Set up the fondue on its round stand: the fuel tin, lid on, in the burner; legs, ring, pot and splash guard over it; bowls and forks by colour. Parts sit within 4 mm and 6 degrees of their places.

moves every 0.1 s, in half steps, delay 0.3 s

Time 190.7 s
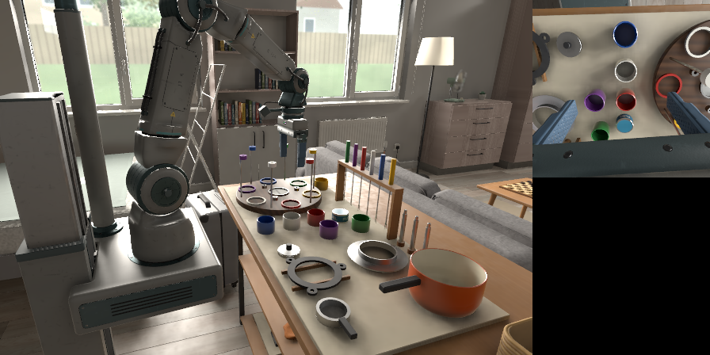C519 R518569493501600500463500593110e458471442

hold
B499500502
B496500509
B493500519
B489500530
R498500501 B485499538
B481499546
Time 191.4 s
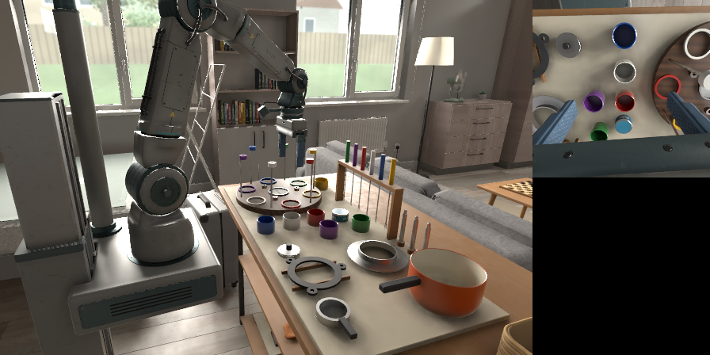C519 R516569494500600500462500592110e458471442

B479499553
R498498501 B476499560
B473498567
B471498573
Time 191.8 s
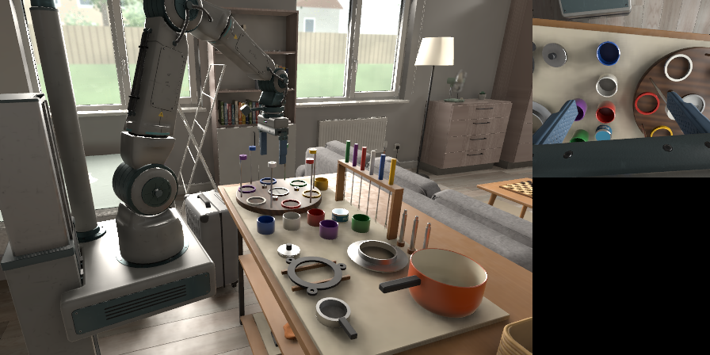C519 R501569502501600500452500587110e450471443

B469498577
B468497580
R499500498 B467497584
B466497585
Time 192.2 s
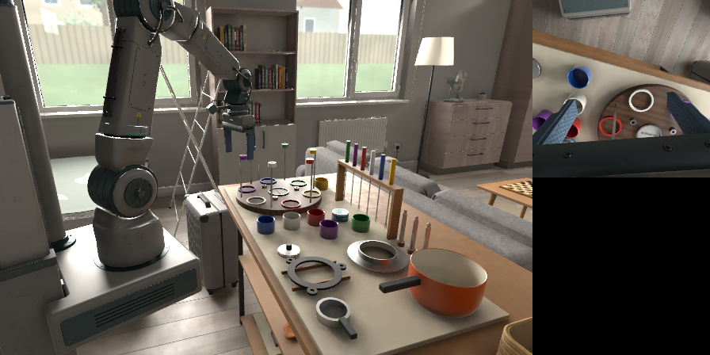C519 R473568510501600500435500576110e436471443

B466497584
R502500499 B466497584
B466497583
B467497580
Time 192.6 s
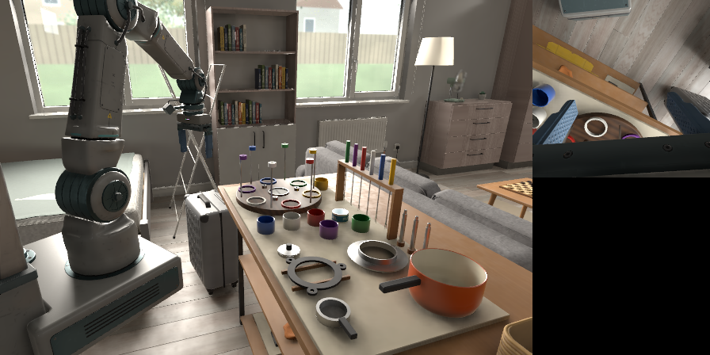C519 R438569513501600500419500558110e418471438

B469497577
B471497572
B473498565
B476498558
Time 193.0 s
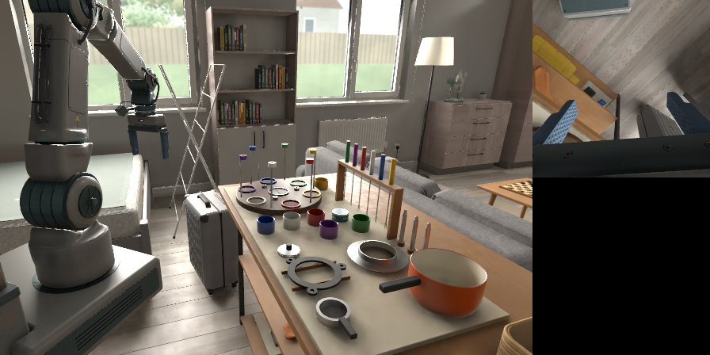C519 R403569507500600500407500537110e401471429

R503500501 B479498553
B481498547
B484499538
B488499528
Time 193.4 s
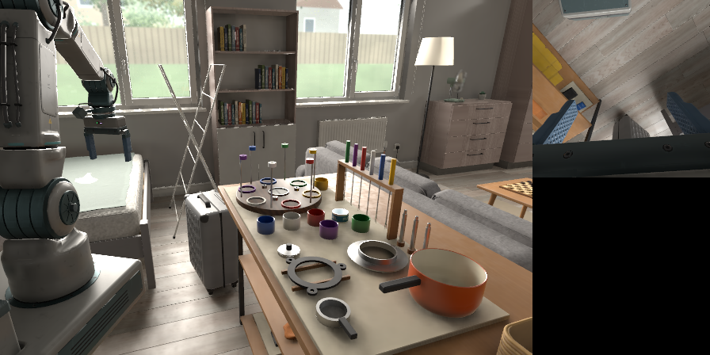C519 R377569496500600501402500519110e390471420

B493499520
B496499512
R503500501 B501499506
B510499502
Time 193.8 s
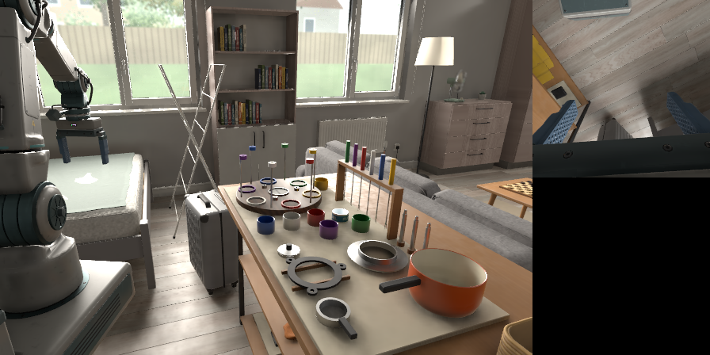C519 R365569488500600501400500509110e384471413

B523499502
B535499504
B545500508
B554500509
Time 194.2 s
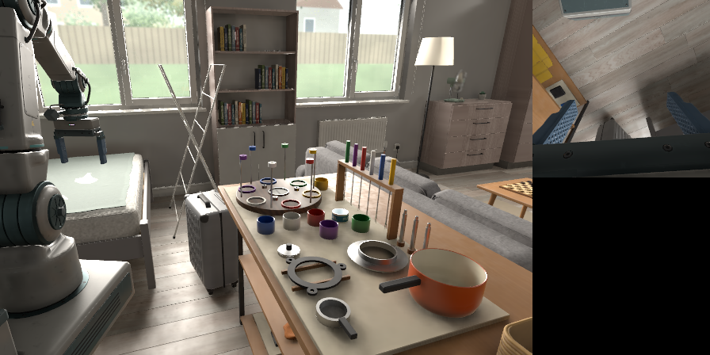C519 R365568490500600501400500508110e384471413

B561501508
B566501506
B568501506
B569501504
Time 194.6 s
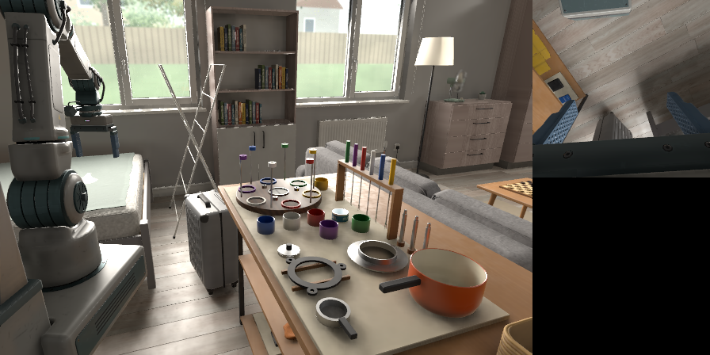C519 R366568509500600501400500508110e385471430

B568501504
B564501503
B558501502
B550501502
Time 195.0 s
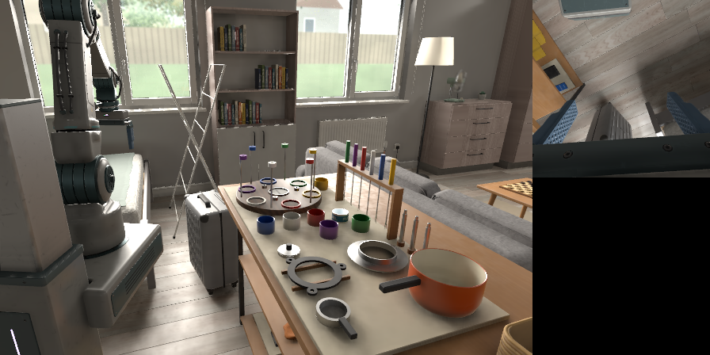C519 R367569538500600501400500508110e387471458

B541501501
B531501500
B519501499
B508501498
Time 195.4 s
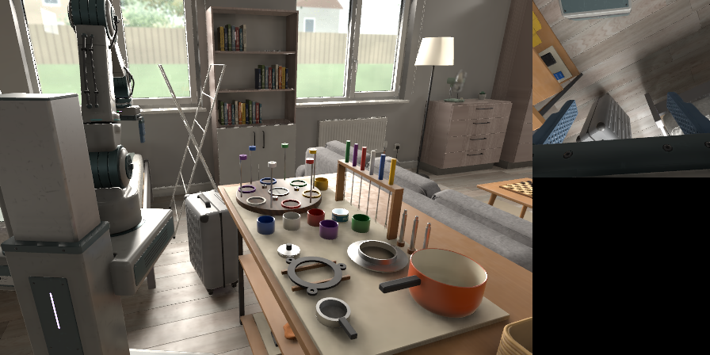C519 R368569561500600500400500507110e388471483

B502501493
B501501485
B503501474
B506501465
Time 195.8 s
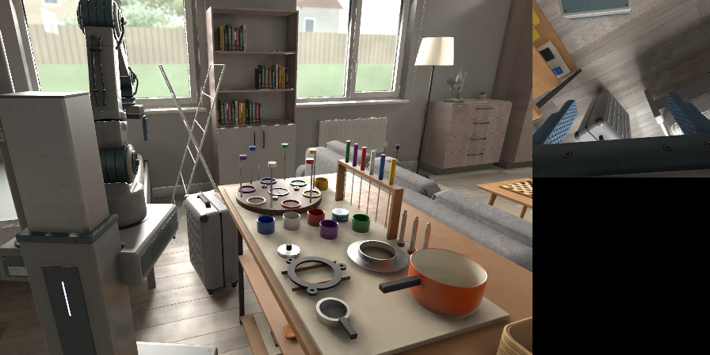C519 R368569568500600500400500507110e389471492

R503500501 B508501457
B509501450
B510501442
B512500435
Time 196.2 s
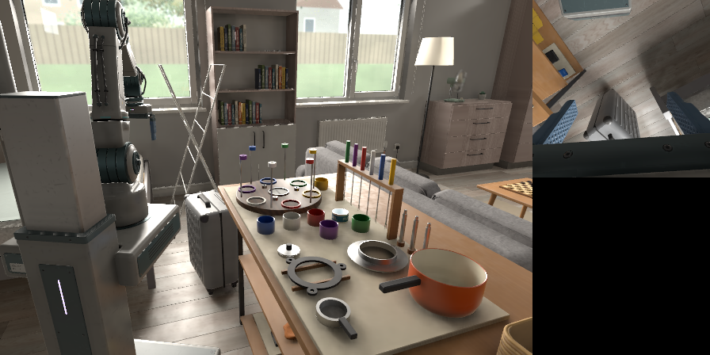C519 R377569571500600501401500514110e391471493

B513500429
R503500501 B514500423
B514500418
B515500414
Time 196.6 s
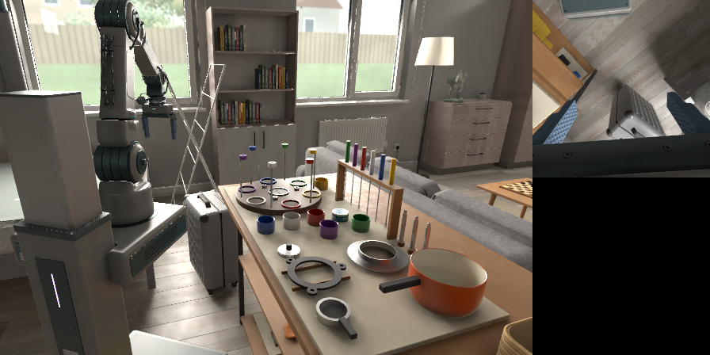C519 R398569576500600501405500530110e398471497

B516500411
B516500409
B516499407
B516499408
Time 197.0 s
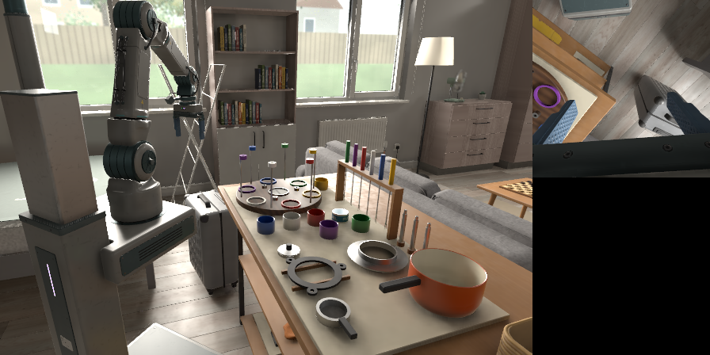C519 R427569578500600500414500551110e409471501

B516499410
B516499413
B515499417
B514500422
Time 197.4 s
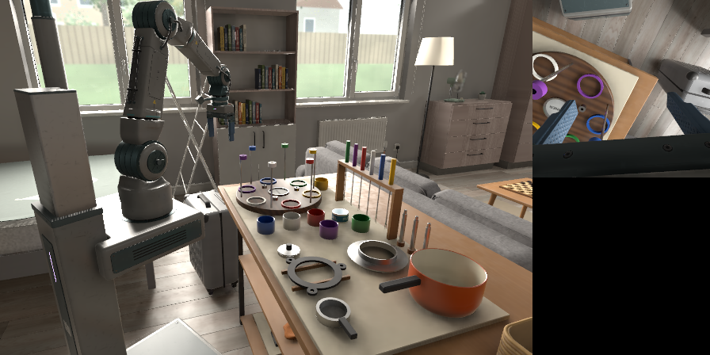C519 R458569572501600500429500570110e422471502

B513500428
B512500434
B511500441
B509500449
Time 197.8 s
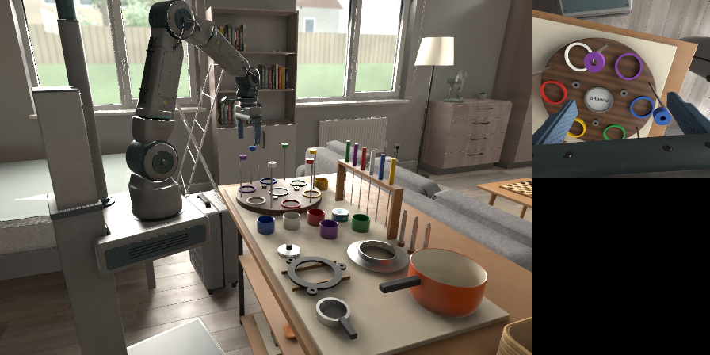C519 R485569560501600500446500584110e434471500

R498500501 B507500459
B506500468
B504500479
B503500488
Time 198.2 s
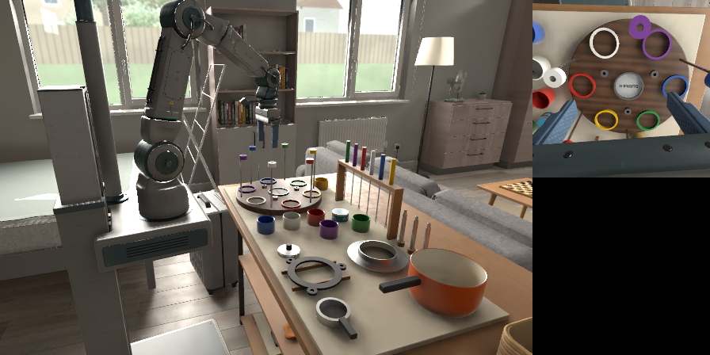C519 R501569549501600500460500592110e442471496

R498500501
hold
hold
hold
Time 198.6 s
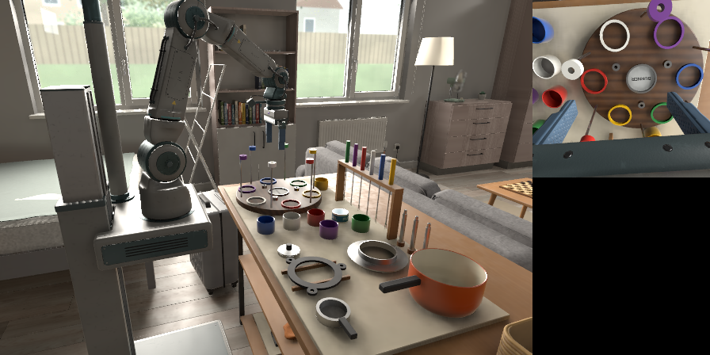C519 R507569544501600500466500594110e445471495

R504504479 B500500500
R509510457
R513516426
R518520407
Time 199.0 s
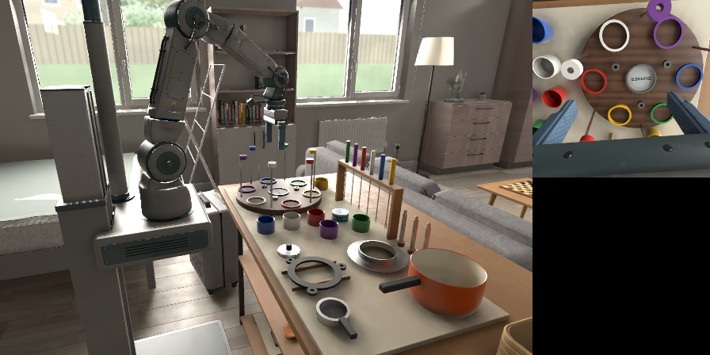C519 R506569544501600500466500594110e445471495

R520522394
R519524390
R519526390
R521526389500498500480
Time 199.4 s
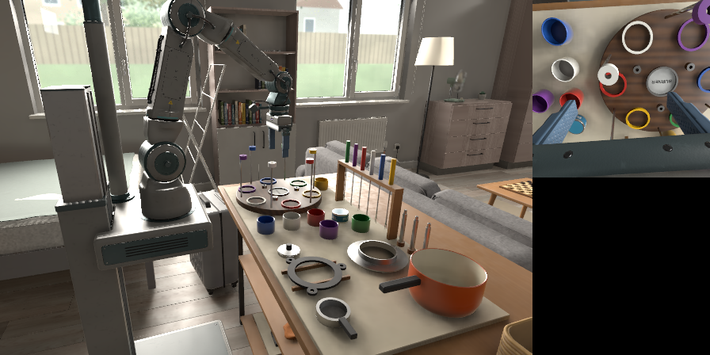C519 R509572528501600500466500594110e444470491

R521526389500494500500
R521528389498490501500
R519528390497486499500
R519530390499482498500
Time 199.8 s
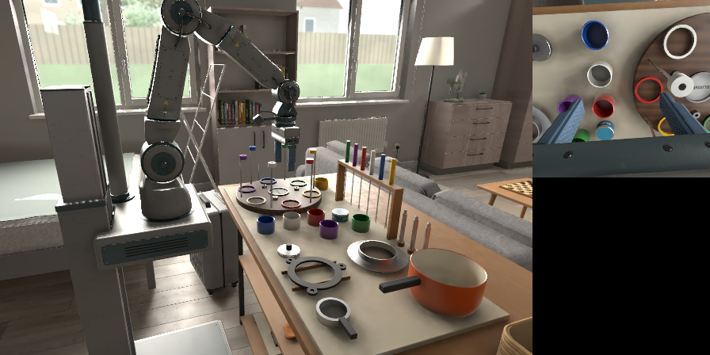C519 R513578505500600501465500594090e443469486

R519530390499480498500
R522532390500480500500
R522532390498478501500
R522534390498478501500
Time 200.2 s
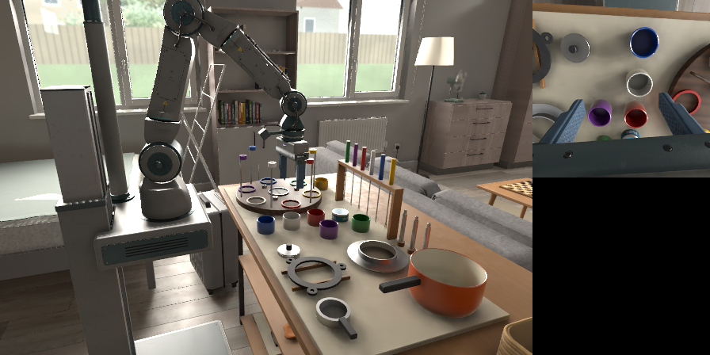C519 R517584482501600500455500589090e448470483

R519534392499478498500
R519534392499478498500
R520534391499478498500
R520536391500478500500
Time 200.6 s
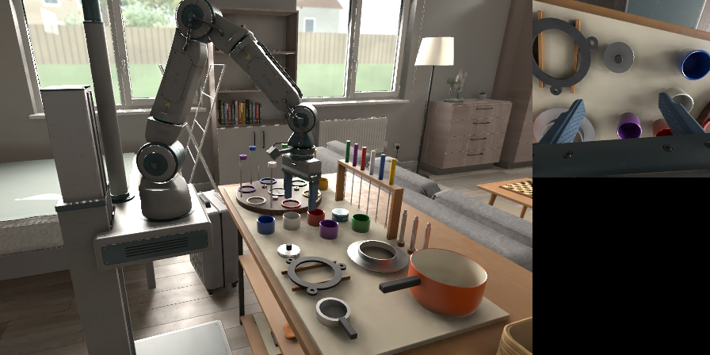C519 R521591459500600500442500581090e457473477

R520536391500480500500
R519534392500480500500
R520534394499478498500
R519536392499478498500
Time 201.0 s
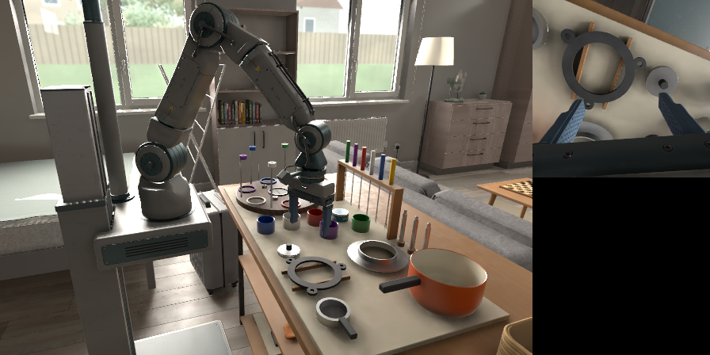C519 R525598436500600500429500571090e468479468

R519536392499480498500
R520536394500484500500
R519538404498490501500
R515538418497494499500
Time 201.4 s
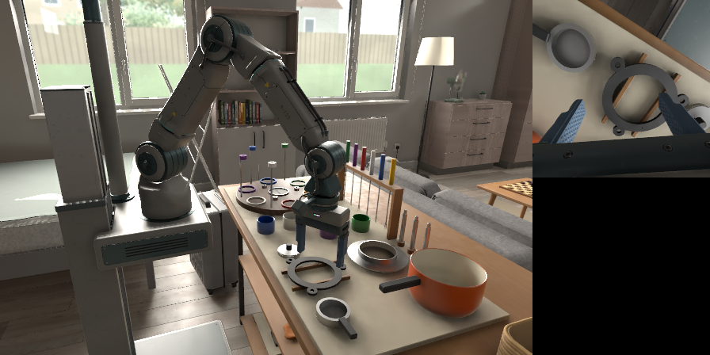C519 R529605414500600500419500559090e476487454

R509536445
R506532471
R504520491500500500500
R502508499
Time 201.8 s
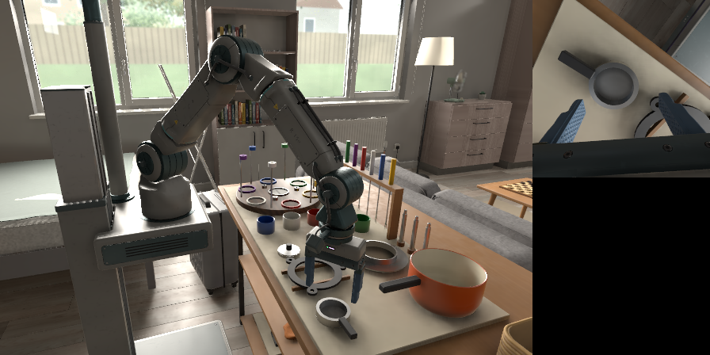C519 R533613395500600499415500553090e482497441

hold
hold
R499508503
R500518504
R500524504
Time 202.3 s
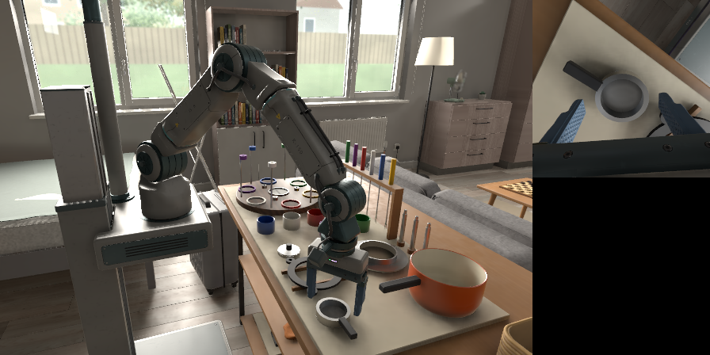C519 R533617393500600499415500553090e484501438

R502524503
R501518502
R499512503
R498506501
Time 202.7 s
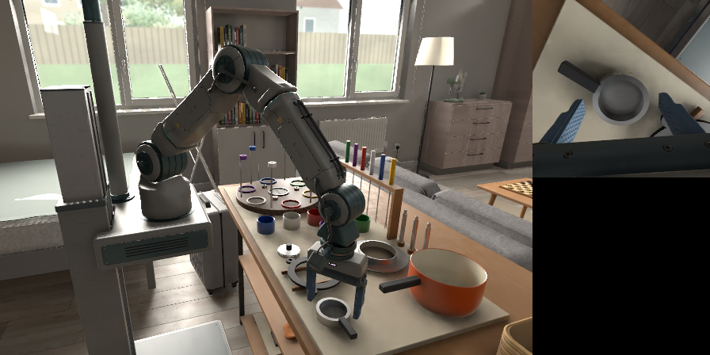C519 R533620393500600499415500553090e485503437

hold
hold
R500500500500500500460
R500500500500500500460
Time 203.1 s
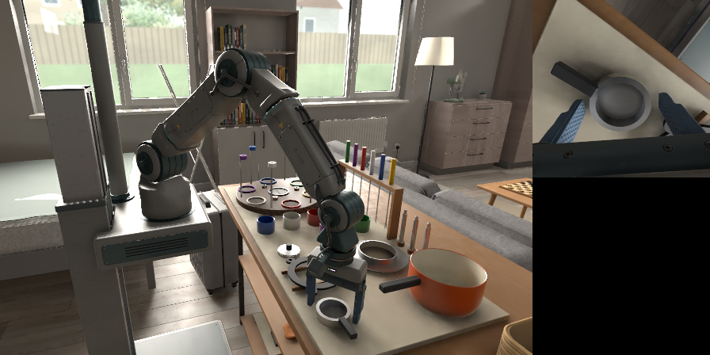C519 R533623394500600499415500553090e486504437

R500500500500500500460
R500500500500500500490
R500496500500500500490
R501478502500500500490
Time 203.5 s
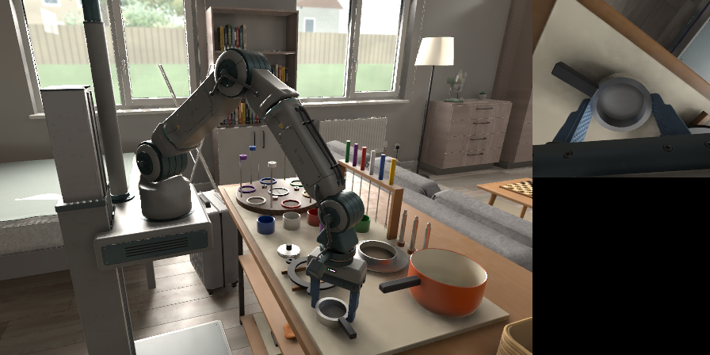C519 R533623394500600499415500553070e486504437

R499456505
R497430523500502500500
R495412541500506500500e470442551
R491410566500512500500e465436566
R488422584500518500500e464440571
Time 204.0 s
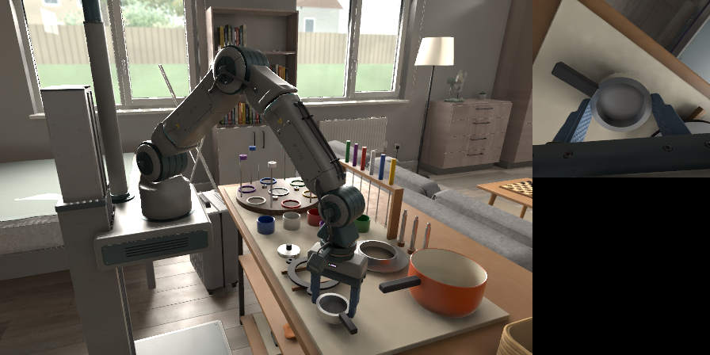C519 R533619394500600499415500553070e485502438

R486438595500522500500
R485450603500526500500
R484460608501530502500
R483464611501532502500
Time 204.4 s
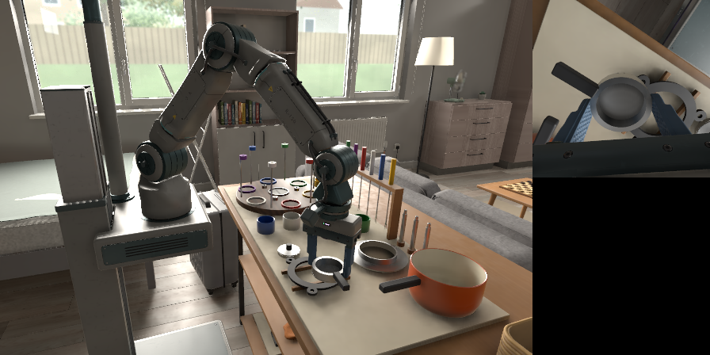C519 R531602407500600499420501560070e477489450

R483468611500534500500
R483470611500534500500
R484470613500534500500
R484470613501534502500
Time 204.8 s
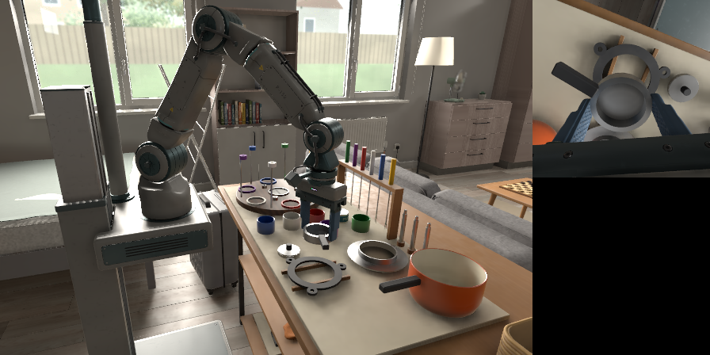C519 R528593429500600499434501575070e469480465

R484470613503534501500
R484472613502534499500
R483472611500534500500
R484470613500534500500
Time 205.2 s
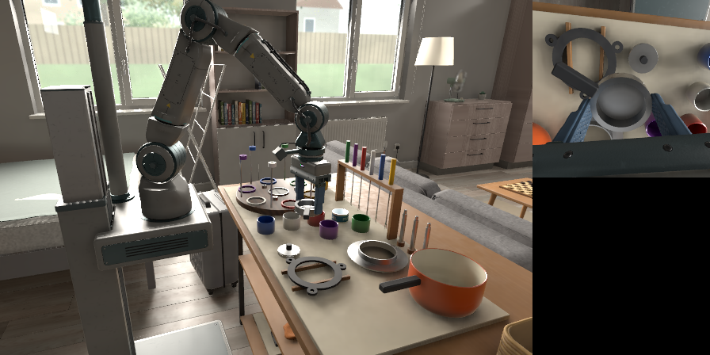C519 R525586452501600499455501589070e460474476

R484470613501534502500
R484472613501534502500
R486472612500534500500
R486470612502534499500
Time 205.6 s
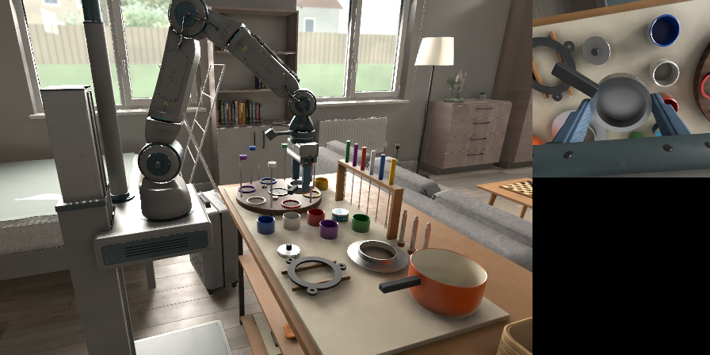C519 R522581476501600499478501597070e451471482

R483470611502534499500
R483472611500534500500
R484474613500534500500
R484476613501534502500
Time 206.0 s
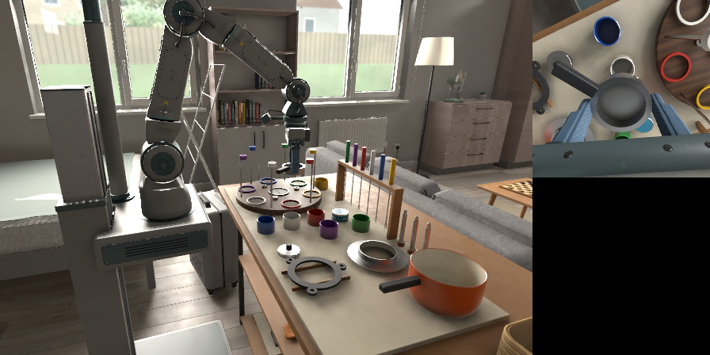C519 R519575499501600499502501600070e446470486

R484480613503532501500
R484486615502532499500
R484498615500530500500
R484514613500526500500
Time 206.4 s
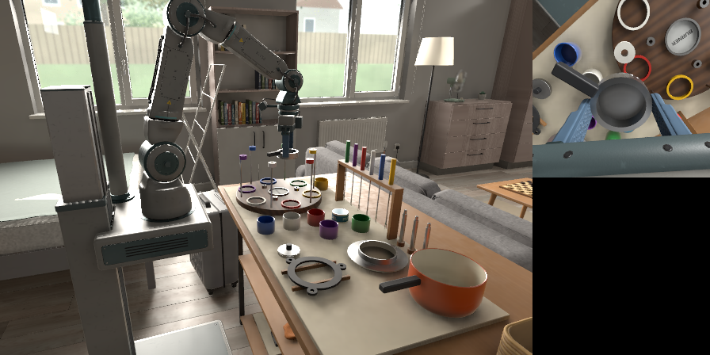C519 R516569522501600499526501597070e445470491

R486538600502520499500
R487560583502516499500
R491584557501510502500
R497604533501506502500
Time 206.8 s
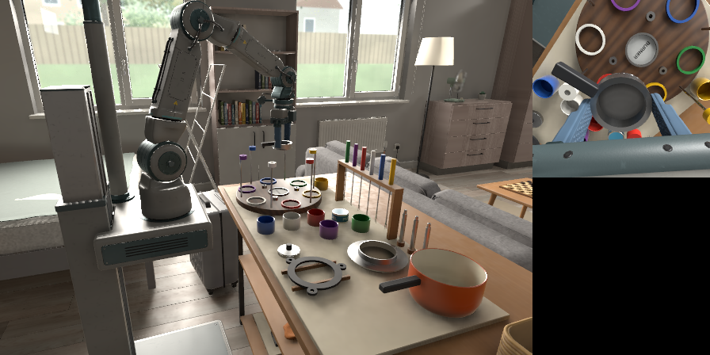C519 R513569546501600499546500589070e449473499

R500614512
R499614503
R499606498
R499594498
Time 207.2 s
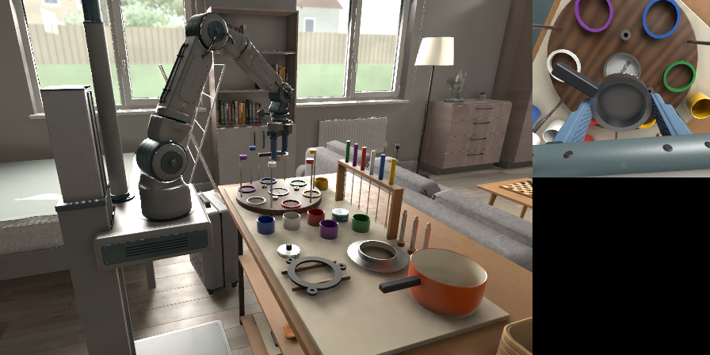C519 R511585560500600500553500585070e457479510

R501572497
R499548498
R500522500
R500506500
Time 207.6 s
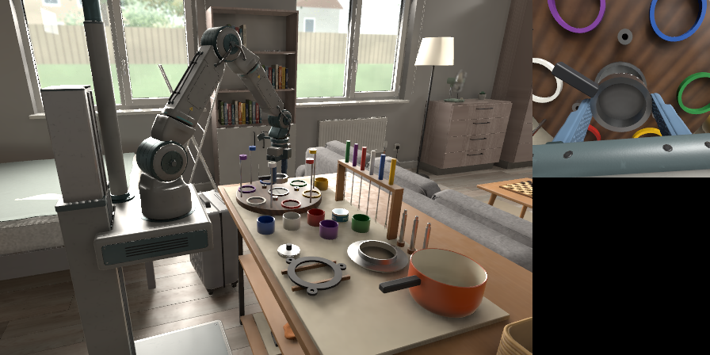C519 R511608560500600500553500585070e466486519

hold
hold
hold
hold
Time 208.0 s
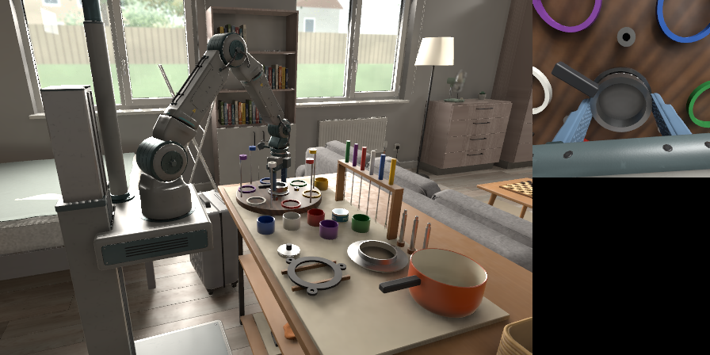C519 R511614560500600500553500585070e468489522

R501502497
R501506497500502500500
R501508497
R499510498
R499512498
R500510500
R500506500
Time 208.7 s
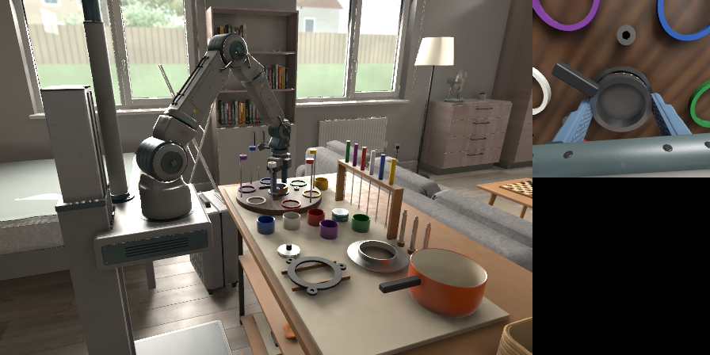C519 R511615560501600500554500584070e469490522

R500502500500500500520
hold
hold
hold
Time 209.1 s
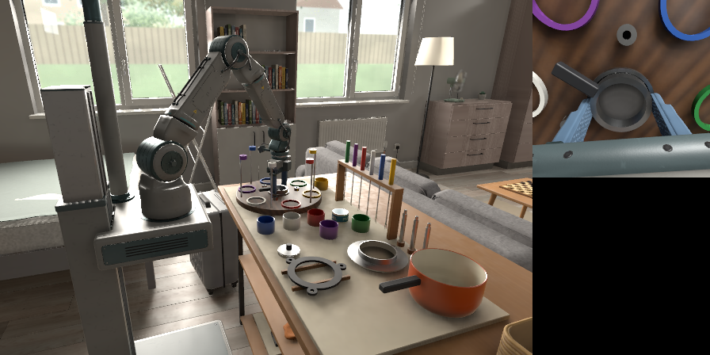C519 R511617560501600500554500584070e470491523

hold
hold
hold
hold
R500480500
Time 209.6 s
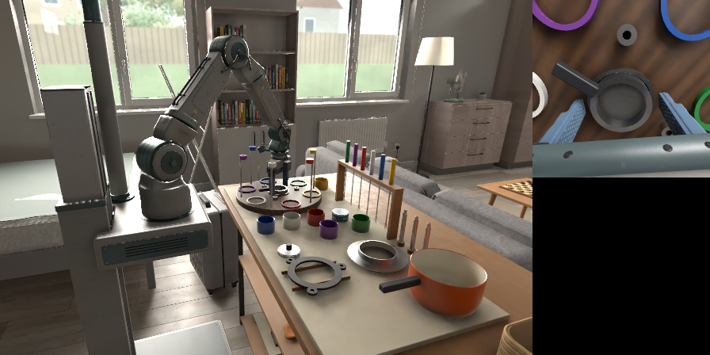C519 R511617560501600500554500584090e470491523

R502456499
R506426494500498500500
R513408487500494500483
R525400475500490500500
R535402462500486500500
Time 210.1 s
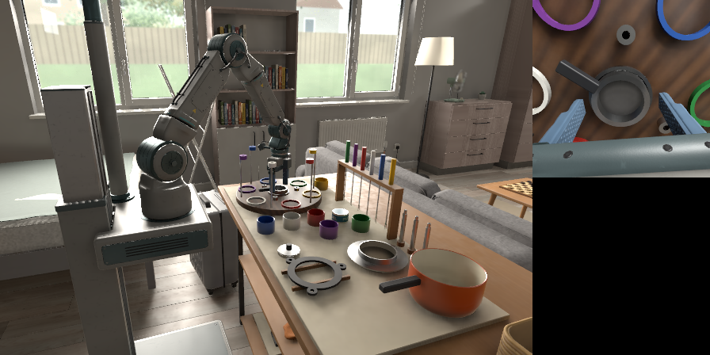C519 R511613559500600500554500584090e468489521

R550412451500482500500
R559422443500480500500
R565434434500478500500
R569442429500478500500
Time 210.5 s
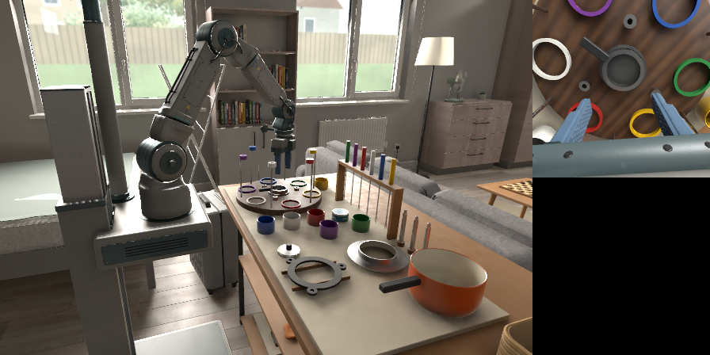C519 R516594555501600500548500588073e462481511

R573450427498480501500
R575456426498480501500
R576464425500480500500
R577472423500480500500
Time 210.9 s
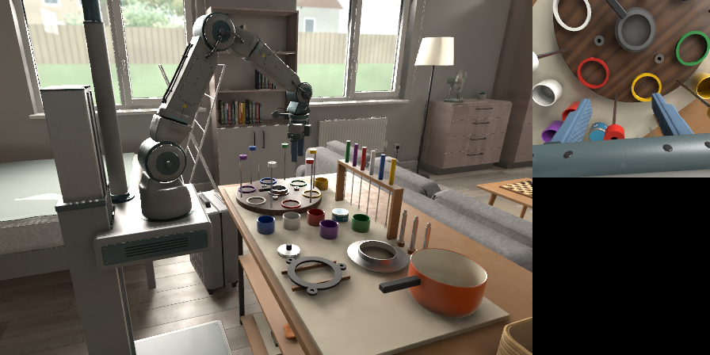C519 R529579541501600500534499594073e462478502

R579486421499480498500
R580504423499480498500
R569532432500482500500
R555558445500484500500
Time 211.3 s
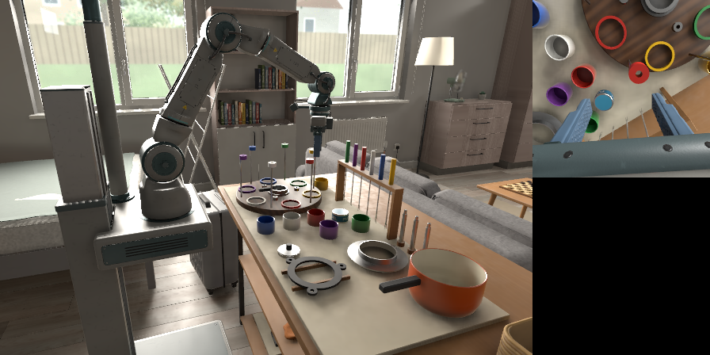C519 R544571526500600500520500598073e468480497

R536584464500488500500
R519600481499494498500
R507612493499498498500
R502612499
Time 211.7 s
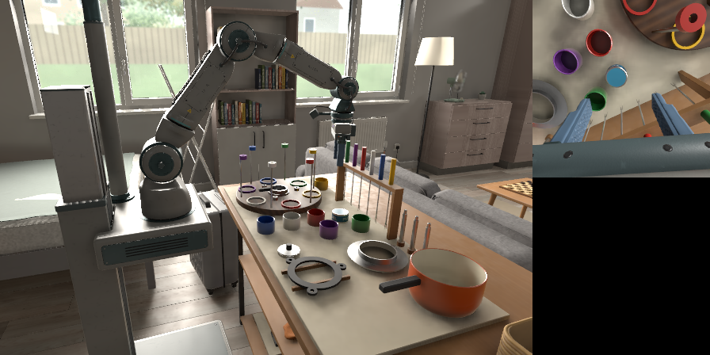C519 R559577511500600500507500600073e479486493

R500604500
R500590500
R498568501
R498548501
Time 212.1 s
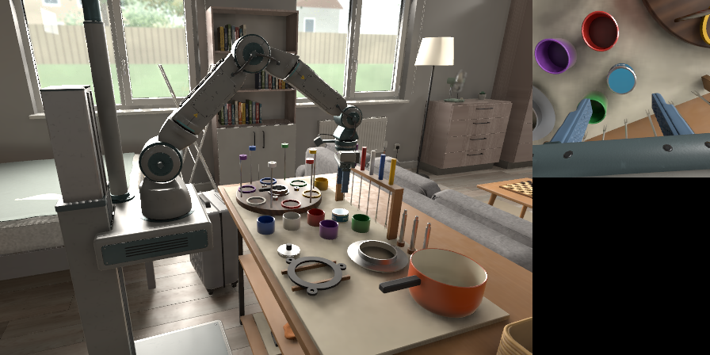C519 R561599509500600499503501600073e488494494

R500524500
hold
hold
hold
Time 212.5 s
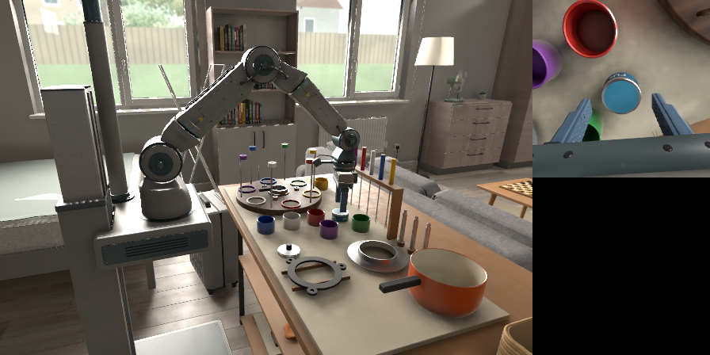C519 R561614509501600499504501600073e494500496

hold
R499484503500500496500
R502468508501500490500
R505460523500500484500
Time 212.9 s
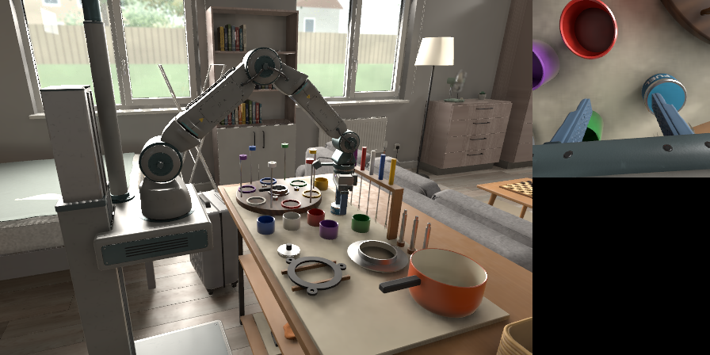C519 R561615509501600499504501600073e495501496

R505470535499500479500
R504496542499500479500
R504518533499500479500
R504532518499500487500
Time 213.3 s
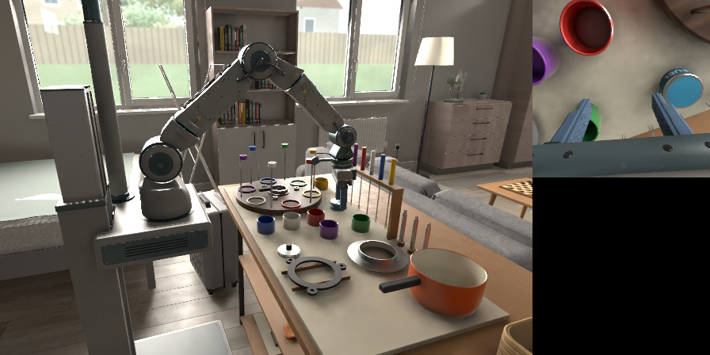C519 R562610511507600499504500600073e491497497

R502532508500500493500
R502520499
hold
hold
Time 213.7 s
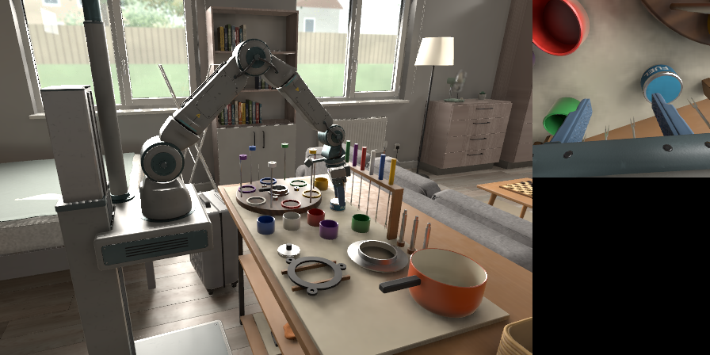C519 R563612518520598499504501600073e488496503

hold
R501480502500498500500
R499458503500494500500
R499434505500486500500
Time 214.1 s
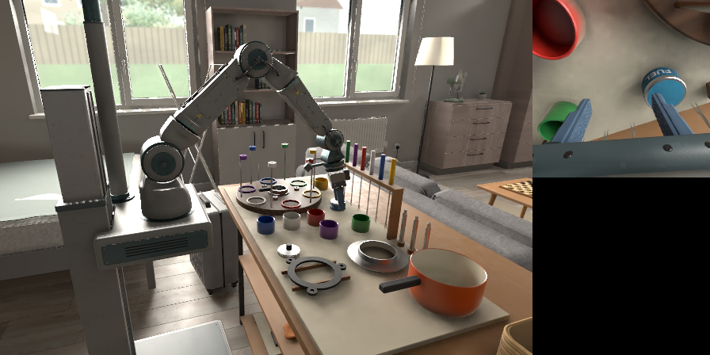C519 R563614518522598499504500600073e489497503

R500424507500478500500
R502436518500478500500
R500460526500480500500
R498504539500480500500
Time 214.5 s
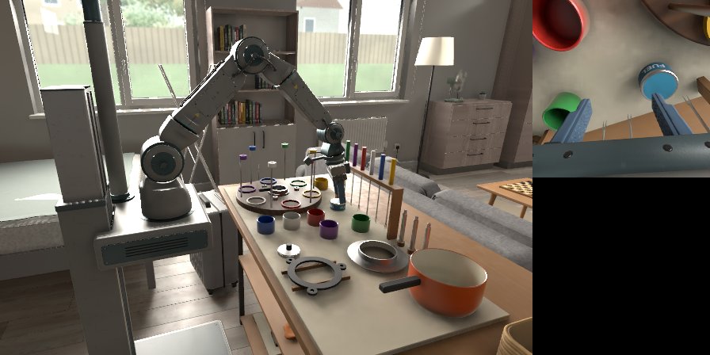C519 R563607518522598500499500600073e486493501

R499538540500478500500
R500564542501478502500
R502568541500478500500
R502560529500486500500
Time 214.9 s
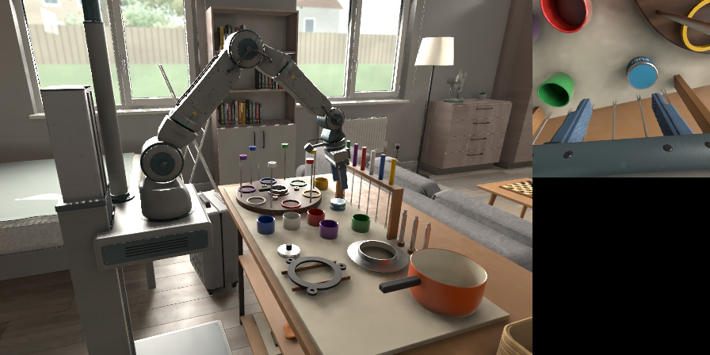C519 R563598523522598503483501599073e483490499

R503542517500494500500
R504522502
hold
R499500498
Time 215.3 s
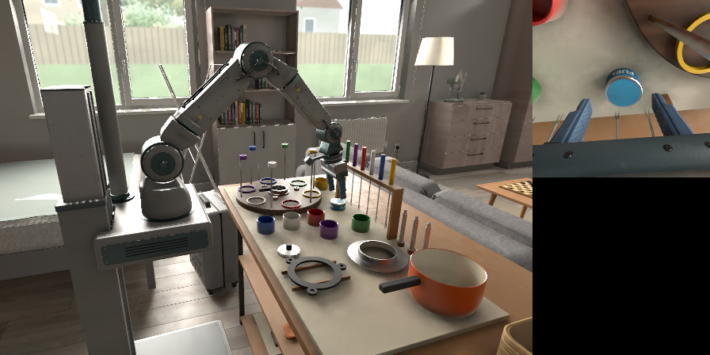C519 R563611531520598506469501595073e490497503

hold
R500502500
R503514501
R505526501
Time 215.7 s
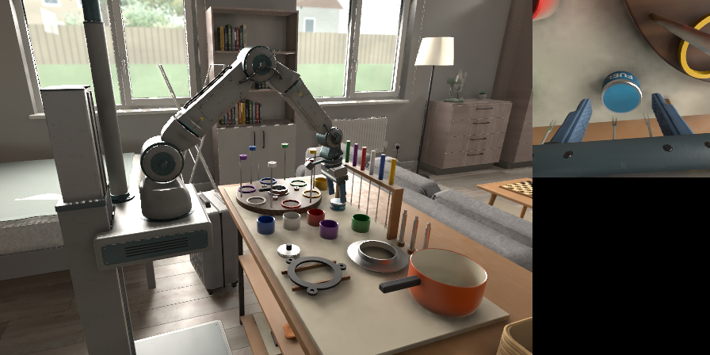C519 R564614532520598506469500595073e491499503

R505528501
R504522502
R503512501
hold
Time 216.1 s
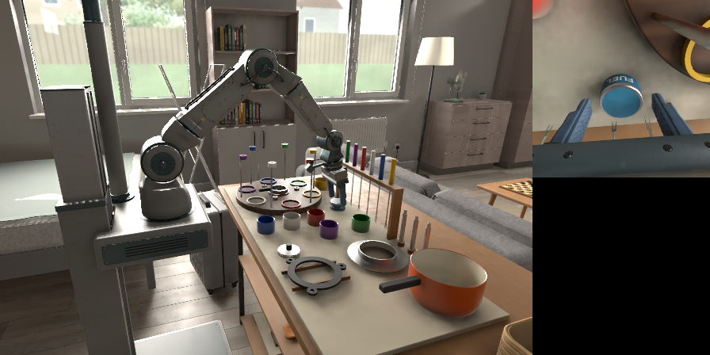C519 R564618532520598506469501595073e492501504

hold
R498500501500500500460
R498500501500500500460
R500500500500500500460
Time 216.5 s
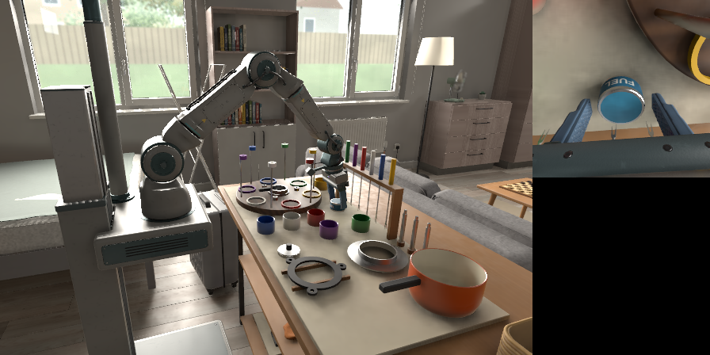C519 R565620532520598506469501595073e494503504

R500500500500500500490
R500496500500500500490
R496478498500500500490
R491456496
R485426495
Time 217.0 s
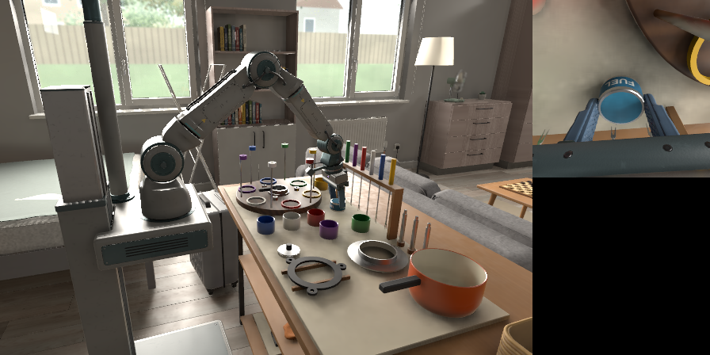C519 R565620532520598506469501595054e494503505

R480404494
R479390492
R479386492
R477388493
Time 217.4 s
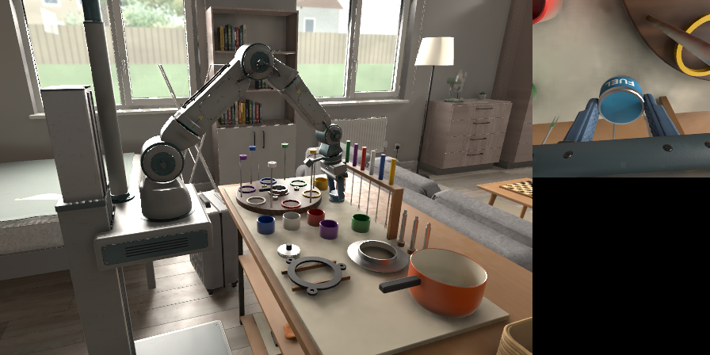C519 R562609532520598506469500595054e490497503

R477388493
R474388495500498500500
R468390498500496500500
R457402510500490500500
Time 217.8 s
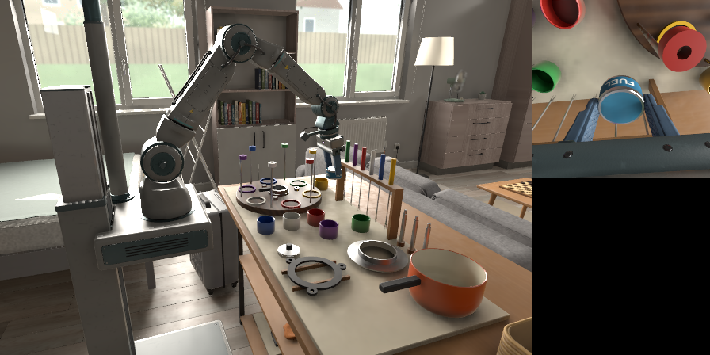C519 R558586530520598506469500595054e477486498

R445422522500486500500
R431458537498482501500
R421490551498478501500
R417522560500476500500
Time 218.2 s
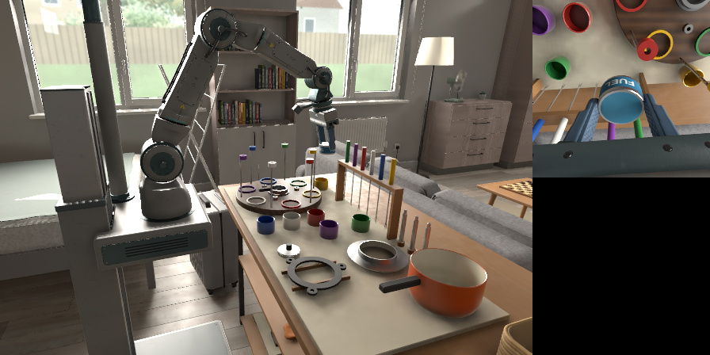C519 R550564531520598507465500594054e464477494

R416542563500476500500
R421560562501476502500
R428568558501476502500
R435578551500476500500
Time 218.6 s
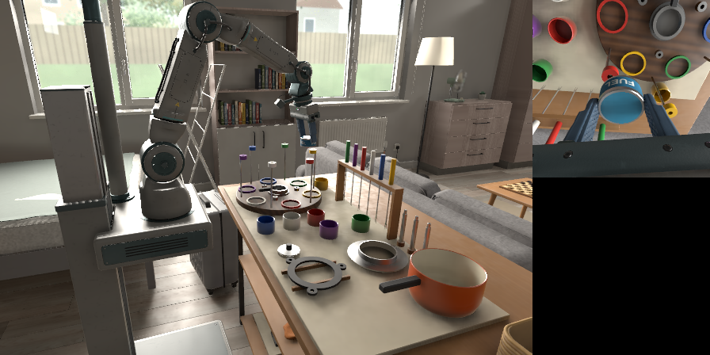C519 R534564541519598510451501587054e454473493

R440586548500476500500
R450596540500478500500
R460600531501478502500
R475598520501484502500e550530533
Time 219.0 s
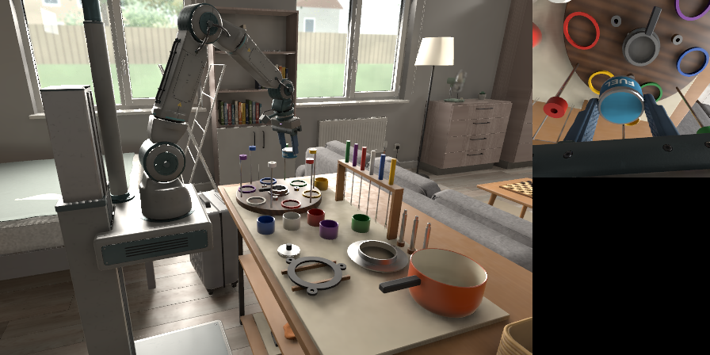C519 R519579553517598513436501577054e454474497

R486590511500490500500e549532534
R493570504
R496548500
R500524500
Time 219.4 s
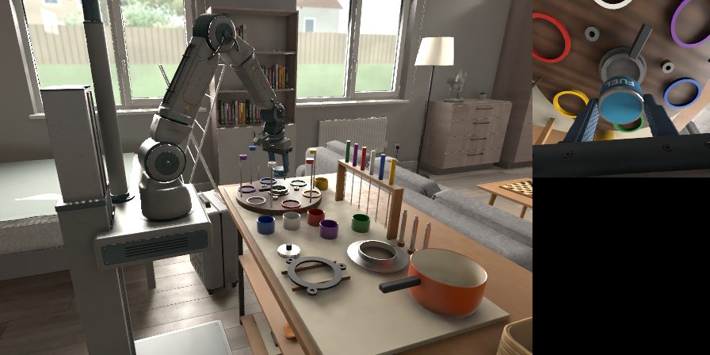C519 R512600559514598515427500568054e462479504

hold
hold
R499498498
hold
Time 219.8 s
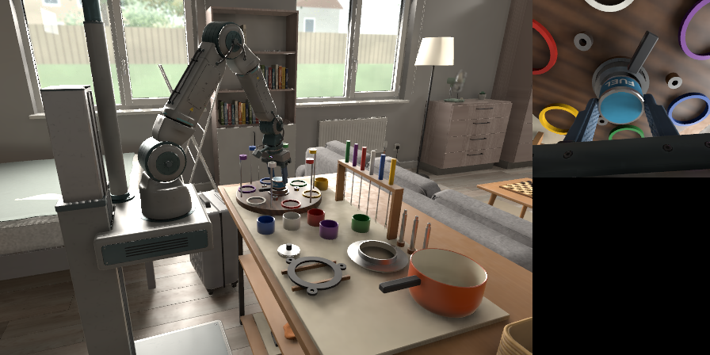C519 R511609560515598515426501567054e467483509

R499502498
R499504498
R500508500
R500510500
R500512500
R500512500502500499500
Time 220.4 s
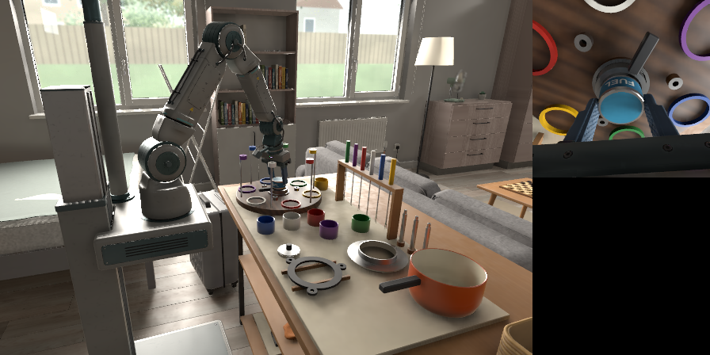C519 R511609560515598515426501567054e467483509

R500512500
R499510498
R498510501
R498508501
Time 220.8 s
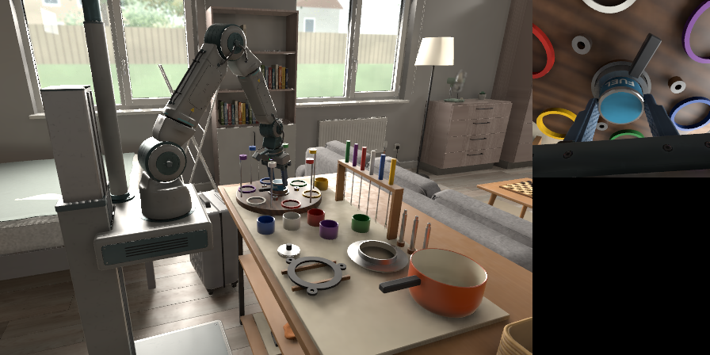C519 R511611560515598515426501567054e469484511

R500506500500500500519
hold
hold
hold
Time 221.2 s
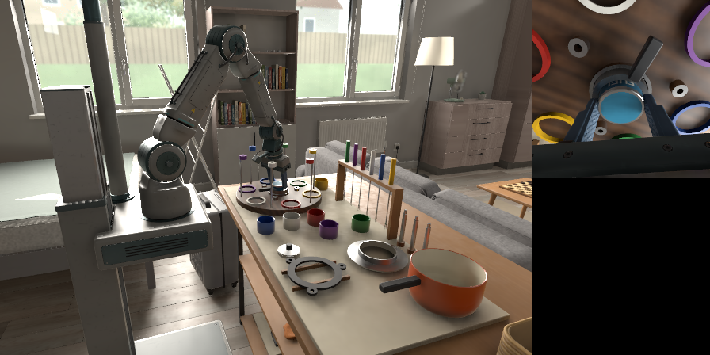C519 R511614560515598516426501567054e470485512

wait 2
R500480500
R500456500
R500426500
R500406500
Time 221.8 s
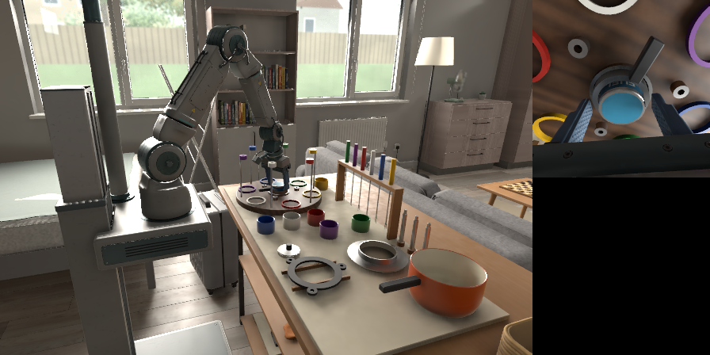C519 R511614560515598516426501567073e470485512

R501392497
R501388490498500501460
R501396471
R503408451499502503500
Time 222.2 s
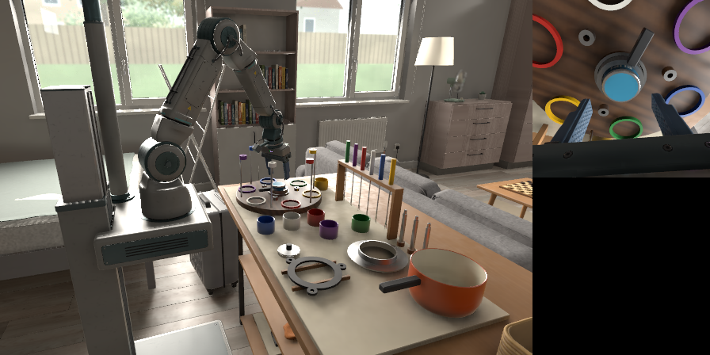C519 R511600560515598516426501567073e463479505

R503430425498504504500
R504450406496504505500
R504472392494504506500
R506486386496506505500
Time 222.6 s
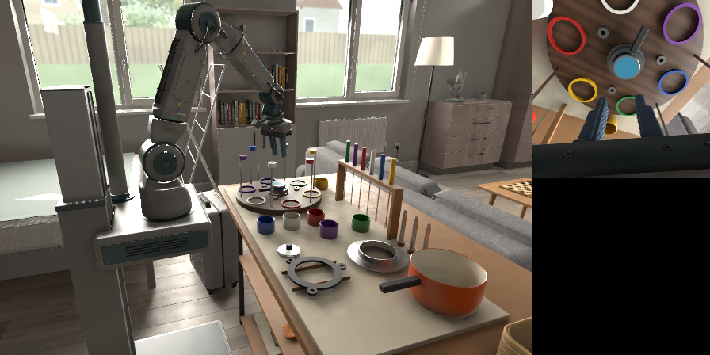C519 R511579554515598515426501567033e451472495

R505500385495506503500
R503508386493506504500
R504516387494506506500
R506518386494506506500
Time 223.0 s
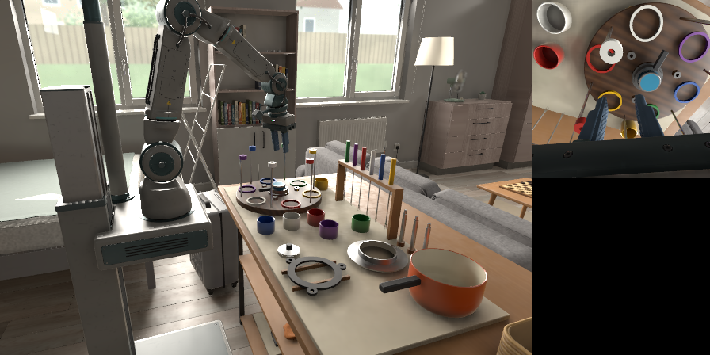C519 R512571533512599512429500570033e441469487

R506520386494504506500
R504522387493504504500
R505528389495506503500
R505532389496506505500
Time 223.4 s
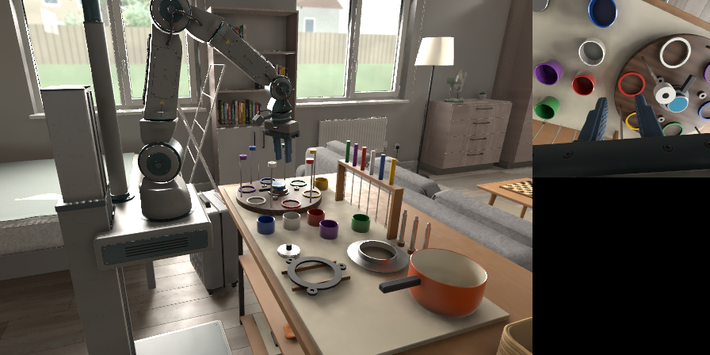C519 R513574509509599508432500573033e437468483

R504538392494506506500
R505544396494506506500
R503556402495506503500
R503568409495504503500
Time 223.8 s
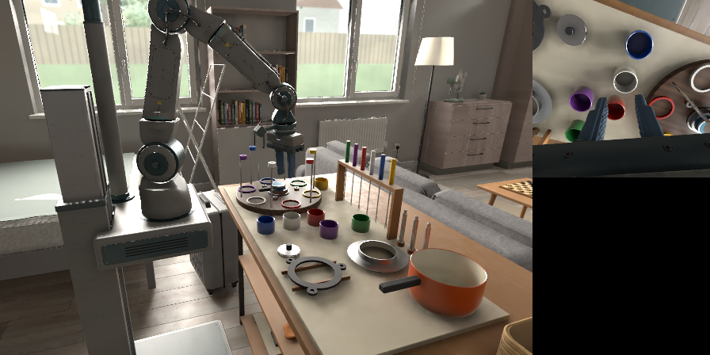C519 R513580486505600505434500575033e440469480

R502582423496504505500
R502592442
R501594464498502501500
R500586481
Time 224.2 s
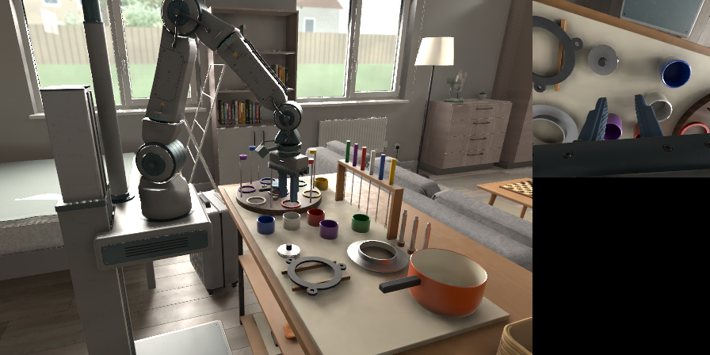C519 R514591465502600501437500578033e451471476

R499568494
R499546498
R500522500
hold
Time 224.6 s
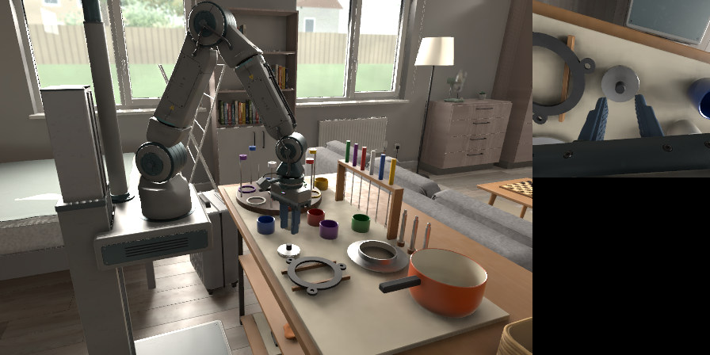C519 R514610457500600500438500579033e468478470

hold
R500500500
R500502500
R500514500498502501500
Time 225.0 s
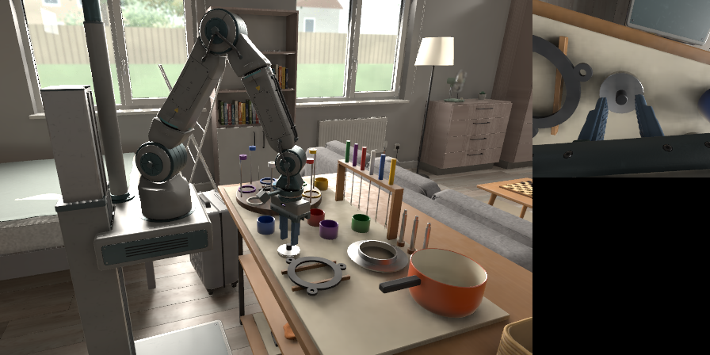C519 R514616456501600500438500579033e473481469

R501524502
R501528502
R501522502
R498512501
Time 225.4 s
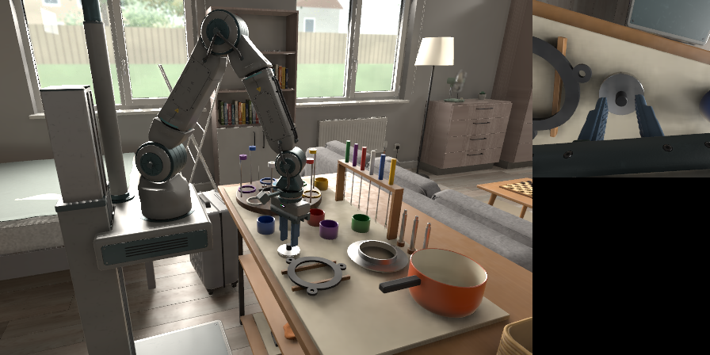C519 R514618456500600499439501579033e474482469

R500504500
hold
R500500500500500500467
hold
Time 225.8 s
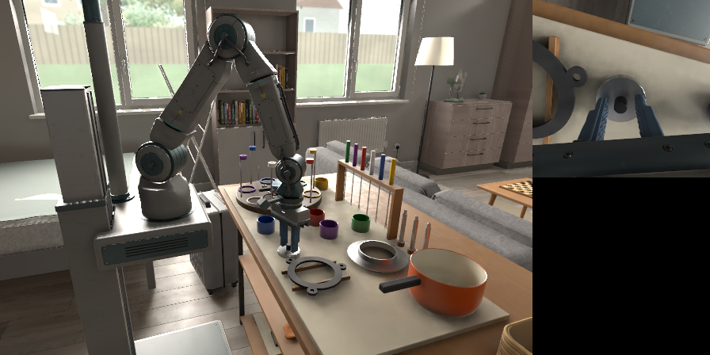C519 R514622457500600499439501579033e478484469

hold
hold
R500496500
R500478500
R500454500
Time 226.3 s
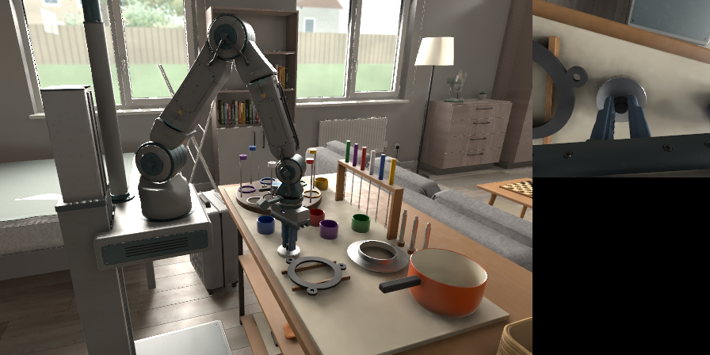C519 R514622457500600499439501579014e478484469

R499424503
R500402507
R498392520
R499392536
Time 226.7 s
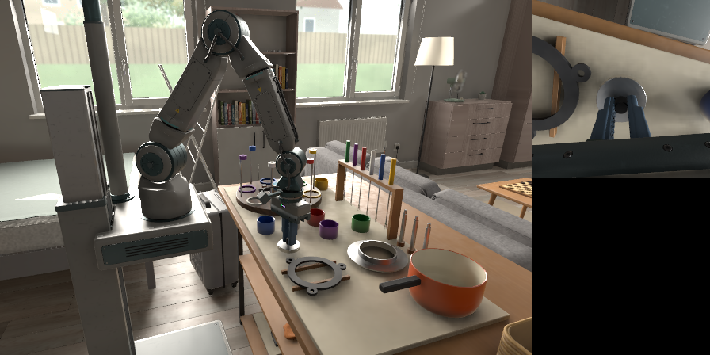C519 R514615457500600499439501579014e474482470

R499402559
R498414577
R497428591
R496440601
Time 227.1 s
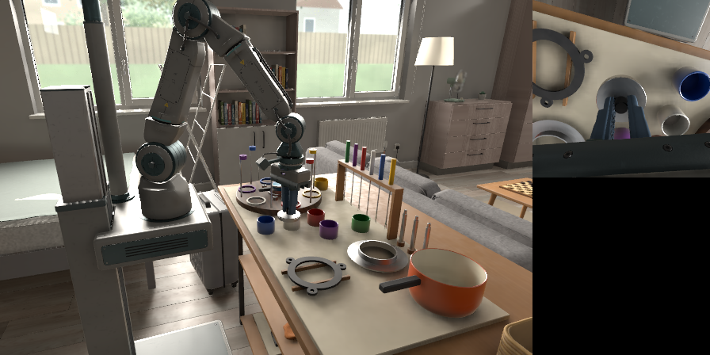C519 R514593462501600499439501579014e456473475

R495450606
R497458610
R498464611
R496470613
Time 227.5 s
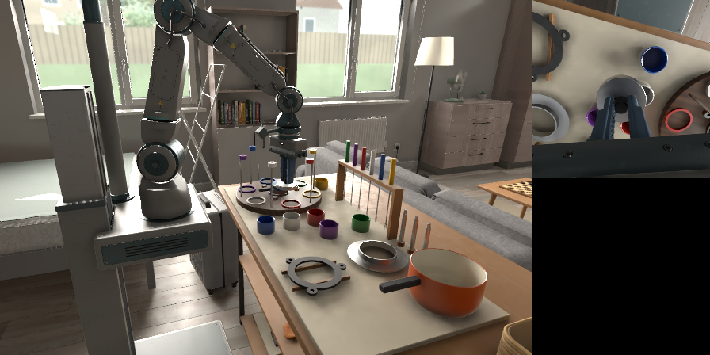C519 R513579482500600499439501579014e443469480

R494472614
R495474615
R495476615
R495480615
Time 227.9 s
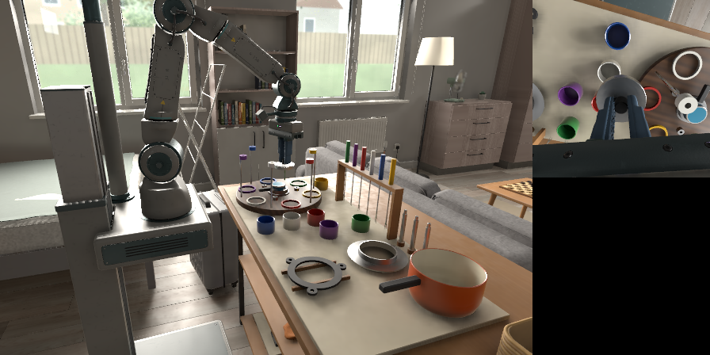C519 R513572505500600499439501579014e440469483

R497486617502498499500
R497496617
R495514615
R496532608
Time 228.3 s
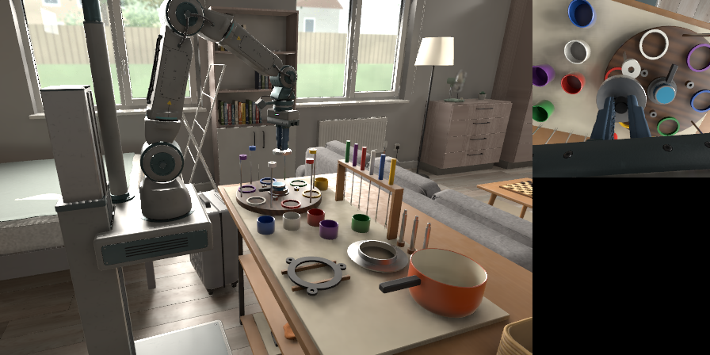C519 R512567529500600499439501579014e444470488

R496558589
R497580568
R499600540
R500608519
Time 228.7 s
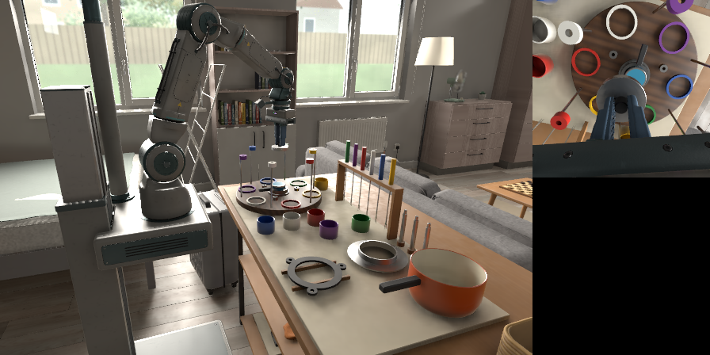C519 R511571552501600499438501579014e453473497

R500606504
R499596498
R499574498
R499550498
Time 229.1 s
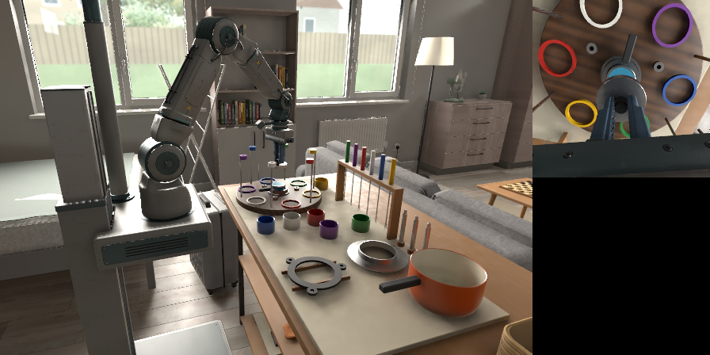C519 R511592560501600499438501579014e463480506

R499524498
hold
hold
hold
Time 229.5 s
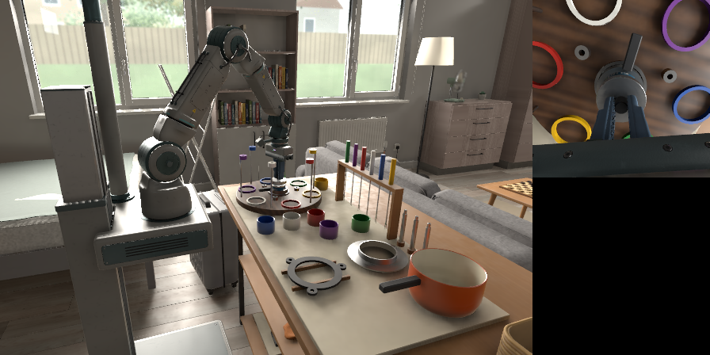C519 R511606560501600500438501579014e470486512

R500500500
hold
R501504502
R503506501
R502510499
R499512498
R499512498
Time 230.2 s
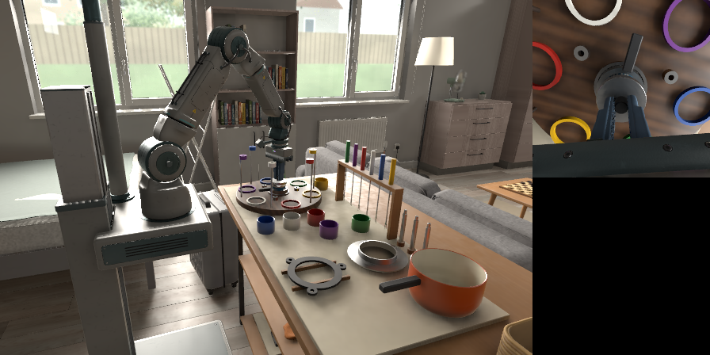C519 R511606560501600500438501579014e471486512

R500508500
R500504500500502500519
R500502500
hold
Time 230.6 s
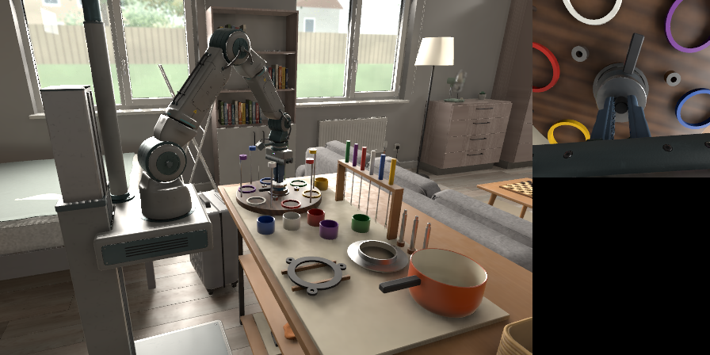C519 R511609560501600500438501579014e472487513

hold
hold
hold
R500478500
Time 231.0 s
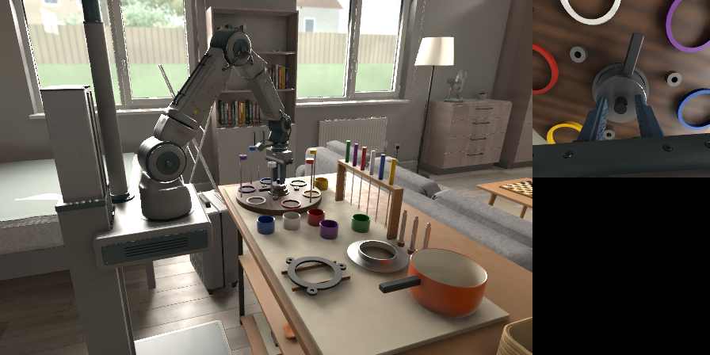C519 R511609560501600500439501579033e472488514

R500454500
R502424499
R502404496
R509394488
R520396476502502499495
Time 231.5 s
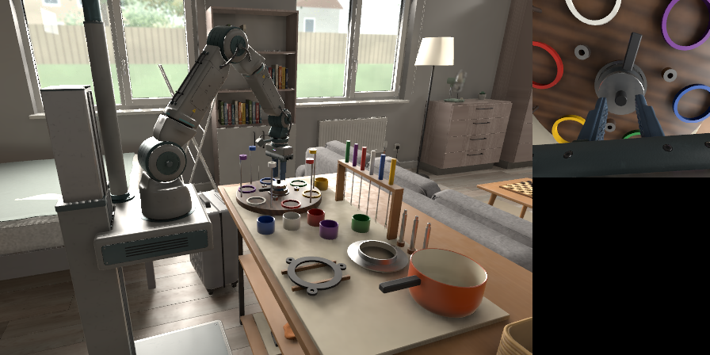C519 R511603560501600500439501579033e470486512

R540410454
R555426436503504498500
R565450423504506495500
R571468417503508493500
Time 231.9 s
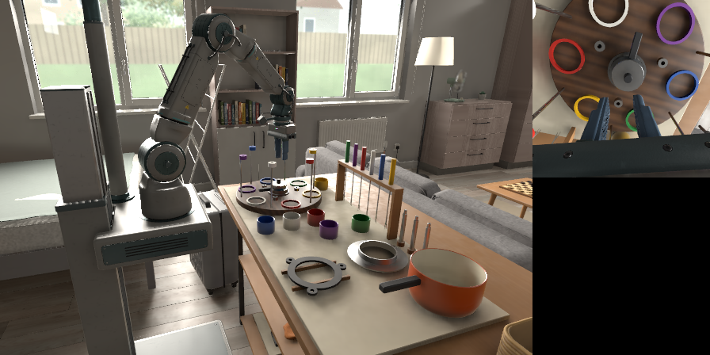C519 R514582556502600501439500580028e462478504

R573484413503510493500
R575494412503510493500
R574502410505508492500
R575508412505508492500
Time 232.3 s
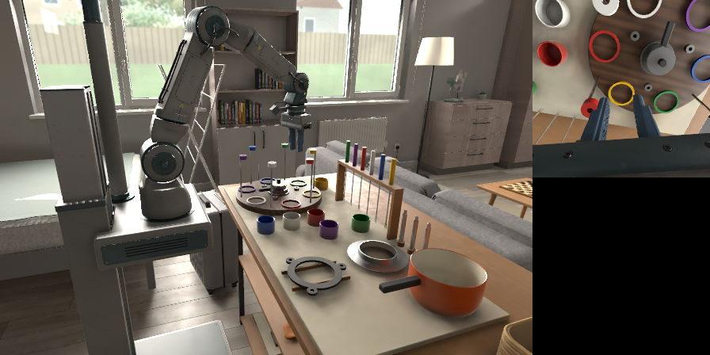C519 R528572540505600503443500582028e459475496

R575510412503508493500
R575512412503510493500e537514468
R574512410503510493500
R574512410505508492500
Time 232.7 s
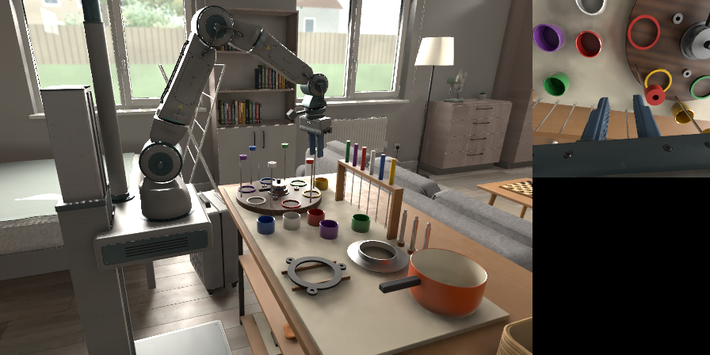C519 R543573521510599506448500586028e463476490

R575510412505508492500
R575510412502508492500
R574512410502510492500
R575512412504510491500
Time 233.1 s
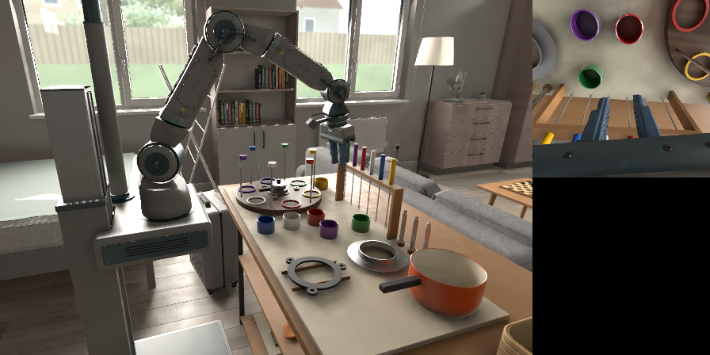C519 R558575503515599508454500589028e471480484

R575512412505508492500
R574512410503508493500
R574512410502508492500
R574510410502510492500
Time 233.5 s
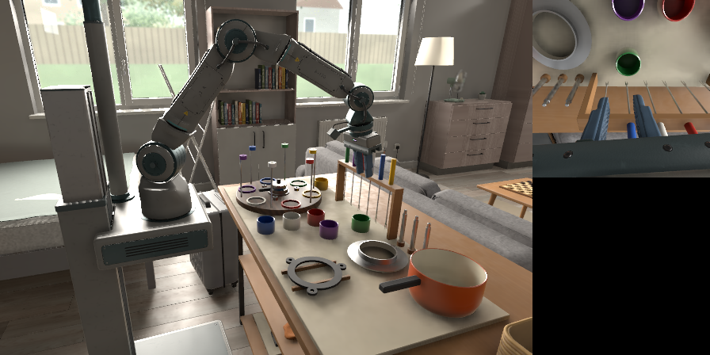C519 R574577484521597509460500592028e480485477

R574512410502508492500
R575518412503508493500
R571528417501506495500
R564540424500504496500
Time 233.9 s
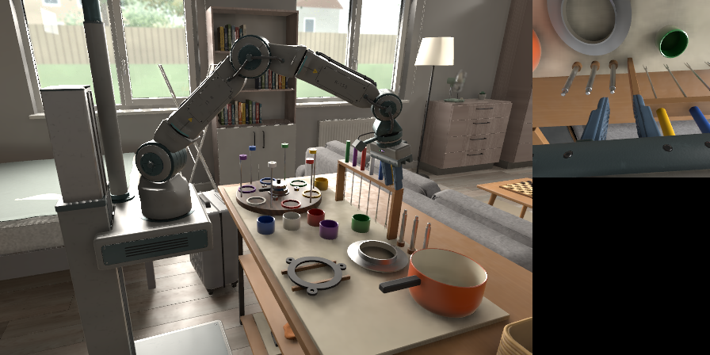C519 R589579465526596509466500594028e490494469

R545558444
R529570466
R512576485
R503574498
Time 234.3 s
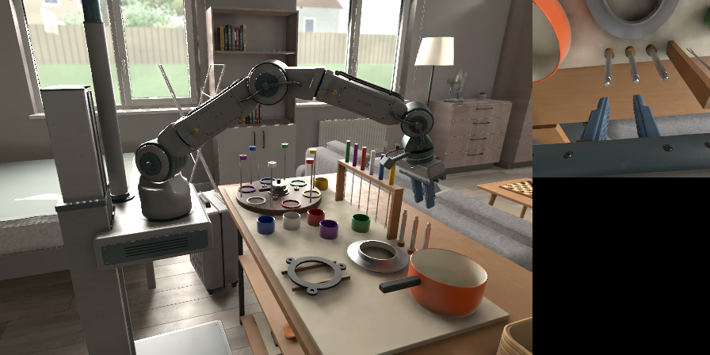C519 R603586449529595509469501595028e501509460

R498562501
R498546501
R500524500
hold
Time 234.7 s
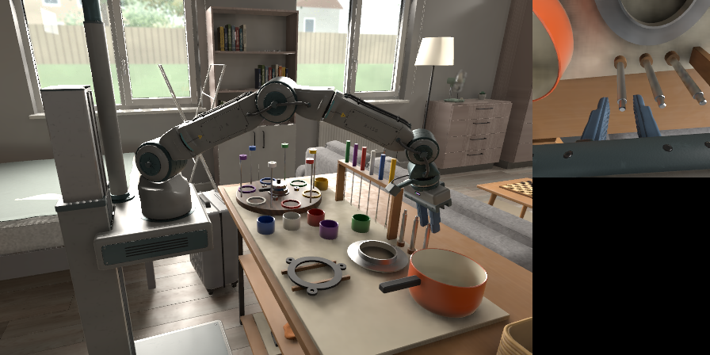C519 R606602446529595509469501595028e506519457

hold
hold
hold
R500500500500500500472
hold
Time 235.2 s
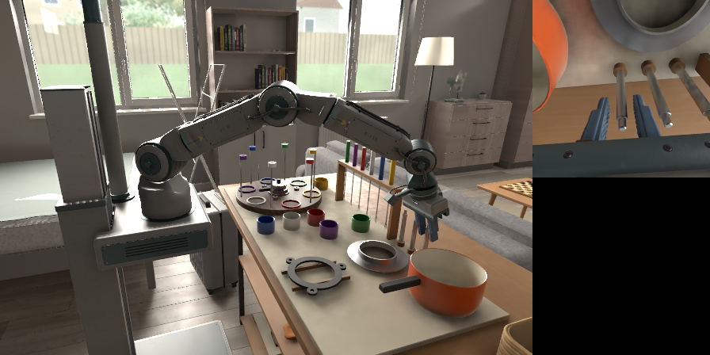C519 R606606446529595509469501595028e507522457

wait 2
R500496500
R500484500
R500466500
R500442500
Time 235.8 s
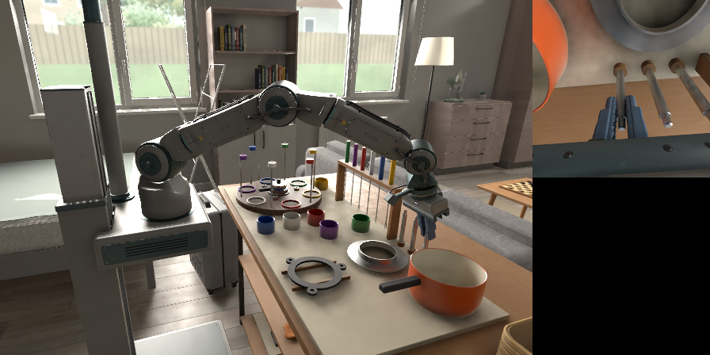C519 R606606446529595509469501595011e507522457

R500422500
R498402501
R498390504
R489384513500498500500
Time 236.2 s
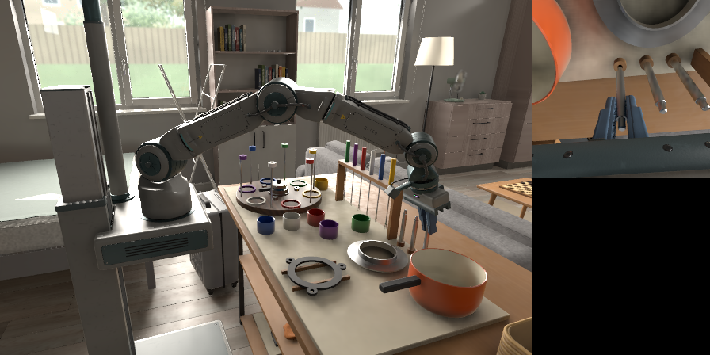C519 R606600446529595509469501595011e506519457

R480388524500494500500
R463402544500490500500
R448416560500488500500
R435434575500484500500
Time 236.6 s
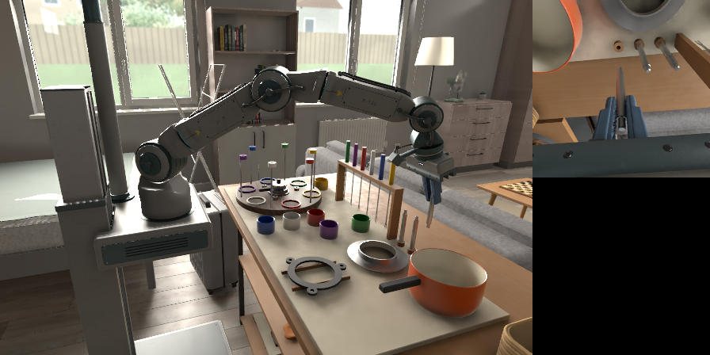C519 R605578447529595509469501595011e502512459

R429450583500478500500
R427466587501474502500
R425476588501474502500
R423482592501474502500
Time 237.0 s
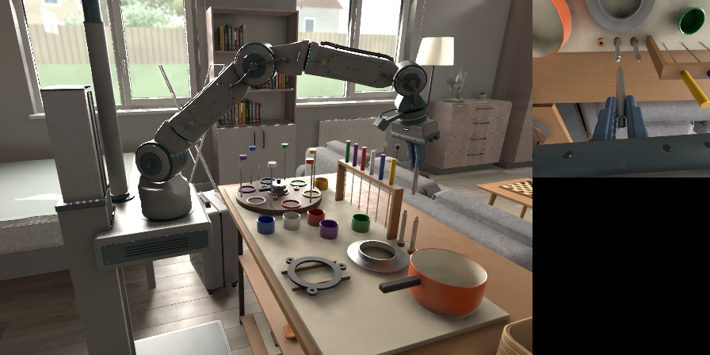C519 R595560458529595511461502592011e491497464

R423488592500474500500
R423492592500472500500
R422494590501472502500
R422494590501474502500
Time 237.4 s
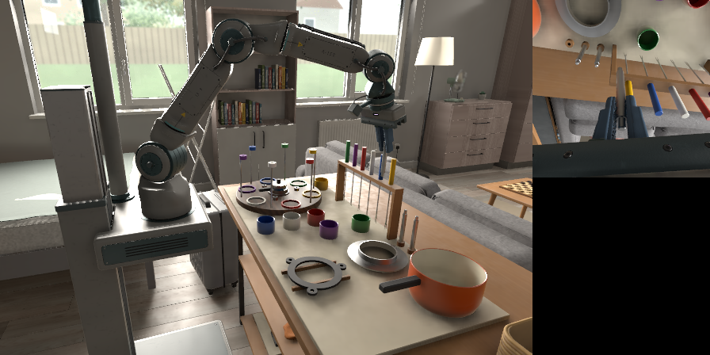C519 R579555477526595516444501583011e478484470

R422494590500474500500
R421494593500472500500
R420494591500472500500
R422494590501474502500
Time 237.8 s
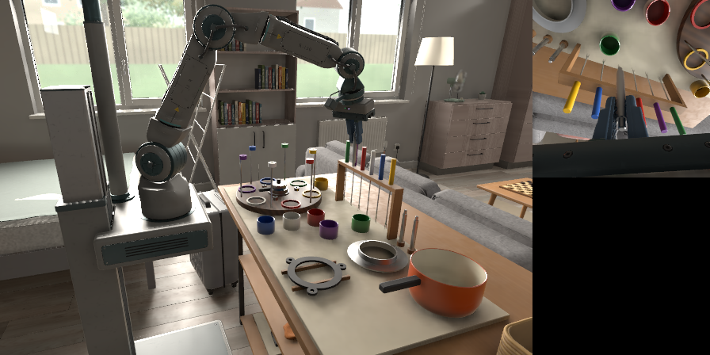C519 R563554496522595521429501571011e466477475

R422494590501474502500
R423494592500474500500
R422494590500472500500
R422494590500472500500
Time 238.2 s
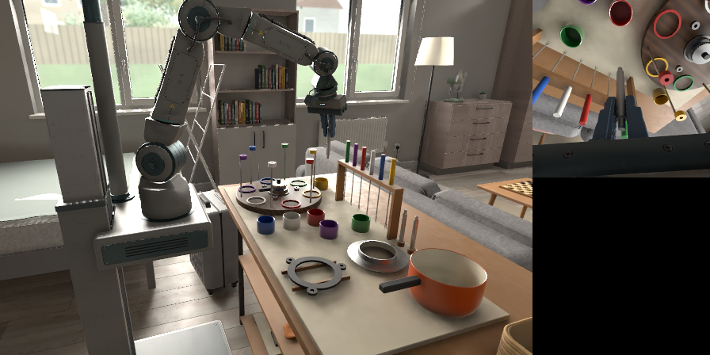C519 R547553515518595525417501556011e455472479

R422494590501474502500
R422498590501474502500
R420502588500474500500
R423510589500474500500
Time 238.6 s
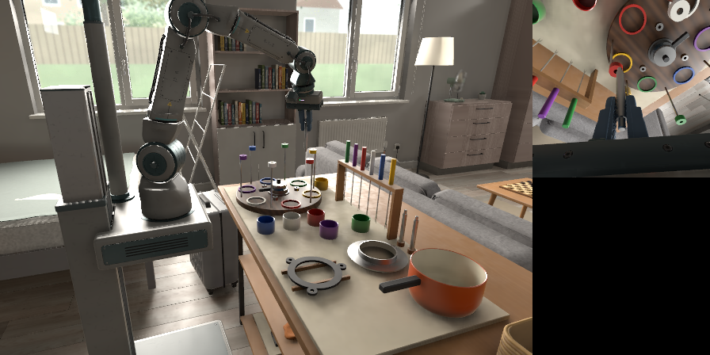C519 R531552534513595528408501538011e447470483

R423518589500474500500
R427536584501478502500
R430552578500482500500
R444572565500486500500
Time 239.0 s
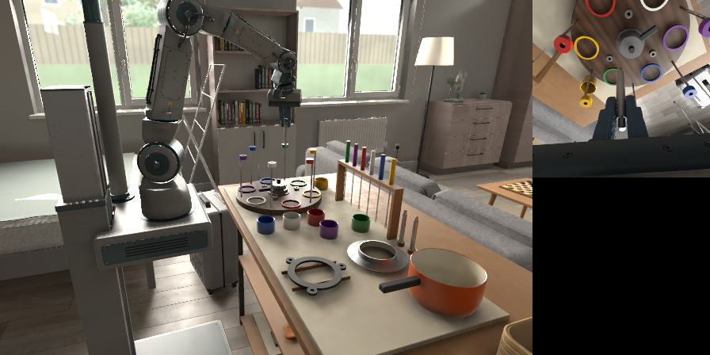C519 R514552553508595530402501521011e443469486

R456590550500488500500
R474604530e561522523
R487610513e564526524
R497606502e561528526
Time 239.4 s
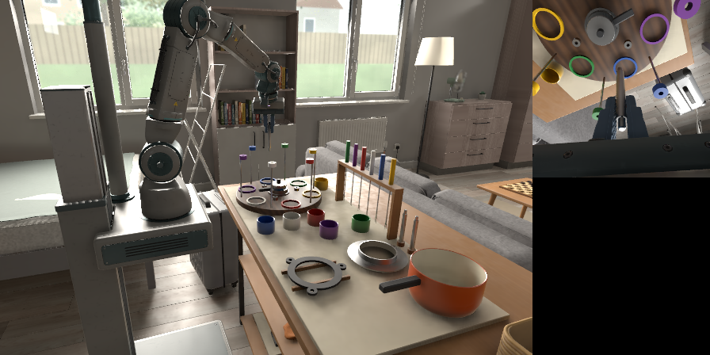C519 R500563569503595530400501507011e448471491

R500596500e554528530
R500574500e539524525
R501550497e526518519
R501524497500500500500e512510509
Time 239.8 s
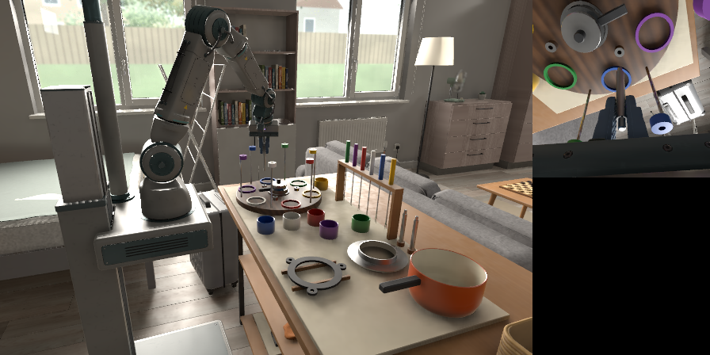C519 R497585574502595530400501504011e460476496

hold
hold
hold
hold
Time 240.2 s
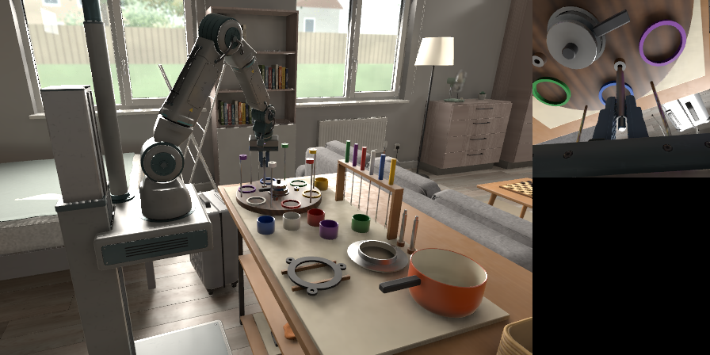C519 R497597574502595530400501504011e467480500

hold
R500502500
R498504501
R498508501
R499510498
R501510497
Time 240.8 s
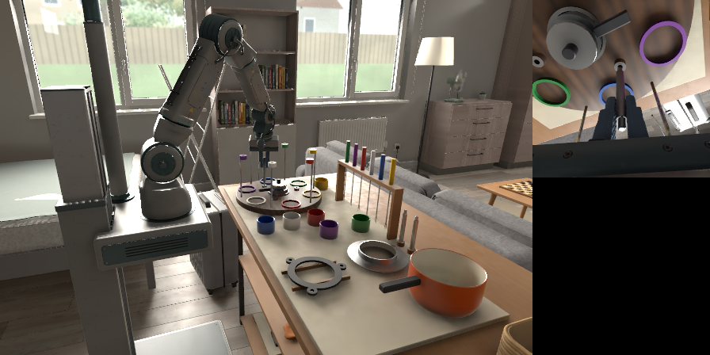C519 R497597574502595530400501504011e467480500

R500506500
R500504500
hold
hold
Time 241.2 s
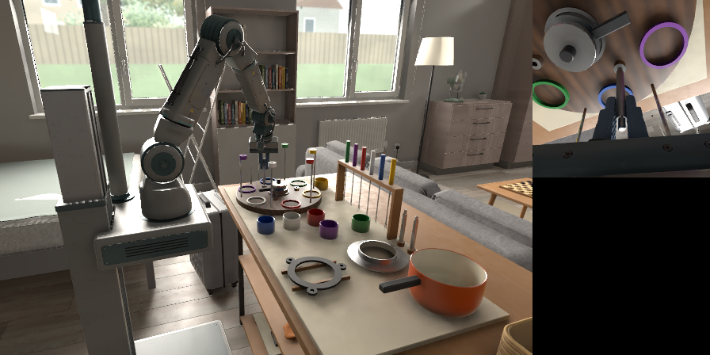C519 R497599573502595530400501504011e468481501

R500504500
R500508500
R500512500
R500516500
R500516500
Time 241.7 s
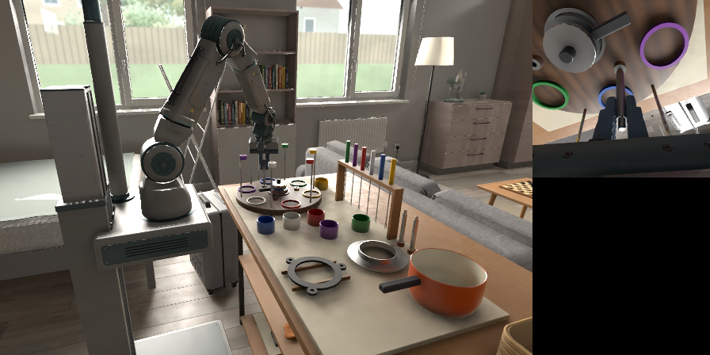C519 R497599574502595530400501504011e468481501

R500514500
R500506500
R500502500
hold
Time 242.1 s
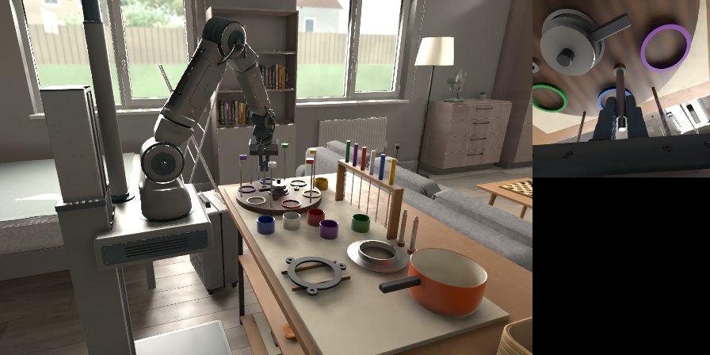C519 R497601573502595530400501504011e469482502

hold
R500502500500500500517
hold
hold
hold
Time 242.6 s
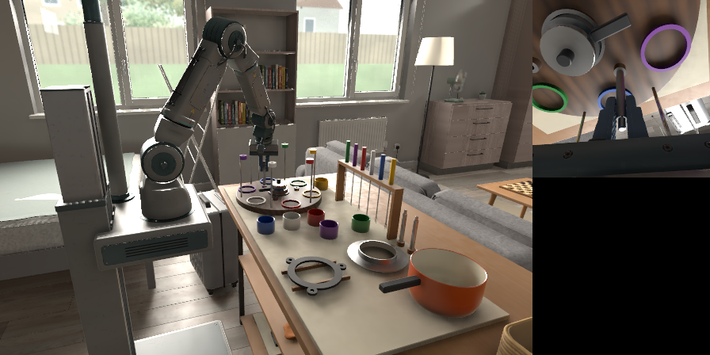C519 R497601573502595530400501504011e469482502

R500498500
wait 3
R500478500
R500454500
R501422497
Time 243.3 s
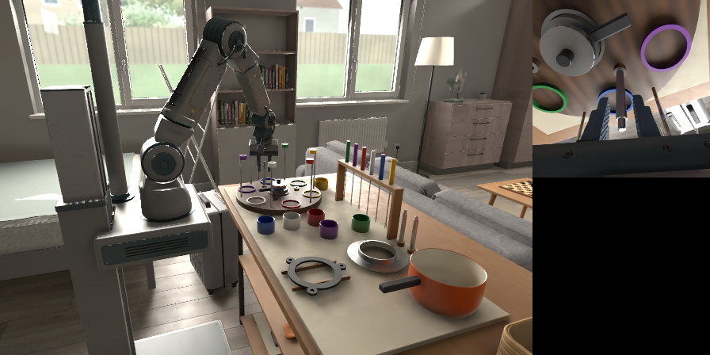C519 R497601574502595530400501504028e469482502

R506404494
R520396479500502500500
R534402463498504501500
R551418445498506501500
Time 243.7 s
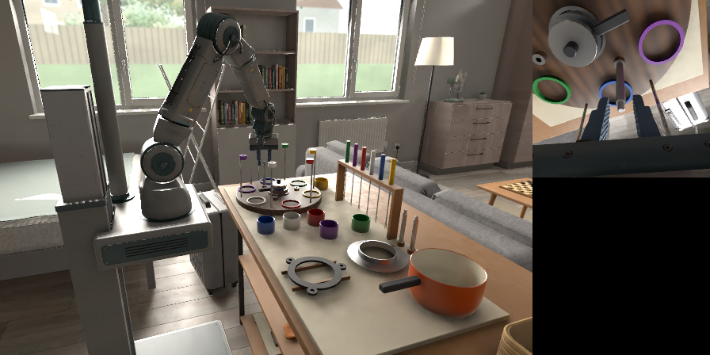C519 R497593573502595530400501504028e464478498

R563436431498506501500
R573454420498508501500
R578468417497510499500
R579482414496512500500
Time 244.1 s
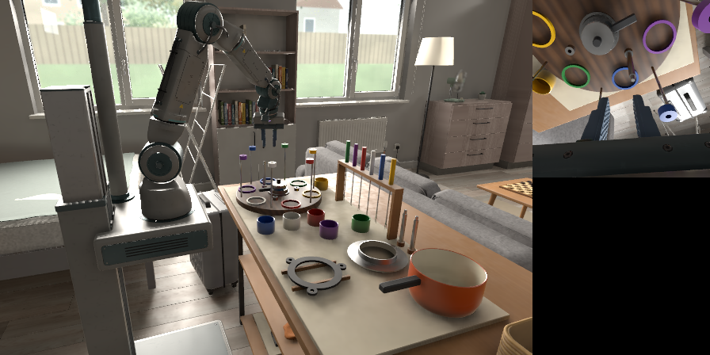C519 R503573566503595530400501506028e454473490

R578488413496512500500
R580492412496512500500
R581496413497512499500
R581498413497512499500
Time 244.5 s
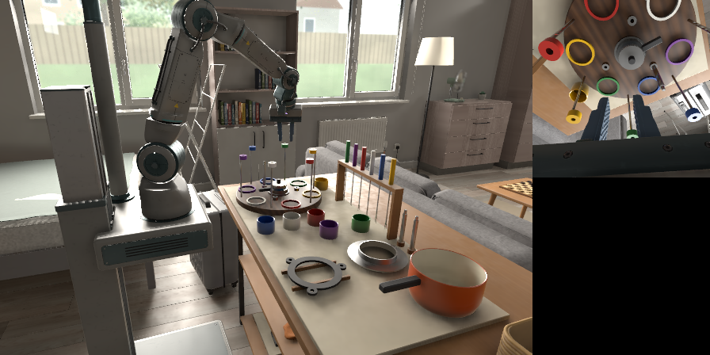C519 R519565549504596528401501513028e453472485

R580498412496514500500
R580498412497514502500
R581498413497512502500
R581498410497512499500
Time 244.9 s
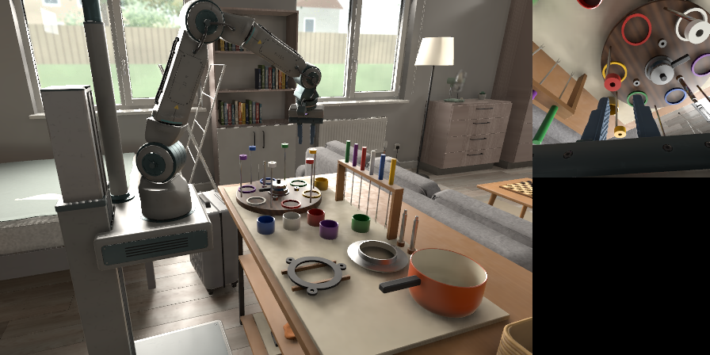C519 R535564531506597525402501521028e459474480

R581498413497512499500
R578498413497512499500
R580498412496512500500
R580498412496512500500
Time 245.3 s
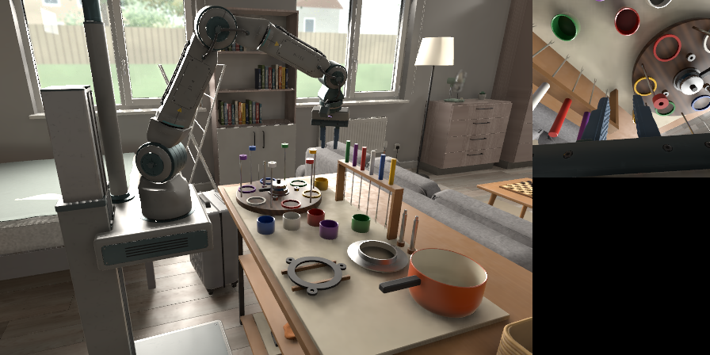C519 R552563512507597522405500530028e468478476

R579498414496512500500
R579502414498512501500
R580508412498512501500
R580518412497512499500
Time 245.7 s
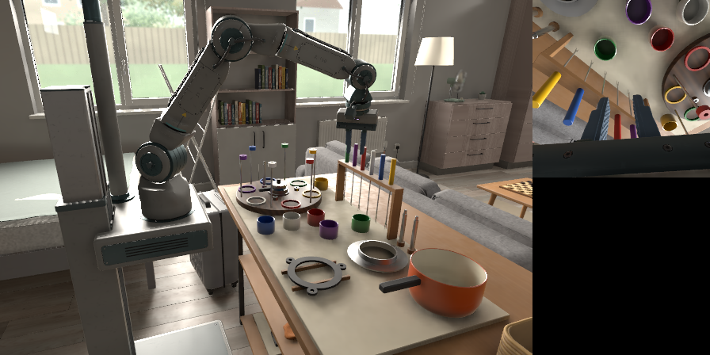C519 R568563494509598519408501538028e479485471

R577526415496512500500
R572540423498510501500
R568556428498510501500
R556578438
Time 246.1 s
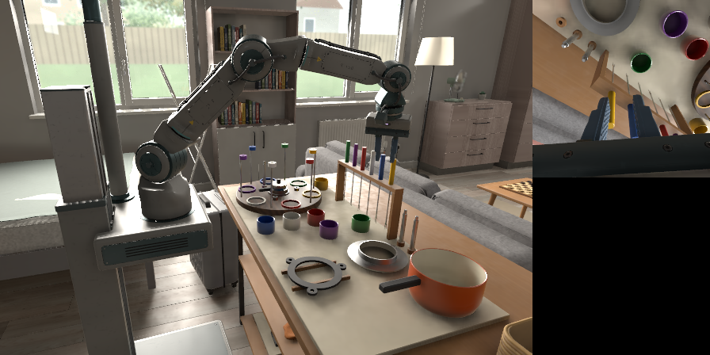C519 R584564475509598517411500546028e492497465

R542592453497504499500
R524602474
R513604490499502498500
R502594499
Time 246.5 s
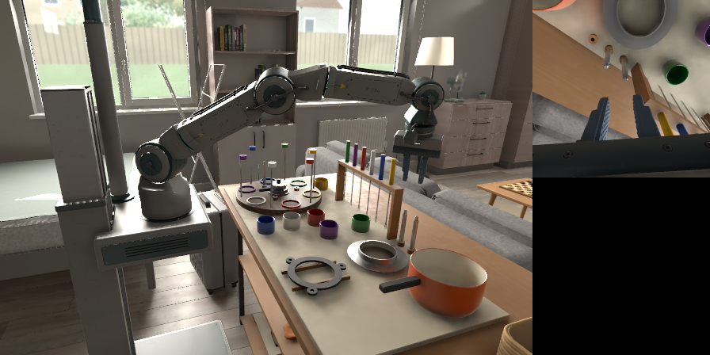C519 R598575460509599515414500552028e506517461

R500582500
R500564500
R500546500
R500522500
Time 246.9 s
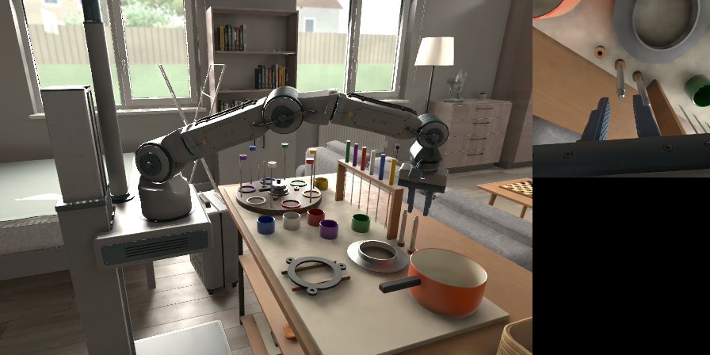C519 R601596457509599514415501553028e510526459

R499508498
hold
hold
R499498503500500500472
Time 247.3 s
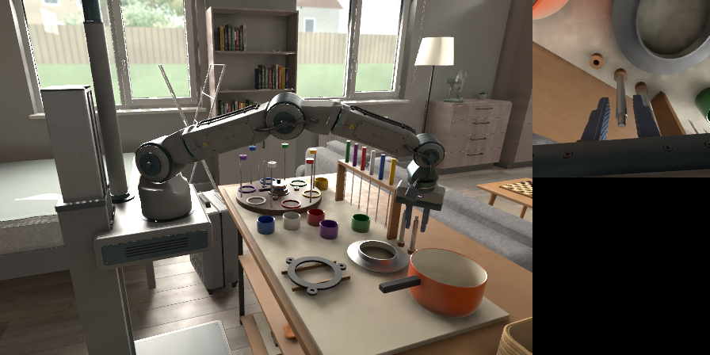C519 R602606457510599514415501553028e511529458

hold
R500500500
hold
R500498500
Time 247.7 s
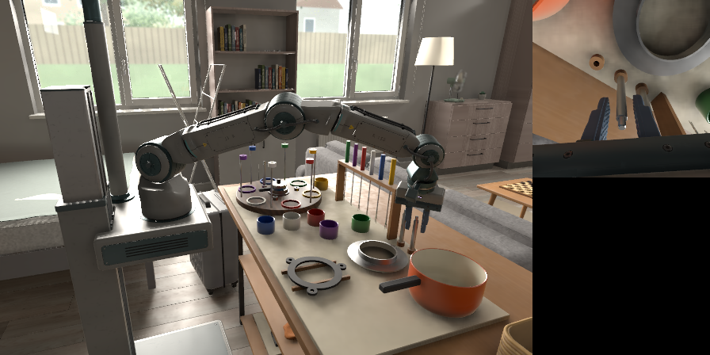C519 R601607457510599514415501553016e511529458

R500484500
R500466500
R500444500
R500426500
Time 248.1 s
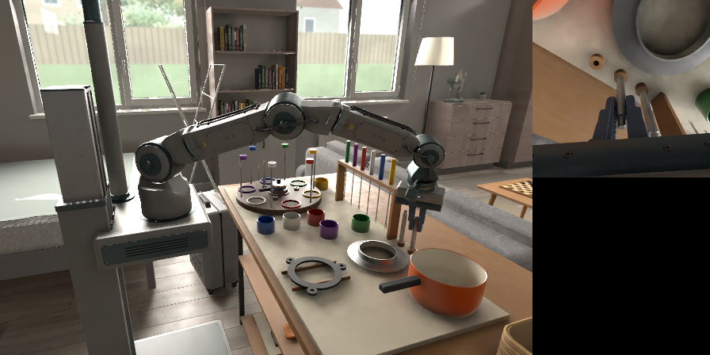C519 R601607457510599514415501553011e511529458

R500406500
R498392504
R493386511
R484390524
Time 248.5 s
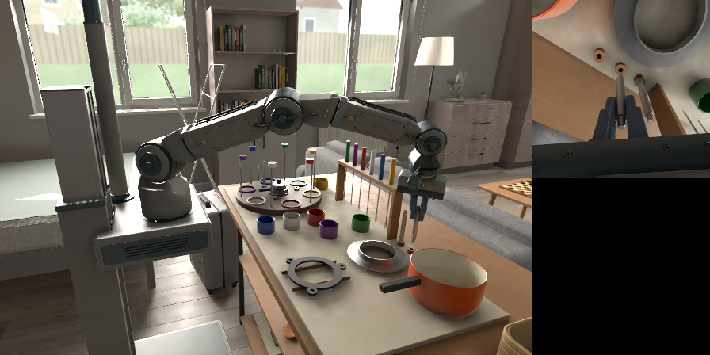C519 R602596457510599514415501553011e510526459

R472400543
R459412560
R449428573
R444444581
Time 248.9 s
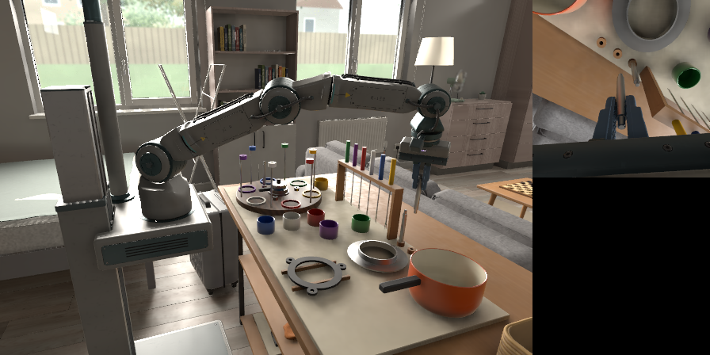C519 R600574459510599514415501553011e507519461

R440458590
R440468593
R438478594
R436488595
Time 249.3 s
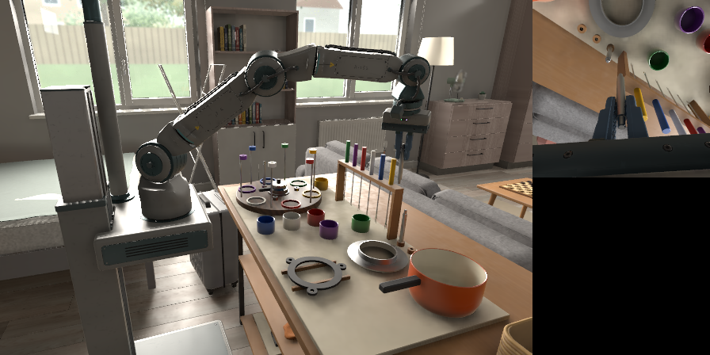C519 R590559473510599514415501553011e497502467

R435498596
R436508595
R437520592
R439532591
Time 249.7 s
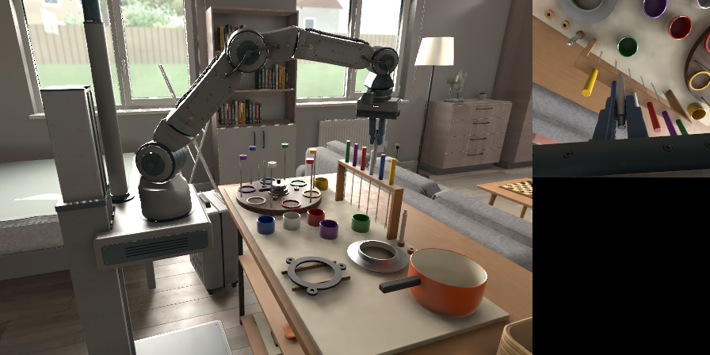C519 R578554493510599514415501553011e485489475

R440540590
R441546588
R443552584e487492522
R444558581
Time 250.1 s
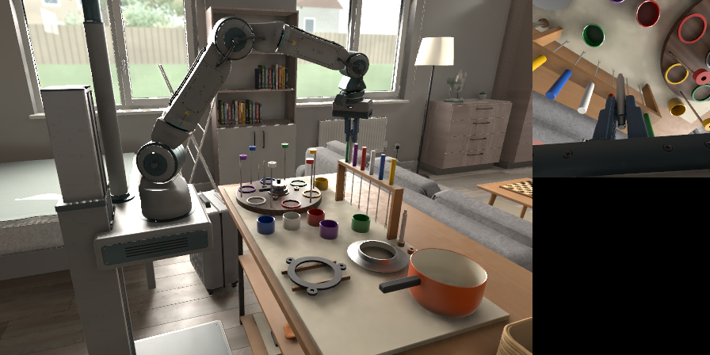C519 R564558513510599514415501553011e476483481

R447560582
R445562583
R445560583
R446560580
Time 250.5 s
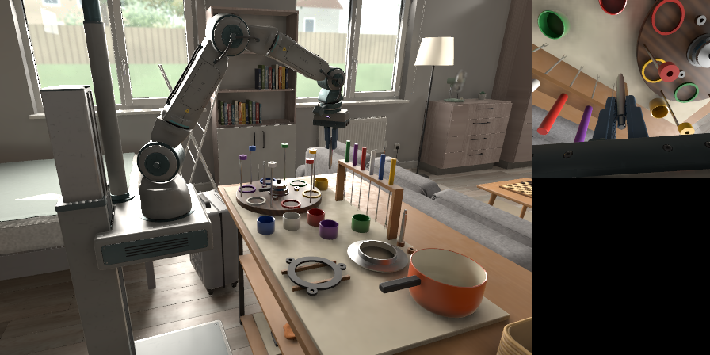C519 R553569530510598514415501553011e473481487

R444556581
R444554581
R448550576
R455546565
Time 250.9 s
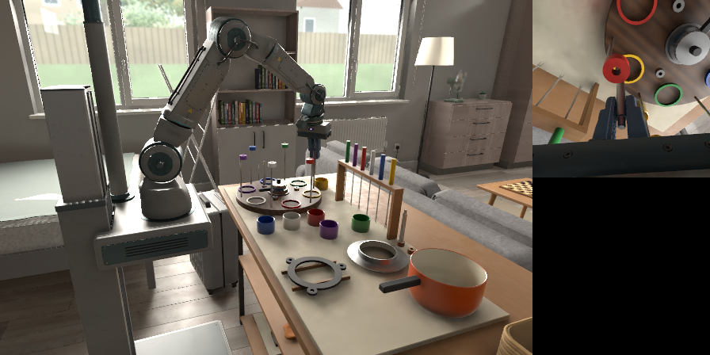C519 R542582548510598514415501553011e473482495

R472540543
R488534519
R498520504
hold
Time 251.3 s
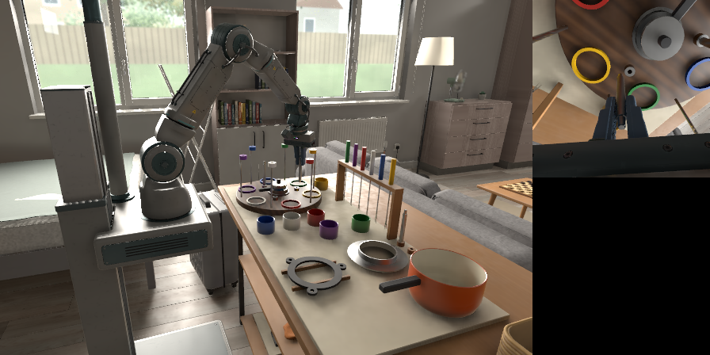C519 R531593563510598514415501553011e474485504

hold
hold
hold
R500502500
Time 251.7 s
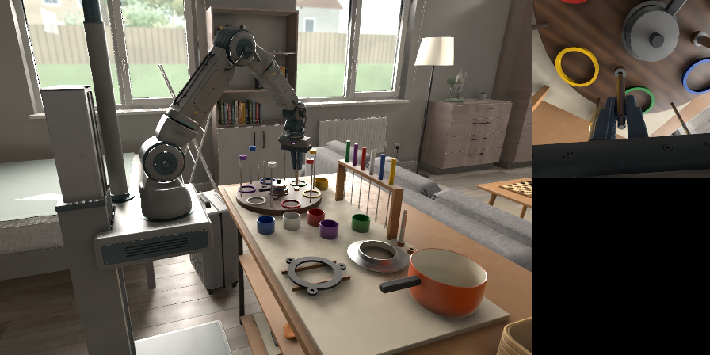C519 R530597566510598514415501553011e476487507

hold
R502506499
R502508499
R500510500
R498508501
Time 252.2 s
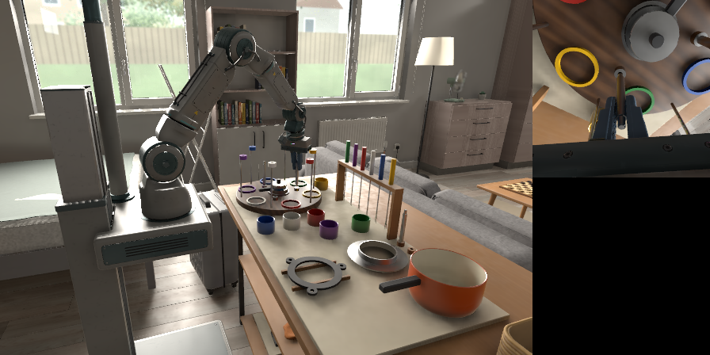C519 R530598566510598514415501553011e476487507

R499506498
hold
hold
R500502500
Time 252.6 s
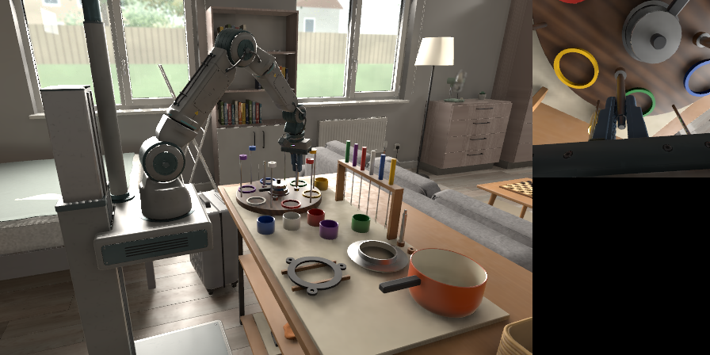C519 R530599566510598514415501553011e476488507

R500504500
R500510500
R500514500
R500516500
R500516500
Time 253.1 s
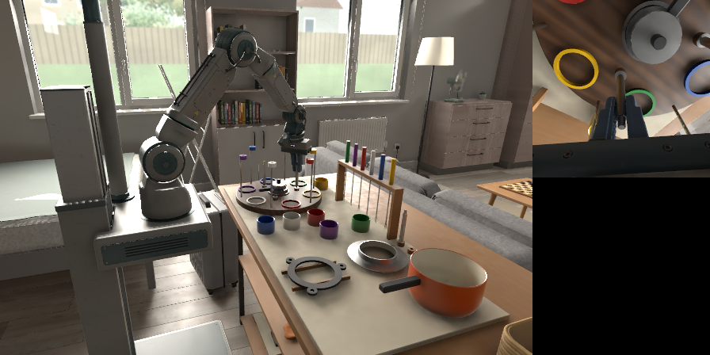C519 R530600566510598515415501553011e476488507

R500514500
R500506500
R500502500
hold
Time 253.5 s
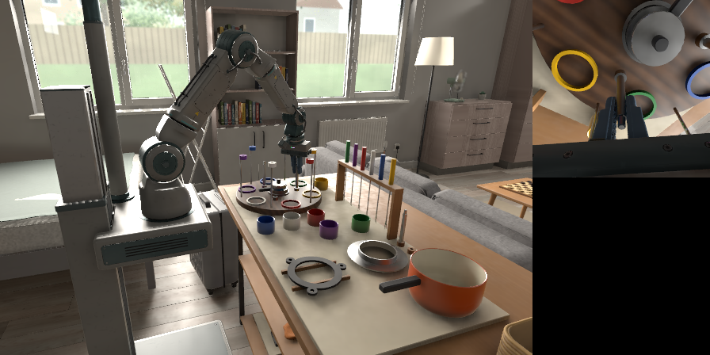C519 R530601566510598515415501553011e477489508

hold
R500502500500500500517
hold
R500500500
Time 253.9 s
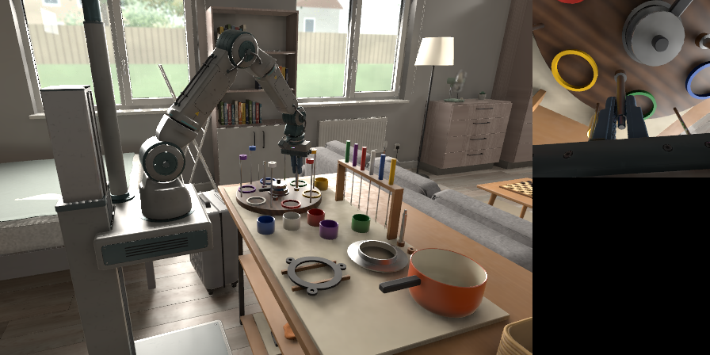C519 R530601566510598515415501553011e477489508

hold
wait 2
R500478500
R500452500
R502424496
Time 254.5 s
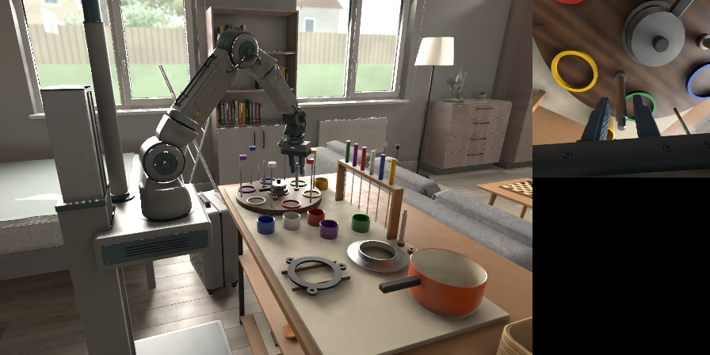C519 R530602566510598515415501553028e477489508

R507408489
R523404469
R536412448502500499500
R552430428
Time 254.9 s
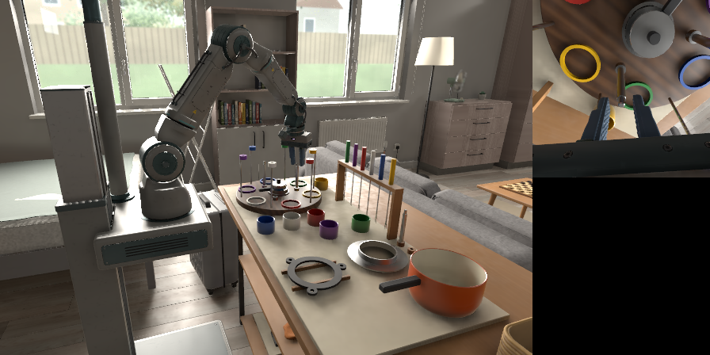C519 R530590566510598515415501553028e474485506

R557446416502500499500
R563458412503500498500
R566466408503500498500
R567470407503500498500
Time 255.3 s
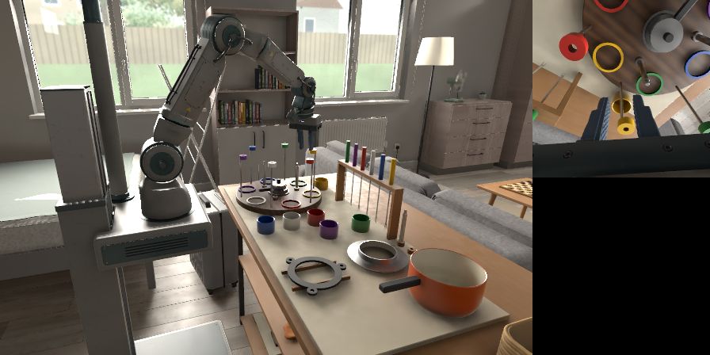C519 R538573554511598515415501553028e469480497

R565474407503500498500
R565474407
R566474405503500498500
R567474407
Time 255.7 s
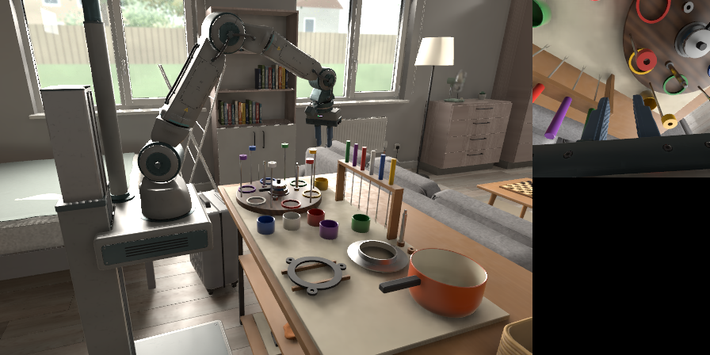C519 R551566535512598518415501553028e470479489

R566474405503500498500
R566474408503500498500
R566476408503500498500
R567478407502502496500
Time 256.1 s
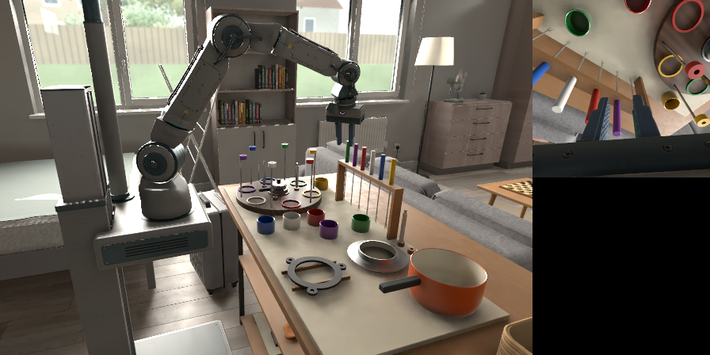C519 R565561515513597520415501553028e475482481

R566484405502502496500
R566492405503500498500
R566502405503500498500
R566522408503500498500
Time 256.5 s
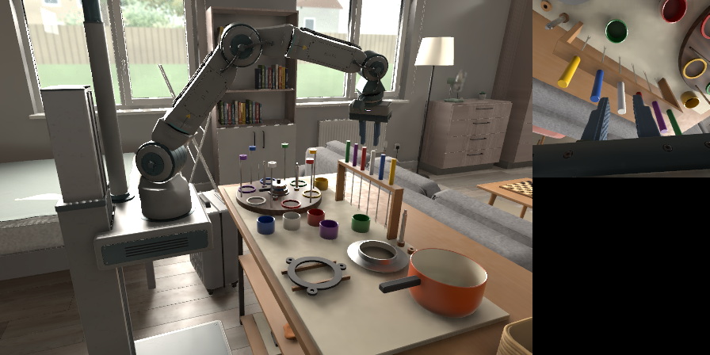C519 R579556496515596522415501553028e482487474

R559540417503500498500
R546568434
R533588454501500497500
R518604475
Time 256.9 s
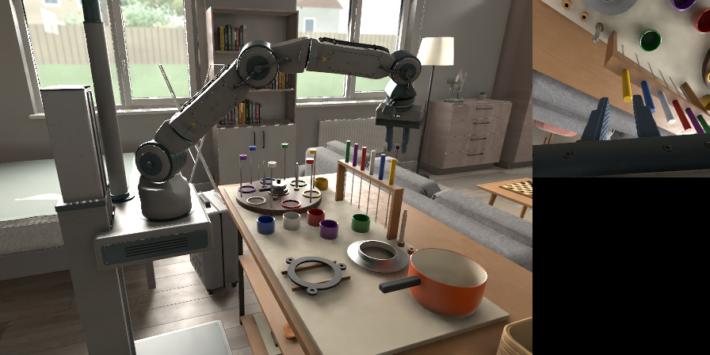C519 R592558476516596525415500553028e494499466

R508612490
R502612499
R498608501
R498594501
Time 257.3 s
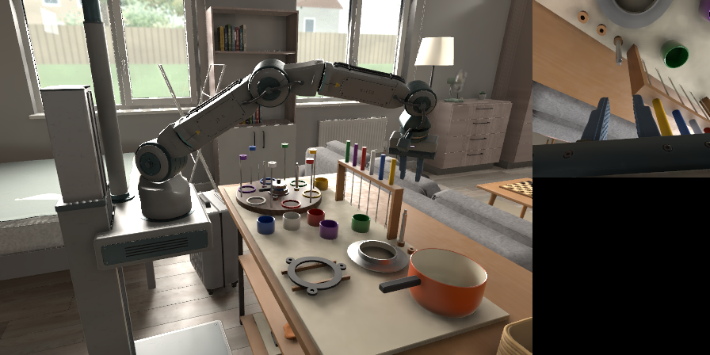C519 R598577468517595525415501553028e501510460

R500582500
R500564500
R499546498
R500524500
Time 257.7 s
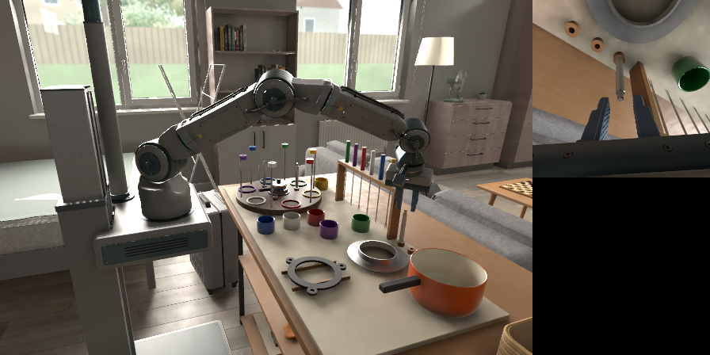C519 R598598468517595525415501553028e504516458

R500508500
hold
hold
R500498500500500500472
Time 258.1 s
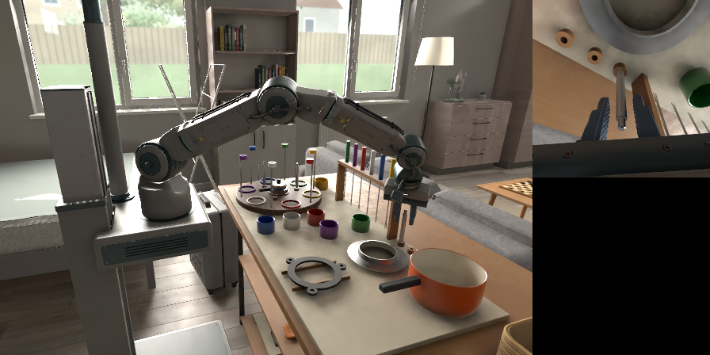C519 R598606468517595525415501553028e506520457

hold
hold
R500500500
R500492500
R500478500
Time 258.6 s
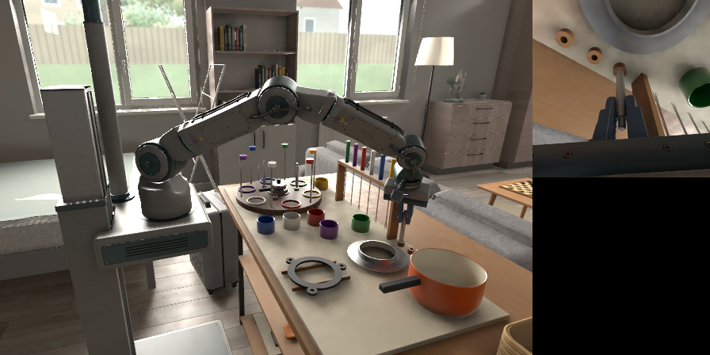C519 R598606468517595525415501553011e506520457

R500456500
R500438500
R500420500
R500402500
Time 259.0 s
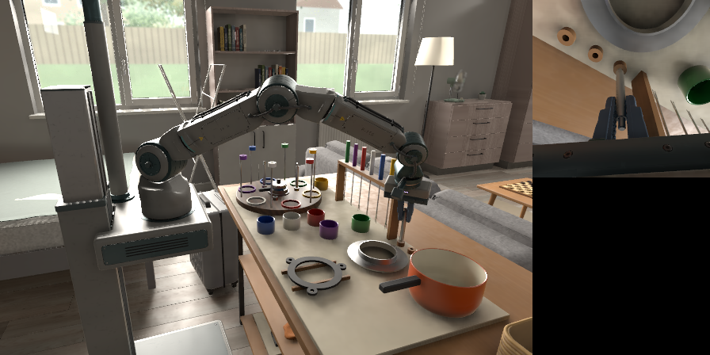C519 R598604468517595525415501553011e506519457

R498390501
R500386500
R498388501500502500500
R495388503500504500500
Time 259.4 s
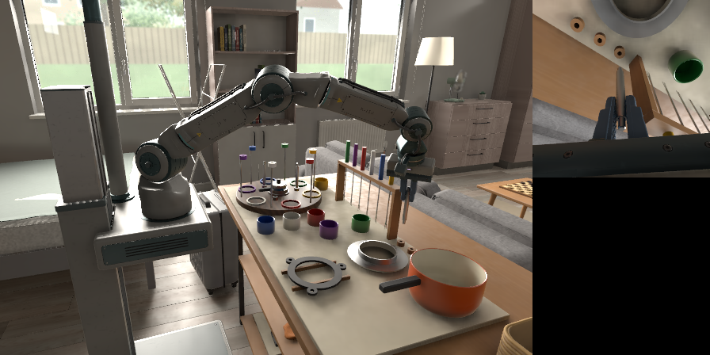C519 R598586468517595525415501553011e503513459

R483398515500508500500
R468414529500514500500
R452438541501522502500
R437462550501530502500
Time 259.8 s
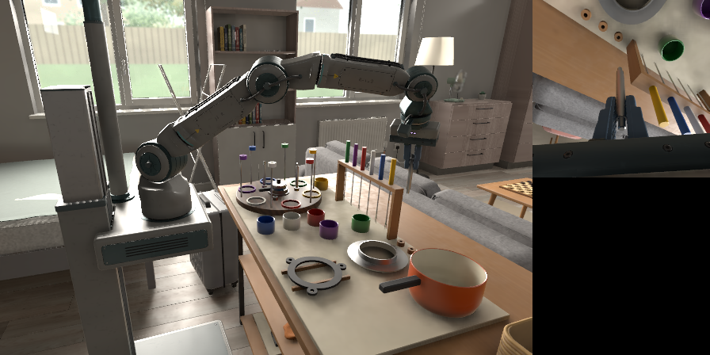C519 R597562468518595525416501555011e500508461

R432488553500534500500
R433504555500536500500
R437514550500538500500
R439520546500538500500
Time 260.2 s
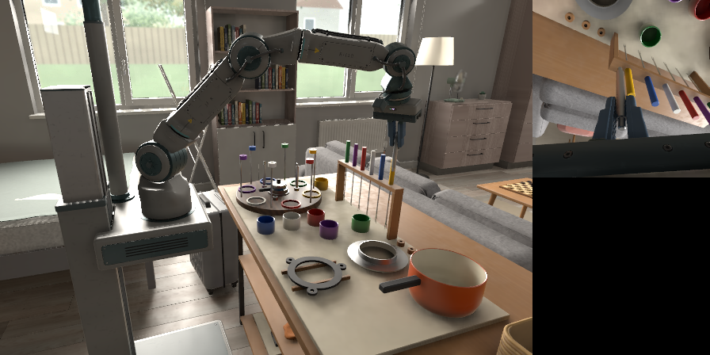C519 R587552477521595522427501569011e489494466

R438524548500538500500
R440528548501538502500
R442530547501538502500
R441532545500538500500
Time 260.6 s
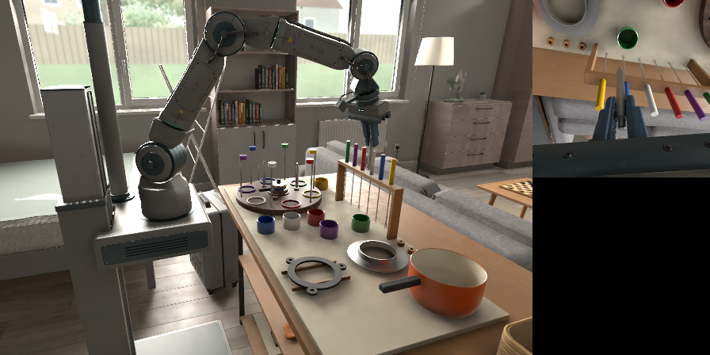C519 R574555488527595515448501586011e474481474

R439532546500538500500
R440532548500538500500
R442532547499538503500
R441532545501538502500
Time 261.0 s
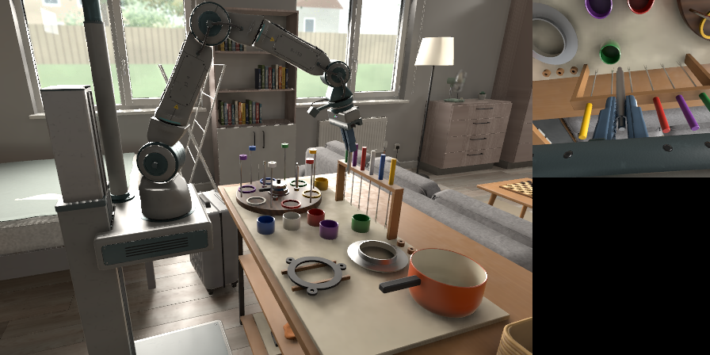C519 R561561498531595508474500597011e463476481

R441532545500538500500
R441532545500538500500
R439532546500538500500
R439534546500538500500
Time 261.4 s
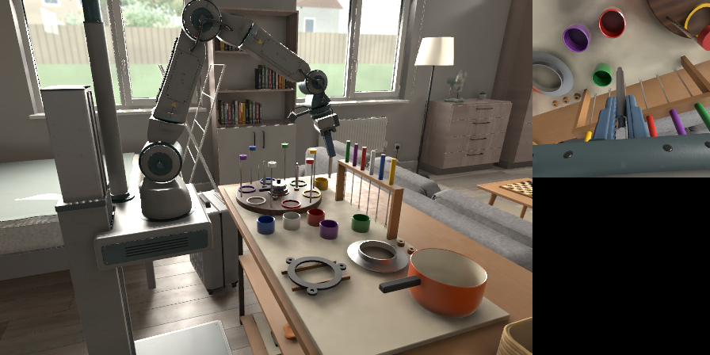C519 R549568507532595500501500600011e456473487

R438532545500538500500
R439532546501538502500
R439532546501540502500
R436534549500540500500e500506526
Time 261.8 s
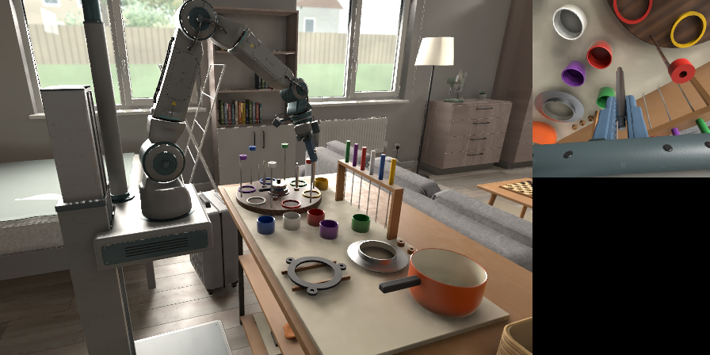C519 R537575517531595491527500596011e452472492

R432538553500536500500
R425542558500534500500
R426544559501526502500
R434546552500518500500
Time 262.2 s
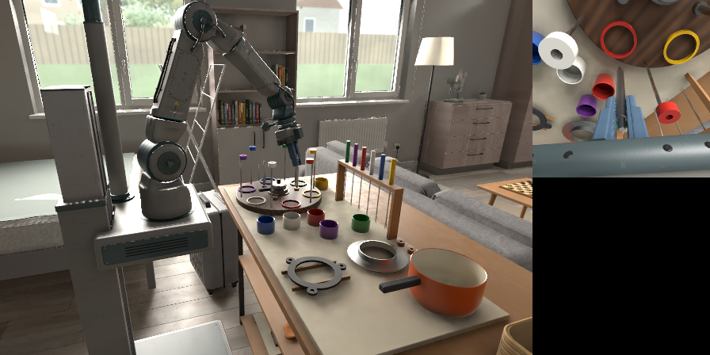C519 R524582527527595484553500585011e450473498

R452544536500510500500
R475542520
R493530507
hold
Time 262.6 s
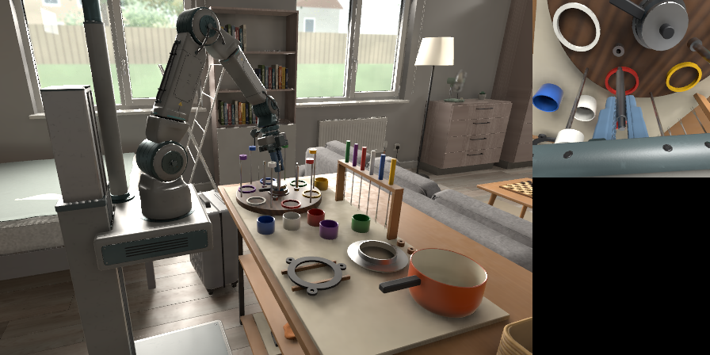C519 R510592538524595479566500575011e451475506

R500502500
hold
hold
hold
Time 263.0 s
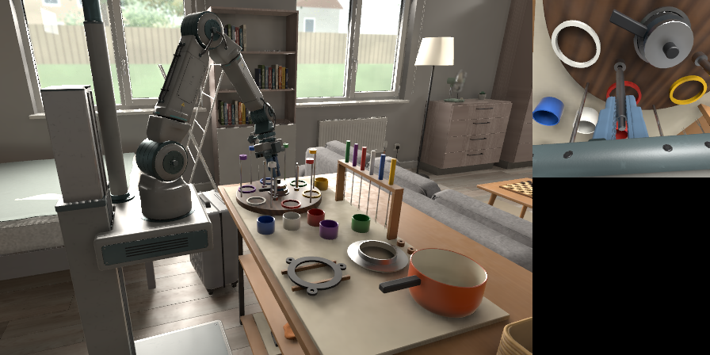C519 R508597540523595479567500575011e452477510

R502502499
R502506499
R500508500
R499510498
R500508500
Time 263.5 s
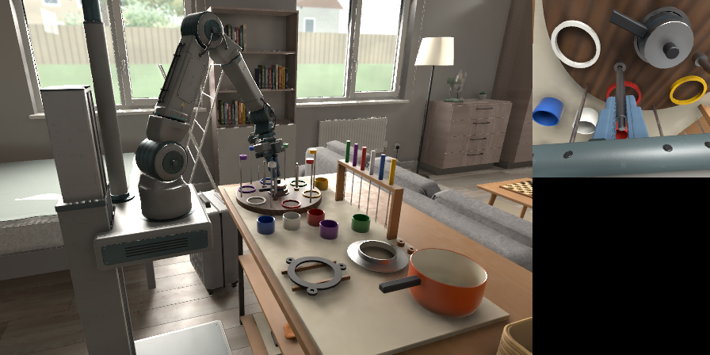C519 R508597540523595479567500575011e452477510

R500506500
hold
hold
hold
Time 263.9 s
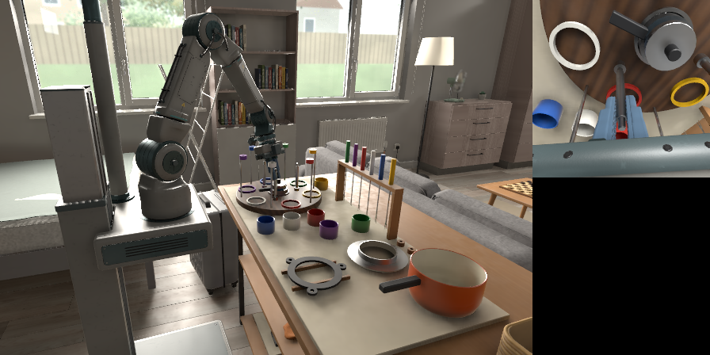C519 R508599540523595479567500575011e453478511

R500504500
R500510500
R500514500
R502516499
R502516499
R501514497
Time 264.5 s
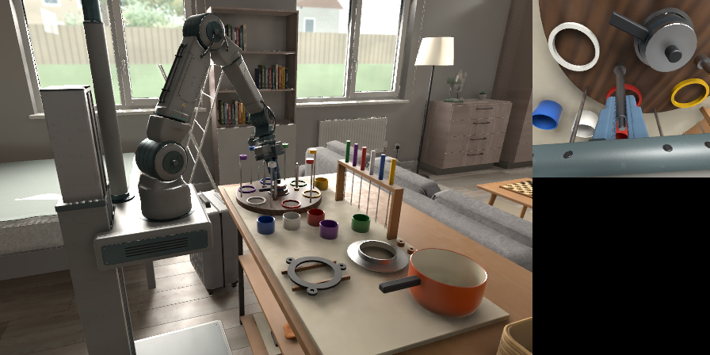C519 R508600540524595479567500574011e453478512

R499508498
R500504500
R500502500
hold
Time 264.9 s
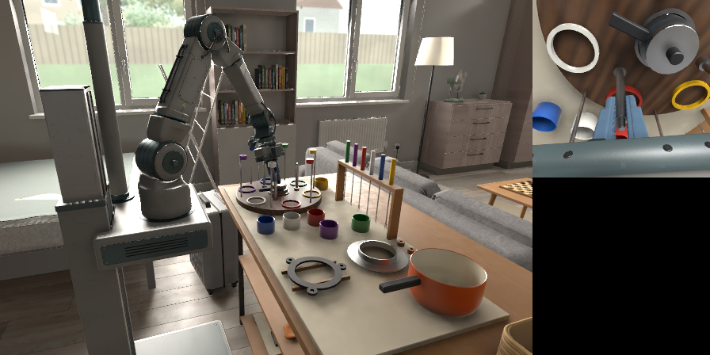C519 R508601540524595479567499575011e454478513

hold
R501502497502500499517
hold
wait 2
R500500500
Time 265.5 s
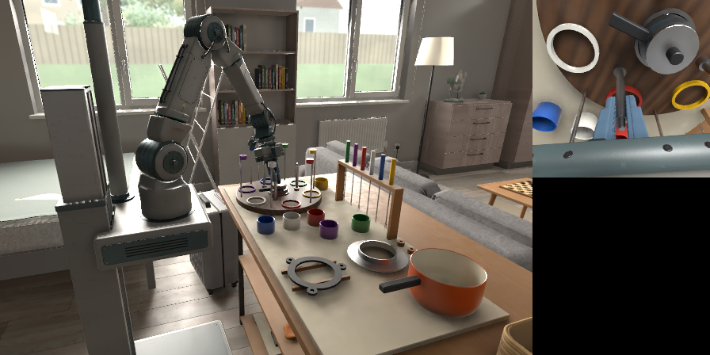C519 R508601540524595480567499575011e454478512

hold
hold
R500478500
R500452500
R500420500
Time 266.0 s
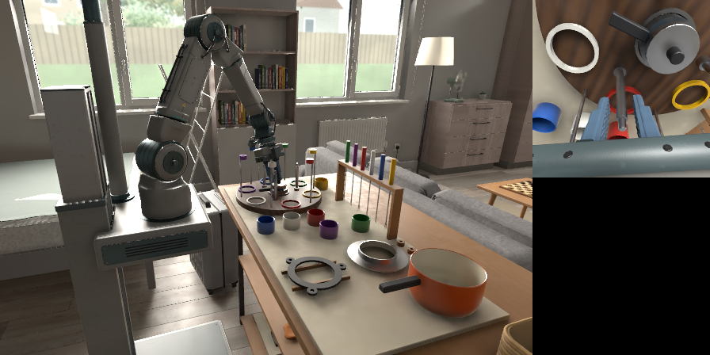C519 R508601540524595480567499575028e454478512

R500402500
R500390496
R501390486499502503508
R502404466499504503500
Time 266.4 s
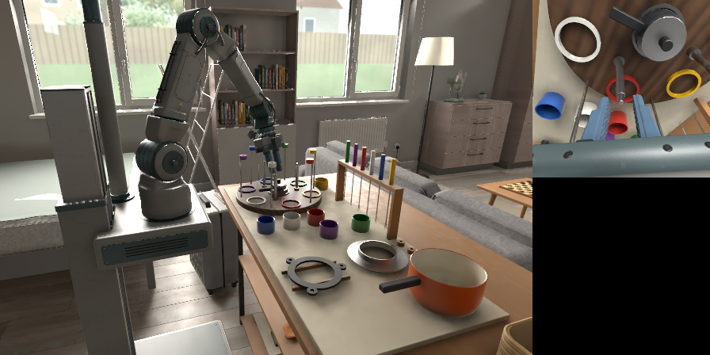C519 R508589540524595480567499575028e450475507

R505428443502506503500
R505462417504510502500
R507490397505512504500
R508518390504514507500
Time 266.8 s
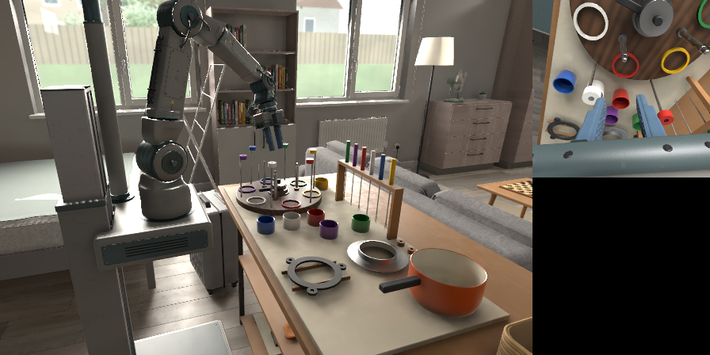C519 R508568535523595480568499573036e441470496

R508534390505516509500
R506544391506516506500
R505548394508516505500
R505552396508516505500
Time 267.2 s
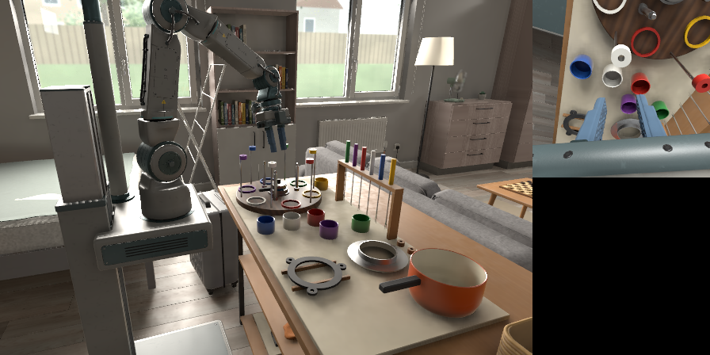C519 R509568514517597482574499567036e434468486

R507556397506516506500
R506556398506516506500
R506554398508516505500
R507554397508514505500
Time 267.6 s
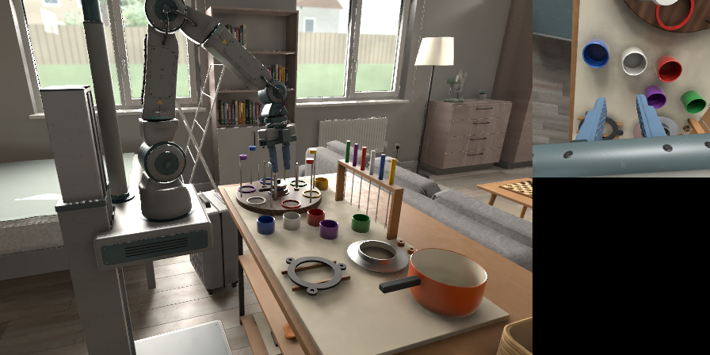C519 R510578492511598486582499558036e435468483

R507556397508514505500
R507556397508516505500
R506554398508516505500
R507554397508516505500
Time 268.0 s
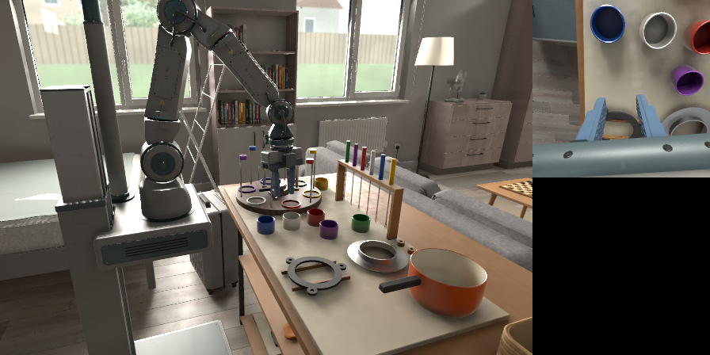C519 R511590471506599490587499549036e444470483

R507554397508516502500
R507554397508514502500
R507554400505510501500
R507554409503506501500
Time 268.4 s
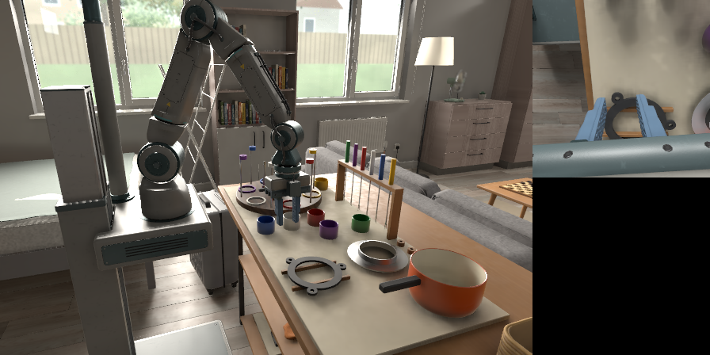C519 R513601450502600496592500538036e460474479

R506554421503504501500
R505546447
R502538473
R502522492
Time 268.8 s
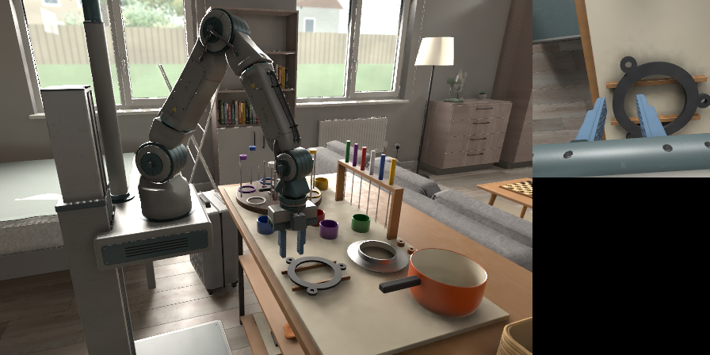C519 R514613430501600500595500532036e474482466

hold
hold
hold
hold
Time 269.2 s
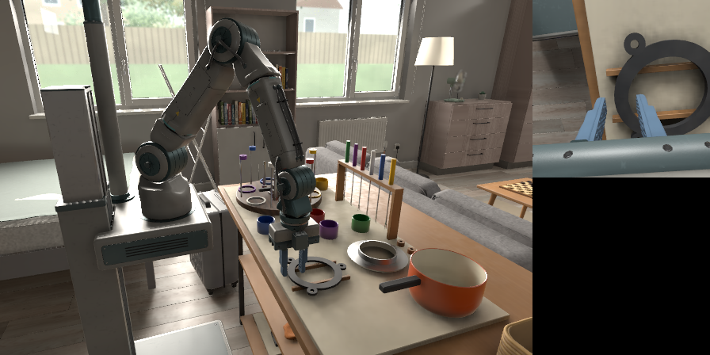C519 R514619424500600500595500531036e480488459

R500512500
R500524500498502501500
R500526500
R501520502
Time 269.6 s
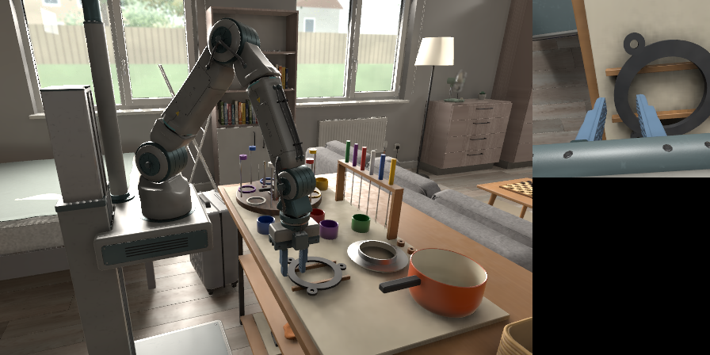C519 R514619424500600500595500531036e480488459

hold
R500504500
hold
R500500500500500500464
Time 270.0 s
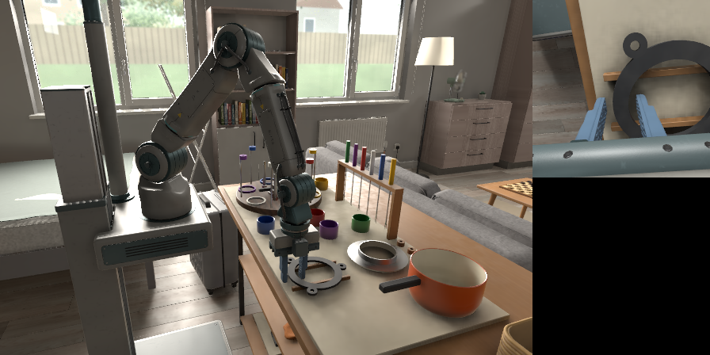C519 R514624424500600499595500531036e483491458

R500500500
hold
hold
R500494500
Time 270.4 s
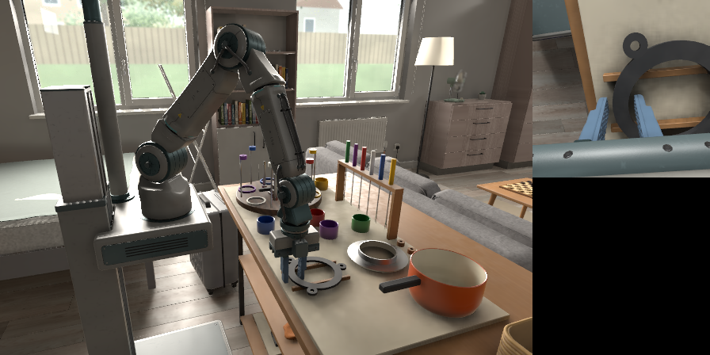C519 R514624424500600499595500531018e483491458

R500484500
R499470503
R499456505
R497438511501500497500
R497426523
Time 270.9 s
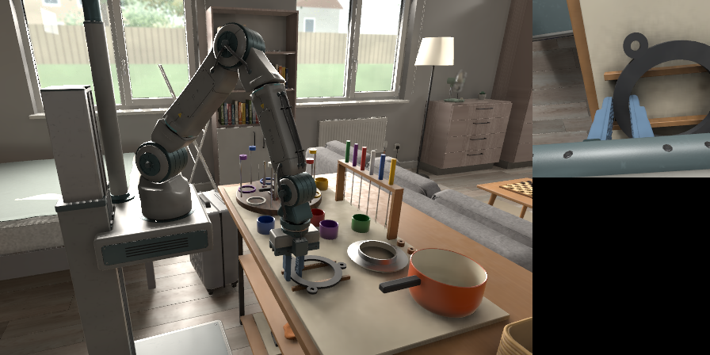C519 R514623424499600499595501530018e483490458

R496420540
R492418556
R490420572
R488428587
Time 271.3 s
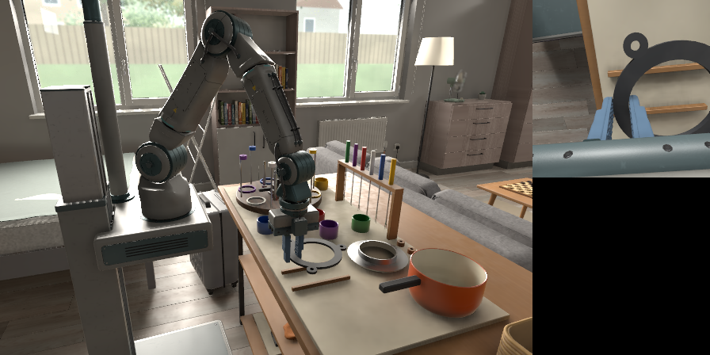C519 R514610428500600499595500530018e475484464

R487438594
R486446600
R485452603
R485458605
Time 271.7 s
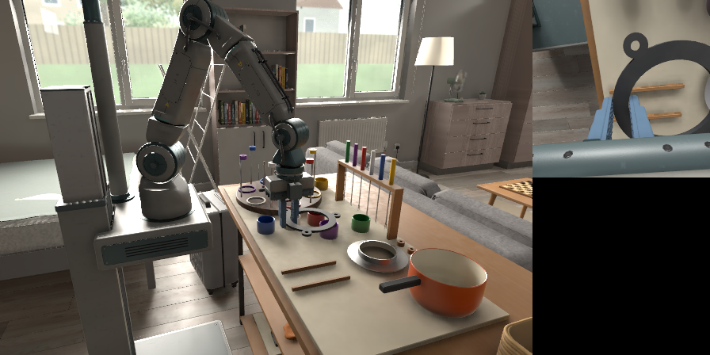C519 R512595444500600499595500530018e460475474

R486462607
R487464609
R487464609
R486464607
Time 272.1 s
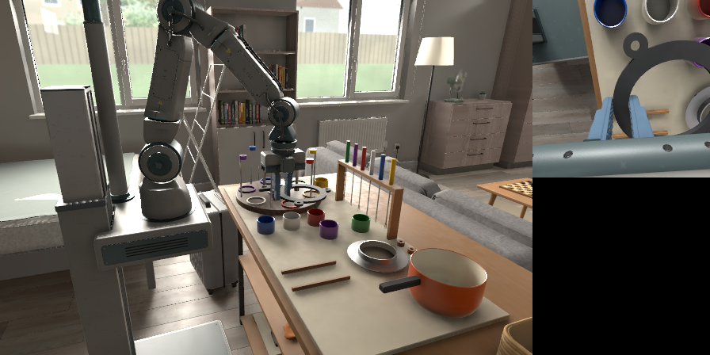C519 R509585465500600499595500530018e445470480

R486464607
R486464607
R486464607
R486464607
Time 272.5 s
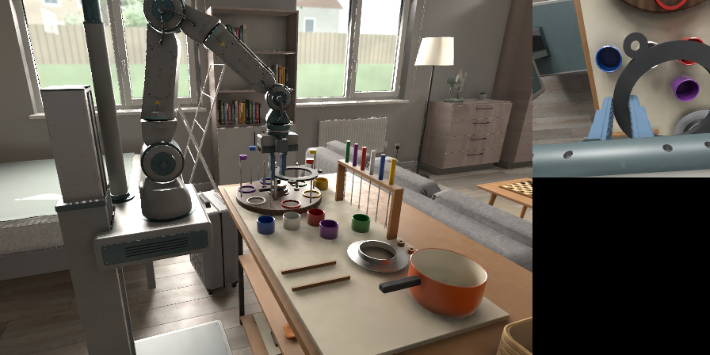C519 R506578487500600499595500530018e436468481

R485466610
R485468610
R485474610
R485480610
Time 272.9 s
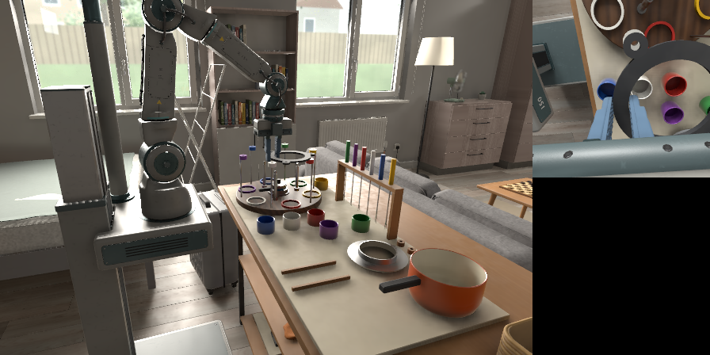C519 R503571510500600499595500530018e433468483

R485492610
R484506608
R487526597
R491546581
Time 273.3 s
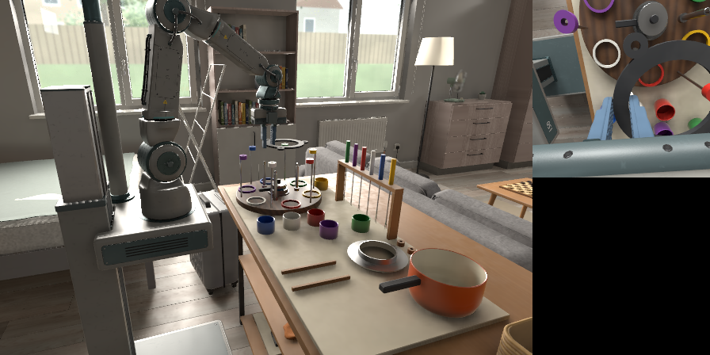C519 R500567533500600499595500530018e435468487

R492562556
R495568534
R498564515
R500556504
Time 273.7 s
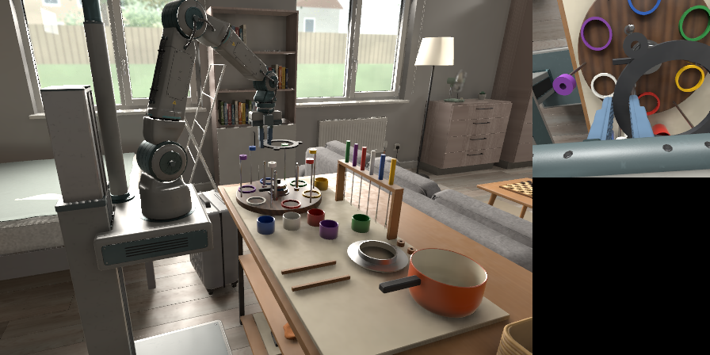C519 R498574552500600499595500530018e443471497

R502544499
R501532497
R499520498
hold
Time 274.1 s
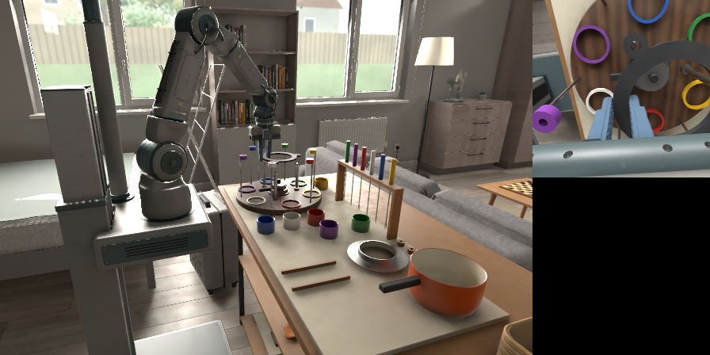C519 R497587555500600500595500531018e450474504

hold
hold
hold
R502498499
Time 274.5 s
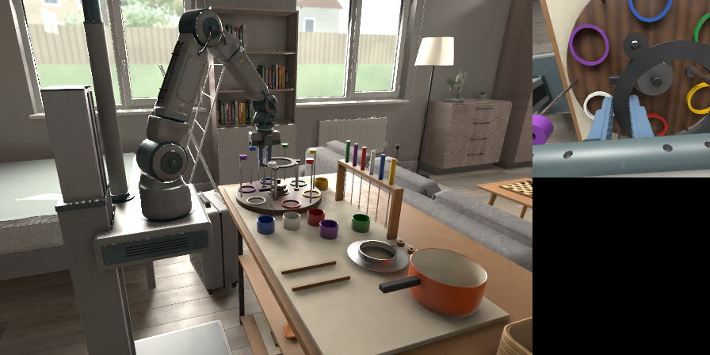C519 R497591555500600500595500530018e452475506

R503502501501500497500
R503506501
R500510500
R499510498
R500510500
R500510500
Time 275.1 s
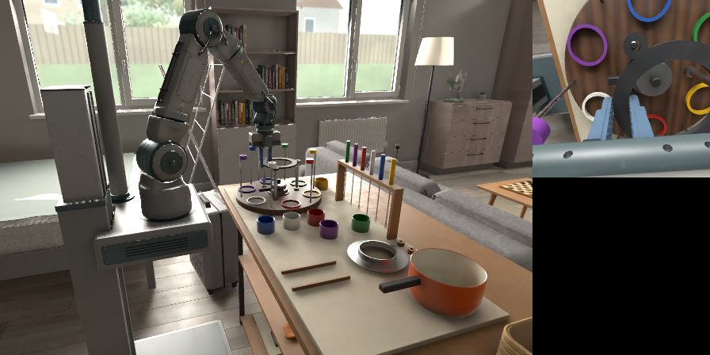C519 R497592555501600500595499530018e452476507

R500510500
R500506500
R500504500
R500502500502500499517
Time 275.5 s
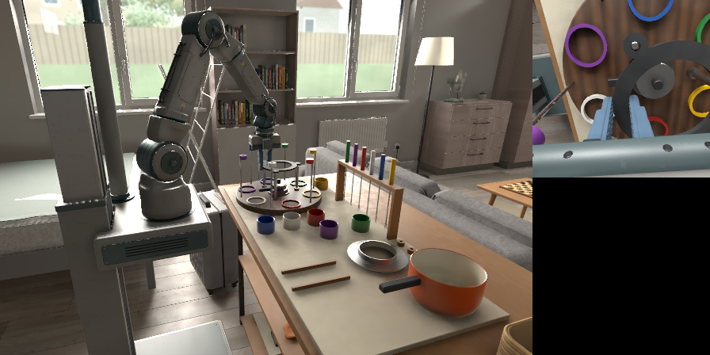C519 R497595555501600500595499530018e453476508

hold
hold
hold
hold
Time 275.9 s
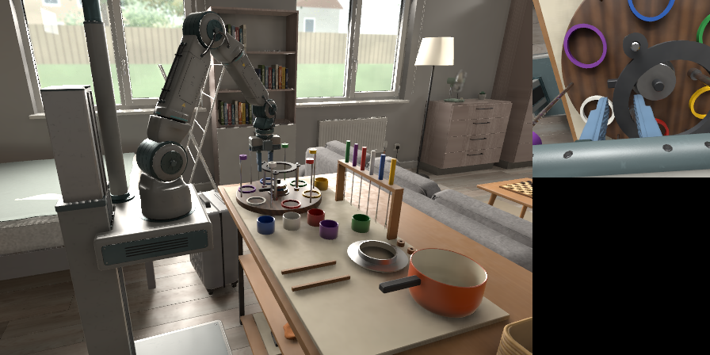C519 R497596555501600500595499530035e454477508

hold
R499480498
R502454496
R508426486500498500500
R516414472498498501486
R529418447498498501500
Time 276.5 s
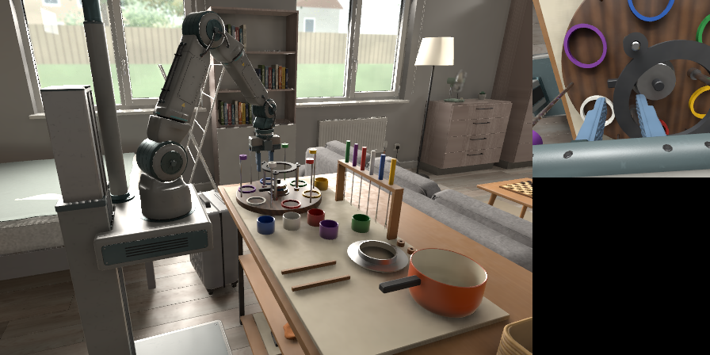C519 R497595555501600500595499530035e453476508

R541436426497496499500
R551460408497494499500
R554478401497492499500
R557494397497492499500
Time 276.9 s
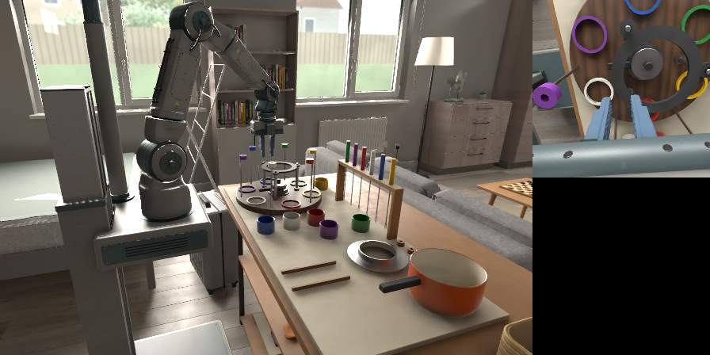C519 R500578549501600500595499532021e447472499

R557504397496492498500
R557514397495490499500
R557518397495490499500
R558518399496490498500
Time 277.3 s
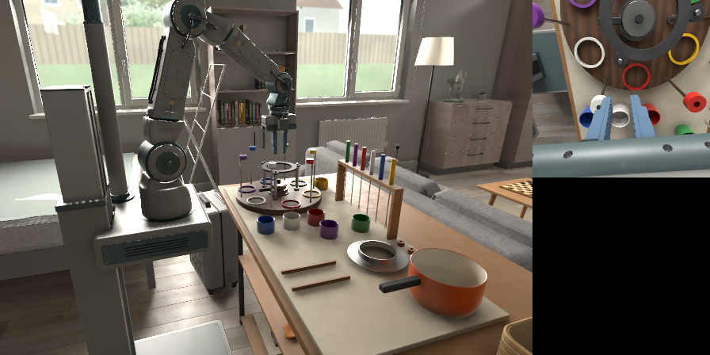C519 R511573529502600499593499537021e445470492

R557518397496490498500
R557518397496490498500
R558520399496492498500
R557520397496492498500e546514476
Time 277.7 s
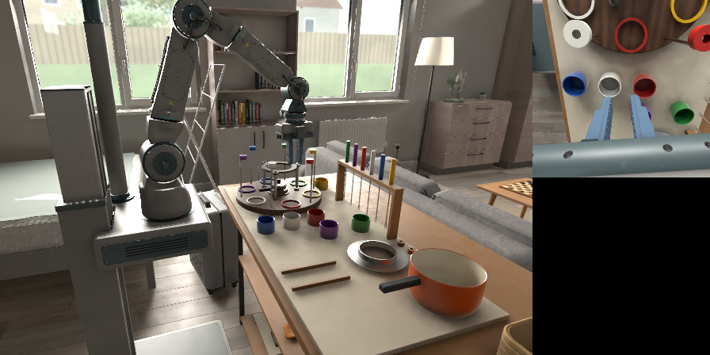C519 R523576508503600496590499543021e450471489

R557518397496490498500
R557518397496490498500
R558520399496490498500
R558520399496490498500
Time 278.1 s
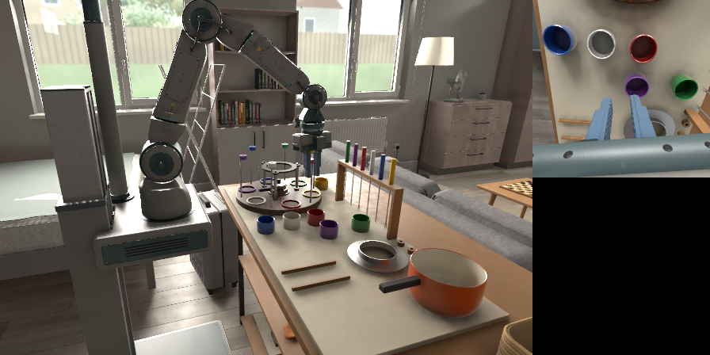C519 R534580487504600494587499549021e459474486

R557518397496490498500
R555518398496490498500
R556518400496492498500
R558520399495492496500
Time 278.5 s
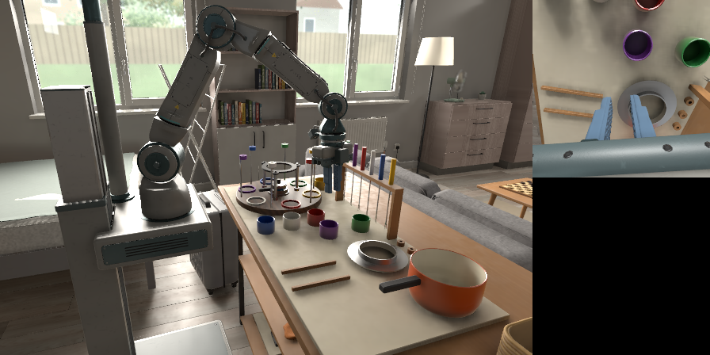C519 R546584465506599491583500555021e470479480

R558520399495490496500
R557518397498490497500
R558518399498490497500
R558520399498492497500
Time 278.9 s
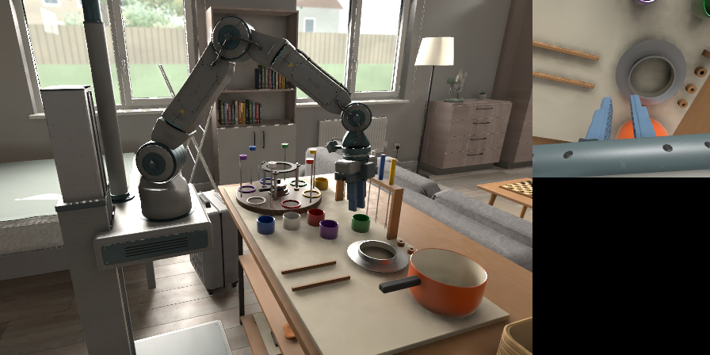C519 R558587444508599489580500561021e481486472

R556520400496492498500
R557518397496494498500
R556520400498494497500
R551522408
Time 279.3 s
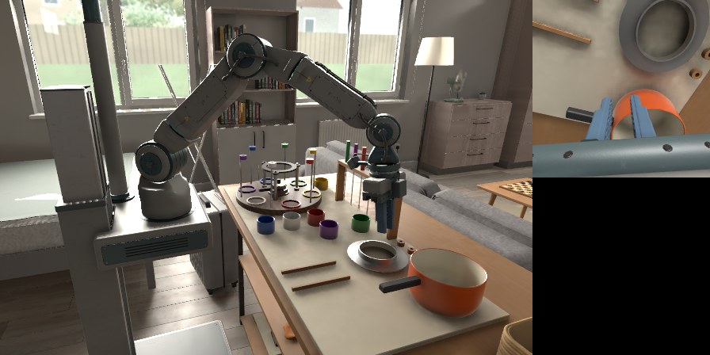C519 R570591423510599488575500566021e491497461

R544526422499498498500
R530528449
R517530473
R506518491
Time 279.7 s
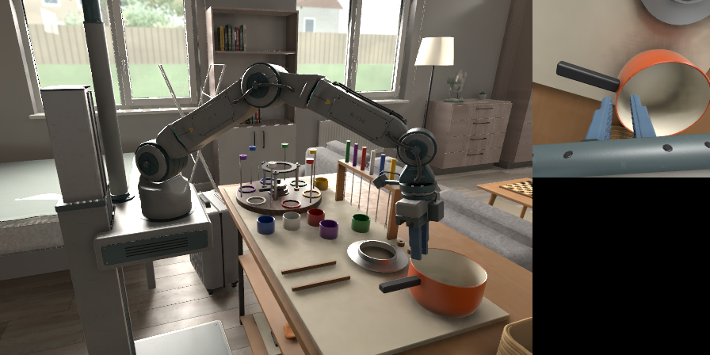C519 R581596402512598487572500569021e500513448

hold
hold
hold
R500512500
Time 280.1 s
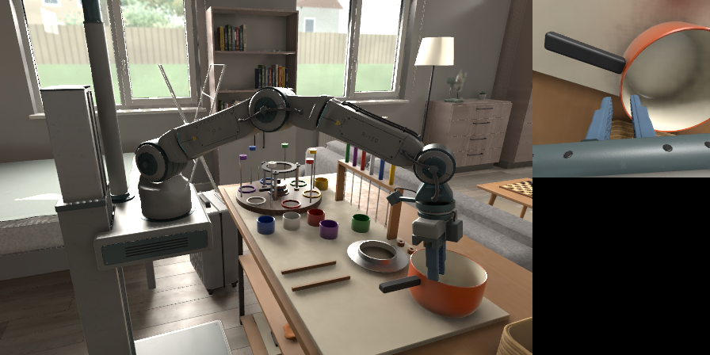C519 R585601395512598487572500569021e503524443

R500526500
R500534500
R500534500
R500534500
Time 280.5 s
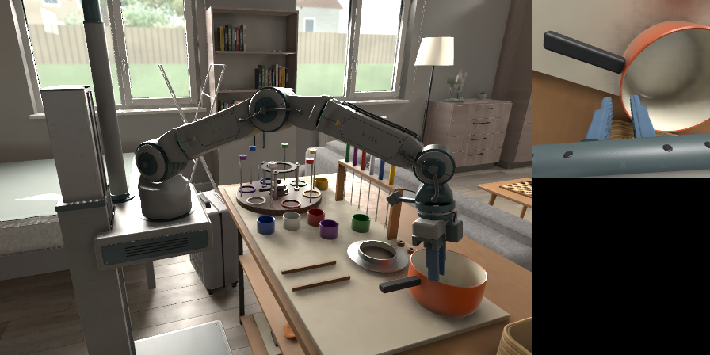C519 R585602395512598487572500569021e503524443

R500532500500502500500
R500524500
R500514500
R500506500
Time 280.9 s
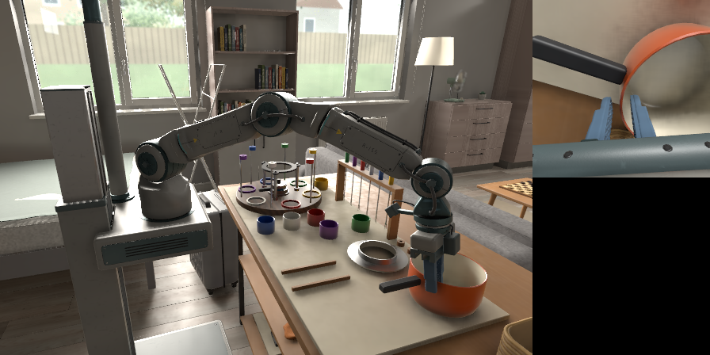C519 R585609395512598487572500569021e505527443

R500504500
hold
hold
R500498500500500500478
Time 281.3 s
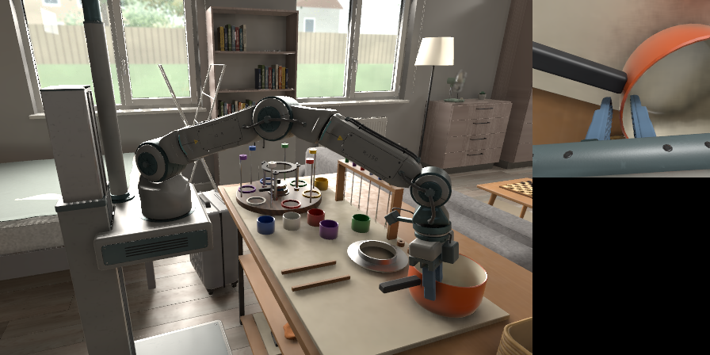C519 R586613395512598487573500569021e505528443

hold
hold
R500500500
R500494500
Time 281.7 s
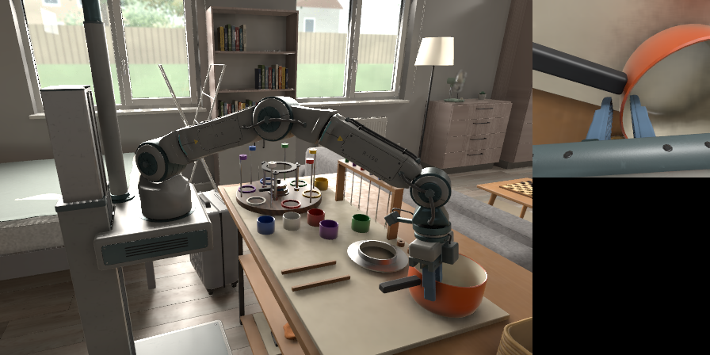C519 R586613395512598487573500569007e505528443

R500484500
R499468503
R499448505
R495432515502498496500
R487420524
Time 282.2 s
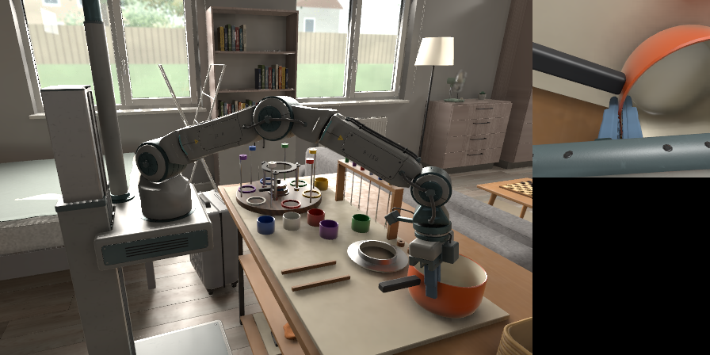C519 R585612394511598486573502569003e505528443

R478412541502496499500
R470412558502496499500
R460422573502494499500
R455430584503492498500e443408542
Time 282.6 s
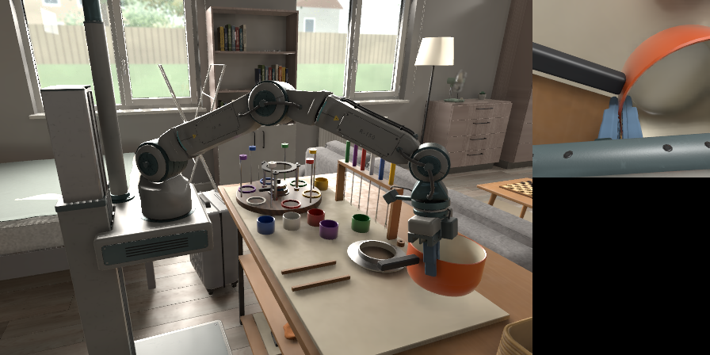C519 R584599398512598486572501570003e503520446

R449440590503490498500e438416540
R448450595503490498500e438424545
R447458598502490499500e439432546
R447464601502488499500
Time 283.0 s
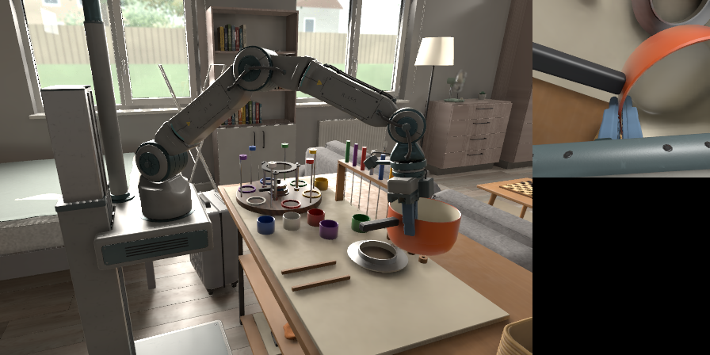C519 R575584413512598487568501573003e494502455

R444468600502488499500
R444470600503490498500
R447468601504490500500
R447468601503488501500
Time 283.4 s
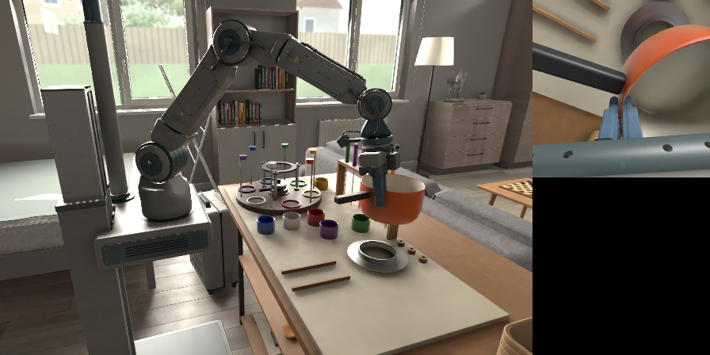C519 R564577433514598487562502578003e481487465

R446470599503488501500
R445470602503490498500
R446470599503490498500
R446470599502488499500
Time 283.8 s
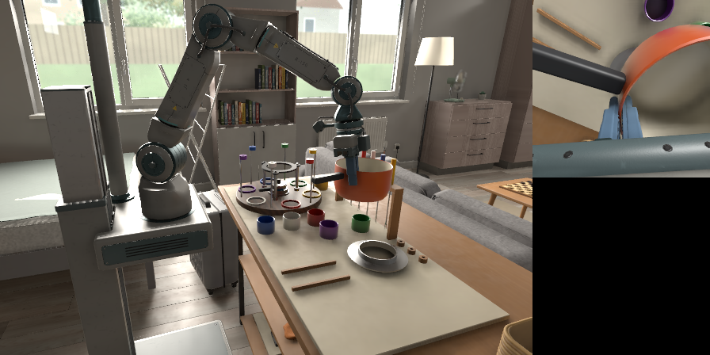C519 R553571454514598489555502583003e468478473

R447470601503488501500
R445470602504490500500
R446468599504490500500
R446470599502488499500
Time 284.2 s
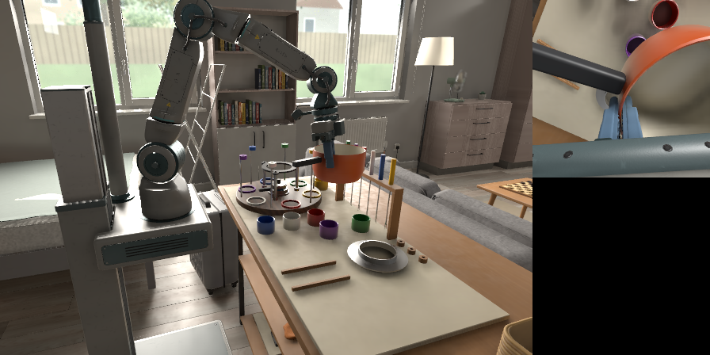C519 R542566475516598490548502587003e455472480

R447470601502488499500
R447470601503490501500
R445472602504490500500
R445478602504488500500
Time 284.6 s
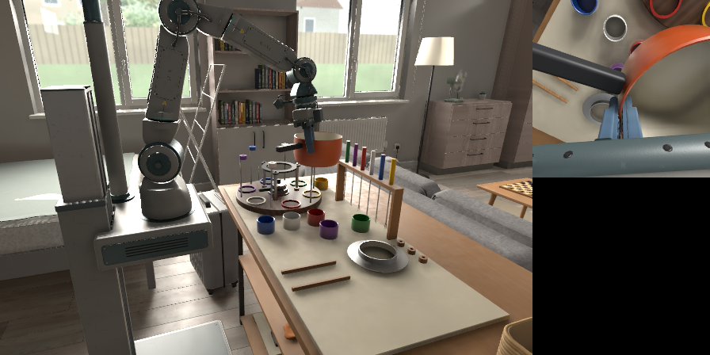C519 R531561496516598491541501591003e444469483

R445484602503488501500
R447494601503490501500
R448510595503492498500
R452526586503494498500
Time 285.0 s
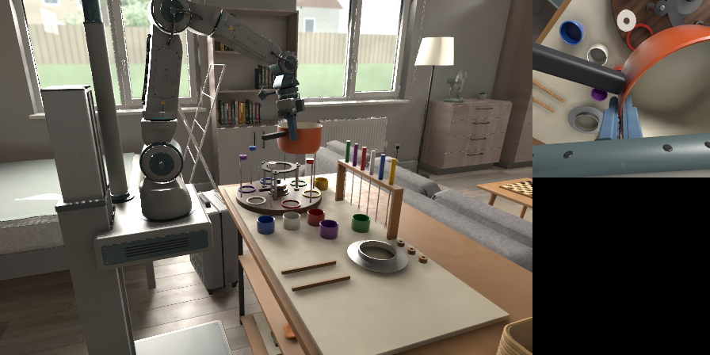C519 R520556517517598493534501594003e437468484

R461542571503496501500
R475554551503496501500
R483558529
R489550513
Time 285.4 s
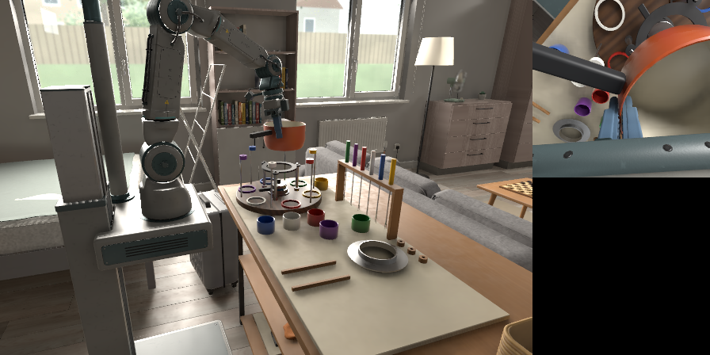C519 R509560536518598493529501596003e437469487

R494542506
R499530503
R500518500
R500504500
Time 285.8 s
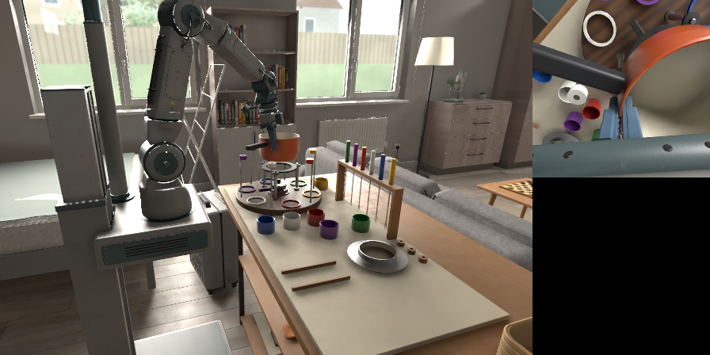C519 R507572541518598494528501596003e442470492

hold
R498494501504500500500
hold
R500494500504500500500
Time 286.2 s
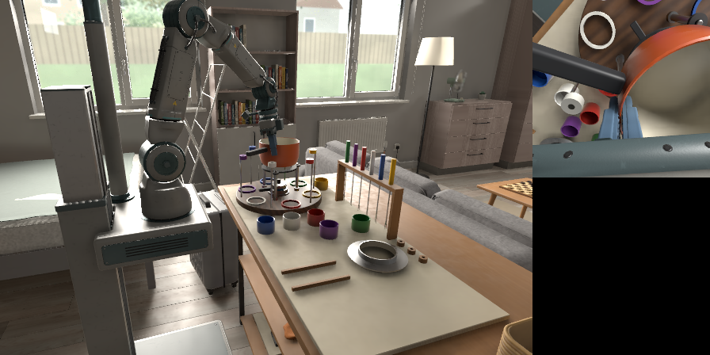C519 R507577542517598494528501596003e445471493

R500496500
hold
R498498501504500500500
R498502501
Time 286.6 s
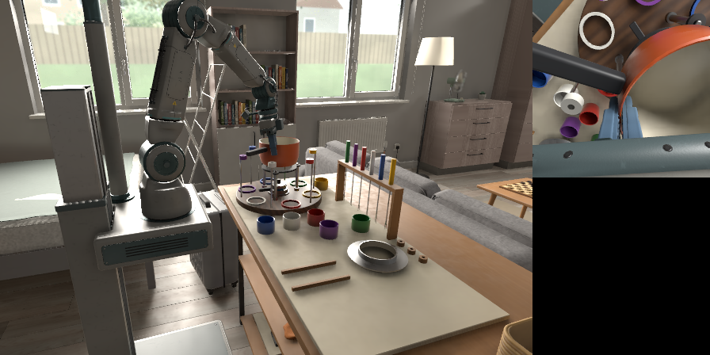C519 R507576542517598495528500596003e445471493

R500506500506500499500
R500508500
R500506500504500500500
R499506503
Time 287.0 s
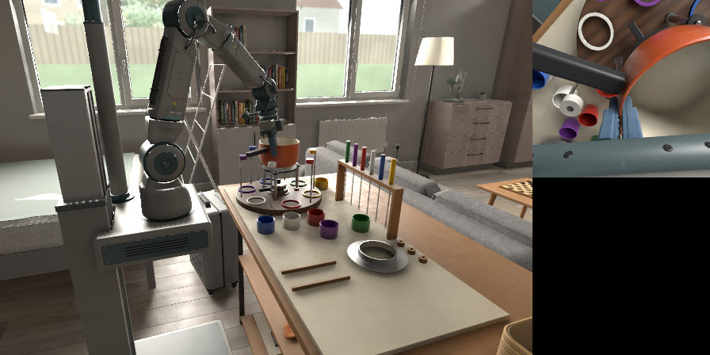C519 R507577542517598496528499596003e445471493

R499506503
R498504501
R500504500500500500519
R500502500
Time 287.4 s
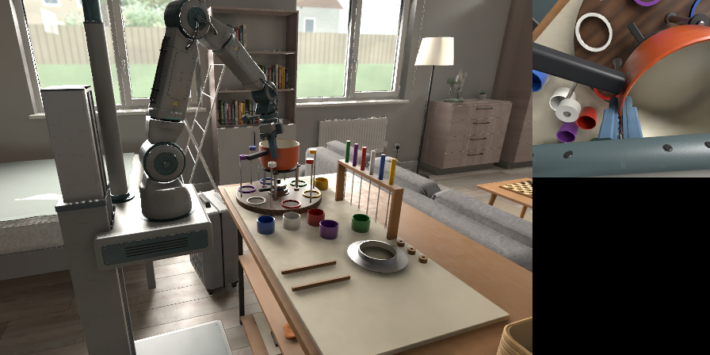C519 R507580542518598497528498596003e446471493

hold
hold
hold
hold
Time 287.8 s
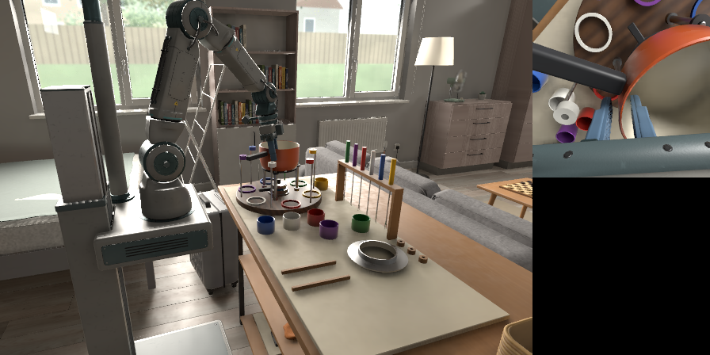C519 R507581542518598496528499596022e447471494

R500480500
R499456498
R502430496
R506422491
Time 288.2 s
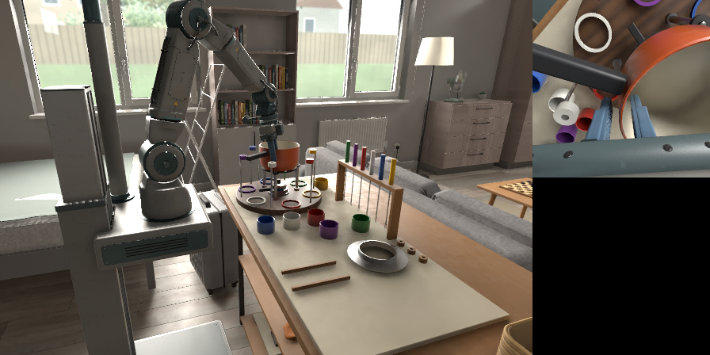C519 R507581542518598497528498596022e447471494

R519434474
R533458454501500502540
R550490432499498503540
R563516419500498504540
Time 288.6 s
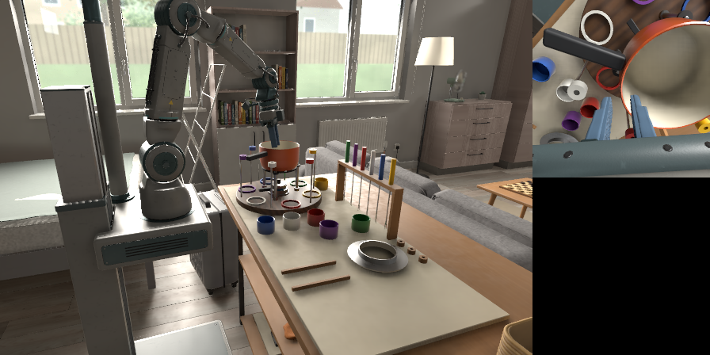C519 R508567541518598497528498596022e441469490

R565536415500498504540
R565544415500498504540
R561548416500498504514
R562550417500498504500
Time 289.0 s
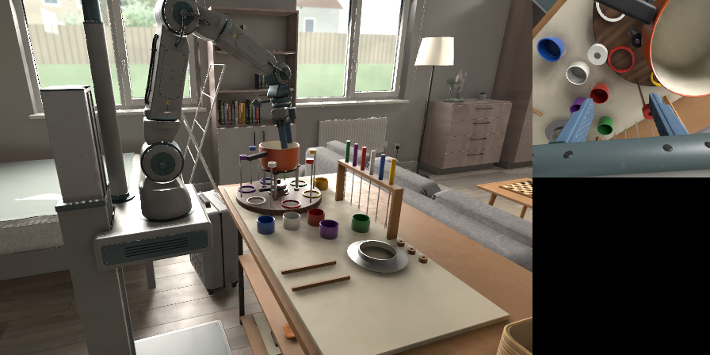C519 R518566526515599497527498596081e441469488

R562550417500498504500e564518482
R562550417500498504500
R561550416500498504500
R560552419500498504500
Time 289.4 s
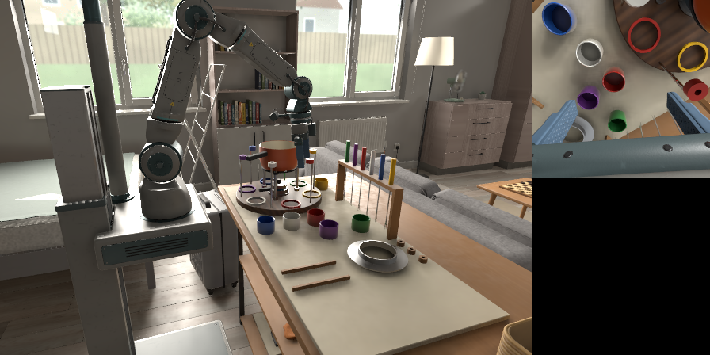C519 R531576509512599498526499597110e452472486

R562550417500498504500
R562550417500498504500
R560550419500498504500
R560550419500498504500
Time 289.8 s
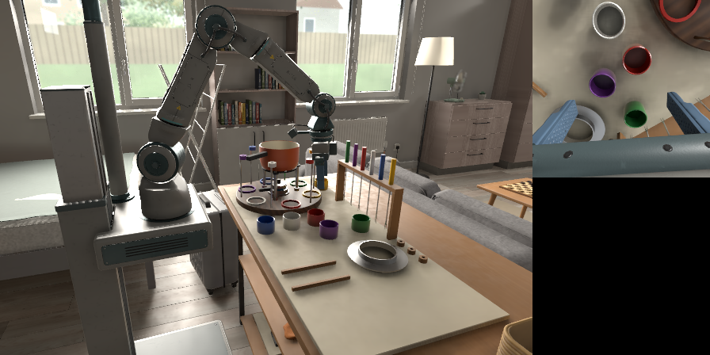C519 R544587492508600499524499597110e466477482

R562550417500498504500
R561550416500498504500
R560550419500498504500
R561550420499498503500
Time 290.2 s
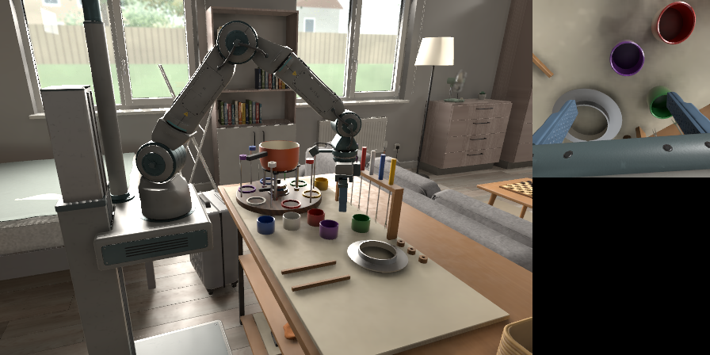C519 R556597474504600499522500597110e481486475

R556552426
R546550437500500500500
R532544460
R518536480
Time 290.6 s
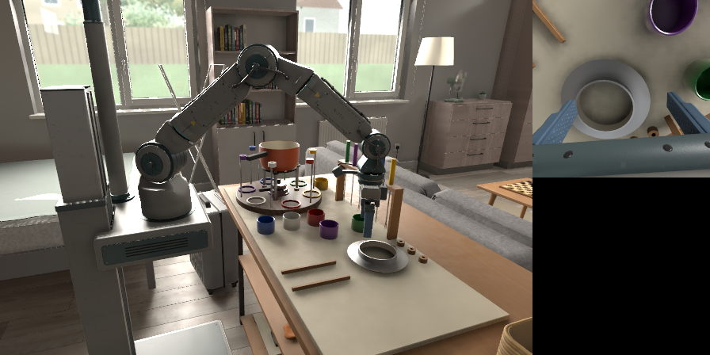C519 R569607457501600499521501598110e494499466

R506520494
hold
hold
hold
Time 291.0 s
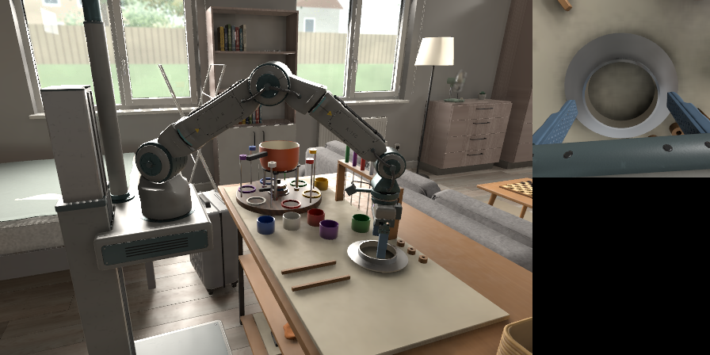C519 R575616450500600499521500598110e502510461

R499514503
R499526503
R498530501
R498522501
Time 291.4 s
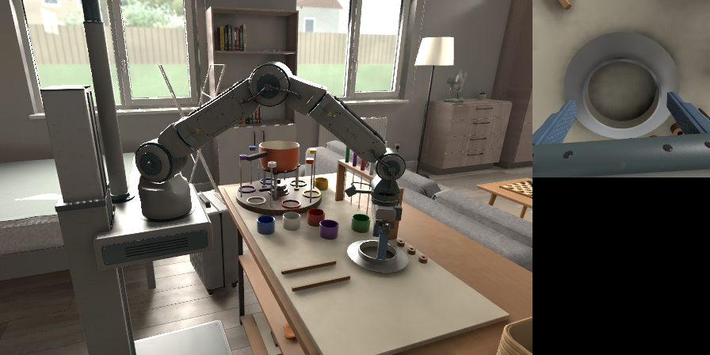C519 R575616450501600499521501598110e502510461

R498512501
R500504500
hold
R500500500500500500460
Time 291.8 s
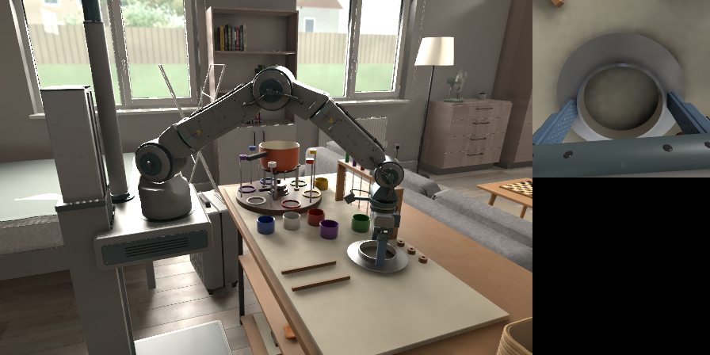C519 R575622450501600499521501598110e503513461

R500500500500500500460
R500500500500500500460
R500500500500500500490
R500496500500500500490
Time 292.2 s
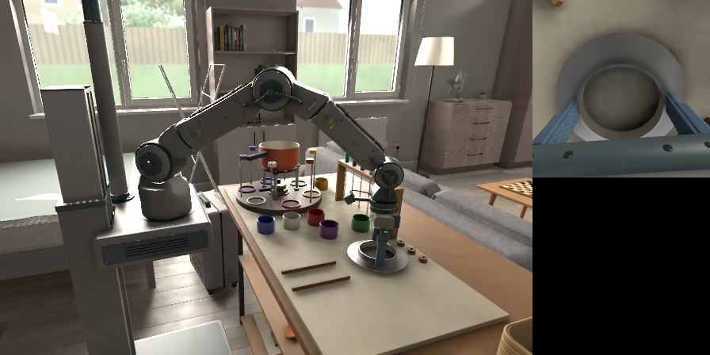C519 R575622450501600499521501598101e503513461

R498480501500500500490
R496456505
R490426518
R482408532e462442514
R472404550
R460412562
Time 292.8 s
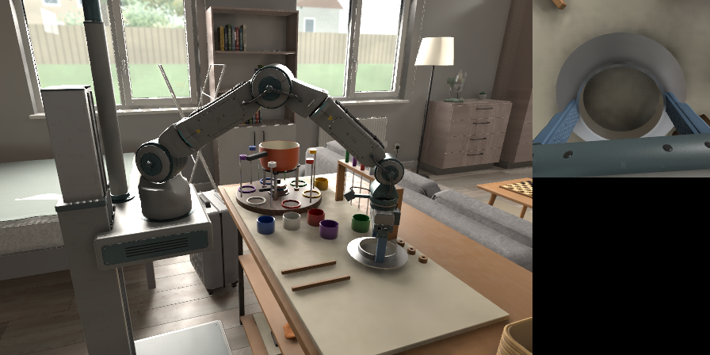C519 R574618450501600499521501598101e502511461

R454422575
R452432583
R450440587
R447446589
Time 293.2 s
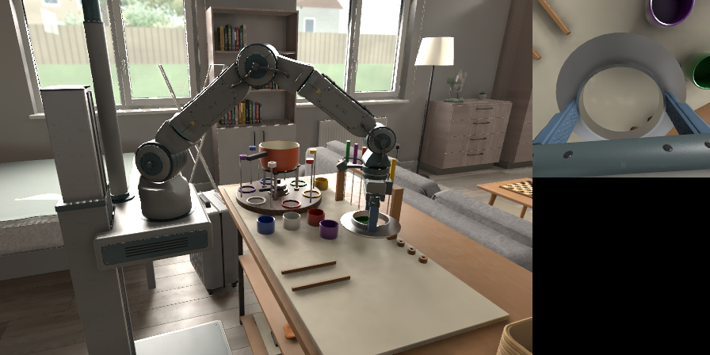C519 R569600459501600499521500598101e493497466

R446448592
R446450592
R446452592
R446452592
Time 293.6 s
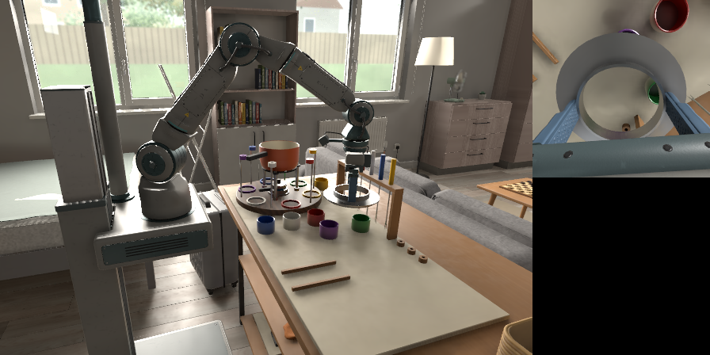C519 R558587477501600499521500598101e481486475

R446452592
R446452592
R446452592
R446452592
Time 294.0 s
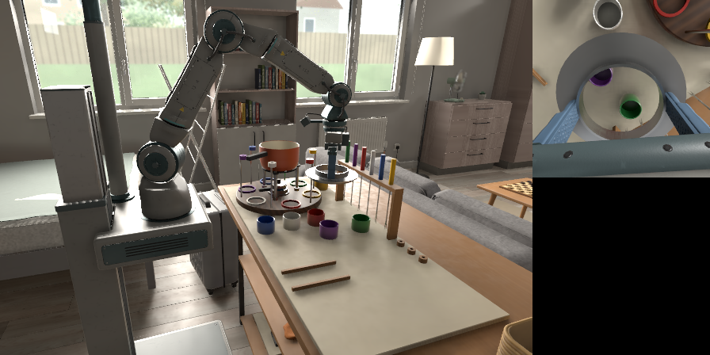C519 R547577497501600499521500598101e470479482

R446452592
R446452592
R447452593
R447456593
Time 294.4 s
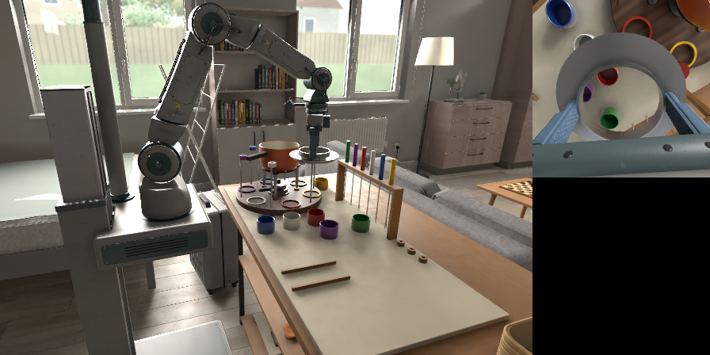C519 R536567516501600499521500598101e460475487

R445462594
R444470595
R446488592
R451510581
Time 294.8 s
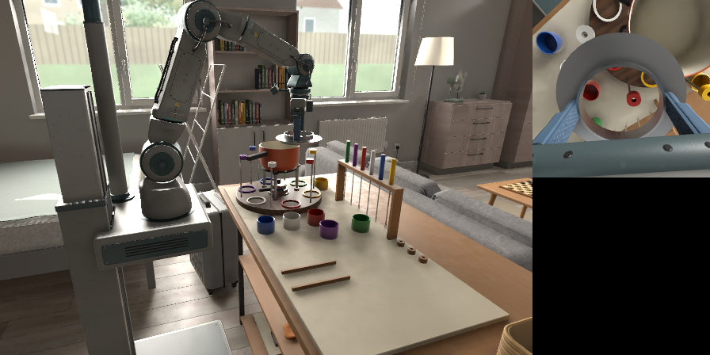C519 R525557535501600500521500598101e454473491

R465540561
R476560538e522512517
R488560519
R496544505
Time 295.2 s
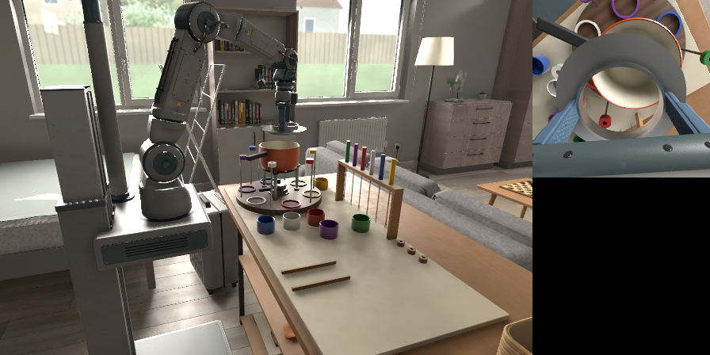C519 R514555554501600500521500598101e452473496

R498522501
hold
R502500499
hold
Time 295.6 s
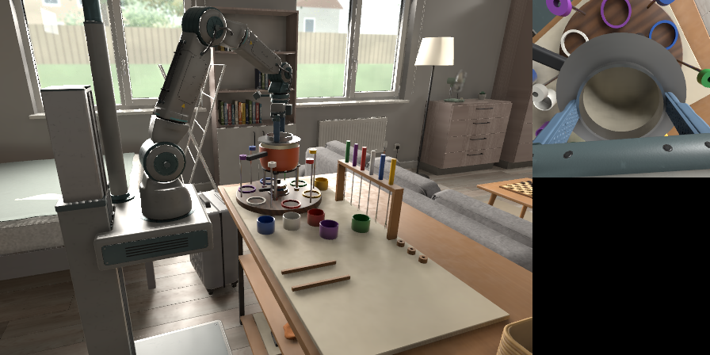C519 R511566560501600500521500598101e456475499

hold
R500498500
hold
R500500500
R500504500
R500508500
R500510500
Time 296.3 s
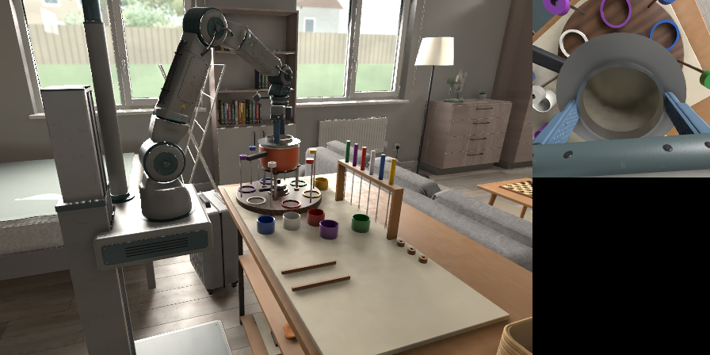C519 R511567560501600500521500598101e456475499

R500512500
R500510500
R500506500500498500510
hold
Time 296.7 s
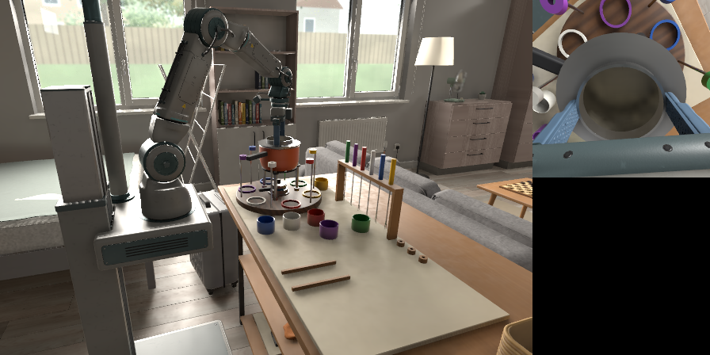C519 R511569560501600500521500598101e457476500

hold
hold
R500480500
R503458501
R516442507500496500500
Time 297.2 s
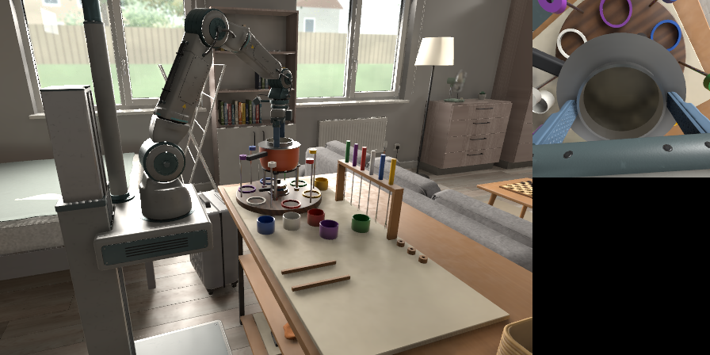C519 R511570560501600500520500598110e457476500

R533446515500488500460
R555470525500478500460
R568494531500468500460
R571514532500462500460
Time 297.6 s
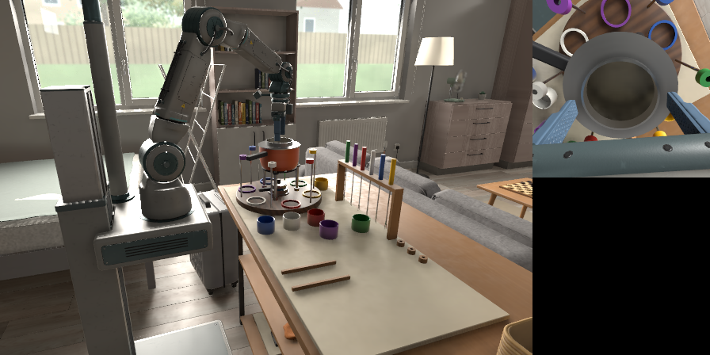C519 R512563560501600500519500598110e456475499

R566522528500460500469
R561526526500460500500
R561530526500460500500
R559534527500460500500
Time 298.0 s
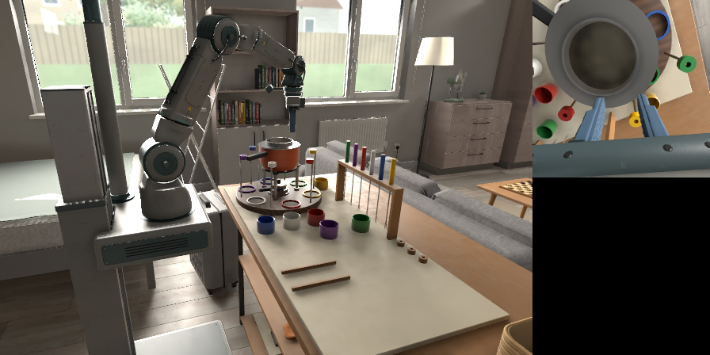C519 R525560566501600500498500600030e466481504

R556534527502460499500
R555536525502460499500
R554538523500460500500
R551544523500460500500
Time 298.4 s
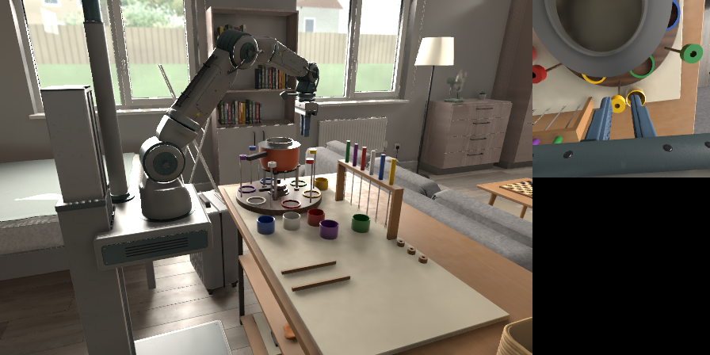C519 R537566572500600499470501595022e478490509

R550546524502460499500
R545550520501460497500
R542554519499460498500
R538558519500460500500
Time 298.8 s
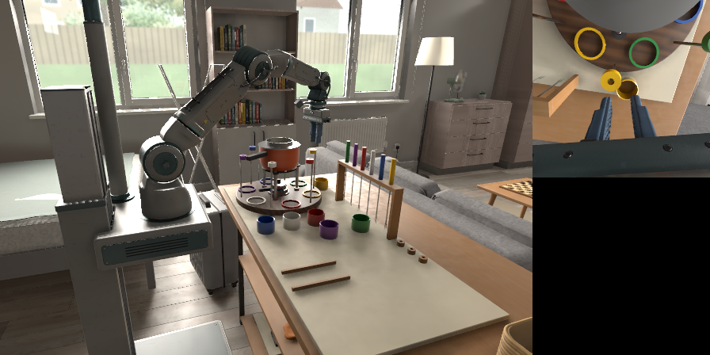C519 R549574577500600500443500582022e489502515

R534562517500460500500
R531570512502460499500
R525580510502462499500
R519590507500472500500
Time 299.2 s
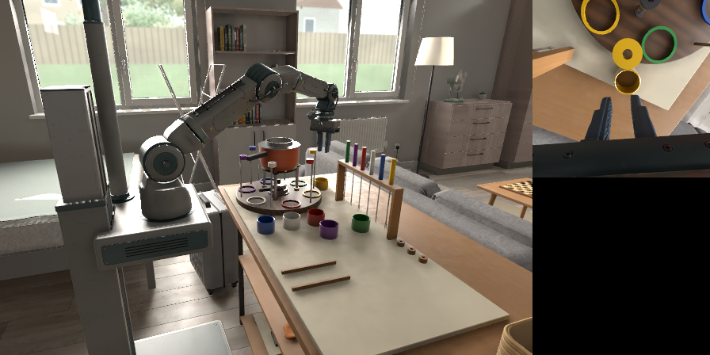C519 R558585581501600499422501562022e496515520

R510590505499482498500e520550506
R505572501
R502550499
R500526500
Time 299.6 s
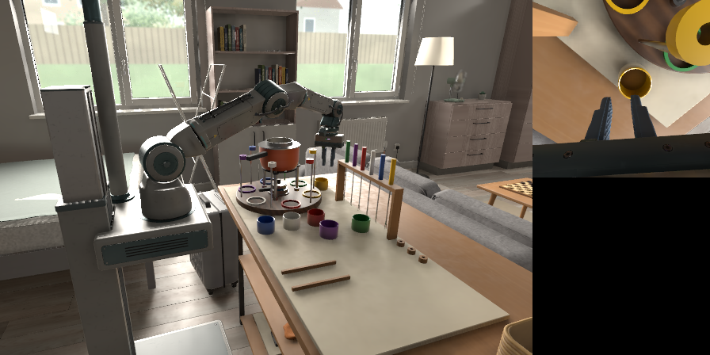C519 R563601583500600500408500540022e501527523

hold
hold
hold
hold
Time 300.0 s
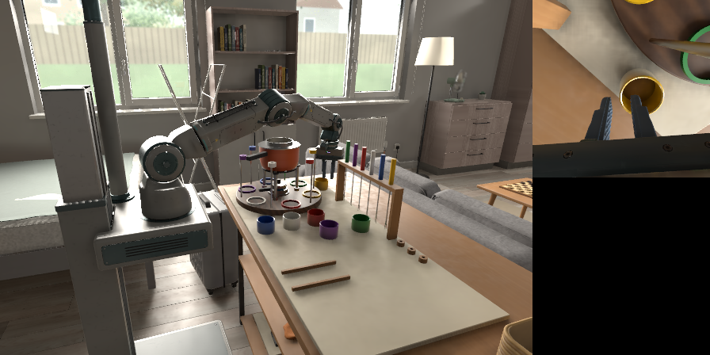C519 R564613584501600499407501537022e503533523

R501510497
R501520497
R501528497
R500528500
R497524499
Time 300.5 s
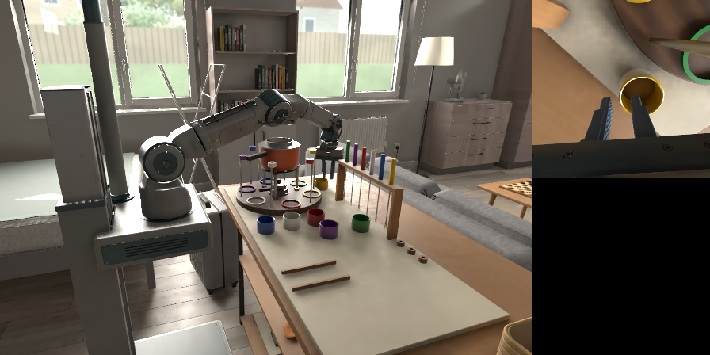C519 R564614584501600500407501537022e503533523

R500516500
R500506500
hold
R500500500501500502478
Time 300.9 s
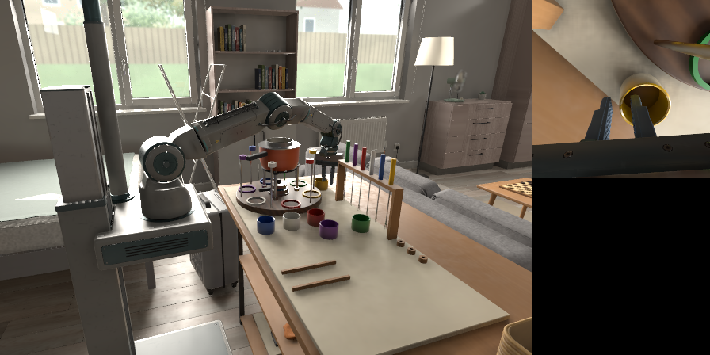C519 R564619583501600499407501537022e504535524

hold
hold
hold
R500496500
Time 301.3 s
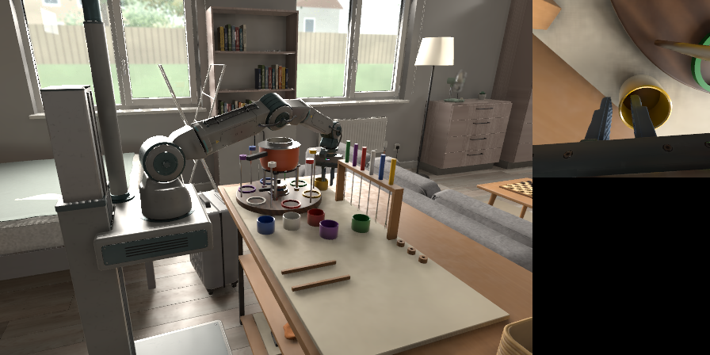C519 R564620583501600500407501537011e504536524

R500480500
R500456500
R499424498
R499402498
R500388500
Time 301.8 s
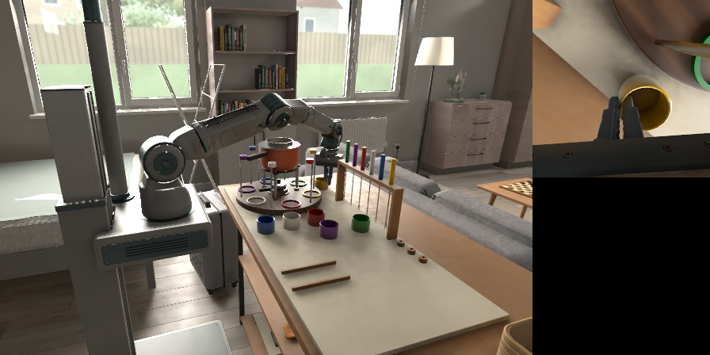C519 R564619583500600500407501537004e504536524

R498386501
R500386500
R498386497500496500500
R495386491500490500500
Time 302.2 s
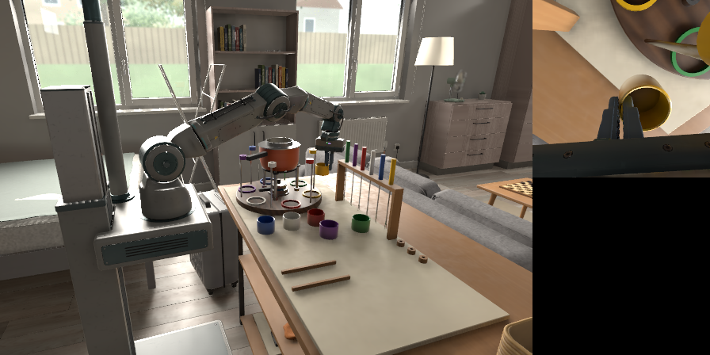C519 R564600583501600500407501537004e502527523

R490388483500484500500
R485398467500480500500
R478412448498478501500
R467440427498478501500e478412418
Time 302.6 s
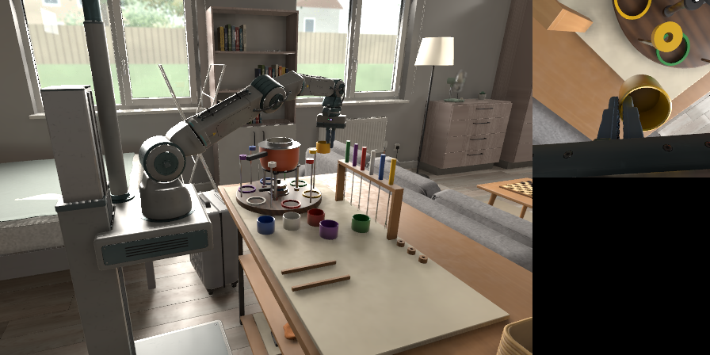C519 R563577582501600500406501534004e498521523

R458470413500478500500e469404399
R460508412500478500500
R463540424500478500500
R472576442498476501500
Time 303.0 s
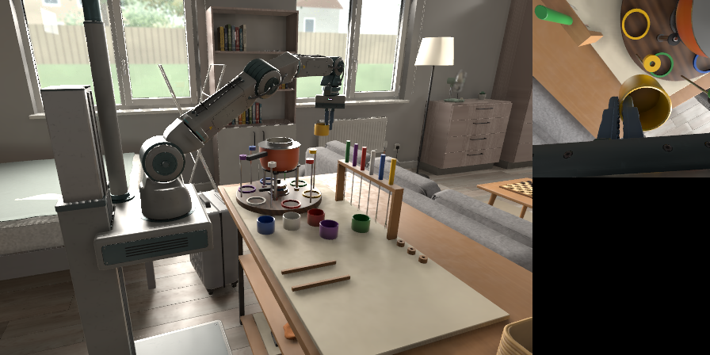C519 R558559573501600499402501520004e494507514

R479596459501478502500
R490608476501484502500
R495612489500490500500
R498614497
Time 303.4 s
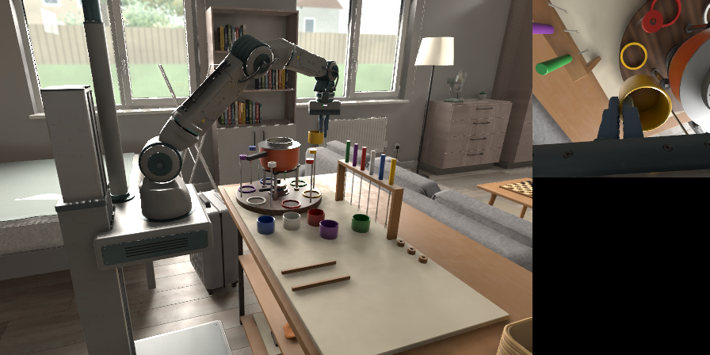C519 R551566557501600499400501503004e488494497

R497614499500498500500
R500604500
R500592500e533540508
R500568500
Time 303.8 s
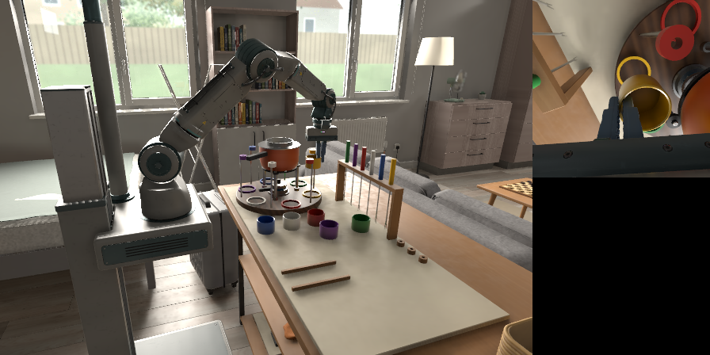C519 R549589553501600500400501495004e492498495

R500546500
R500522500
hold
hold
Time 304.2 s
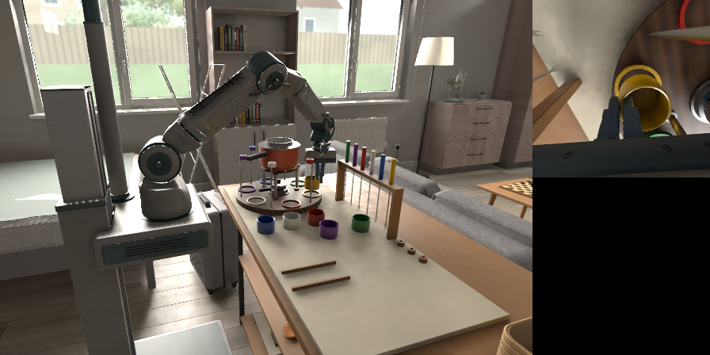C519 R549609553501600500400501494004e499506497

hold
R500500500
R500502500
R498504501
R498508501
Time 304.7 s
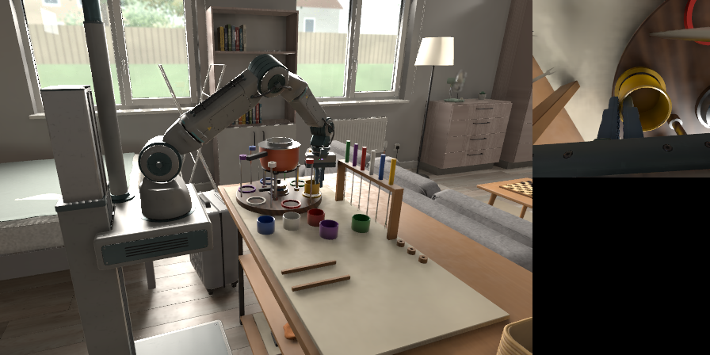C519 R549612553501600500400501494004e499507498

R499510498
R499512498
R500510500
R500508500
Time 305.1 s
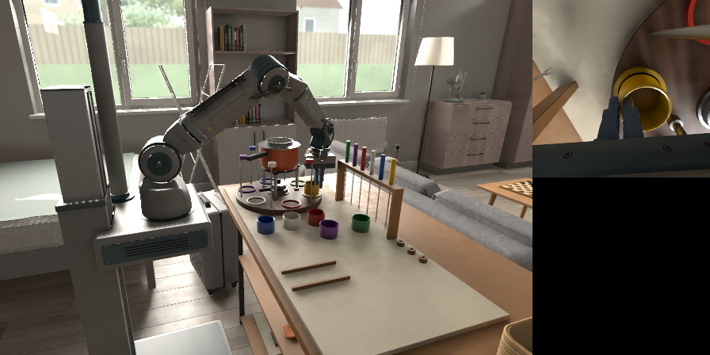C519 R549613553501600500400501494004e500507498

R502504499500500500518
hold
hold
hold
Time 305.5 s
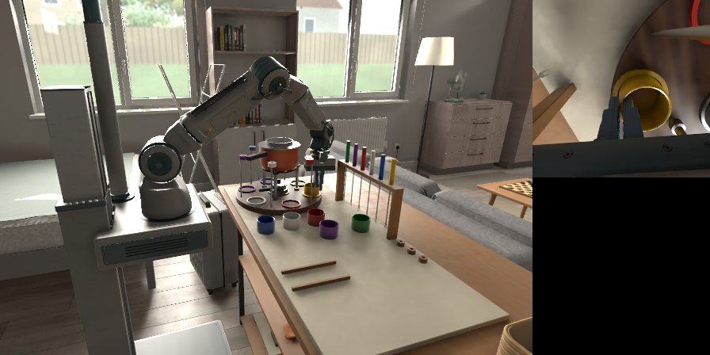C519 R549615553501600500400501494004e500508499

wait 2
R500480500
R500458500
R500430500
R498412501
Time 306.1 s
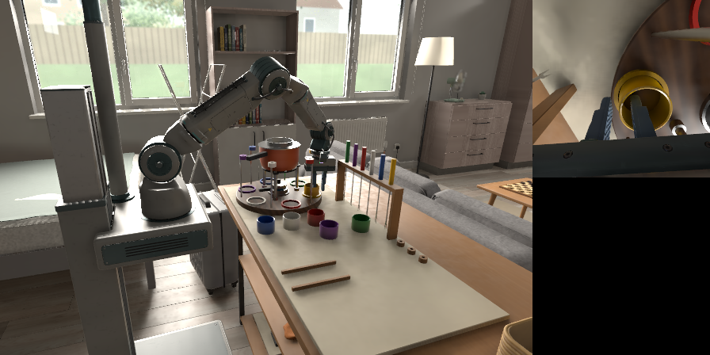C519 R549615553501600500400501494022e500509499

R498396501
R499392498500502500500
R500392488500506500500
R498398473500512500500
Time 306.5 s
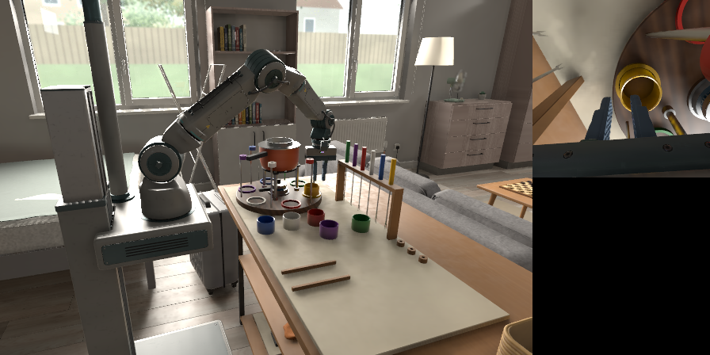C519 R549602553501600500400501494022e496503497

R499414452500518500500
R496434432500520500500
R495464412501524502500
R494490398501526502500e466470448
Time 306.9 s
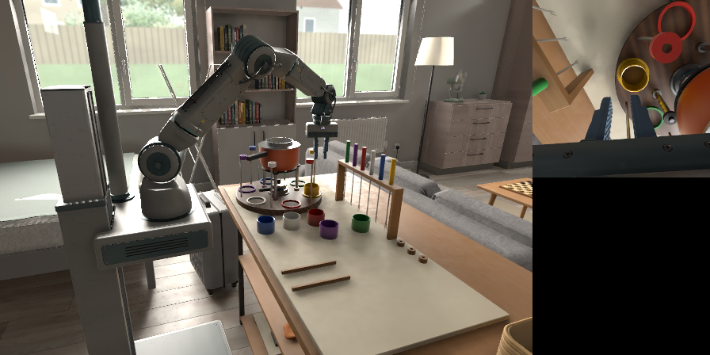C519 R549580551501600500400501499022e489494493

R494514394498528501500e471478449
R493528396498526501500e474482457
R494542403498526501500
R495554407500526500500
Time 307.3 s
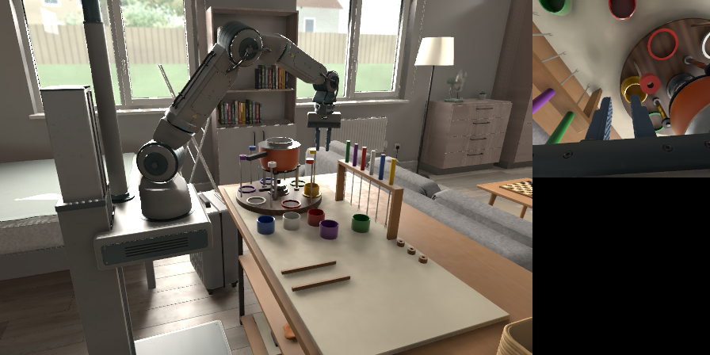C519 R548571534501600500401501516022e480486484

R495570419500528500500
R494580429500526500500
R497592445498524501500
R498598462500520500500
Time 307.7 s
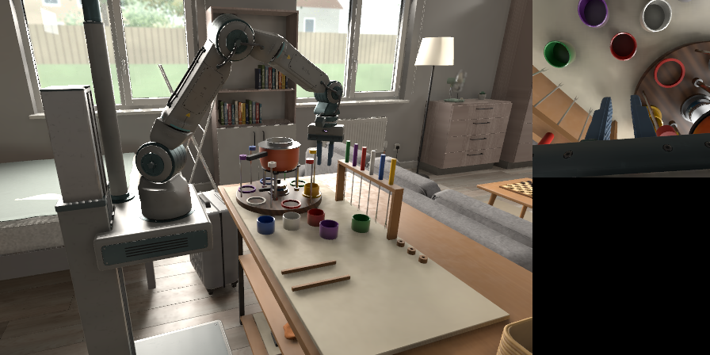C519 R546580513501600500406501534022e476483476

R499596479500512500500
R499584491500506500500
R501564497
R499544498
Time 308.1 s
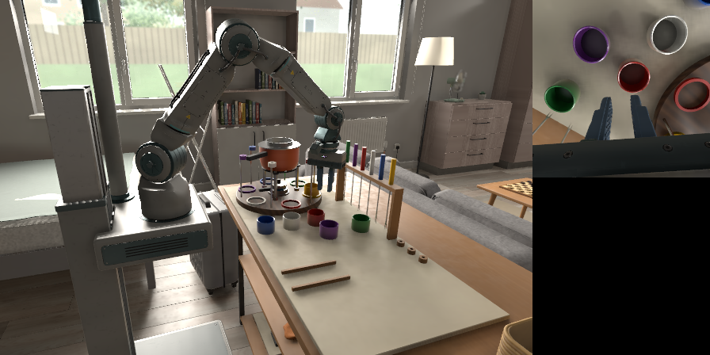C519 R546598501500600500414500550022e481487473

R499522498
hold
hold
hold
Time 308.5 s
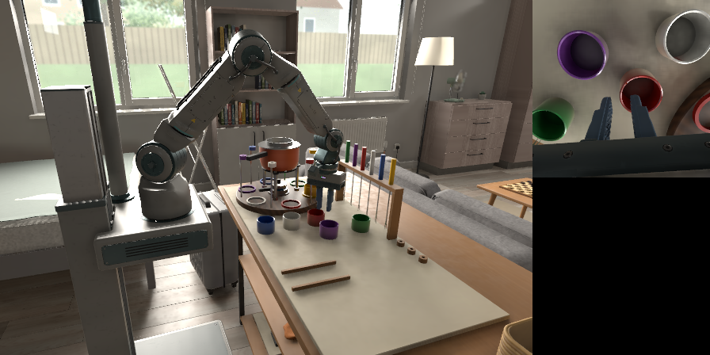C519 R545612500500600500415500553022e488493474

hold
R501510502
R501522502
R501528502
R500528500499502498500
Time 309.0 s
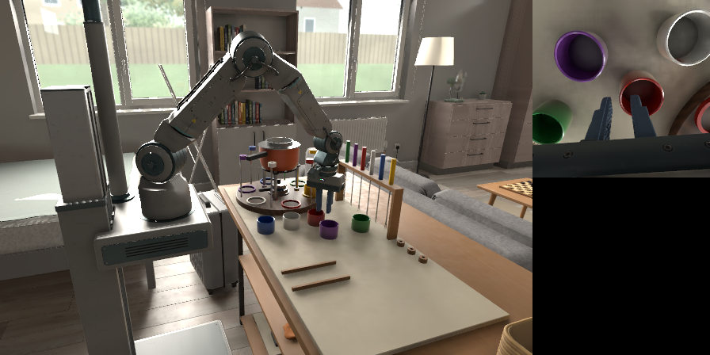C519 R545613500500600500415501552022e489493474

R500522500
R500516500500500500500
R500508500
hold
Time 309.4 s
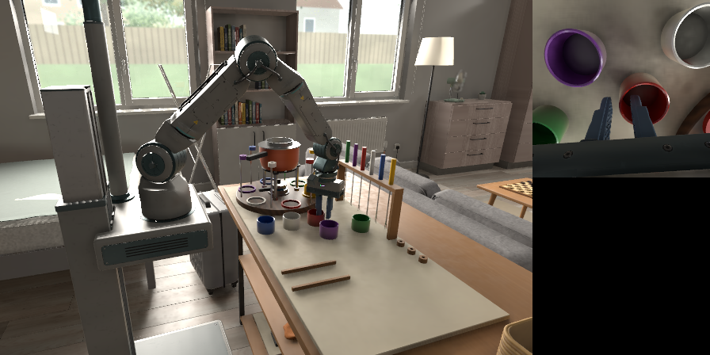C519 R546619500501600499415501553022e492495475

hold
R500500500500500500478
hold
hold
hold
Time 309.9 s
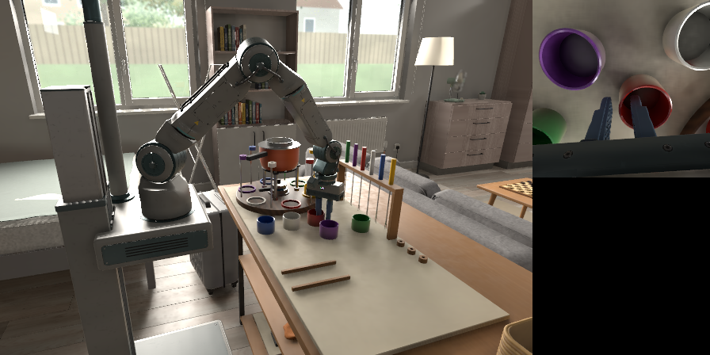C519 R546620500501600499415501553022e493497475

R498490501
R494472506
R484448517500506500500
R472428531500514500500
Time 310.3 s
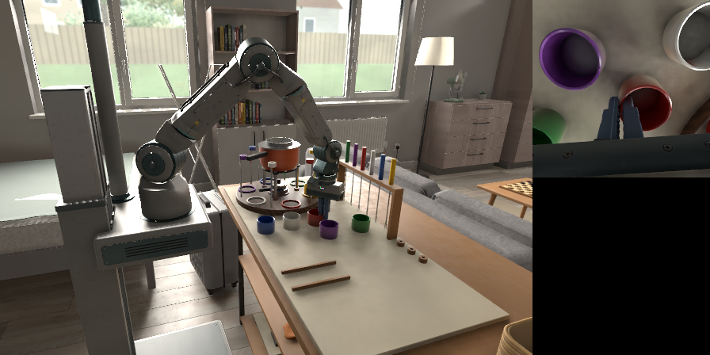C519 R546620500501600500415501553004e493497475

R461418543500520500500
R455414549500526500500
R451418551501528502500e436454518
R452422553501528502500
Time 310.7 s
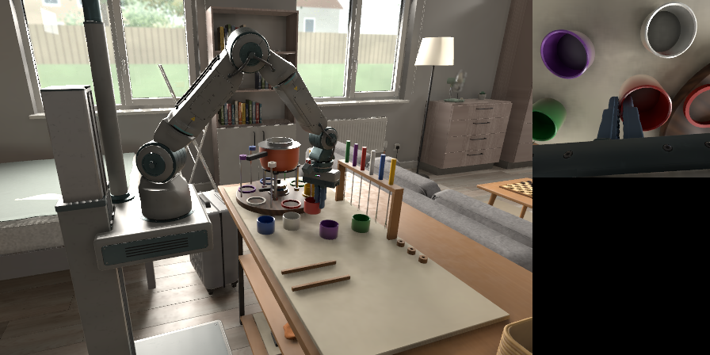C519 R542609504501600500419501558004e486491476

R453442550499524503500
R456470548498520501500
R465510538500518500500
R475548527500518500500
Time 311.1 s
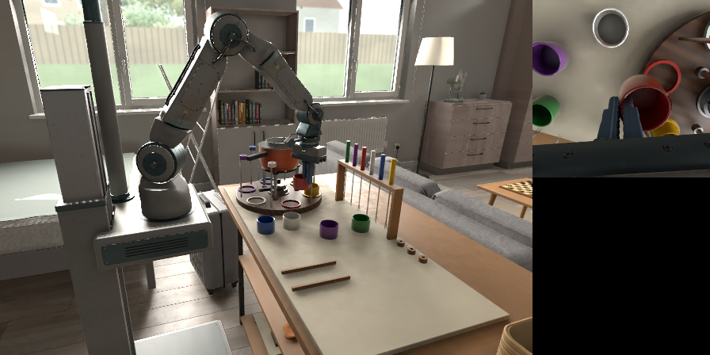C519 R532592515501600500432501573004e473481481

R484574517501516502500
R494586509501512502500
R497576502
R499556498
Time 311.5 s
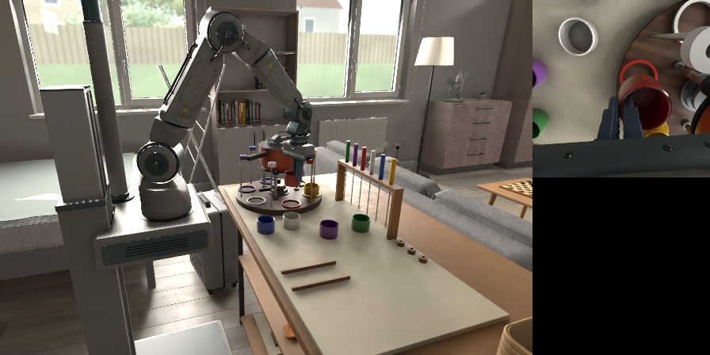C519 R525597522501600499442501582004e470479486

R500532500
R500514500
hold
hold
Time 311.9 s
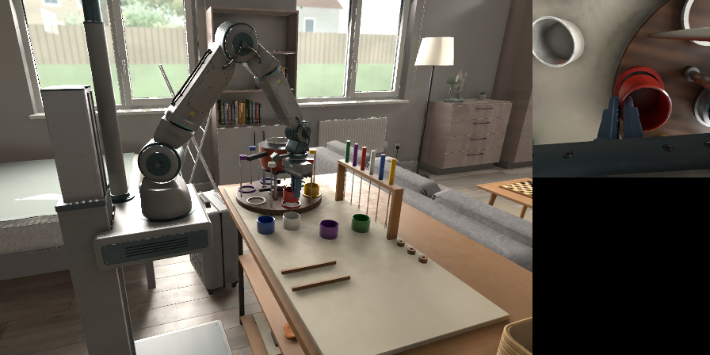C519 R525611523500600499445501584004e478485489

hold
R500500500
R501504502502500499500
R501508502
R500510500
R500510500
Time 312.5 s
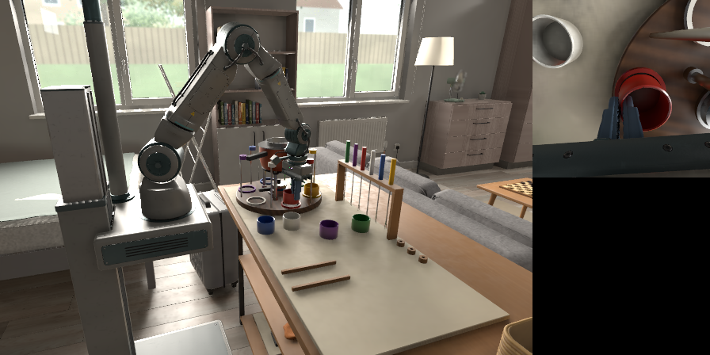C519 R525612523500600499445501584004e480486490

R500510500
R500510500
hold
R500502500500500500518
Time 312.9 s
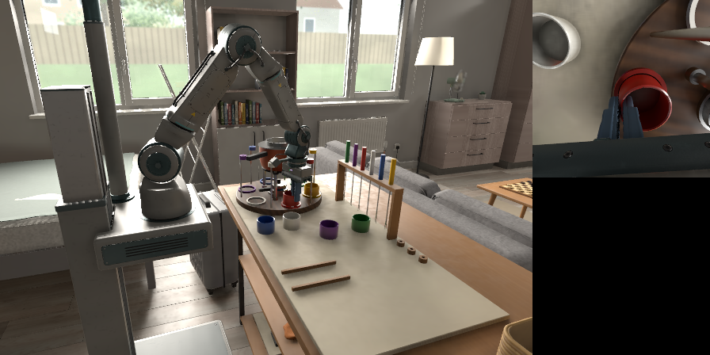C519 R525614523501600500445500584004e481487490

hold
hold
hold
hold
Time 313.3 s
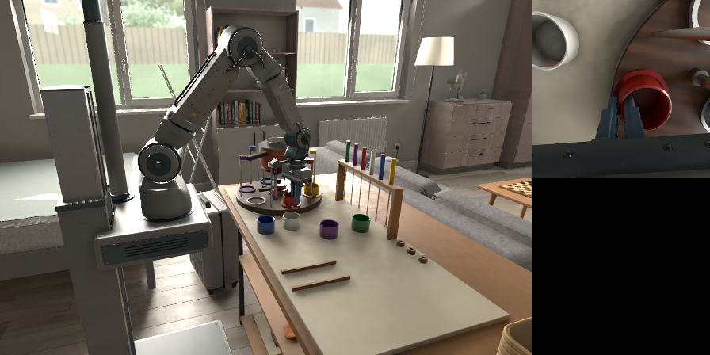C519 R525615523501600500445500584021e481487491

hold
R500482500
R499460498500502500500
R495432496500506500500
R489418490500512500500
R479418478500520500500
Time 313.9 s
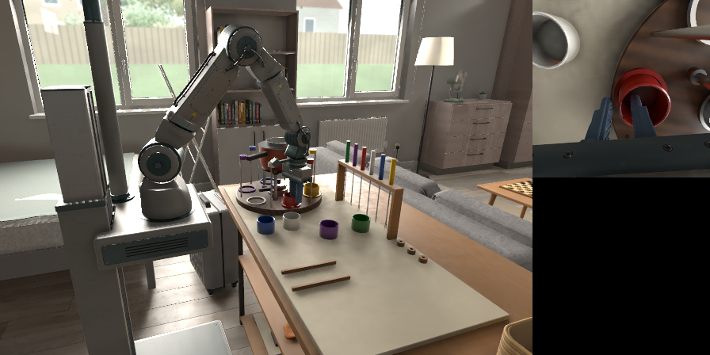C519 R525613523501600500445500584022e481487491

R465432463500528500500
R450458449500532500500
R441482438498534501500
R436504434498536501500
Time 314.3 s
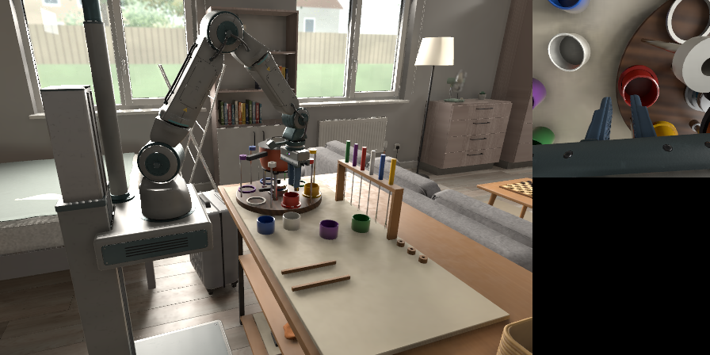C519 R522597520501600500455500589022e469479487

R438520433500536500500
R441538438500536500500
R447554444499534503500
R461566458499526503500
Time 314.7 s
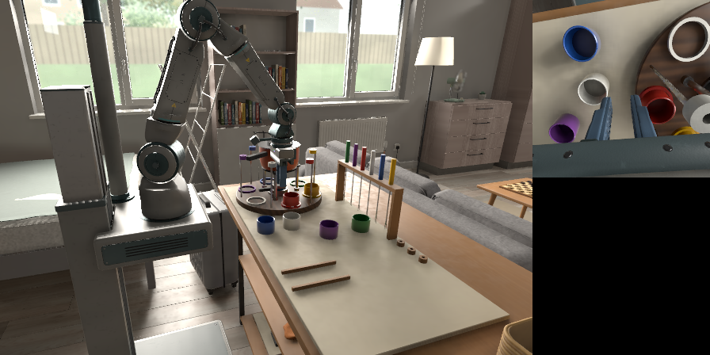C519 R509594507501600500478500598022e455472484

R475568475500518500500
R488558488500510500500
R495542496
R499522498
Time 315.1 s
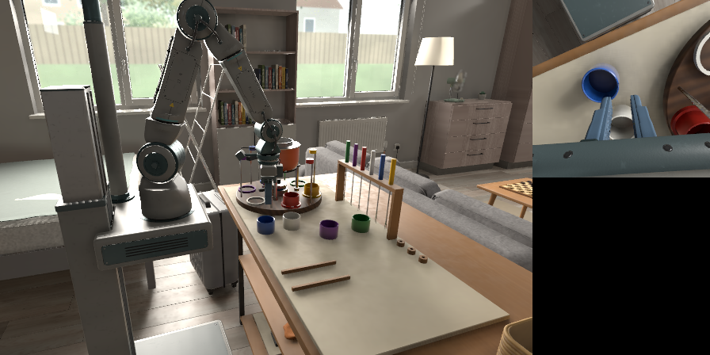C519 R499606497500600500500500600022e454472482

hold
hold
hold
R501510502500502500500
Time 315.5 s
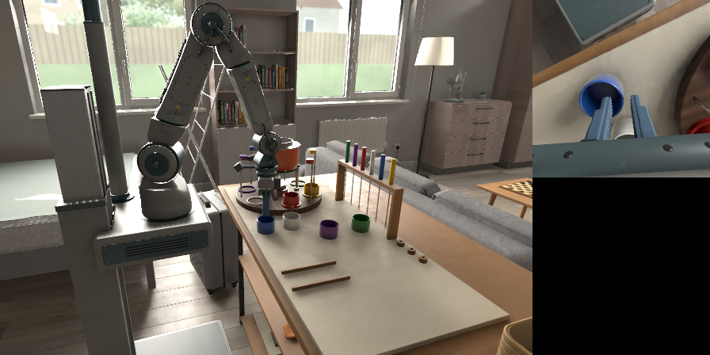C519 R498613496500600500503500600022e463476483

R501522502
R501528502
R500528500
R500522500
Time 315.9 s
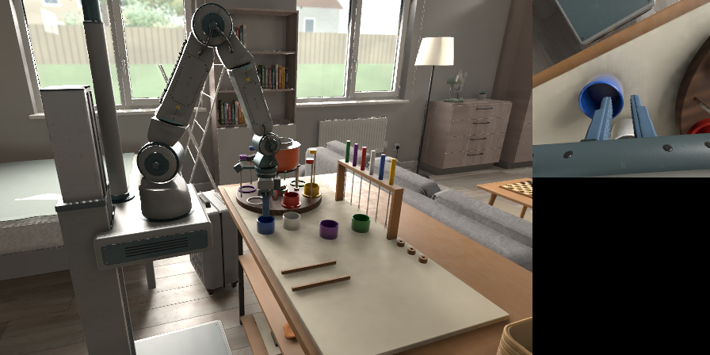C519 R498615496500600500504500600022e463476483

R500516500
hold
hold
hold
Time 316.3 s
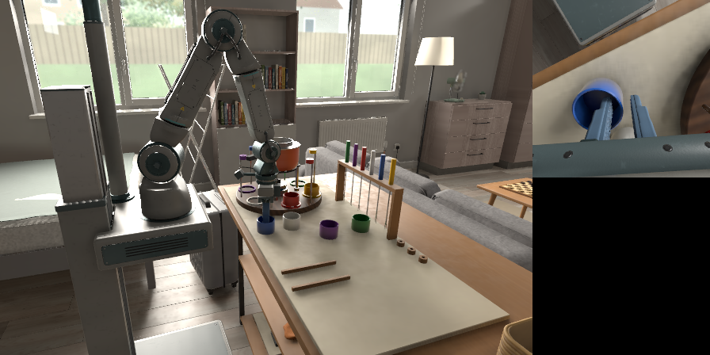C519 R498620496500600500504500600022e469479485

R500500500500500500478
hold
hold
hold
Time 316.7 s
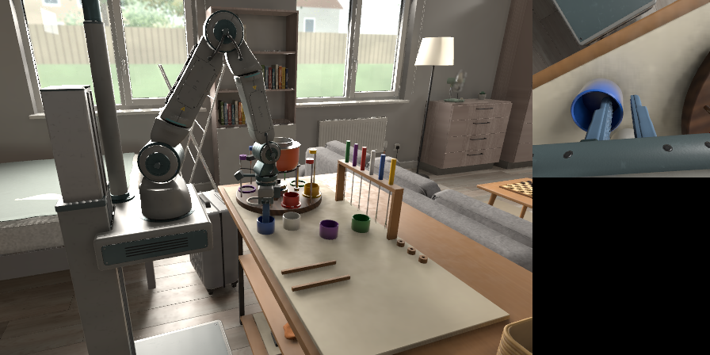C519 R498620496500600500504500600020e470479486

R500488500e489494490
R500468500e468482482
R501440497e440470478
R500414500e410460480
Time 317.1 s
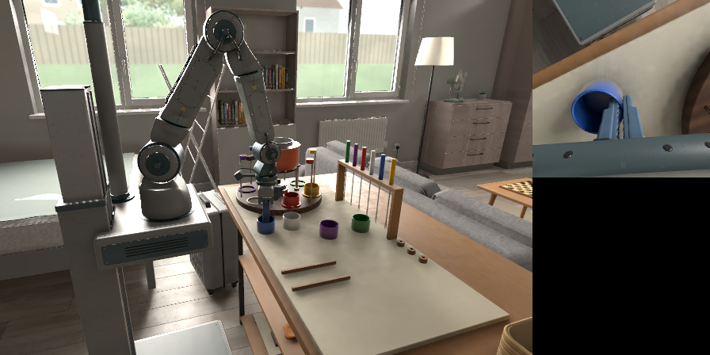C519 R498620496500600500504500600004e470479486

R499394503e390460485
R498388508
R499388522500498500500
R501394539500496500500
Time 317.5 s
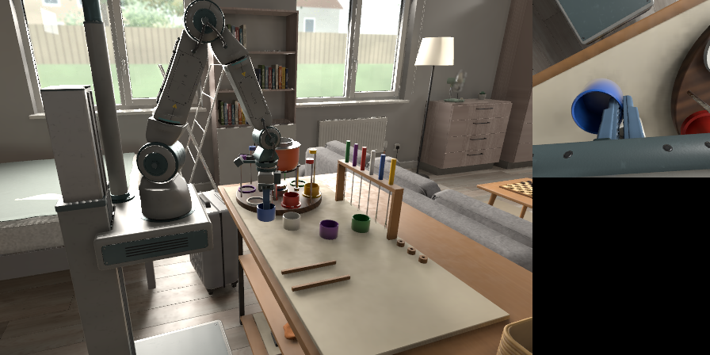C519 R498606496501600500504500600004e459474482

R502402557500494500500
R503412573500492500500
R502422583500492500500
R501432593501492502500
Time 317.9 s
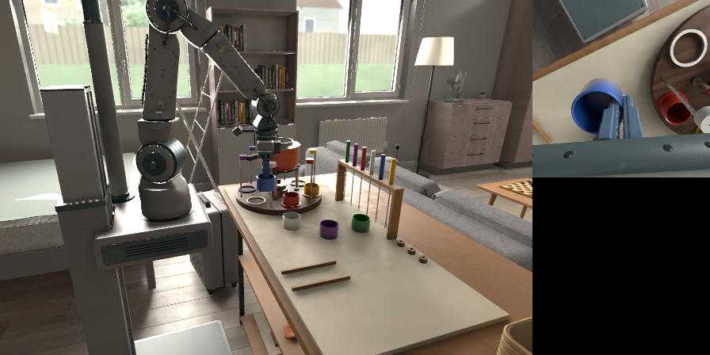C519 R498583502501600500502500600004e436468482

R501442598501492502500
R502448602500492500500
R501454605500492500500
R501458609500492500500
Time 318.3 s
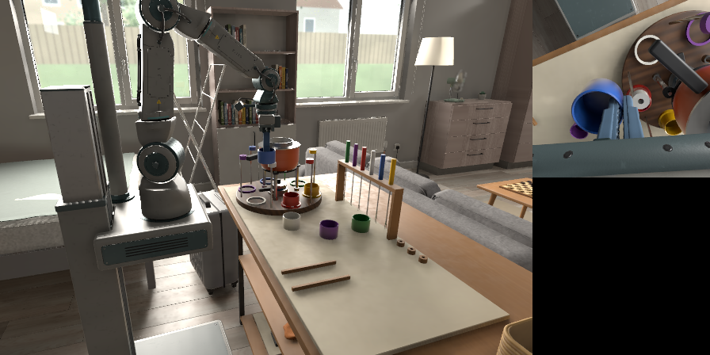C519 R498568520501600500496500600004e430468484

R501462609500492500500
R500464610500492500500
R500464610502492499500
R501468612502492499500
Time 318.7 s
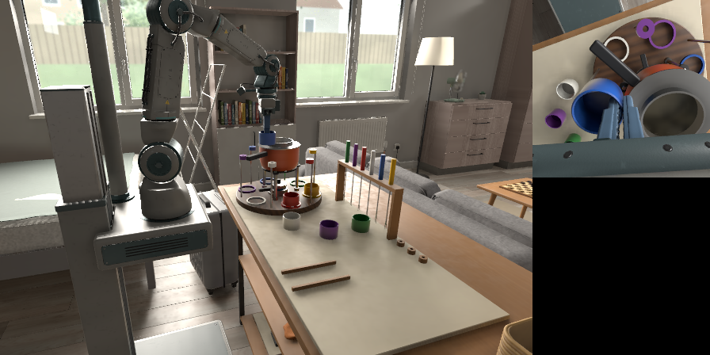C519 R499558542501600499491501600004e437468487

R501474612501492502500
R501482612501492502500
R501496612502492499500
R500514608502492499500e560546571
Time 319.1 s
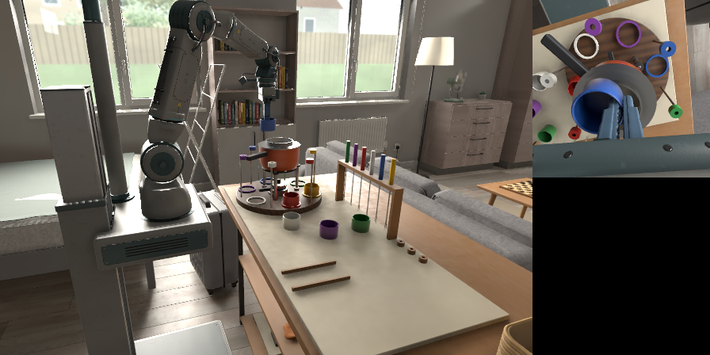C519 R499551565501600499485501599004e449472494

R499540594500494500500e555548567
R502568572500496500500
R500590547
R500604523502498499500
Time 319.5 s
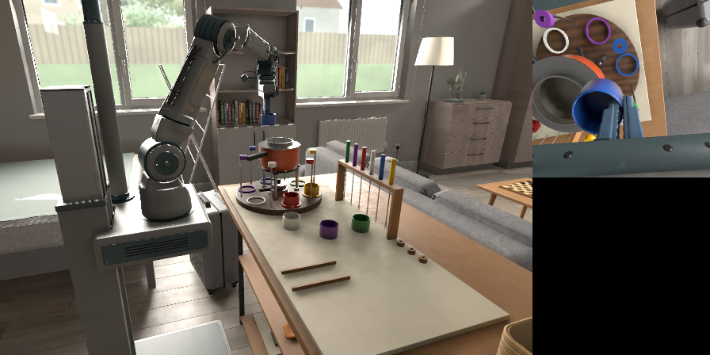C519 R499551588501600500479501598004e462480507

R501612506
R499614498
R499614498
R499616498
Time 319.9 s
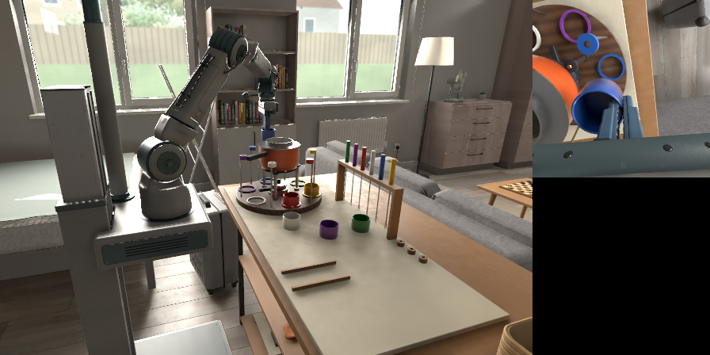C519 R499571597501600499477501597004e470488518

R502610499e532542525
R500600500
R499582498
R499560498
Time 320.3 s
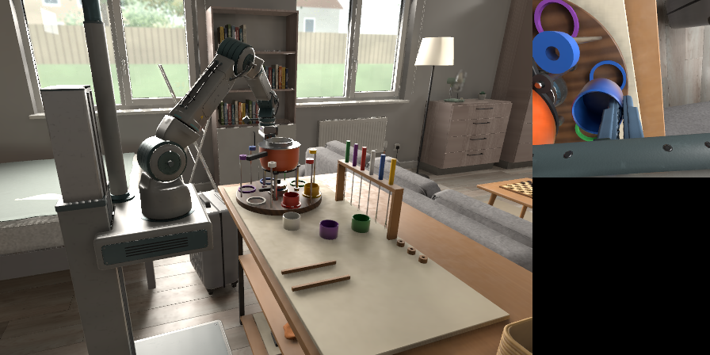C519 R499595597501600500477501597004e475494523

R499536498
R502514499
hold
hold
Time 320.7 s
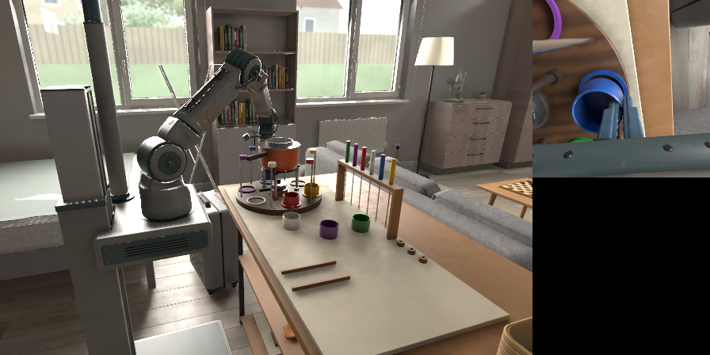C519 R499611597501600500477500597004e479502528

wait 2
R499500498501500502500
R499504498
R500510500
R500512500
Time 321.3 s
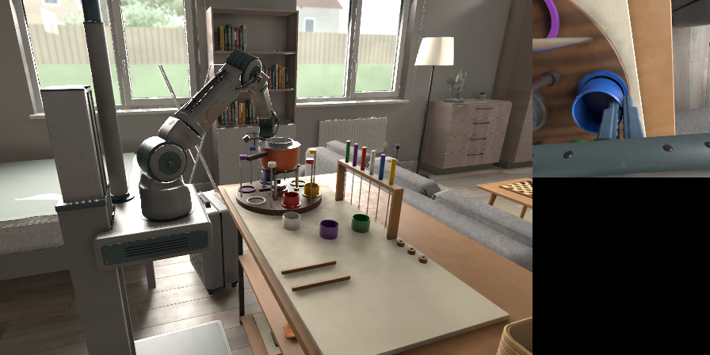C519 R500612597501600500477500597004e480503528

R500512500
hold
R500504500500500500518
R500502500
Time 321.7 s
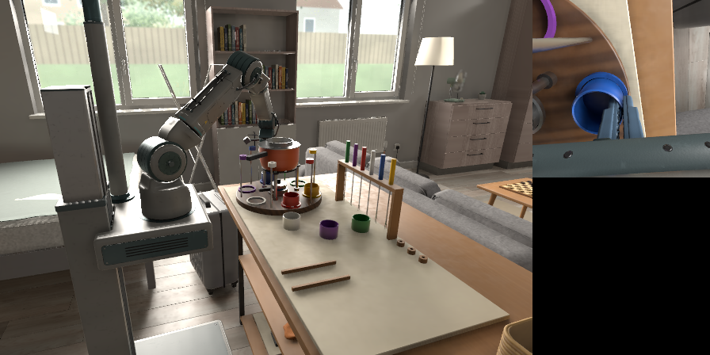C519 R499614597500600500477500597004e480504529

hold
hold
hold
hold
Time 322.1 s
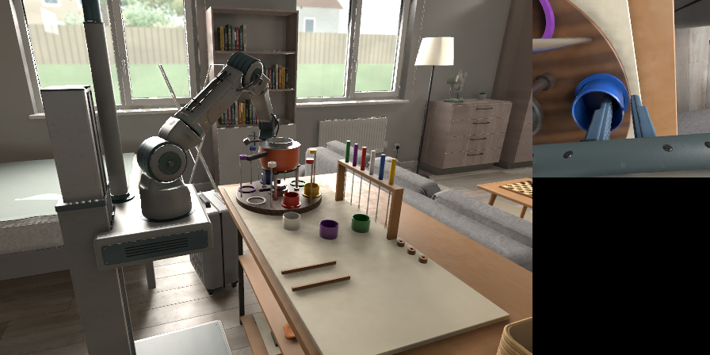C519 R500615597500600500477500597022e481504529

R500478500
R500454500
R500424500
R501404497
R502390499
R500386500e479460466
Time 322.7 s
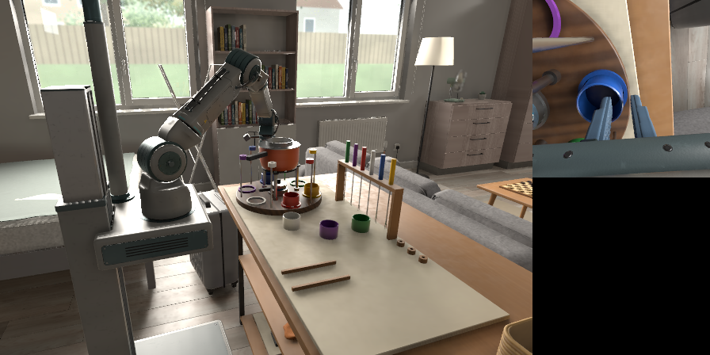C519 R499609597500600500477500597022e479502528

R504386495e479464466
R511388484500500500500e477464462
R520398464e477464455
R535412446501498497500
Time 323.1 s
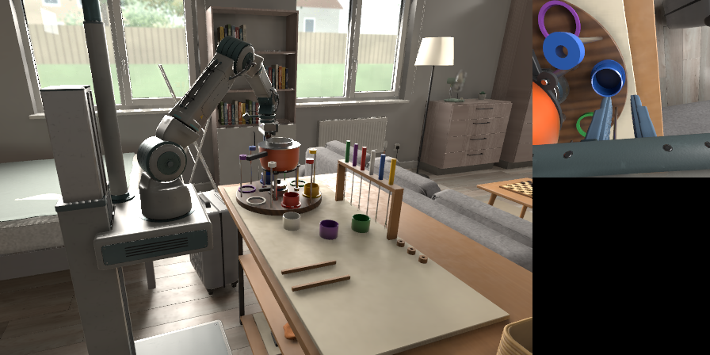C519 R499586597500600501477500597022e474493521

R548434426
R556452414500498496500
R560472407500498496500
R564484405501498495500
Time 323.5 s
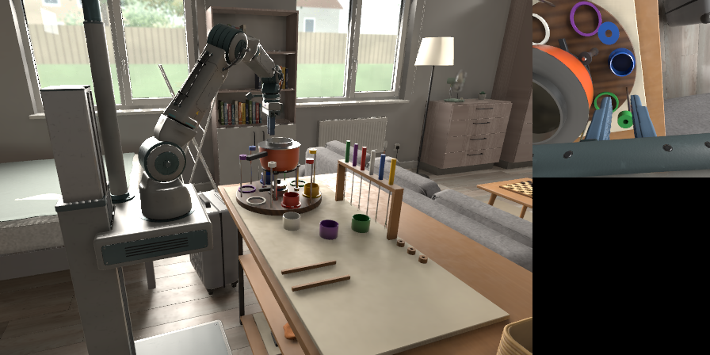C519 R505566588502600501477499597022e470486512

R564494402501498495500
R563500403500498496500
R563506403500498496500
R564510405501498495500
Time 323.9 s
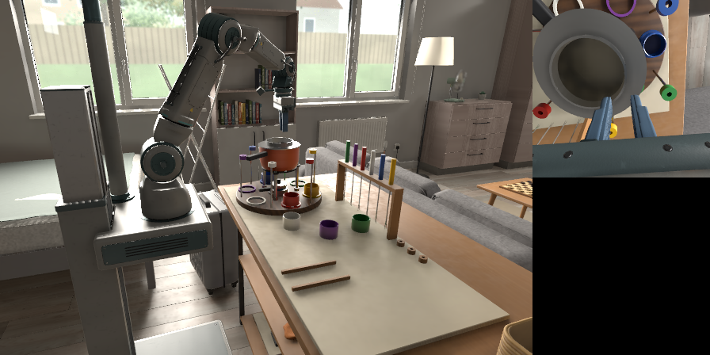C519 R517560569505600502475500597022e466480500

R564510402501498495500e504496457
R562510401500498496500
R564512402500496496500
R564512405501496495500
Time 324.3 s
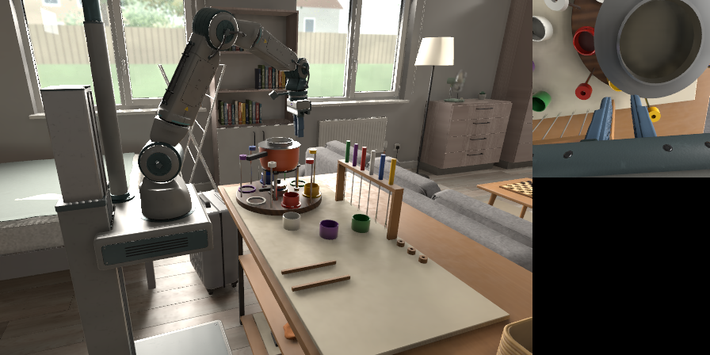C519 R530562549508600503474500596022e464477491

R564516405501498495500
R564520405501498495500
R564528409501498495500
R563538412500498496500
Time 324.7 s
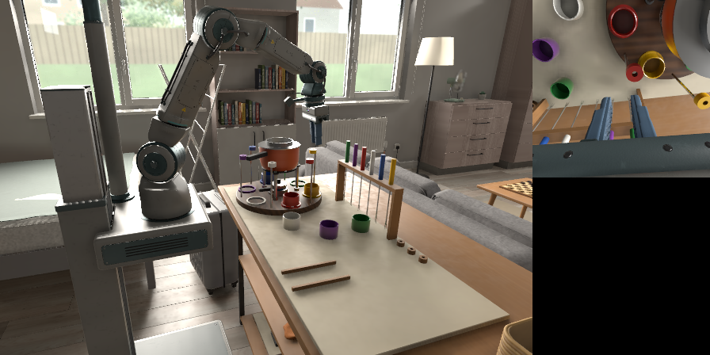C519 R543564528511599503471500596022e466477483

R562550417500498496500
R558562427501498495500
R552578440e552538466
R546592456501500497500
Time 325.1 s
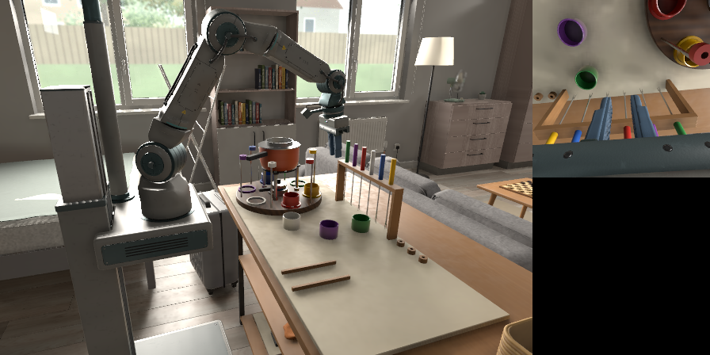C519 R556571509514599504470501595022e472480477

R538604477
R526608493
R518602503
R515592505
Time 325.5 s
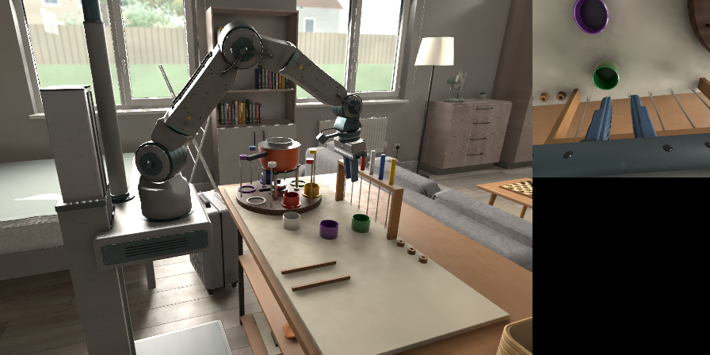C519 R567588498516599505469500595022e483488470

R512570504
R508548502
R503522501
R500506500
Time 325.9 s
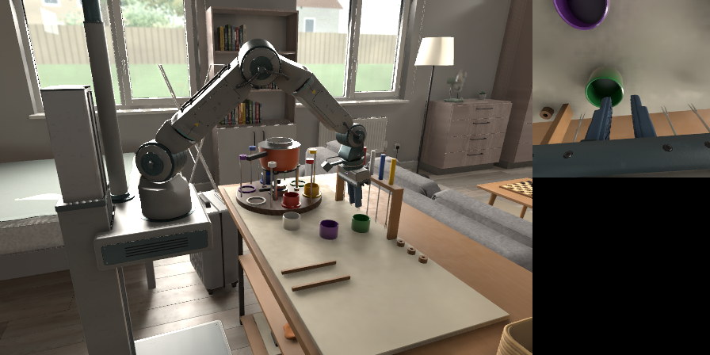C519 R571608498516599505469500595022e494498471

hold
hold
R503510501
R504522502
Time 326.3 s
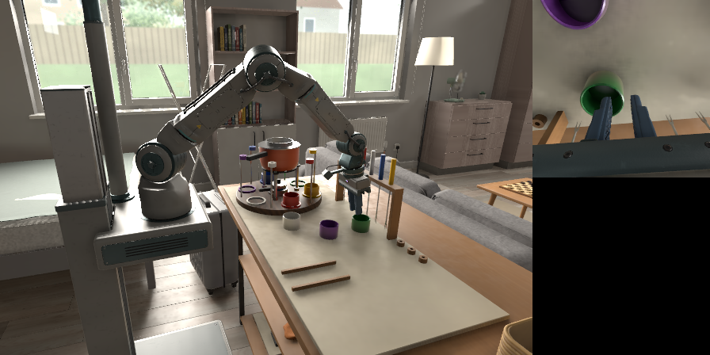C519 R572613498517598505469501595022e497501472

R505528504
R504528502
R503522501
R503516501
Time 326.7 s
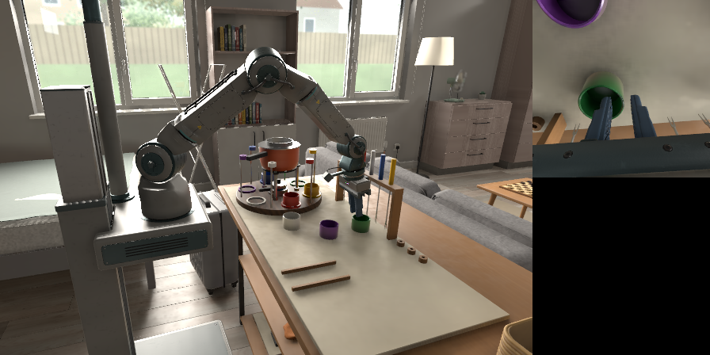C519 R572616499517598505469501595022e498503472

hold
hold
hold
R500500500500500500478
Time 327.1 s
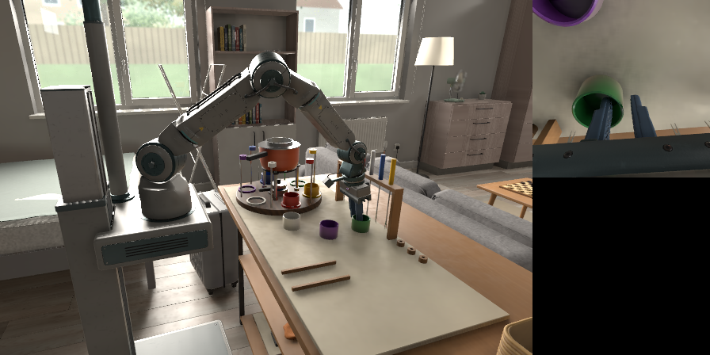C519 R573620499517598505469501595022e500505473

hold
hold
hold
R499488498
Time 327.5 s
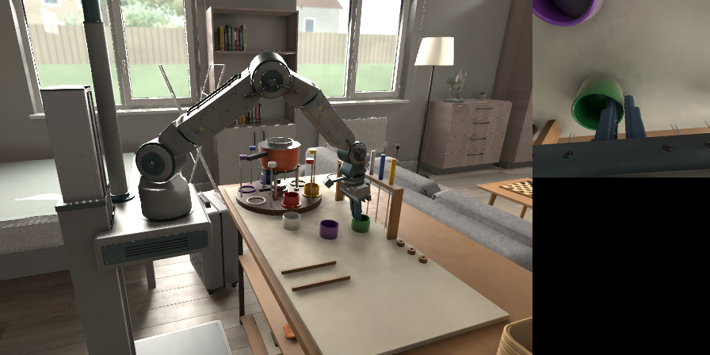C519 R573620499517598505469501595005e500506473

R493468497
R489438497
R485410498e457452487
R481394507500504500500e446444493
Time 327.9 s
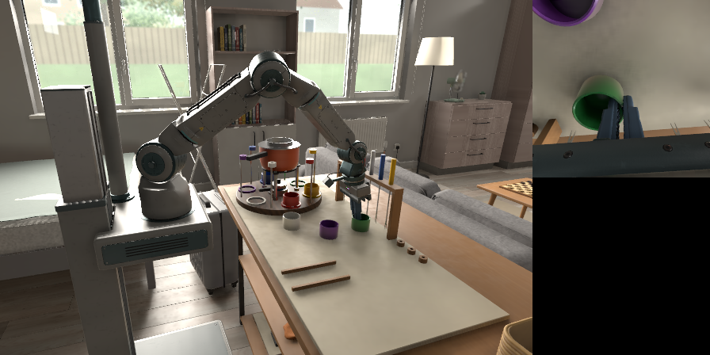C519 R573618499517598505469501595005e500505473

R475390517500510500500e444442508
R473394536500518500500e443446526
R470400554500526500500e447452537
R468408566500532500500
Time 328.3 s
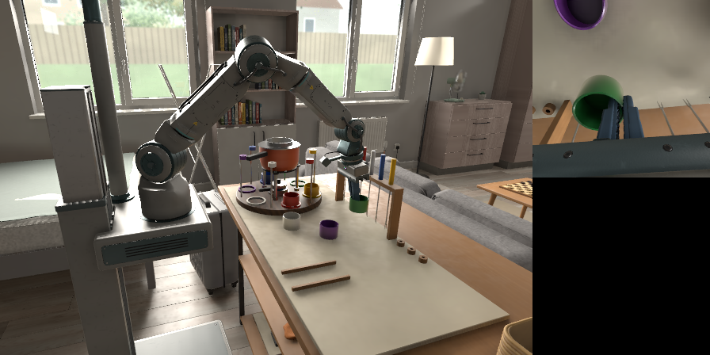C519 R569600499517598505471501596005e492496471

R468418578500534500500
R467428584500534500500
R468434590500536500500
R468438593500536500500
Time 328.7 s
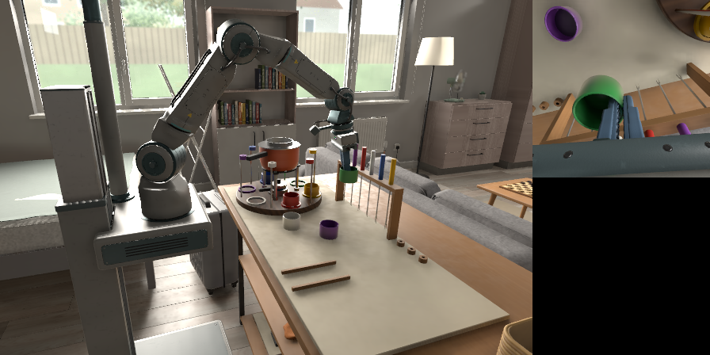C519 R563579511518598501490500600005e480486478

R466446598500536500500
R467450600500536500500
R468452601501536502500
R468454601501536502500
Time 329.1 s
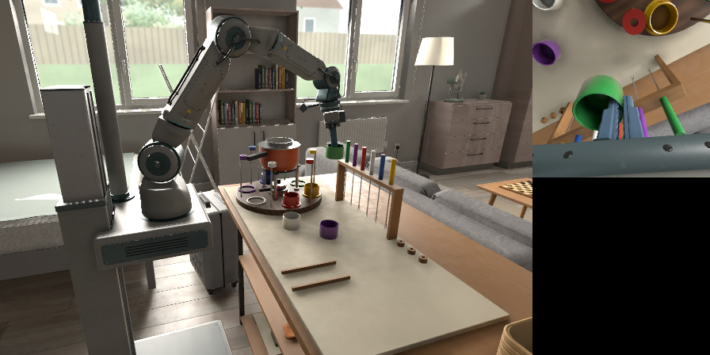C519 R556566530518598497516500599005e474482489

R467456602500536500500e506520555
R465460604500536500500e508524559
R464466606500536500500e510530566
R465480608500534500500e512536573
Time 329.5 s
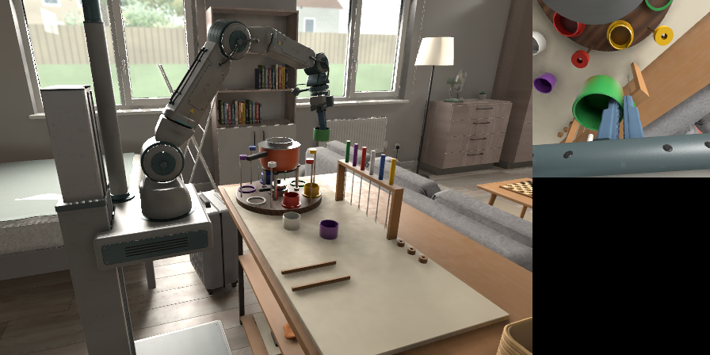C519 R550556551516598493541500591005e472483500

R465500608500532500500
R470526593500528500500
R477554573500520500500
R484582547500512500500
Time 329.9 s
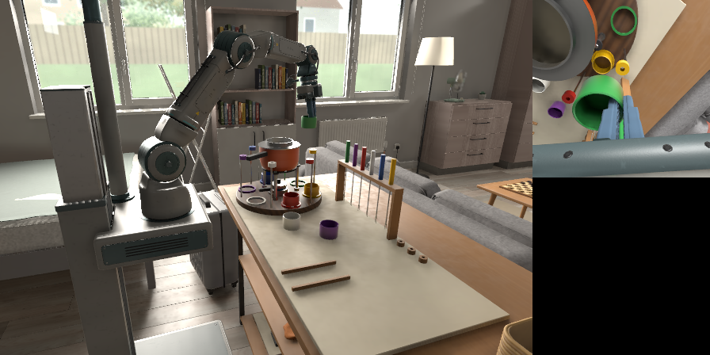C519 R542550573514598489563500578005e474489514

R492602526502506499500
R498614508502504499500
R498616501
R500618500
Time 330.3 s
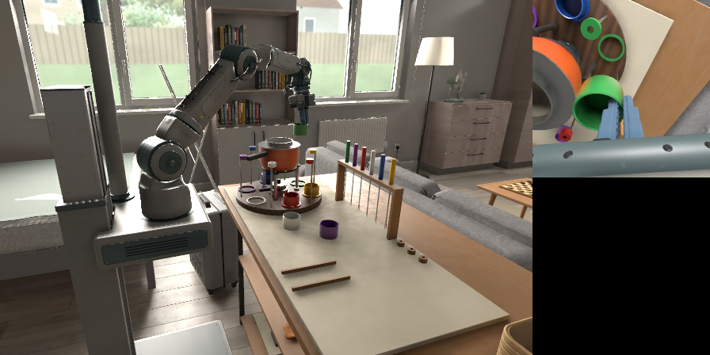C519 R538563587513598487572500569005e476498526

R500618500e524536513
R499612498e526538515
R499604498e522538517
R500584500
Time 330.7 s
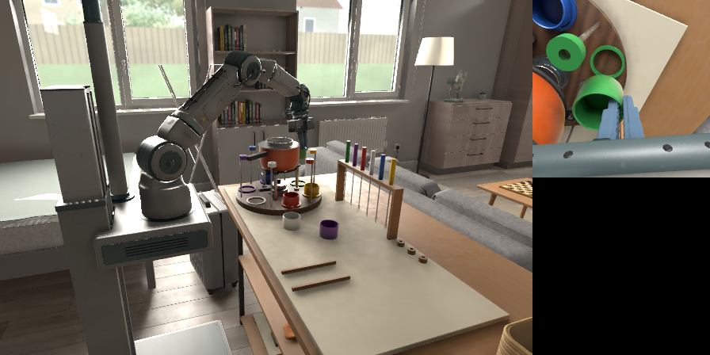C519 R538588588513598487573499568005e479502529

R500562500
R500536500
hold
hold
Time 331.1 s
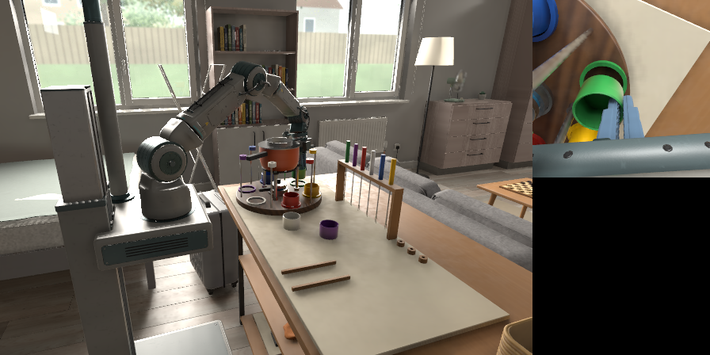C519 R538608588513598487573499568005e484510532

hold
hold
hold
hold
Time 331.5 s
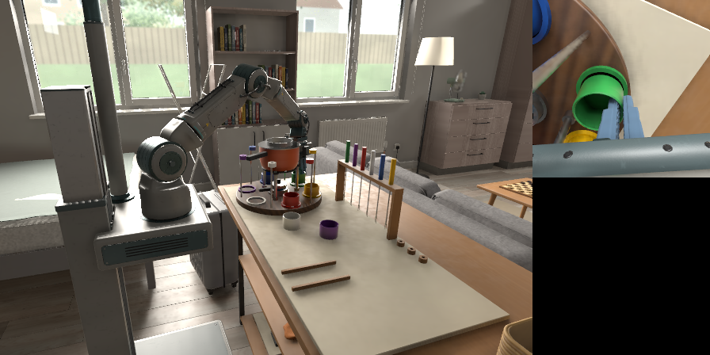C519 R538611588513598488573499568005e484512533

R499502498
R499504498
R499506498
R500510500
R500512500
R500510500
R499506498
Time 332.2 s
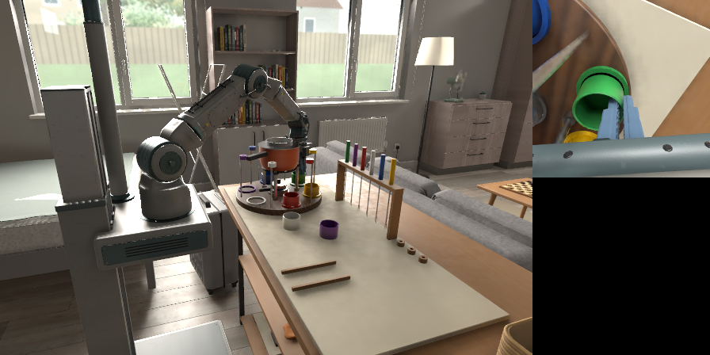C519 R538612588513598488573499568005e484512533

R499504498501500502518
hold
R500502500500500500500
hold
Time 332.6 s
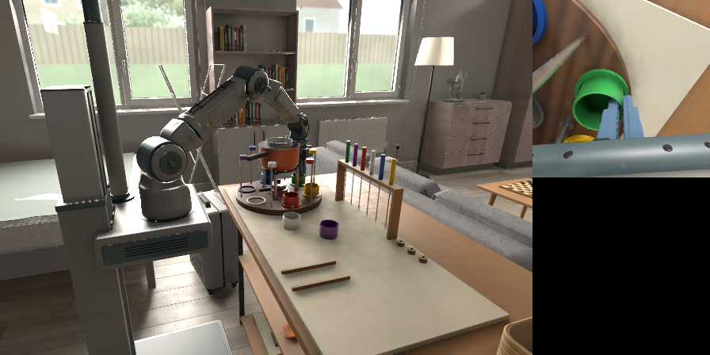C519 R538614588513598488573499568005e485513534

R500500500
hold
hold
hold
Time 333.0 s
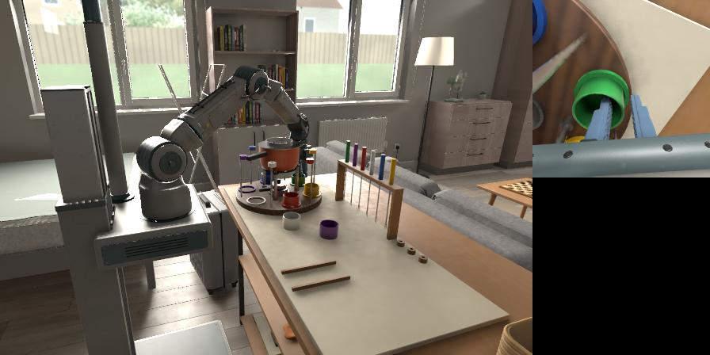C519 R538614588512598488573499568023e485514534

R500480500
R500456500
R500426500
R500408500
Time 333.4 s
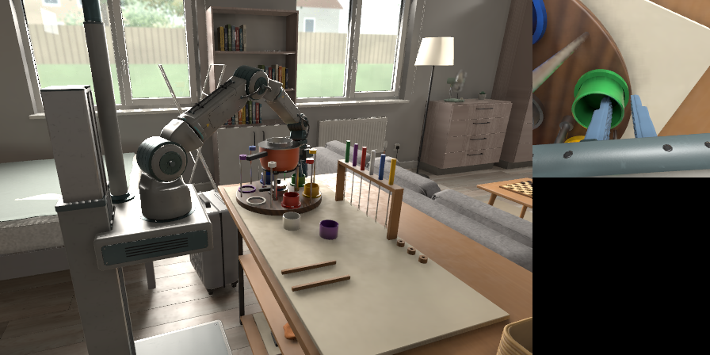C519 R538614588512598488573499568023e485514534

R500394500
R499390498
R500388496500498500500e484464474
R501392486500496500500
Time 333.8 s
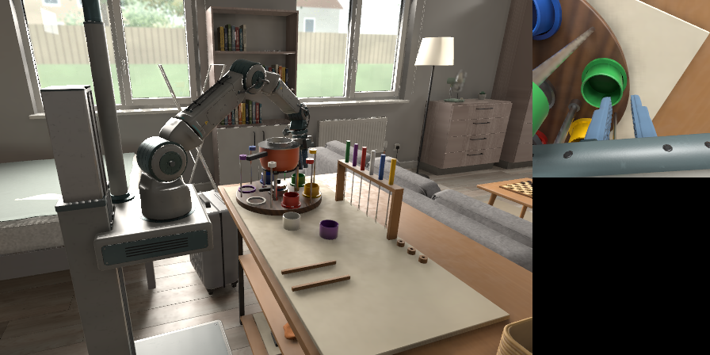C519 R538601588513598488573499568023e482508531

R505402466501492502500
R506418445501488502500
R508440420502482503500
R509462403502476503500
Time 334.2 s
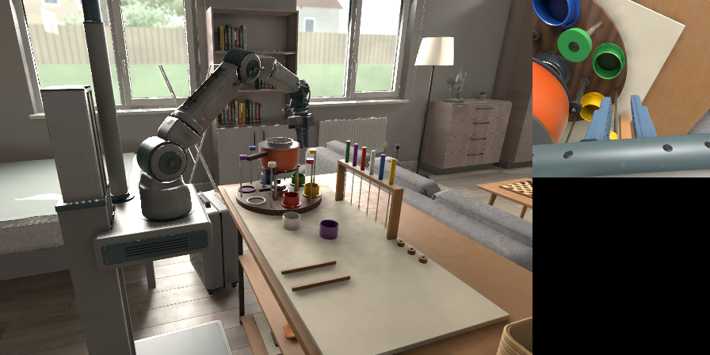C519 R538578587513598488572499569023e478500526

R510482393503472505500
R510498390503472505500
R510510390501472506500
R511516392500470504500
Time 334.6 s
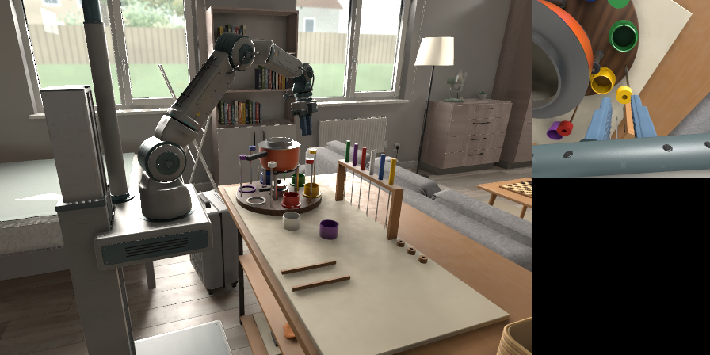C519 R539565572512599491563499578023e474489513

R511520392500470504500
R509524392500472504500
R509528392501472506500e495488442
R510530393501470506500
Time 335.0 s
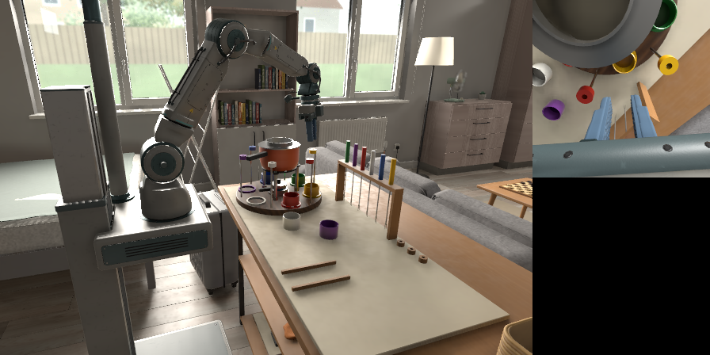C519 R541566549510599495545500589023e470482499

R510532393501470506500
R509536396500470504500
R509544400500472504500
R509552403500472504500
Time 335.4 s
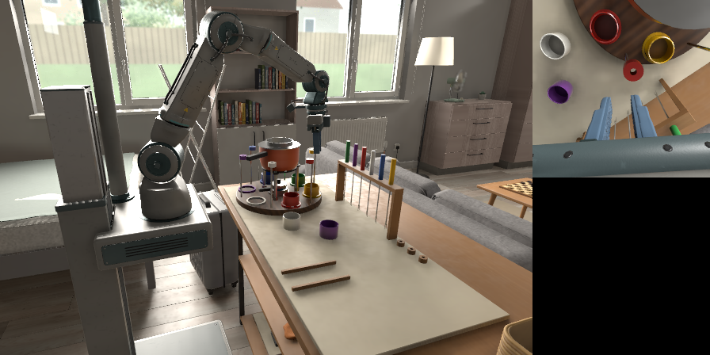C519 R543572526507600498526500597023e469479487

R509562410499472505500
R505572417499472505500
R505586431500478504500
R504594446499484503500
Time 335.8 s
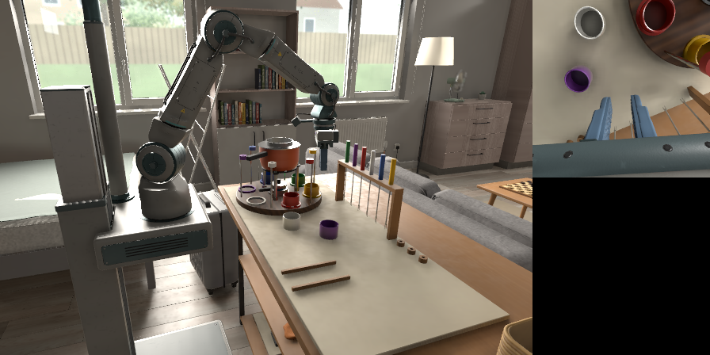C519 R545581505504600500505500600023e471480479

R503592467498490501500
R501586483498494501500e546536486
R500566493
R501546497
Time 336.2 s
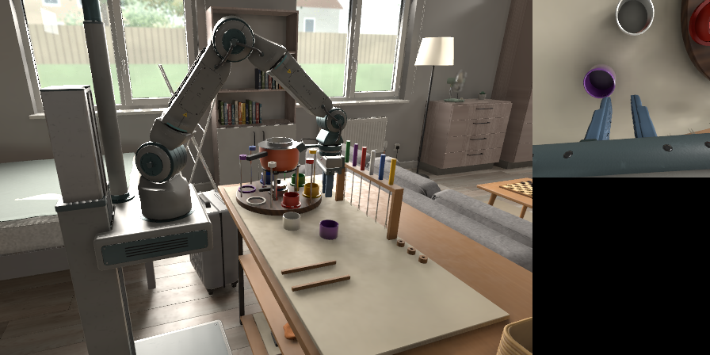C519 R546598490501600500488500599023e479485472

R499522503
hold
R500500500
hold
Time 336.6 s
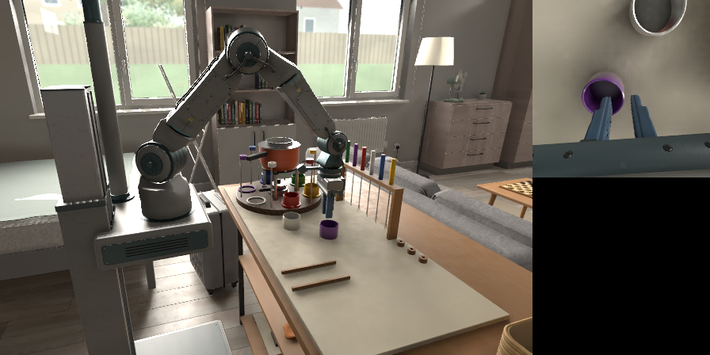C519 R546612488500600499486501599023e487492470

R500502500
R500510500
R500520500
R500528500
R500528500
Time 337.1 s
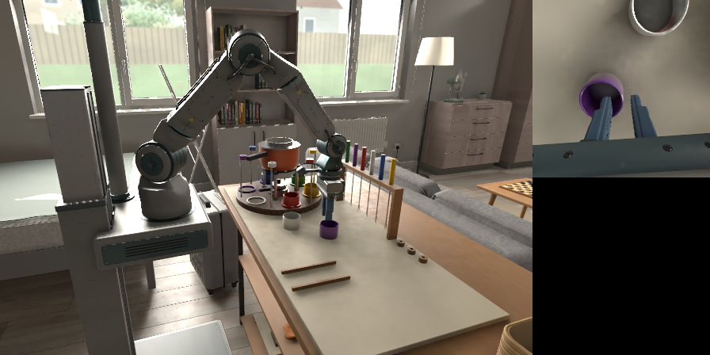C519 R546613488500600499486501599023e488492470

R500522500
R500516500
hold
hold
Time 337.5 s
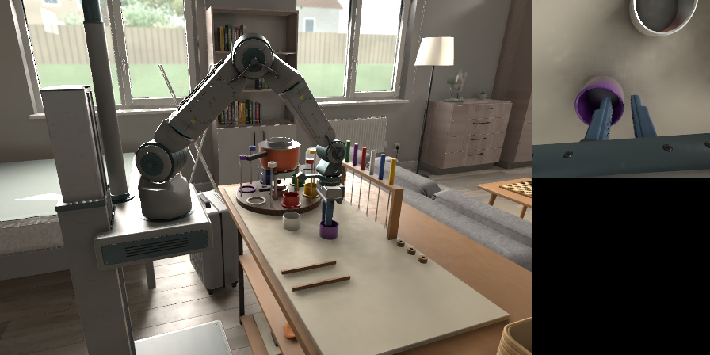C519 R546618488500600499486501599023e490495471

hold
R500500500502500499477
hold
hold
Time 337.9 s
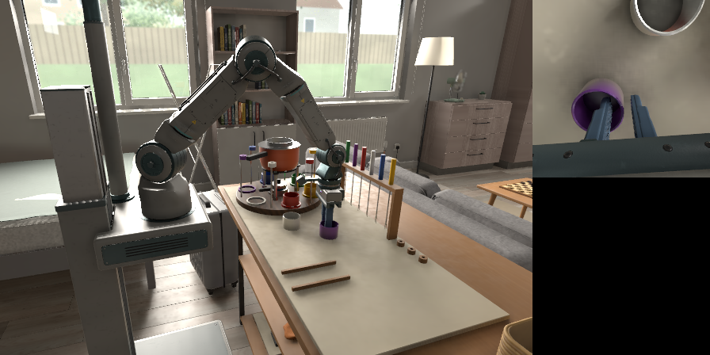C519 R546620488500600499486501599023e491496471

hold
R500488500
R500468500
R498440504500498500500
R493414507500496500500
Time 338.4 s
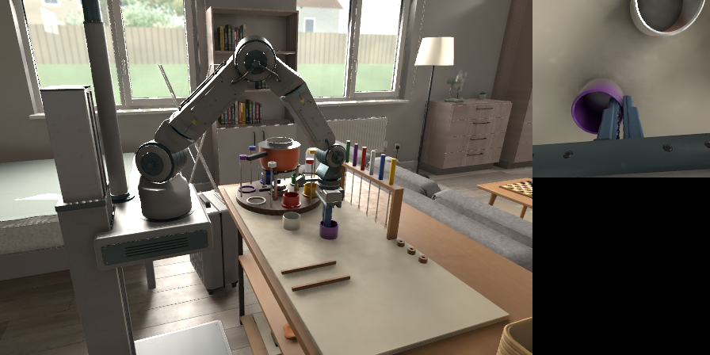C519 R546620488501600500486500599004e491496471

R483400518500492500500
R471396529498486501500
R462402542498480501500
R454408551500474500500
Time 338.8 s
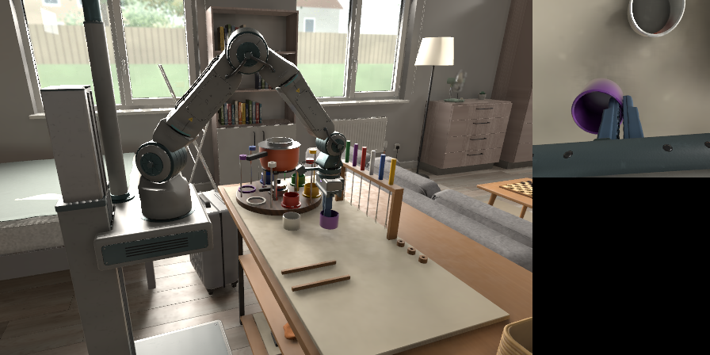C519 R546609489501600500485500599004e485490470

R446418557500470500500
R438426564500468500500
R437434569501468502500
R434440573501468502500
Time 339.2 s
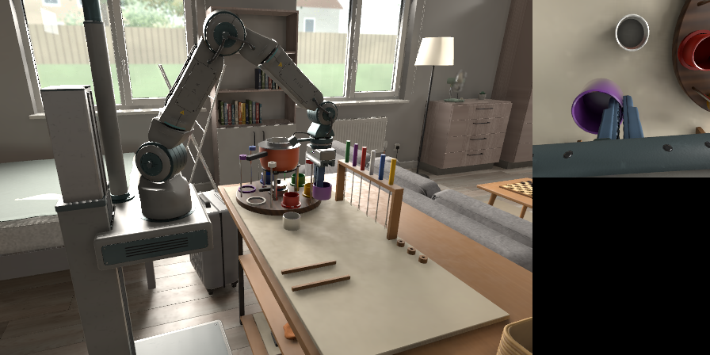C519 R538589497501600499471501596004e470479474

R433444574500468500500
R429448576498468501500
R428452577498468501500
R429454576501468502500
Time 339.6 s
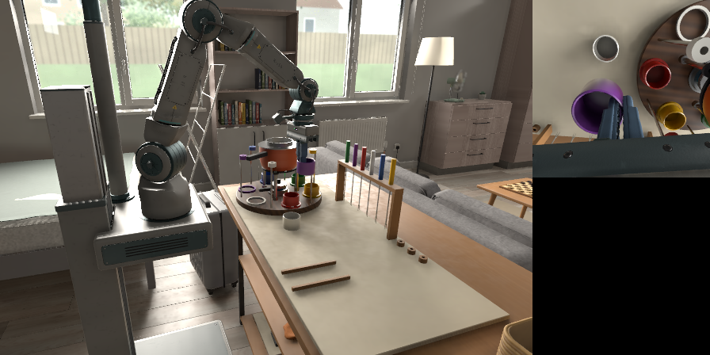C519 R525575511501600500450501587004e456473478

R429452576501468502500
R428452577500468500500
R429456579500468500500
R429458579501468502500
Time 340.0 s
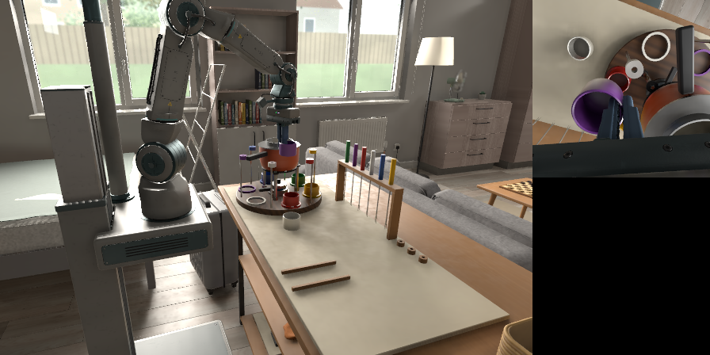C519 R510564527501600499432501573004e444469483

R427462580501468502500
R425470581500468500500
R424486579500472500500
R428506577500476500500
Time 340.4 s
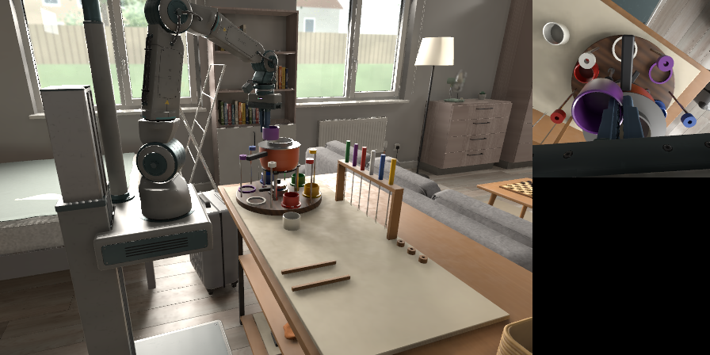C519 R495555543501600499417501555004e436468486

R438534568501480502500e546508514
R452562553501484502500e560512517
R472586531e564516520
R486602516502496499500
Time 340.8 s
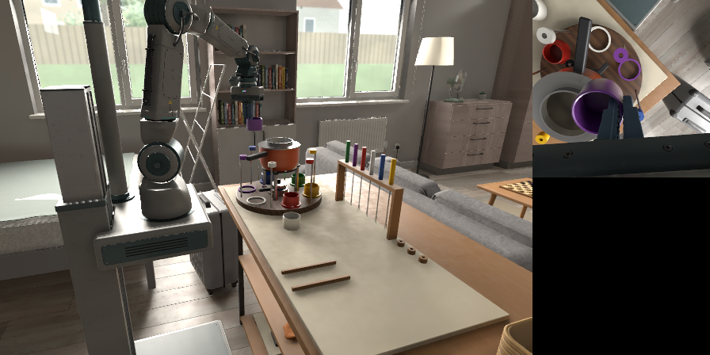C519 R480552560501600499407501537004e436468488

R494612506
R498614501
R502614499
R502614499500500500500
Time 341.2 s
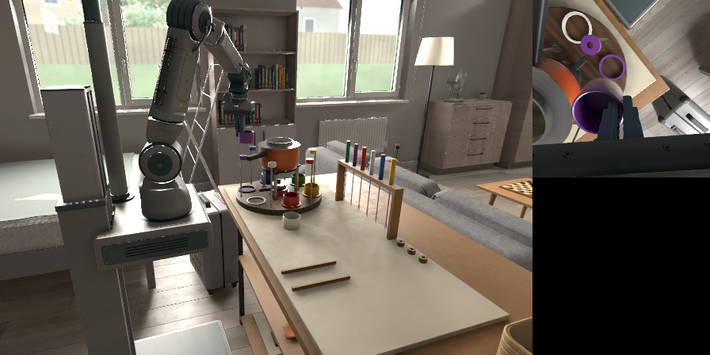C519 R473568568501600499404501529004e449472493

R500608500
R499600498
R499580498
R500558500e529528532
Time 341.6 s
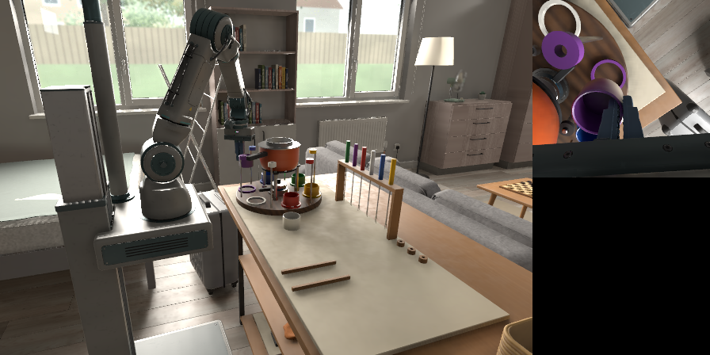C519 R473593568501600500404501529004e462478502

R500534500
hold
R499502498
hold
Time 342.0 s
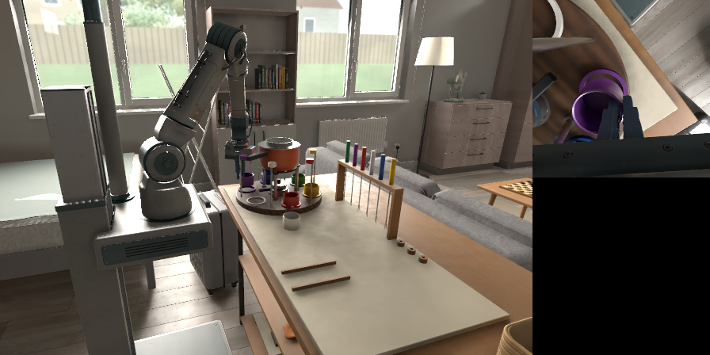C519 R473610568501600500404501529004e470485511

hold
R502500499
hold
R502504499
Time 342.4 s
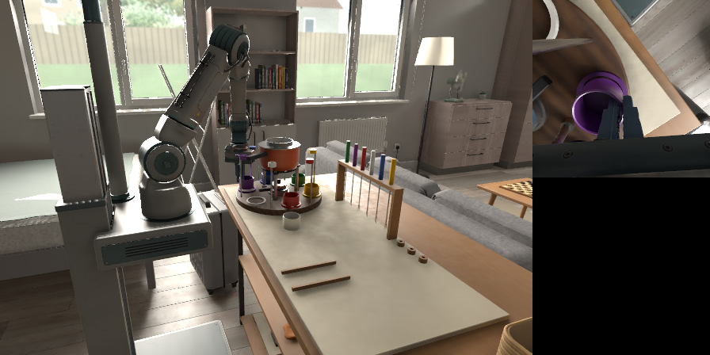C519 R473612568501600500404501529004e471486512

R502508499
R500512500
R500512500
R500510500
R500504500502500499518
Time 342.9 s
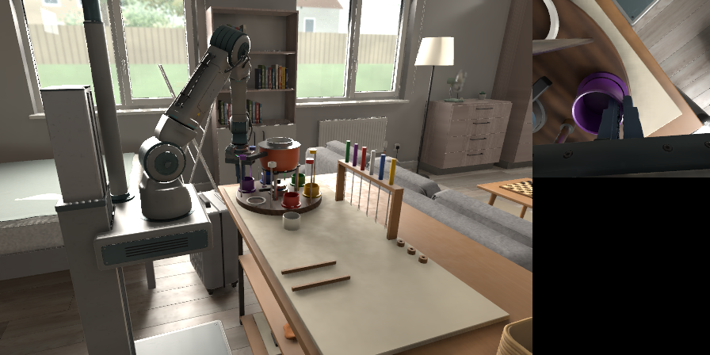C519 R473613568501600500404501529004e472487512

R500502500
R500500500500500500500
hold
hold
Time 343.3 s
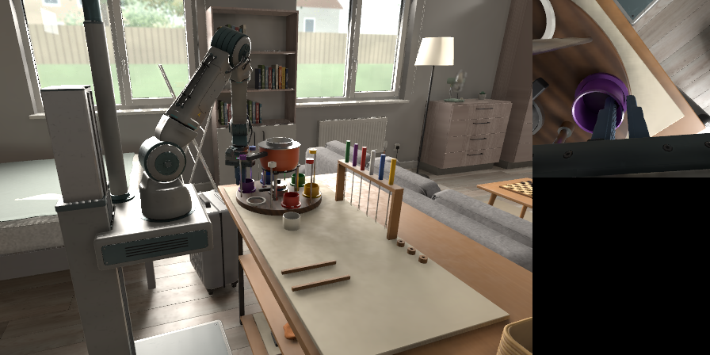C519 R473615568501600500404501529022e472488514

hold
hold
R500490500e502490499
R499476498e502476499
R499460498e501462497
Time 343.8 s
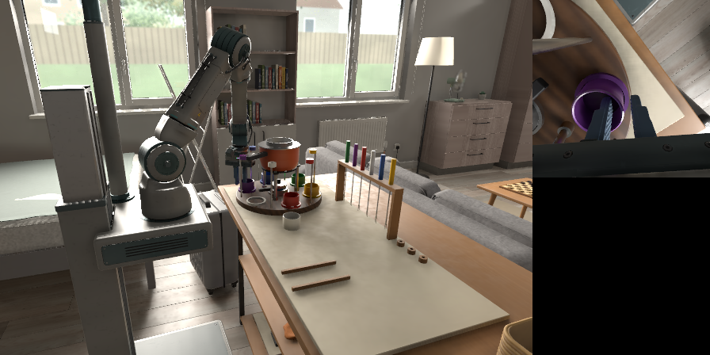C519 R473615568501600500404501529022e472488514

R500450500e497454495
R500446500e496452493
R500454500e498456497
R500460500e500460500
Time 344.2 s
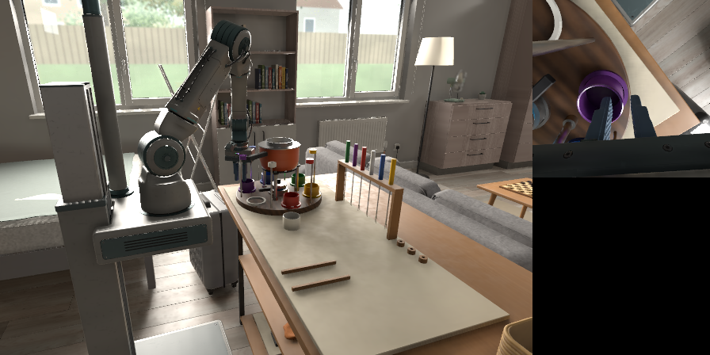C519 R473609568501600500404501529022e472483513

R500462500e501460502
R500458500e500458500
R502458499e500458500
R502460499e500458500
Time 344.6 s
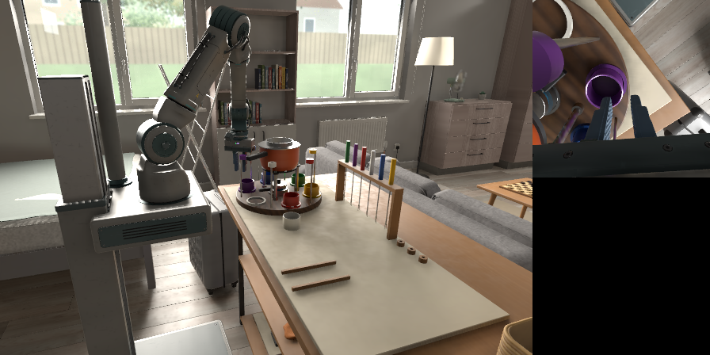C519 R473599568501600500404501529022e472474512

R500462500e501460502
R500470500e504464507
R500482500e504476507
Re503490505
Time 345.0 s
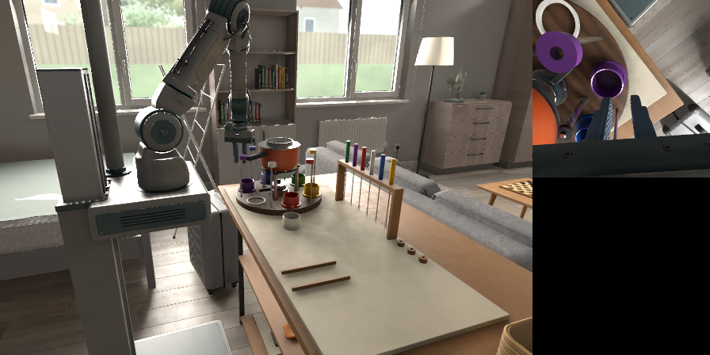C519 R473591568501600500404501529022e472465512

hold
hold
R500478500
R502454499
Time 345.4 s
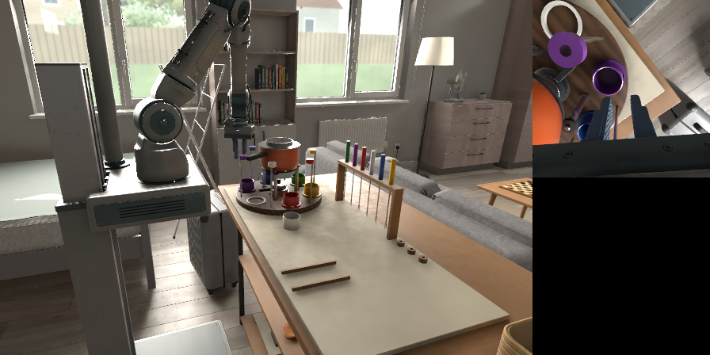C519 R473588568501600500404501529022e472460514

R510426494504500500500
R524410485511502498508
R544410473517502497500
R561424458524502493500
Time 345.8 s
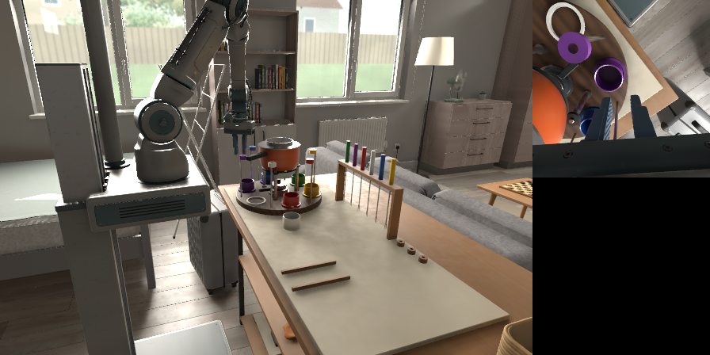C519 R473582568501600501404501529022e471458511

R578446448530502491500
R584466437531504490500
R583482433531504490500
R579494430530504488500e494498424
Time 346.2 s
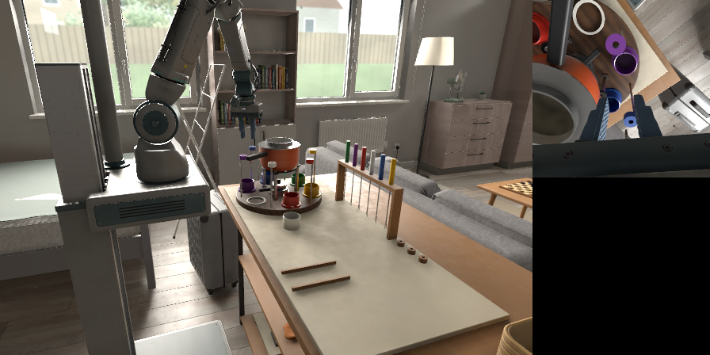C519 R483565561505599514405501530030e461448494

R572504423531502490500e510508417
R565512415531502490500
R558516406532504487500
R547520401532504487500
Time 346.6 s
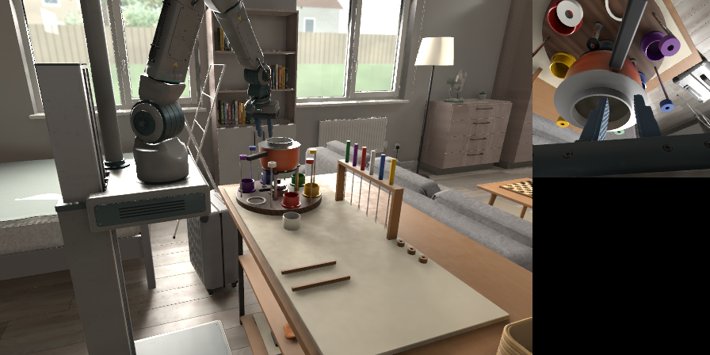C519 R500562548513593536405500532030e457445477

R537528400532504487500
R528536401532504487500
R521546405532504487500
R516556411532504487500
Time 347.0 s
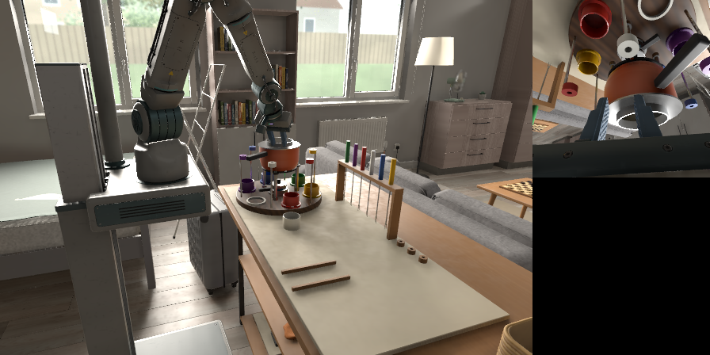C519 R510565528520581555406500534030e463453449

R511572425527502491500
R507588442521502492500
R503602463513502494500
R500610481506502499500
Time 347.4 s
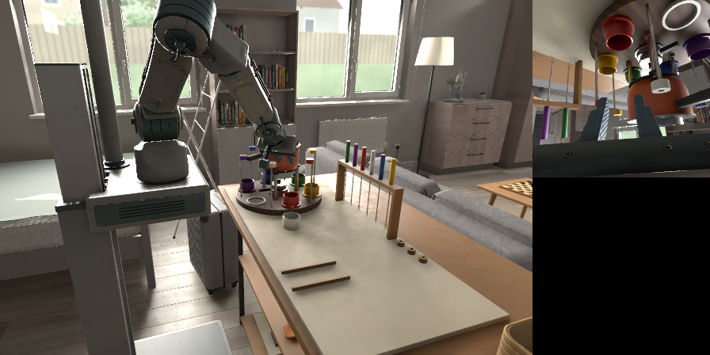C519 R514576509528564572407500536030e463480412

R499606494
R500598500500500500500
R500576500
R500554500
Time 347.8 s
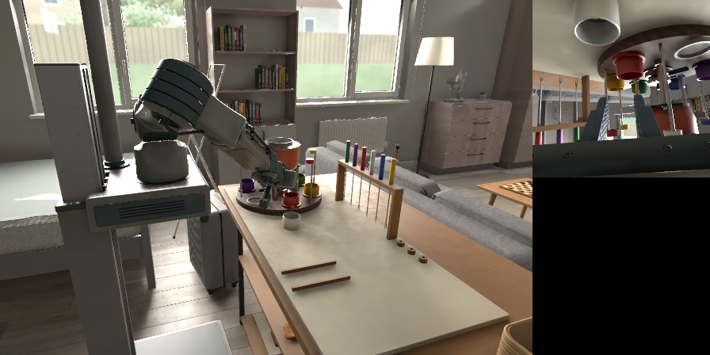C519 R515597502530556577407500537030e462511395

R499528498
R498510501
hold
R500500500
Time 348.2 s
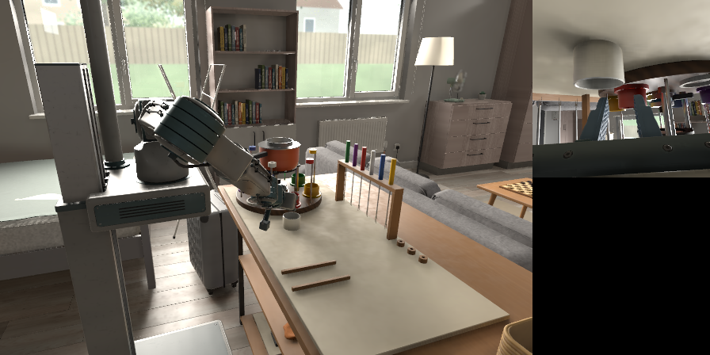C519 R515611503531556577407500537030e466526394

hold
R500508500
R500518500
R500526500
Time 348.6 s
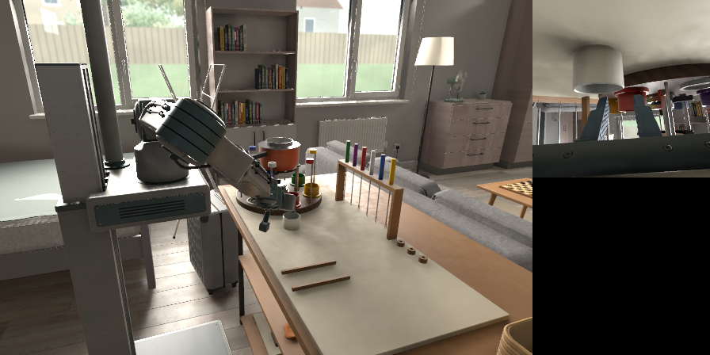C519 R515612502531556577407500537030e466527394

R500528500498500501500
R500524500
R500518500
hold
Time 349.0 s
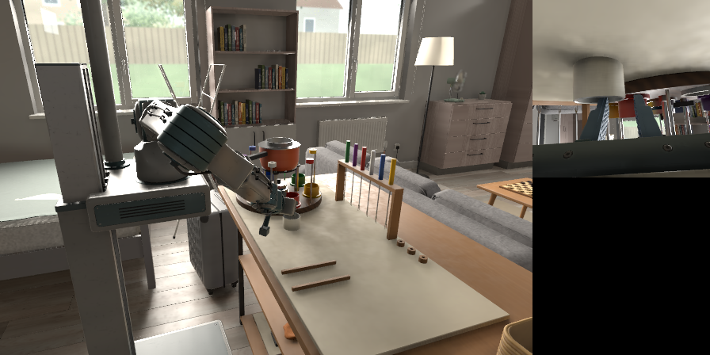C519 R515616502531556577407500537030e466530394

R502502499
R502500499500500500470
hold
hold
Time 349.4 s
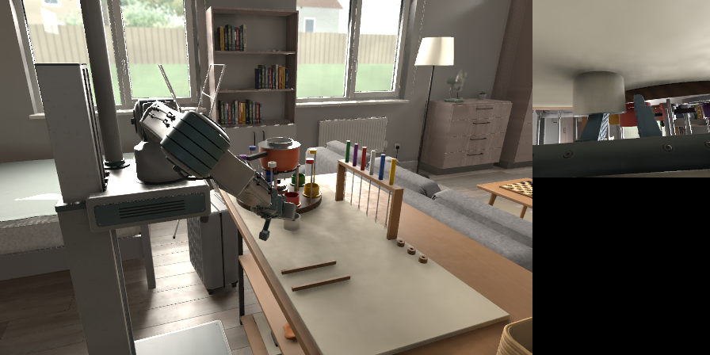C519 R514619502530557577407500537030e468532394

hold
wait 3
R495486499
R485468495500498500500
R461452486500488500500
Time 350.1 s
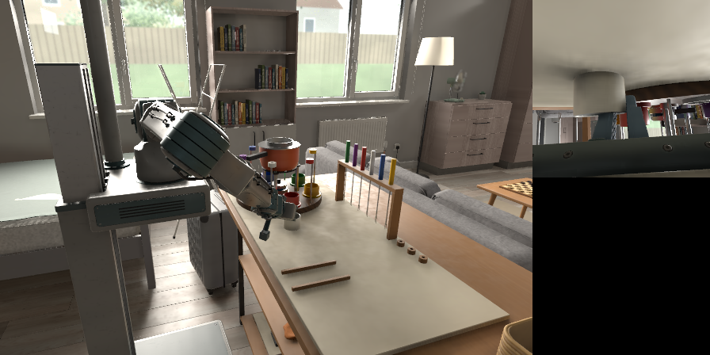C519 R515619502530557577407500537011e468532394

R434446477502478499500
R419446475502472499500
R415452484500468500500e428472478
R423466512500466500500e476474496
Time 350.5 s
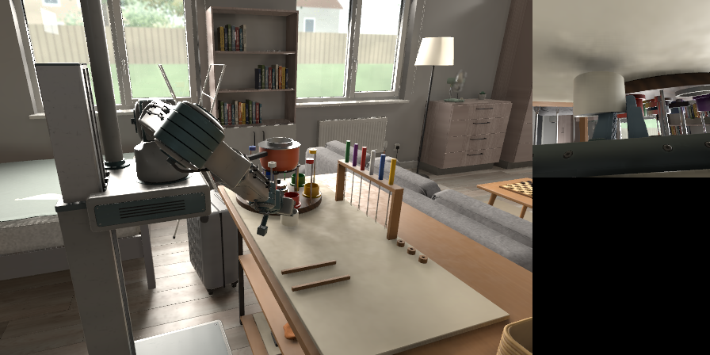C519 R511613501528557577406500534011e464527393

R433480543500468500500
R445496576502468499500
R459508593500468500500
R470518605501474502500
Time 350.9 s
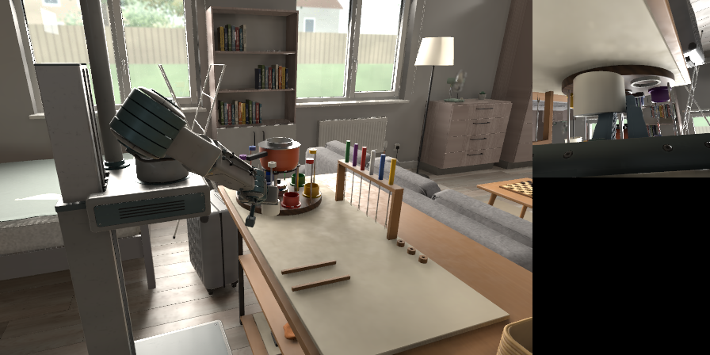C519 R494604498511557582401500513011e450521389

R481522608500486500500
R487522602
R489518589
R493514570
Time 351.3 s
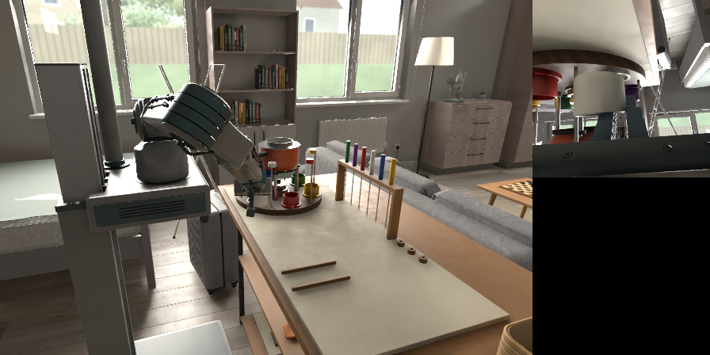C519 R485605516493556582400500492011e473522398

R495510550
R497506525
hold
R500498500
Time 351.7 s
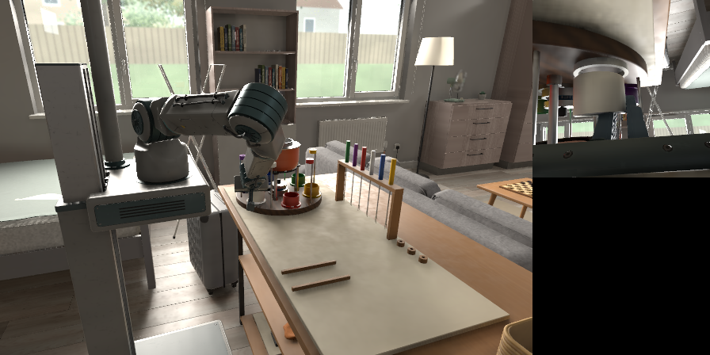C519 R483609535492556582401500490011e496522418

hold
hold
R500502500499500503500
R500506500500500504500
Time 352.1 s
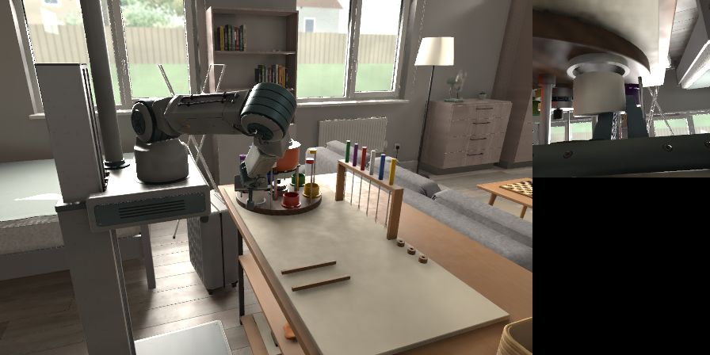C519 R483610538492556582401500490011e500522423

R501510502500500504500
R500512500
R500512500
R500512500
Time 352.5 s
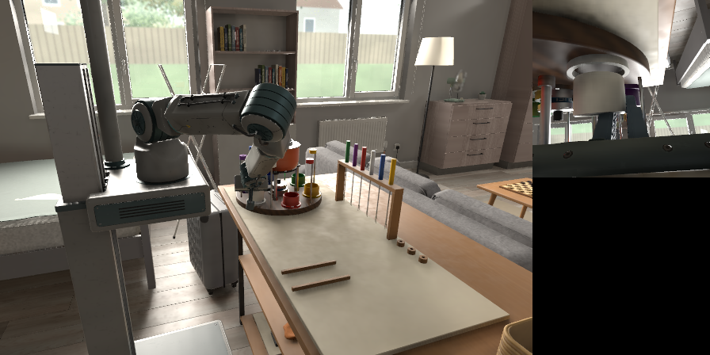C519 R483610538491556582401499490011e500523422

R500508500
R500506500500500500519
hold
hold
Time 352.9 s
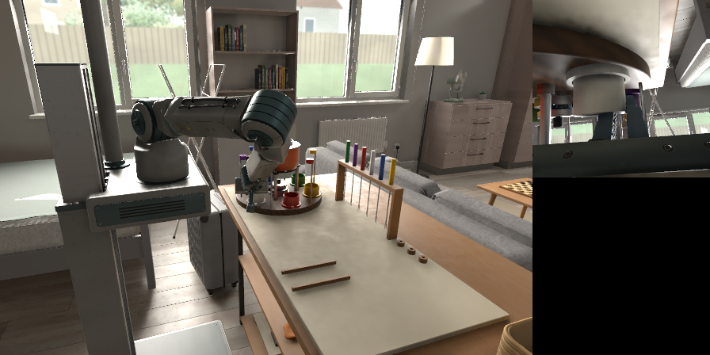C519 R483613539490556582401498490011e500526422

hold
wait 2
R501488483
R502474461
R505456436
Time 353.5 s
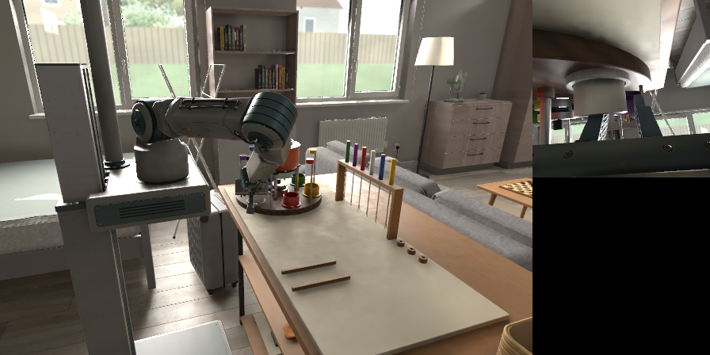C519 R483613539490556582401498490030e500527422

R509444419
R516436411497502499500
R524432413495506499500
R541432428490514499500
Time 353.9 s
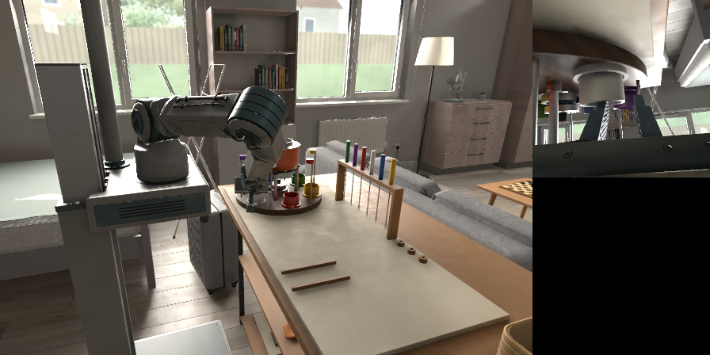C519 R483609531490556582401498490030e492523414

R558432448486522499500
R568442473479528501500
R569452491478532502500
R570460504478532502500
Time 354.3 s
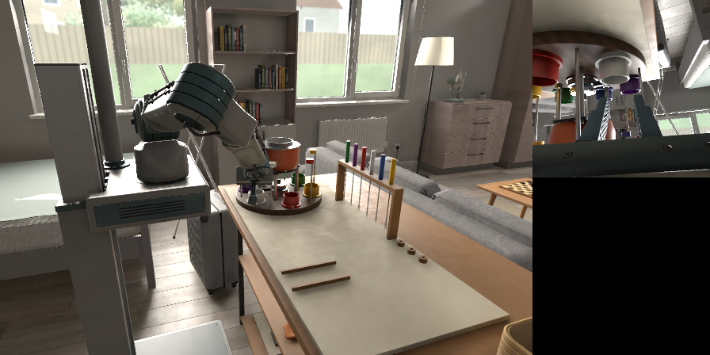C519 R488595514495560580400498495030e468510399

R570464511479532504500
R570466518477532505500
R567470522478532506500
R567472525478532506500
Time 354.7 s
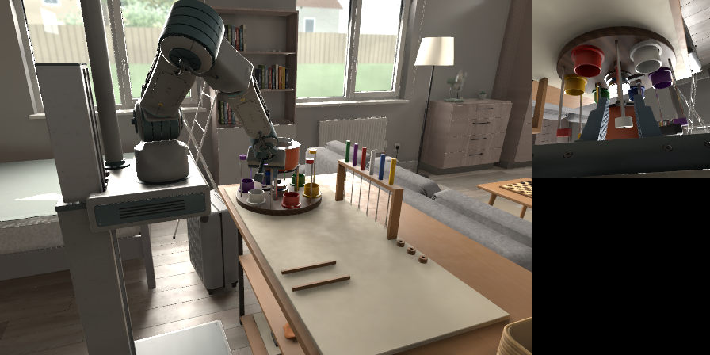C519 R502584510510572569401498517030e467485411

R567474525479532508500
R566474528480532510500
R564476531478530511500
R562476532480530513500
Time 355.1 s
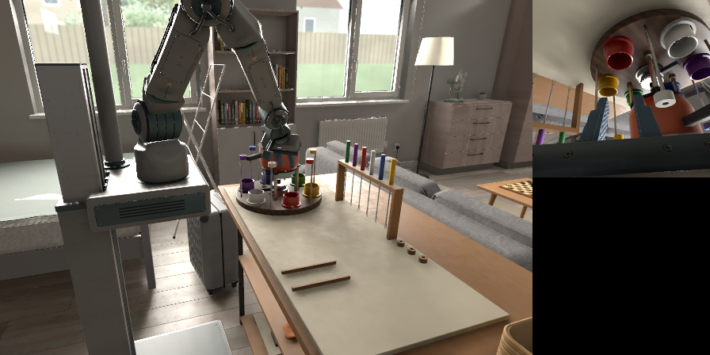C519 R517578514521582553408498539030e470464436

R562476532480532513500
R561476531482532513500
R559474532482532513500
R559474532483532515500
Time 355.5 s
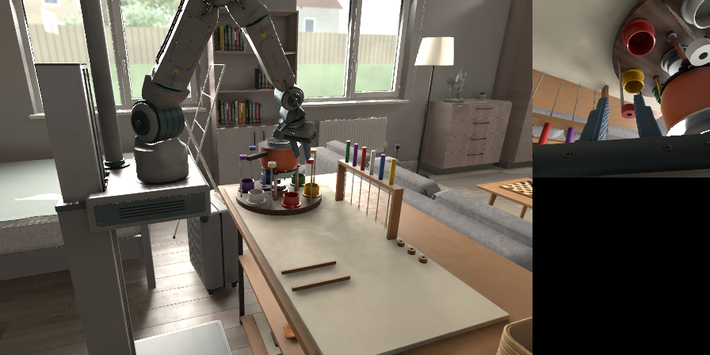C519 R531572520525590535419499559030e471453464

R559476534483532518500
R559478534485532518500
R560476533486530520500
R561474535488530519500
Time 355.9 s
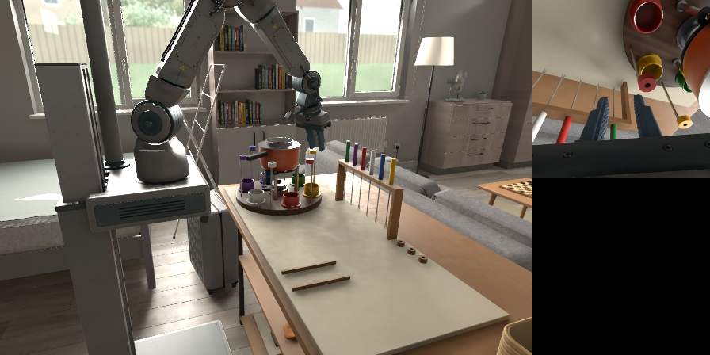C519 R543567527522596518436500576030e473453483

R566474539488530519500
R572478545492526517500
R575486546494520513500
R560506536497512507500
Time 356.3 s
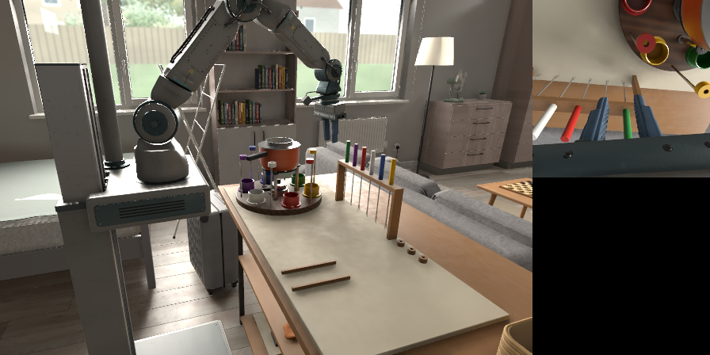C519 R556561534510599505454500589030e483461493

R538530524499506503500
R519554512
R507568503
R502562499
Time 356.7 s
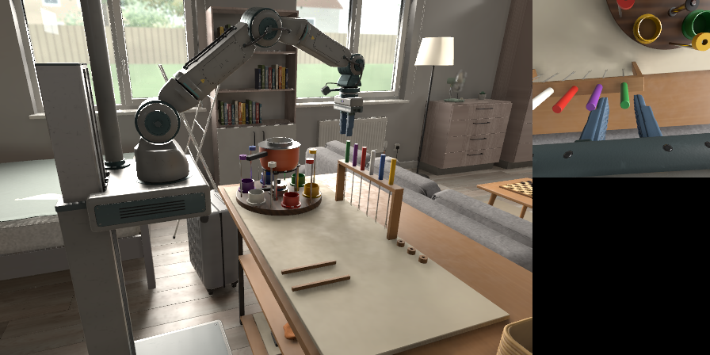C519 R570559543501600499468501595030e495476503

R500544500
R500524500
hold
hold
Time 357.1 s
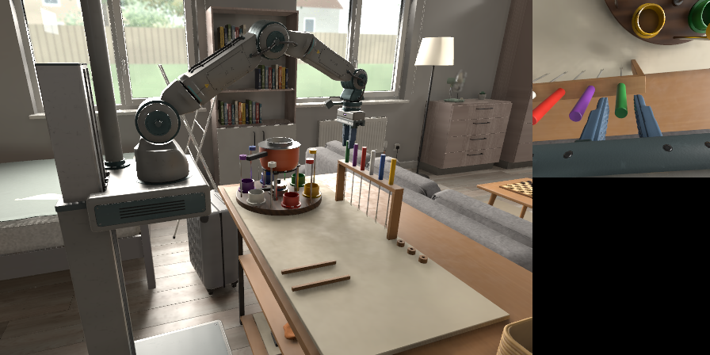C519 R573571544500600499469501595030e500483505

R499498498
R499500498500500500470
R500500500
hold
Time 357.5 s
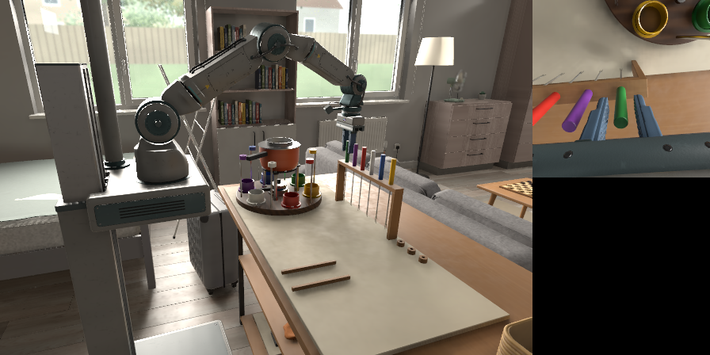C519 R573574544500600500469501595030e500484506

hold
R500496500
R500478500
R500458500
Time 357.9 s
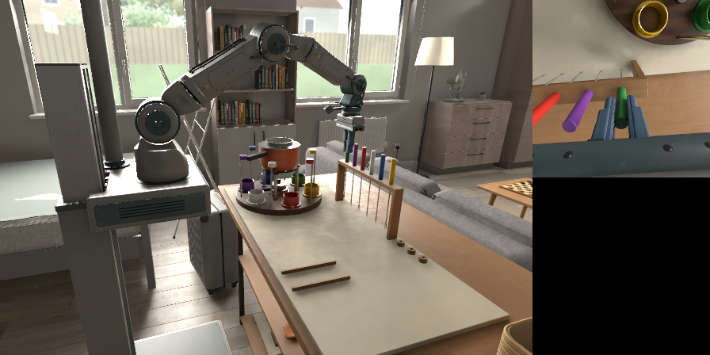C519 R573574544500600500469501595013e500484506

R500432500
R499416498
R499404498
R499404498
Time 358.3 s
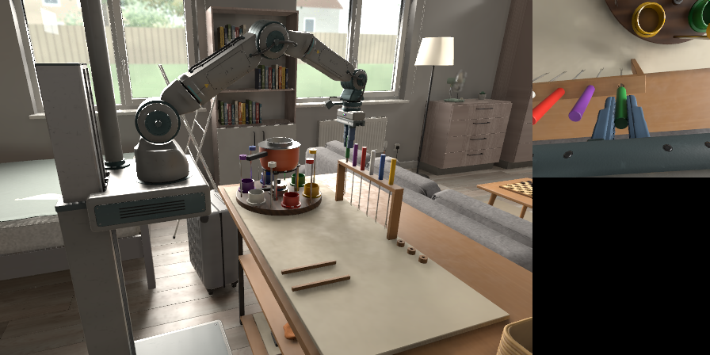C519 R573568544501600500469501595013e499483505

R500404500
R501406502
R499408503
R494416506
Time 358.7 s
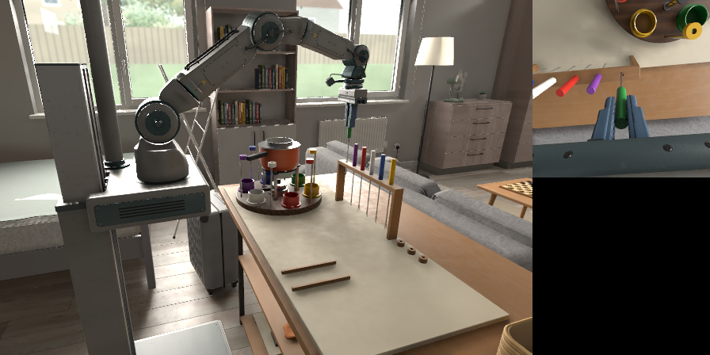C519 R572549544501600500469501595013e496477504

R476434522
R454452540
R433468560
R423480570
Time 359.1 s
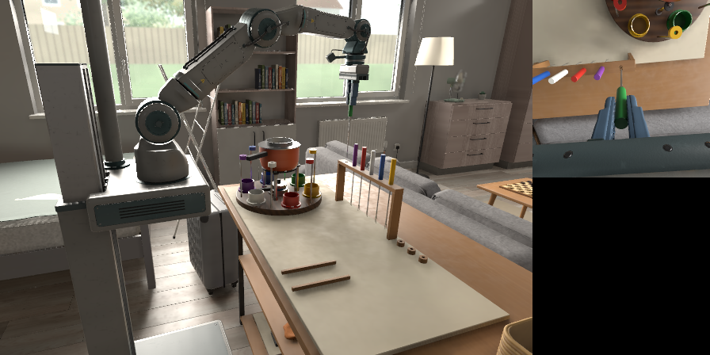C519 R572530545501600500469501595013e494475505

R419488575
R418490576
R415490575
R415492575
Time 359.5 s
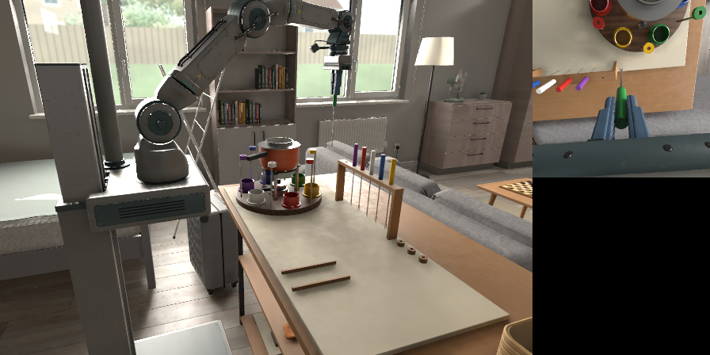C519 R558524558501600500469501595013e486469509

R418492576
R419492575
R419496575
R420502572
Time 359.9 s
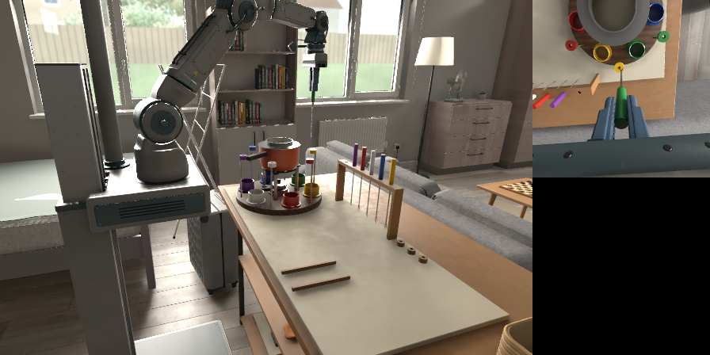C519 R540523574501600500469501595013e477463514

R431512563
R447524547
R471534525
R490534511
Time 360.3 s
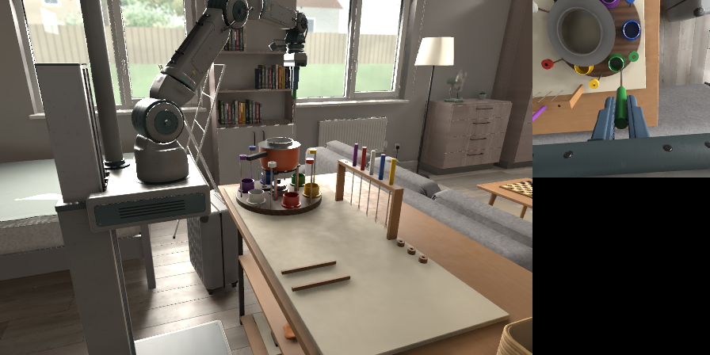C519 R524522589501600500469500595013e470462520

R499522503
hold
hold
hold
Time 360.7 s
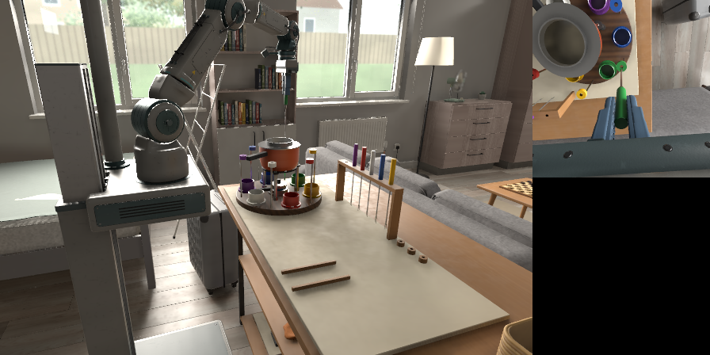C519 R519529594501600500469500595013e468462523

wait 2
R499500498
R499504498
R500508500e507502496
R500510500
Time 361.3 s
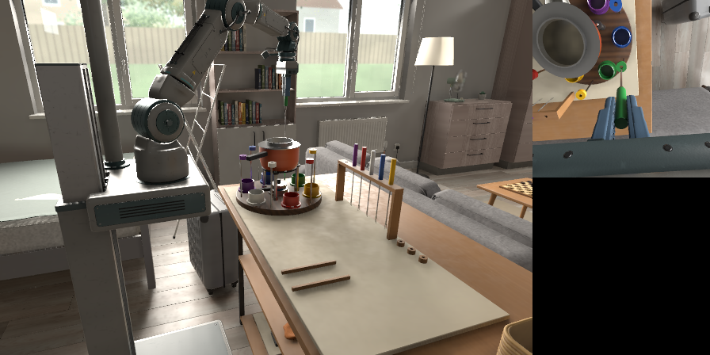C519 R519529594501600500469500595013e468463523

R500512500
R498510501
hold
hold
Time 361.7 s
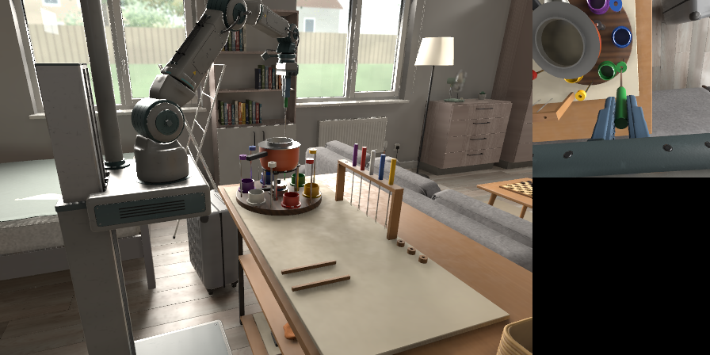C519 R519531594501600500469500595013e469463522

R501500497
hold
R500506500
R500532500
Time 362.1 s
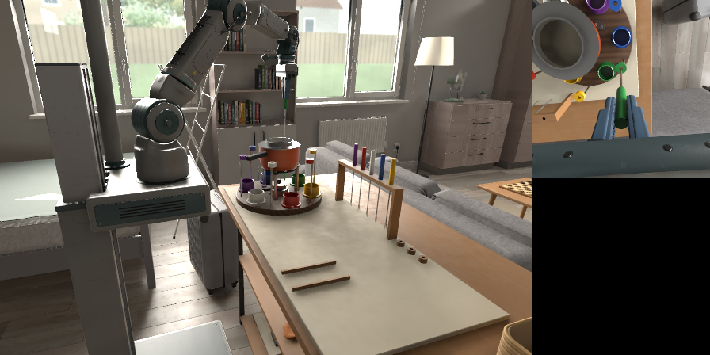C519 R518532594501600500469500595013e469463523

R500562500
R500582500
R500588500
R500590500
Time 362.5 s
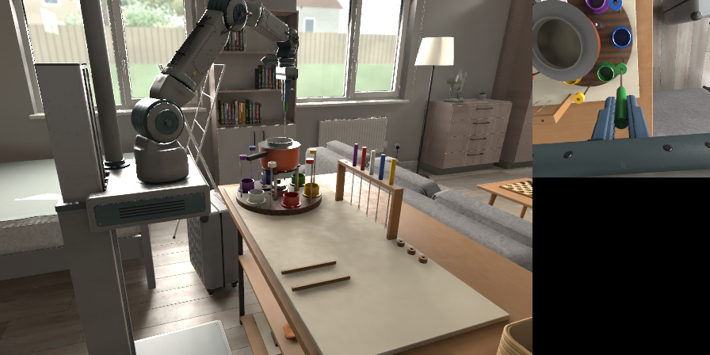C519 R518536594501600500469500595013e469463523

R500586500
R500578500
R499566498
R499548498
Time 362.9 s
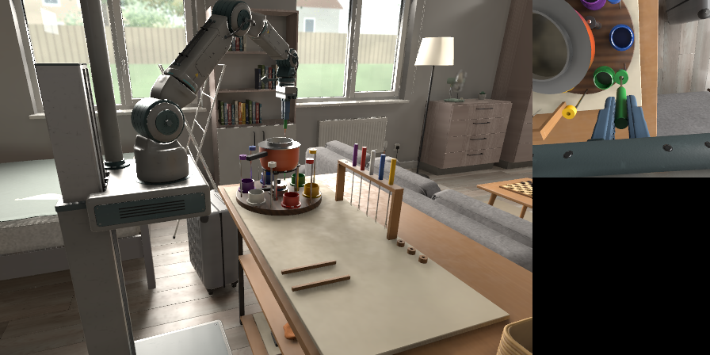C519 R519555594500600500469500595013e472467525

R500530500
R500514500
R500506500500500500517
R500502500
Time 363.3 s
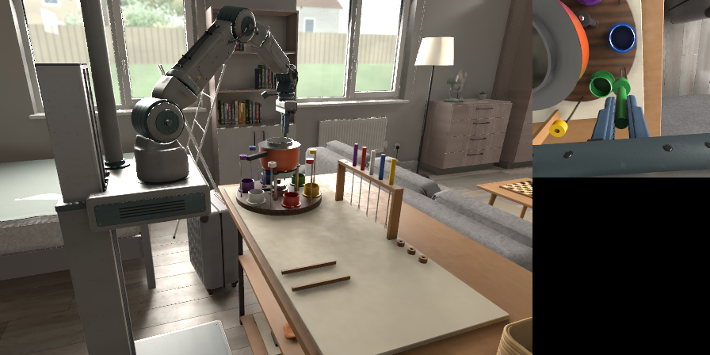C519 R519567594500600500469500595013e475471528

hold
hold
hold
hold
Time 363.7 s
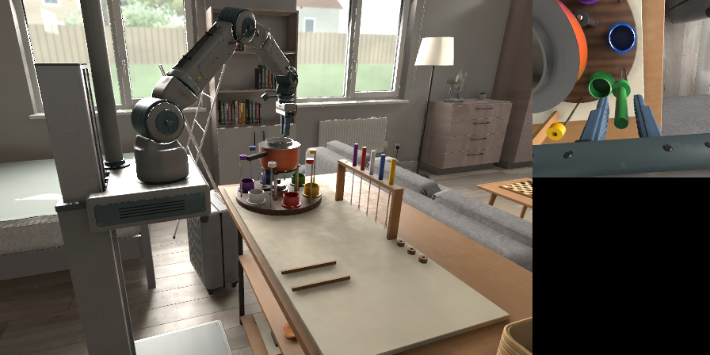C519 R519569594501600500469500595030e475471529

hold
hold
R500478500
R499456498
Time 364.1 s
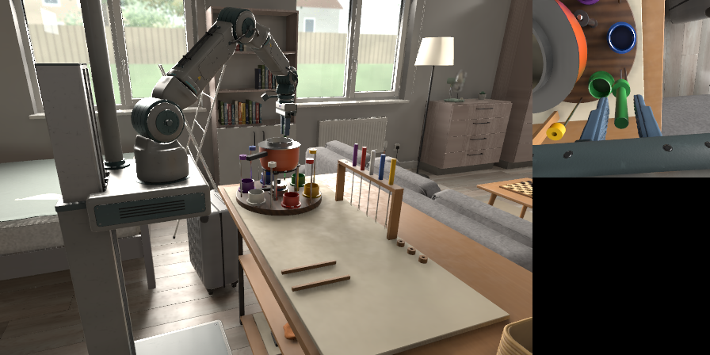C519 R519569594501600500469500595030e475471529

R502434496
R507424489
R523432469
R539450445
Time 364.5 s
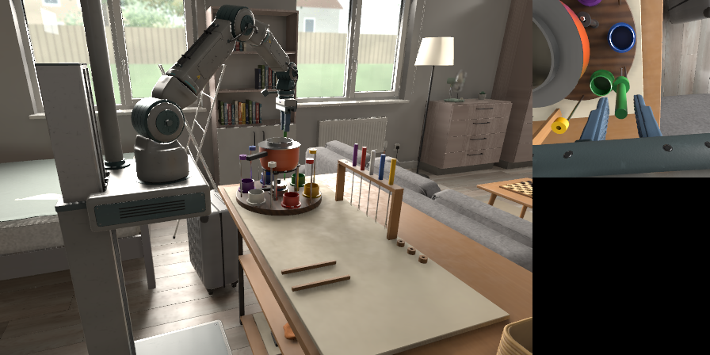C519 R518563594501600500469500595030e474470528

R556472423502500499500
R563488412501500497500
R566500405501500497500
R569506406501500497500
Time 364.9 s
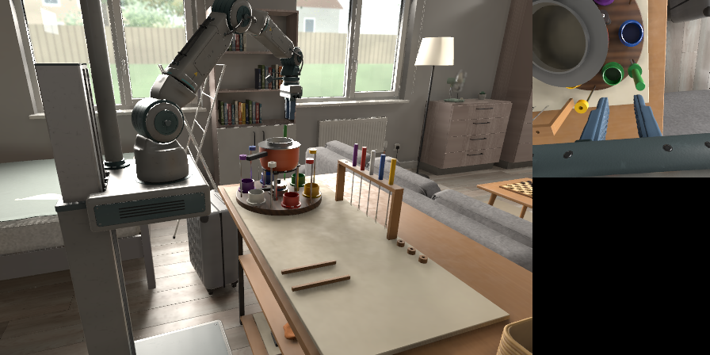C519 R524550586501600500469500595030e473465522

R569508406501500497500
R567508407501500497500
R567508407500500496500
R567510407500500496500e524504455
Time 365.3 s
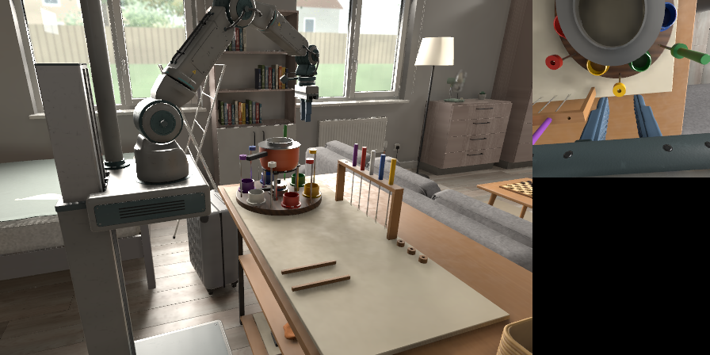C519 R538550567503600501469500595030e476462512

R567510407501500497500
R569508406502500496500
R569508406
R567508407500500496500
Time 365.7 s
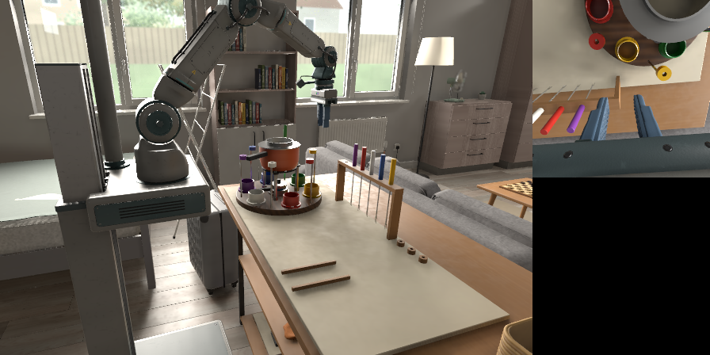C519 R552552548505600501469500595030e480462503

R567510407500500496500
R567508407
R566508408502500496500
R566508408
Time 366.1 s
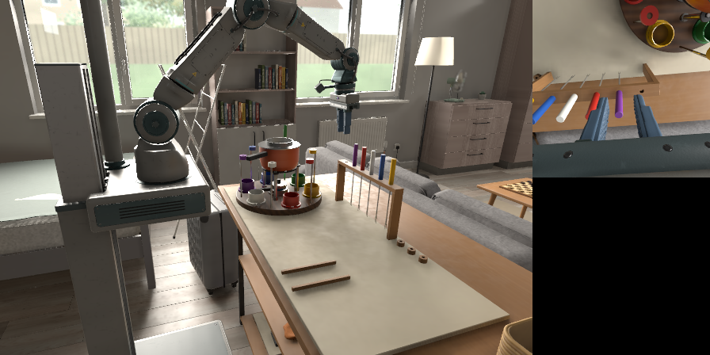C519 R566554528508600502469501595030e486464495

R565512411
R559516417499502498500
R546526437
R529536459
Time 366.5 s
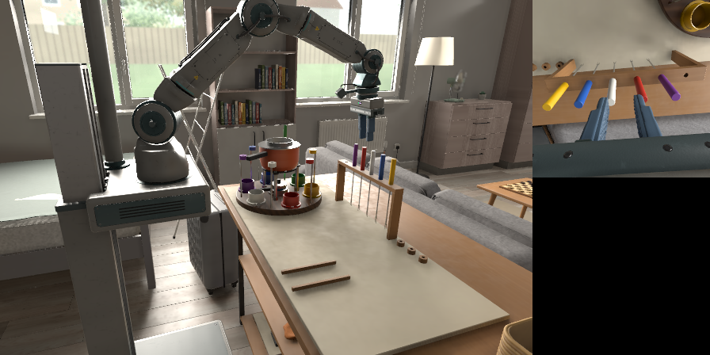C519 R580556509509600503469500595030e493469487

R515554482
R506566494
R500562500
R498544501
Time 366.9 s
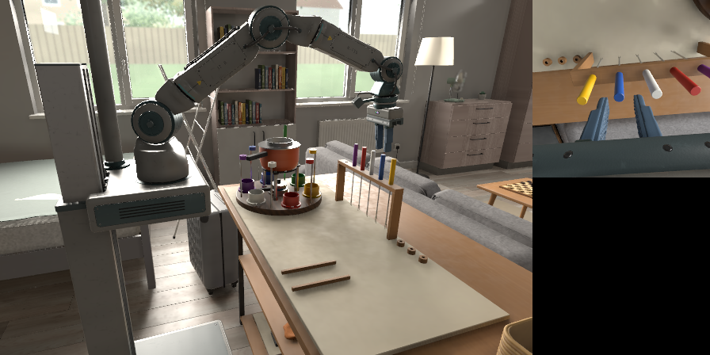C519 R588562497510599502469501595030e500477481

R498524501
hold
hold
hold
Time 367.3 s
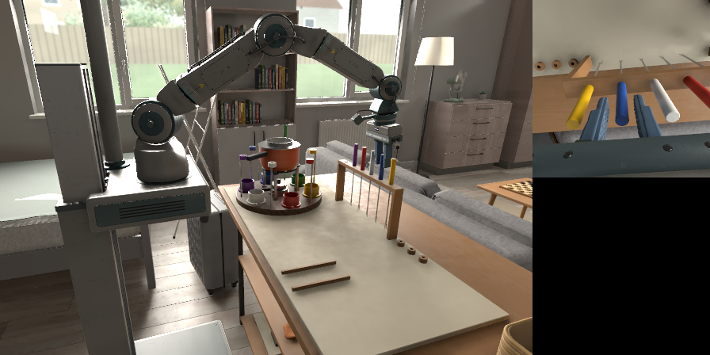C519 R588573497510599502469501595030e503481481

hold
R500500500502500499470
hold
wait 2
R500496500
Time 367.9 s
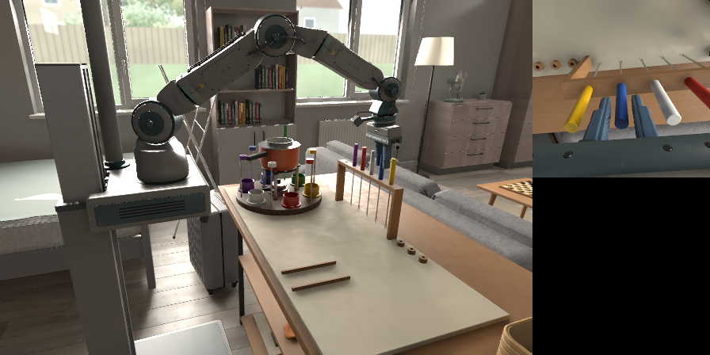C519 R588574497510599503469501595013e503481481

R500478500
R500456500
R500430500
R500412500
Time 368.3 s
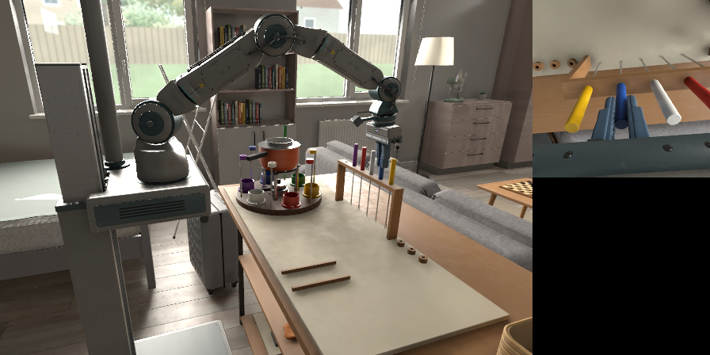C519 R588573497510599503469500595013e503481481

R500402500
R500400500
R500402500
R500402500
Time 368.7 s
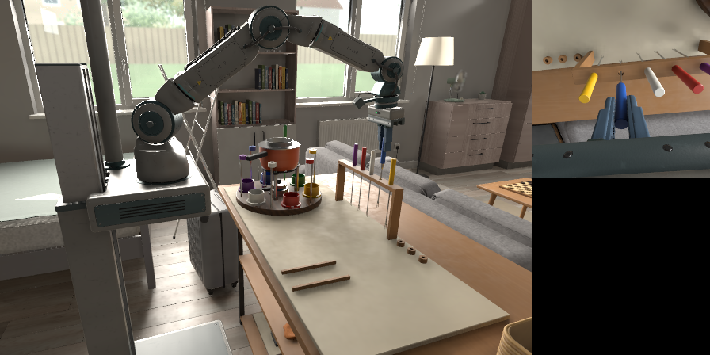C519 R588558497511599503469500595013e500477481

R500402500
R498400501
R491396508
R478394518
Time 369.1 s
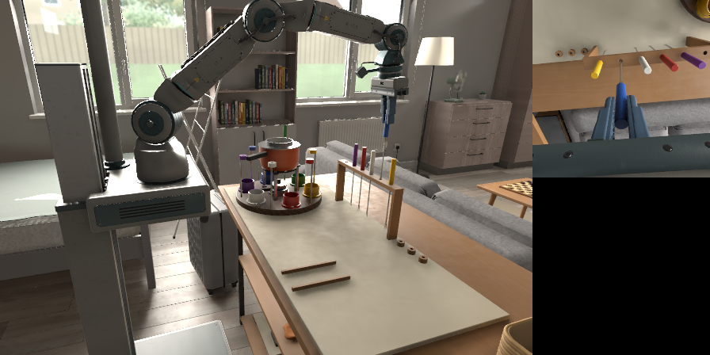C519 R588537497511599503469500595013e496473481

R460404534
R442422547
R427442561
R419460566
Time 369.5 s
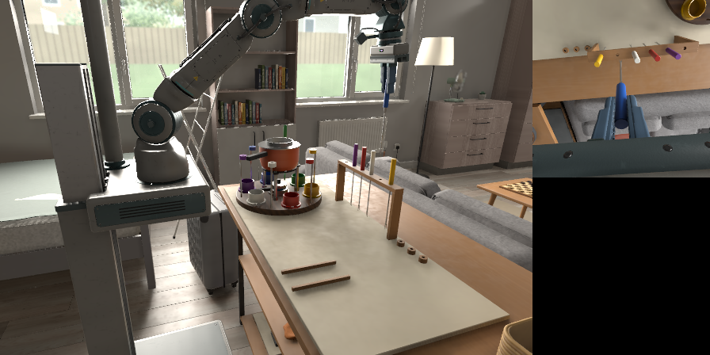C519 R585516499511599503469500595013e494470483

R413476572
R411488573
R411496573e434460507
R411502573
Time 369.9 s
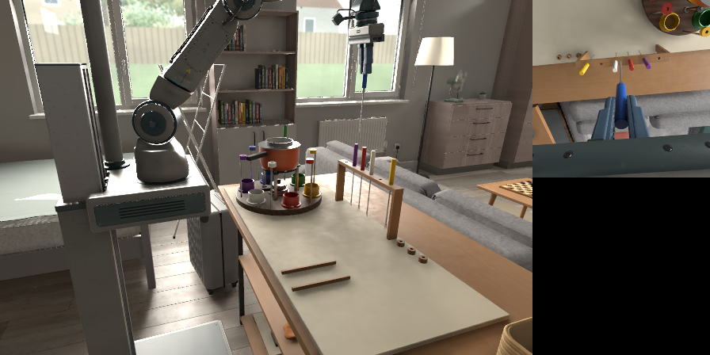C519 R570505512511599503470500595013e482460487

R413506572
R411508573
R411510573
R411510573
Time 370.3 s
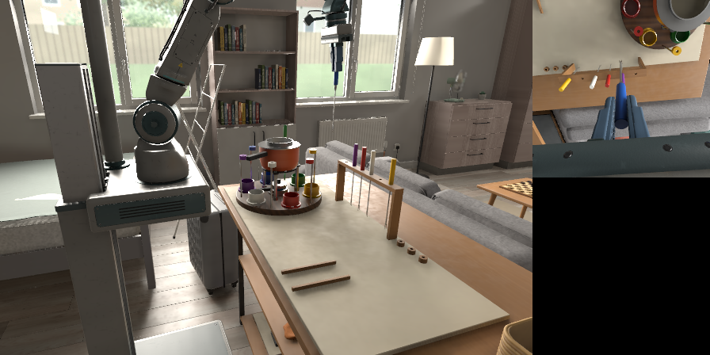C519 R552504527511599503470500595013e467451489

R411508573
R411508573
R411508573499498503500
R411510573
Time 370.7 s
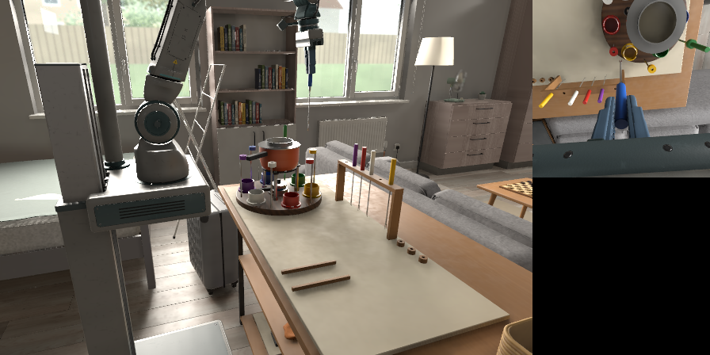C519 R533506543511599503470500595013e456446491

R412508575
R411510573
R411514573
R413520572
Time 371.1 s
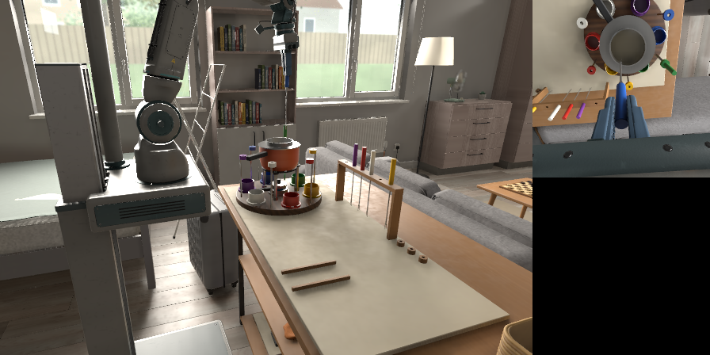C519 R515509558510599503469500595013e449444494

R416532570
R422544564
R440560551
R460568534
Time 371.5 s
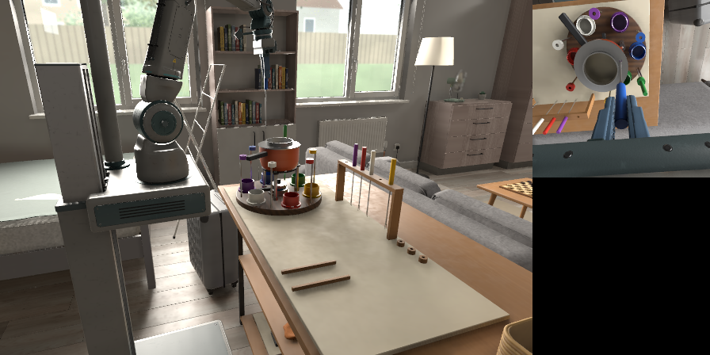C519 R497512573510599503469500595013e445444497

R480562517
R493546504
R499524498
hold
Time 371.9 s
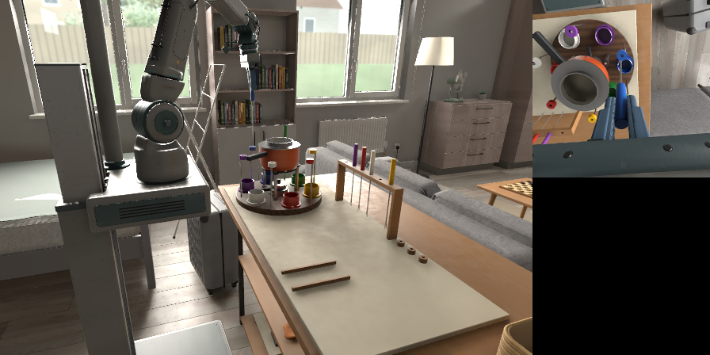C519 R485525583510599503469500595013e446445503

hold
hold
hold
R501502502
R501506502
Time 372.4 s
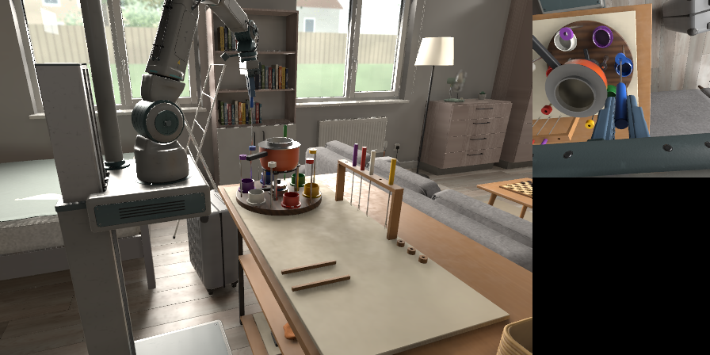C519 R485529583510599503469500595013e447446504

R501510502
R500512500
R499510498
R499506498
hold
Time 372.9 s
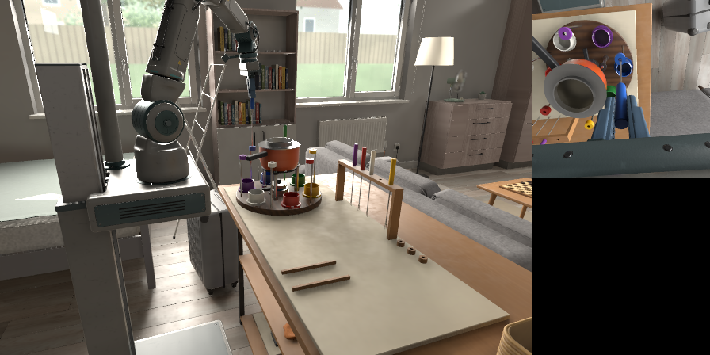C519 R485531584510599503469500595013e447446504

hold
R500530500
R500562500
R500584500
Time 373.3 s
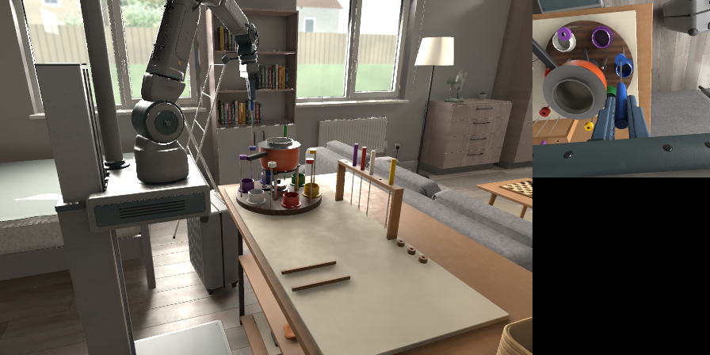C519 R485532583510599503469500595013e448446505

R500588500e531516523
R500588500
R502586499
R500580500
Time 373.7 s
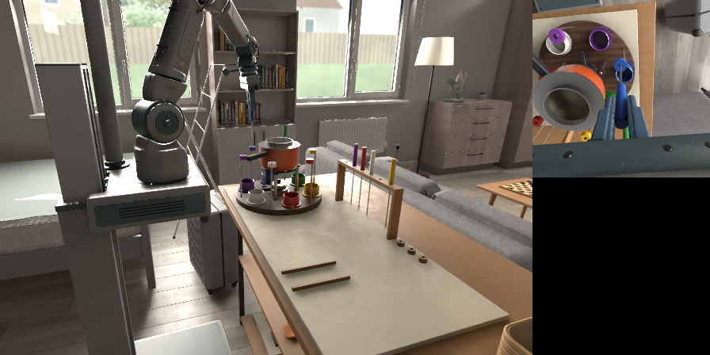C519 R485545584510599503469500595013e450448507

R499568498
R499548498
R500532500
R500516500
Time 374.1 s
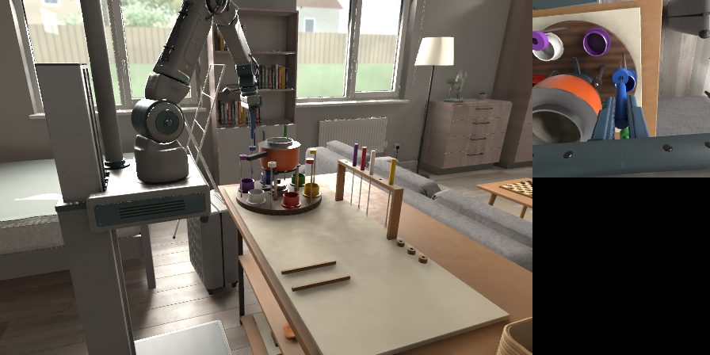C519 R485562584510599503469500595013e457452514

R500508500500500500517
hold
hold
hold
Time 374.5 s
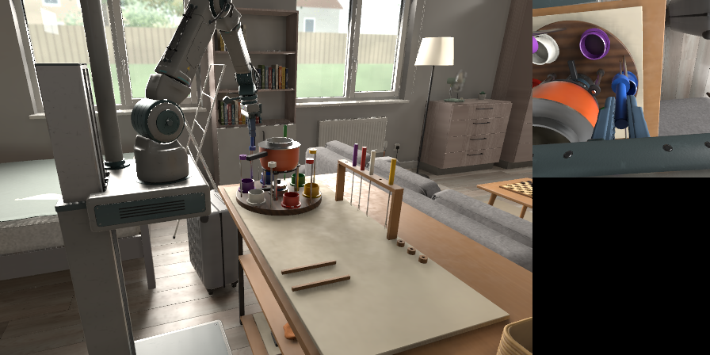C519 R485568584510599503469500595013e459455517

hold
hold
hold
hold
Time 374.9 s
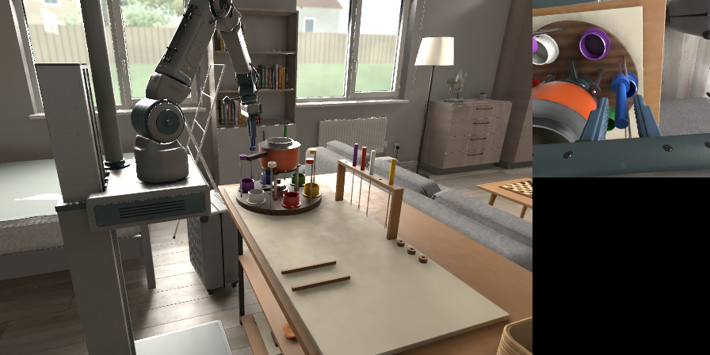C519 R485568584510599503469500595030e459455517

R500478500
R502456499
R503430498
R509418492
R530420484
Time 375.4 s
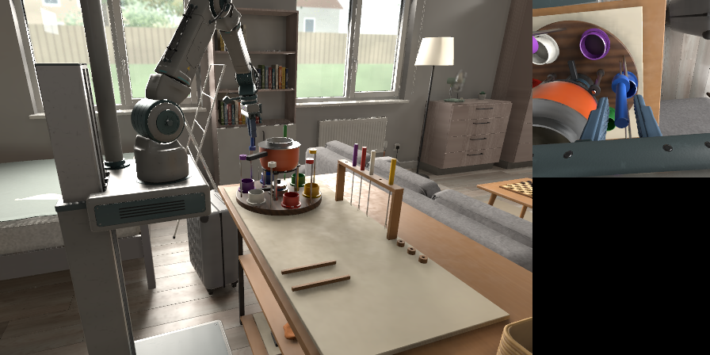C519 R485567584510599503469500595030e458454517

R552436470
R577460458499500503500
R591482449498500504500
R599498447
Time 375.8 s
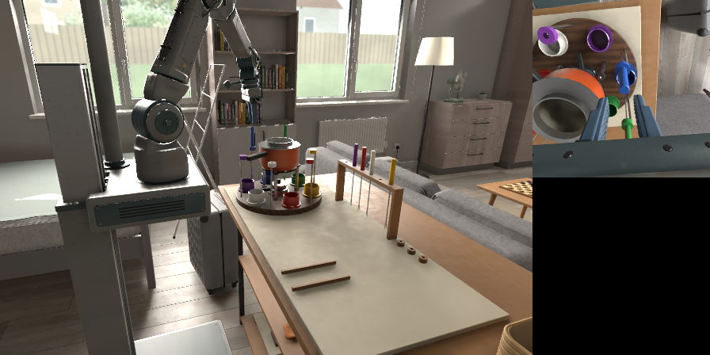C519 R488552582510599503469500595030e454450509

R599508444499500503500
R599512444499500503500
R598514445498500504500
R598516445
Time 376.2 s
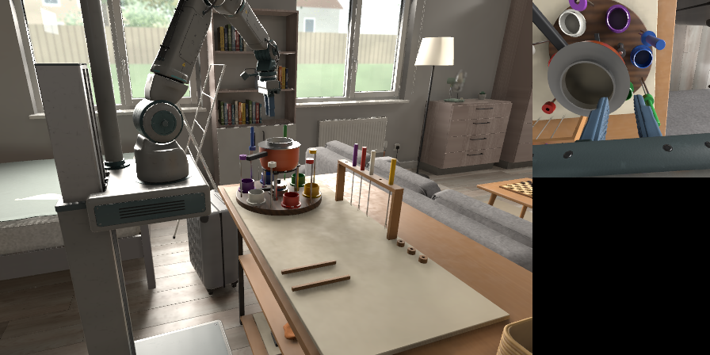C519 R505546572508600503469500595030e458450504

R599516447499502503500e558528483
R598516445499500503500
R598516445499500503500
R599516447498500501500
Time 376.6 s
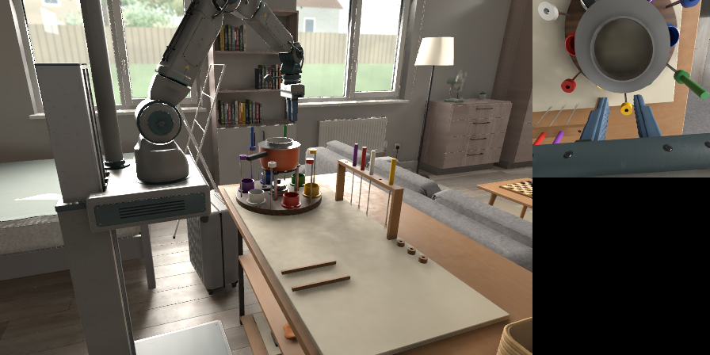C519 R526549561505600501469500595030e468454502

R599516447499500503500
R598516445499500503500
R598516445499500503500
R593518448498500501500
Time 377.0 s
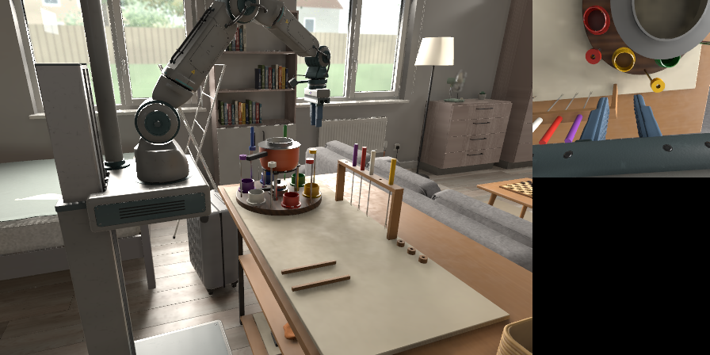C519 R546552549503600501469500595030e480461499

R586522452
R567530464
R544540476
R522556489
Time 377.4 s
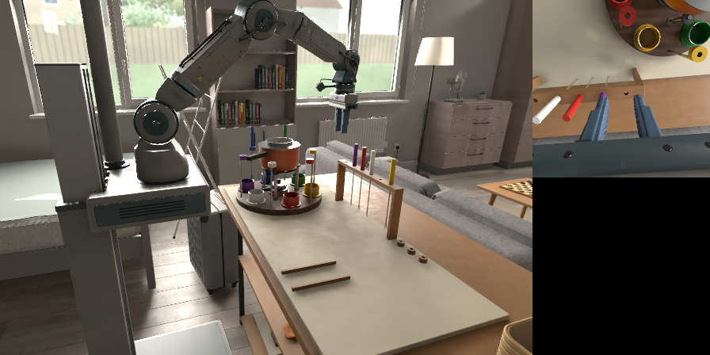C519 R566556538501600500469500595030e493471497

R507566496
R500560500500500500500
R498544501
R498524501
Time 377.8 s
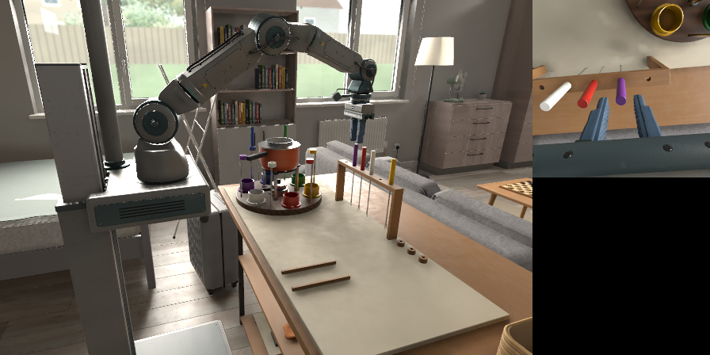C519 R576564532501600500469501595030e500480496

hold
hold
hold
hold
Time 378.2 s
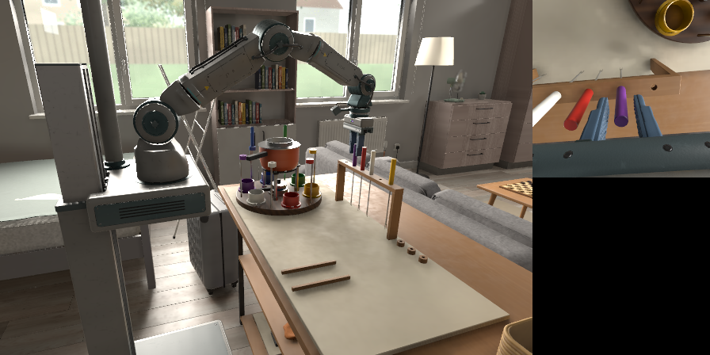C519 R576574532501600500469500595030e503484497

R500500500500500500470
hold
hold
hold
R500496500
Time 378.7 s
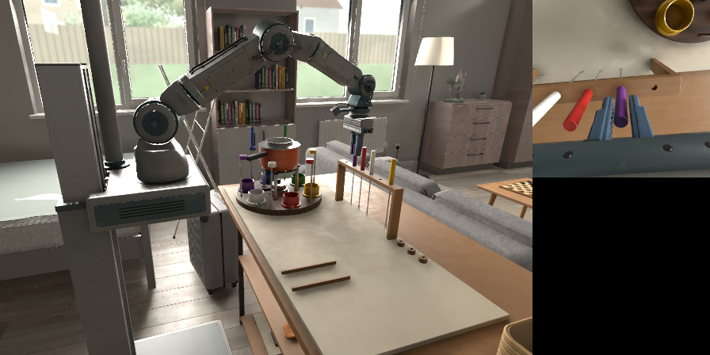C519 R576574532501600500469501595013e503484497

R500480500
R502458499
R499434498
R499416498
R500406500
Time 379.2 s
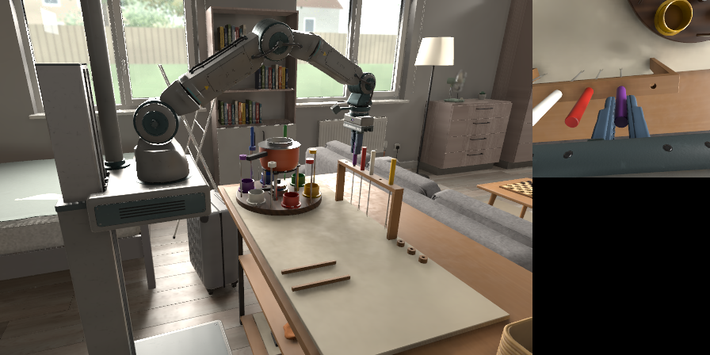C519 R577571532501600500469501595013e502483497

R500406500e487482494
R500406500e489484497
R500406500e491486501
R498408501
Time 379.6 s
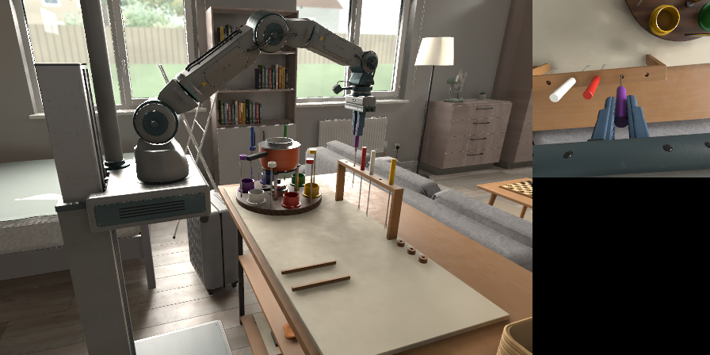C519 R576554532501600500469500595013e499478496

R492414502
R471428506
R444444508
R416458512
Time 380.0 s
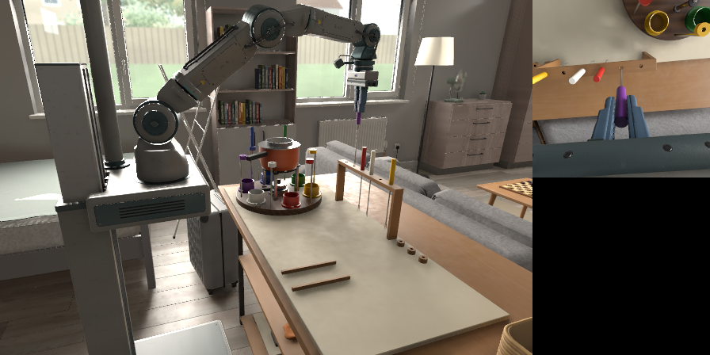C519 R576534532501600500469501595013e496475496

R401466514
R394472518
R391476517
R391478517
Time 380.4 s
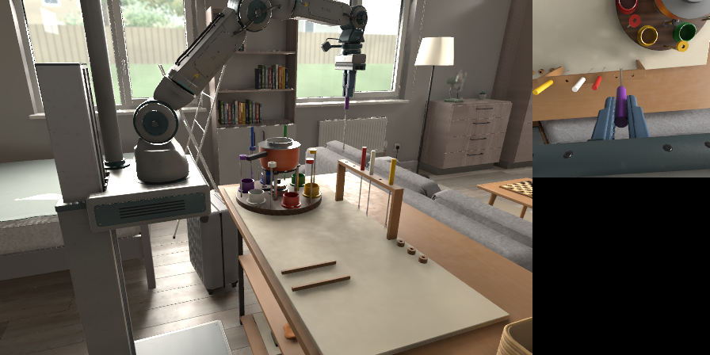C519 R563523534501600500469501595013e487465494

R391480517
R391480517
R391478517
R393476516
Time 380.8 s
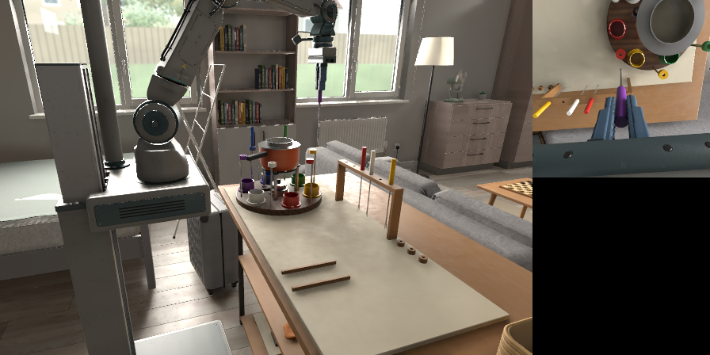C519 R541519538501600500469500595013e469452492

R393478516
R391482517
R391484517
R391492517
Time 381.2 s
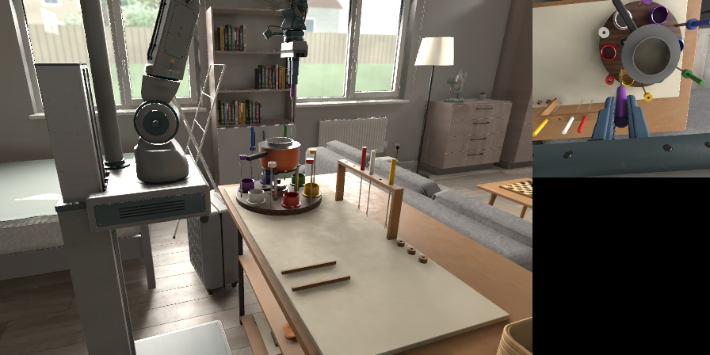C519 R518514542501600500469500595013e451444489

R393502516
R399520515
R409538516
R434556510
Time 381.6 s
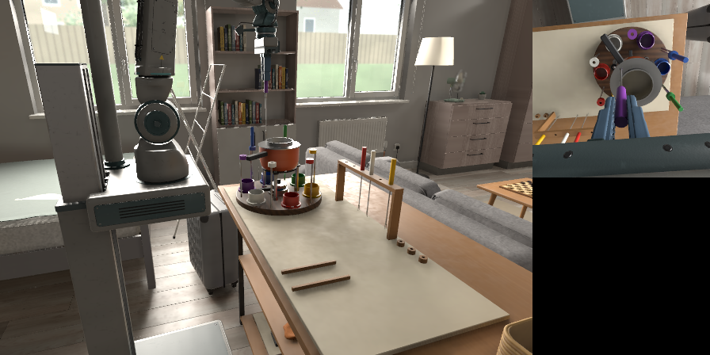C519 R495512546501600500469500595013e434440487

R459566506
R483560503
R494544501
R498522501
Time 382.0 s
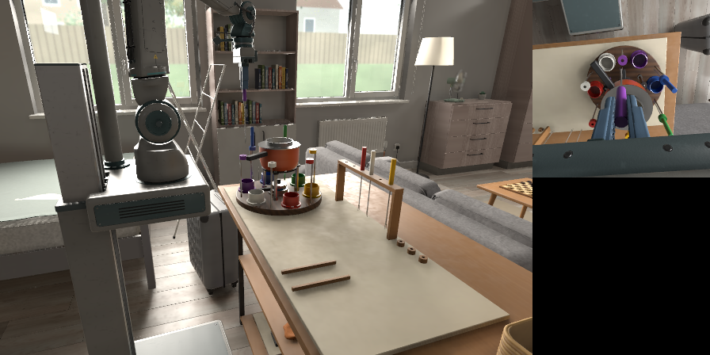C519 R479521548501600500469500595013e423440484

R500508500
hold
hold
hold
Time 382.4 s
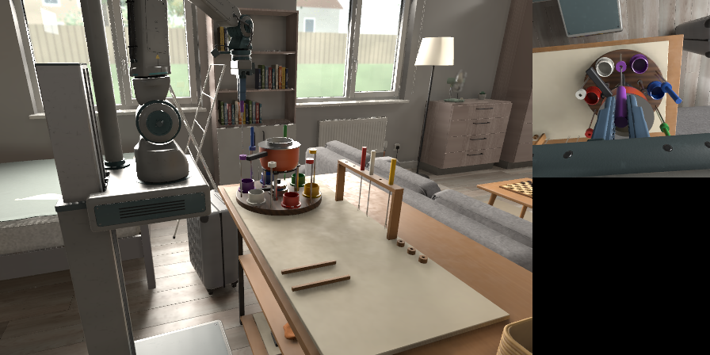C519 R477529549501600500469500595013e425440485

R500500500
R500504500
R500508500
R500510500
R500512500
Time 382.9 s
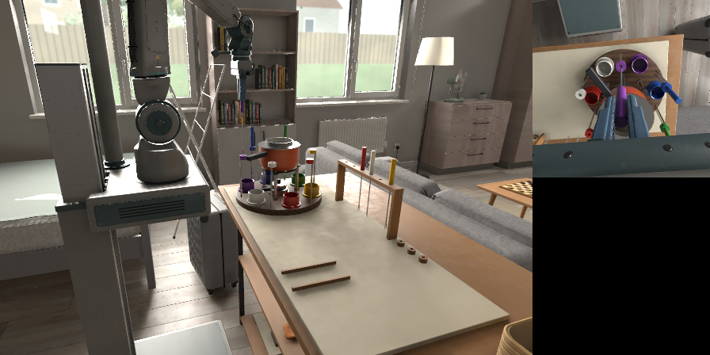C519 R477529549501600500469500595013e425440485

hold
R502504499
hold
hold
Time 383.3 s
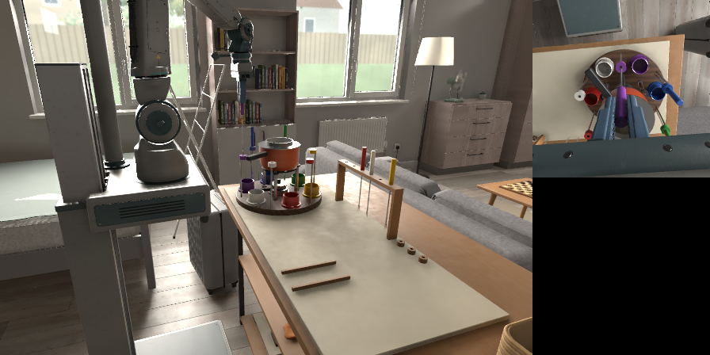C519 R477532549501600500469500595013e426440485

R500504500
R500530500
R500560500
R500580500
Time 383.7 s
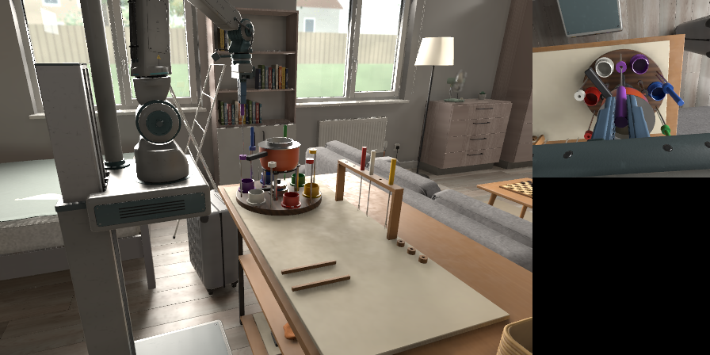C519 R478532549501600500469500595013e426440485

R500588500
R499590498
R500586500
R500578500
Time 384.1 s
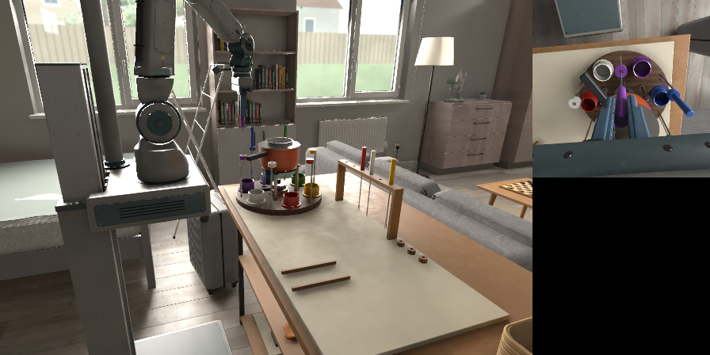C519 R478545549501600500469500595013e432440488

R500568500e555516520
R499550498
R500532500
R500516500
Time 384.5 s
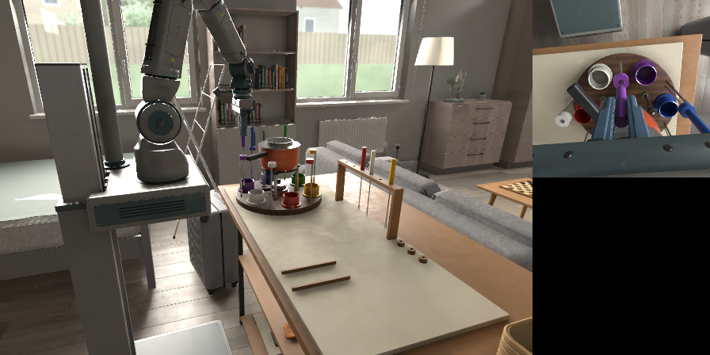C519 R478562549501600500469500595013e444443493

R500506500500500500517
hold
hold
R500500500
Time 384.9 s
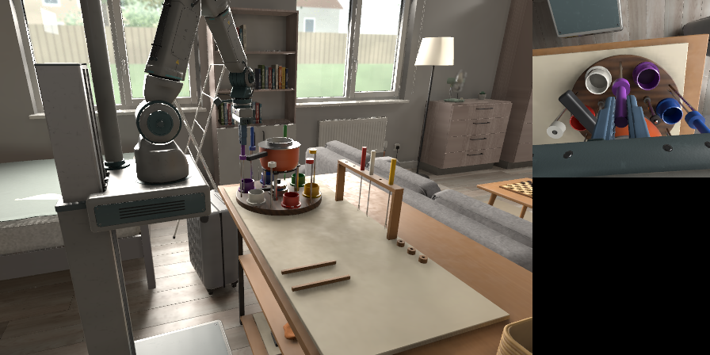C519 R478568549501600500469500595013e450445496

hold
hold
hold
hold
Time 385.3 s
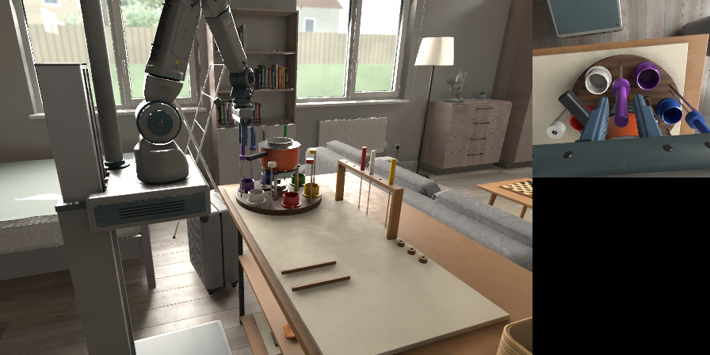C519 R478569549501600500469500595030e450445496

R500480500
R500458500
R503436498
R509426495
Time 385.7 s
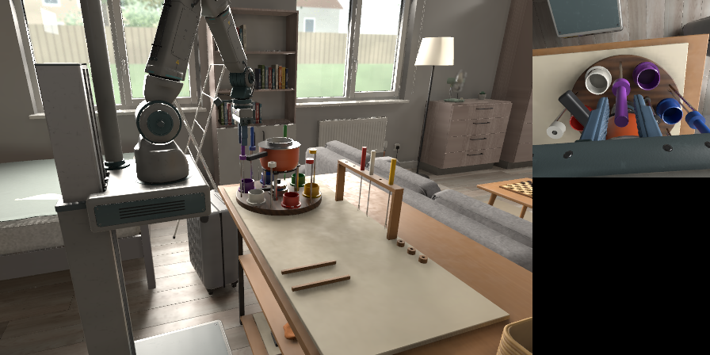C519 R478568549501600500469500595030e450445496

R532434487
R556452480
R583472470500500500500
R597486464501500497500
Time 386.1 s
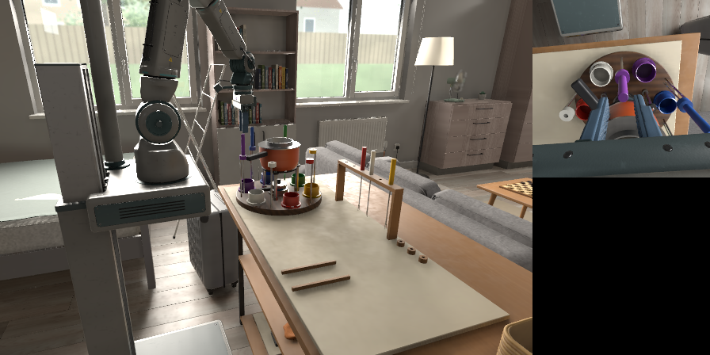C519 R479555548501600500469500595030e442442491

R605498461
R605506461500500496500
R605510461500500496500
R605510461501500495500
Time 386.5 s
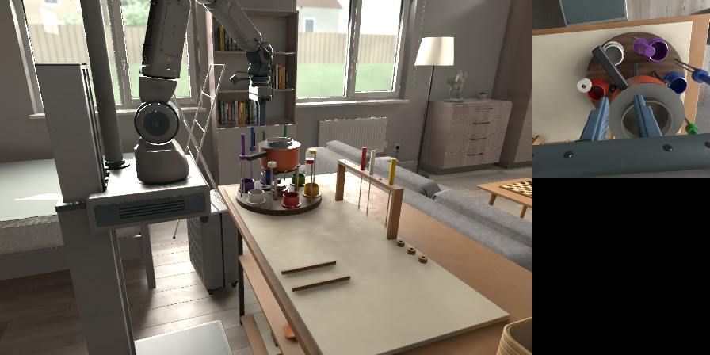C519 R496549542502600501469500595030e443442489

R605508461
R605510461502500496500
R604510462
R603510461500502496500
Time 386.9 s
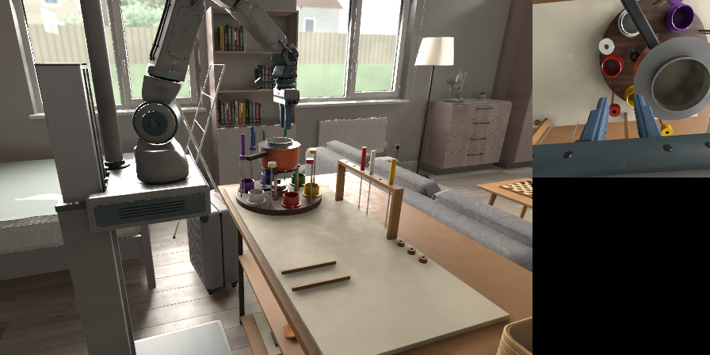C519 R518551533504600501469500595030e455445489

R604508462501502495500
R605508461501500495500
R605510461
R605510461500500496500e567544483
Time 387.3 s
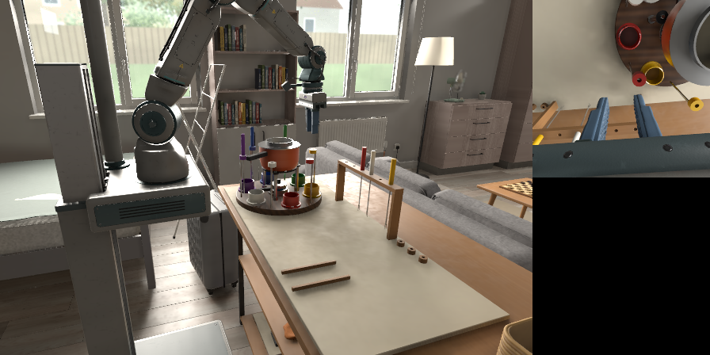C519 R540553525506600501469500595030e468451487

R604510462501500495500
R603510461
R597512464501500497500
R589516469
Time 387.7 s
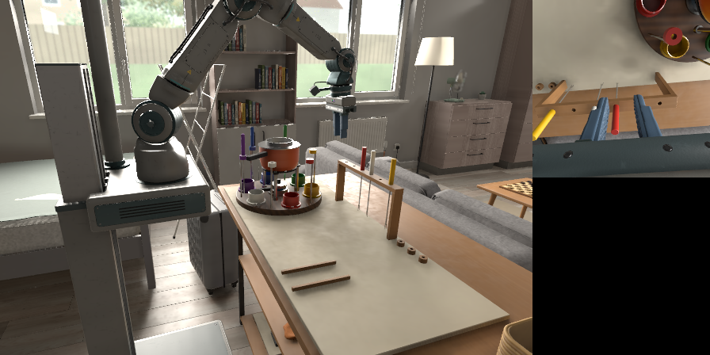C519 R562555517509600502469501595030e482459484

R565526476
R542538484
R519556493
R506566499
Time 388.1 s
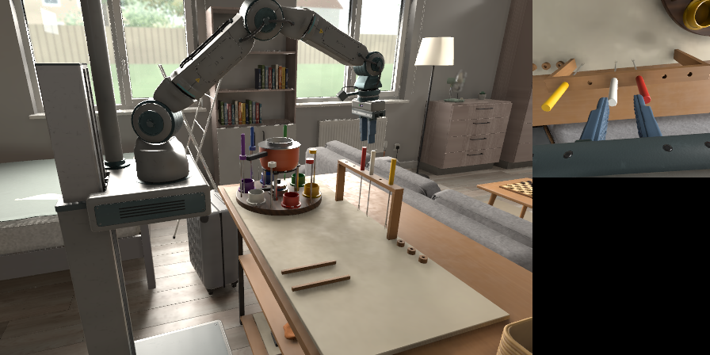C519 R581558510510600502469501595030e495471482

R500558500
R498542501
R498522501
hold
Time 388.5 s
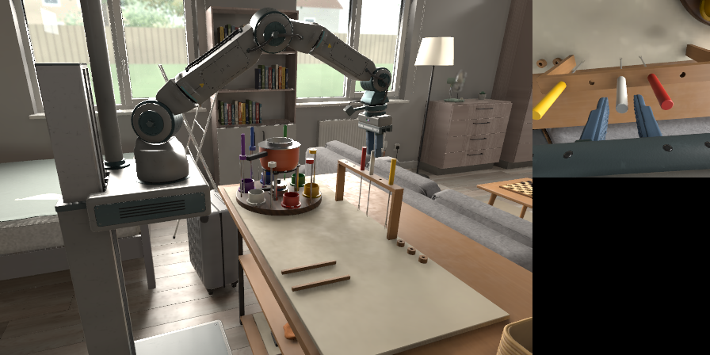C519 R585570508510599502469501595030e501479482

hold
hold
R500500500500500500470
hold
hold
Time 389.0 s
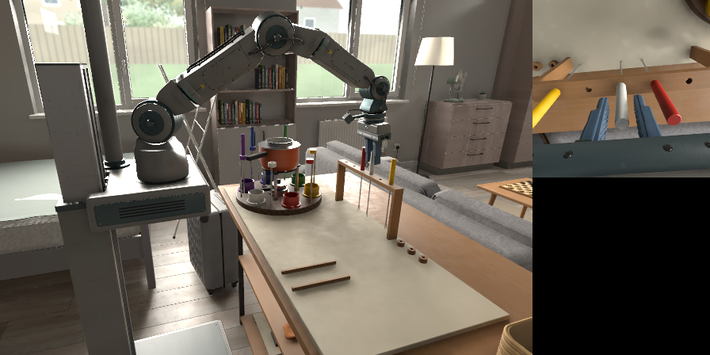C519 R585574509510599502469501595030e502481482

hold
R500488500
R500470500
R500446500
R500424500
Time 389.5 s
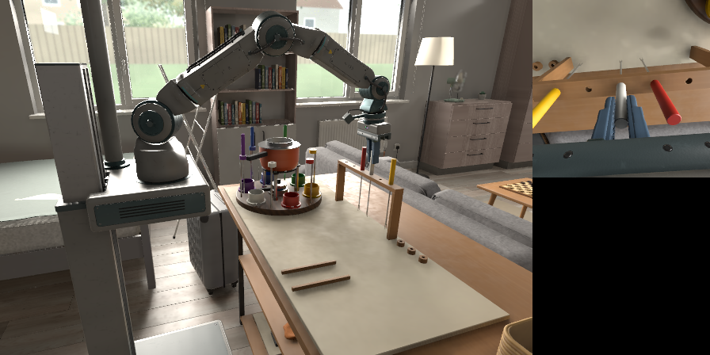C519 R585574509510599502469501595013e502481482

R500410500
R499406498
R499406498
R500406500
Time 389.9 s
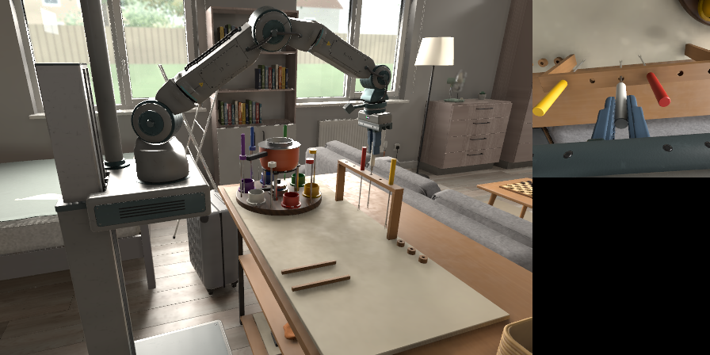C519 R585564509510599502469501595013e500477482

R501410502
R500414500
R485432502
R460454508
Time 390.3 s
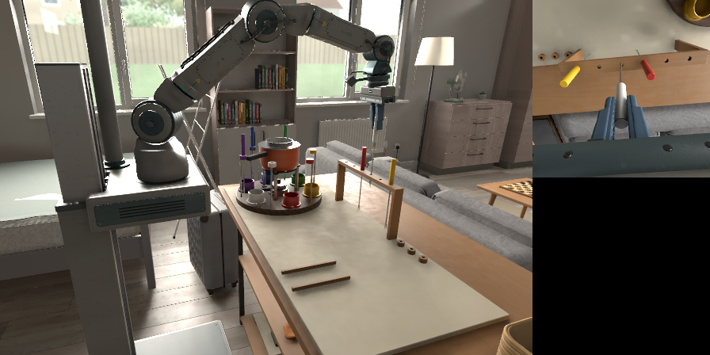C519 R584544508510599502469501595013e496472483

R433470513e443446488
R410478518
R397484519
R391486522
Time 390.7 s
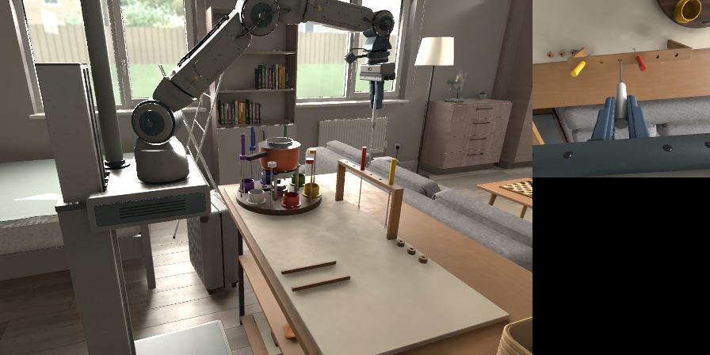C519 R581530509510599502469501595013e491467483

R390488523
R391488522
R391488522
R391488522
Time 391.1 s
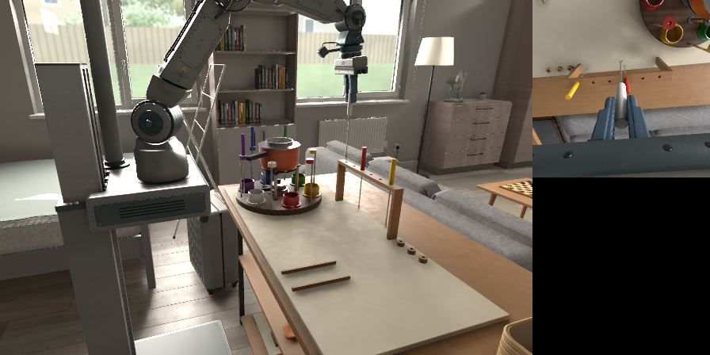C519 R561526513511599502469501595013e474454482

R391488522
R393488521
R393490521
R393494521
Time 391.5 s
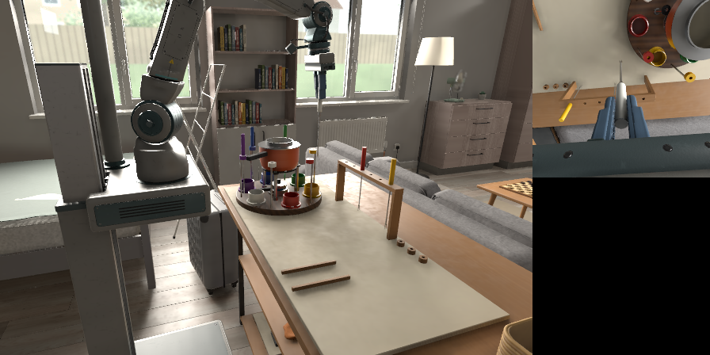C519 R538524518511599502469501595013e454445483

R404504519
R422518515
R450528510
R475534506
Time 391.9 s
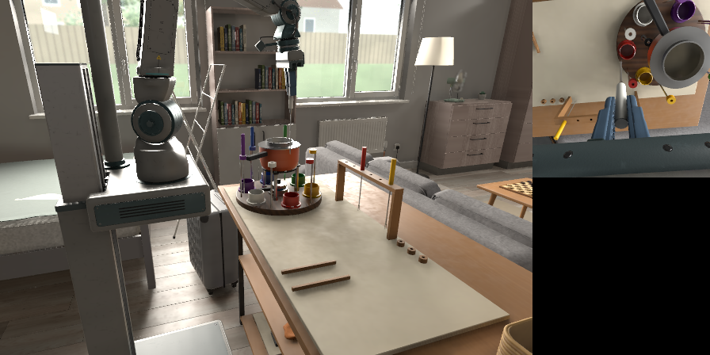C519 R516522522511599503469501595013e434440484

R494528501
hold
R500502500
hold
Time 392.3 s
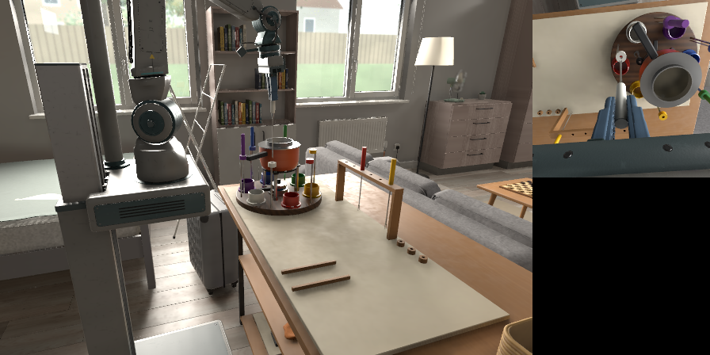C519 R504527525510599503469501595013e426440484

hold
R502502499
R502504499
R500506500
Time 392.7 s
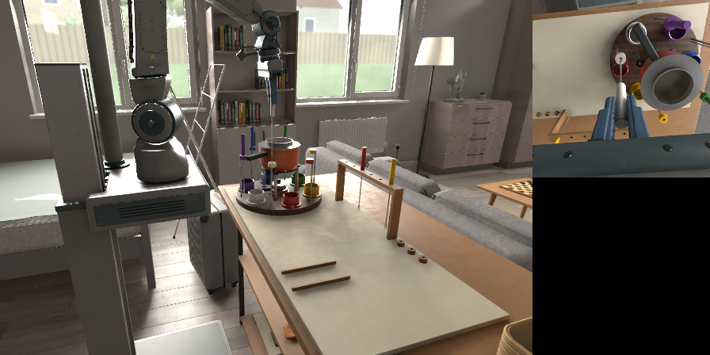C519 R504529525510599503469501595013e426440484

R500508500
R500512500
R500512500
hold
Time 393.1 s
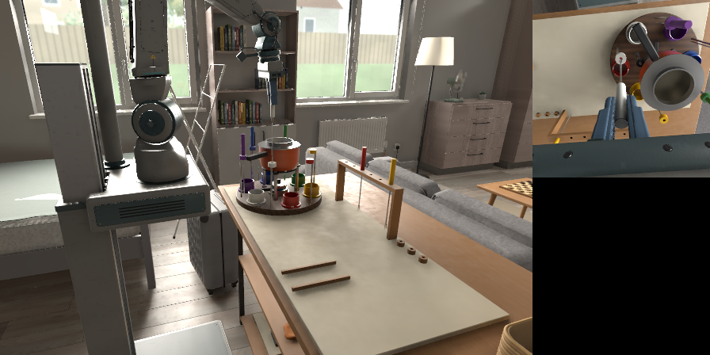C519 R504530525510599503469501595013e427440484

hold
R500504500
R500530500
R500560500
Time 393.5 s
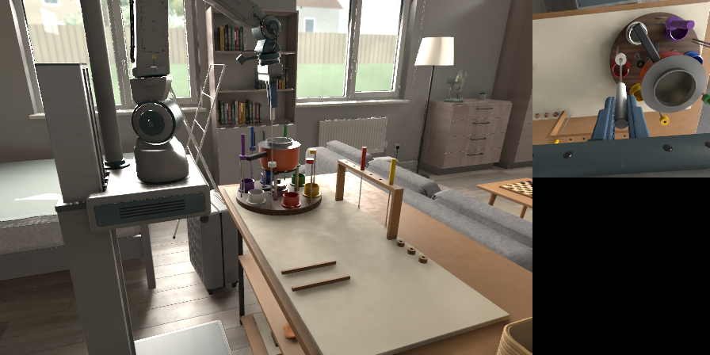C519 R504532525510599503469501595013e428440484

R500580500
R500588500
R500590500
R500586500
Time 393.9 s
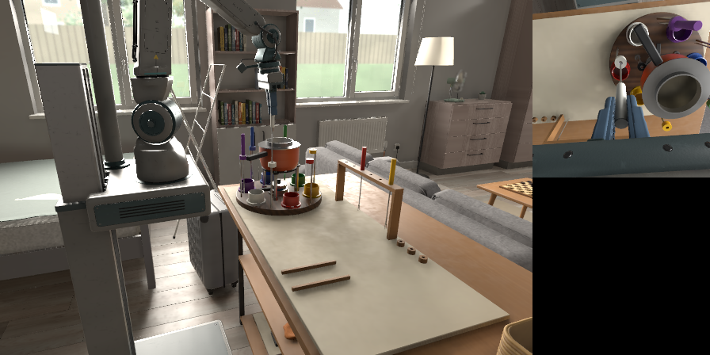C519 R504540525510599503469501595013e431440484

R500578500
R500568500
R500550500
R499532498
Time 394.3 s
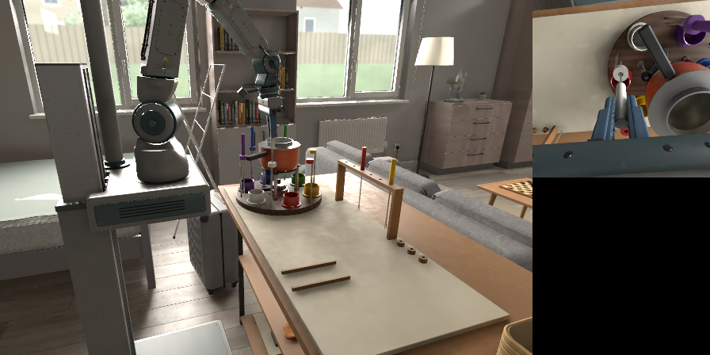C519 R504559525510599503469501595013e443442485

R499516498
R500506500500500500517
hold
R500500500
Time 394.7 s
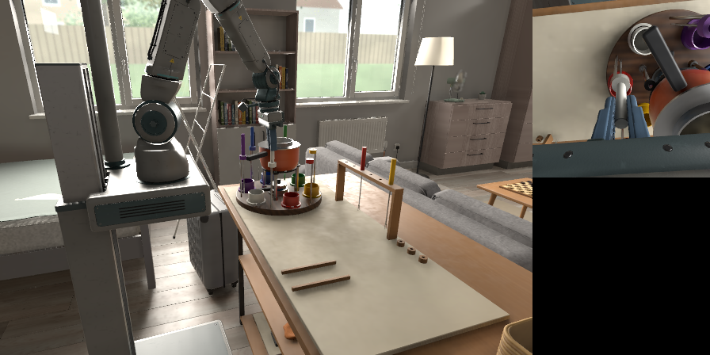C519 R504568525510599503469501595013e452444487

hold
hold
hold
hold
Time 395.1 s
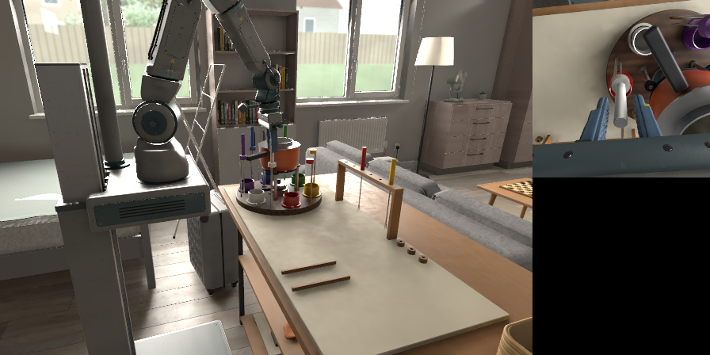C519 R504569525510599503469501595030e453444487

hold
hold
R500478500
R500454500
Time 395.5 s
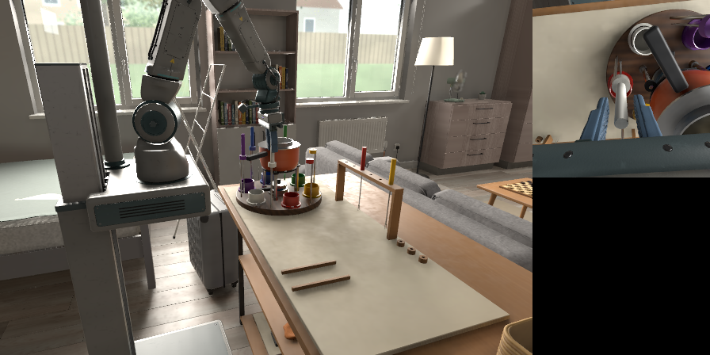C519 R504569525510599503469501595030e453444487

R503428498
R512416493
R535422484
R559438473
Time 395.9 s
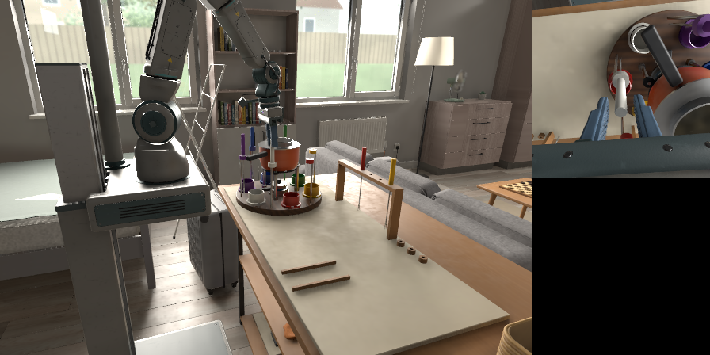C519 R504562525510599503469501595030e449443486

R585464462502500499500
R600484457501500497500
R607500453501500497500e574520478
R607510453501500497500
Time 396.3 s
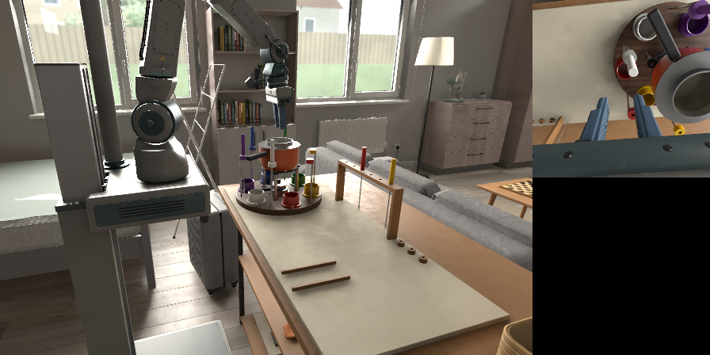C519 R513547521510599503469500595030e442441484

R608516450501500497500
R606516451501500495500
R605516452
R605516452500500496500
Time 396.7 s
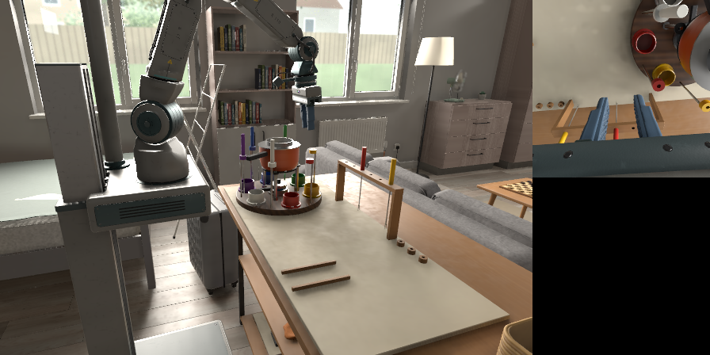C519 R534548511511599504469500595030e455445480

R606518454500500496500
R606518454
R605518452502500496500
R606518454502500496500
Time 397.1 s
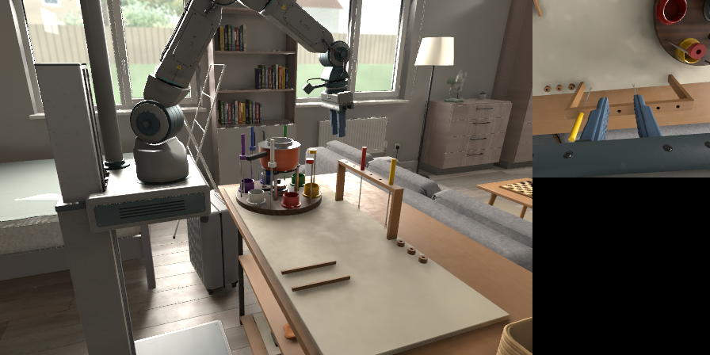C519 R556551501514599504469501595030e472453476

R603518454
R596522458
R573530467501500497500
R550540479
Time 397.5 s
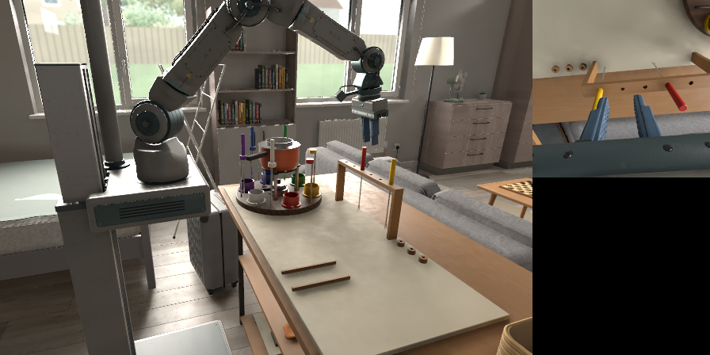C519 R578555491515599505469500595030e487464472

R524554490
R508566498499500498500
R500562500
R498546501
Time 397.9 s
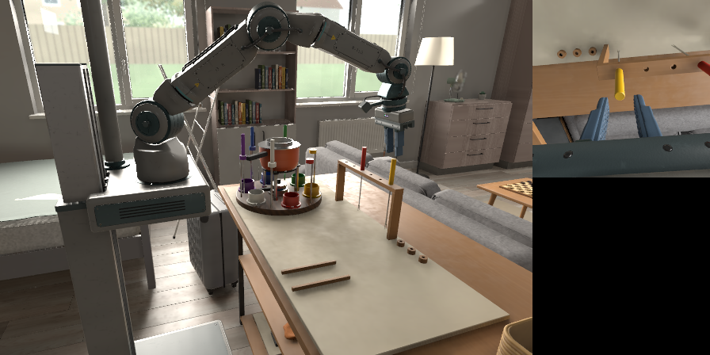C519 R592562485516599505469500595030e499477470

R498524501
hold
hold
hold
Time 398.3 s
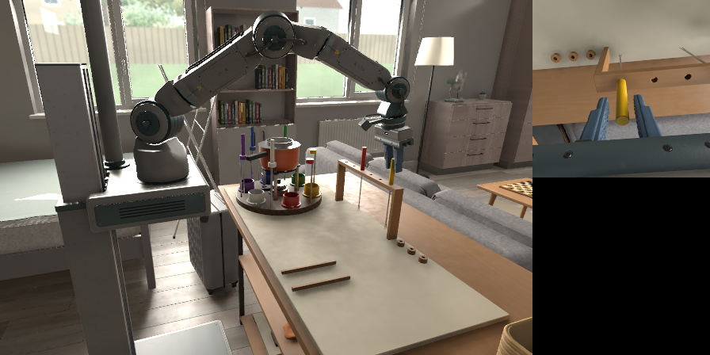C519 R593573485517598505469501595030e503482470

R500500500500500500470
hold
hold
hold
R500488500
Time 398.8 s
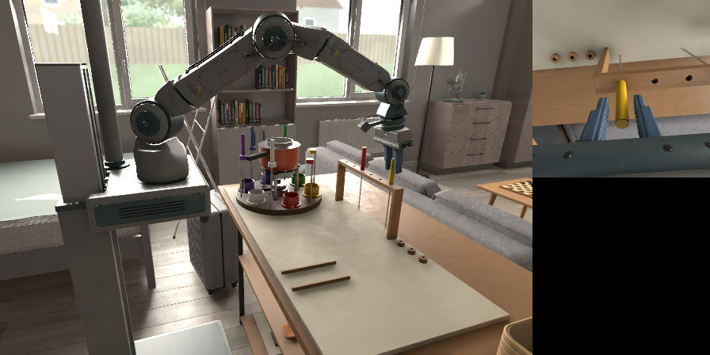C519 R593573485517598505469501595028e503482470

R500468500
R500442500
R500418500
R500406500e479472496
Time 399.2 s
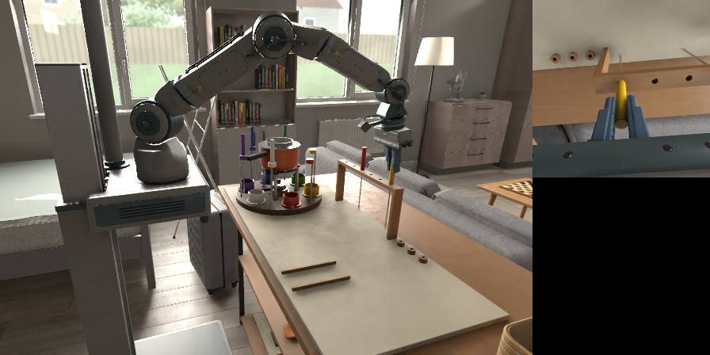C519 R593573485517598505469501595013e503482470

R500400500e480474498
R499400498e482478502
R500400500
R501400502
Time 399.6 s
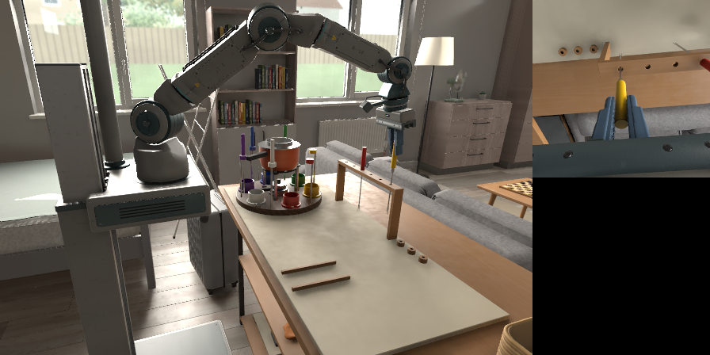C519 R593558485517598505469501595013e499477470

R499400503
R492402514
R482404532
R469416557
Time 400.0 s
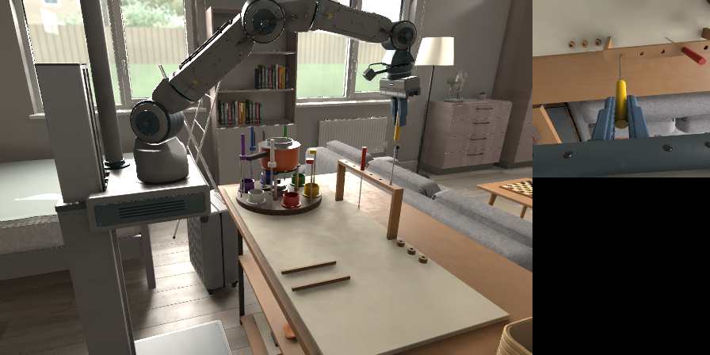C519 R593537485517598505469501595013e496473471

R456436578
R449460592
R446478599
R445494602
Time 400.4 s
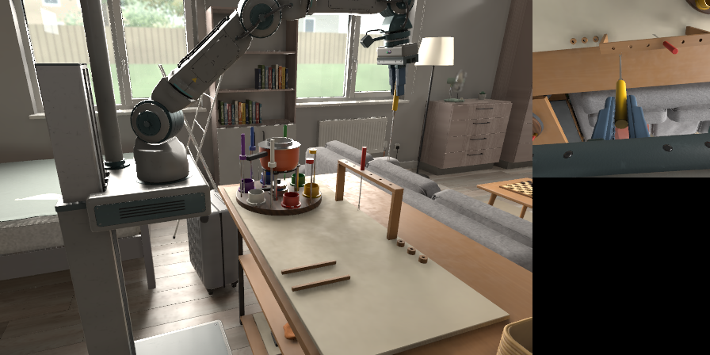C519 R589517491517598505469501595013e493469476

R443504603
R442510601
R444512600
R444514600e478488530
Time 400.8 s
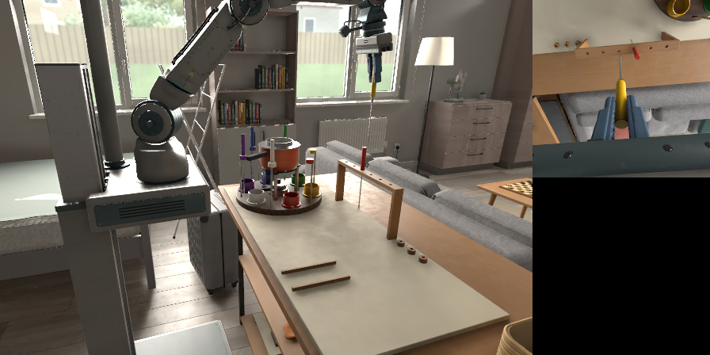C519 R578511511517598505469501595013e485462483

R445516602e483492529
R444516600
R443516603
R442518601
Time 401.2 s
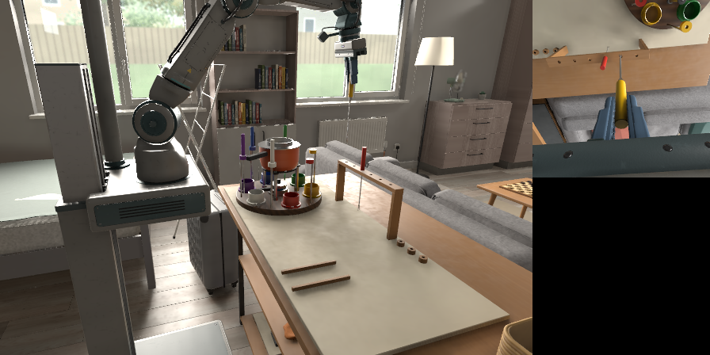C519 R567514532517598505469501595013e479458490

R444520600
R450526591
R458536577
R471542553
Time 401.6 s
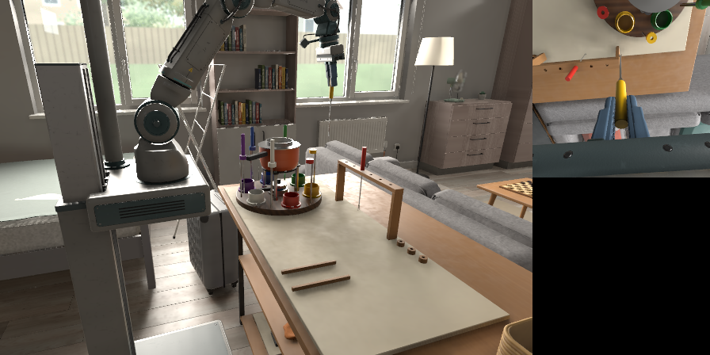C519 R555517554517598505469501595013e475457498

R485542526
R494532506
R500516500
hold
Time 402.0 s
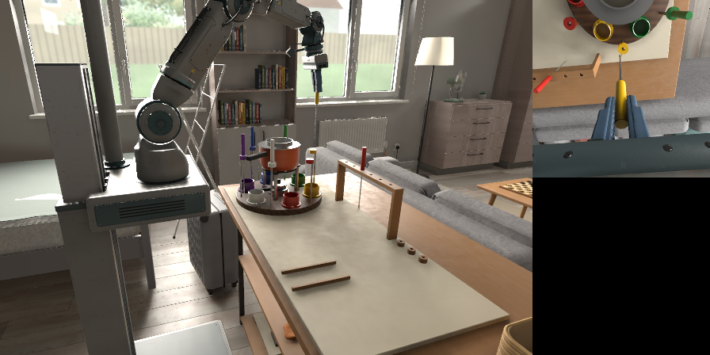C519 R546525570517598505469501595013e475458505

hold
hold
R499500498
R499502498
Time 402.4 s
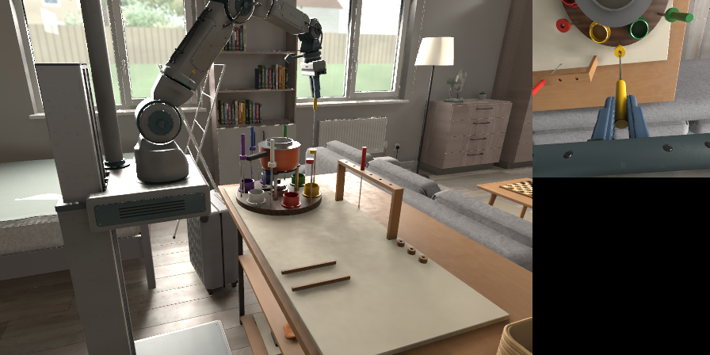C519 R546529571517598505469500595013e475459506

R500506500
R500510500
R500512500
R499510498
R499506498
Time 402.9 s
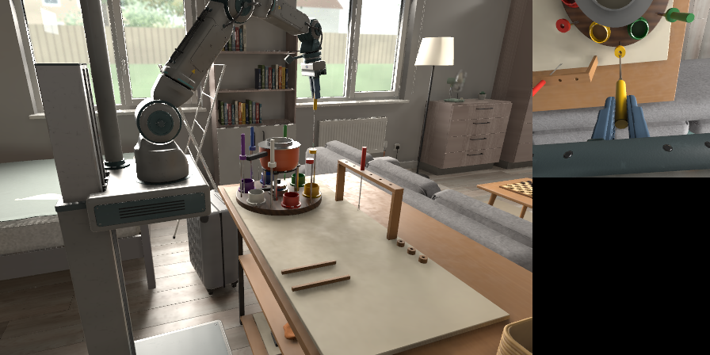C519 R546530571517598505469500595013e475459506

hold
hold
R500530500
R500562500
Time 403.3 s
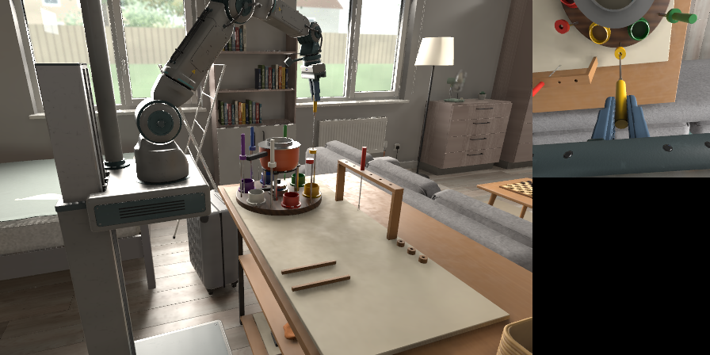C519 R546531571517598505469500595013e475459506

R500584500
R500586500e522520505
R500590500e526522508
R500588500e525522510
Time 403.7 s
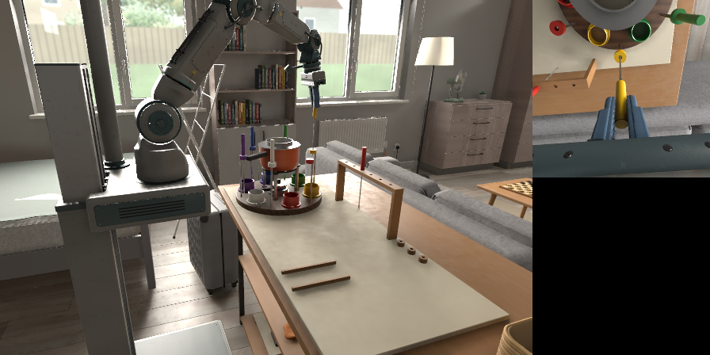C519 R546540571517598505469500595013e476460507

R500578500
R499566498
R499548498
R499534498
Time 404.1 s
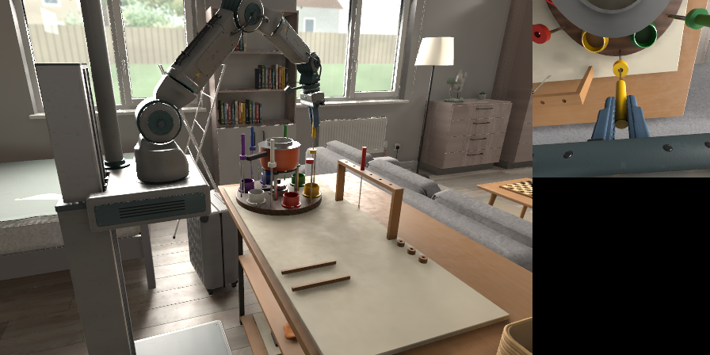C519 R546558571517598505469500595013e481464508

R500516500
R500506500500500500517
hold
hold
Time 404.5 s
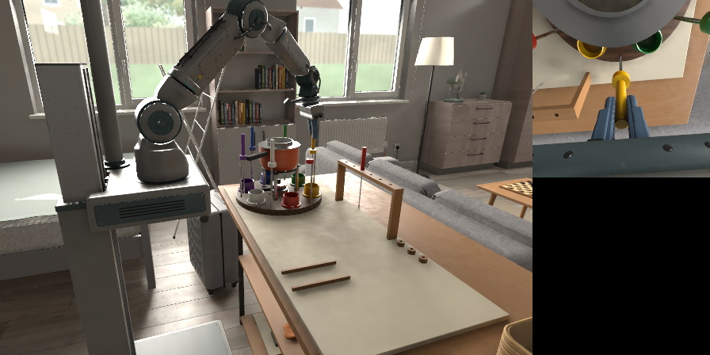C519 R546568571517598505469500595013e484468511

hold
hold
hold
hold
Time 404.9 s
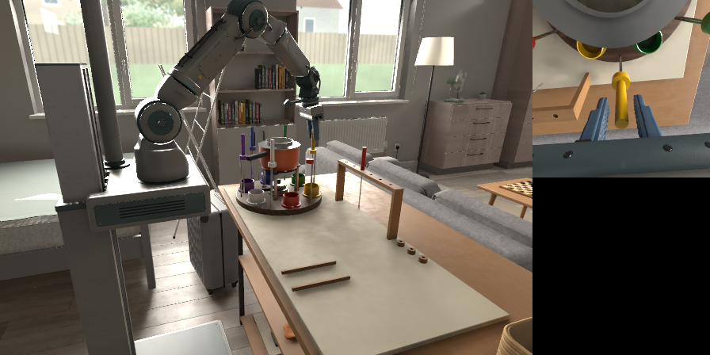C519 R546568571517598505469500595030e484468511

hold
R500478500
R502454499
R502428496
R507416489
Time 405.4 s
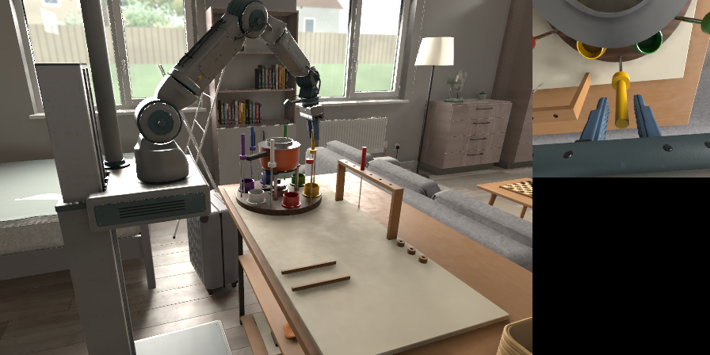C519 R546568571517598505469500595030e484468511

R522424470499500503500
R536446448499500505500
R555474424498500508500
R562494410496500509500
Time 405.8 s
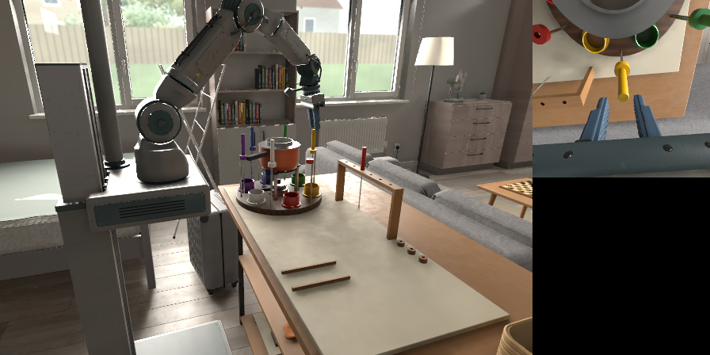C519 R546555570517598505469500595030e481464508

R565512404496500509500
R566522405496500509500
R566526405497500511500
R565528407497500511500e550544463
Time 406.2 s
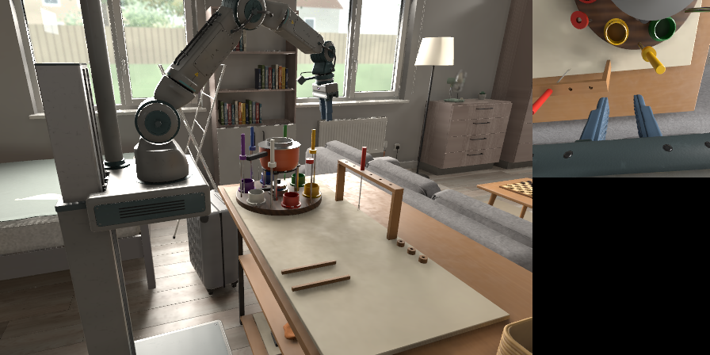C519 R556548556512599504469500595030e484464501

R564530409496500509500e549548465
R560532414495500508500e545548470
R548538433
R534546451
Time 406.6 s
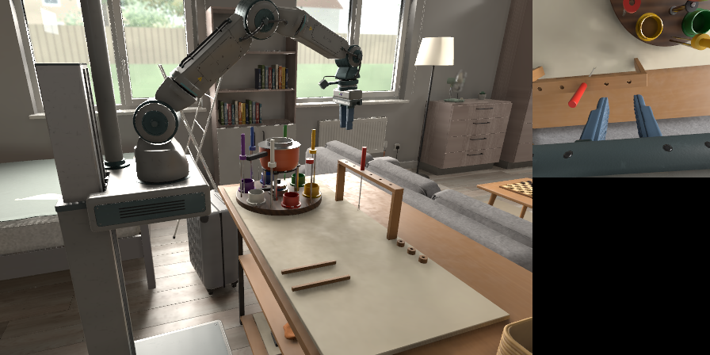C519 R569553536504600502468500595030e493471494

R516558476
R505568492
R499564503
R501548502
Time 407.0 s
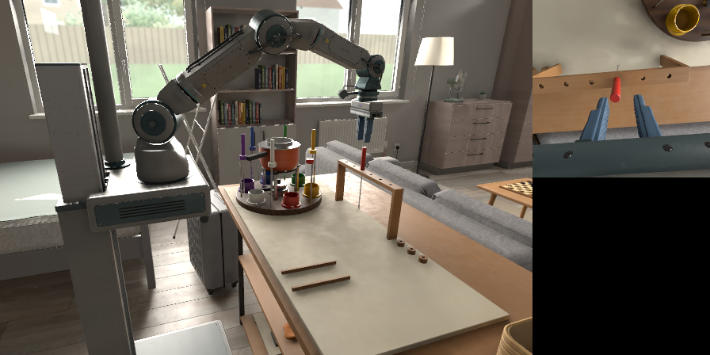C519 R580561521501600499468501595030e501480488

R500524500
hold
hold
hold
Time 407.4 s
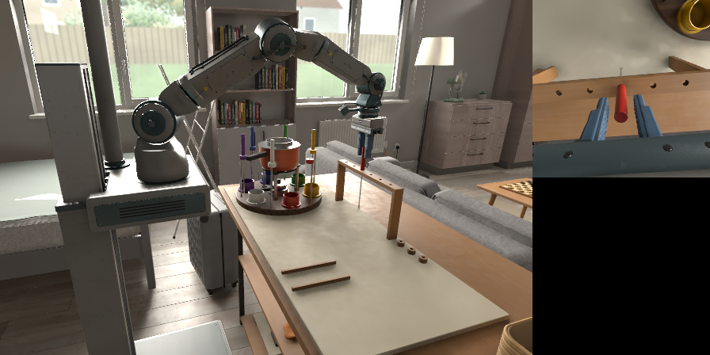C519 R580573520501600499468501595030e504484489

R500500500
R500500500501500502470
hold
hold
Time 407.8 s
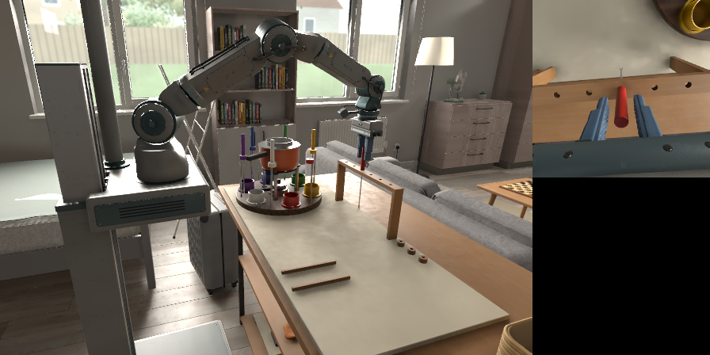C519 R580574520501600499468501595030e504484489

hold
R500488500
R500468500
R500440500
R500416500
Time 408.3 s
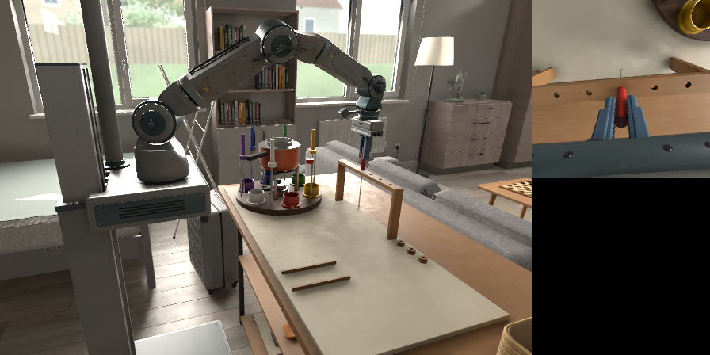C519 R580574520500600500468500595013e505485488

R500402500
R500400500
R500400500
R500400500
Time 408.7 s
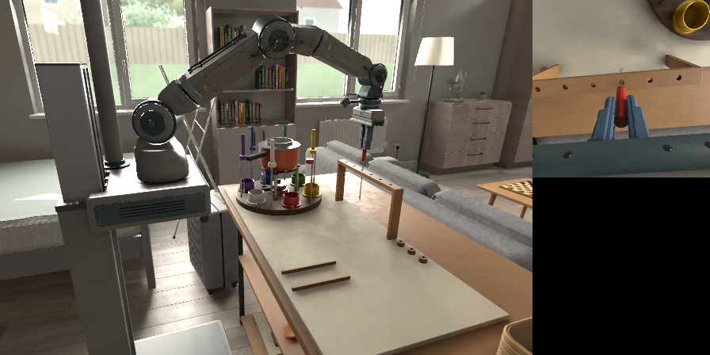C519 R580563520500600500469500595013e502481488

R496404500
R489414502
R470430509
R441452522
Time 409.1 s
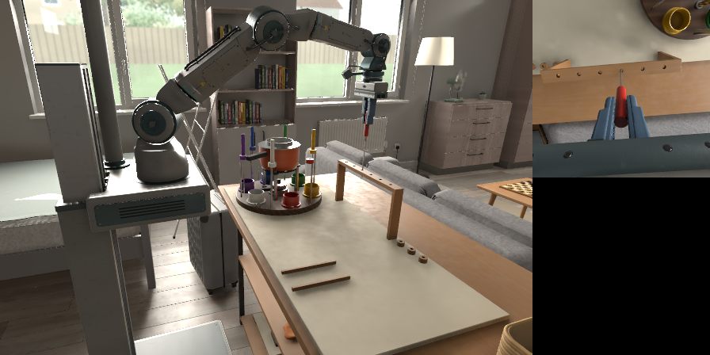C519 R580542520500600500468500595013e499476489

R412468533e433430490
R395480539e420428488
R389488537e418434492
R389494537e418442496
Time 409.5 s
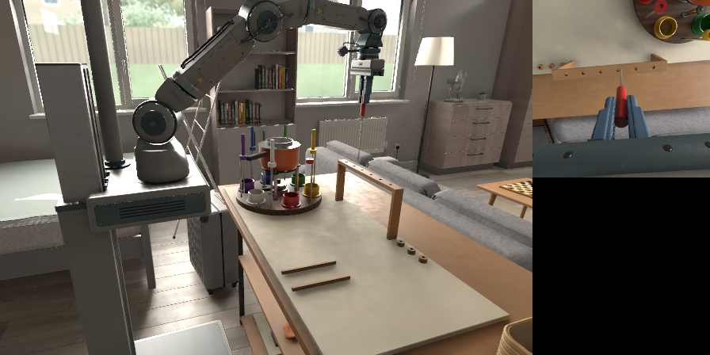C519 R574527523500600500469500595013e493469490

R395498536500502500500e425452499
R409504532
R436514522
R466526514
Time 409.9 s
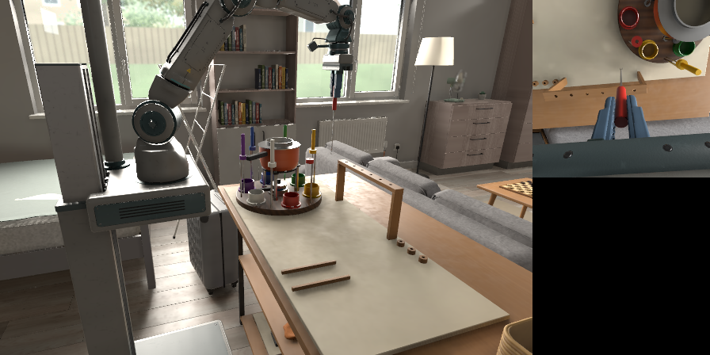C519 R552524530501600500469500595013e476455488

R487526506
hold
R500502500
hold
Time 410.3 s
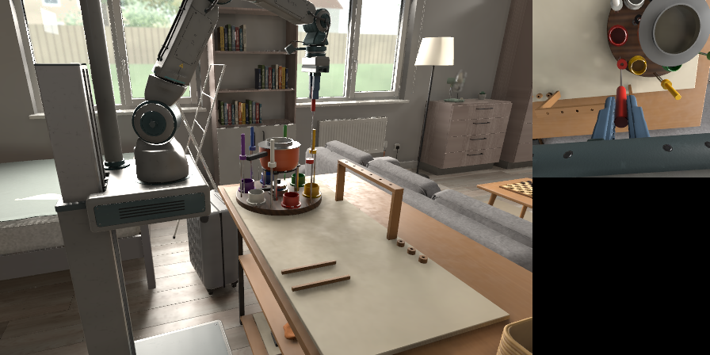C519 R538527536501600500469500595013e466450488

hold
R500502500
R499504498
R500506500
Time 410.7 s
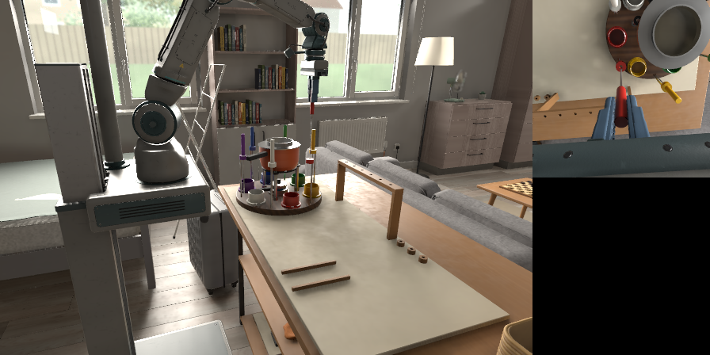C519 R537529536501600500469500595013e466450488

R500508500
R500512500
R500512500
R500506500
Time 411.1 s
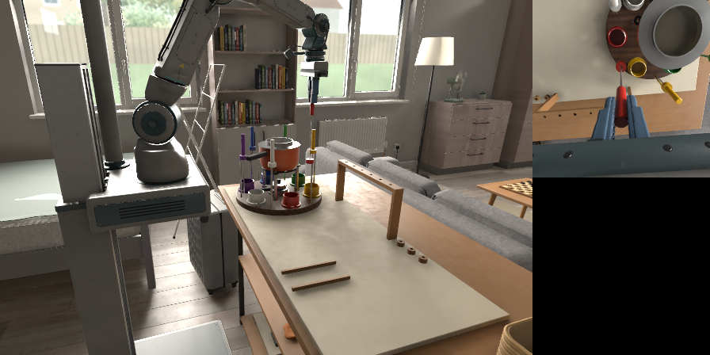C519 R537530536501600500469500595013e466450488

hold
hold
R500530500
R500562500
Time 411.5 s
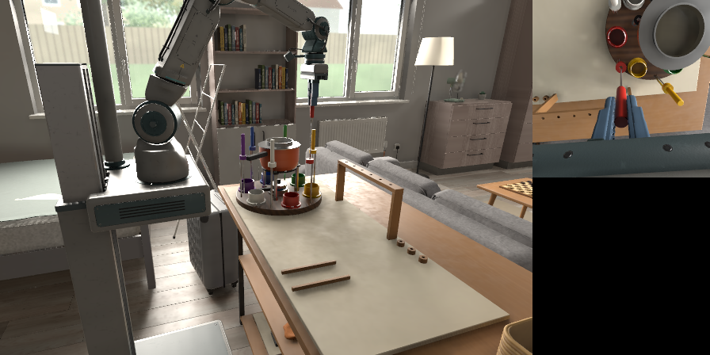C519 R537532536501600500469500595013e467451489

R500584500
R502588499
R499590498
R500586500
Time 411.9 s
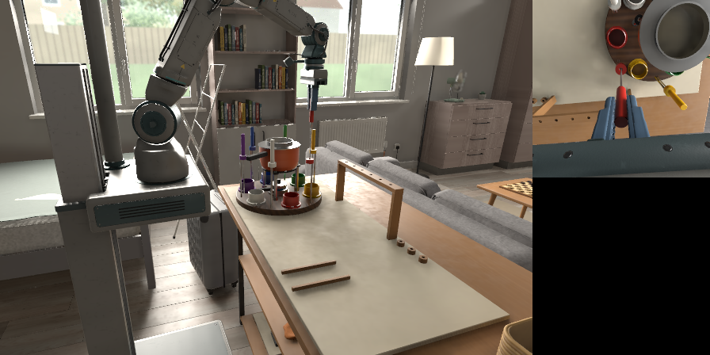C519 R537538536501600500469500595013e469451489

R500578500
R500566500
R500548500
R498532501
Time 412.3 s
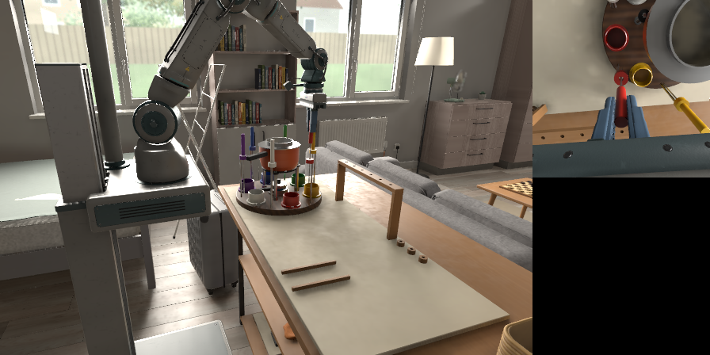C519 R537556536501600500469500595013e475455491

R500516500
R500508500500500500517
hold
hold
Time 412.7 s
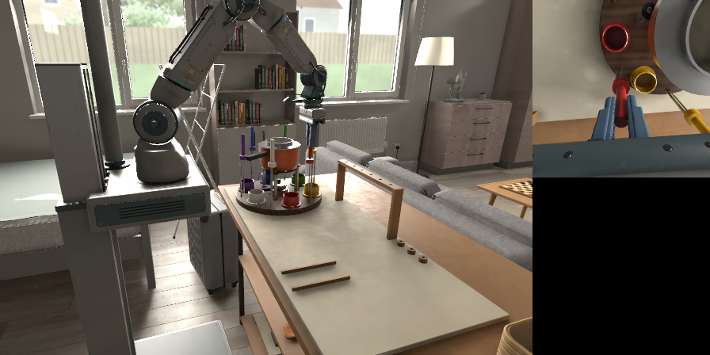C519 R537567536501600500469500595013e480459492

hold
hold
hold
hold
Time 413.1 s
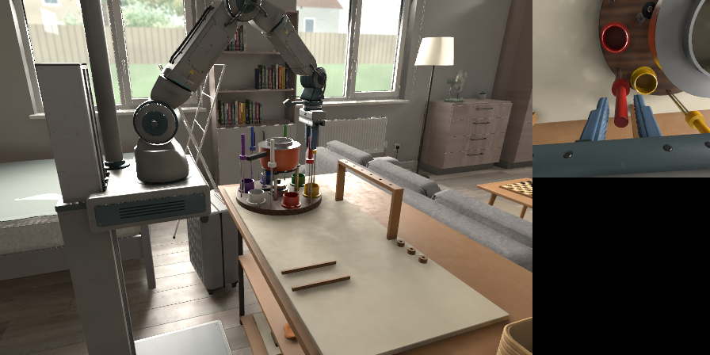C519 R537568536501600500469500595030e480459493

R499496498
R499478498
R499456498
R500432496e472478482
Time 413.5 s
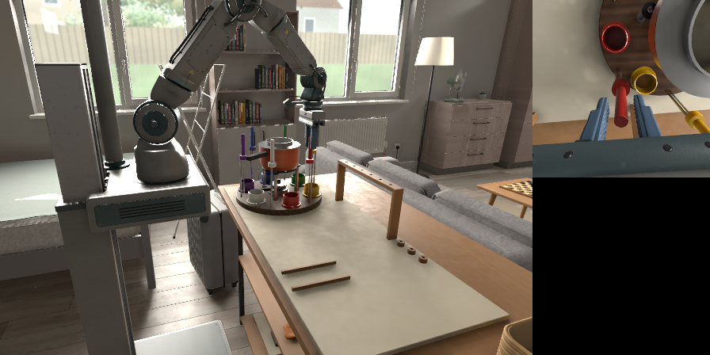C519 R537568536501600500469500595030e480459493

R498416485500500500540
R491420454500500500540
R483432426500500500539
R481446411
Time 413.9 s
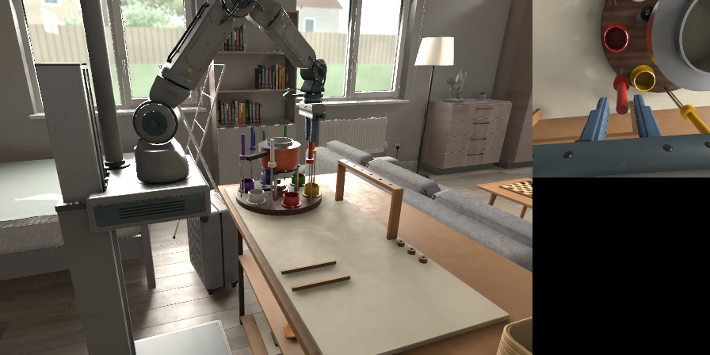C519 R537560536501600500469500595030e477456491

R483456414
R487470433
R490482452
R494492475
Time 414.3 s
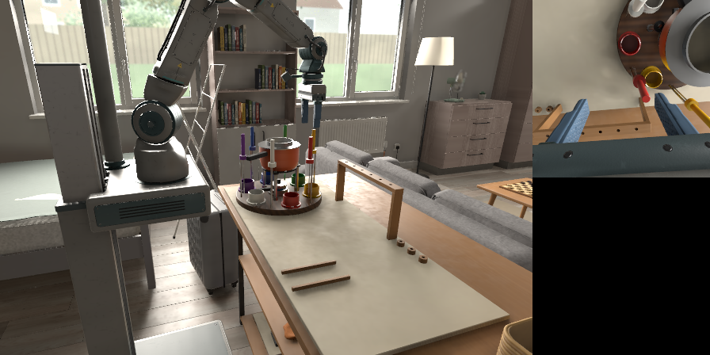C519 R534545522501600500469500595080e465449484

hold
R500500500
hold
hold
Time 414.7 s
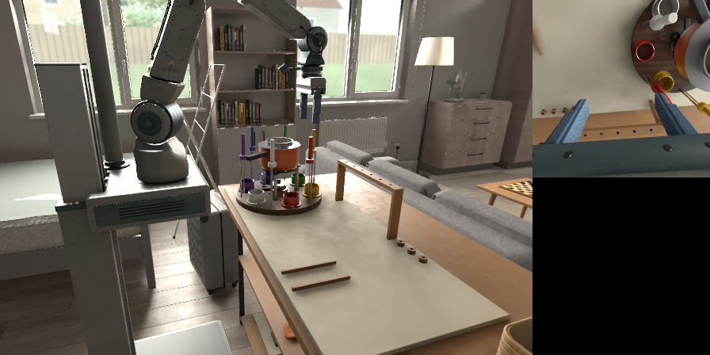C519 R532541512501600500470500595080e458446481

hold
hold
hold
hold
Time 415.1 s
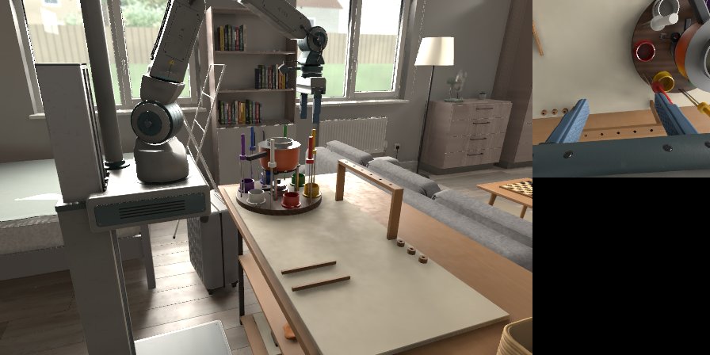C519 R532541512501600500470500595080e458446481

hold
hold
hold
hold
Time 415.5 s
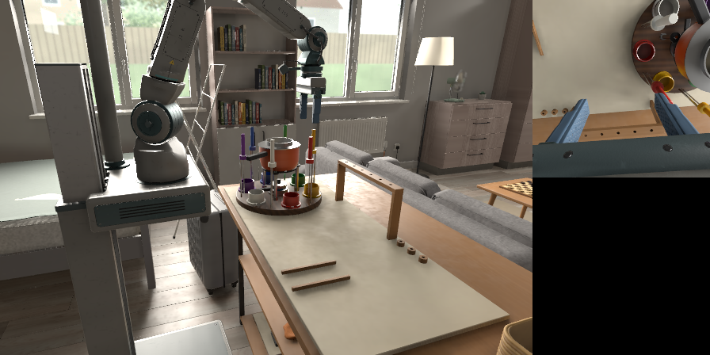C519 R532541512501600500470500595080e458446481

done
